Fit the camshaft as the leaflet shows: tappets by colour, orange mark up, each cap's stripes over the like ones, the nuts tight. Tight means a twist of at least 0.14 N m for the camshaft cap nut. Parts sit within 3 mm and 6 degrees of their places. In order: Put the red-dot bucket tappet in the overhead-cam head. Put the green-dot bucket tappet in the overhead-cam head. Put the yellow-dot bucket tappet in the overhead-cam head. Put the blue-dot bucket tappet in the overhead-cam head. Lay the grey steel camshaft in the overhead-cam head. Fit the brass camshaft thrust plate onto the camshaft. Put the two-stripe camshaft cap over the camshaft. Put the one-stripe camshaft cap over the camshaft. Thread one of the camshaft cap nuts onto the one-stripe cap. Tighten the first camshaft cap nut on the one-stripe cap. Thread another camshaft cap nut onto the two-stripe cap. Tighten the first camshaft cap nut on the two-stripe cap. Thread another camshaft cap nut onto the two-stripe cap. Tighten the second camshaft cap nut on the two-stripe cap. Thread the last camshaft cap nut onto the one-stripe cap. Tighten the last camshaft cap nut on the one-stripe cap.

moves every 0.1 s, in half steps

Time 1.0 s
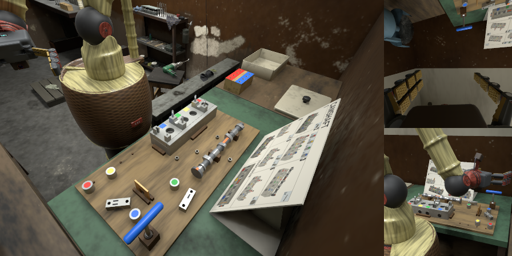C543 R412551334554511417584498555132e406457441

R499496502500500500460
R500498503502498501460
R500498503502494504460
R506498499506480512500
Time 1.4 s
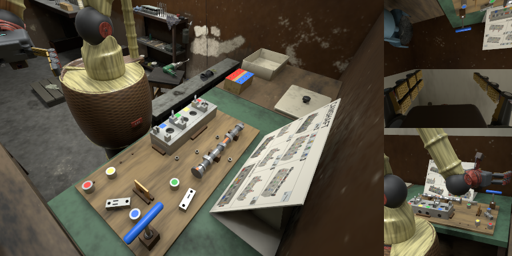C543 R413552334557513419582499558127e406457441

R511498495512464521460
R513500492517450531460
R515506493517438541460
R515516493516434547460
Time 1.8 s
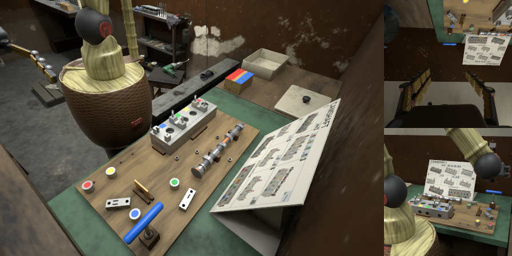C543 R416553333577538449553508585093e402454435

R515530493512434550460
R517550493506434551460
R517568493503434551500
R515584493499434550500
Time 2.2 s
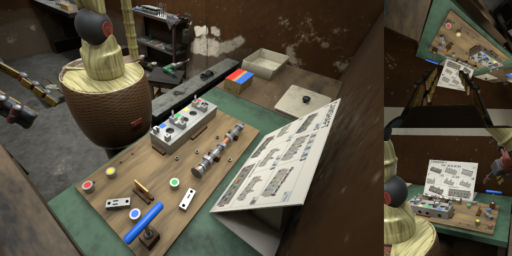C543 R420566330572569490501514599056e399456419

R513596495493434549500
R515602493487434550500
R515602493483434549500
R513600492480434547500
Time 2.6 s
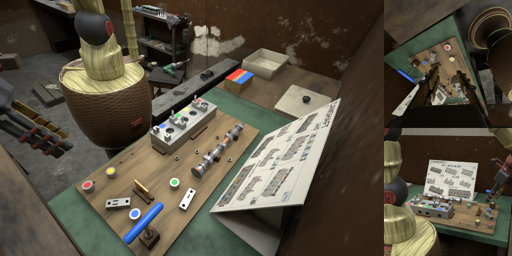C543 R423588328542590511449513585048e403461404

R514602490476432544500
R514596490474432541500
R512586489472434537500
R510570492474444531500
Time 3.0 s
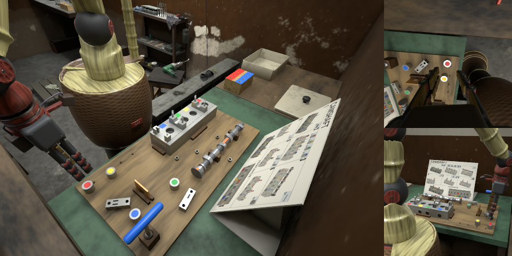C543 R426609324509599507412504548048e413466396

R508550496480458522500
R504530501486474512500
R500514503494488505500
R498504503
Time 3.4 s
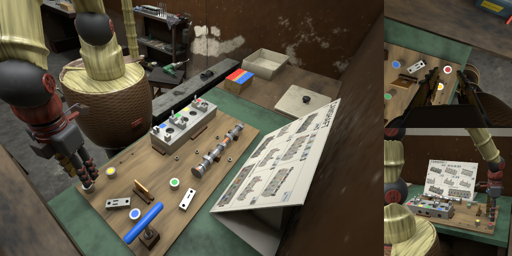C543 R427615324500600500405500532048e417469394

hold
hold
hold
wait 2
R501494506
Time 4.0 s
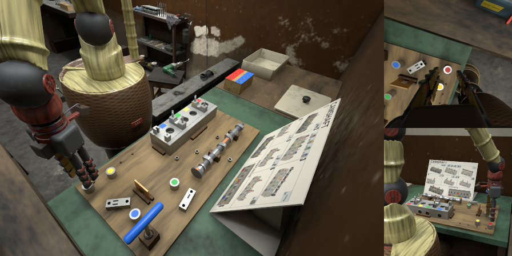C543 R427616324500600500405500532048e417469394

hold
R499494504
hold
hold
R500500503
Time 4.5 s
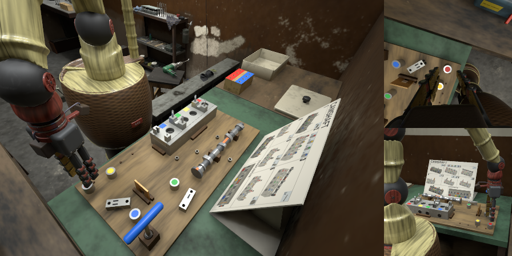C543 R427615324500600500405500533048e417469395

R502506501
R502520501
R499532502
R499540504
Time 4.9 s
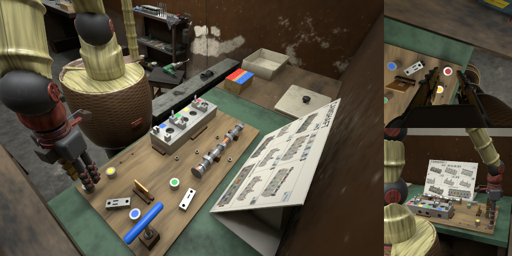C543 R427621324500600500405500533048e417471392

R499536504
R499524504
R500512503498498499500
hold
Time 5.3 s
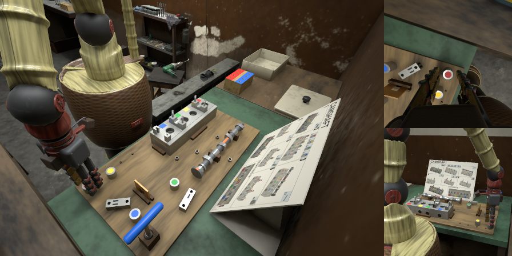C543 R427626324500600500405500532048e418474388

hold
hold
R499496502500502500460
R499496502500502500460
R500496503500500500460
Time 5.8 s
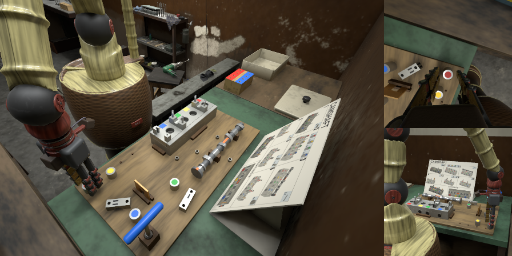C543 R427626324500600500405500533048e418474388

hold
hold
hold
R498498503500500500460
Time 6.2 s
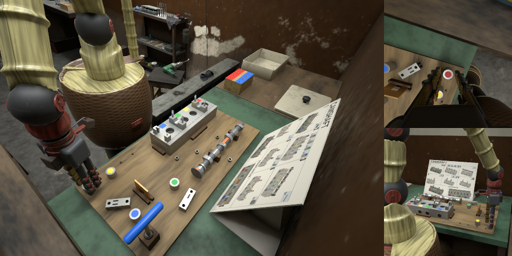C543 R427626324500600500405500532034e418474388

R499498502500500500466
hold
hold
hold
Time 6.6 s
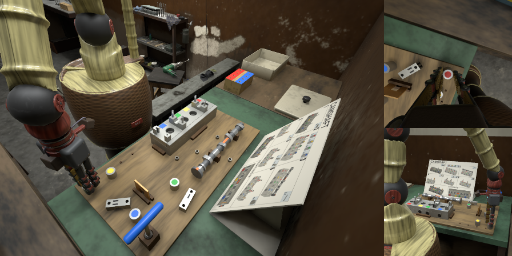C543 R427626324500600500405500532028e418474388

hold
R500492503
R500484503
R499462504
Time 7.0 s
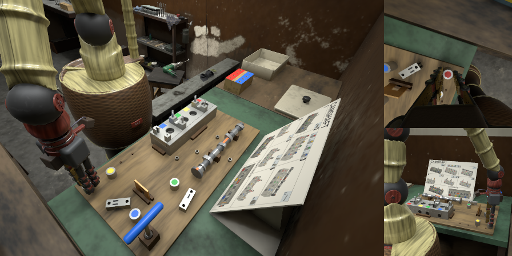C543 R427625324500600500405500532028e418473389

R499432504
R506408512500492500500
R522398525500480500500
R540398545500466500500
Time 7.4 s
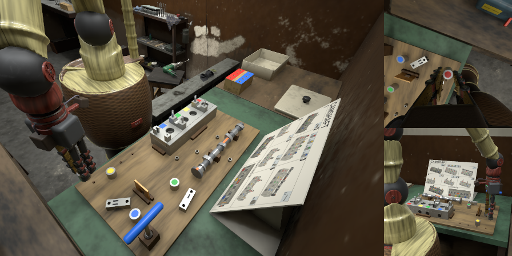C543 R429608326500600499403501526028e417465400

R560402564500448500500
R575420581502434501500
R584448593503426500500
R589474596503420500500
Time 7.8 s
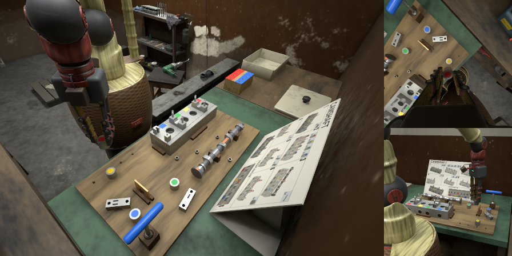C543 R444592342500600499402499481028e418456420

R592490596503418500500
R591498597504420498500
R589500596504420498500
R589498596504420498500
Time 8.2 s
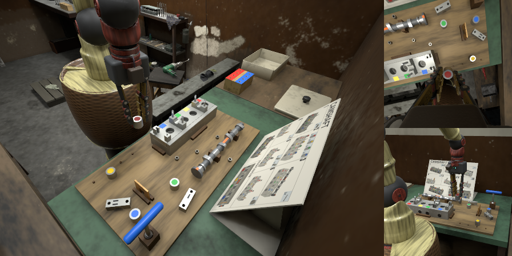C543 R464591362499600499429499430028e420455430

R589498596502420497500
R589498596502420497500
R589498596504418498500
R589498596504418498500
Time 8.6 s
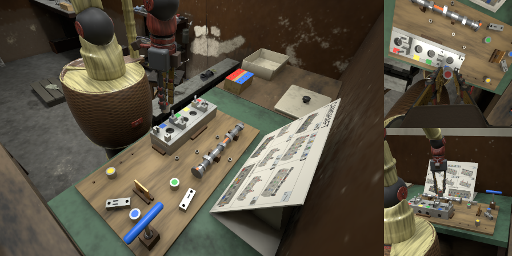C543 R483591383499600499480499402028e422454435

R590498595504420498500
R589498596502420497500
R589498596502420497500
R584506593504422498500
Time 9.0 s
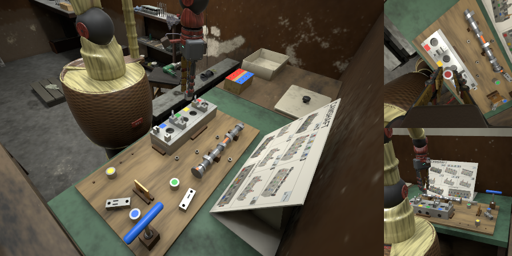C543 R502591403500600499538499407028e429455437

R579518587503426500500
R567536571503438500500
R548554553502456497500
R527562531502474497500
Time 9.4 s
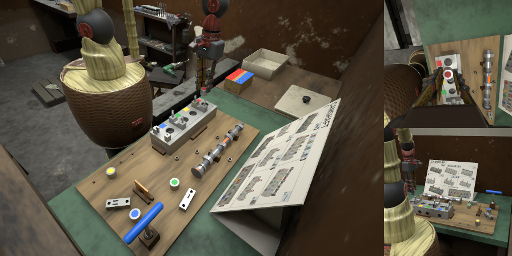C543 R517599418499600499574500433028e442459438

R510558514502486497500
R499544504
R497526500
R497510500
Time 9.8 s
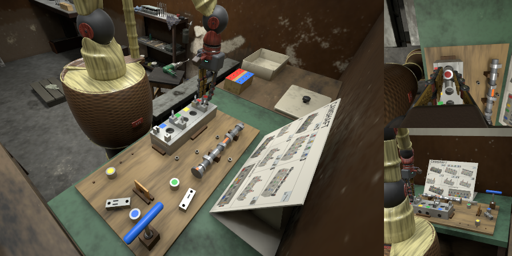C543 R519609420500600500578500437028e449462437

hold
hold
hold
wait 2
R495498497
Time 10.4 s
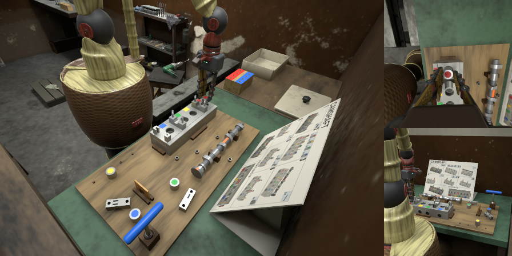C543 R519609420500600500578500437028e449463437

hold
hold
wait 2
R498498499
R500502497
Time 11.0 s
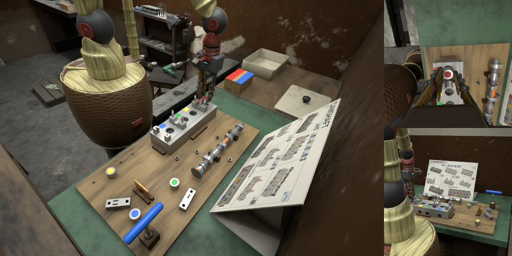C543 R519610420500600500578500437028e449463437

R498506499
R497506500
R497506500
R497506500
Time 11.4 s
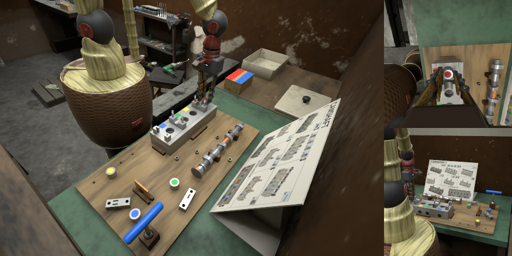C543 R519612420500600500578500437028e451464436

R497508500
R497506500
R497506498
R497506498
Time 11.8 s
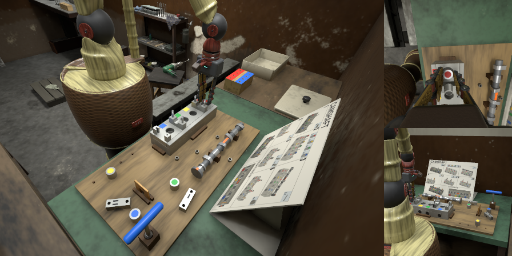C543 R519614420500600500578500437028e452465436

R497506500
R497504500
hold
hold
R496498499500500500511
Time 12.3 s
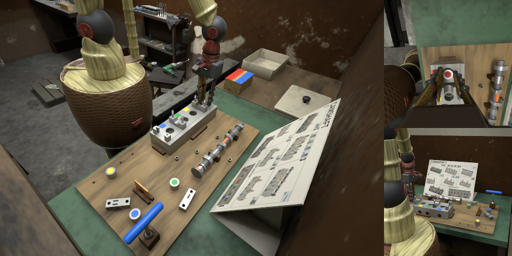C543 R519616420500600500578500437028e453465436

hold
hold
hold
hold
hold
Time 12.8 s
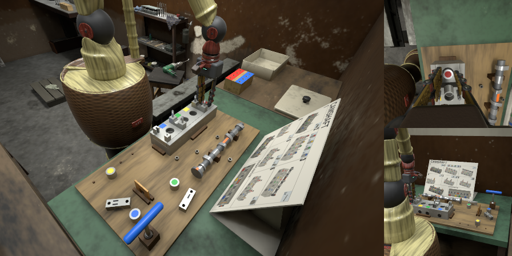C543 R519616420500600500578500437038e453465436

hold
hold
R500488500
R498476499
R497450500
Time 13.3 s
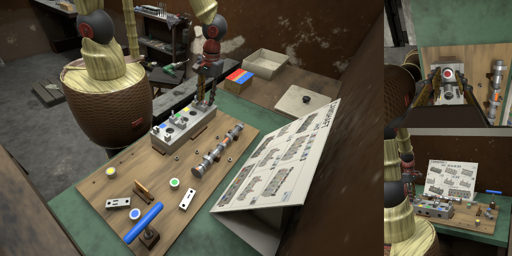C543 R519614420500600500578500437039e452464436

R494428498500500500509
R492418487500502500500
R488426472500504500500
R482452446499510502500
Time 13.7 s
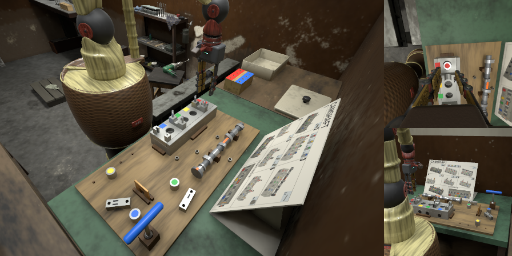C543 R518598417501600500577499436040e442459437

R474478421499514502500
R469492398500516500500
R464496384500518500500
R460498382499520502500
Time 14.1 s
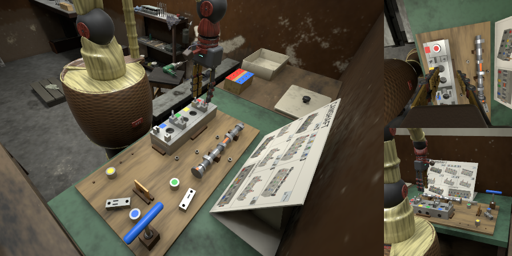C543 R512596397501600501569500428048e439458432

R459498381499520502500
R460498379497520500500
R461498378497520500500
R460506379497520500500
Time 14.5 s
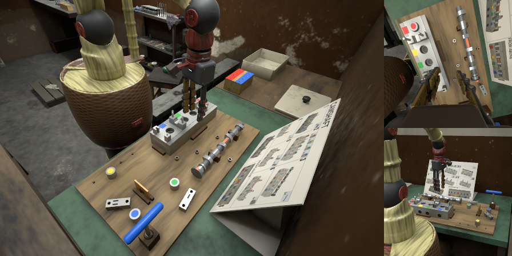C543 R504596371501600501558500418048e440460422

R460516379497520500500
R461534378496520502500
R461550380496520502500
R465566390497518500500
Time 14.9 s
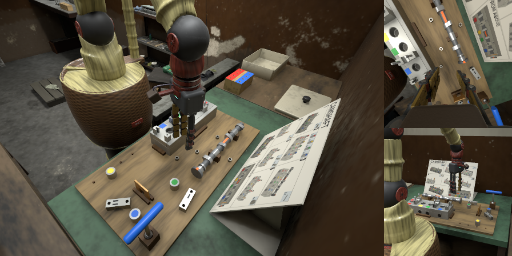C543 R496603345500600501545501411048e444466406

R468572402497516500500
R475566427497512500500
R483552451496508499500
R490530479
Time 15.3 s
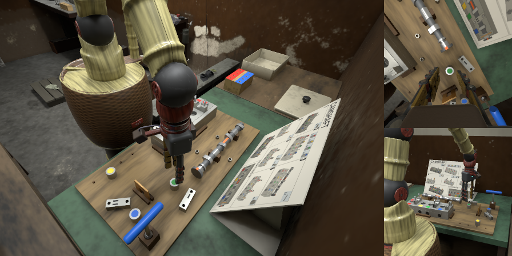C543 R491617329500600501537501407048e447476392

R495512494
R499502502
hold
hold
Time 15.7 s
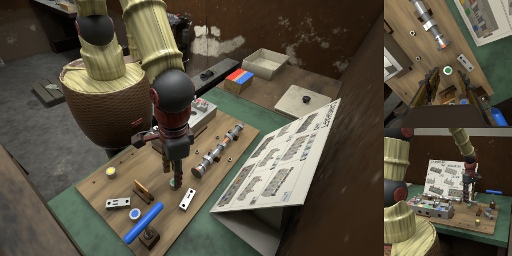C543 R491619328500600500537500407048e447477391

hold
hold
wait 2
R499498504
hold
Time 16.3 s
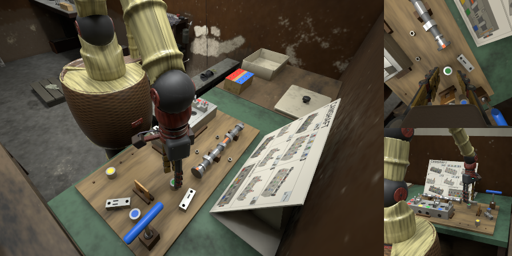C543 R491619328500600500537500407048e447477391

hold
hold
R498502499
R498508499
R499522502
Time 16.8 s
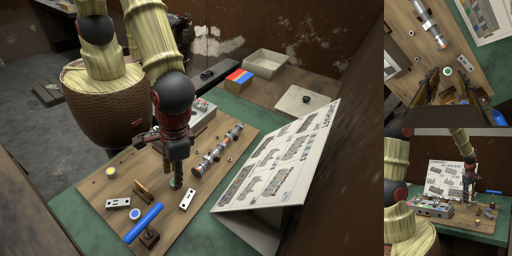C543 R491620328500600499537499407048e448478391

R499530502
R498526503
R499514502
hold
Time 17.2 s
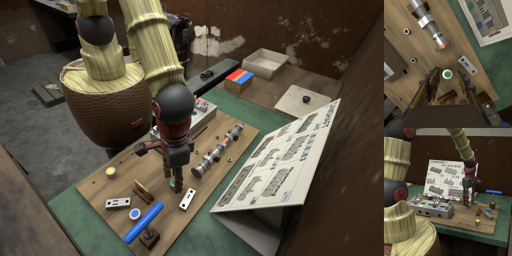C543 R491626328500600500537500407048e449481389

hold
hold
R499498502500500500460
R499498502500500500460
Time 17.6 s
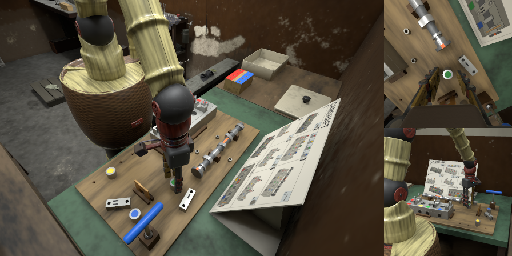C543 R491626328500600499537499407048e449481389

R499498502500500500460
hold
hold
R499496502500500500460
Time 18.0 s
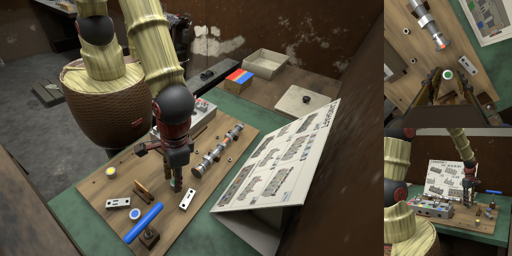C543 R491626328500600500537500407036e450481388

R499496502500500500464
hold
hold
hold
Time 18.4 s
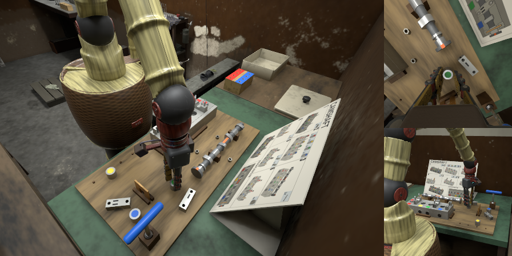C543 R491626328500600500537500407028e450481388

hold
hold
R498492503
R498482506
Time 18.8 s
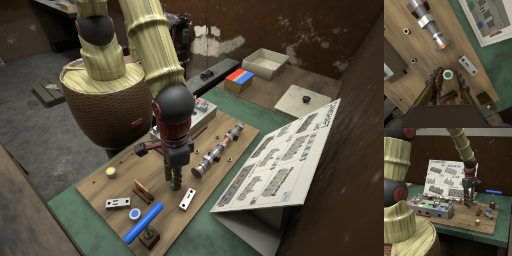C543 R491626328500600500537500407028e449481389

R499460519500496500500
R501430540500492500500
R506404568500484500500
R509394599500478500500
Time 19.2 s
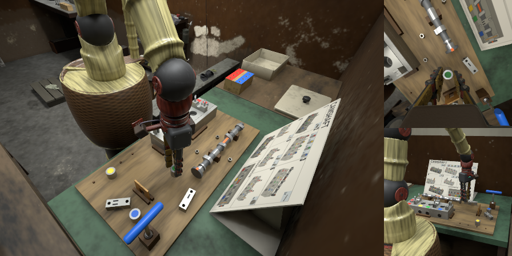C543 R492613336500600499542499409028e445472399

R511394620502474501500
R512396630504470501500
R513414631504468501500
R512442633504468501500
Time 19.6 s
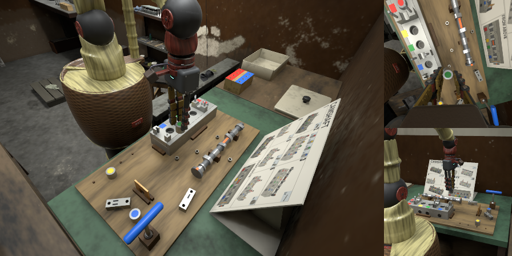C543 R494592362501600498560498420028e435458421

R511478627504470501500
R510514619503472500500
R507544598503476500500
R504564568503484500500
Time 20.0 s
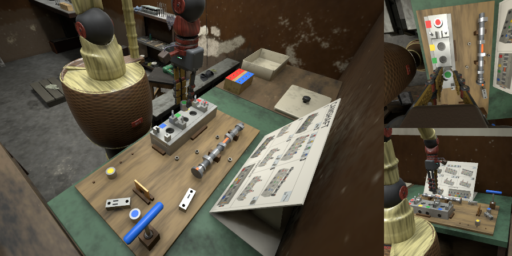C543 R497594387500600499575499434028e431456432

R501568540503490500500
R499564519
R497546505
R496524502
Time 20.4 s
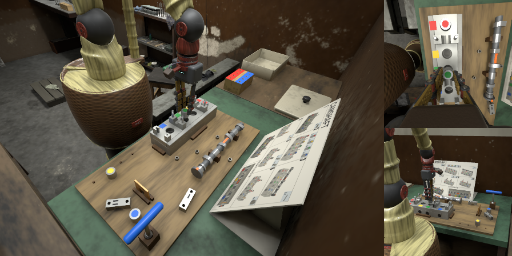C543 R498608393500600500578500437028e438460429

R497506500
R497500500
hold
hold
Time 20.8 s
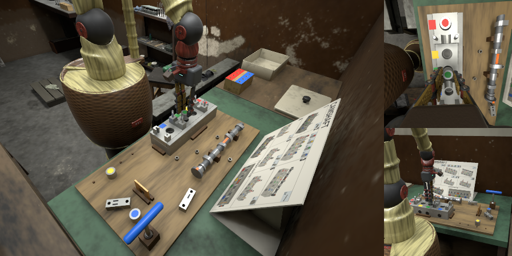C543 R497609393500600500578500437028e439460429

hold
hold
hold
R496496499
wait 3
R496498499
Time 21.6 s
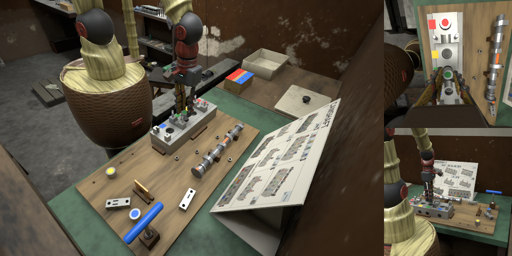C543 R497609393500600500578500437028e438460429

R496500499
R497504500
R497506500
R497508500
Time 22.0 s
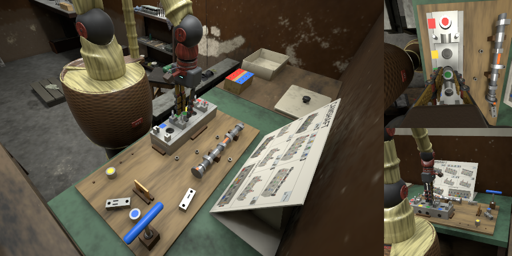C543 R497611393500600500578500437028e439461428

R497508500
R497506500
R497506498
R497508498
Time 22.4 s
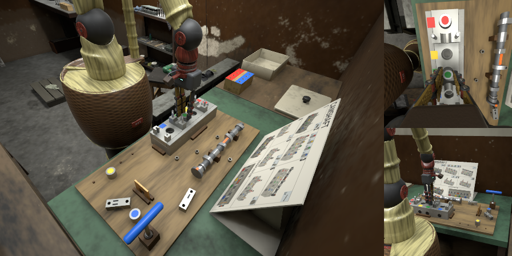C543 R497613393500600500578500437028e441462427

R496508499
R496508499
R496508499
hold
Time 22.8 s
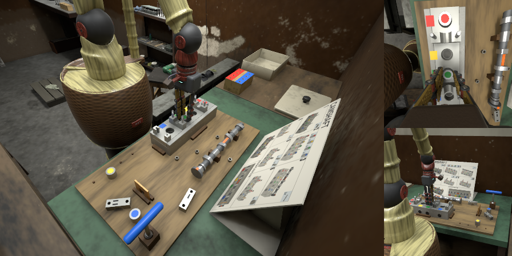C543 R497615393500600500578500437028e442463426

R497500498
hold
hold
R496498499498500499511
hold
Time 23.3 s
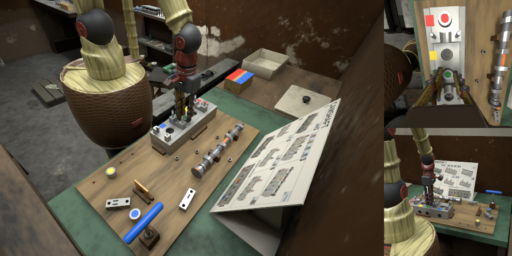C543 R497616393501600500578499437028e442463426

hold
hold
hold
hold
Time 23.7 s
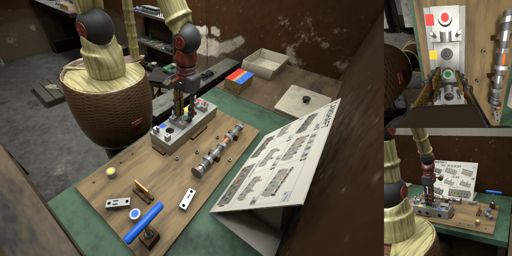C543 R497616392501600499578499437039e442463426

hold
hold
R498490499
R498478499
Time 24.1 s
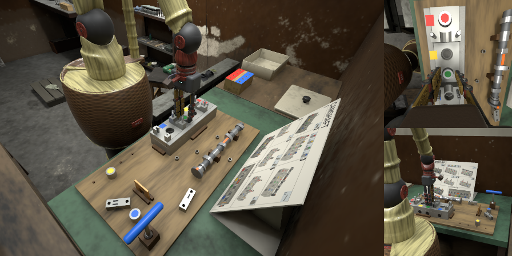C543 R497615392501600499578499437039e442463426

R497452500
R496428499500500500509
R489418492500504500500
R477428481502508501500
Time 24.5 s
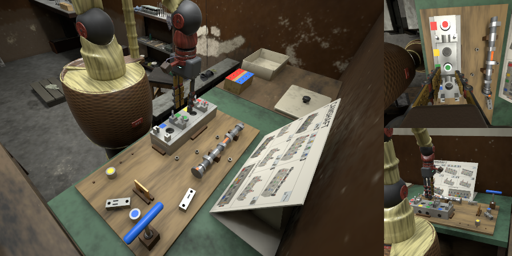C543 R496600392501600499577499436039e433458431

R459452461502516501500
R442474443502524501500
R427490427500532500500
R416496417499536502500
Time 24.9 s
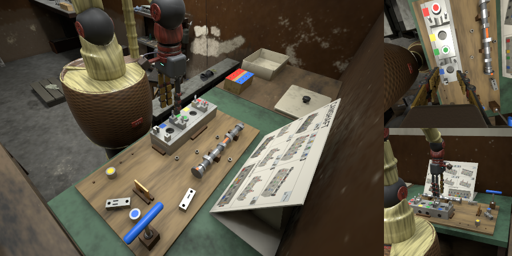C543 R483596379501600500563499422048e426455432

R409498414499538502500
R409500414499540502500
R409508414498540503500
R409518414498540503500
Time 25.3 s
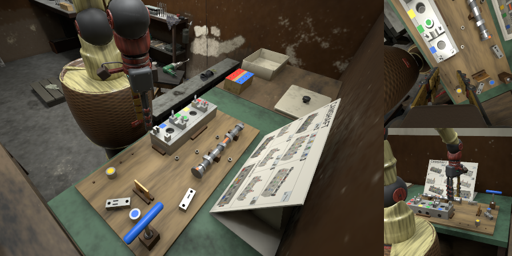C543 R465597360501600500539500408048e423456426

R410538413499540502500
R410554413499538502500
R416568422498536503500
R426572431498532503500
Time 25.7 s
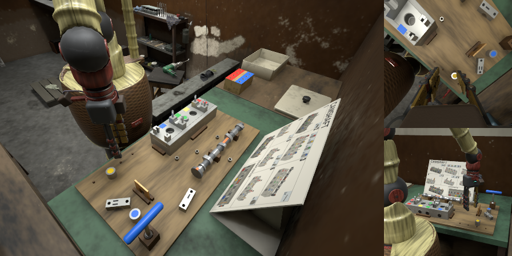C543 R447609342501600501512501401048e423461411

R444564451498524503500
R463548469496516502500
R481528485496508502500
R494514498
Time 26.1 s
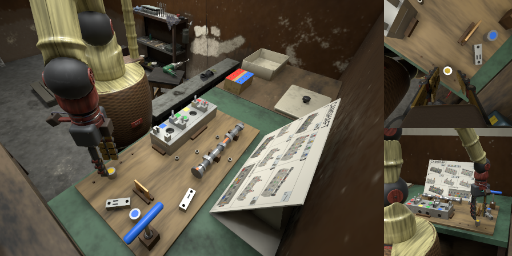C543 R440619336500600501502501400048e422467399

R499504502
hold
hold
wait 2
R502496504
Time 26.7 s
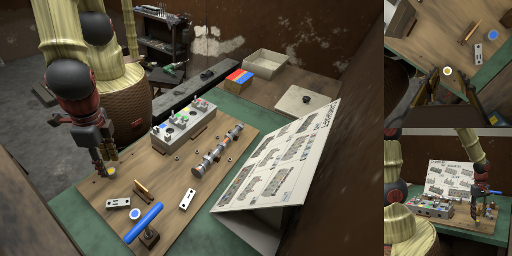C543 R440619336500600500502500400048e423468399

hold
hold
hold
R499502504
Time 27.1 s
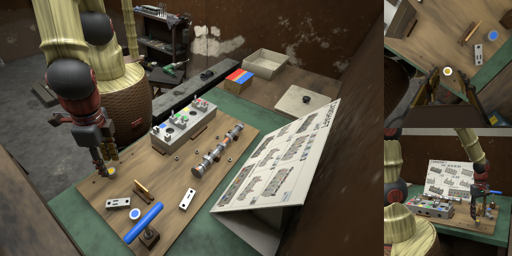C543 R440619336500600500502500400048e423467399

R499510504
R499522504
R499530502
R499524502
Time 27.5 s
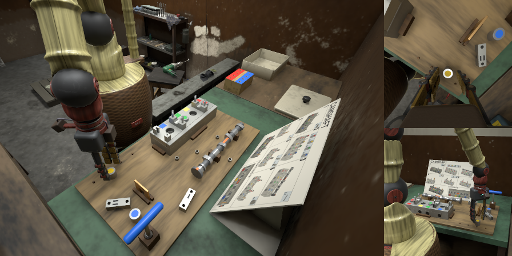C543 R440625336500600500502500400048e424470396

R499514504
R500504503
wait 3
R500496503500500500460
R499496504500500500460
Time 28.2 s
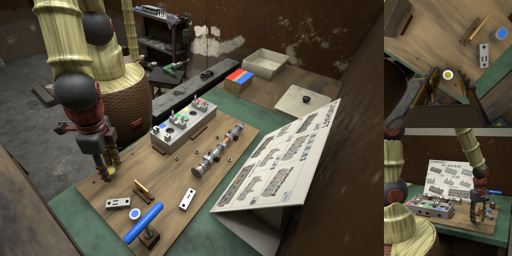C543 R440626336500600500502500400048e424471395

R498496503500500500460
hold
hold
R500498503498500499460
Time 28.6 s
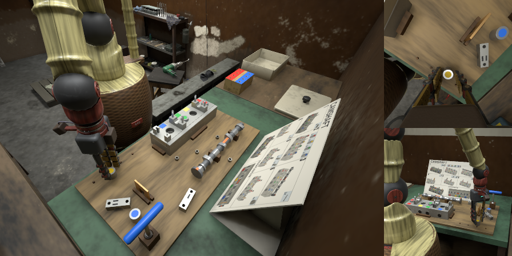C543 R440626336500600500502500400031e424471395

R500498503498500499465
hold
hold
hold
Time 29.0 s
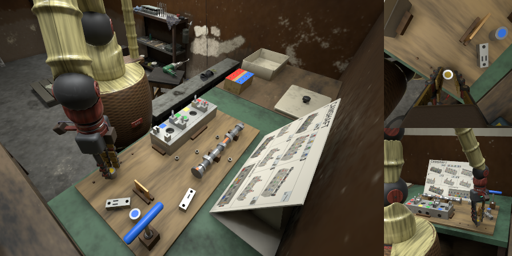C543 R440626336500600499503499400028e424471395

hold
hold
R500492503
R504484505
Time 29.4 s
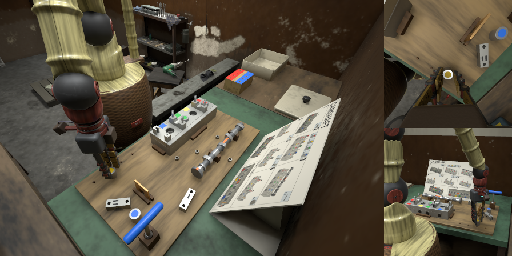C543 R440626336500600500502500400028e424471395

R512460514500496500500
R525432530500490500500
R545408551500482500500
R566396570500474500500
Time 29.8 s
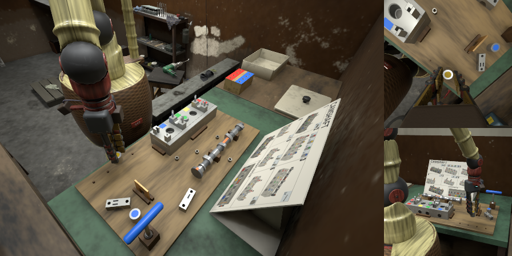C543 R448611344500600499512499401028e423464407

R580396585502470501500
R588402591503466500500
R590424595504464498500
R592452596504464498500
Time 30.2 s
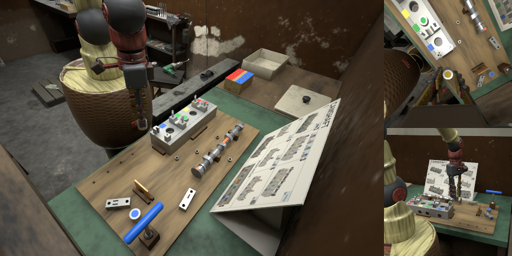C543 R466593364500600498536499407028e422455428

R592476596504464498500
R592492596504464498500
R590504595504464498500
R590518595504464498500
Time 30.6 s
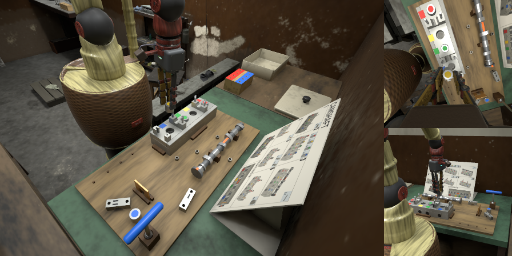C543 R486592384499600499559499419028e424454434

R587536592504464498500
R583554587502466497500
R569562572502472497500
R550558554502480497500
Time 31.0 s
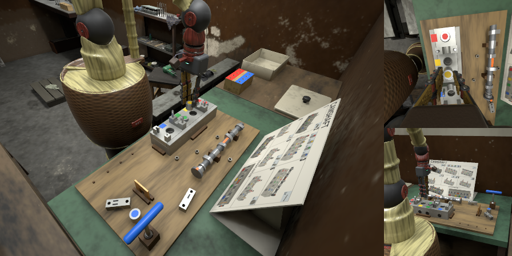C543 R503604401499600499575500434028e437458433

R529544532502488497500
R510524514
R499510504501498498500
hold
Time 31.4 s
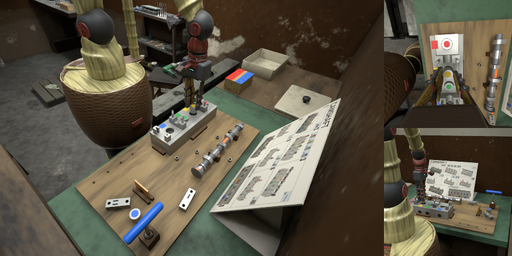C543 R506609404500600500578500437028e442461432

hold
Re501508498
hold
hold
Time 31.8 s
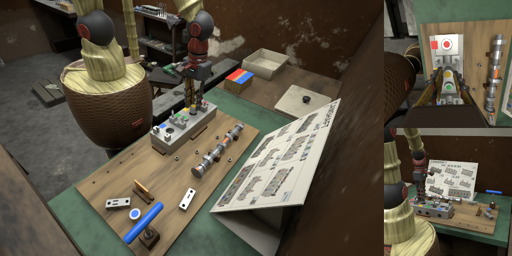C543 R506610404500600500578500437028e442462432

R497496498
R495502497501500498500
R497504498
R496506499
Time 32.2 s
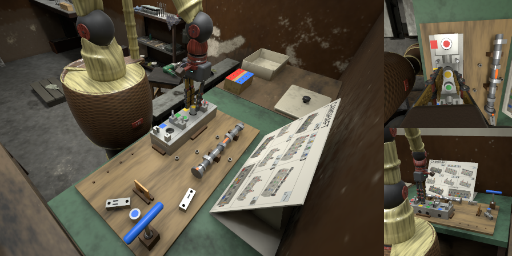C543 R506611403501600500578500437028e442462431

R497506500
R497508500
R498506499
R497508500
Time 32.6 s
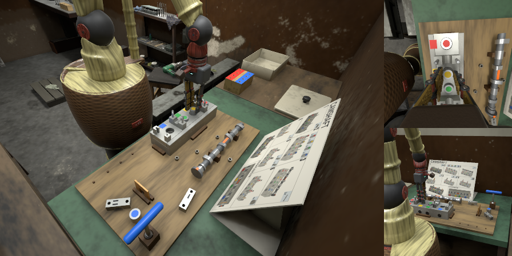C543 R506613403501600500578500437028e444463431

R497508500
R497506500
R498506499
R498508499
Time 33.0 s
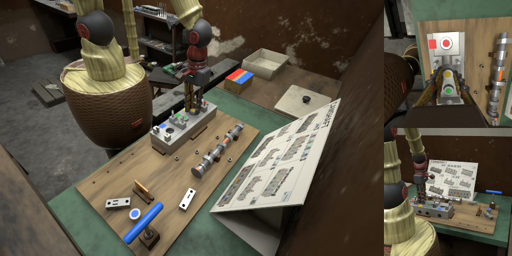C543 R506615403501600500578500437028e445464430

R497506500
hold
hold
R497496500
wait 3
R497496500500500500511
hold
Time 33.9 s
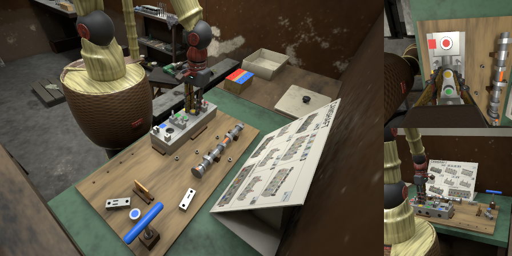C543 R506616403500600500578500437028e446464430

hold
hold
hold
hold
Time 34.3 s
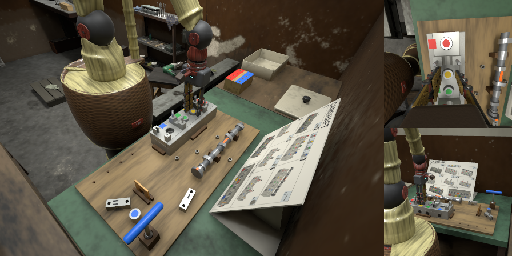C543 R506616403500600500578500437039e446464430

hold
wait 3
R495498497
hold
hold
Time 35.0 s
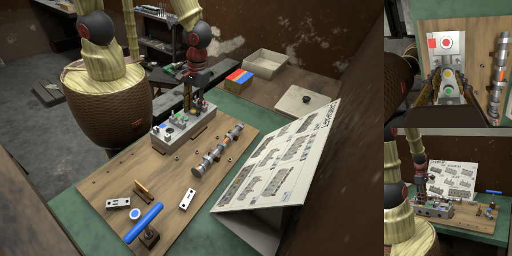C543 R506616403500600500578500437039e446464430

hold
R496488499
R495474494500502500509
R488446479500508500500
R480426459500516500500
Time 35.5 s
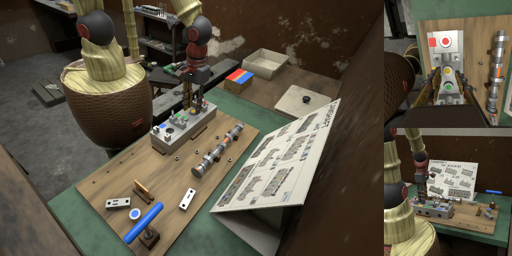C543 R505611401500600500576500435039e442462431

R469426429500528500500
R460444404500538500500
R455468386500546500500
R451488378499550502500
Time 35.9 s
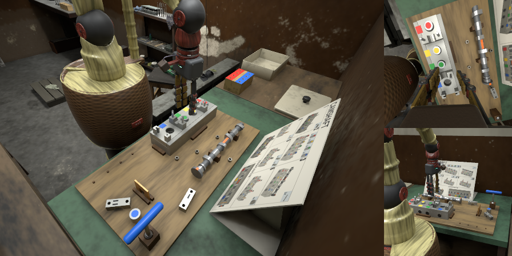C543 R497599383502600501557500418048e434458428

R450498375499550502500
R448498376499550502500
R448498376499550502500
R448498376496550502500
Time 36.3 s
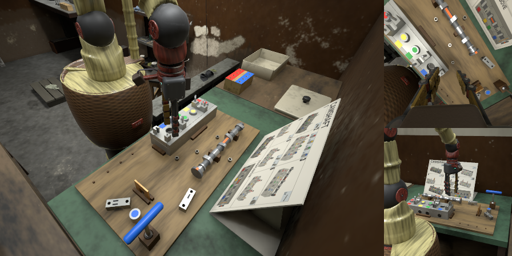C543 R487599356501600502524501403048e435461416

R448500376496552502500
R448502376496552502500
R448518376499550502500
R449536377497550500500
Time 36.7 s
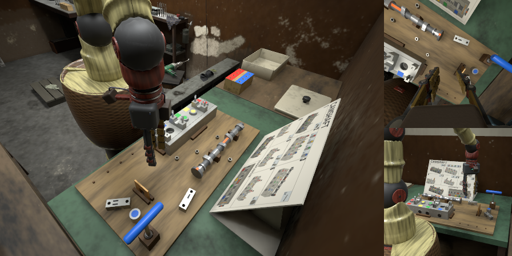C543 R476600330501600501487501401048e435466401

R453556382497548500500
R457566394496544502500
R464566419496534502500
R475556446497522500500
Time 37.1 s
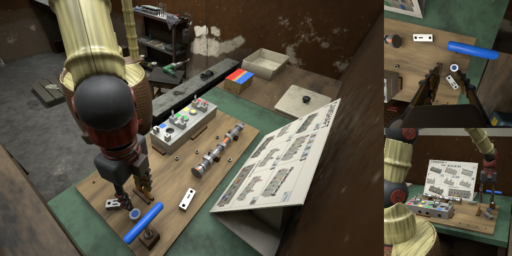C543 R467614307501600501457501410048e436478383

R488536472497512500500
R496516492
R502502501
R500500503497500500500
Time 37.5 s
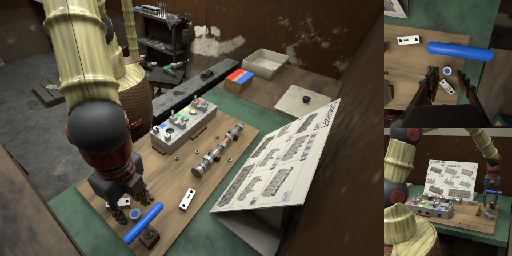C543 R466619303500600501452501412048e436482378

hold
R499498502
hold
hold
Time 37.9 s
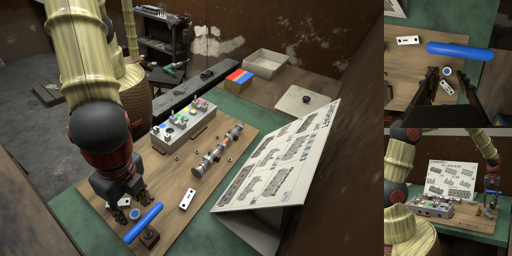C543 R466619303500600500452500412048e436482378

R501496506
R503496507
hold
hold
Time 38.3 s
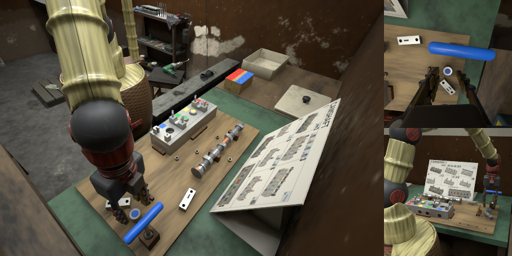C543 R466619304500600500452500412048e436482379

hold
R500500503
R500508503
R500520503
R500528503
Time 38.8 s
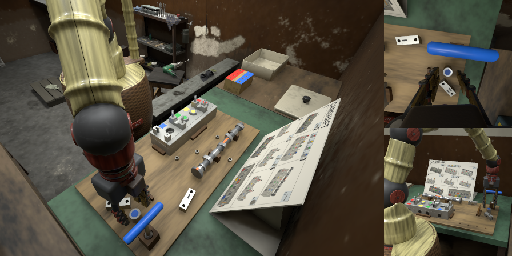C543 R466622303500600500452500412048e437483377

R499524504
R499512504
R499504504
hold
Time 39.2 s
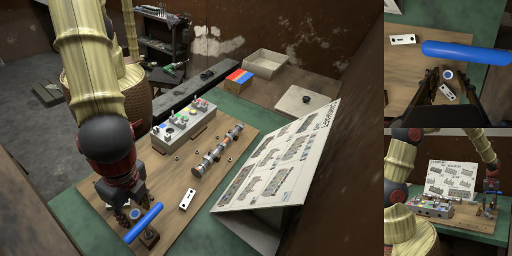C543 R466626304500600500452500412048e437485376

hold
hold
R499496502500500500460
R499496502500500500460
R500496503500500500460
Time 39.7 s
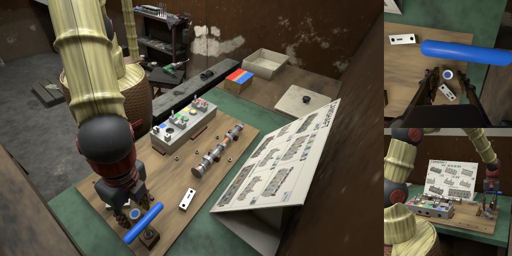C543 R466626303500600500452500412048e437485376

hold
hold
R498496503500500500460
R498496503500500500461
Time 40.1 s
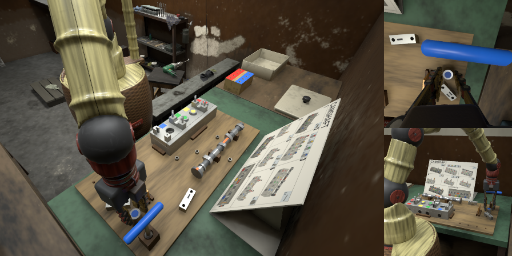C543 R466626304500600500452500412029e437485376

hold
R500496503
hold
hold
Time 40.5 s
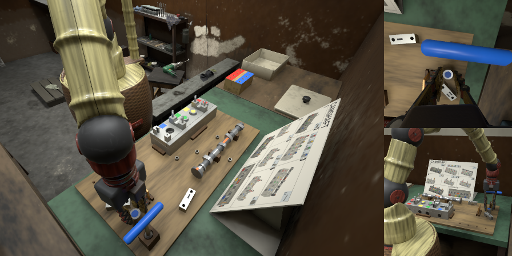C543 R466626304500600500452500412028e437485376

hold
R500492503
R500484503
R499464504
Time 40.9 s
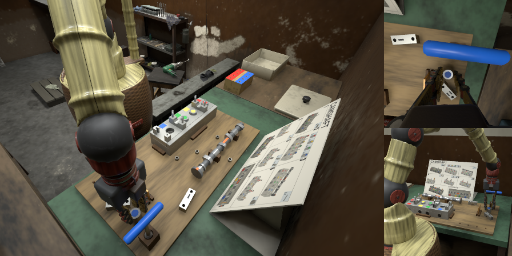C543 R466624304500600500452500412028e437485376

R500438507498498499500
R503414519498490499500
R508404537500480500500
R514416564502468501500
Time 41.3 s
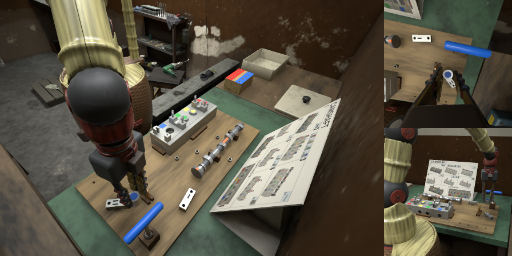C543 R467607309501600499461499408028e435475386

R521438588502454501500
R528464607502442501500
R528482617502436501500
R527494622502432501500
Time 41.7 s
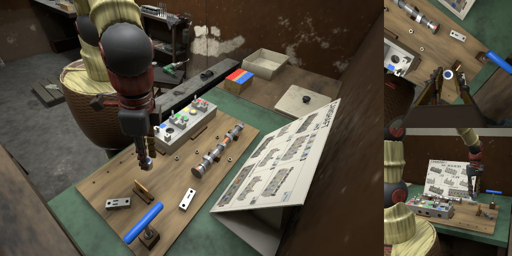C543 R473601332500600499503499400028e433466402

R528498624503432500500
R529498623503432500500
R529496623503432500500
R528498617503436500500
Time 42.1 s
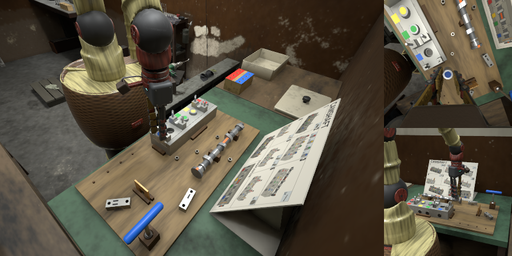C543 R480601358500600499551499414028e432460417

R525498610503440500500
R520502590503450500500
R515510566503462500500
R509522540503476500500
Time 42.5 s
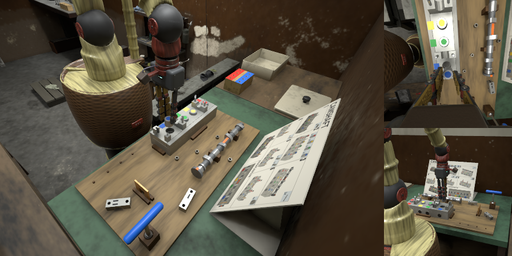C543 R484602375500600499576500435028e430458426

R502534518501488498500
R498534506
R497522500
R497508500
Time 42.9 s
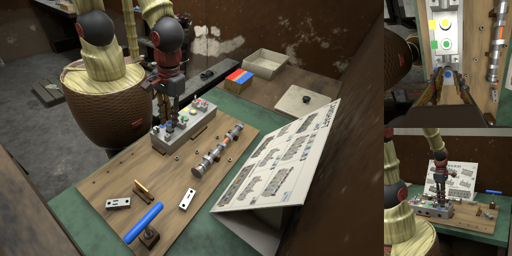C543 R484609376500600500578500438028e434460424

hold
hold
hold
hold
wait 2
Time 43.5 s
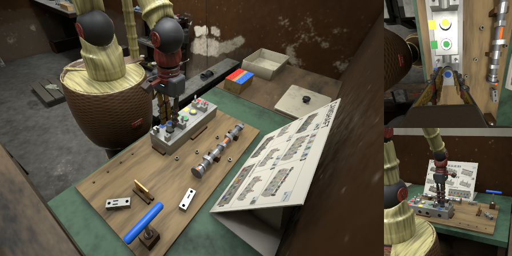C543 R484609376500600500578500437028e434461424

R495498497
hold
hold
hold
hold
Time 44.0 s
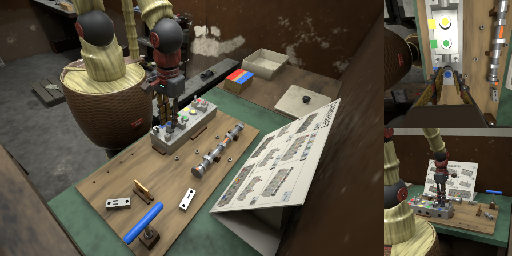C543 R484609376500600500578500437028e434461423

R498498503
R498502503502500501500
R497506500
R497506500
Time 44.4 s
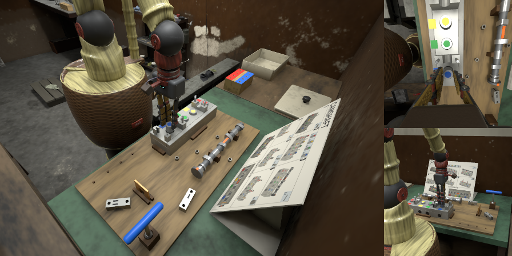C543 R484611376500600501578501437028e435461423

R497506500
R497506500
R497508500
R497508500
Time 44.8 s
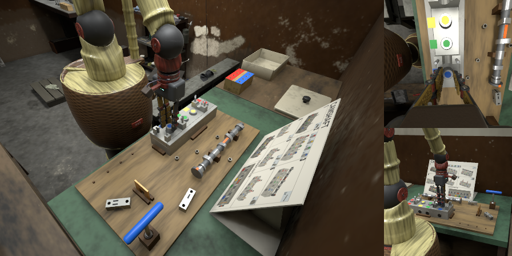C543 R484613376500600500578501437028e436462422

R497508500
R497508500
R497508500
R497506500
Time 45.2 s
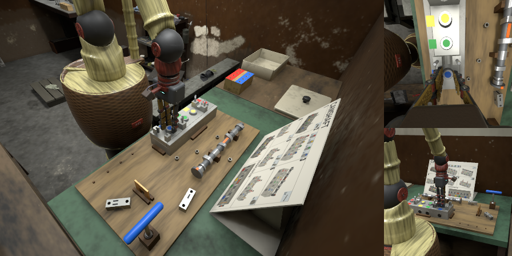C543 R484615376500600500578500437028e437463420

R497502500
hold
hold
R497498500500500500511
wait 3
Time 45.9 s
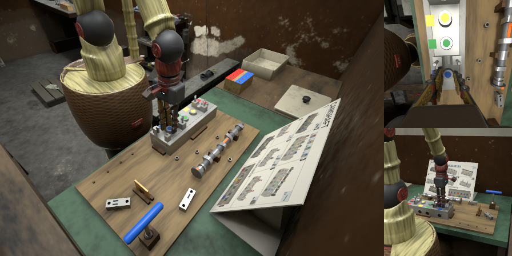C543 R484616376500600500578500437029e437463420

hold
hold
hold
hold
R498490499
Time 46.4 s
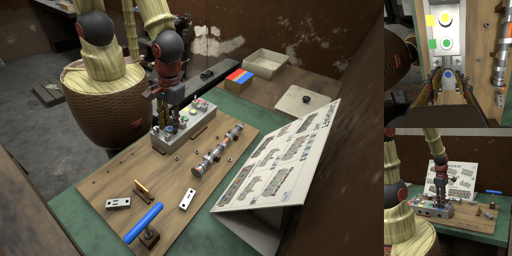C543 R484616376500600500578501437039e437463420

R498476499500500500511
R500450500
R507428500
R526418494
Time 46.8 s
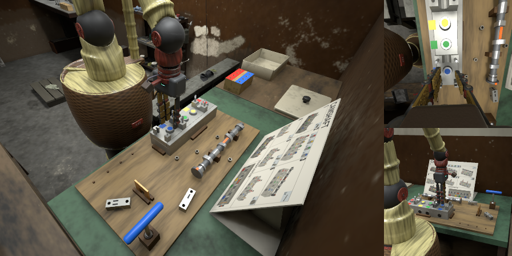C543 R485606376500600500578500437041e433460425

R550424488
R580450480
R600480475
R614510472
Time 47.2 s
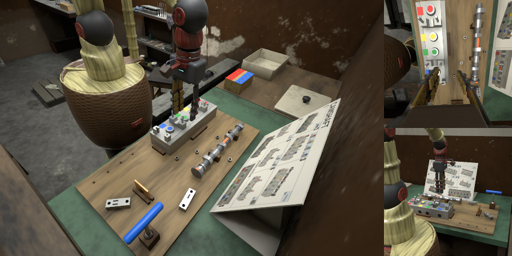C543 R501596373499600500578501437050e438460423

R617528472
R609548476
R595558479
R570558483
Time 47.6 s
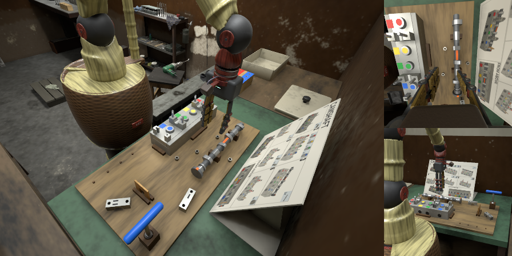C543 R525605367498600501578502437050e458470413

R547548489
R521532495
R506514499
hold
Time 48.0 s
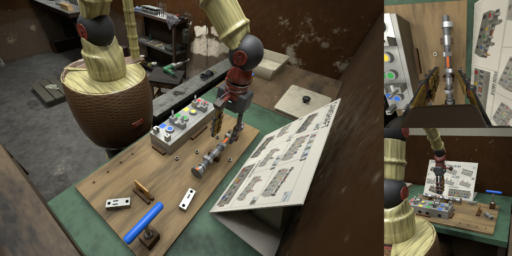C543 R532613366499600501578501437050e464476410

hold
R498500499
R498500499
hold
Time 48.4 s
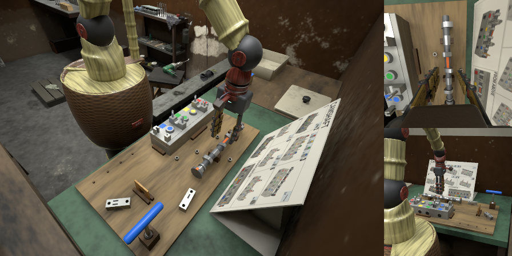C543 R532613366499600500578501437050e465476410

hold
hold
R494496501
R496496499
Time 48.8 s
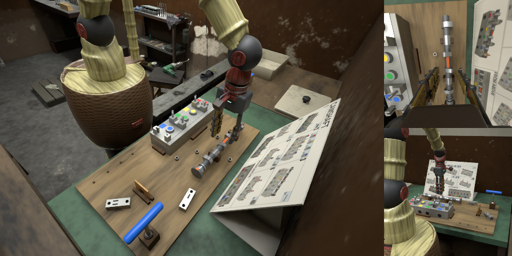C543 R531613366499600500578501437050e464476410

hold
hold
hold
R497502500500500497500
R496508499
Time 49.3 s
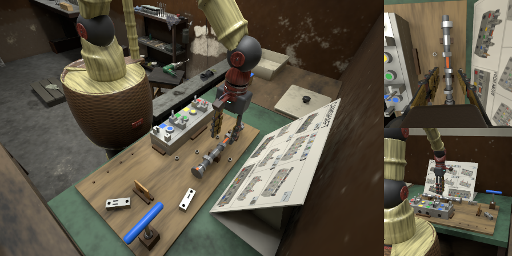C543 R531614366500600500578500438050e464476410

R496524499
R497538500
R497546500
R498540499498500499500
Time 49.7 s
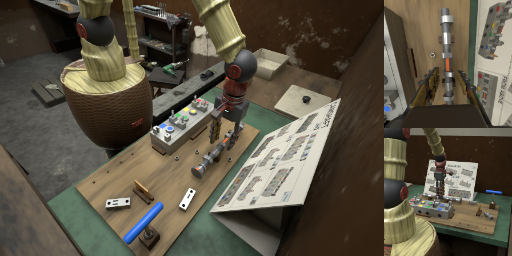C543 R531623366500600500578500437050e467480408

R497528500
R497512500
R497502500
hold
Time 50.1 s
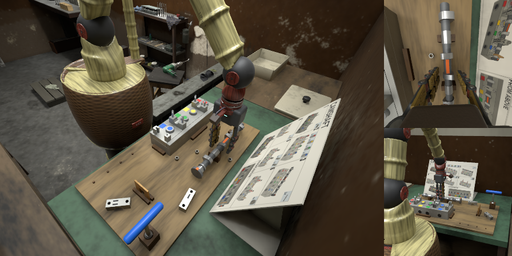C543 R531626366501600500578499437050e469482407

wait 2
R498496499500500500460
R496496499500500500460
R496496499500500500460
hold
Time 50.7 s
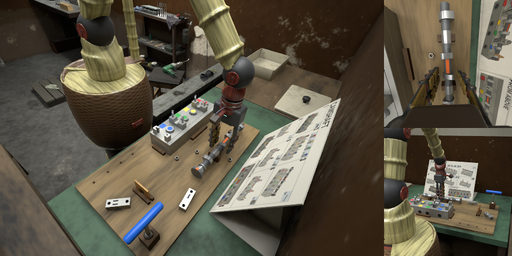C543 R531626365500600500578499437048e469482407

R498498499500500500460
R497498500500500500460
hold
hold
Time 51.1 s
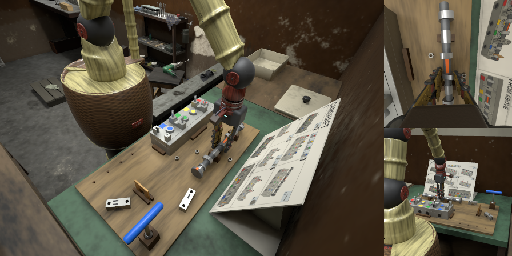C543 R531626365500600500578500437030e469482407

R497496500
hold
hold
hold
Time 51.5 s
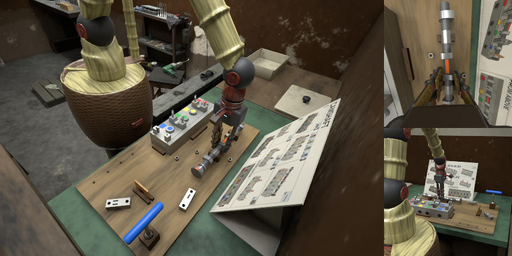C543 R531626365500600500578500437029e469482407

R497492500
R497484500
R492462504
R486428510
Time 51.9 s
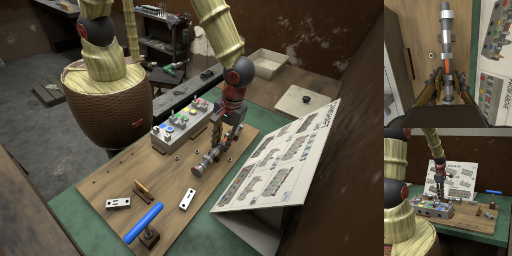C543 R531625366500600500578500438029e468480408

R468402524501500498500
R448386539503500502500
R429392553504500505500
R422406560504500505500
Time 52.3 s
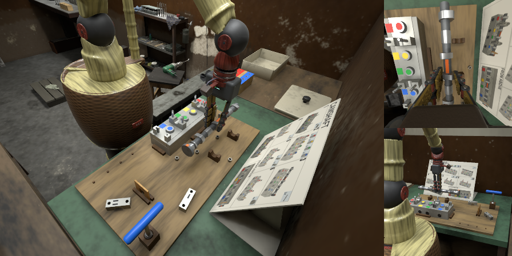C543 R521604374499600501578501437029e453467418

R417436564504500505500
R418462565505500506500
R423490561
R435512552505500503500
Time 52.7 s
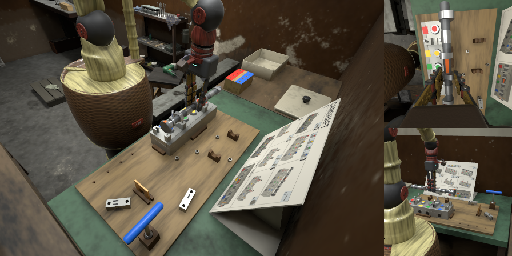C543 R504597387496600503578505438029e439459428

R453528536505500503500
R472536519
R487530508
R494516501
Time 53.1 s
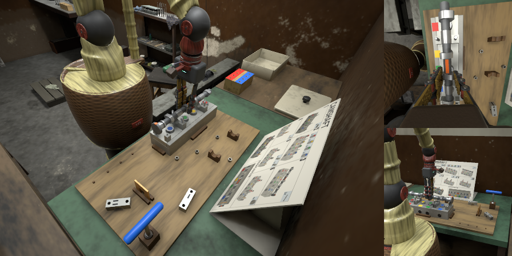C543 R498606393494600505578508438029e439460428

R497502500
hold
hold
hold
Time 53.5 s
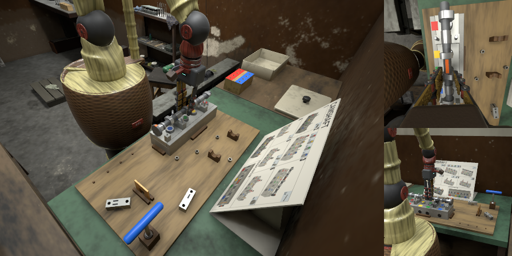C543 R497607393495600505578507438029e440461427

hold
hold
hold
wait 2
R497492498
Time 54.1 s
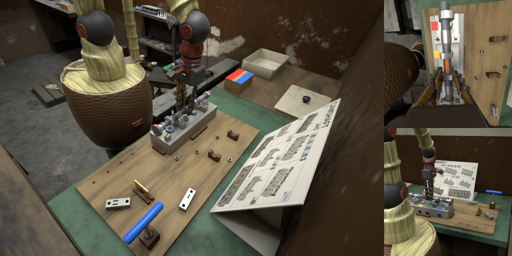C543 R498607393495600505578507438029e440461427

R497494498
R496496499499500502500
R497500500
R497502500
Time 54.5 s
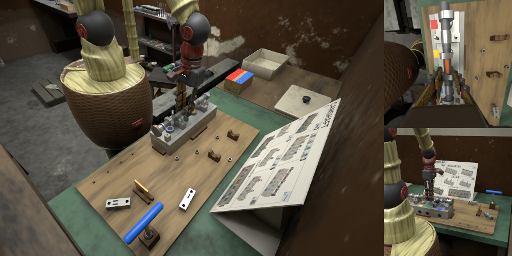C543 R497608392494600504578508438029e441461427

R497500500
R498500499501500498500
R497502500
R497502500
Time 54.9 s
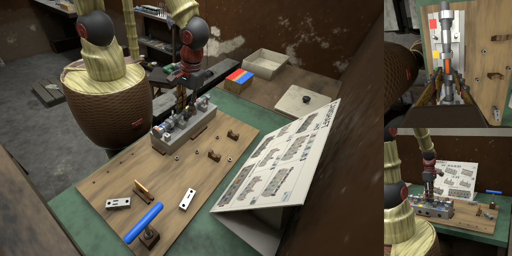C543 R497611392494600505578508438029e443462426

R497500500
R497498500
hold
hold
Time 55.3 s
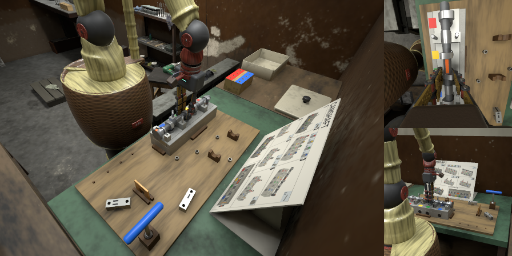C543 R497612393494600505578508438029e443463425

R497498498500500500510
R497498498500500500509
hold
hold
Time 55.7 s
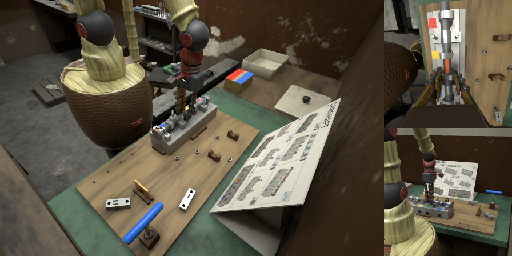C543 R497612393494600505578508438030e444463425

hold
hold
hold
R496498502
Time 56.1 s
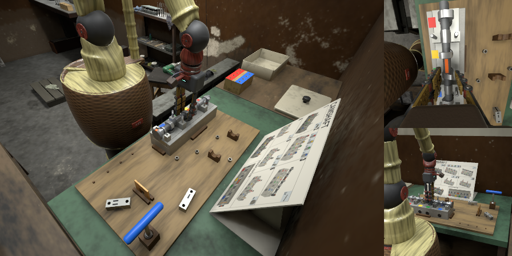C543 R497612392494600505578508438038e444463425

hold
hold
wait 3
R497488500
R497474500
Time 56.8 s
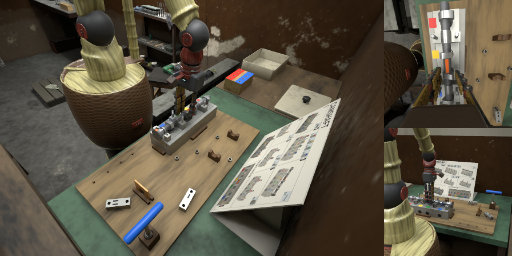C543 R497611392494600505578508438038e443463425

R497450498500498500500
R491430491498496499500
R484430474491486496500
R475444456483476493486
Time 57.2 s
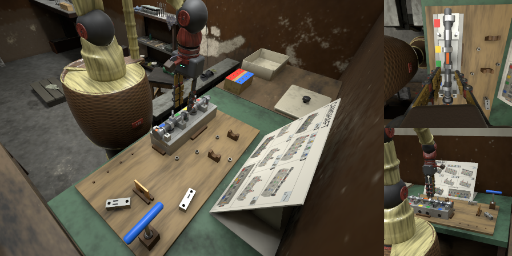C543 R495598389496600500582503443038e435458430

R462468429472460491500
R450486407464446489500
R442496394460436491500
R442496391459432493500
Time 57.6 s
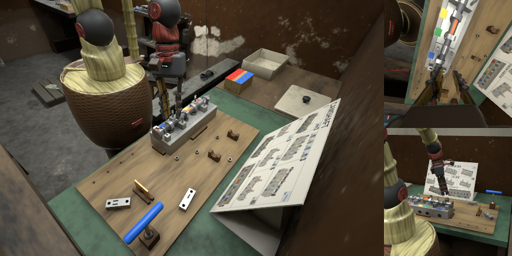C543 R485596369509597476597486482024e423456435

R449498406463438496500
R459496423470448498500
R465496432474454499500
R471498448480464501500
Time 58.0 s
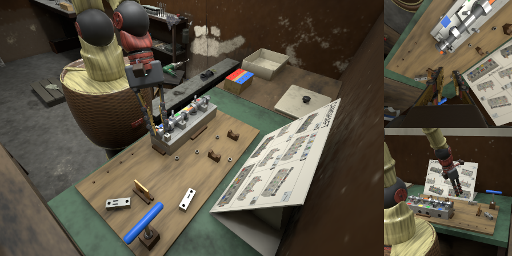C543 R477596352523590463596485522024e420455433

R480500466487478501500
R483498476490486500500
R481494475491490503500
R483496479493490500500
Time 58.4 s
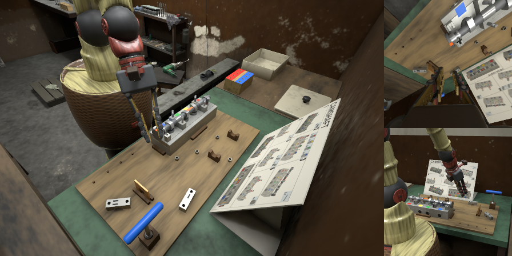C543 R475596347526587459593488534024e421453430

R487500484494488498500
R487504484497486498500
R487502481497486498500e515484454
R489504480497486498500
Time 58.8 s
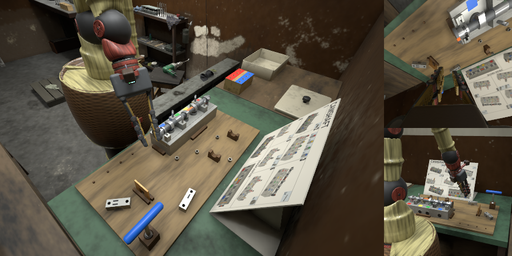C543 R473597343530586459590489542024e424448421

R486506485496486499500
R487492484493488500500
R488498486494488501500
R487502476493486500500
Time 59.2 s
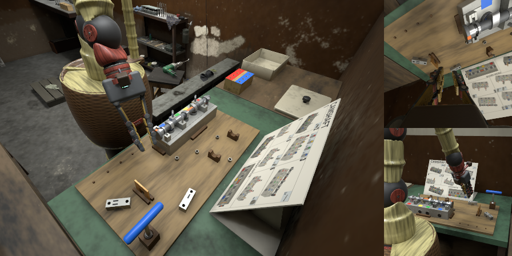C543 R470597340534584458585490551024e423449419

R474524450486468500500e495528441
R461542427477452498500
R459554433478454497500
R471546451483468496500
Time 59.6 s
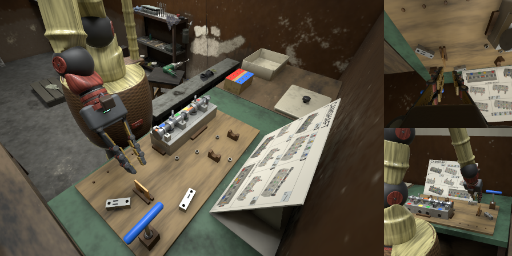C543 R464607326548578460566498575024e421457401

R484530477491484499500
R493514495494494501500
R499502504
hold
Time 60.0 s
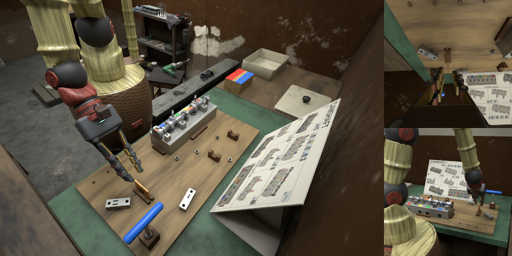C543 R463610325550576460562500578024e420461394

R500496500500500500500
hold
hold
hold
hold
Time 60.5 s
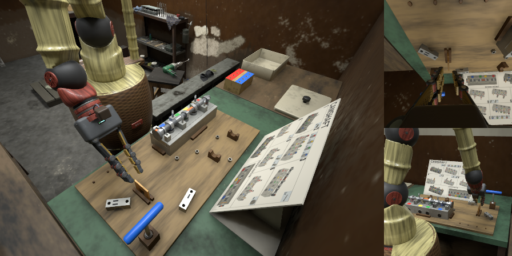C543 R462610324550576460562500578024e419461394

R501496506
R503496507
hold
hold
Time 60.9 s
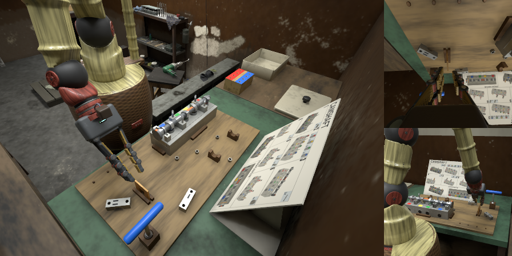C543 R463610325550576460562500578024e420461394

hold
R498500503499500502500
R497508505
R499522504497500500500
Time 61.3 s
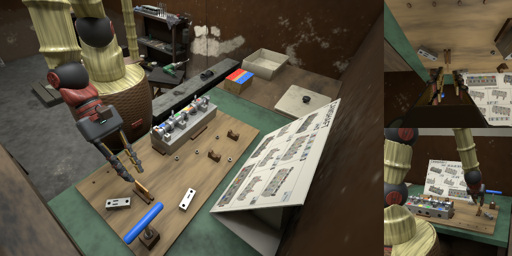C543 R462612325550577459562501578024e420462393

R499534502
R499540502
R499536504
R499524504
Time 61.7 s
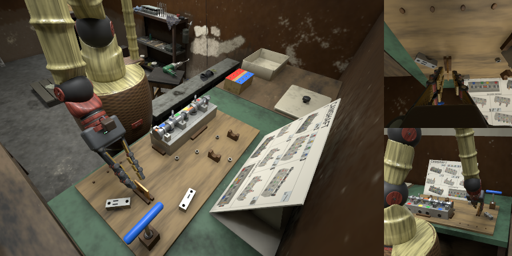C543 R462620325550576459562501578024e421467386

R499512504
hold
hold
hold
R499498502500500500476
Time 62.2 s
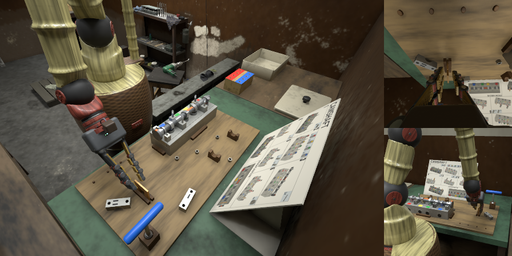C543 R462622325550576459562501578024e422469385

hold
hold
R500496503
hold
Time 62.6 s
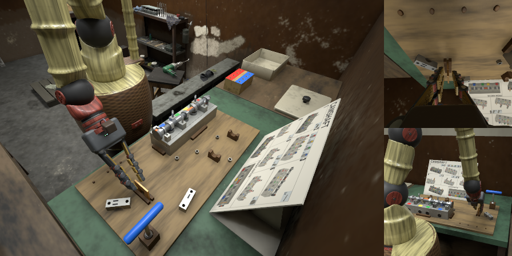C543 R462622325550576459562501578021e422469384

hold
hold
hold
hold
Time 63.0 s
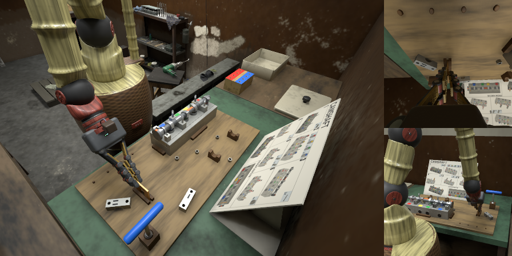C543 R462622325550576459562501578005e422469384

hold
hold
hold
R500492503
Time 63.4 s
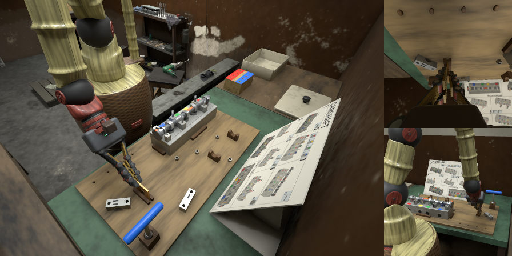C543 R462622325550576459562501578004e422469384

R500484503
R500464507
R501438516
R506416536500500500500
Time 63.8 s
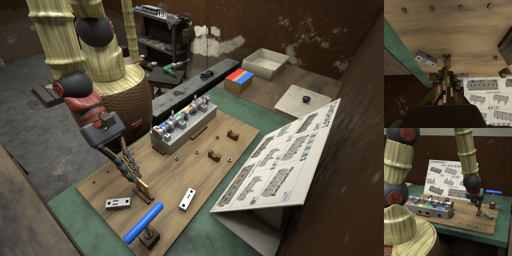C543 R463615326550576459563501578004e421464391

R511404561
R517404587
R522412605
R523434614502498501500
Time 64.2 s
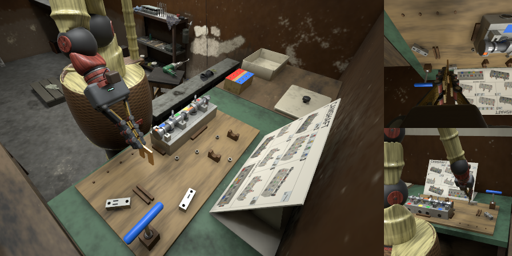C543 R466596343549576458563502578004e417451420

R523462611503498500500
R521484603
R519496591502498497500
R516506579
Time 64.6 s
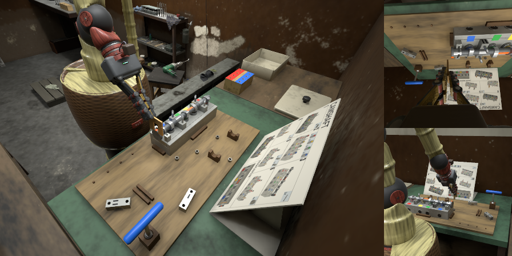C543 R470591365549577459563502578004e411449443

R510518556
R504528532
R504524512
R500514503501500498500
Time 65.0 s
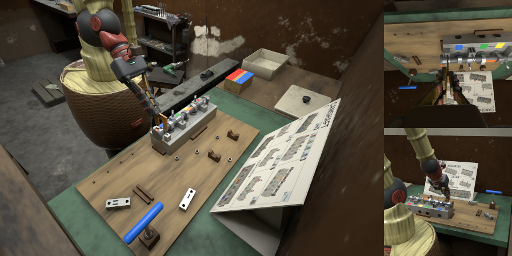C543 R472596373550577459562501578004e410452445

hold
hold
R496496502
hold
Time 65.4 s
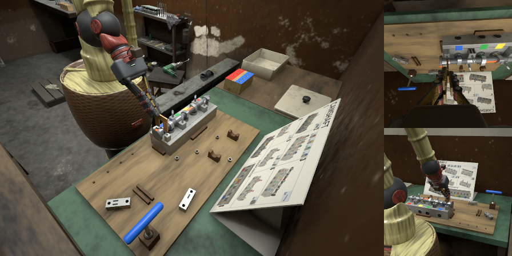C543 R472596373550577460562500578004e411453444

hold
R497500498501498498500
R494502498502496497500e508500486
R494506498e504504491
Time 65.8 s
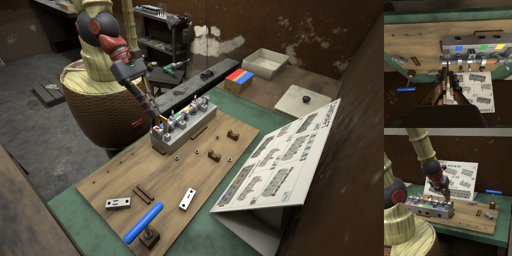C543 R472597373551576461561499579004e411452443

R497508500
R497508500
R497506500
R497508500
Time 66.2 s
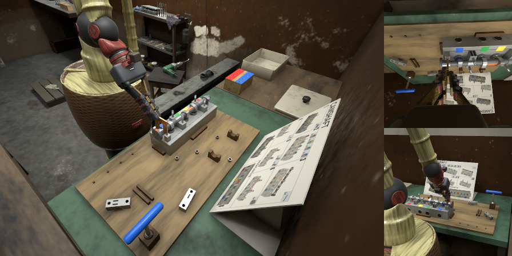C543 R472599373552576461561499579004e412454441

R497508500
R499508502
R499506502500500500500
R499508502
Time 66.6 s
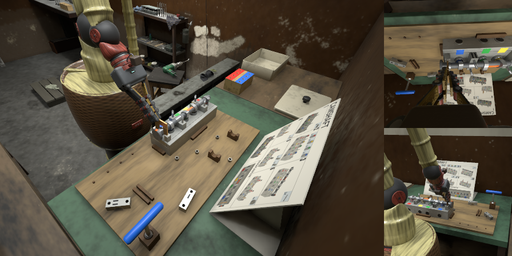C543 R472602372551576461561499579004e413455440

R499508502
R499508502
R496510502
R496508502
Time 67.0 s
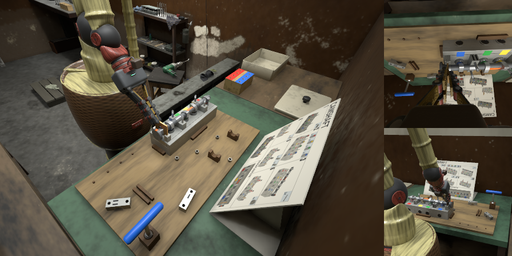C543 R472604372551576461561499579004e414457437

R499508502
R499508502
R499506502
hold
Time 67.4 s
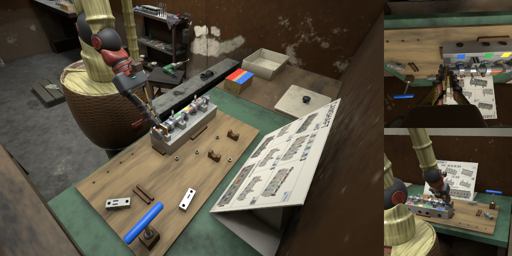C543 R472606372551576461561499579004e415458436

R499500502
hold
hold
R499498502502500501510
R499498502500500500508
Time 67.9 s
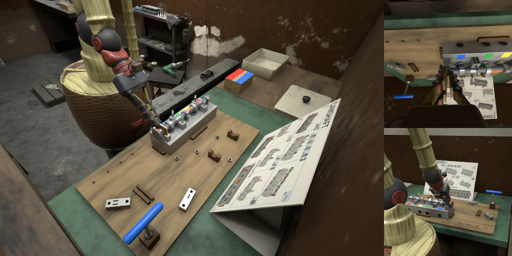C543 R472606372551576461561499579004e416458436

hold
hold
hold
hold
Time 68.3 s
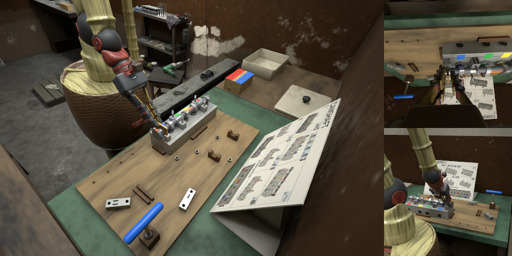C543 R472607373551576461561499579014e416458436

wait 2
R497498500
hold
R497490500
R497480500500500500526
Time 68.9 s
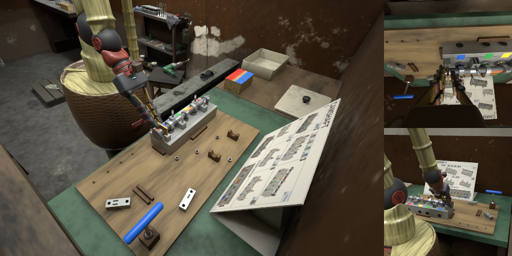C543 R472606373551576461561499579014e415458436

R495464494503504500500e479488537
R494448484504508501500e472486551
R486456456510524500500
R478480424519544501500
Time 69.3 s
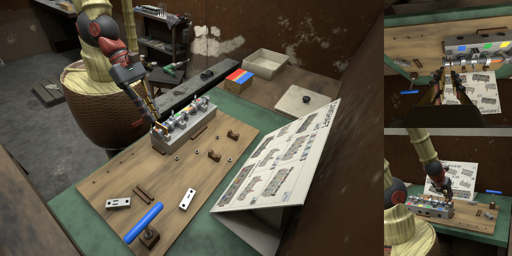C543 R471598369548578460568496573018e411455443

R471504405526558501500
R470510399526564498500
R467510414524562497500
R474504443516546499500
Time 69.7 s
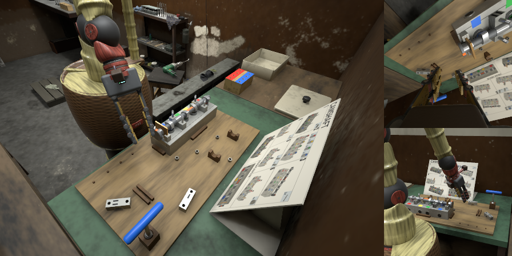C543 R465600349531585458592484536040e419452428

R480500466510530500500
R486498475507524497500
R487500474507524497500
R488498472507524500500
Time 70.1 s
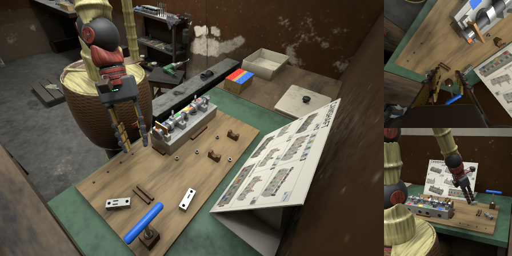C543 R462601342524588459597481516040e422452421

R488498472507524500500
R487500474508524499500
R487500476509526497500
R487500476509526497500
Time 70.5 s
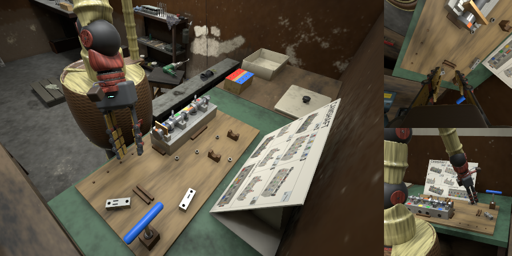C543 R460602336517590461598480496040e424451415

R487498476509526497500
R487498476509526497500
R487500476509526497500
R485502470512534496500
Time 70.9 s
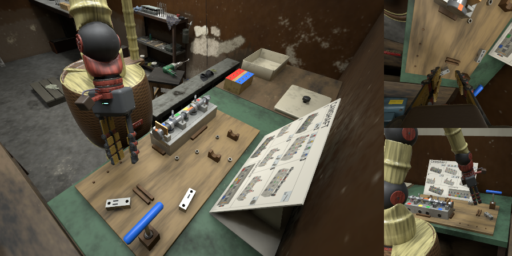C543 R457603331511593464595479476040e425453410

R478506458519554494500
R476510447523572492500
R479512446525580493500
R484514453526582494500
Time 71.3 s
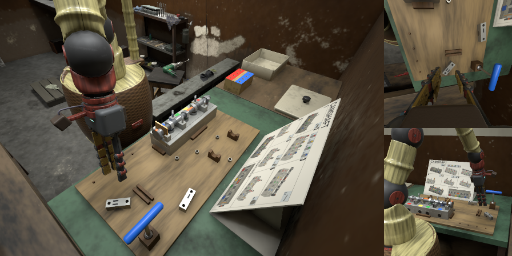C543 R453606320502597477571482432040e428458399

R490524462526580494500
R495536469525574493500
R499544477521560495500
R503542485515544496500
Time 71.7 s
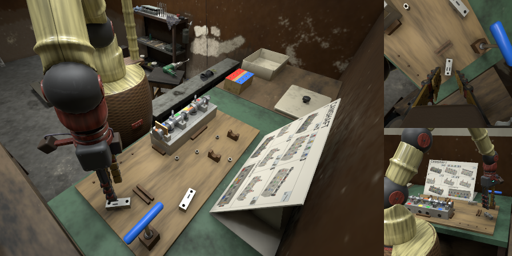C543 R452614313499600496524496403040e430467384

R502530494507524497500
R500512500501508498500
R499502504
hold
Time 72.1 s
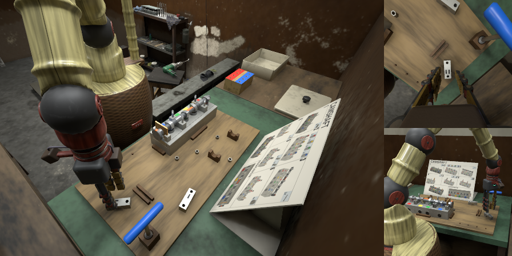C543 R452618312501600500513500401040e431470379

hold
hold
hold
R502498504
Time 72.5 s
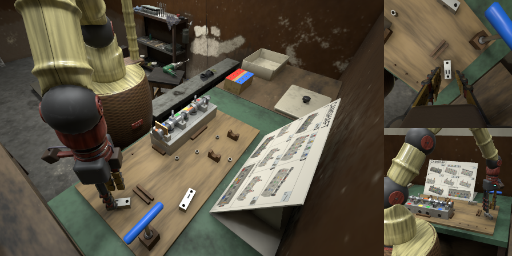C543 R452619312501600500514500401040e431470379

R502504504
R502516504
R500526503
R500532503
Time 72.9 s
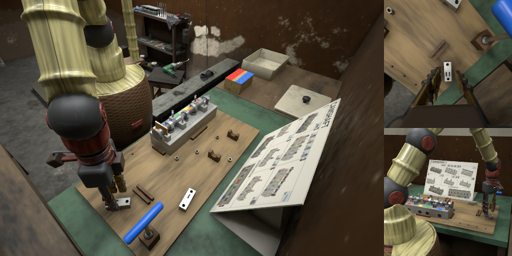C543 R453623312501600500514500401040e432472377

R500530503
R500520503
R500508503
R499502504
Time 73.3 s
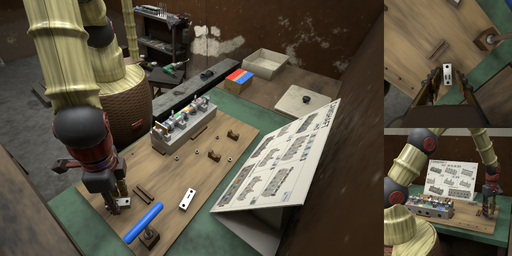C543 R453628312501600500514500401040e433475374

hold
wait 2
R499496502500502500460
hold
hold
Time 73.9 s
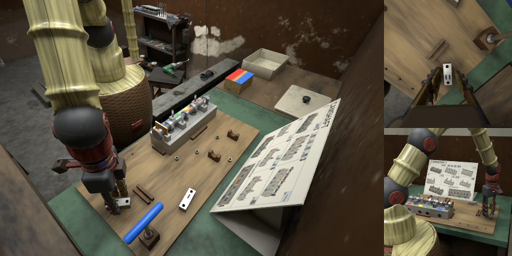C543 R453628312501600500513500401040e433475374

hold
hold
hold
hold
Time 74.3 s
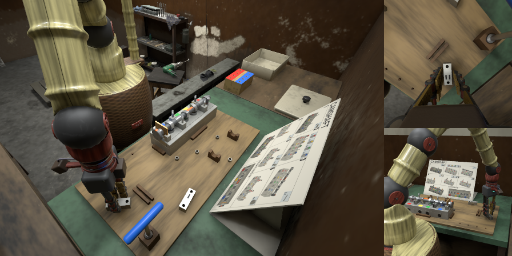C543 R453628312501600500513500401024e433475374

hold
hold
hold
hold
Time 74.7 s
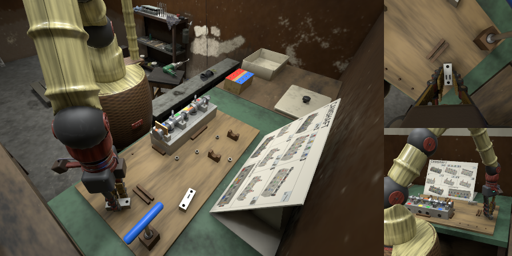C543 R453628312501600500513500401022e433475374

hold
R500492503
R501482506
R507460517499504502500
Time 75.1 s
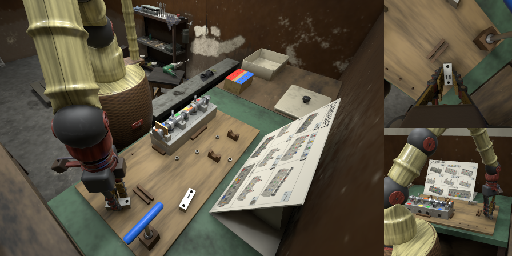C543 R453627312501600500513500401021e432474375

R518430537499510502500
R531406563500518500500
R543396589501526498500
R553398605503532500500
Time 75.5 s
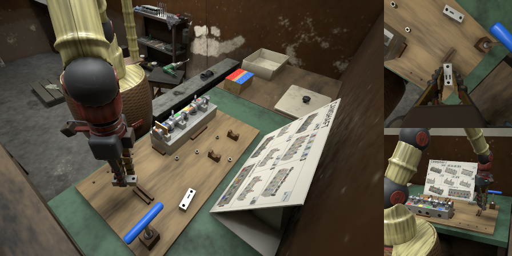C543 R459609324500600498500498400021e432462392

R559406614503536500500
R561428616503538500500
R560456617503538500500
R561480618503538500500
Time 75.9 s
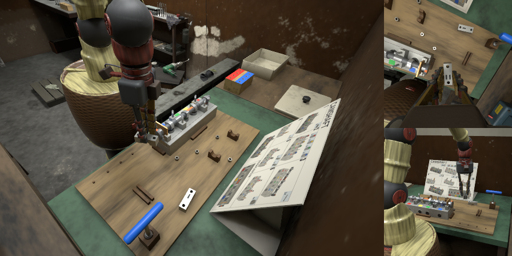C543 R472594348500600498473498404021e431453414

R561492618504538498500
R558496616504536498500
R556498612504536498500
R549500598504532498500
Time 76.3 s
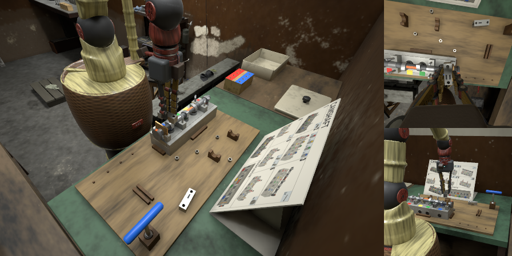C543 R485594373499600499448498414021e431450425

R538506575504524498500
R523510548502516497500
R510514524501508498500
R501510508
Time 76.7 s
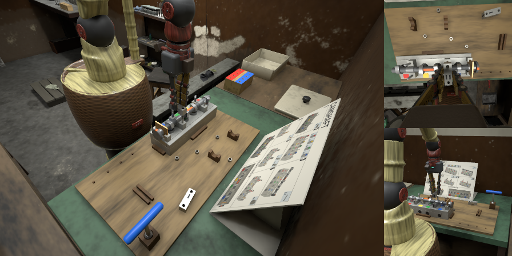C543 R491596385500600499438499422021e433450428

R499504502
hold
hold
hold
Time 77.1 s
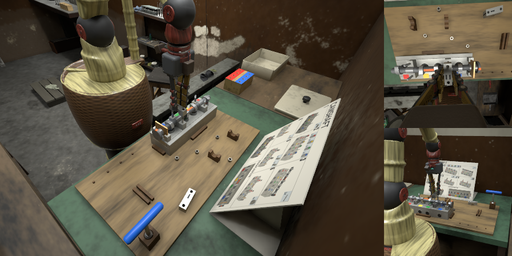C543 R491597385500600500438500422021e434450428

hold
R497498498
R495498497
R495498497
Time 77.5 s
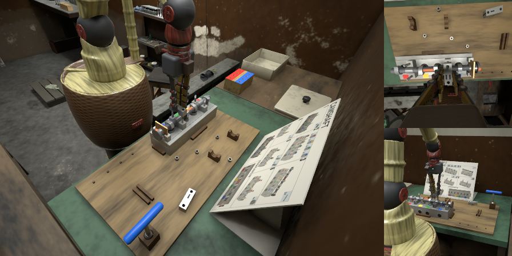C543 R491597384500600500438500422021e434450428

hold
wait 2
R497498500
R497500500
R497504500
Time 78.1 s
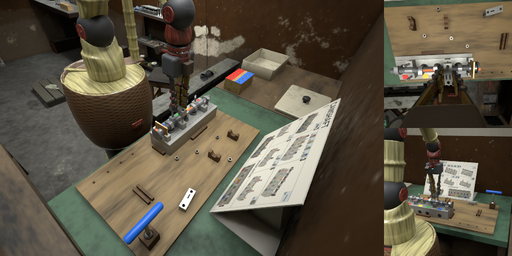C543 R491597384500600500438500422021e434450427

R496506499
R496506499
R497506500
R497508500
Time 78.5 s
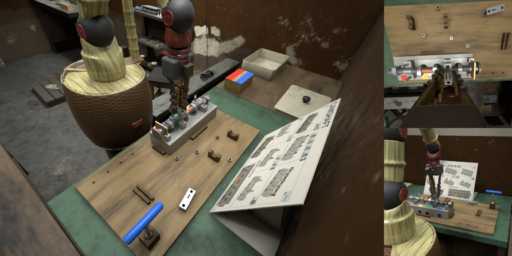C543 R491599384500600500438500422021e436451426

R497508500
R496508499
R496506499
R497506500
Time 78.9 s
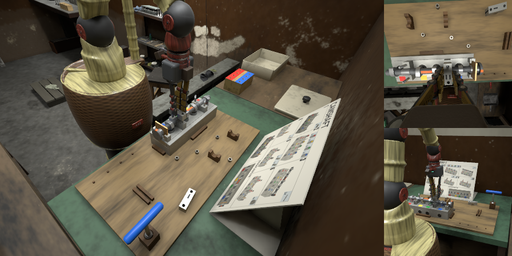C543 R491602384500600500438500422021e437452425

R497506500
R497506500
R497506500
R497506500
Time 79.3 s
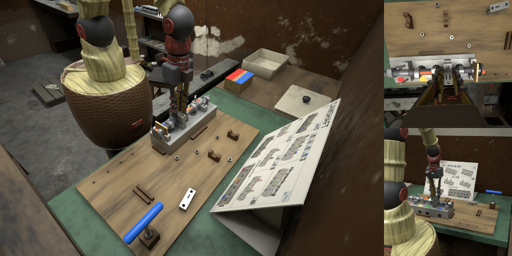C543 R491604384500600500438500422021e439452424

R497508500
R497508500
R497506500
R496502499
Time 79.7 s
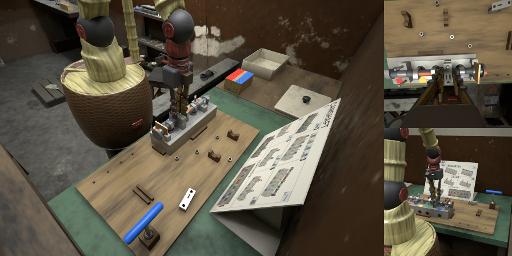C543 R491606385500600500438500422021e440453423

hold
hold
R497498500500500500510
hold
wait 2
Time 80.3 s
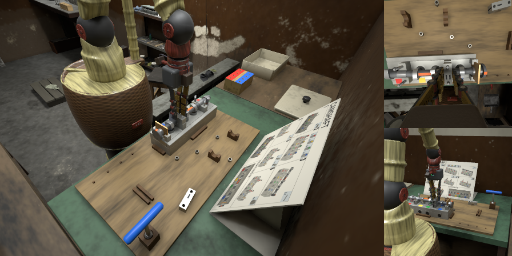C543 R491606384500600499438500422021e440453423

hold
hold
hold
hold
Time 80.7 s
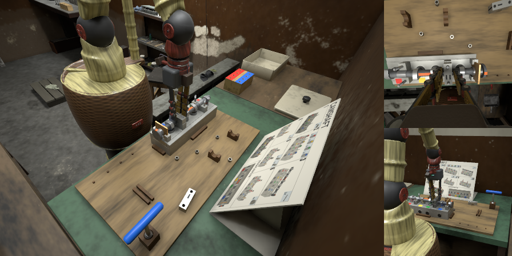C543 R491606385500600499438500422031e440453423

R497488498
R498476496499498502509
R501460481498486503500
R504452463495470507500
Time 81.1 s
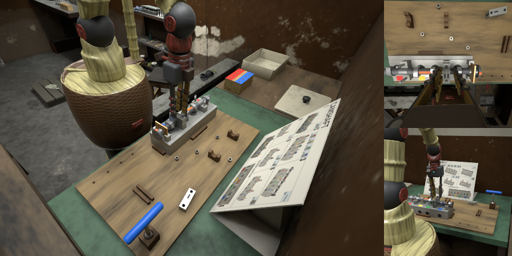C543 R491601382498600498444498417031e438452425

R510464436492450511500
R513484414489434519500
R517496399488424524500
R519498396487420525500
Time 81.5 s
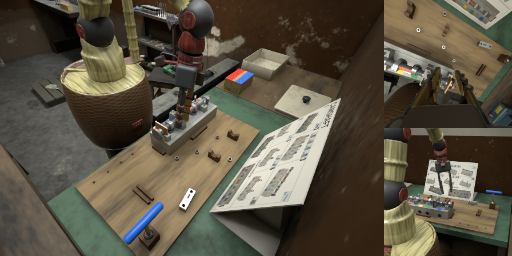C543 R495598363488599488491487401040e443454419

R516502397488420528500
R516510397487420530500
R517526395487422532500
R517544395489422534500
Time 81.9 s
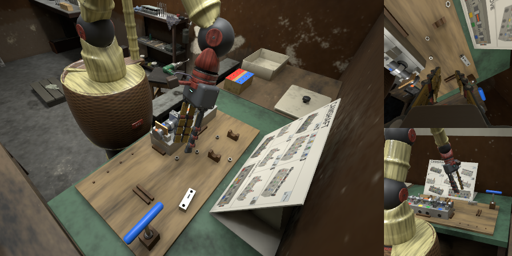C543 R499602341478593471550485415040e454462410

R516562397489424536500
R515568401488430535500
R513562421489442529500
R510550444492458521500
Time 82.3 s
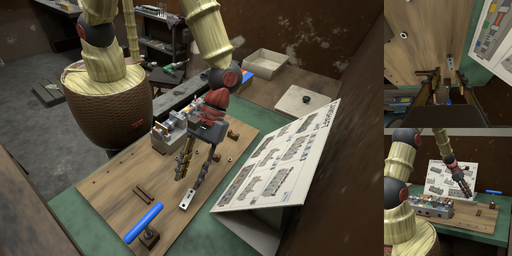C543 R502616322474585455585498447040e467475399

R505530472494476513500
R500514490495490504500
hold
R497500500
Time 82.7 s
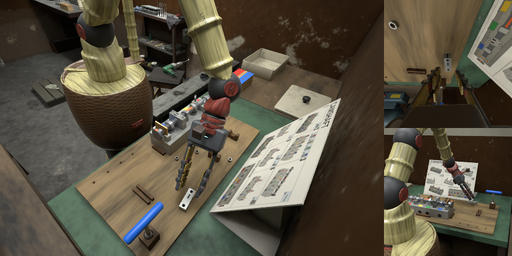C543 R503619319474583451588500453040e470478396

R499500502500498500500
hold
hold
R497500500
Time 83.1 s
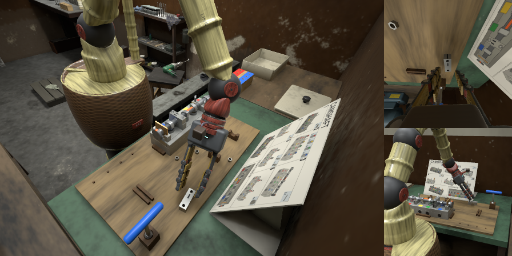C543 R503619319474583450589500454040e470479396

R497506500
R500518500
R500528500
R498534499
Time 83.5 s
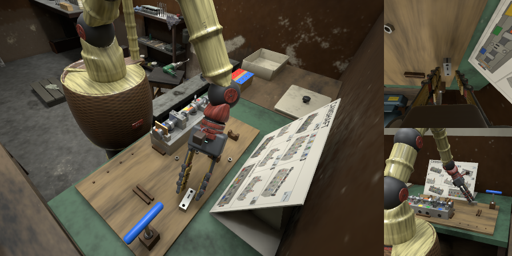C543 R503624319474583450589500454040e472481395

R497532500
R496522502
R496510502
hold
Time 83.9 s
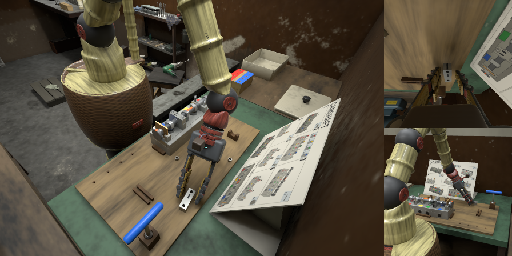C543 R503629320474583450589500454040e474485393

hold
hold
R498498499501500498460
hold
hold
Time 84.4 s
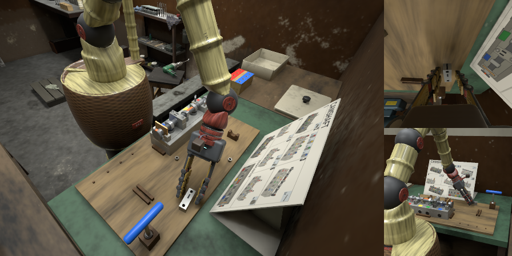C543 R503629319474583451589500454040e474485393

hold
hold
hold
hold
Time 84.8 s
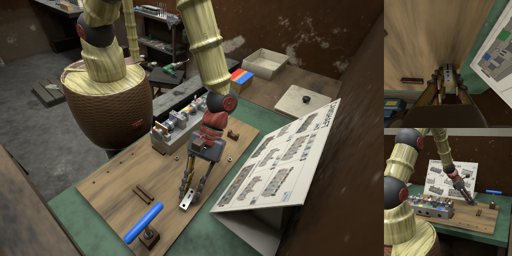C543 R503629319475583451589500454022e474485392

hold
hold
hold
hold
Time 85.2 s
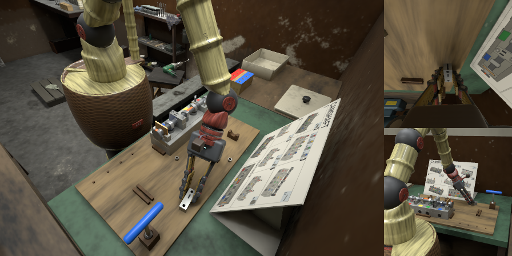C543 R503629319475583451589500454022e474485393

hold
R496492502
R497484505
R499460516498494499500
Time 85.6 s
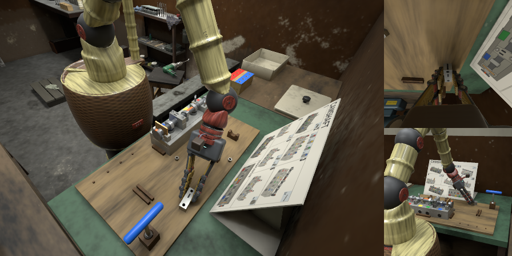C543 R503628320475583451589500454021e474484393

R499432536497484500500
R501408564496474499500
R502398592496464499500
R505398611496454499500
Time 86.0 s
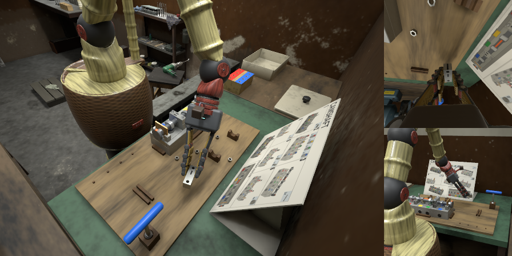C543 R504611333485582444596498471021e464468408

R506406624497448500500
R506428628500446500500
R507456627500446500500
R508482625502446501500
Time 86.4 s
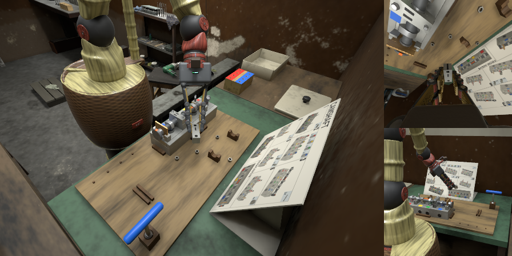C543 R506595360509580440599497510021e445454428

R508494625503446502500
R507498627503446502500e444486546
R506500628503446502500
R506500628505446503500
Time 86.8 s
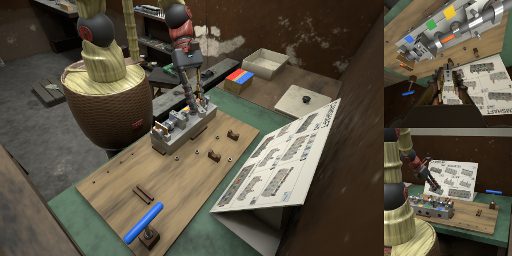C543 R508595387529580448588499548021e433451439

R506498624505448503500
R505502608505452503500
R504508586505462503500
R502512557505474503500
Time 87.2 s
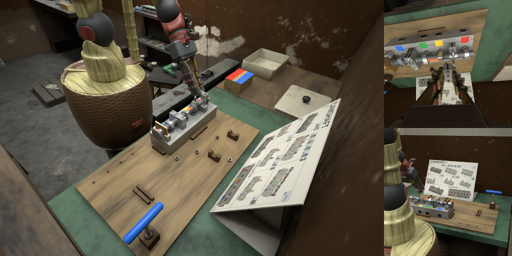C543 R509595410542582462567500574021e425450444

R502514528503486502500
R500512510
hold
hold
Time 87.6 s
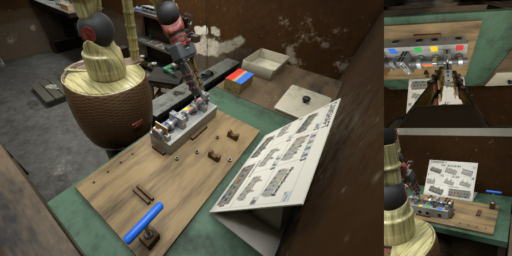C543 R509598414543583466563500578021e426450444

hold
hold
R497498500
R497500500500498500500
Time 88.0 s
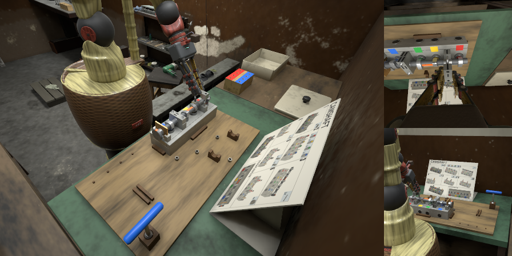C543 R509598414543583466563500578021e426450444

R496502499
R496504499
R497506500
R497508500
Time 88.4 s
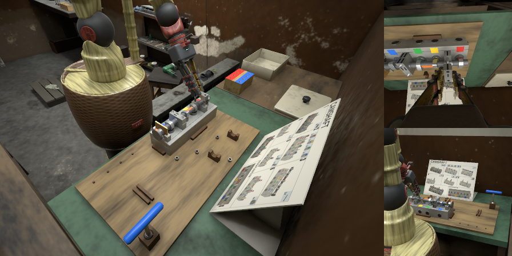C543 R509600414544583466562500578021e427451444

R497506500
R497506500
R497506500
R496508499
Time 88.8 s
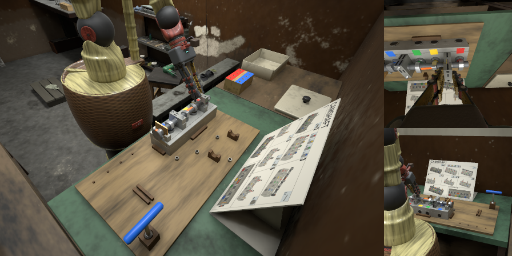C543 R509602414543583466562500578021e429452444

R497506500
R497506500
R497508500
R496508499
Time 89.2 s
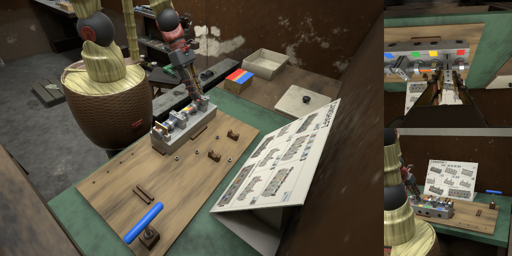C543 R509604414543583466562500578021e431454444

R496506499
R496506499
R497508500
R497506500
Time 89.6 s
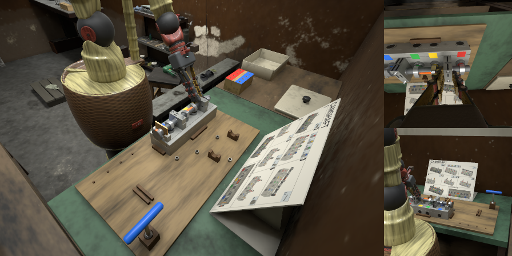C543 R509607414544583466562500578021e432455444

R497504500
hold
hold
R496498499500500500510
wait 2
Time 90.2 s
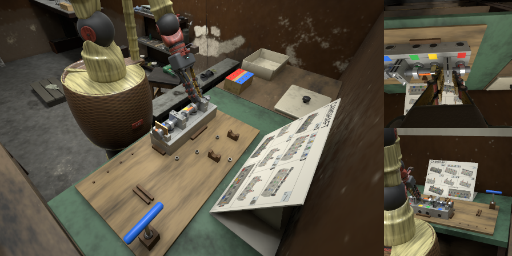C543 R509607414544583466562500578021e433456443

hold
hold
R498498499
hold
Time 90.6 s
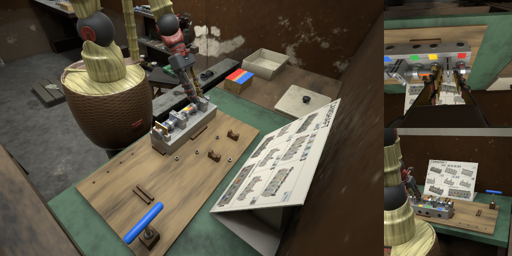C543 R509608414544583466562500578032e433456443

hold
hold
R497488500
R498476499
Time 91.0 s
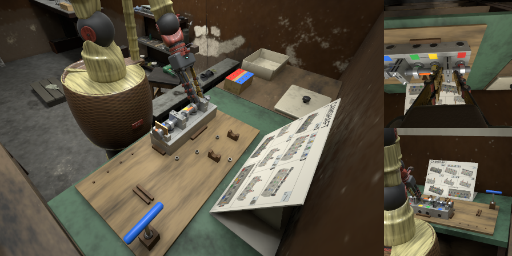C543 R509606414544583466562500578032e433455443

R501456496498504499500e468484504
R504444488498514499500e463482504
R514450473500532500500
R521470459500548503497e543496498
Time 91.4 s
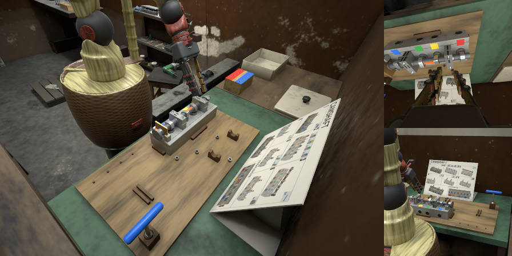C543 R511596410538583459574499567032e427451444

R531494448505560506500
R533504445509566509500
R532516444515566510500
R528532446522564510500
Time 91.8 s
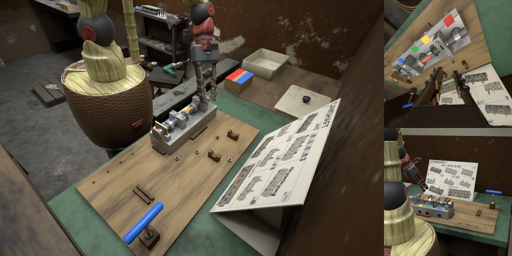C543 R519599398511589455596502526029e445454441

R528550446530562506500
R531566446537558504500
R531576448543554498500
R530574453545548492500
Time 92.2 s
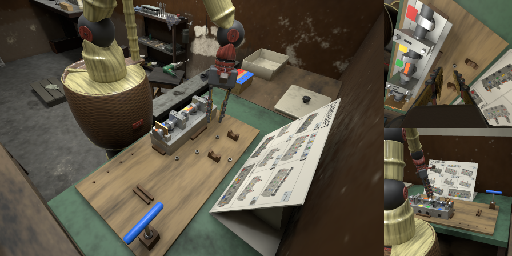C543 R526615387494598482599503485029e465464427

R526560462536536486500
R518544474526524487500
R506524487514512490500
R500510497505504493500
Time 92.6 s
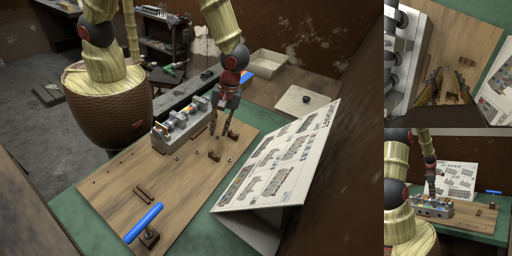C543 R530623382499600500595500470029e471472414

hold
R497498500
hold
hold
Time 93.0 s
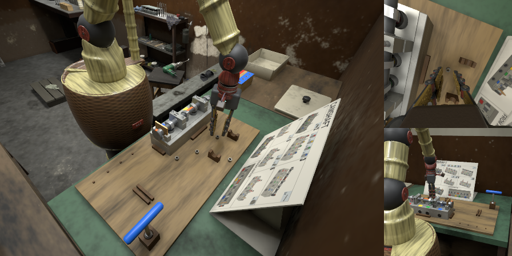C543 R530624382500600499595499470029e471472414

R498502499
R498508499502500501500
R497522500
R497530500
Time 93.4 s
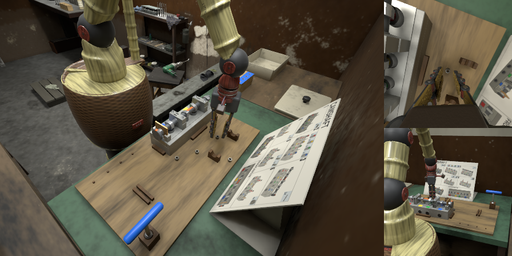C543 R530628382500600500595501470029e473474412

R497528500
R498514499
hold
hold
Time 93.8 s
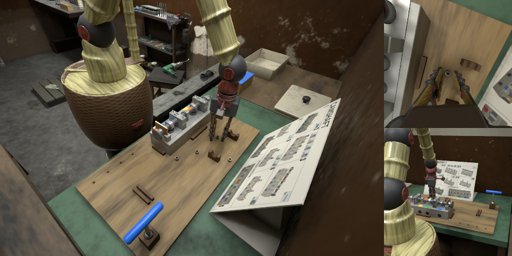C543 R530631382500600500595500470029e475476411

R497498500
hold
hold
hold
R497496500500500500471
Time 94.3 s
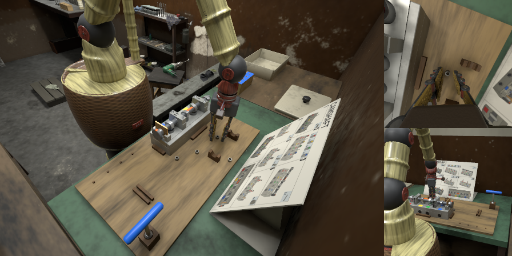C543 R531631382500600500595500470029e476477411

hold
hold
hold
hold
hold
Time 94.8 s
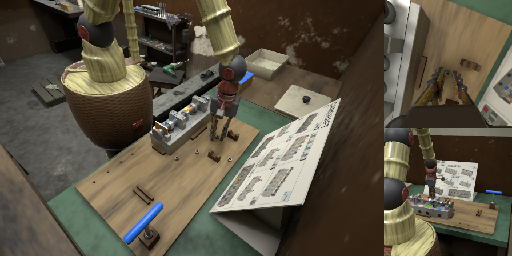C543 R531631382500600500595500470018e476477411

hold
hold
hold
hold
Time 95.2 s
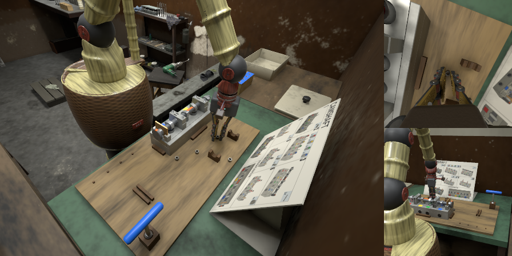C543 R531631382500600500595500470012e476477411

hold
hold
R497492500
R497486500
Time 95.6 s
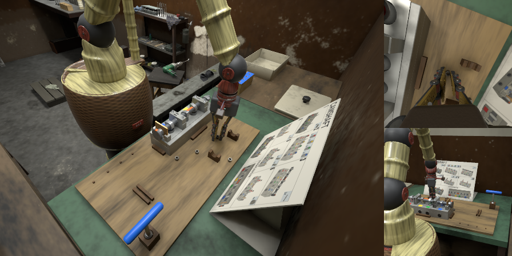C543 R531631382500600500595500470012e475476411

R494468505500492497500
R489444516501478498500
R481420531500460500500
R475408543499440502500
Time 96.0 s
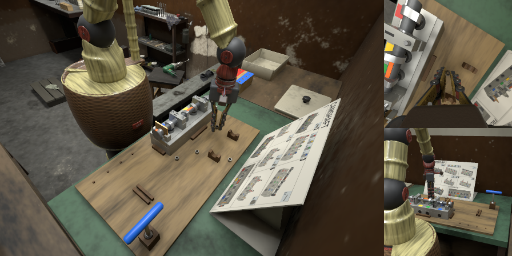C543 R528618387501600500600499491012e468469416

R471406553500428500500
R470408557502422501500
R469420559502420501500
R470438557500420503500
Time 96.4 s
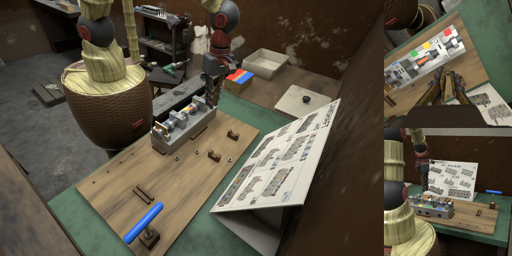C543 R522600399501600499588499547012e453458427

R472466551500428503500
R476492542502440501500
R483508527502458501500
R490512515502478501500
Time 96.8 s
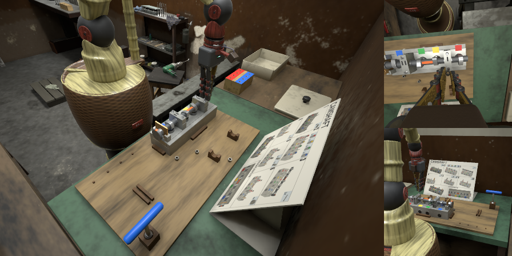C543 R518599407500600499564500577012e448455432

R495508507
R496502502
R497498500501500498500
hold
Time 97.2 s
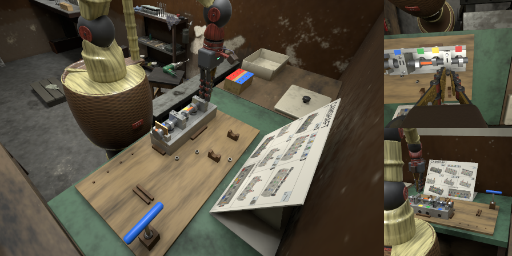C543 R518600407500600500563500578012e449455432

hold
R496498499
R496500499
R497502500498498499500
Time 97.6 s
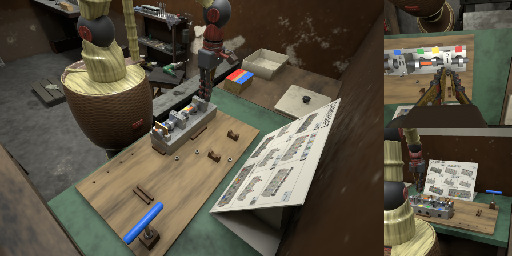C543 R518601407501600500563500578012e449456432

R497504500
R497504500
R497504500
R497506500
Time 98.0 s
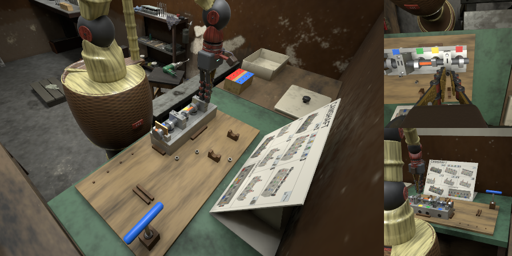C543 R518602407501600500562500578012e450456432

R496506499
hold
R497500500
hold
hold
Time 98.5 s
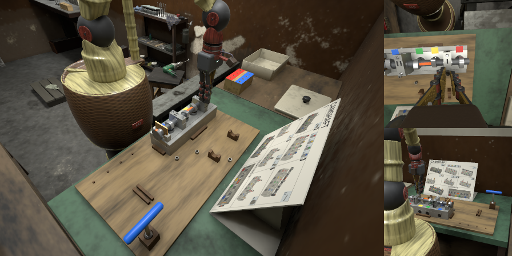C543 R518603407501600499562500578012e450456432

R496500499500530500500
R496500499500562500500
R494500498500588500500
R494500498500606500500
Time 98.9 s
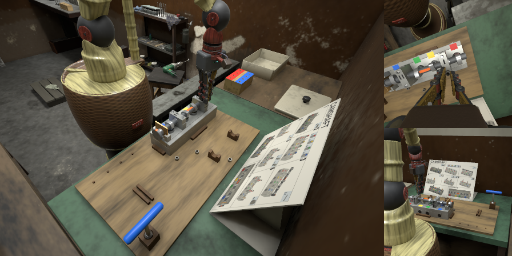C543 R517603407501600499587500548012e450456432

R493500500500616500500
R493500500500618500500
R493500500500618500500
R494500501500618500500
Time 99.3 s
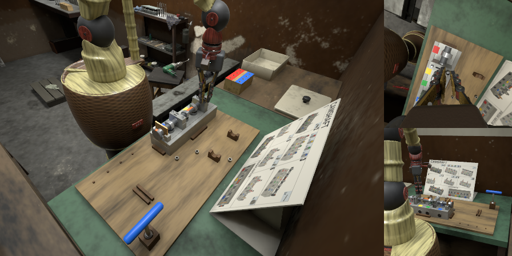C543 R517603407500600499594500466012e450456432

R493500503500618500500
R493500503500618500500
R495500504500618500500
R495500504500618500500
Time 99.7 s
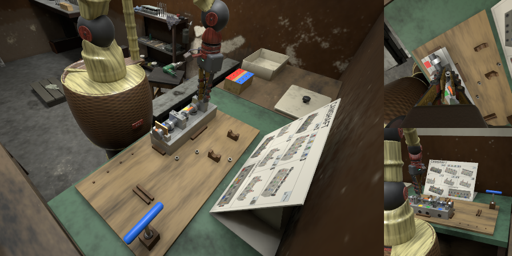C543 R516603408499600500534500406012e449456432

R497500505501618498500
R498500503501618498500
R498500503501618498500
R498500503500618500500
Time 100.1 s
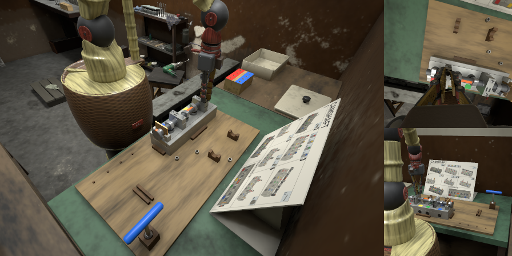C543 R516603408500600500451500413012e449457432

R500500503500618500500
R500500503501618498500
R502500501501618498500
R500500500500618500500
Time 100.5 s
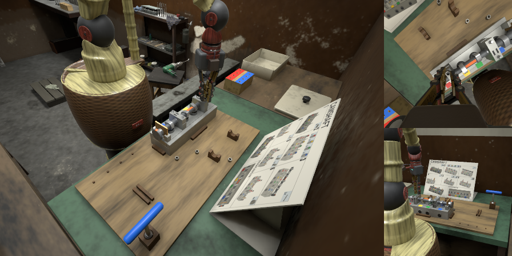C543 R517603409500600501402501481012e449457432

R500500500500616500500
R501500498501618498500
R500500497501618498500
R500500497500618500500
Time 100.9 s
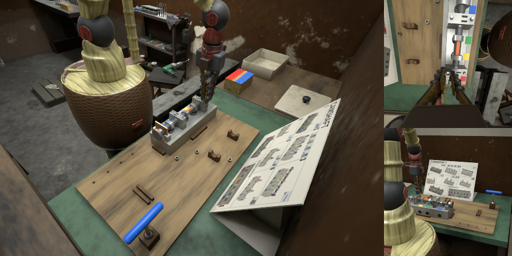C543 R518603409501600501422500562012e449457432

R500500497500618500500
R498500496500614500500
R498500496500598500500
R497500498500578500511
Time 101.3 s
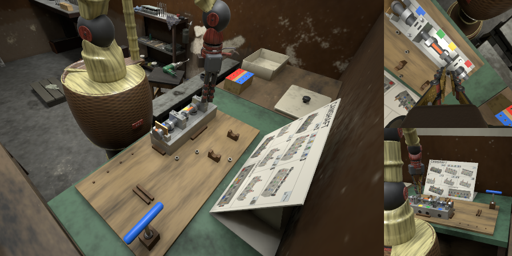C543 R518604408501600500490500600012e450457432

R497500498498544499500
R497500500498516499500
hold
hold
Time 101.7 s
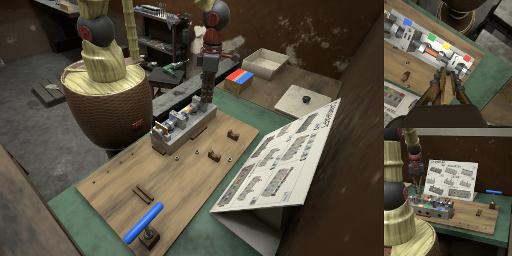C543 R518604408501600499510500599015e450457432

hold
R496496499500496500500
R496496499500472500500
R497496500500442500500
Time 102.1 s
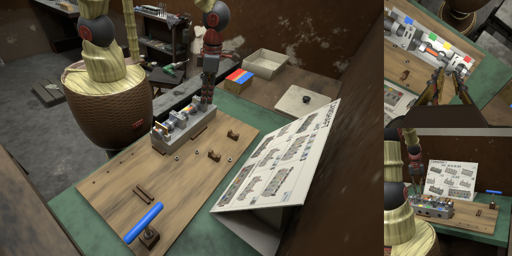C543 R518604408501600499502501600023e450457432

R496496502500414500500
R495496504500394500500
R495496504500386500500
R495496504500384500500
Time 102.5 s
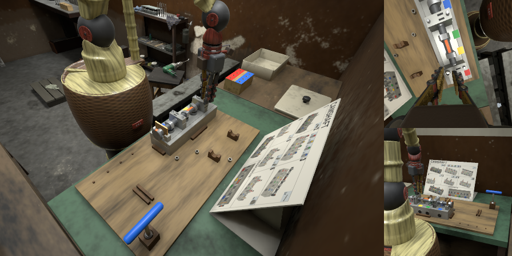C543 R518604409501600500435501576023e449457432

R493498503502384501500
R493498500502384501500
R494498498501386498500
R493496500501386498500
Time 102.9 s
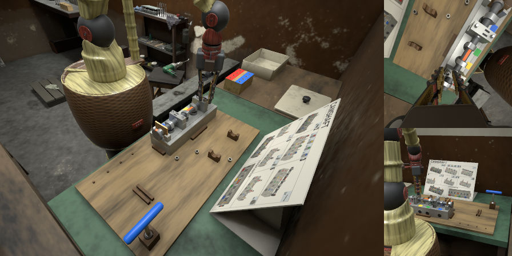C543 R517604409501600501400501501023e449457432

R493496500500384500500
R494496498500384500500
R495496497500384500500
R495496497500384500500
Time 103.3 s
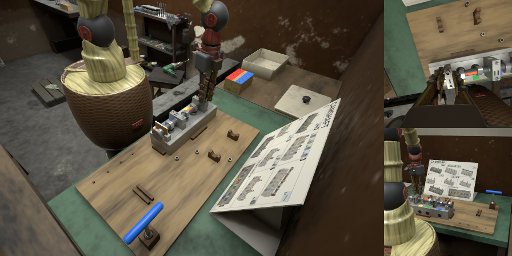C543 R516604409500600501434501425023e449457432

R495496497500384500500
R496498495500384500500
R498498496500384500500
R498496496500384500500
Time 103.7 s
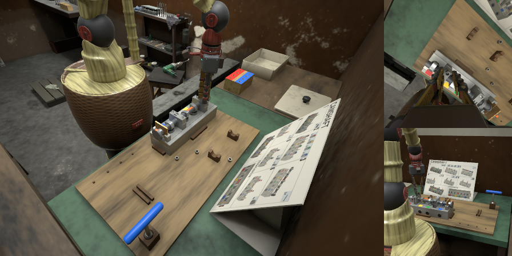C543 R516604408499600501514501401023e449458432

R498496496501384498500
R500498497501386498500
R500498497498386499500
R501496498498384499500
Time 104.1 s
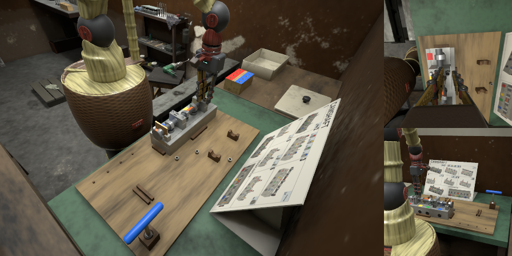C543 R516604407499600500584500446023e449458432

R500496500500384500500
R500496500500388500500
R500498500500404500500
R500496500500424500477
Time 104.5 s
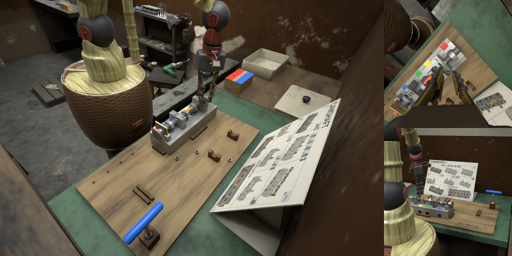C543 R517604407500600499597500523023e449458432

R500496500500456500500
hold
hold
hold
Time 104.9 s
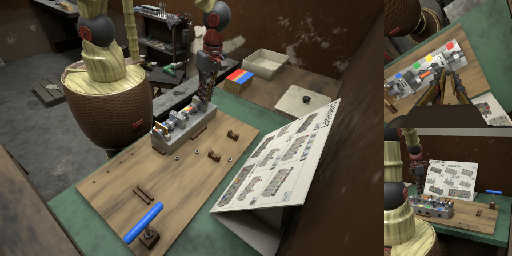C543 R517604407500600499591501541013e449458432

hold
hold
hold
hold
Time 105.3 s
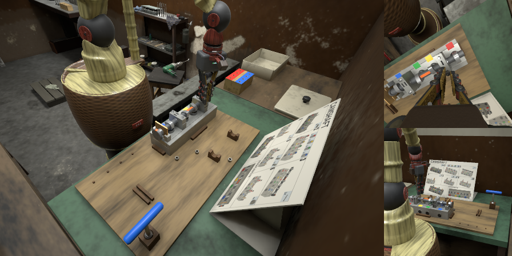C543 R517604407500600499591501541012e449458432

hold
hold
hold
R496496499501528498500
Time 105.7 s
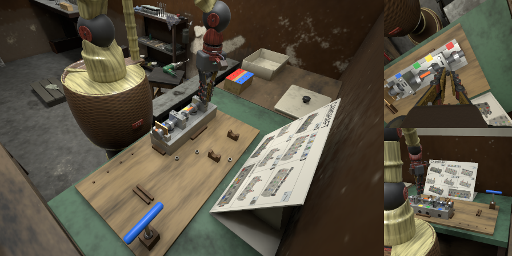C543 R517604407500600499591501541012e449458432

R496498499501560498500
R493496500500588500500
R493496500500606500500
R493498500500614500500
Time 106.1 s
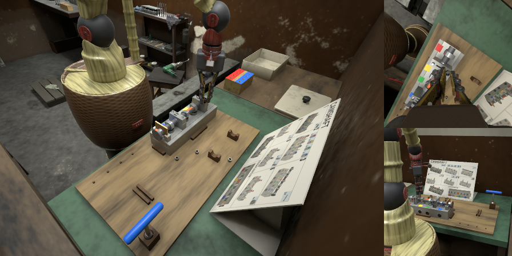C543 R517604407500600500598500482012e449458432

R493498503500614500500
R493498503500614500500
R493498503500616500500
R495498504500616500500
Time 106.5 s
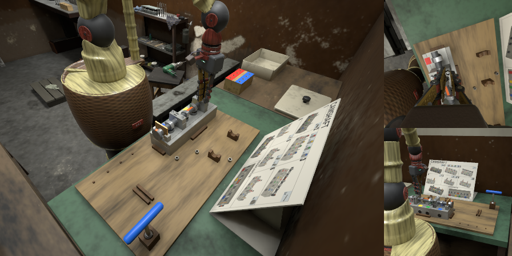C543 R516604407499600500551500414012e448458432

R495498504500616500500
R497498505500616500500
R498498503501614498500
R498498503501614498500
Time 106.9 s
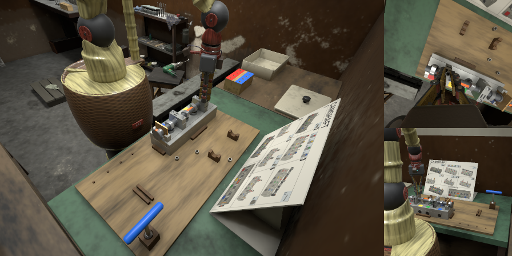C543 R516604408500600501469500405012e448458432

R498498503500616500500
R500498503500616500500
R500498503500616500500
R500498500500616500500
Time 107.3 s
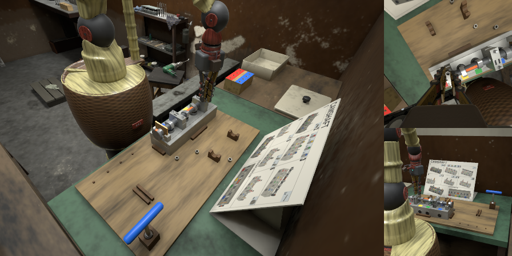C543 R517604409500600501408500461012e448458433

R500498500500614500500
R500498500500614500500
R501498498500616500500
R500498497498616499500
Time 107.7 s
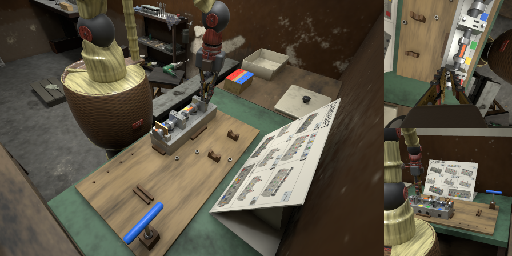C543 R517604409500600501410500544012e449459433

R500498497498616499500
R500498497500616500500
R498498496500612500500
R498496496500596500500
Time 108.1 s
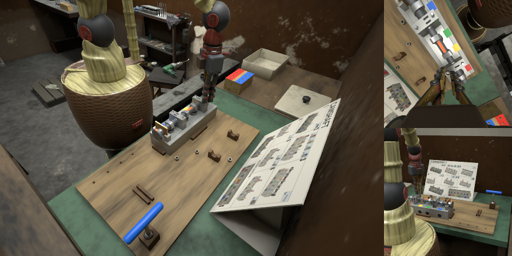C543 R518604408501600500474500597012e449459432

R497496498500574500511
R497496498500542500500
hold
hold
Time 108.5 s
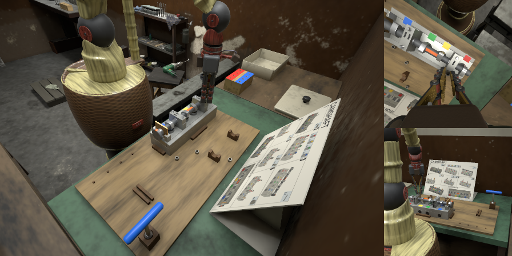C543 R518604408501600500509500600012e449459432

hold
hold
R499498502500496500500
R499498502500474500500
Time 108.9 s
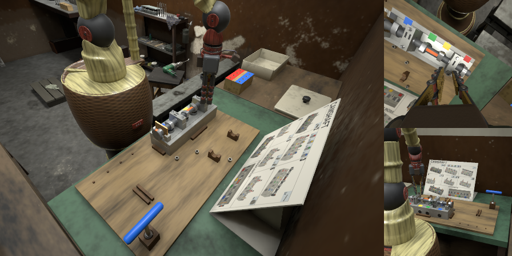C543 R518604408501600500508500600023e449459432

R496496502498446499500
R496496502498418499500
R495496504500398500500
R495498504500390500500
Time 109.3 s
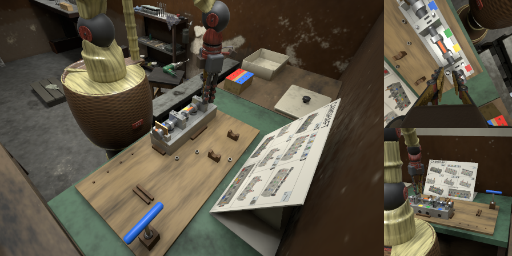C543 R518604408501600500454501589023e448459433

R494498501500390500500
R494496501500390500500
R494496501502390501500
R492496501502390501500
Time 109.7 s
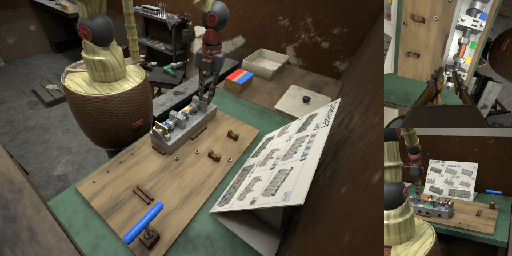C543 R517604409501600500404500527023e448459433

R493498500500390500500
R494498498501388498500
R494496498500388500500
R492496497500390500500
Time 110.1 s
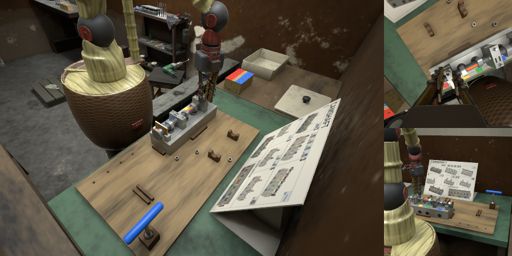C543 R516604409500600501415501447023e448459433

R494496498500390500500
R495496497500390500500
R498496496500388500500
R498498496500388500500
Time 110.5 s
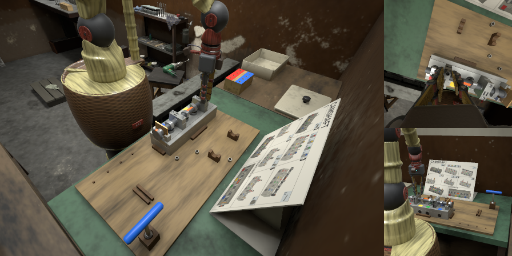C543 R516604408499600501481501402023e448459433

R498498496500390500500
R498496496500390500500
R498496496501392498500
R500496497501408498500
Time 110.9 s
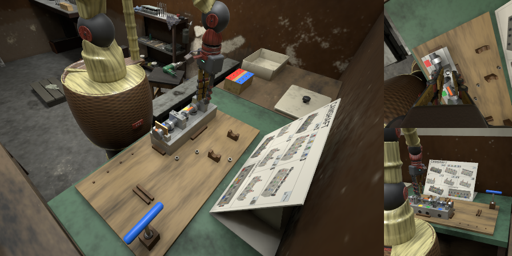C543 R516604407499600500558501419023e448459432

R498498499500430500477
R498498499498460499500
hold
R497496500500498500500
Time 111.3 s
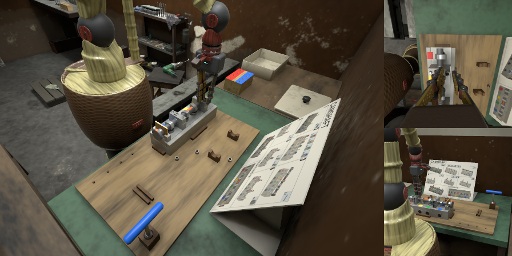C543 R517604407500600500582500442021e448459432

hold
Re513492495
hold
hold
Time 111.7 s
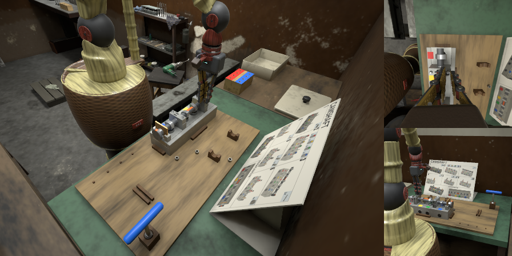C543 R516604407499600500582500443012e449459432

hold
hold
hold
hold
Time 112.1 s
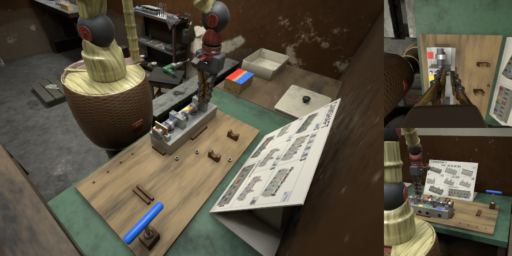C543 R516604407499600500582500442012e449459432

R496496499500528500500
R494496501500558500500
R496496502500584500500
R495496504500600500500
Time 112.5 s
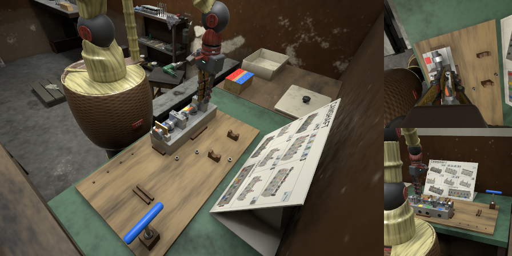C543 R516604407499600500555500416012e448459432

R495496504500608500500
R497496505500610500500
R498496503500612500500e509498497
R498496503500612500500
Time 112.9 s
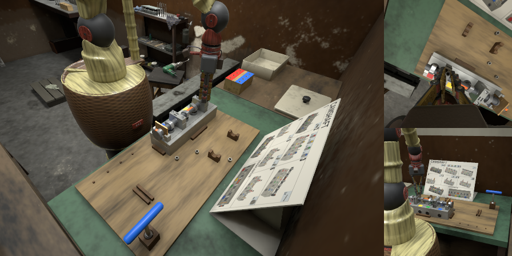C543 R516604408499600501477500403012e448458432

R498496503500612500500
R499496502500610500500
R499496502500610500500
R499496502500612500500
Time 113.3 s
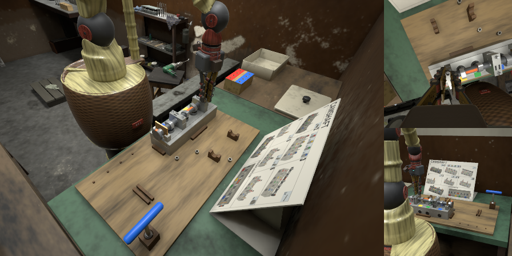C543 R516604409500600501413500451012e449458432

R500496500498612499500
R500496500498610499500
R500496500500610500500
R501496498500610500500
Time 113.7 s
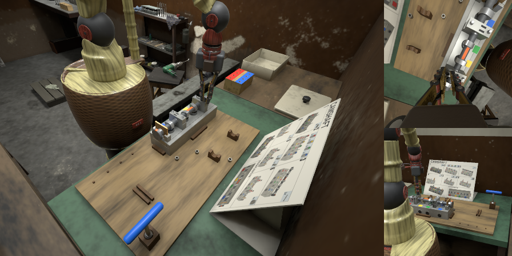C543 R517604409500600501405500530012e449458432

R500496497500612500500
R500496497498612499500
R500496497498610499500
R498496496500608500500
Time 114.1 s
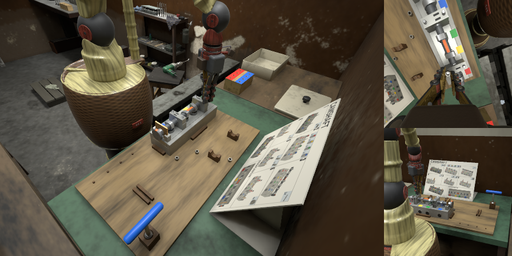C543 R518604408501600500457500590012e449459432

R498496496500594500500
R497496498500572500511
R497496498500540500500
hold
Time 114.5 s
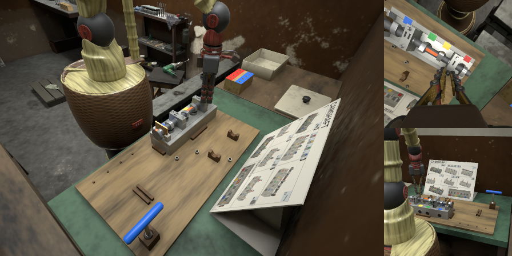C543 R518604408501600500509500600012e449459432

hold
hold
hold
R497498500500496500500
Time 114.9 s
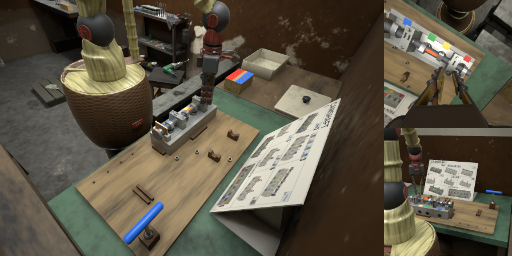C543 R518604408501600500510500600023e449459432

R498498503500474500500
R498496503500446500500
R496496502500418500500
R496496502500398500500
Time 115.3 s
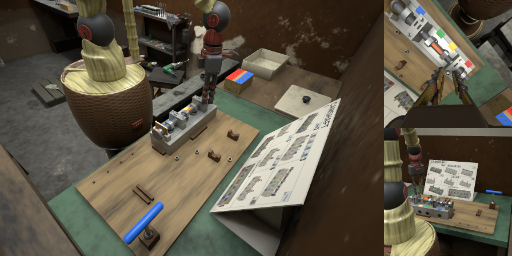C543 R518604408501600500473500596023e449459432

R495498504501390498500
R493496503501390498500
R492496501500390500500
R494496501500390500500
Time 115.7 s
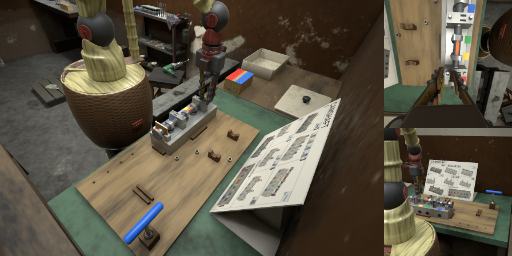C543 R517604409501600501412500547023e448459433

R494498501500388500500
R493498500500388500500
R491496499500390500500
R492496497500390500500
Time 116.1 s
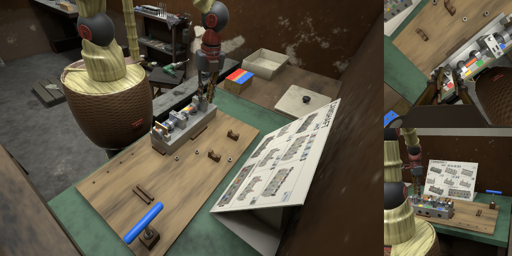C543 R517604409500600501406500467023e448459433

R494498498500390500500
R495498497500390500500
R495496497500390500500
R495496497500390500500
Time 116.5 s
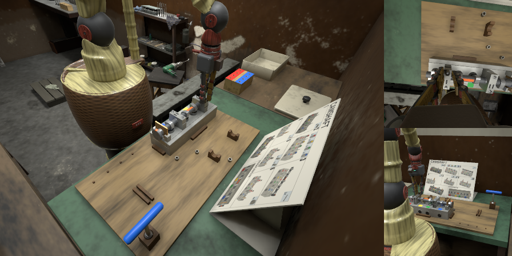C543 R516604408500600500460500408023e448459433

R498496496500388500500
R498496496500388500500
R500498497500390500500
R500498497500394500500
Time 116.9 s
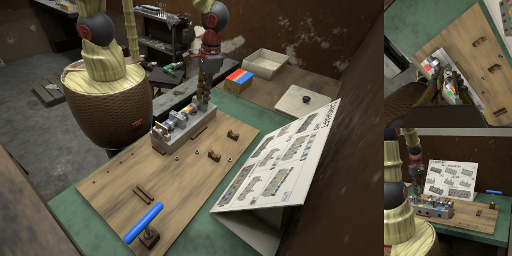C543 R516604407499600500540500408023e448459432

R500496497500408500500
R500496497500428500477
R498496499501460498500
R497496500501486498500
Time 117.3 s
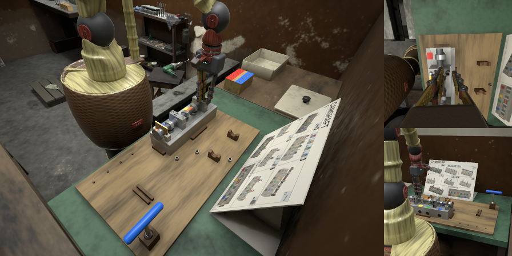C543 R516604407499600500581500441023e448459432

hold
hold
hold
hold
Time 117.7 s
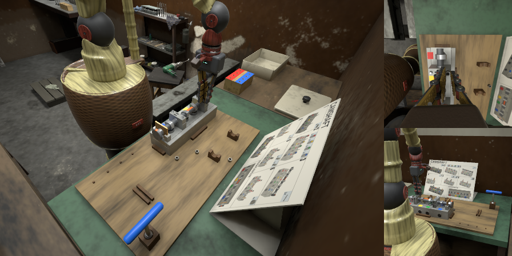C543 R516604407500600500581500442012e448459432

hold
hold
hold
hold
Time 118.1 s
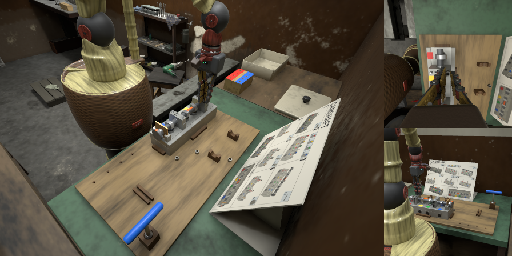C543 R516604407500600500581500441012e448459432

hold
R496498499500528500500
R494498501500558500500
R494498501500584500500
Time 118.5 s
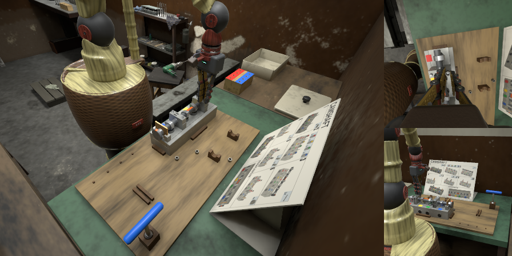C543 R516604407500600500567500426012e448459432

R496498502500600500500
R495498504500608500500
R497498505500610500500
R498498503500610500500
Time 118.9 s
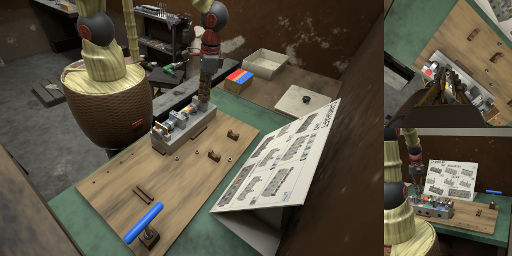C543 R516604408500600500496500400012e448459433

R498498503502610501500
R498498503500612500500
R499498502500612500500
R499498502501610498500
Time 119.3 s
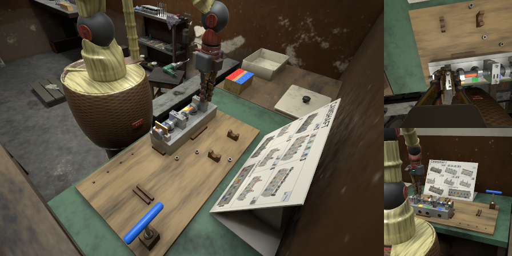C543 R516604409500600500424500435012e448459433

R499498502501610498500
R500498500500610500500
R500498500500612500500
R500498500500612500500
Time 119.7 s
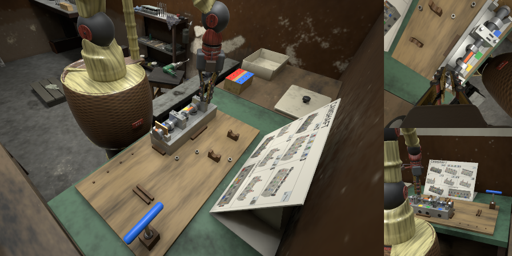C543 R517604409500600501401500511012e448459433

R501498498500610500500
R500498497498610499500
R500498497498608499500
R500498497498598499500
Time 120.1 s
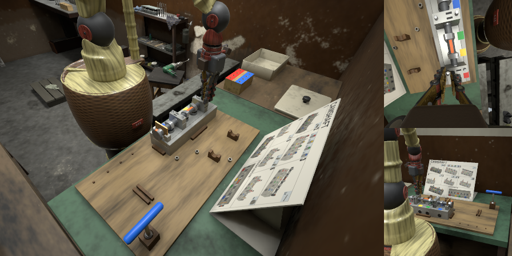C543 R518604408501600500440500580012e448459433

R500498497500582500500
R497498498500566500500
R497498498498552499500
R498498499498540499500
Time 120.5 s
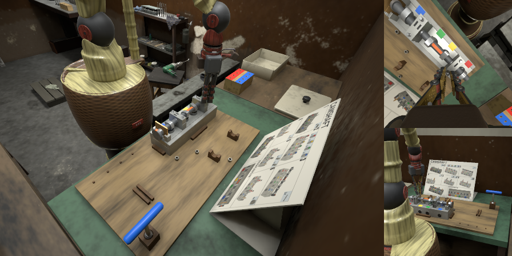C543 R518604408501600500486500599012e448459433

R498498499500528500500
R497498500500516500500
hold
hold
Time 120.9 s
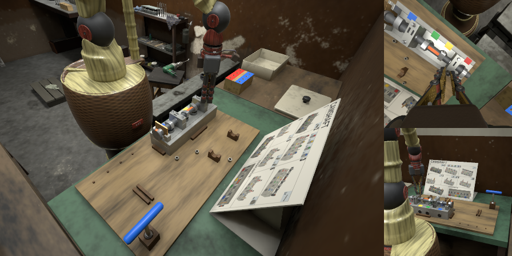C543 R518604408501600500499500600012e448459433

R497498500500502500512
hold
hold
hold
hold
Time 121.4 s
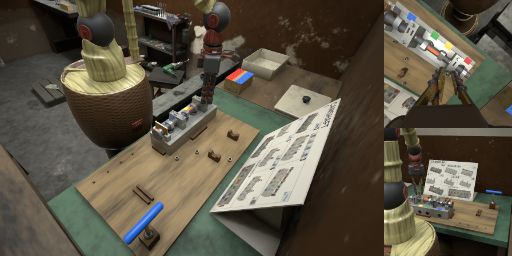C543 R518604408500600500499500600023e448460433

hold
hold
hold
R497486498
R495474497500494500505
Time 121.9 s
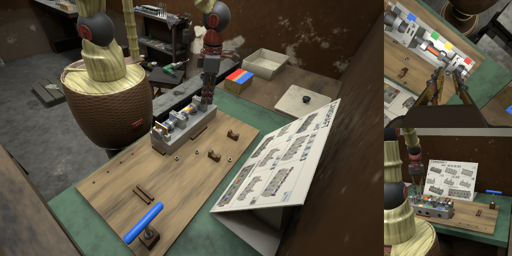C543 R518604408500600500499500600024e448459433

R495462489500478500500
R493460478500462500500
R491472467500442500500
R488488458500424500500
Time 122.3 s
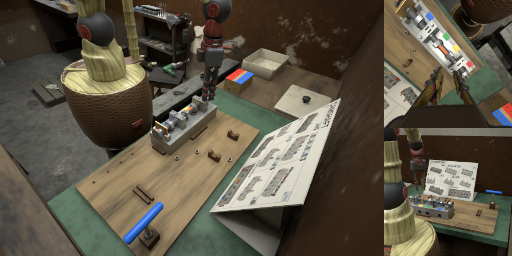C543 R517597404501600500472500596029e444457433

R488496455500416500500
R489498453500414500500
R488498455498414499500
R488496455497414500500
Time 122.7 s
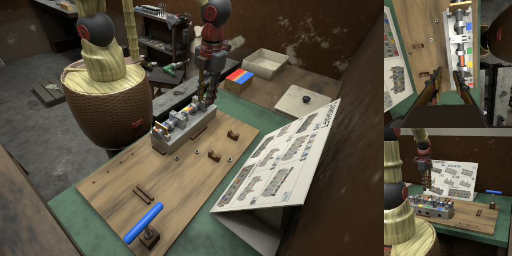C543 R515597395501600501426500567029e444458429

R488496455497414500500
R488496455500414500500
R486498454500414500500
R486502454499414502500
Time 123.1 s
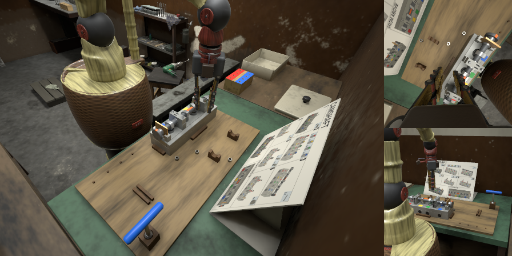C543 R513597384501600501400501502029e444459425

R488512455497414500500
R488526455498414499500
R488546455500414500500
R489564453500414500500
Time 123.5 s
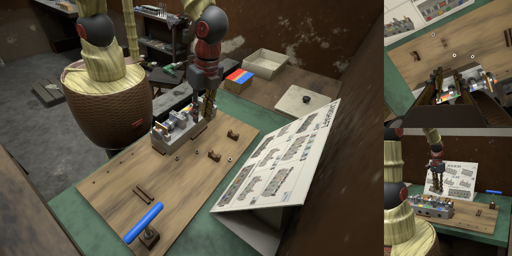C543 R511603374500600501418501442029e448462419

R489574453498416499500
R488576458498420499500
R490564466498434499500
R490548476497452500500
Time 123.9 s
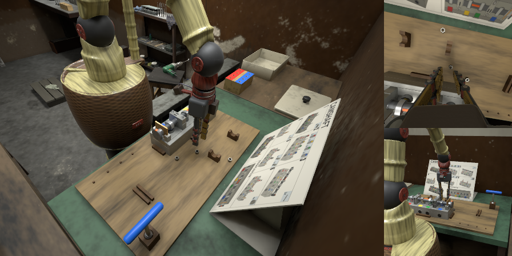C543 R509619365500600501463501407029e456470408

R494526488497472498500
R497512498
R497502500498498499500
hold
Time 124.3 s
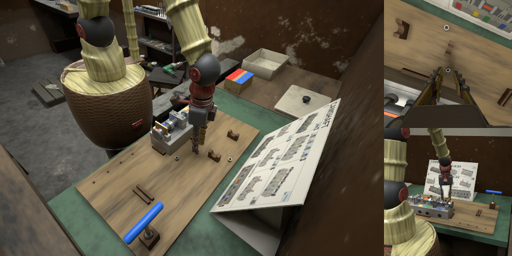C543 R509624363501600500475500403029e457473406

hold
R497502500
R496510499
R496522499
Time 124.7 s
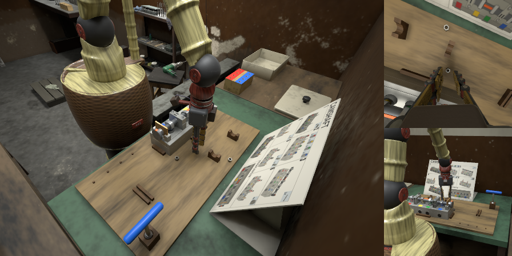C543 R509625363500600500475500403029e458473406

R497530500
R497526500
R498516499500500500500
hold
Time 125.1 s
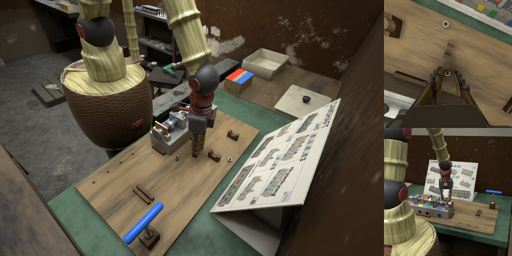C543 R509631363500600500475500403029e461477403

hold
hold
R497498500500500500471
R497498500
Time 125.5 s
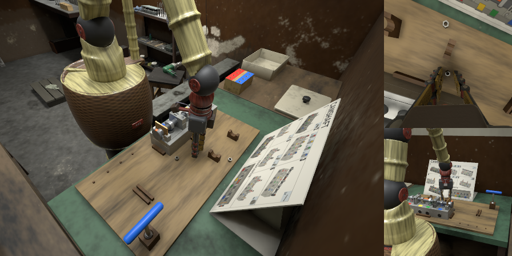C543 R509631363500600500475500403029e461477403

hold
hold
hold
hold
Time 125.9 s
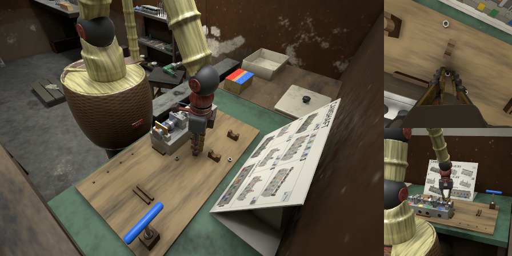C543 R509631363500600500475500403013e461477403

hold
hold
hold
hold
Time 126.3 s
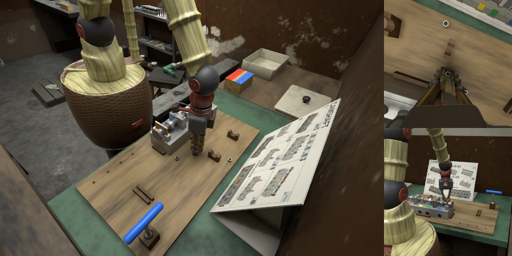C543 R509631363500600500475500403012e461477403

hold
hold
R497492500
R497484500500498500500
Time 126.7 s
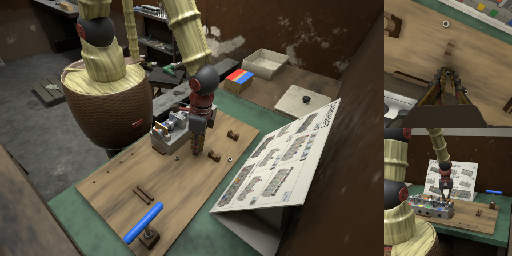C543 R509630363500600500475500403012e461477403

R495462504500486500500
R493432507500470500500
R489408512500450500500
R483398517500430500500
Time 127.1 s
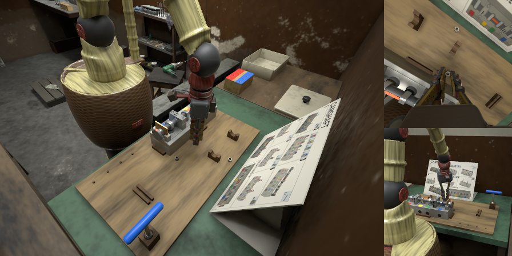C543 R507616365500600499503499400012e454469409

R481400521502416501500
R481406521502412501500
R481428521502410501500
R483454520502410501500
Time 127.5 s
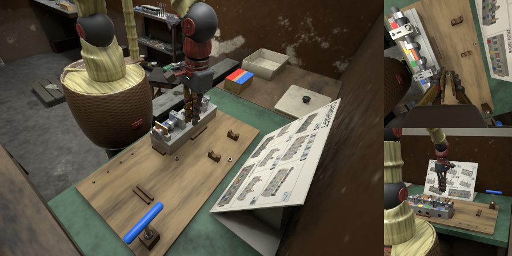C543 R504598370501600500563499422012e443460419

R482480522500410503500
R482492519502410501500
R481496521500412500500
R480496522500412500500
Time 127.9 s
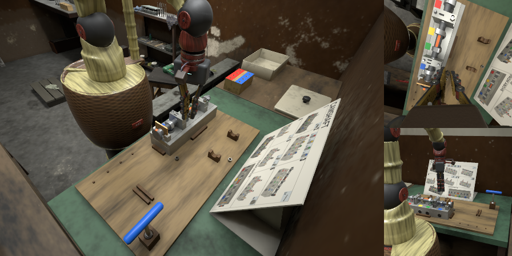C543 R500597374500600500597500477012e439458423

R480496522500412500500
R481496521502412501500
R483500520502418501500
R486506517500430500500
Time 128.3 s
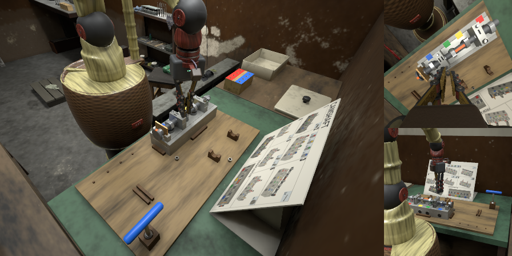C543 R497597379500600500592500539012e436457426

R489510512501450498500
R491512506501472498500
R494510501500488500500
hold
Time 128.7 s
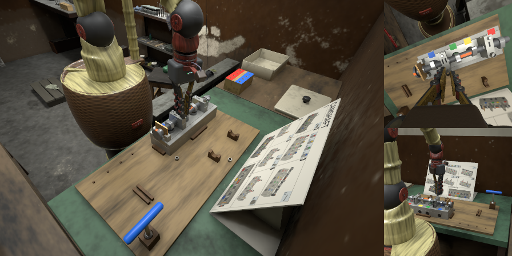C543 R496600380500600500583500555012e436457426

hold
hold
hold
hold
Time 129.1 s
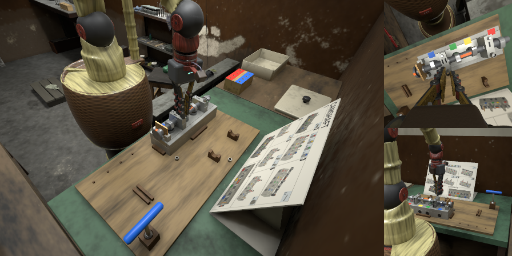C543 R496600380500600500583500555012e437457426

R497500500
R497502500498500499500
R496504499
R494504501
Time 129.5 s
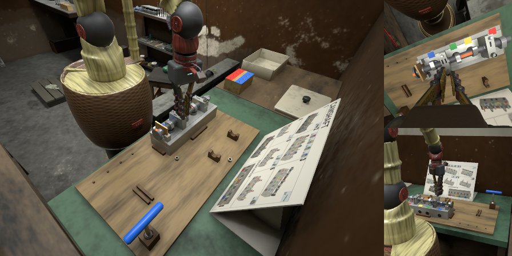C543 R496601380500600499583500555012e437457426

R497504500
R498504499e512498489
R498504499
R497504500
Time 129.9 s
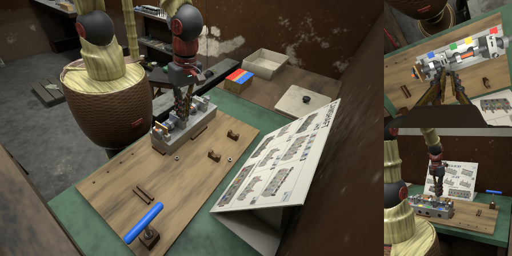C543 R496603380500600499583500555012e438457424

R497504500
hold
hold
R496500499500528497500
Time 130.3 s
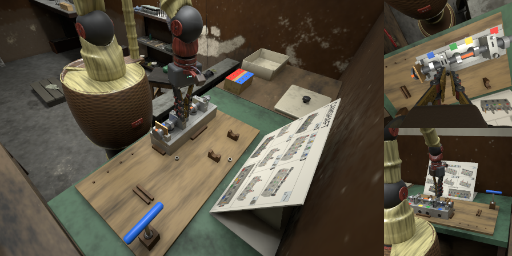C543 R496603380500600499584500554012e439457424

R496500499500560497500
R494500498500588500500
R494500498500606500500
R493500500500616500500
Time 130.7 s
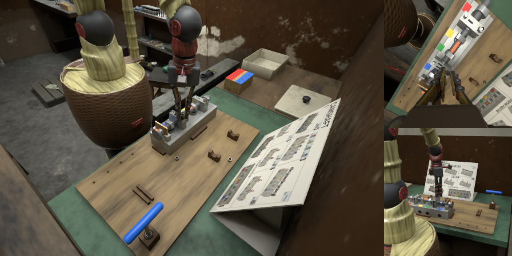C543 R495603380500600499599500489012e438457424

R494500501500618500500
R494500501500618500500
R493500503500618500500
R495500504500618500500
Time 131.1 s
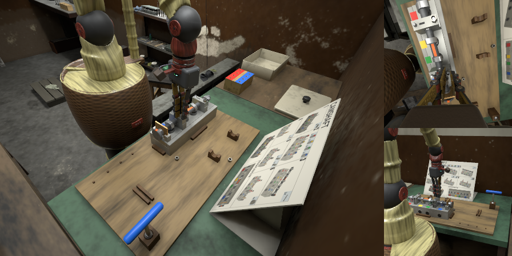C543 R495603380499600499556500417012e438458424

R495500504500618500500
R496500502500618500500
R498500503500618500500
R498500503500618500500
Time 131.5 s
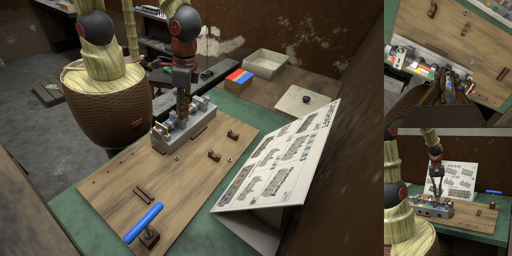C543 R494603381499600500473500404012e438458424

R498500503500618500500
R500500503500618500500
R500500503498618499500
R500500503498616499500
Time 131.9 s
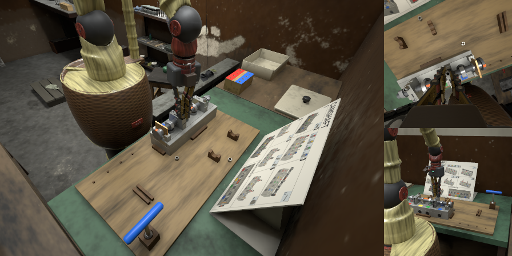C543 R495603382500600501409500458012e438458425

R502500501501616498500
R500500500501618498500
R501500498500618500500
R501500498500618500500
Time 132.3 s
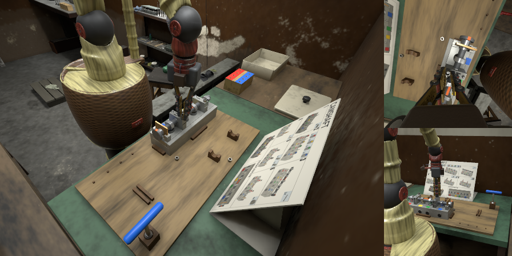C543 R496603382500600501409500541012e438458425

R501500498500618500500
R500500497498618499500
R500500497498618499500
R498500496500618500500
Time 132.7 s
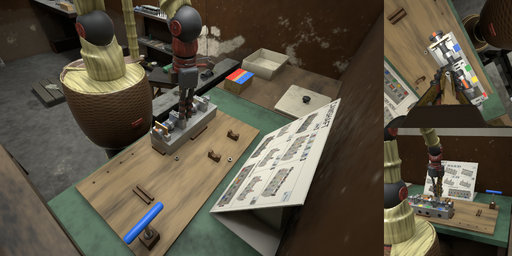C543 R496603381501600500472500596012e438458425

R498500496500614500500
R498500496500598500500
R497500498500576500511
R497500498500544500500
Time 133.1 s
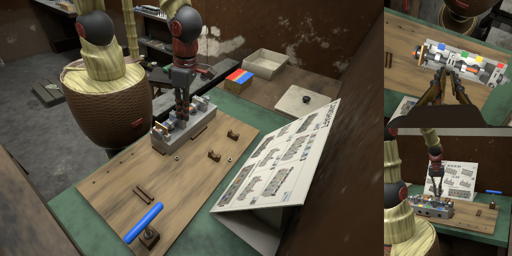C543 R496603380501600500535500594012e438458424

hold
R497500500500504500500
hold
hold
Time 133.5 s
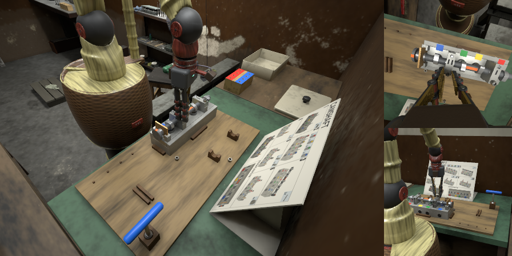C543 R496604380501600500539500592023e439458424

hold
hold
R497496500498494499500
R497496500500472500500
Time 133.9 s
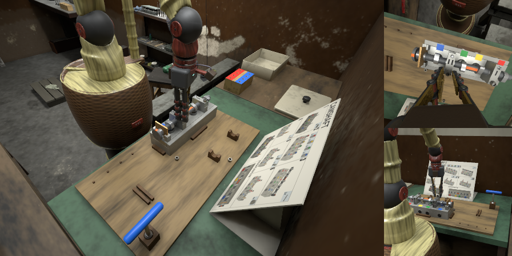C543 R496604381501600499535500594023e438458425

R497496500500444500500
R499498502501414498500
R498498503501394498500
R495496504500386500500
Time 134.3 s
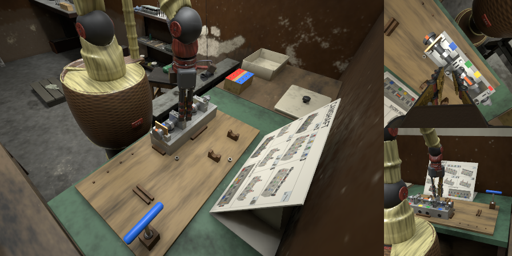C543 R496604381501600500470500595023e438458424

R495496504500384500500
R493498503500384500500
R493498503500384500500
R494496501500384500500
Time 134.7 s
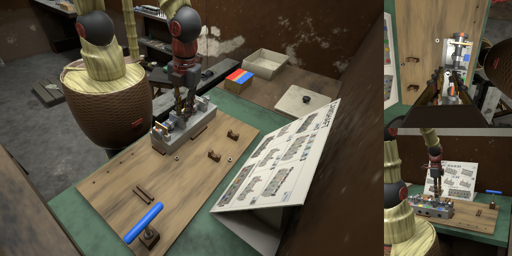C543 R496604382501600501408500539023e438458425

R493496500500384500500
R493498500500384500500
R493498500500386500500
R494498498500386500500
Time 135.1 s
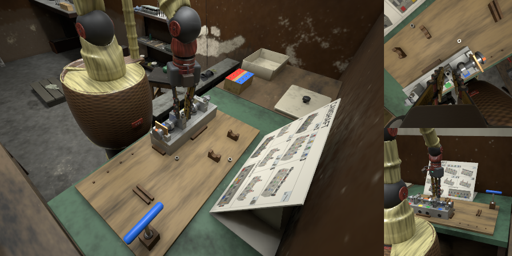C543 R495604382500600501410500456023e438458425

R494498498500384500500
R494496498500384500500
R495496497500384500500
R496496495500384500500
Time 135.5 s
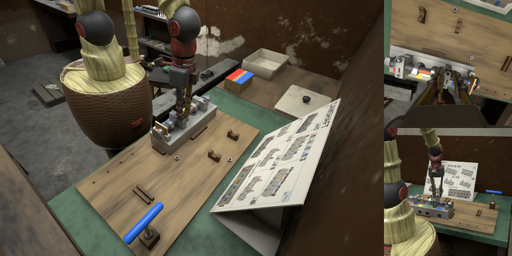C543 R494604381500600500475500403023e437458425

R496498495500384500500
R498498496500384500500
R500498497500384500500
R500496497500384500500
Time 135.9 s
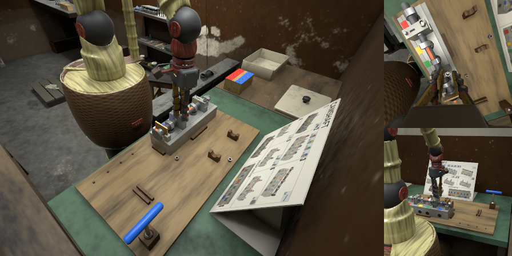C543 R495604380499600500557500418023e438458424

R500496497500386500500
R500498497500386500500
R501498498500388500500
R500498500498402499500
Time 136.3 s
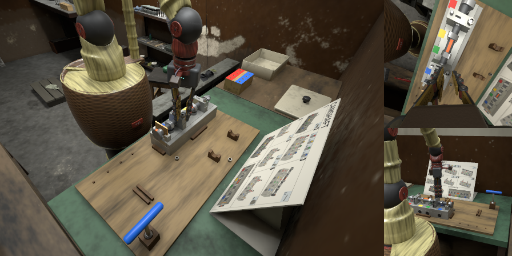C543 R495604380500600499599500486023e438458424

R500496500498424499477
R497496500500458500500
hold
hold
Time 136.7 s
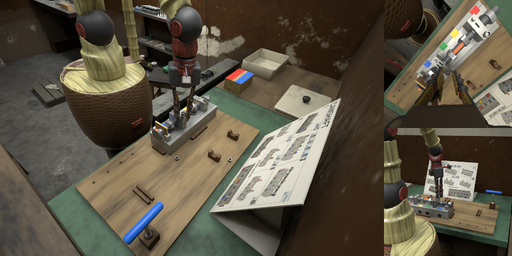C543 R496604380500600499599500513023e438458425

R497498500501500498500
hold
hold
hold
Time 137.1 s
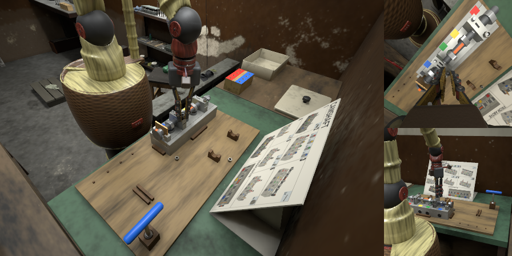C543 R496604380500600499599500513012e438458424

hold
hold
hold
hold
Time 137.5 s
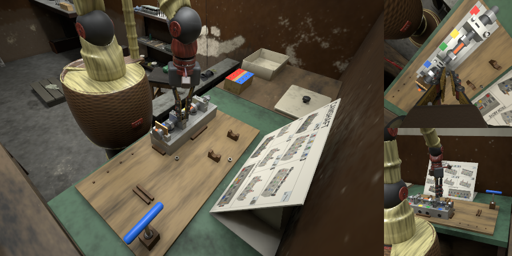C543 R496604380500600499599500513012e438458424

R496496499500528500500
R496496499500560500500
R494496501500588500500
R494496501500606500500
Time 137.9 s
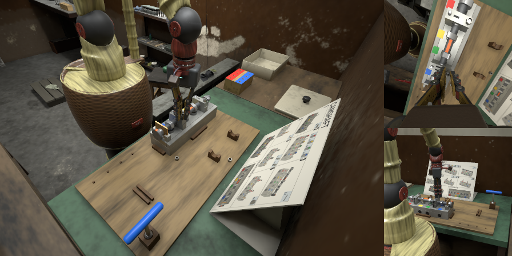C543 R495604380500600499593500464012e438458425

R494496501500614500500
R494496501500616500500
R495496504500616500500
R495496504500616500500
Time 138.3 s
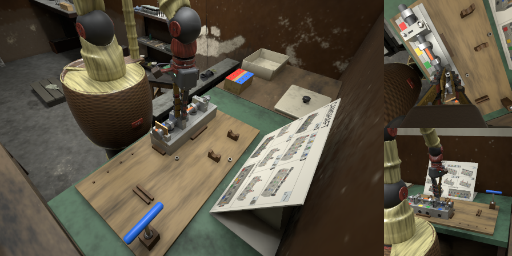C543 R495604380499600499534500406012e438458425

R496496502500616500500
R498496503500616500500
R498496503500616500500
R498496503501616498500
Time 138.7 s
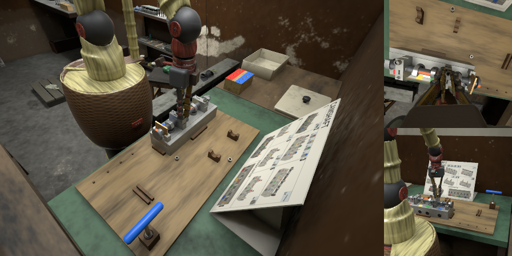C543 R495604381499600500451500413012e438458425

R500496503501616498500
R500496503500616500500
R500496503500616500500
R502496501500616500500
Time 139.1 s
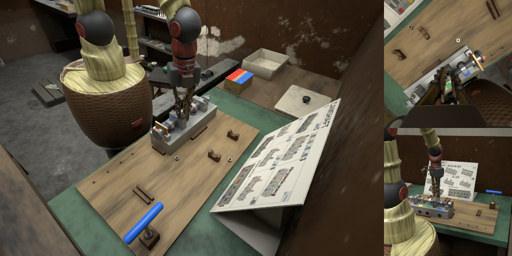C543 R495604382500600501402500480012e438458425

R500496500500616500500
R500496500500616500500
R501496498500616500500
R501496498500616500500
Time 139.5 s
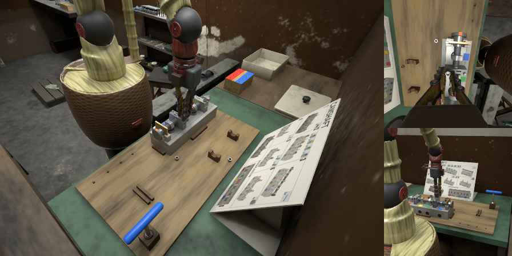C543 R496604382500600501421500562012e438458425

R500496497498616499500
R500496497498616499500
R498496496498616499500
R498496496500612500500
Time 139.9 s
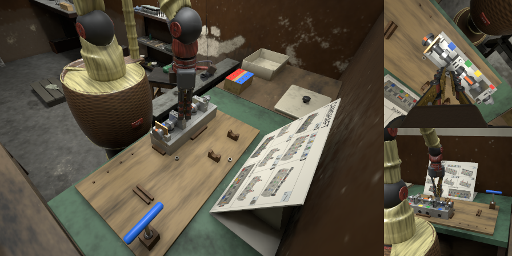C543 R496604381501600500495500600012e438458425

R498496496500598500500
R497496498500576500511
R497496498500542500500
hold
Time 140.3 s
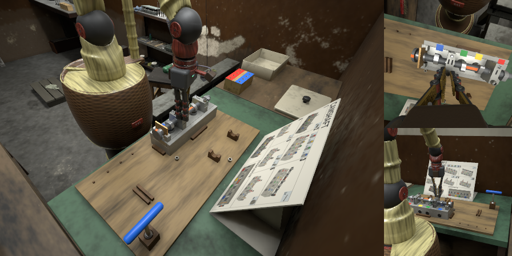C543 R496604380501600500540500592012e438458424

R497496500500502500500
hold
hold
R497498500500494500500
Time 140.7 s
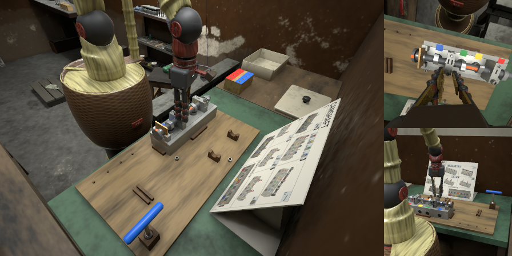C543 R496604380501600500540500592023e438458424

R497498500498472499500
R497498500498446499500
R498496503500418500500
R498496503500400500500
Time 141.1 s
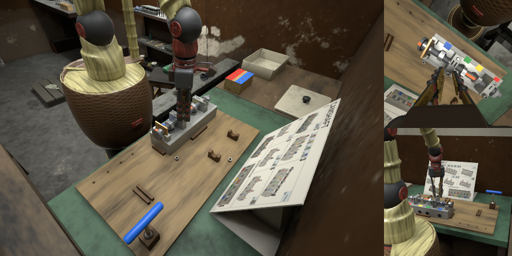C543 R496604381501600500494500600023e438458425

R496496502500392500500
R495498504500390500500
R495498504500388500500
R493498503500388500500
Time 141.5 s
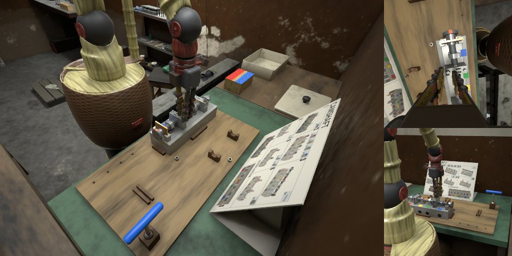C543 R496604382501600500423501564023e438458425

R494496501500390500500
R494496501502390501500
R493496500502390501500
R493498500500390500500
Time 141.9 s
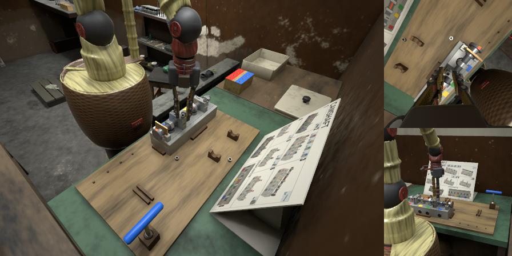C543 R495604382500600501401500487023e438458425

R494498498501390498500
R494496498500388500500
R492496497500388500500
R494498498500390500500
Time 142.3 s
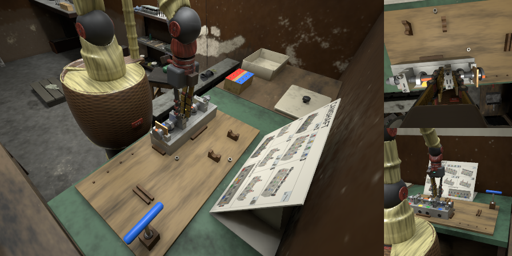C543 R494604381499600501442500418023e437458425

R495498497500390500500
R498496496500390500500
R498496496500390500500
R498498496500392500500
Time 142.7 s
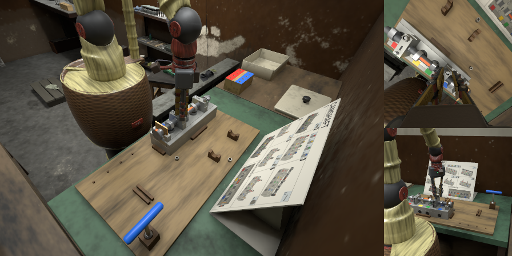C543 R495604381499600500520500402023e438458425

R498498496500408500500
R498498499500428500477
R498496499500460500500
R497496500500486500500
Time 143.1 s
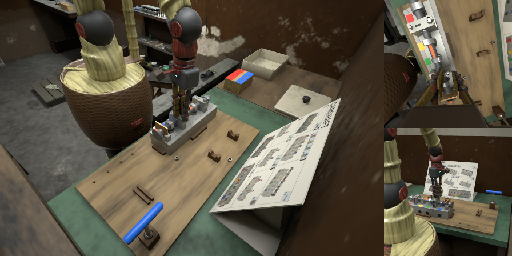C543 R495604380499600500559501419023e438459424

hold
hold
hold
hold
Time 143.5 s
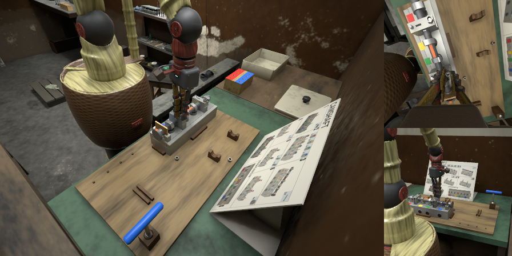C543 R495604380499600500560500420013e438459425

hold
hold
hold
hold
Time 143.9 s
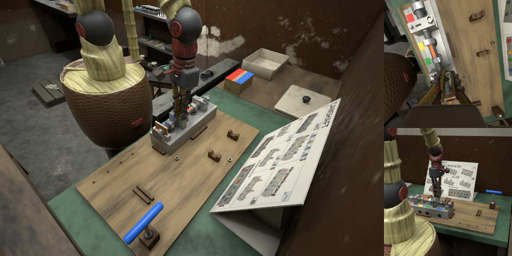C543 R495604380499600500559500420012e438459425

hold
R496498499500528497500
R494498501500558497500
R496498502500582500500
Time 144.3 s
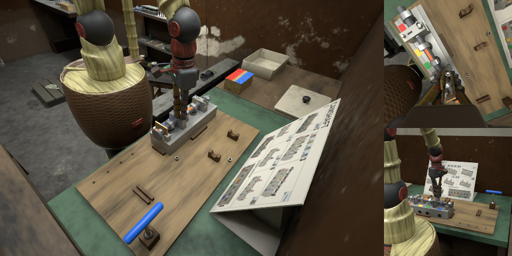C543 R495604380500600500535500406012e437458425

R496498502502600501500
R496498502500608500500
R498498503500610500500
R498498503500610500500
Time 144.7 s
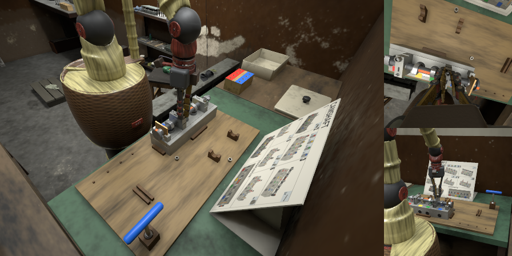C543 R495604381499600500457500410012e438459425

R498498503500610500500
R499498502500612500500
R500498503500612500500
R500498503500610500500
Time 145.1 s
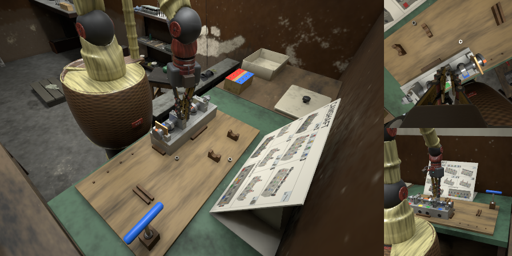C543 R495604382500600501405500470012e438459425

R502498501500610500500
R500498500500610500500
R500498500500610500500
R501498498500610500500
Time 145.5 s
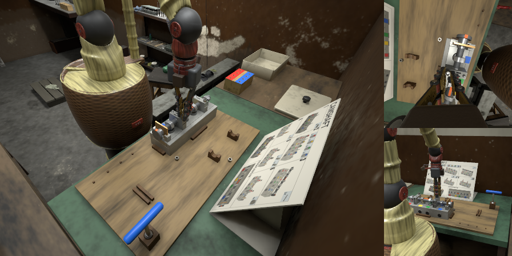C543 R496604382500600501413500549012e438459425

R501498498498610499500
R500498497498610499500
R500498497498610499500
R498498496500610500500
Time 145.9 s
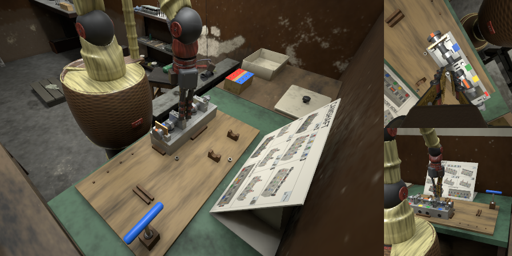C543 R496604381501600500476500597012e438459425

R498498496501608498500
R498498496498592499500
R497498498498572499511
R498498499500540500500
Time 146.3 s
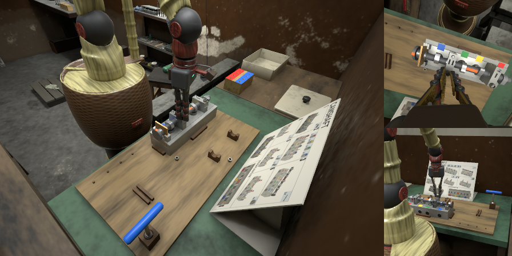C543 R496604380501600500537500593012e438459425

R498498499500514500500
hold
hold
hold
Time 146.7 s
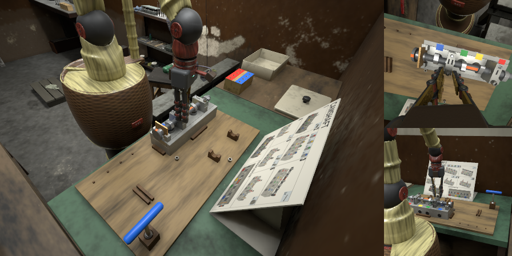C543 R496604380501600499539500592023e438459425

R497496500500496500500
R496496502500472500500
R496496502500444500500
R496496502501418498500
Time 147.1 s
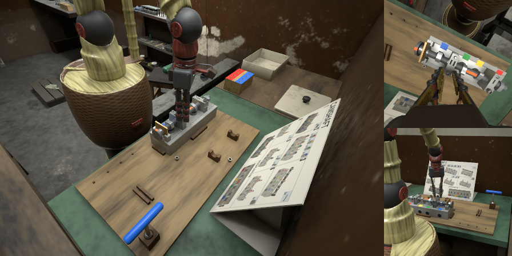C543 R496604381501600500511500599023e438459425

R498496503501400498500
R496498502500392500500
R495498504500388500500
R495498504500388500500
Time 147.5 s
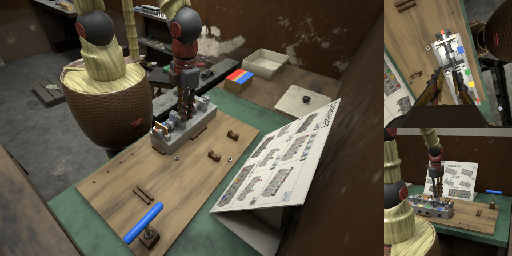C543 R496604381501600501436500577023e438459425

R493496503500390500500
R494496501500390500500
R493498500500390500500
R493498500500390500500
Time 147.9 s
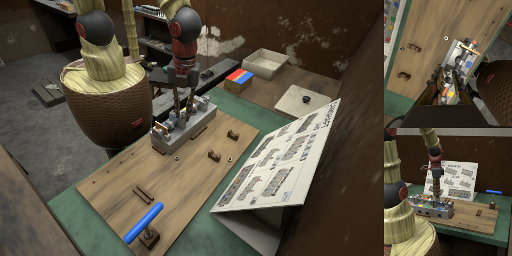C543 R495604382500600501400500506023e438459425

R493498500500390500500
R494496498500388500500
R494496498500388500500
R494496498500390500500
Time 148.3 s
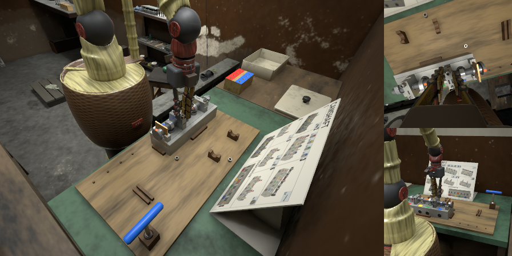C543 R495604381500600500428500431023e437459425

R494498498500390500500
R495498497500390500500
R498498496500390500500
R498498496500390500500
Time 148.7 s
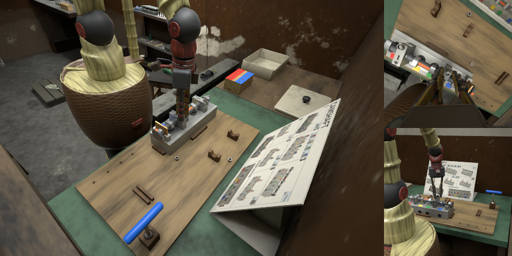C543 R494604381499600500501500400023e437459425

R498496496500392500500
R498496496500408500500
R500496497500428500477
R498498499500458500500
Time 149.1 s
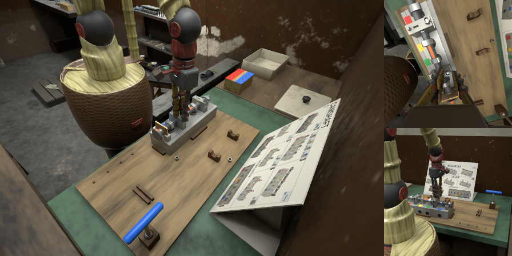C543 R495604380499600500559500419023e438459425

hold
hold
hold
hold
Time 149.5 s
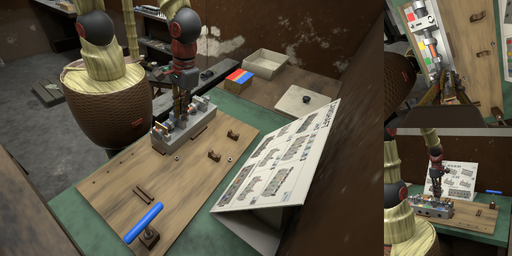C543 R495604380499600500561500421013e438459425

hold
hold
hold
hold
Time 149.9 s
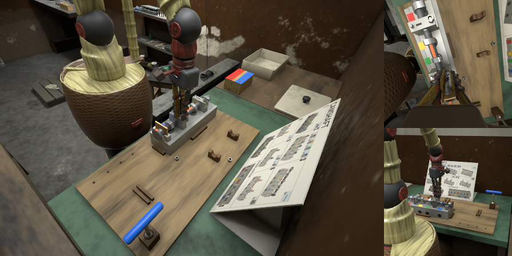C543 R495604380499600500561500421012e438459425

hold
hold
R497496500500528500500
R496496502500558500500
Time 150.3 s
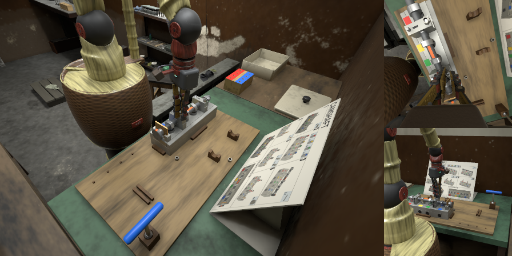C543 R495604380499600500549500413012e438459425

R496496502500584500500
R496496502500600500500
R498496503500608500500
R498496503500612500500
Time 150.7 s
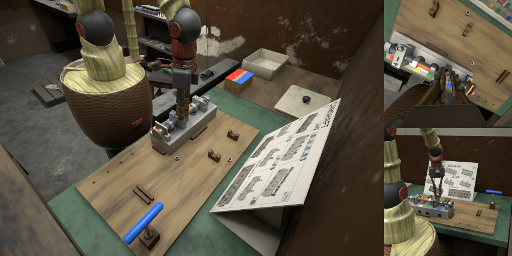C543 R494604381499600500477500403012e438459425

R498496503500612500500
R499496502500612500500
R500496503500610500500
R500496503500610500500
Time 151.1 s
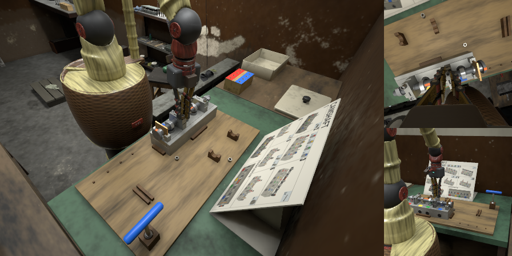C543 R495604382499600501413500451012e438459425

R502496501498612499500
R500496500498612499500
R500496500500610500500
R501496498500610500500
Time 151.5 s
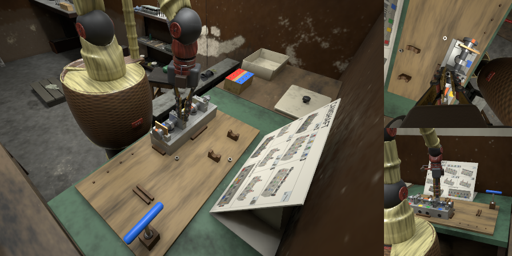C543 R496604382500600501405500530012e438459425

R501496498500612500500
R500496497498612499500
R500496497498610499500
R500496497500608500500
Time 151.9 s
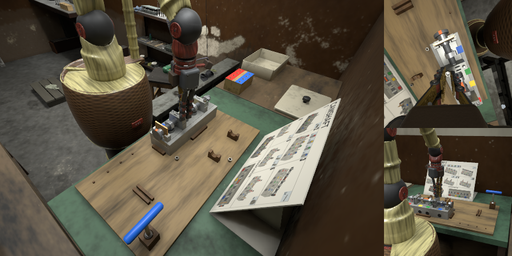C543 R496604381501600500457500590012e438459425

R498496496500598500500
R498496496500584500500
R497496498500566500500
R497496498498552499500
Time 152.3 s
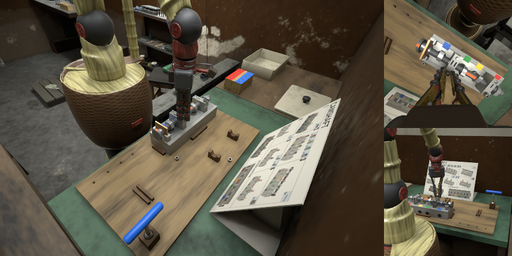C543 R496605381501600500513500599012e438459424

R498496499498538499500
R498496499500528500500
R498496499500516500500
hold
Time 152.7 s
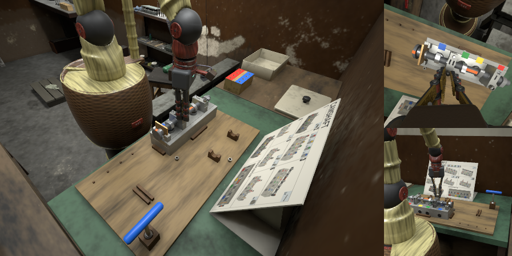C543 R496605380501600500528500596012e438459425

hold
R497496500500502500512
hold
hold
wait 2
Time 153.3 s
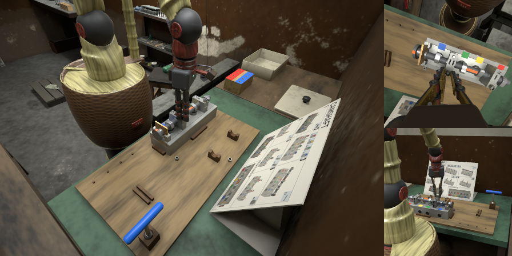C543 R496604381501600500529500596017e438459425

hold
hold
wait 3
R497488498
R497476498500496500505
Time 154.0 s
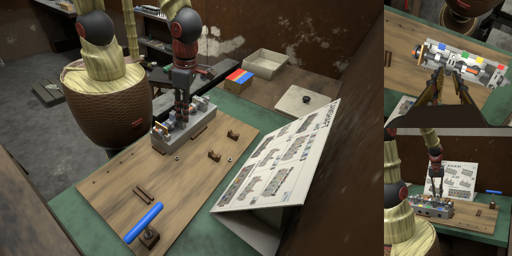C543 R496604380501600500529500596024e438459425

R496464492500480500500
R493460485500462500500
R494470477500442500500
R495486469500428500500
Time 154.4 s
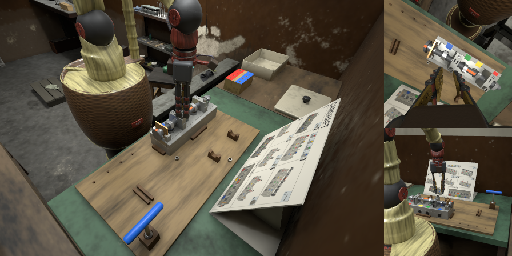C543 R496597377501600500503500600029e434457426

R494498467500420500500
R491500467499416502500
R491498467499416502500
R491496467500416500500
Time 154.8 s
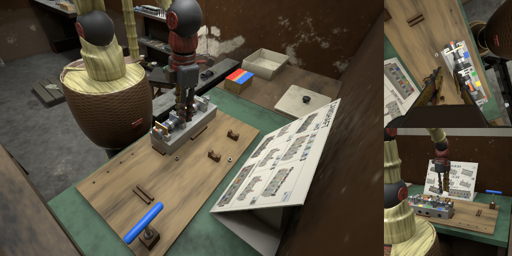C543 R495597370500600500446500584029e436458423

R491496467500416500500
R491496467498416499500
R491498467498416499500
R491502467499416502500
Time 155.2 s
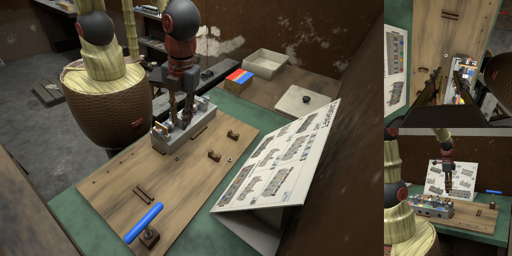C543 R494597363501600500407501536029e437459419

R494514467499416502500
R494530467500416500500
R493550468500422500500
R494566474498432499500
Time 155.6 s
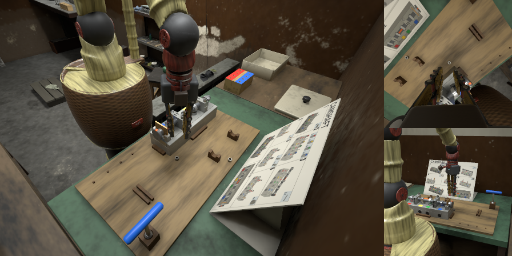C543 R493604356500600501403500476029e441463412

R494574484498452499500
R495572489498472499500
R497562498498488499500
R497548500
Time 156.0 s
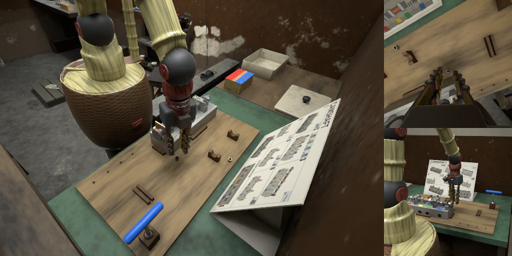C543 R492619353500600501412501453029e447470404

R498528503
R499510502
R499500502
hold
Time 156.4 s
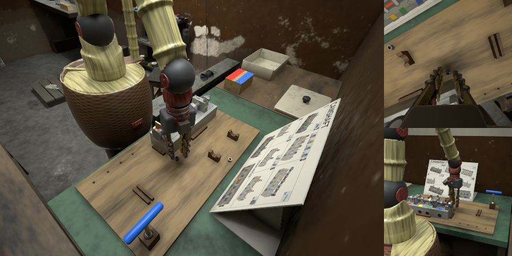C543 R492624353501600500412501453029e448472402

hold
hold
R498502499
R498510499499502502500
R497522500
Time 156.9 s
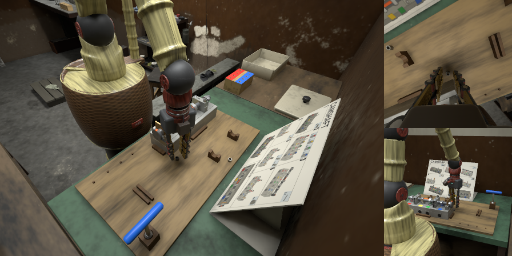C543 R492625353500600500411500454029e449473402

R499530502500500500500
R499526502
R497514500
R496504502
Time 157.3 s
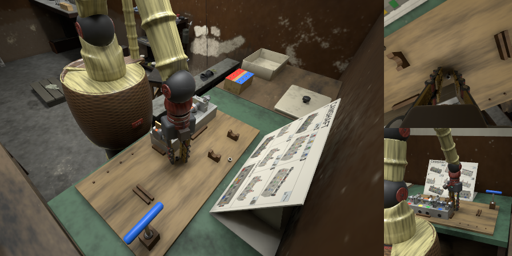C543 R492631353500600500411500454029e452476399

hold
hold
hold
R498498499500500500471
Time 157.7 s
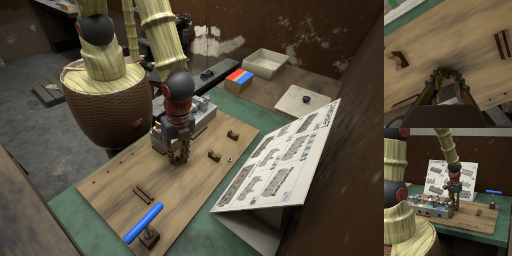C543 R492631353500600500411500454029e452476399

hold
hold
R499496502
hold
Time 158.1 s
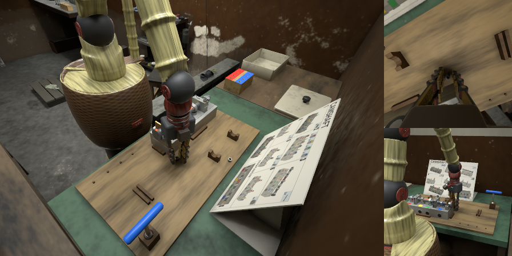C543 R492631353500600500411500454020e452476399

hold
hold
hold
hold
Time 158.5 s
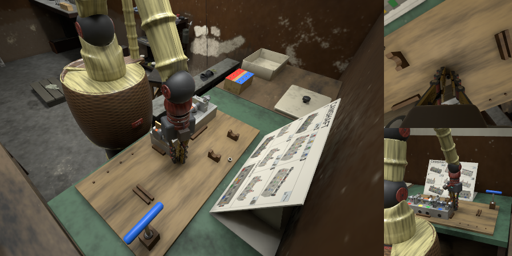C543 R492631353500600500411500454012e452476399

hold
R497496500
R497488500
R497476500
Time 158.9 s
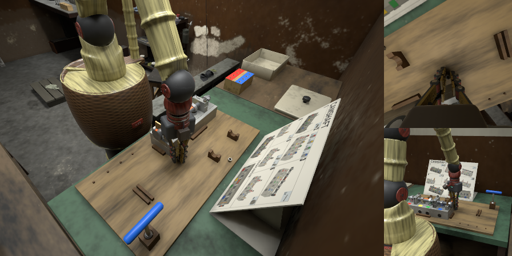C543 R492630353500600500411500454012e451475399

R499450502
R498426503500496500500
R497406508500482500500
R494402515502464501500
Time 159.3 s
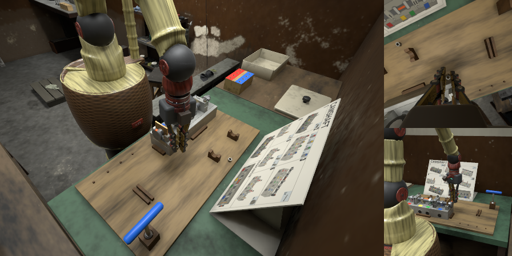C543 R492614354501600499416500446012e445468406

R494404523502444501500
R493412527502426501500
R493436531502418501500
R493460534502414501500
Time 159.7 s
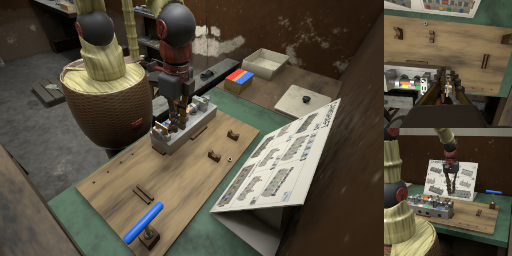C543 R491598360500600499456500410012e437460417

R492484536502412501500
R492494533502414501500
R492498533502414501500
R492496533500414500500
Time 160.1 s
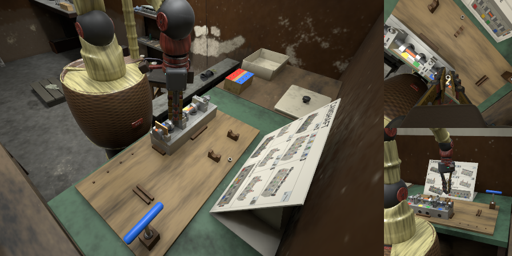C543 R490597367500600500519500402012e434458422

R490496535500414500500
R489496534501414498500
R489498534503414500500
R492498533502414501500
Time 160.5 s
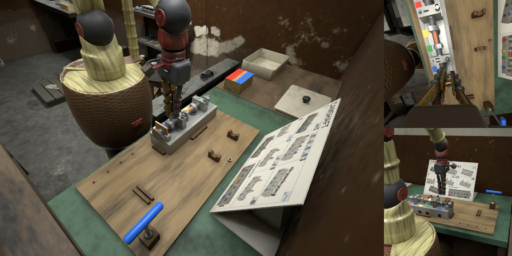C543 R488597375500600500574500433012e431456426

R492498533500414500500
R492496533501414498500
R492496533501414498500
R490496532500416500500
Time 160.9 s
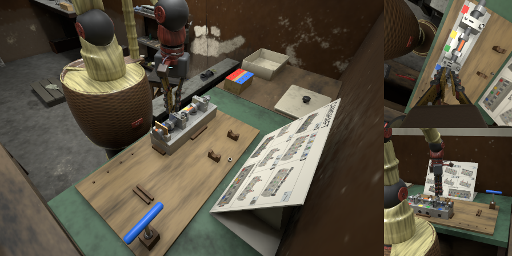C543 R487597382500600500600500490012e428455430

R490498532502416501500
R490500532503416500500
R493502527501428498500
R494508523500442500500
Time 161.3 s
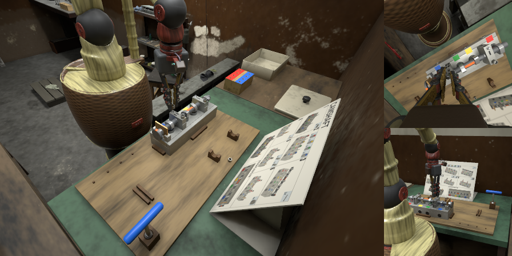C543 R486598388500600500589500545012e426455433

R492512514500464500500
R495512507501484498500
R497506500
hold
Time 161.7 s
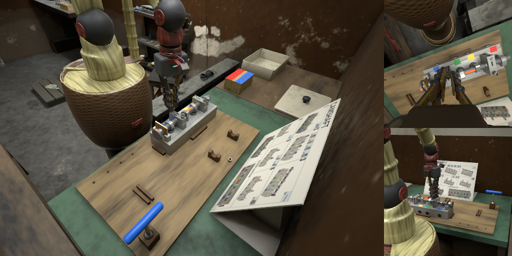C543 R485600390500600500583500556012e427455433

R497496500500500500500
hold
hold
hold
R497500498
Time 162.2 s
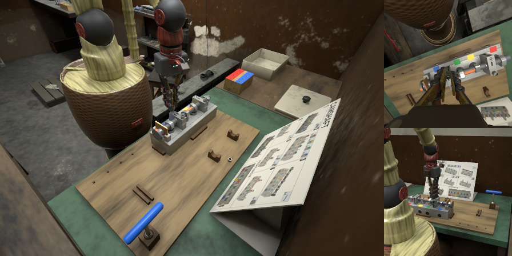C543 R485600390500600500583500556012e427455433

R496502499
R496504499
R497504500
R497504500
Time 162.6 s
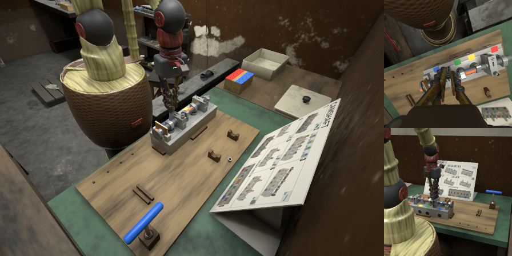C543 R485601390500600500583500556012e428455433

R497504500
R497504500
R496506499
hold
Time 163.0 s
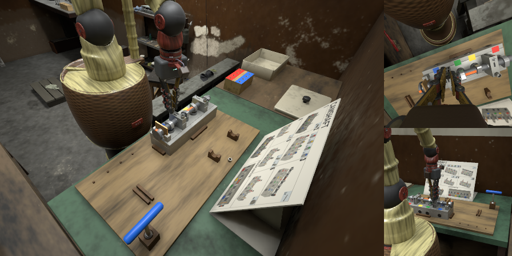C543 R485603390500600500583500556012e429456432

R497500500
hold
hold
R498500499500528500500
R500500500500560500500
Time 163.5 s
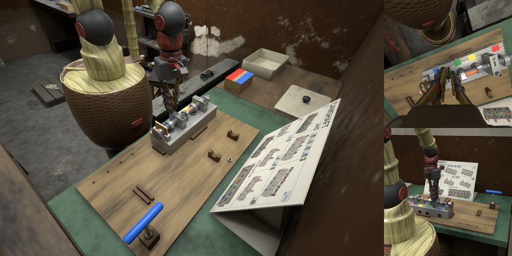C543 R485603390500600500587500549012e429456432

R502500501500588500500
R503500500500608500500
R504500498500616500500
R504500498500618500500
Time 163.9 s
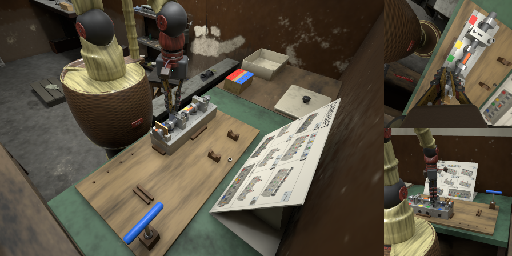C543 R486603390500600500598500478012e430456431

R502500497500618500500
R502500494500618500500
R500500493500618500500
R499500494498618499500
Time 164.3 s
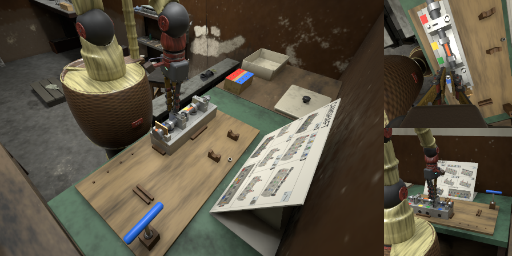C543 R488603389500600501546500411012e431456431

R497498493498618499500
R497498493500618500500
R495498494500616500500
R495498494498616499500
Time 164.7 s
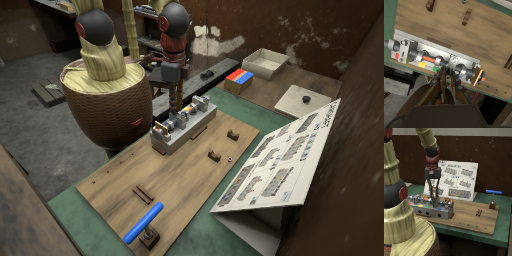C543 R488603388500600500462500407012e431456430

R492498494500616500500
R491498496500618500500
R491498496500618500500
R491498499500616500500
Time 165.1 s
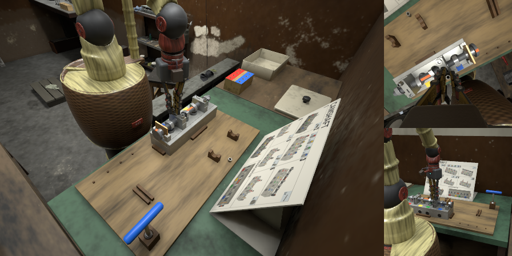C543 R487603387501600500405501469012e430456430

R490498500499616502500
R492498501500616500500
R491498503500616500500
R492498504500616500500
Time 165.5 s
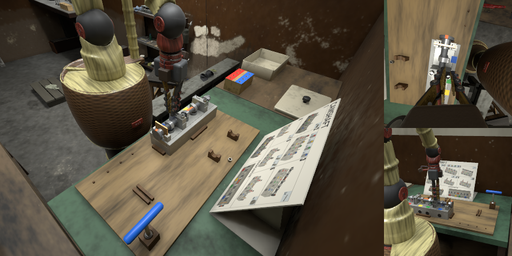C543 R485603387500600500414500552012e430456430

R492500504500616500500
R494500505500618500500
R495500507500618500500
R497500505500614500500
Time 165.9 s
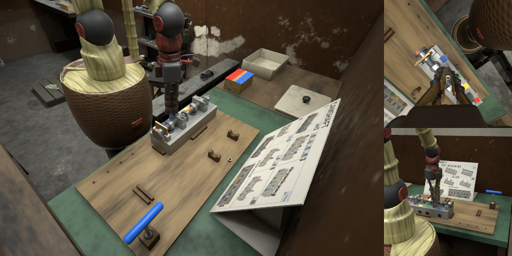C543 R484603388500600500474500597012e429456431

R498498506500596500500
R498498503500576500511
R499498502500544500500
hold
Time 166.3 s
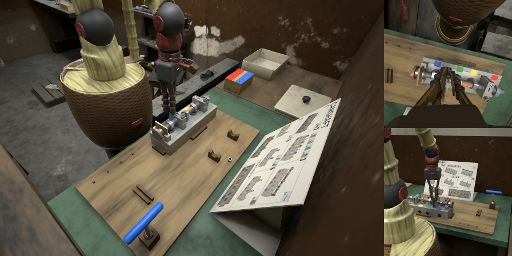C543 R484603389500600500539500592012e429456431

hold
hold
hold
R497498500500496500500
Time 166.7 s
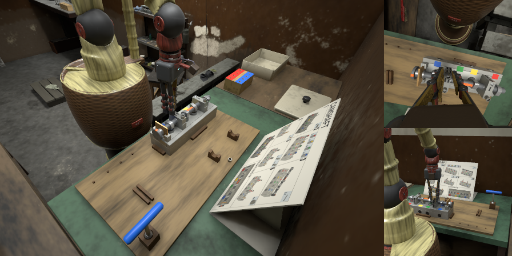C543 R485604389500600500540500592023e429456431

R497498498500472500500
R498498496500442500500
R498496496500414500500
R499496494500394500500
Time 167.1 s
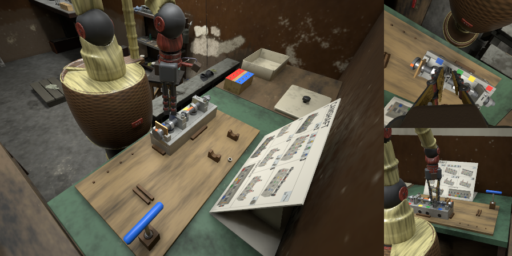C543 R485604388499600500502500600023e429456431

R501496496500386500500
R501498496500384500500
R501498498500384500500
R500498500501384498500
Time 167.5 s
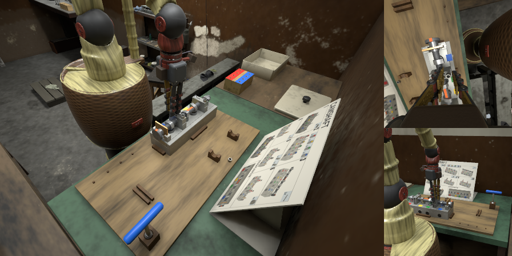C543 R485604388500600499426500567023e430456431

R500496500501384498500
R500496500500384500500
R500496500500386500500
R499498502500386500500
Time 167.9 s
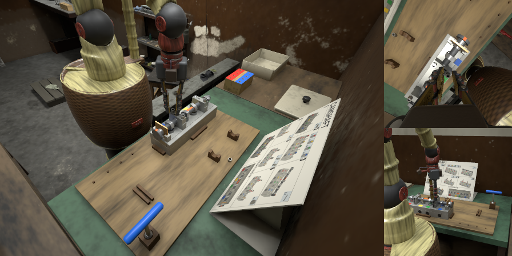C543 R486603388500600499401500488023e430456431

R498498503500384500500
R496498502500384500500
R496498502500384500500
R496498502500384500500
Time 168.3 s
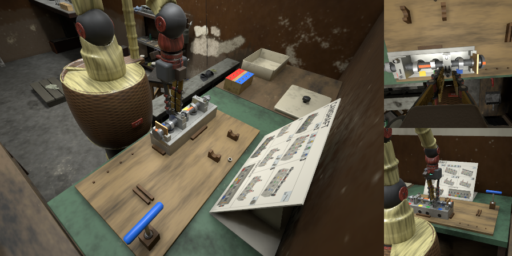C543 R486604388501600500444500417023e430456431

R496496499500384500500
R496496499500384500500
R496496499500384500500
R496498499500386500500
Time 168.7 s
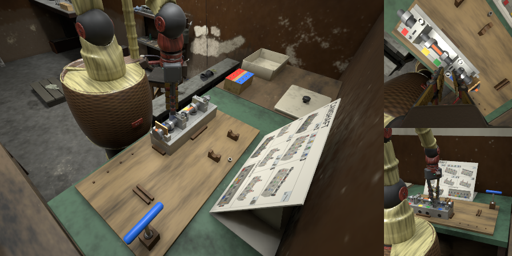C543 R486603388500600500527500404023e430456431

R497498498500386500500
R498498496500384500500
R498496496500384500500
R498496496500388500500
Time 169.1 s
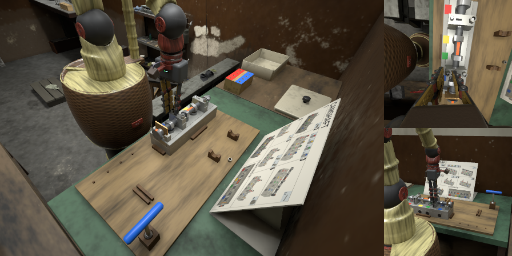C543 R486604387500600500590500457023e430456430

R498498499500404500500
R498498499500424500477
R498498499500458500500
R498498499500486500500
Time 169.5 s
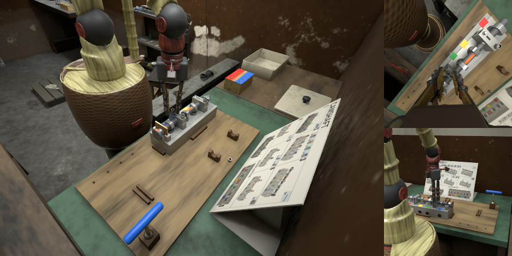C543 R486604387499600500599500511022e431457430

hold
R497496500
hold
hold
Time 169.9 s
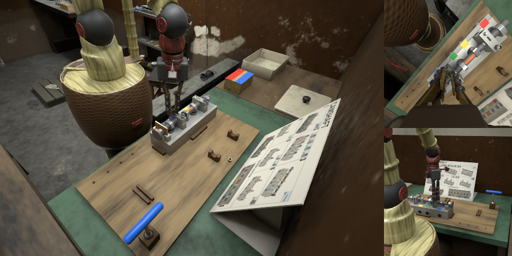C543 R486604387499600500599501512012e431457430

hold
hold
hold
hold
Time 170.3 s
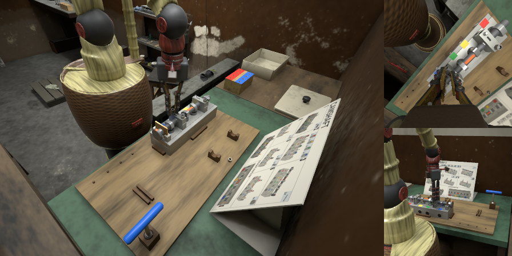C543 R486604387500600500599500511012e431457430

hold
hold
hold
R494494501501528498500
R494494501501560498500
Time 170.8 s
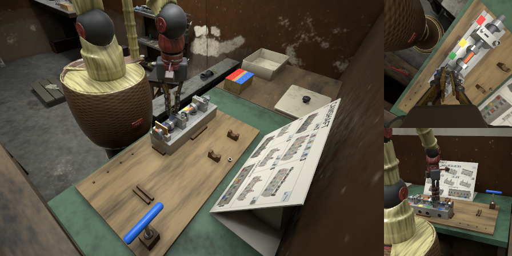C543 R486604387500600500600500497012e430456430

R493494503500588500500
R493494503500604500500
R493494503500612500500
R493494503500616500500
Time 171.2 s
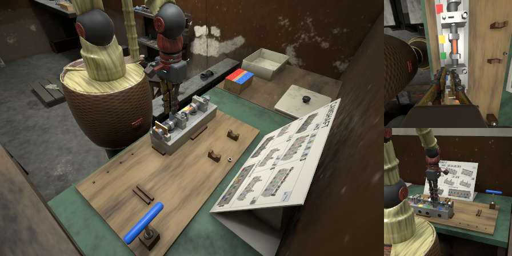C543 R485604387500600500570500428012e430456431

R495494504500616500500
R495494504500616500500
R497494505500616500500
R497494505500616500500
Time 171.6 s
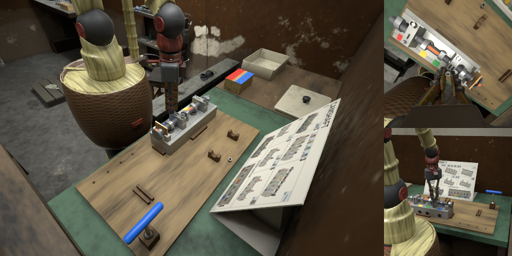C543 R485604388500600500491500400012e429456431

R498494503501616498500
R498494503501616498500
R500494503500616500500
R500494503500616500500
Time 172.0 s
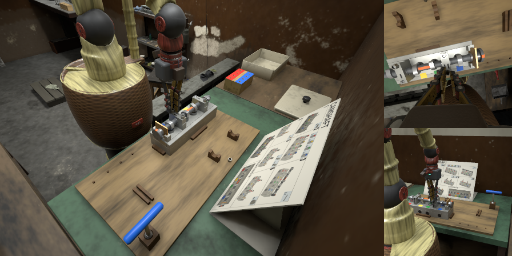C543 R485604389500600500419500442012e429456431

R500494503498616499500
R500494500498616499500
R500494500500614500500
R501494498500614500500
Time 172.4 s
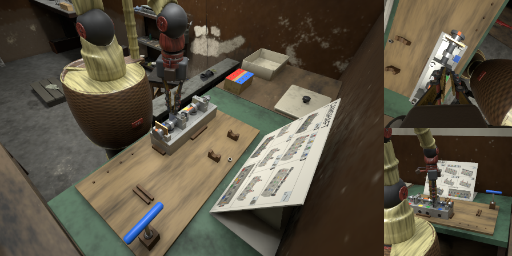C543 R486604389500600500403500523012e430456431

R500494497498616499500
R500494497498616499500
R498494496498616499500
R498494496500616500500
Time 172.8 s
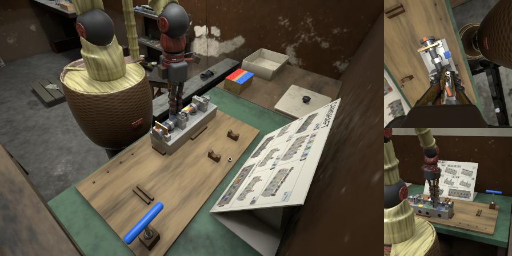C543 R487604389500600500454500589012e430457431

R496494495500616500500
R495494497500612500500
R495494497500596500500
R494494498499576502511
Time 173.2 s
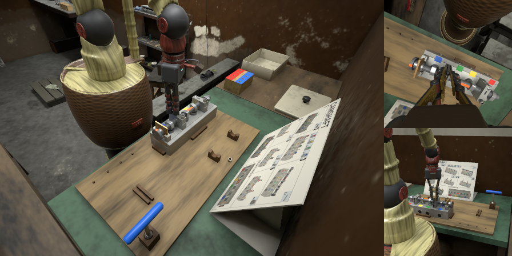C543 R487604388500600500528500596012e431457430

R496494499499544502500
hold
hold
hold
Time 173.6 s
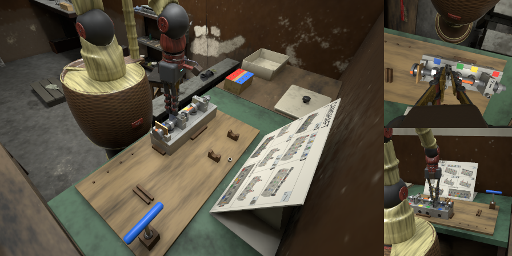C543 R487603388500600500540500592017e431457430

hold
hold
hold
R496498499500496500500
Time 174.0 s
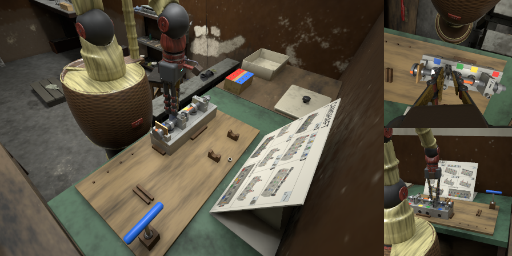C543 R487604388499600500539500592023e431457430

R497498500500472500500
R496498502501444498500
R498498503501418498500
R498496503500400500500
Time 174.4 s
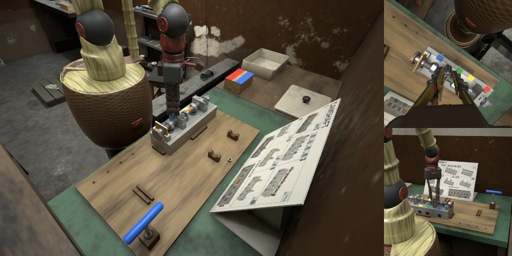C543 R487604388500600500494500600023e431457430

R497496505500392500500
R495498504500390500500
R493498503500388500500
R493496503500388500500
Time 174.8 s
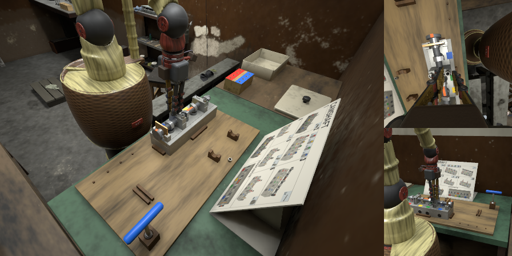C543 R486604389500600499423500563023e430456431

R494496501501390498500
R494496501501390498500
R493498500500390500500
R493498500500390500500
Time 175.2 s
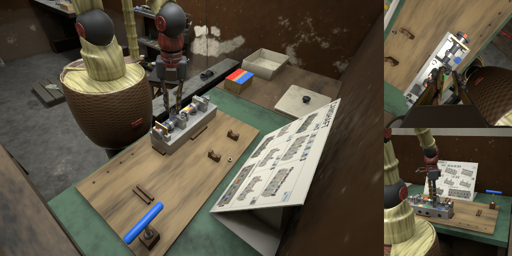C543 R486604389500600499401500487023e429456432

R494498498500390500500
R494496498500390500500
R494496498500388500500
R495496497500388500500
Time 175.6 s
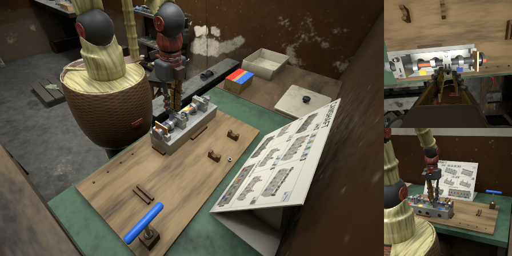C543 R485604389501600500442500418023e429456432

R495498497500390500500
R496498495500390500500
R496498495500390500500
R498496496500392500500
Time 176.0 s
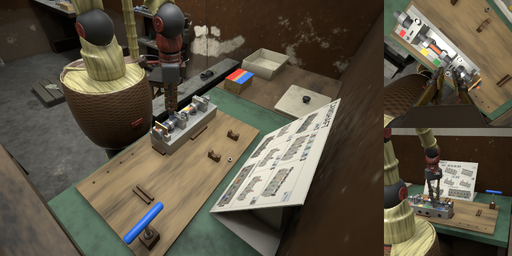C543 R485604388500600500520500402023e429456431

R500496497500408500500
R498496499500428500477
R497498498498460499500
R496498499498486499500
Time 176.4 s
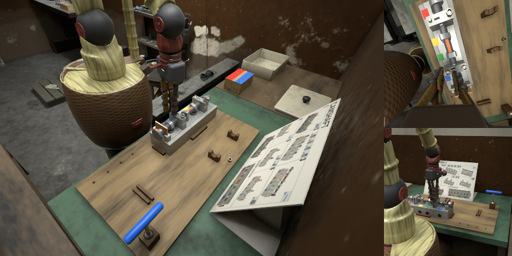C543 R485604388500600500560500420020e429456431

hold
hold
hold
R497496500
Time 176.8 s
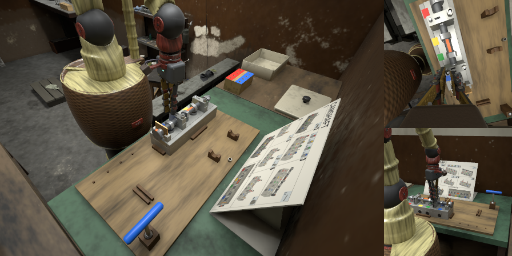C543 R485604388501600500560500420012e429456431

hold
hold
hold
hold
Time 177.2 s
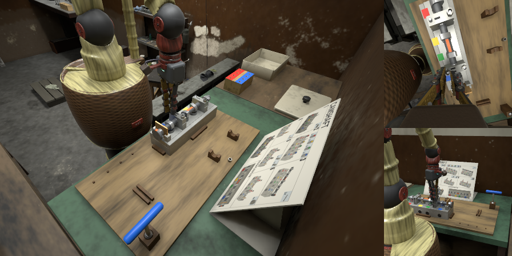C543 R485604388500600500560500420012e429456431

hold
R496496502500528500500
R496496502500558500500
R497496505500584500500
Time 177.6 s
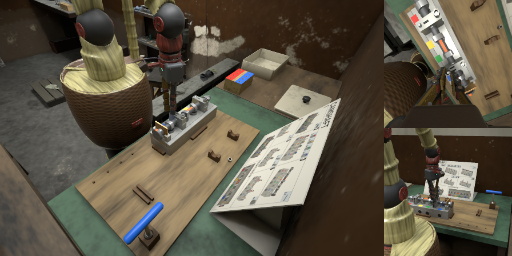C543 R485604388500600500535500406012e429456431

R497496505500600500500
R498496503500608500500
R498496503501610498500
R499496504501612498500
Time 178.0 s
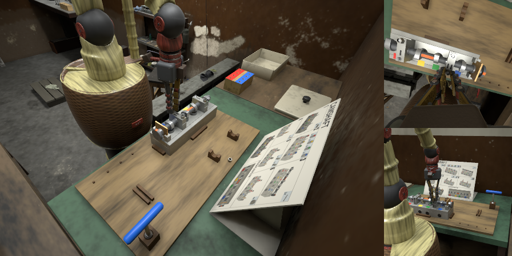C543 R485604389500600500457500410012e429456431

R500496503500612500500
R500496503500612500500
R502496501501610498500
R500496500498610499500
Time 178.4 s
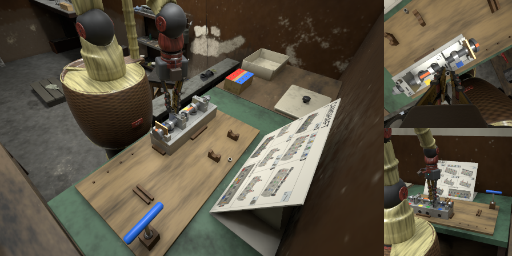C543 R486604389500600500404500470012e430456431

R500496500498612499500
R501496498498612499500
R500496497500610500500
R500496497498610499500
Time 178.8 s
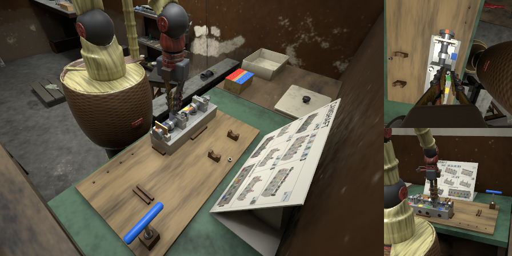C543 R487604389500600500413500550012e430456431

R498496496498612499500
R498496496498612499500
R496496495500610500500
R496496495500610500500
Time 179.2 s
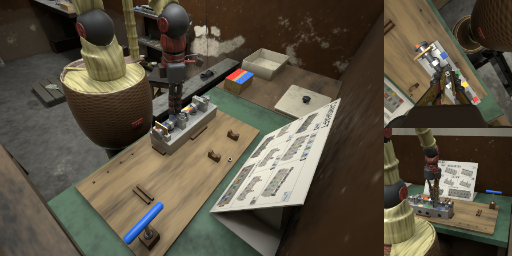C543 R487604389500600500478500598012e431457431

R495496497500608500500
R495496497499594502500
R494496498499572502511
R494496498499540502500
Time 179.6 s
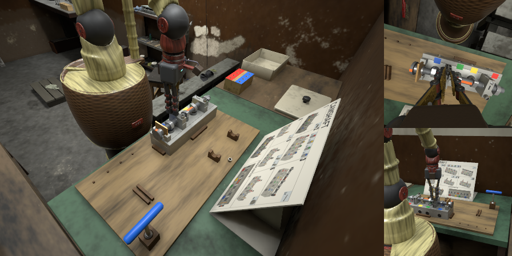C543 R487604388500600500539500592012e431457430

R494496501500514500500
hold
R494496501
hold
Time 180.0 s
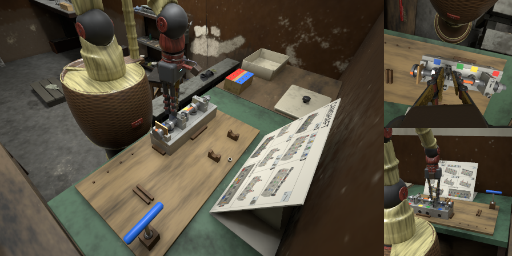C543 R487604388500600500541500591023e430457430

R498498499500496500500
R497498500500472500500
R499498502500444500500
R498498503500418500500
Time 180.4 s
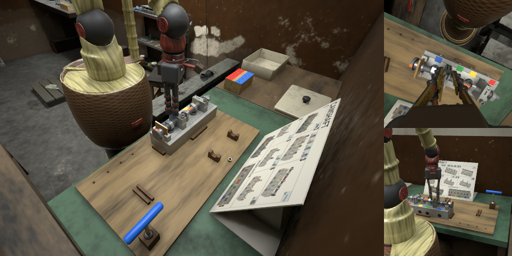C543 R487604388500600500514500599023e431457430

R497498505500400500500
R495498504500392500500
R495496504500390500500
R495496504500388500500
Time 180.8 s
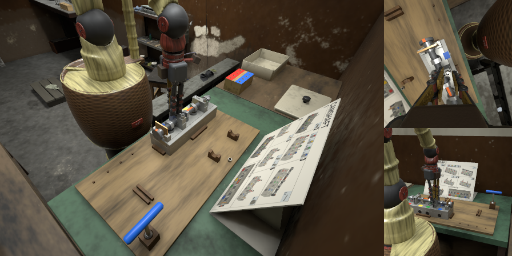C543 R487604389500600499439500579023e430457431

R495496504500388500500
R494498501500390500500
R493498500500390500500
R493496500502390501500
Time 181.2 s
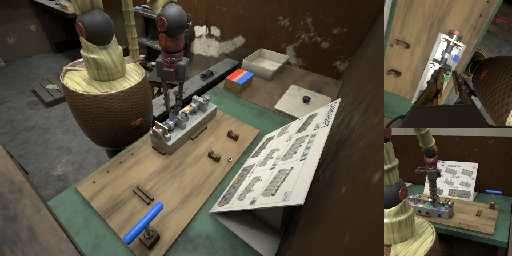C543 R486604389500600499400500509023e430456431

R493496500502390501500
R494496498501388498500
R494498498501388498500
R494498498500390500500
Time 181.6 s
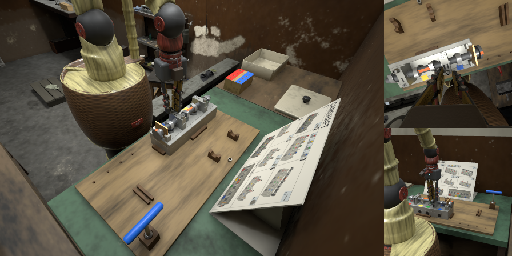C543 R485604389501600500426500433023e429456431

R495498497500390500500
R496496495500390500500
R496496495500390500500
R495498497500390500500
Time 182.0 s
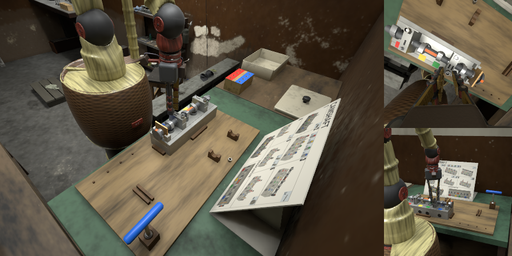C543 R485604388500600500498500400023e429456431

R497498498500392500500
R498496496500406500500
R500496497500428500477
R498498499500460500500
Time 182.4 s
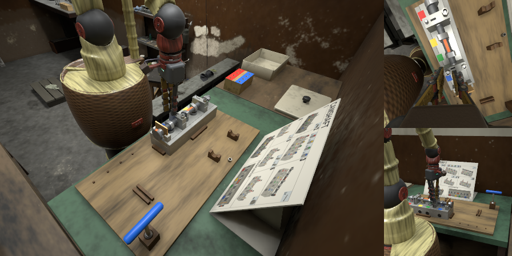C543 R485604388500600500557500418023e430456431

hold
hold
hold
hold
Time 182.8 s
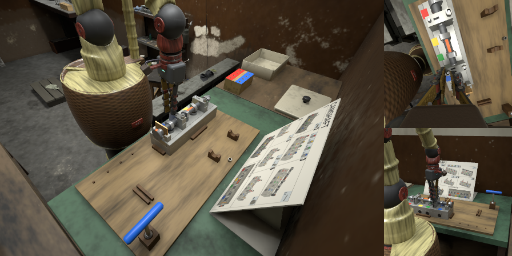C543 R485604388500600500558500419013e430456430

hold
hold
hold
hold
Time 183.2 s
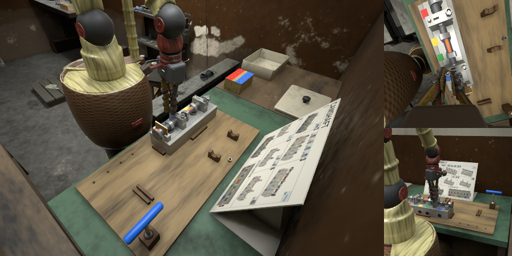C543 R485604388500600500558500419012e430456431

hold
hold
R496496502500526500500
R496496502500556500500
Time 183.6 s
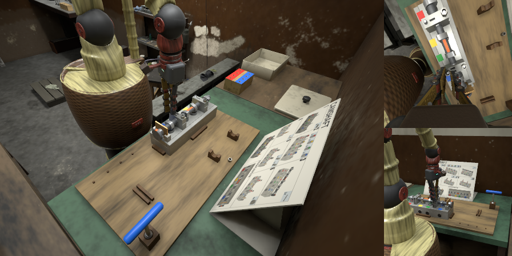C543 R485604388500600500547500412012e430456431

R495496504500584500500
R495496504498602499500
R497496505498608499500
R498496503500610500500
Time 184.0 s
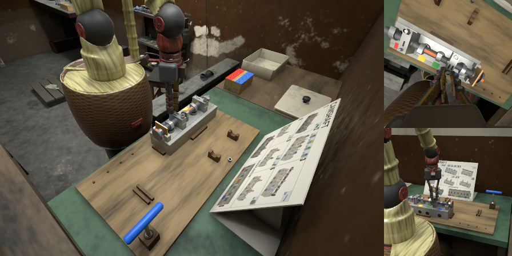C543 R485604389500600499475499403012e429456431

R498496503501610498500
R498496503501610498500
R500496503500610500500
R500496503500610500500
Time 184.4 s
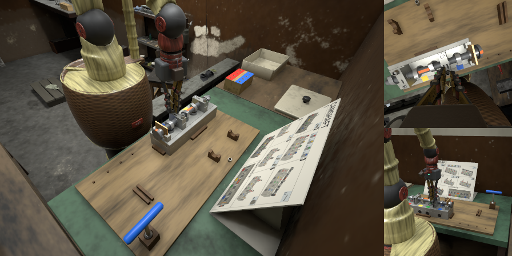C543 R485604389500600499412500452012e429456431

R500496500500610500500
R500496500500610500500
R500496500498610499500
R501496498498610499500
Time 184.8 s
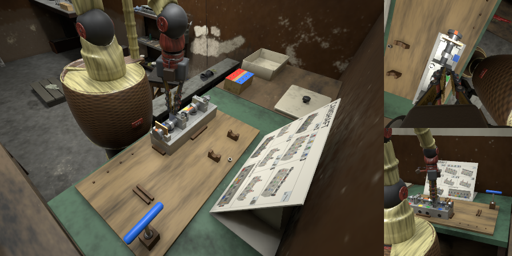C543 R486604389500600499405500531012e430456431

R500496497498610499500
R500496497500610500500
R498496496500610500500
R498496496498608499500
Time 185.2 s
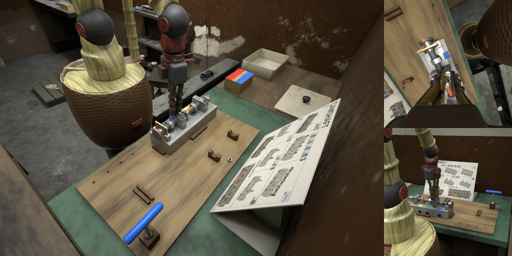C543 R487604389499600500457500590012e431457431

R497496498498598499500
R495496497498584499500
R495496497500566500500
R496496499500552500500
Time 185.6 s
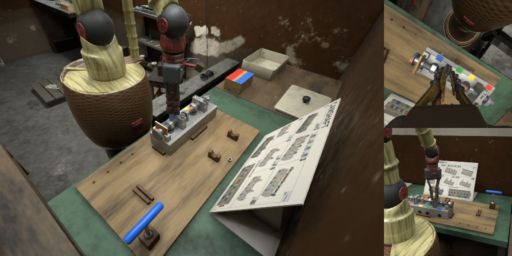C543 R487604388500600500512500599012e431457430

R496496499500538500500
R496496499500528500500
R496496499500516500500
hold
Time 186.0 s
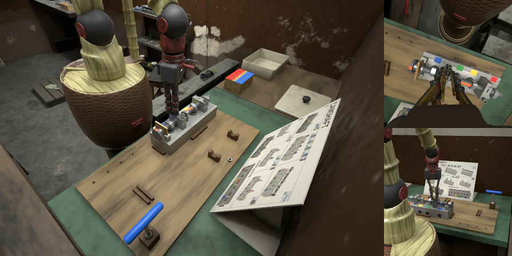C543 R487604388500600500528500596012e431457430

hold
R496496499500502500512
hold
hold
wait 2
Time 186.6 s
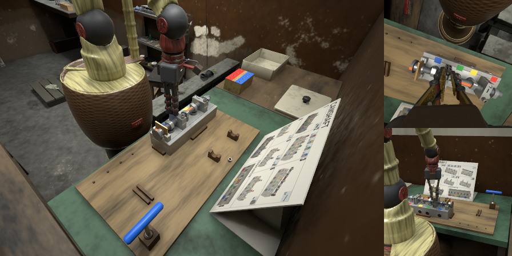C543 R487604388500600500529500596017e431457430

hold
hold
hold
hold
hold
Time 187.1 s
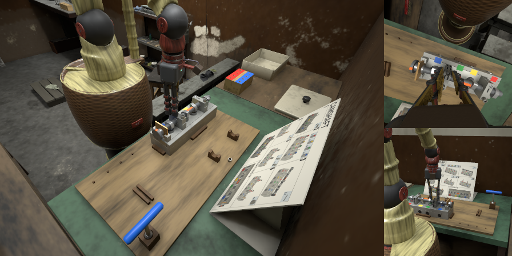C543 R487604388500600500529500596024e431457430

hold
R497498500
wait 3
R498486499500498500500
R501474498500494500505
R511464491500478500500
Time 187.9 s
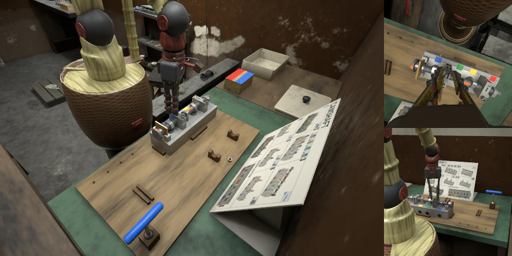C543 R487602388500600500527500596024e430456431

R521462483500460500500
R536472474500438500500
R545488470502422501500
R550498467502414501500
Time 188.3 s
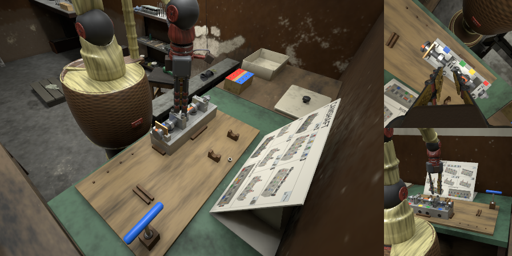C543 R495597383499600500485500599029e433456429

R550498467501412498500
R547496467500412497500
R546496469500412497500
R547496467500412500500
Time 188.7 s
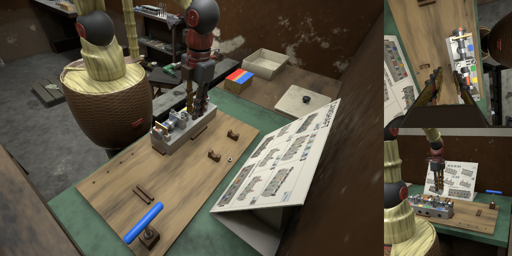C543 R506597376500600500428500569029e441459423

R550498467500414500500
R550498467501414498500
R550500467500412497500
R548510466500412497500
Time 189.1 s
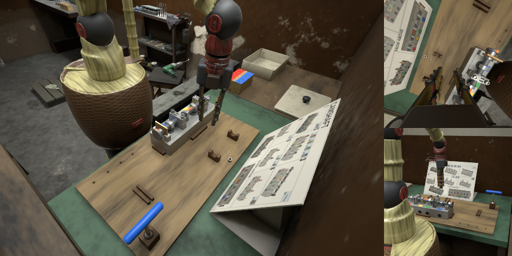C543 R517597369499600500401499511029e450463417

R547524467498412499500
R547546467498412499500
R550564467501412498500
R547576467501414498500
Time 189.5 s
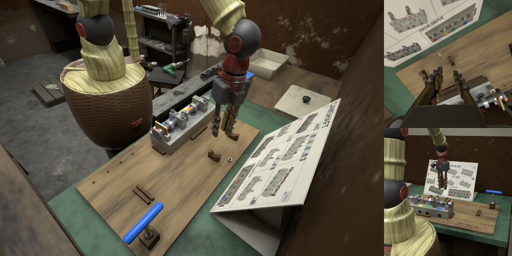C543 R529607362499600500414500448029e461472410

R545578468500418497500
R537568475500432497500
R527552482500450497500
R511528491497472498500
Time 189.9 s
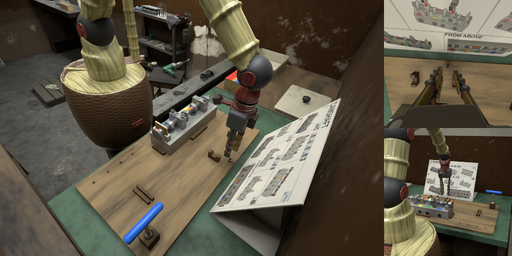C543 R538622356499600501450500413029e472484402

R500512497497490498500
R497500500
hold
hold
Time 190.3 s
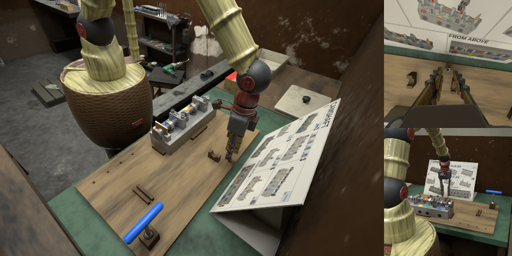C543 R538624356500600500454500411029e473485402

hold
R498502499
R498510499501500498500
R498522499
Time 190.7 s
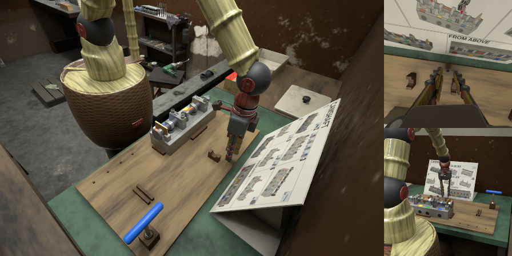C543 R538625355500600500454500411029e473486401

R498530499
R497526500500500500500
R497514500
R497502500
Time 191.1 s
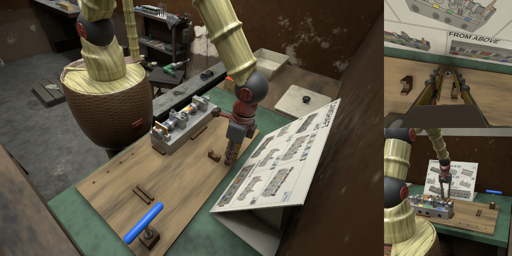C543 R538631355500600500454500411029e475489400

hold
hold
hold
R498496499500500500471
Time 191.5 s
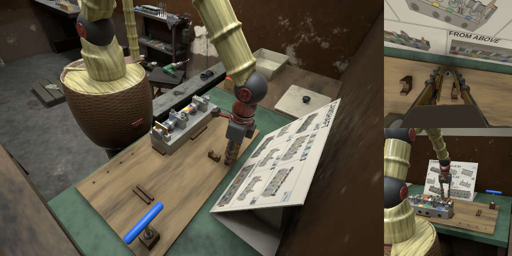C543 R538631355500600500454500411029e475489400

hold
hold
hold
hold
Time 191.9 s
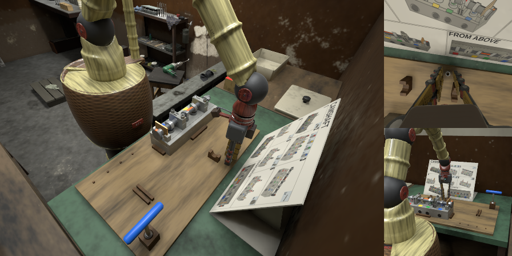C543 R538631355500600500454500411024e475489400

hold
hold
hold
hold
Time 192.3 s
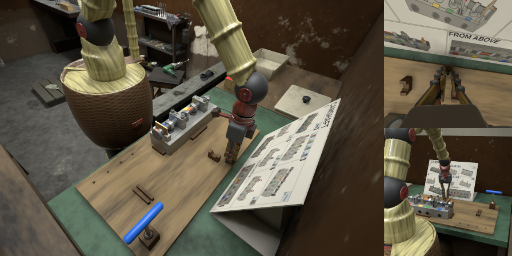C543 R538631355500600500454500411012e475489400

hold
hold
hold
hold
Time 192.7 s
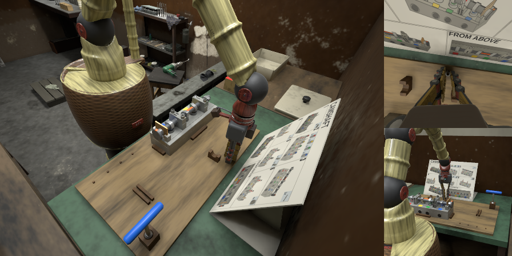C543 R538631355500600500454500411012e475489400

R496488502
R495476504500494500500
R491448513500480500500
R484422526500462500500
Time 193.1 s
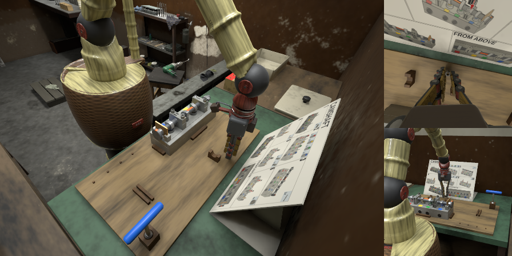C543 R537624357500600500463500407012e473485402

R476404542500442500500
R469400554502424501500
R467402558502416501500
R467412558502414501500
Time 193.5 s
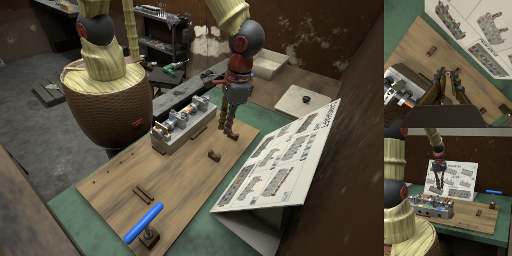C543 R531604368501600499518499402012e462471413

R468438560502412501500
R468466560500412503500
R468486560500412503500
R468494560502414501500
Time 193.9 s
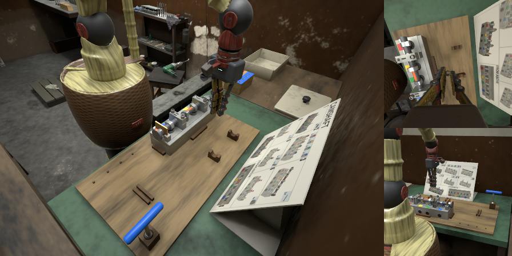C543 R525597381500600499574499433012e453464422

R466498559502414501500
R466496559502412501500
R466496559502412501500
R468496560502414501500
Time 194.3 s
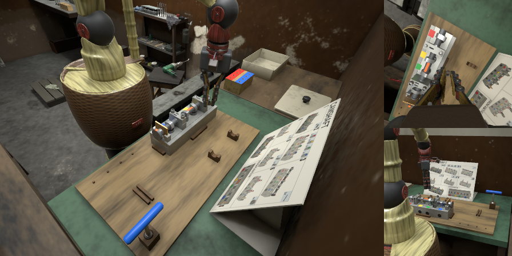C543 R518597394500600500600500491012e446460428

R469498559503414500500
R469496559503414500500
R467496558500414500500
R467498558500416500500
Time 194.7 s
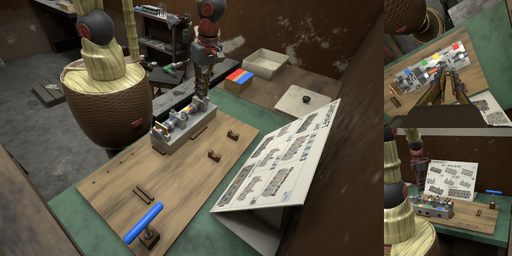C543 R512597407500600499585500552012e440458434

R472504551502426501500e489492516
R477508540502442501500e498496510
R487510522503464500500e505500503
R490512510503484500500e510504500
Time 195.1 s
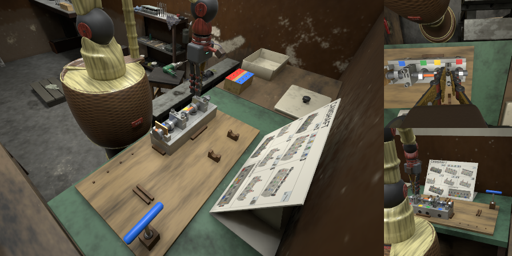C543 R509600414500600500561500580012e437456437

R496506502e509504497
R497500500500498500500e507502500
Re504502501
hold
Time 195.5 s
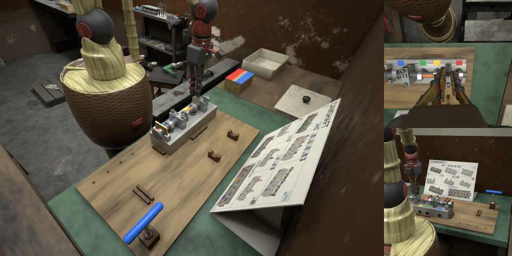C543 R508600415500600500559500581012e438457437

hold
R497500500
R496502502500500497500
R496504502
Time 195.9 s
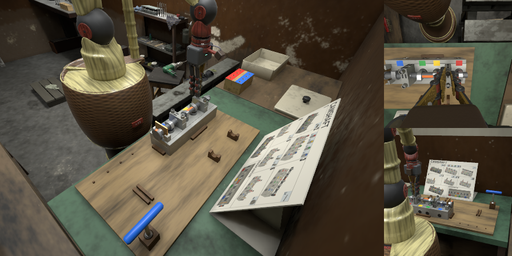C543 R508601415501600500559499581012e438457437

R494504501
R494504501
R496504499
R498504499
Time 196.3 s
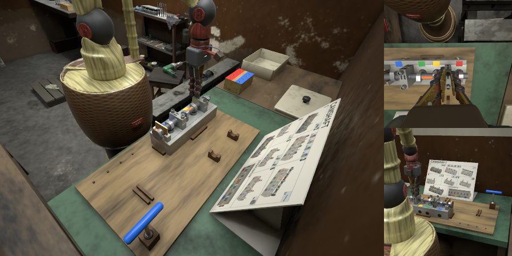C543 R508603415501600500559499581012e438457437

R498504499
R497502500
hold
hold
R496500499500530500500
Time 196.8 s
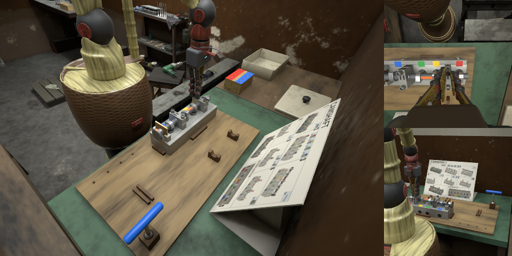C543 R508603415501600500559499581012e439457437

R496500499500562500500
R494500498500588500500
R494500498500606500500
R493500500500616500500
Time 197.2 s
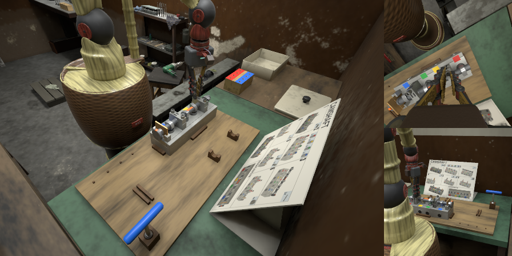C543 R508603415501600500590499543012e439457437

R493500500500618500500
R493500500500618500500
R494500501502618501500
R494500501502620501500
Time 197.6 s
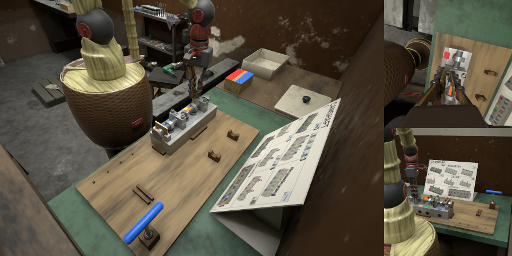C543 R507603415500600500586499450012e438457437

R493500503500620500500
R495500504500618500500
R496500502502618501500
R496500502502618501500
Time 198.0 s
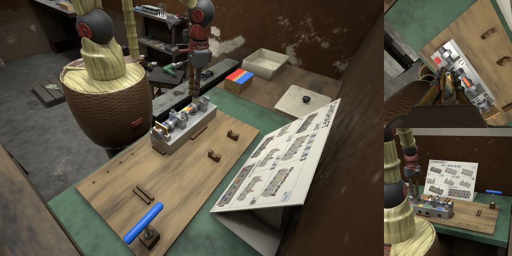C543 R507603415500600500517500401012e438457437

R496500502500618500500
R498500503500618500500
R498500503500618500500
R499500502500618500500
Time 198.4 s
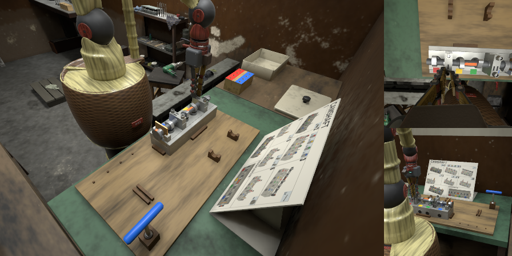C543 R507603416500600500436500423012e439457437

R499500502501618498500
R499500502501618498500
R500500500500618500500
R500500500500620500500
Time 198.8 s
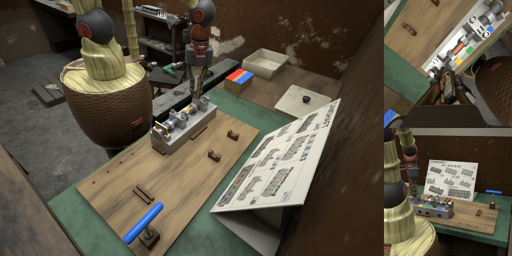C543 R508603416500600501400500499012e439457437

R498500499500620500500
R498500499500618500500
R500500497500618500500
R498500496500618500500
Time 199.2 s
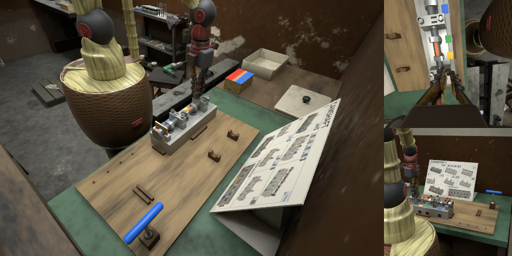C543 R508603416500600501435500576012e439458437

R498500496500614500500
R497500498498598499500
R497500498498578499511
R497500498500546500500
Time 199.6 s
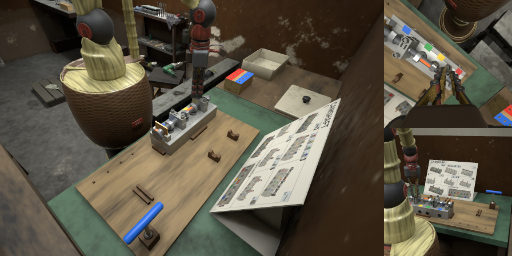C543 R508603415501600500500500600012e439458437

hold
hold
hold
hold
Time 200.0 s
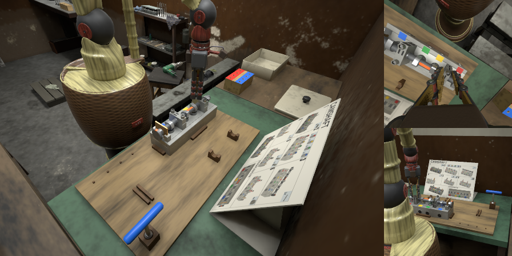C543 R508604415501600500508500600023e440458437

R496496502500496500500
R496496502500472500500
R497496500500442500500
R497496500501414498500
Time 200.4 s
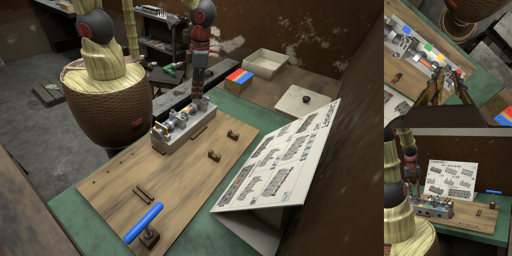C543 R508604415500600500486500599023e440458437

R496496502501394498500
R495496504498386499500
R495498504498384499500
R494498501500384500500
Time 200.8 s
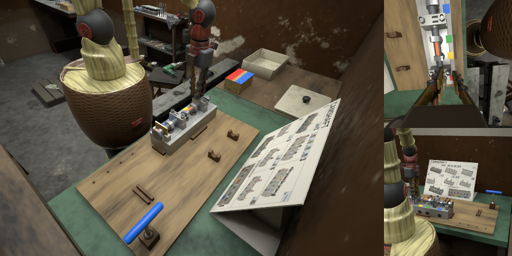C543 R508604416501600500419501558023e439457437

R494498501500386500500
R493496500500386500500
R493496500500384500500
R494496498500384500500
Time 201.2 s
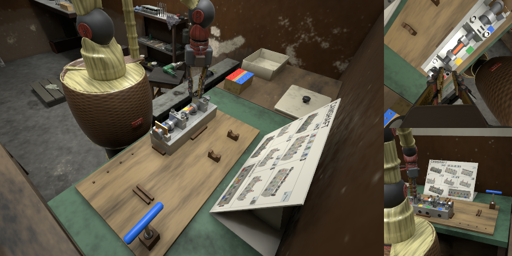C543 R507604416500600501403501477023e439457437

R494498498500384500500
R495498497500384500500
R495496497500384500500
R495496497500384500500
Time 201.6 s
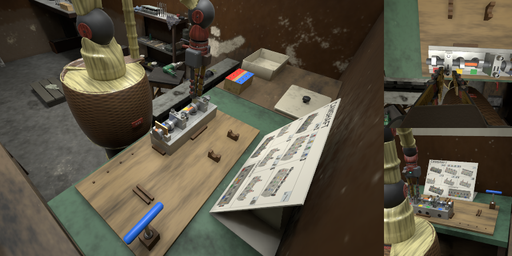C543 R507604416500600501454501411023e439457437

R495496497500384500500
R498498496500384500500
R498498496498384499500
R500498497498386499500
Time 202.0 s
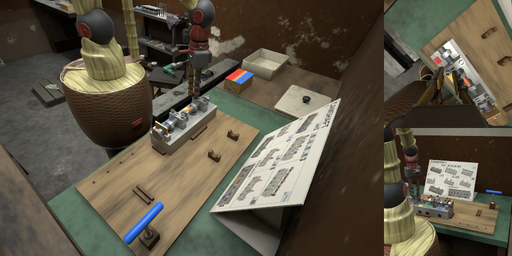C543 R507604415500600500538500407023e439458437

R500496497500386500500
R500496497500384500500
R500496497500384500500
R500498500500384500500
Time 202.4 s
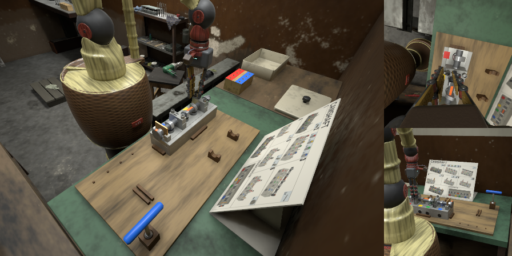C543 R507604414500600500595500468023e439458437

R502498501500388500500
R500496500501404498500
R500496500500426497477
R498496499498458499500
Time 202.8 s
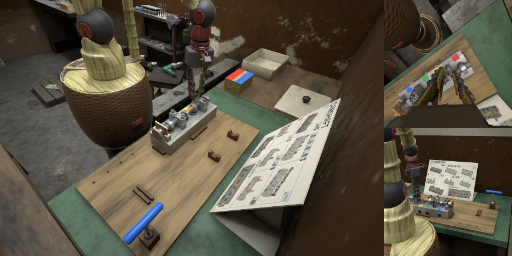C543 R508604414501600500593499537023e439458437

R497496500500484500500
hold
hold
hold
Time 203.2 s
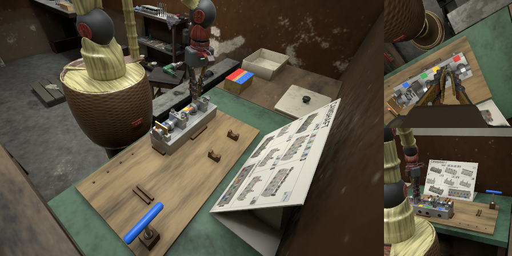C543 R508604414501600500590500544013e439458437

hold
hold
hold
hold
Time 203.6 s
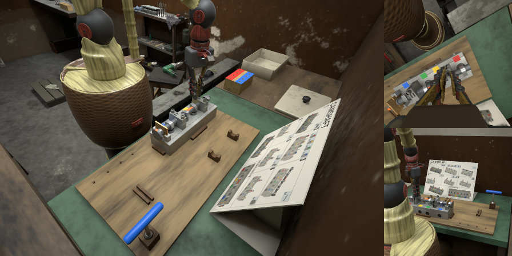C543 R508604414501600500590499543012e439458437

hold
hold
R496498499500528500500
R494498498500560500500
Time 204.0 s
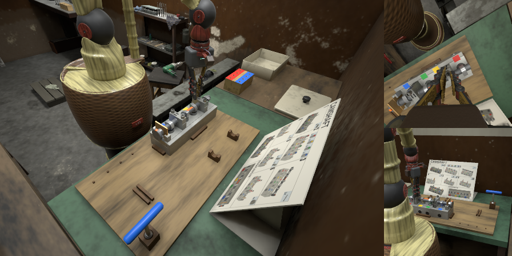C543 R508604414501600500593499536012e439458437

R494498498500588500500
R493498500500606500500
R493498500500614500500
R492498501500616500500
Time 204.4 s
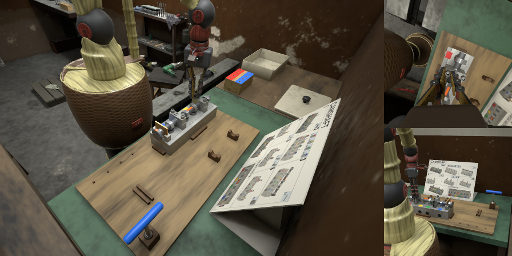C543 R507604414500600500593499464012e439458437

R493498503500616500500
R493498503500616500500
R493498503502616501500
R495498504502614501500
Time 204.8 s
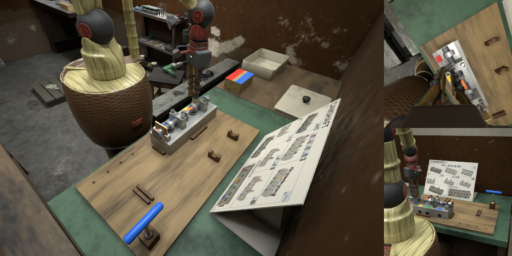C543 R507604415500600500534500406012e438457437

R495498504500614500500
R497498505500616500500
R498498503502616501500
R498498503501616498500
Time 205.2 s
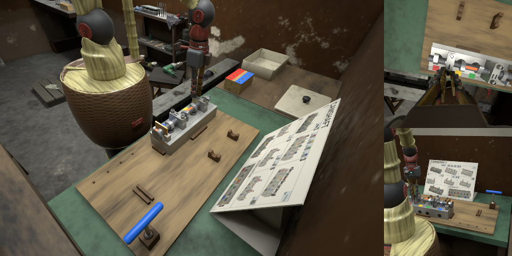C543 R507604416500600500451500413012e439457437

R499498502501616498500
R499498502500616500500
R499498502502616501500
R500498500500616500500
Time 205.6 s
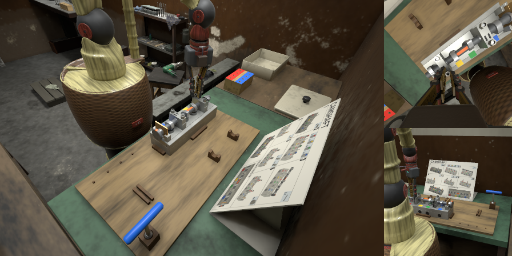C543 R507604416500600500402500480012e439457437

R500498500500616500500
R500498500500616500500
R501498498500616500500
R500498497500616500500
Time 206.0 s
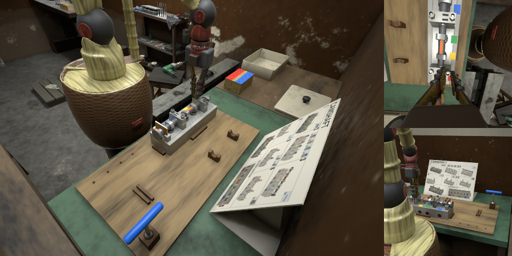C543 R508604416500600501421500561012e439458437

R500498497500616500500
R498498496500612500500
R498498496500596500500
R497498498498574499511
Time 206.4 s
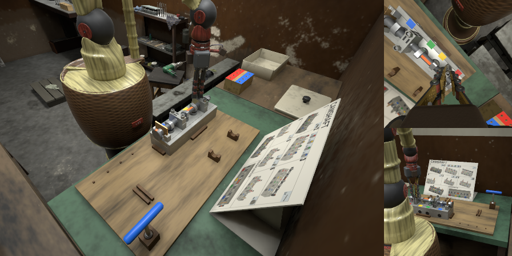C543 R509604415501600501489500599012e440458437

R497498498498542499500
hold
R497498500500502500500
hold
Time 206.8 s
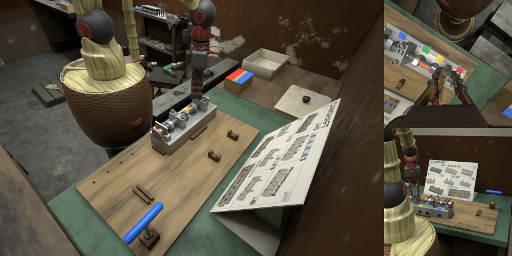C543 R508604415501600500508500600023e440458437

hold
R497496500500496500500
R497496500500472500500
R497496500500444500500
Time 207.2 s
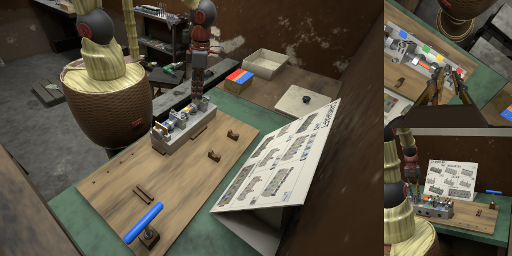C543 R508604415501600500499500600023e440458437

R496496502500418500500
R496496502501400498500
R495498504501392498500
R493498503500390500500
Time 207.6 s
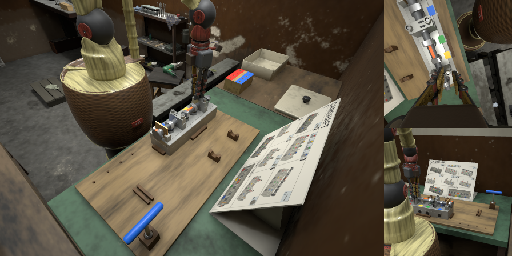C543 R508604416501600501436500577023e439458437

R493496503500388500500
R494496501500388500500
R493496500500390500500
R493498500500390500500
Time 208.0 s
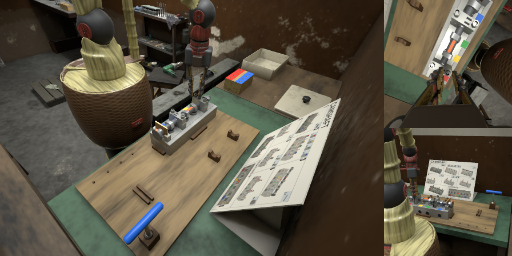C543 R507604416500600501400500505023e439458437

R494498498500390500500
R494498498500390500500
R494496498500390500500
R495496497500388500500
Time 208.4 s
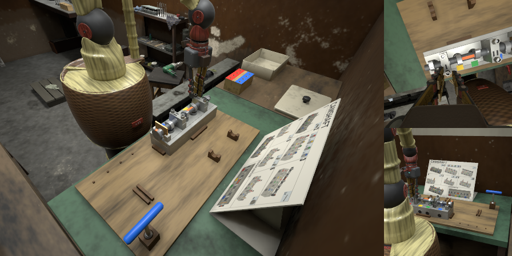C543 R507604416500600500428500430023e439458437

R495496497500388500500
R495498497500390500500
R496498495500390500500
R498496496500390500500
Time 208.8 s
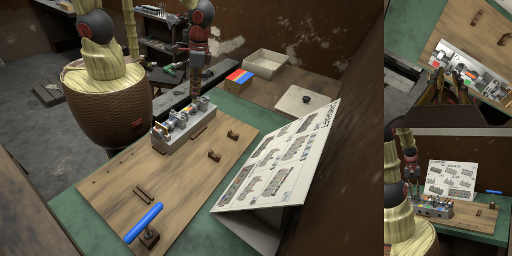C543 R506604415499600500502500400023e439458437

R500496497501390498500
R500496497501392498500
R498498496498408499500
R498498499498428499477
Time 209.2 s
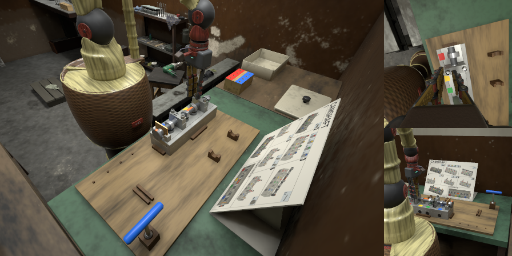C543 R507604414500600500571500430023e439458437

R497496500500460500500
R498496499500486500500
hold
hold
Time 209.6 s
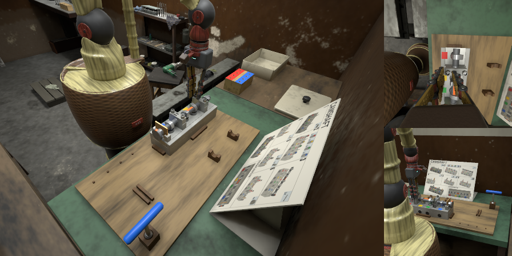C543 R507604414500600500583500444019e439458437

hold
hold
hold
hold
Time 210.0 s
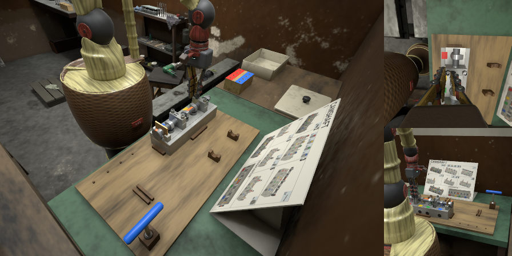C543 R507604414500600500583500444012e439458437

hold
hold
hold
R496496502500528500500
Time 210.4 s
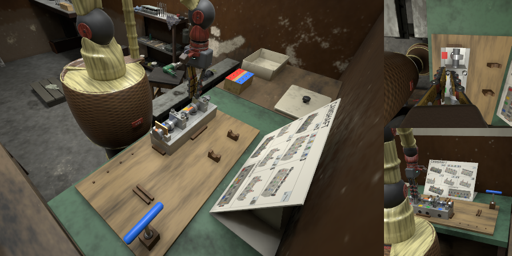C543 R507604414500600500583500444012e439458437

R496496502500558500500
R495496504500584500500
R495496504500600500500
R495496504500608500500
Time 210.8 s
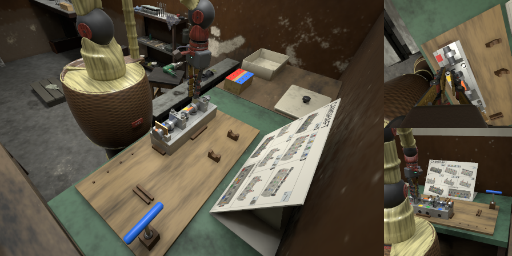C543 R507604415500600500539500408012e439458437

R497496505501610498500
R498496503501610498500
R498496503501610498500
R498496503500610500500
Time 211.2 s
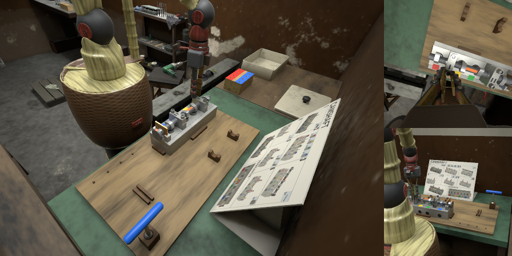C543 R507604416500600500460500409012e439458437

R500496503500610500500
R500496503501612498500
R502496501501612498500
R500496500500610500500
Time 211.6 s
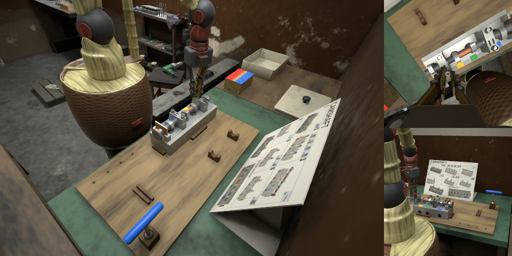C543 R507604416500600501405500468012e439458437

R500496500500610500500
R501496498500610500500
R500496497500610500500
R500496497498610499500
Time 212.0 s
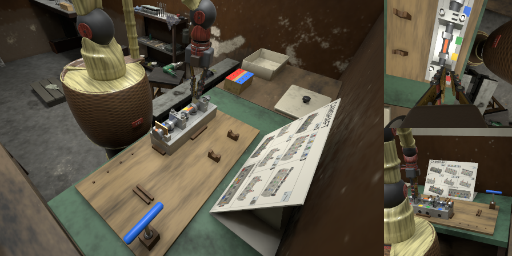C543 R508604416500600501412500547012e440458437

R500496497498610499500
R498496496500610500500
R498496496500608500500
R497496498500592500500
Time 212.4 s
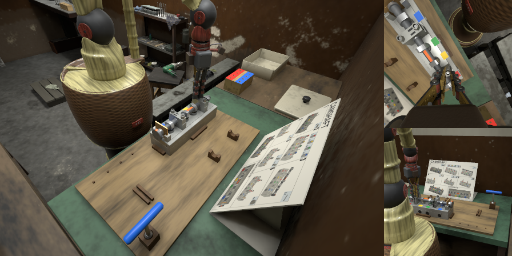C543 R509604416501600501473500596012e440458437

R497496498500572500511
R496496499500540500500
R496496499500514500500
hold
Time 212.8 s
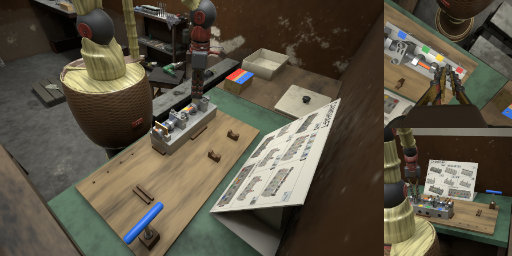C543 R509604415501600500507500600012e440458437

hold
hold
hold
hold
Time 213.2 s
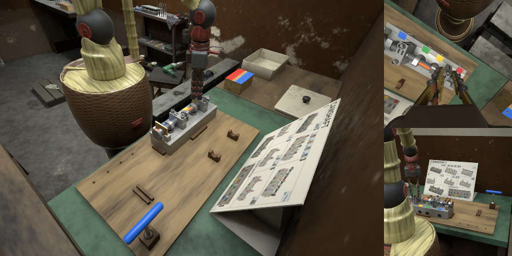C543 R508604415501600500507500600023e440458437

R497498500500496500500
R497498500500472500500
R496496502500444500500
R498496503498418499500
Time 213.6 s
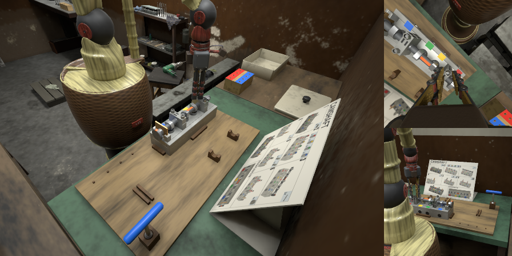C543 R508604416501600500479500598023e440458437

R496496502498400499500
R495498504500392500500
R493496503502390501500
R493496503500388500500
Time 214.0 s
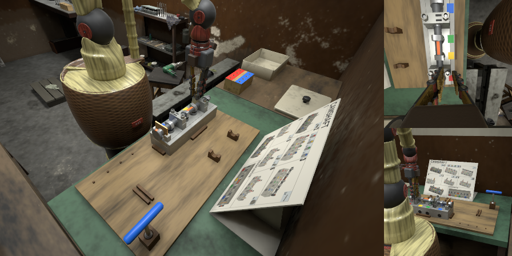C543 R508604416500600500415500553023e440458437

R494496501501388498500
R493498500500390500500
R493498500500390500500
R494498498500390500500
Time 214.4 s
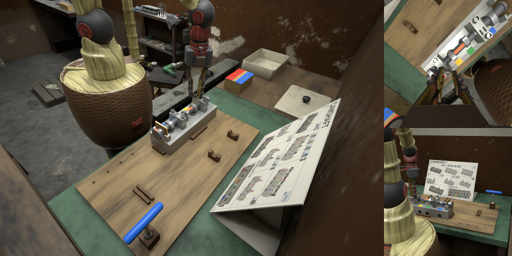C543 R507604416500600501404501473023e439458437

R494496498500390500500
R494496498500390500500
R495496497500388500500
R495498497500388500500
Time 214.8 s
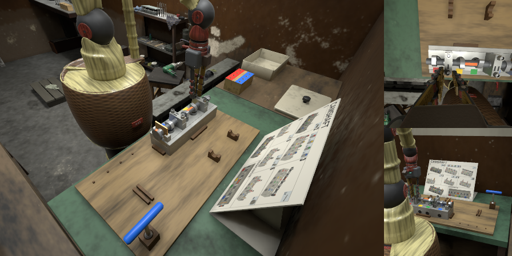C543 R507604416500600500454500411023e439458437

R496498495500390500500
R496496495500390500500
R498496496500390500500
R498496496498390499500
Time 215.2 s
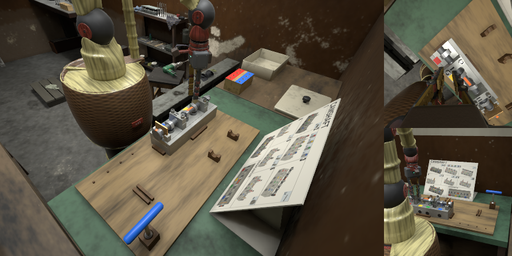C543 R507604415500600500533500406023e439458437

R500498497498392499500
R498496499500408500500
R498496499500428500477
R498496499500460500500
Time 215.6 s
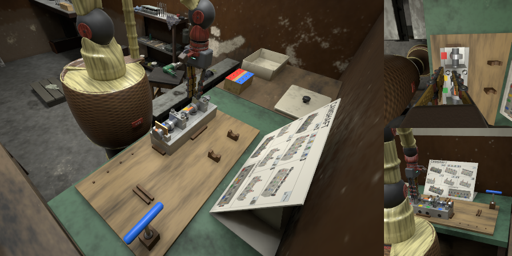C543 R507604415500600500582500443023e439458437

R497498500500486500500
hold
hold
hold
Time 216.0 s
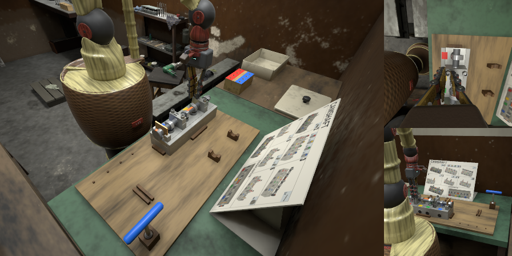C543 R507604415500600499583500444013e439458437

R496496499
hold
hold
hold
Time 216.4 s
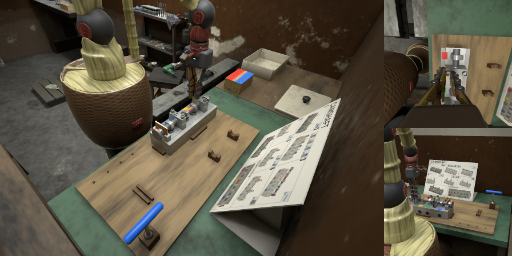C543 R507604415500600500583500444012e439458437

hold
hold
R496496499500528500500
R494496501500558500500
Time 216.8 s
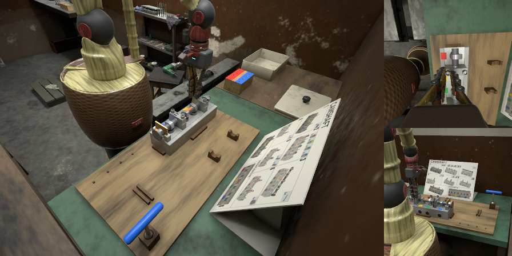C543 R507604415500600500575500433012e439458437

R494496501500584500500
R493496503500602500500
R495496504500610500500
R495496504500612500500
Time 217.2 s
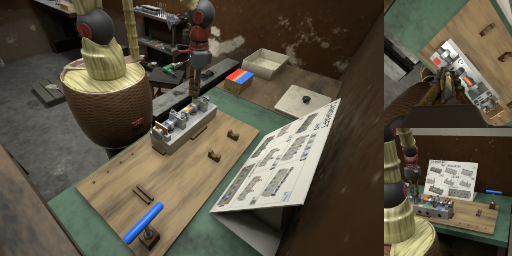C543 R507604415500600500510500401012e439458437

R495496504500612500500
R498496503500610500500
R498496503500610500500
R498496503501612498500
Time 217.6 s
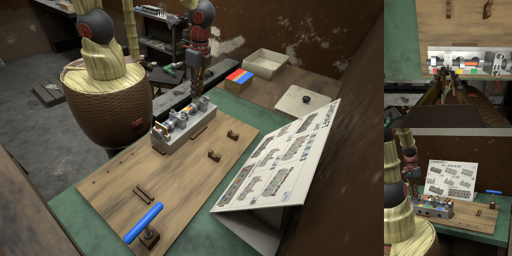C543 R507604416500600500434500425012e439458437

R499496502501612498500
R499496502500610500500
R499496502500610500500
R500496500500610500500
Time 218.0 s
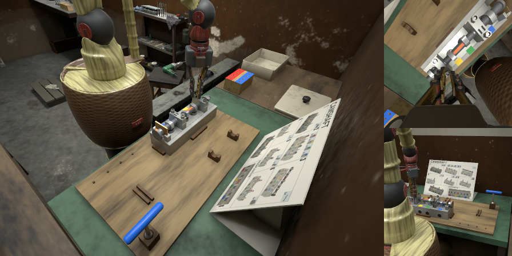C543 R508604416500600500400500497012e439458437

R500496500500610500500
R500496500500610500500
R501496498500612500500
R500496497500610500500
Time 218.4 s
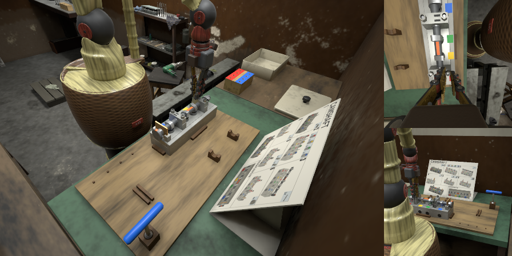C543 R508604416500600501430500571012e440458437

R500496497500596500500
R498496499500582500500
R498496499498566499500
R498496499498552499500
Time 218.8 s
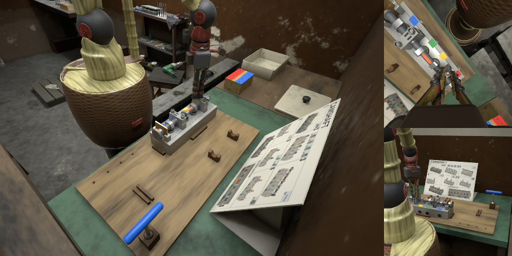C543 R508604416501600500478500598012e440458437

R498496499500540500500
R498496499501528498500
R497496500501516498500
hold
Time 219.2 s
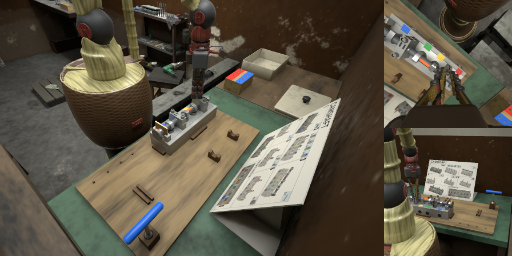C543 R509604415501600500495500600012e440458437

R497496500
hold
R497496500500502500512
hold
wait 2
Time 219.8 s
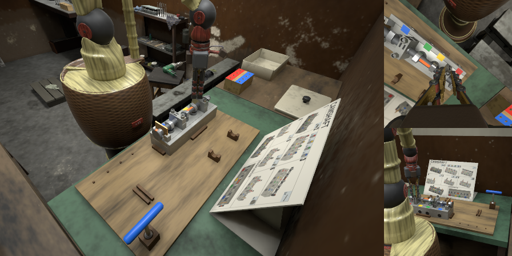C543 R509604416501600500495500600018e440458437

hold
hold
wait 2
R496494499
R496488499500500500540
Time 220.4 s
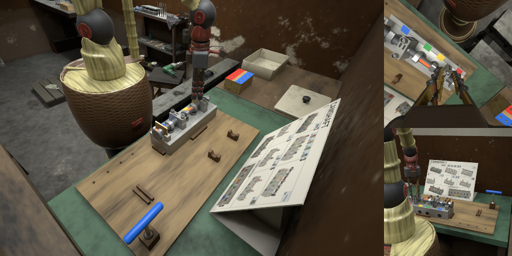C543 R509604415501600500496500600024e440458437

R496472499500500497540
R494456501497500493540
R489438502494500481540
R485424504492500470540
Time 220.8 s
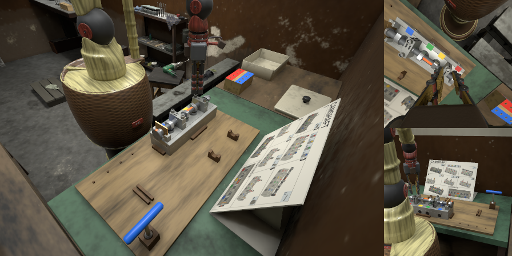C543 R508596416508600498496502600026e429454440

R479416505489500463540
R479416505487500462537
R482418505488500465500
R488420504490500469500
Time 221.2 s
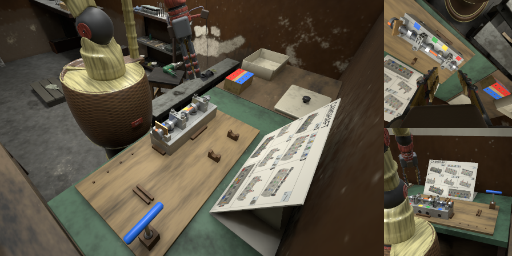C543 R504578417535593489498512599058e399452449

R489432502493500475500
R490448500495500482500
R493468500497500491500
R497482500499500494500
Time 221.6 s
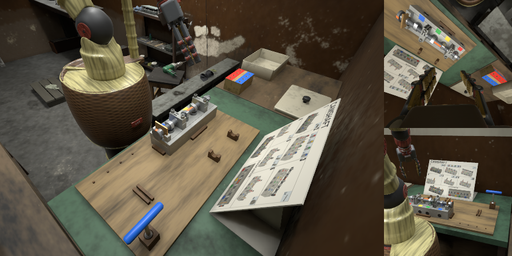C543 R502567417548587485500517599070e383454454

R497494500500500497500
hold
hold
hold
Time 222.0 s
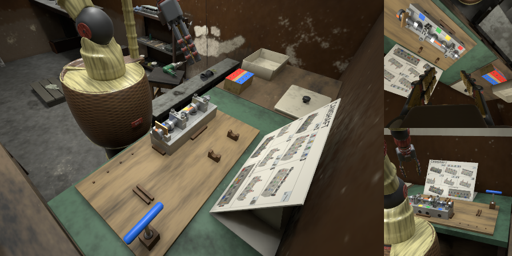C543 R502567417549586485500517599070e382455455

hold
hold
hold
hold
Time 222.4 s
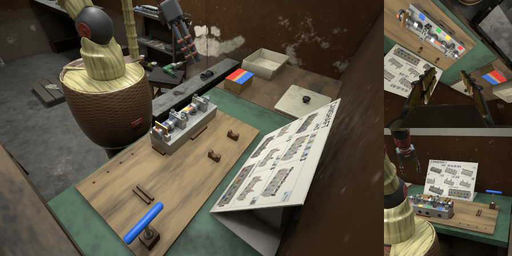C543 R502567417549586485500517599070e382455455

hold
hold
hold
hold
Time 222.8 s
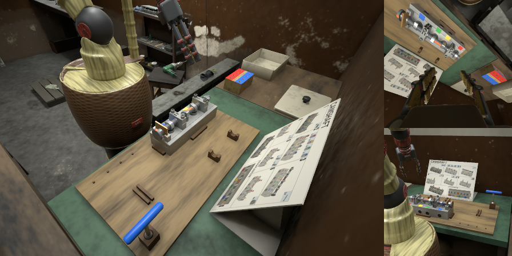C543 R502567417549586485500517599070e382455455

done
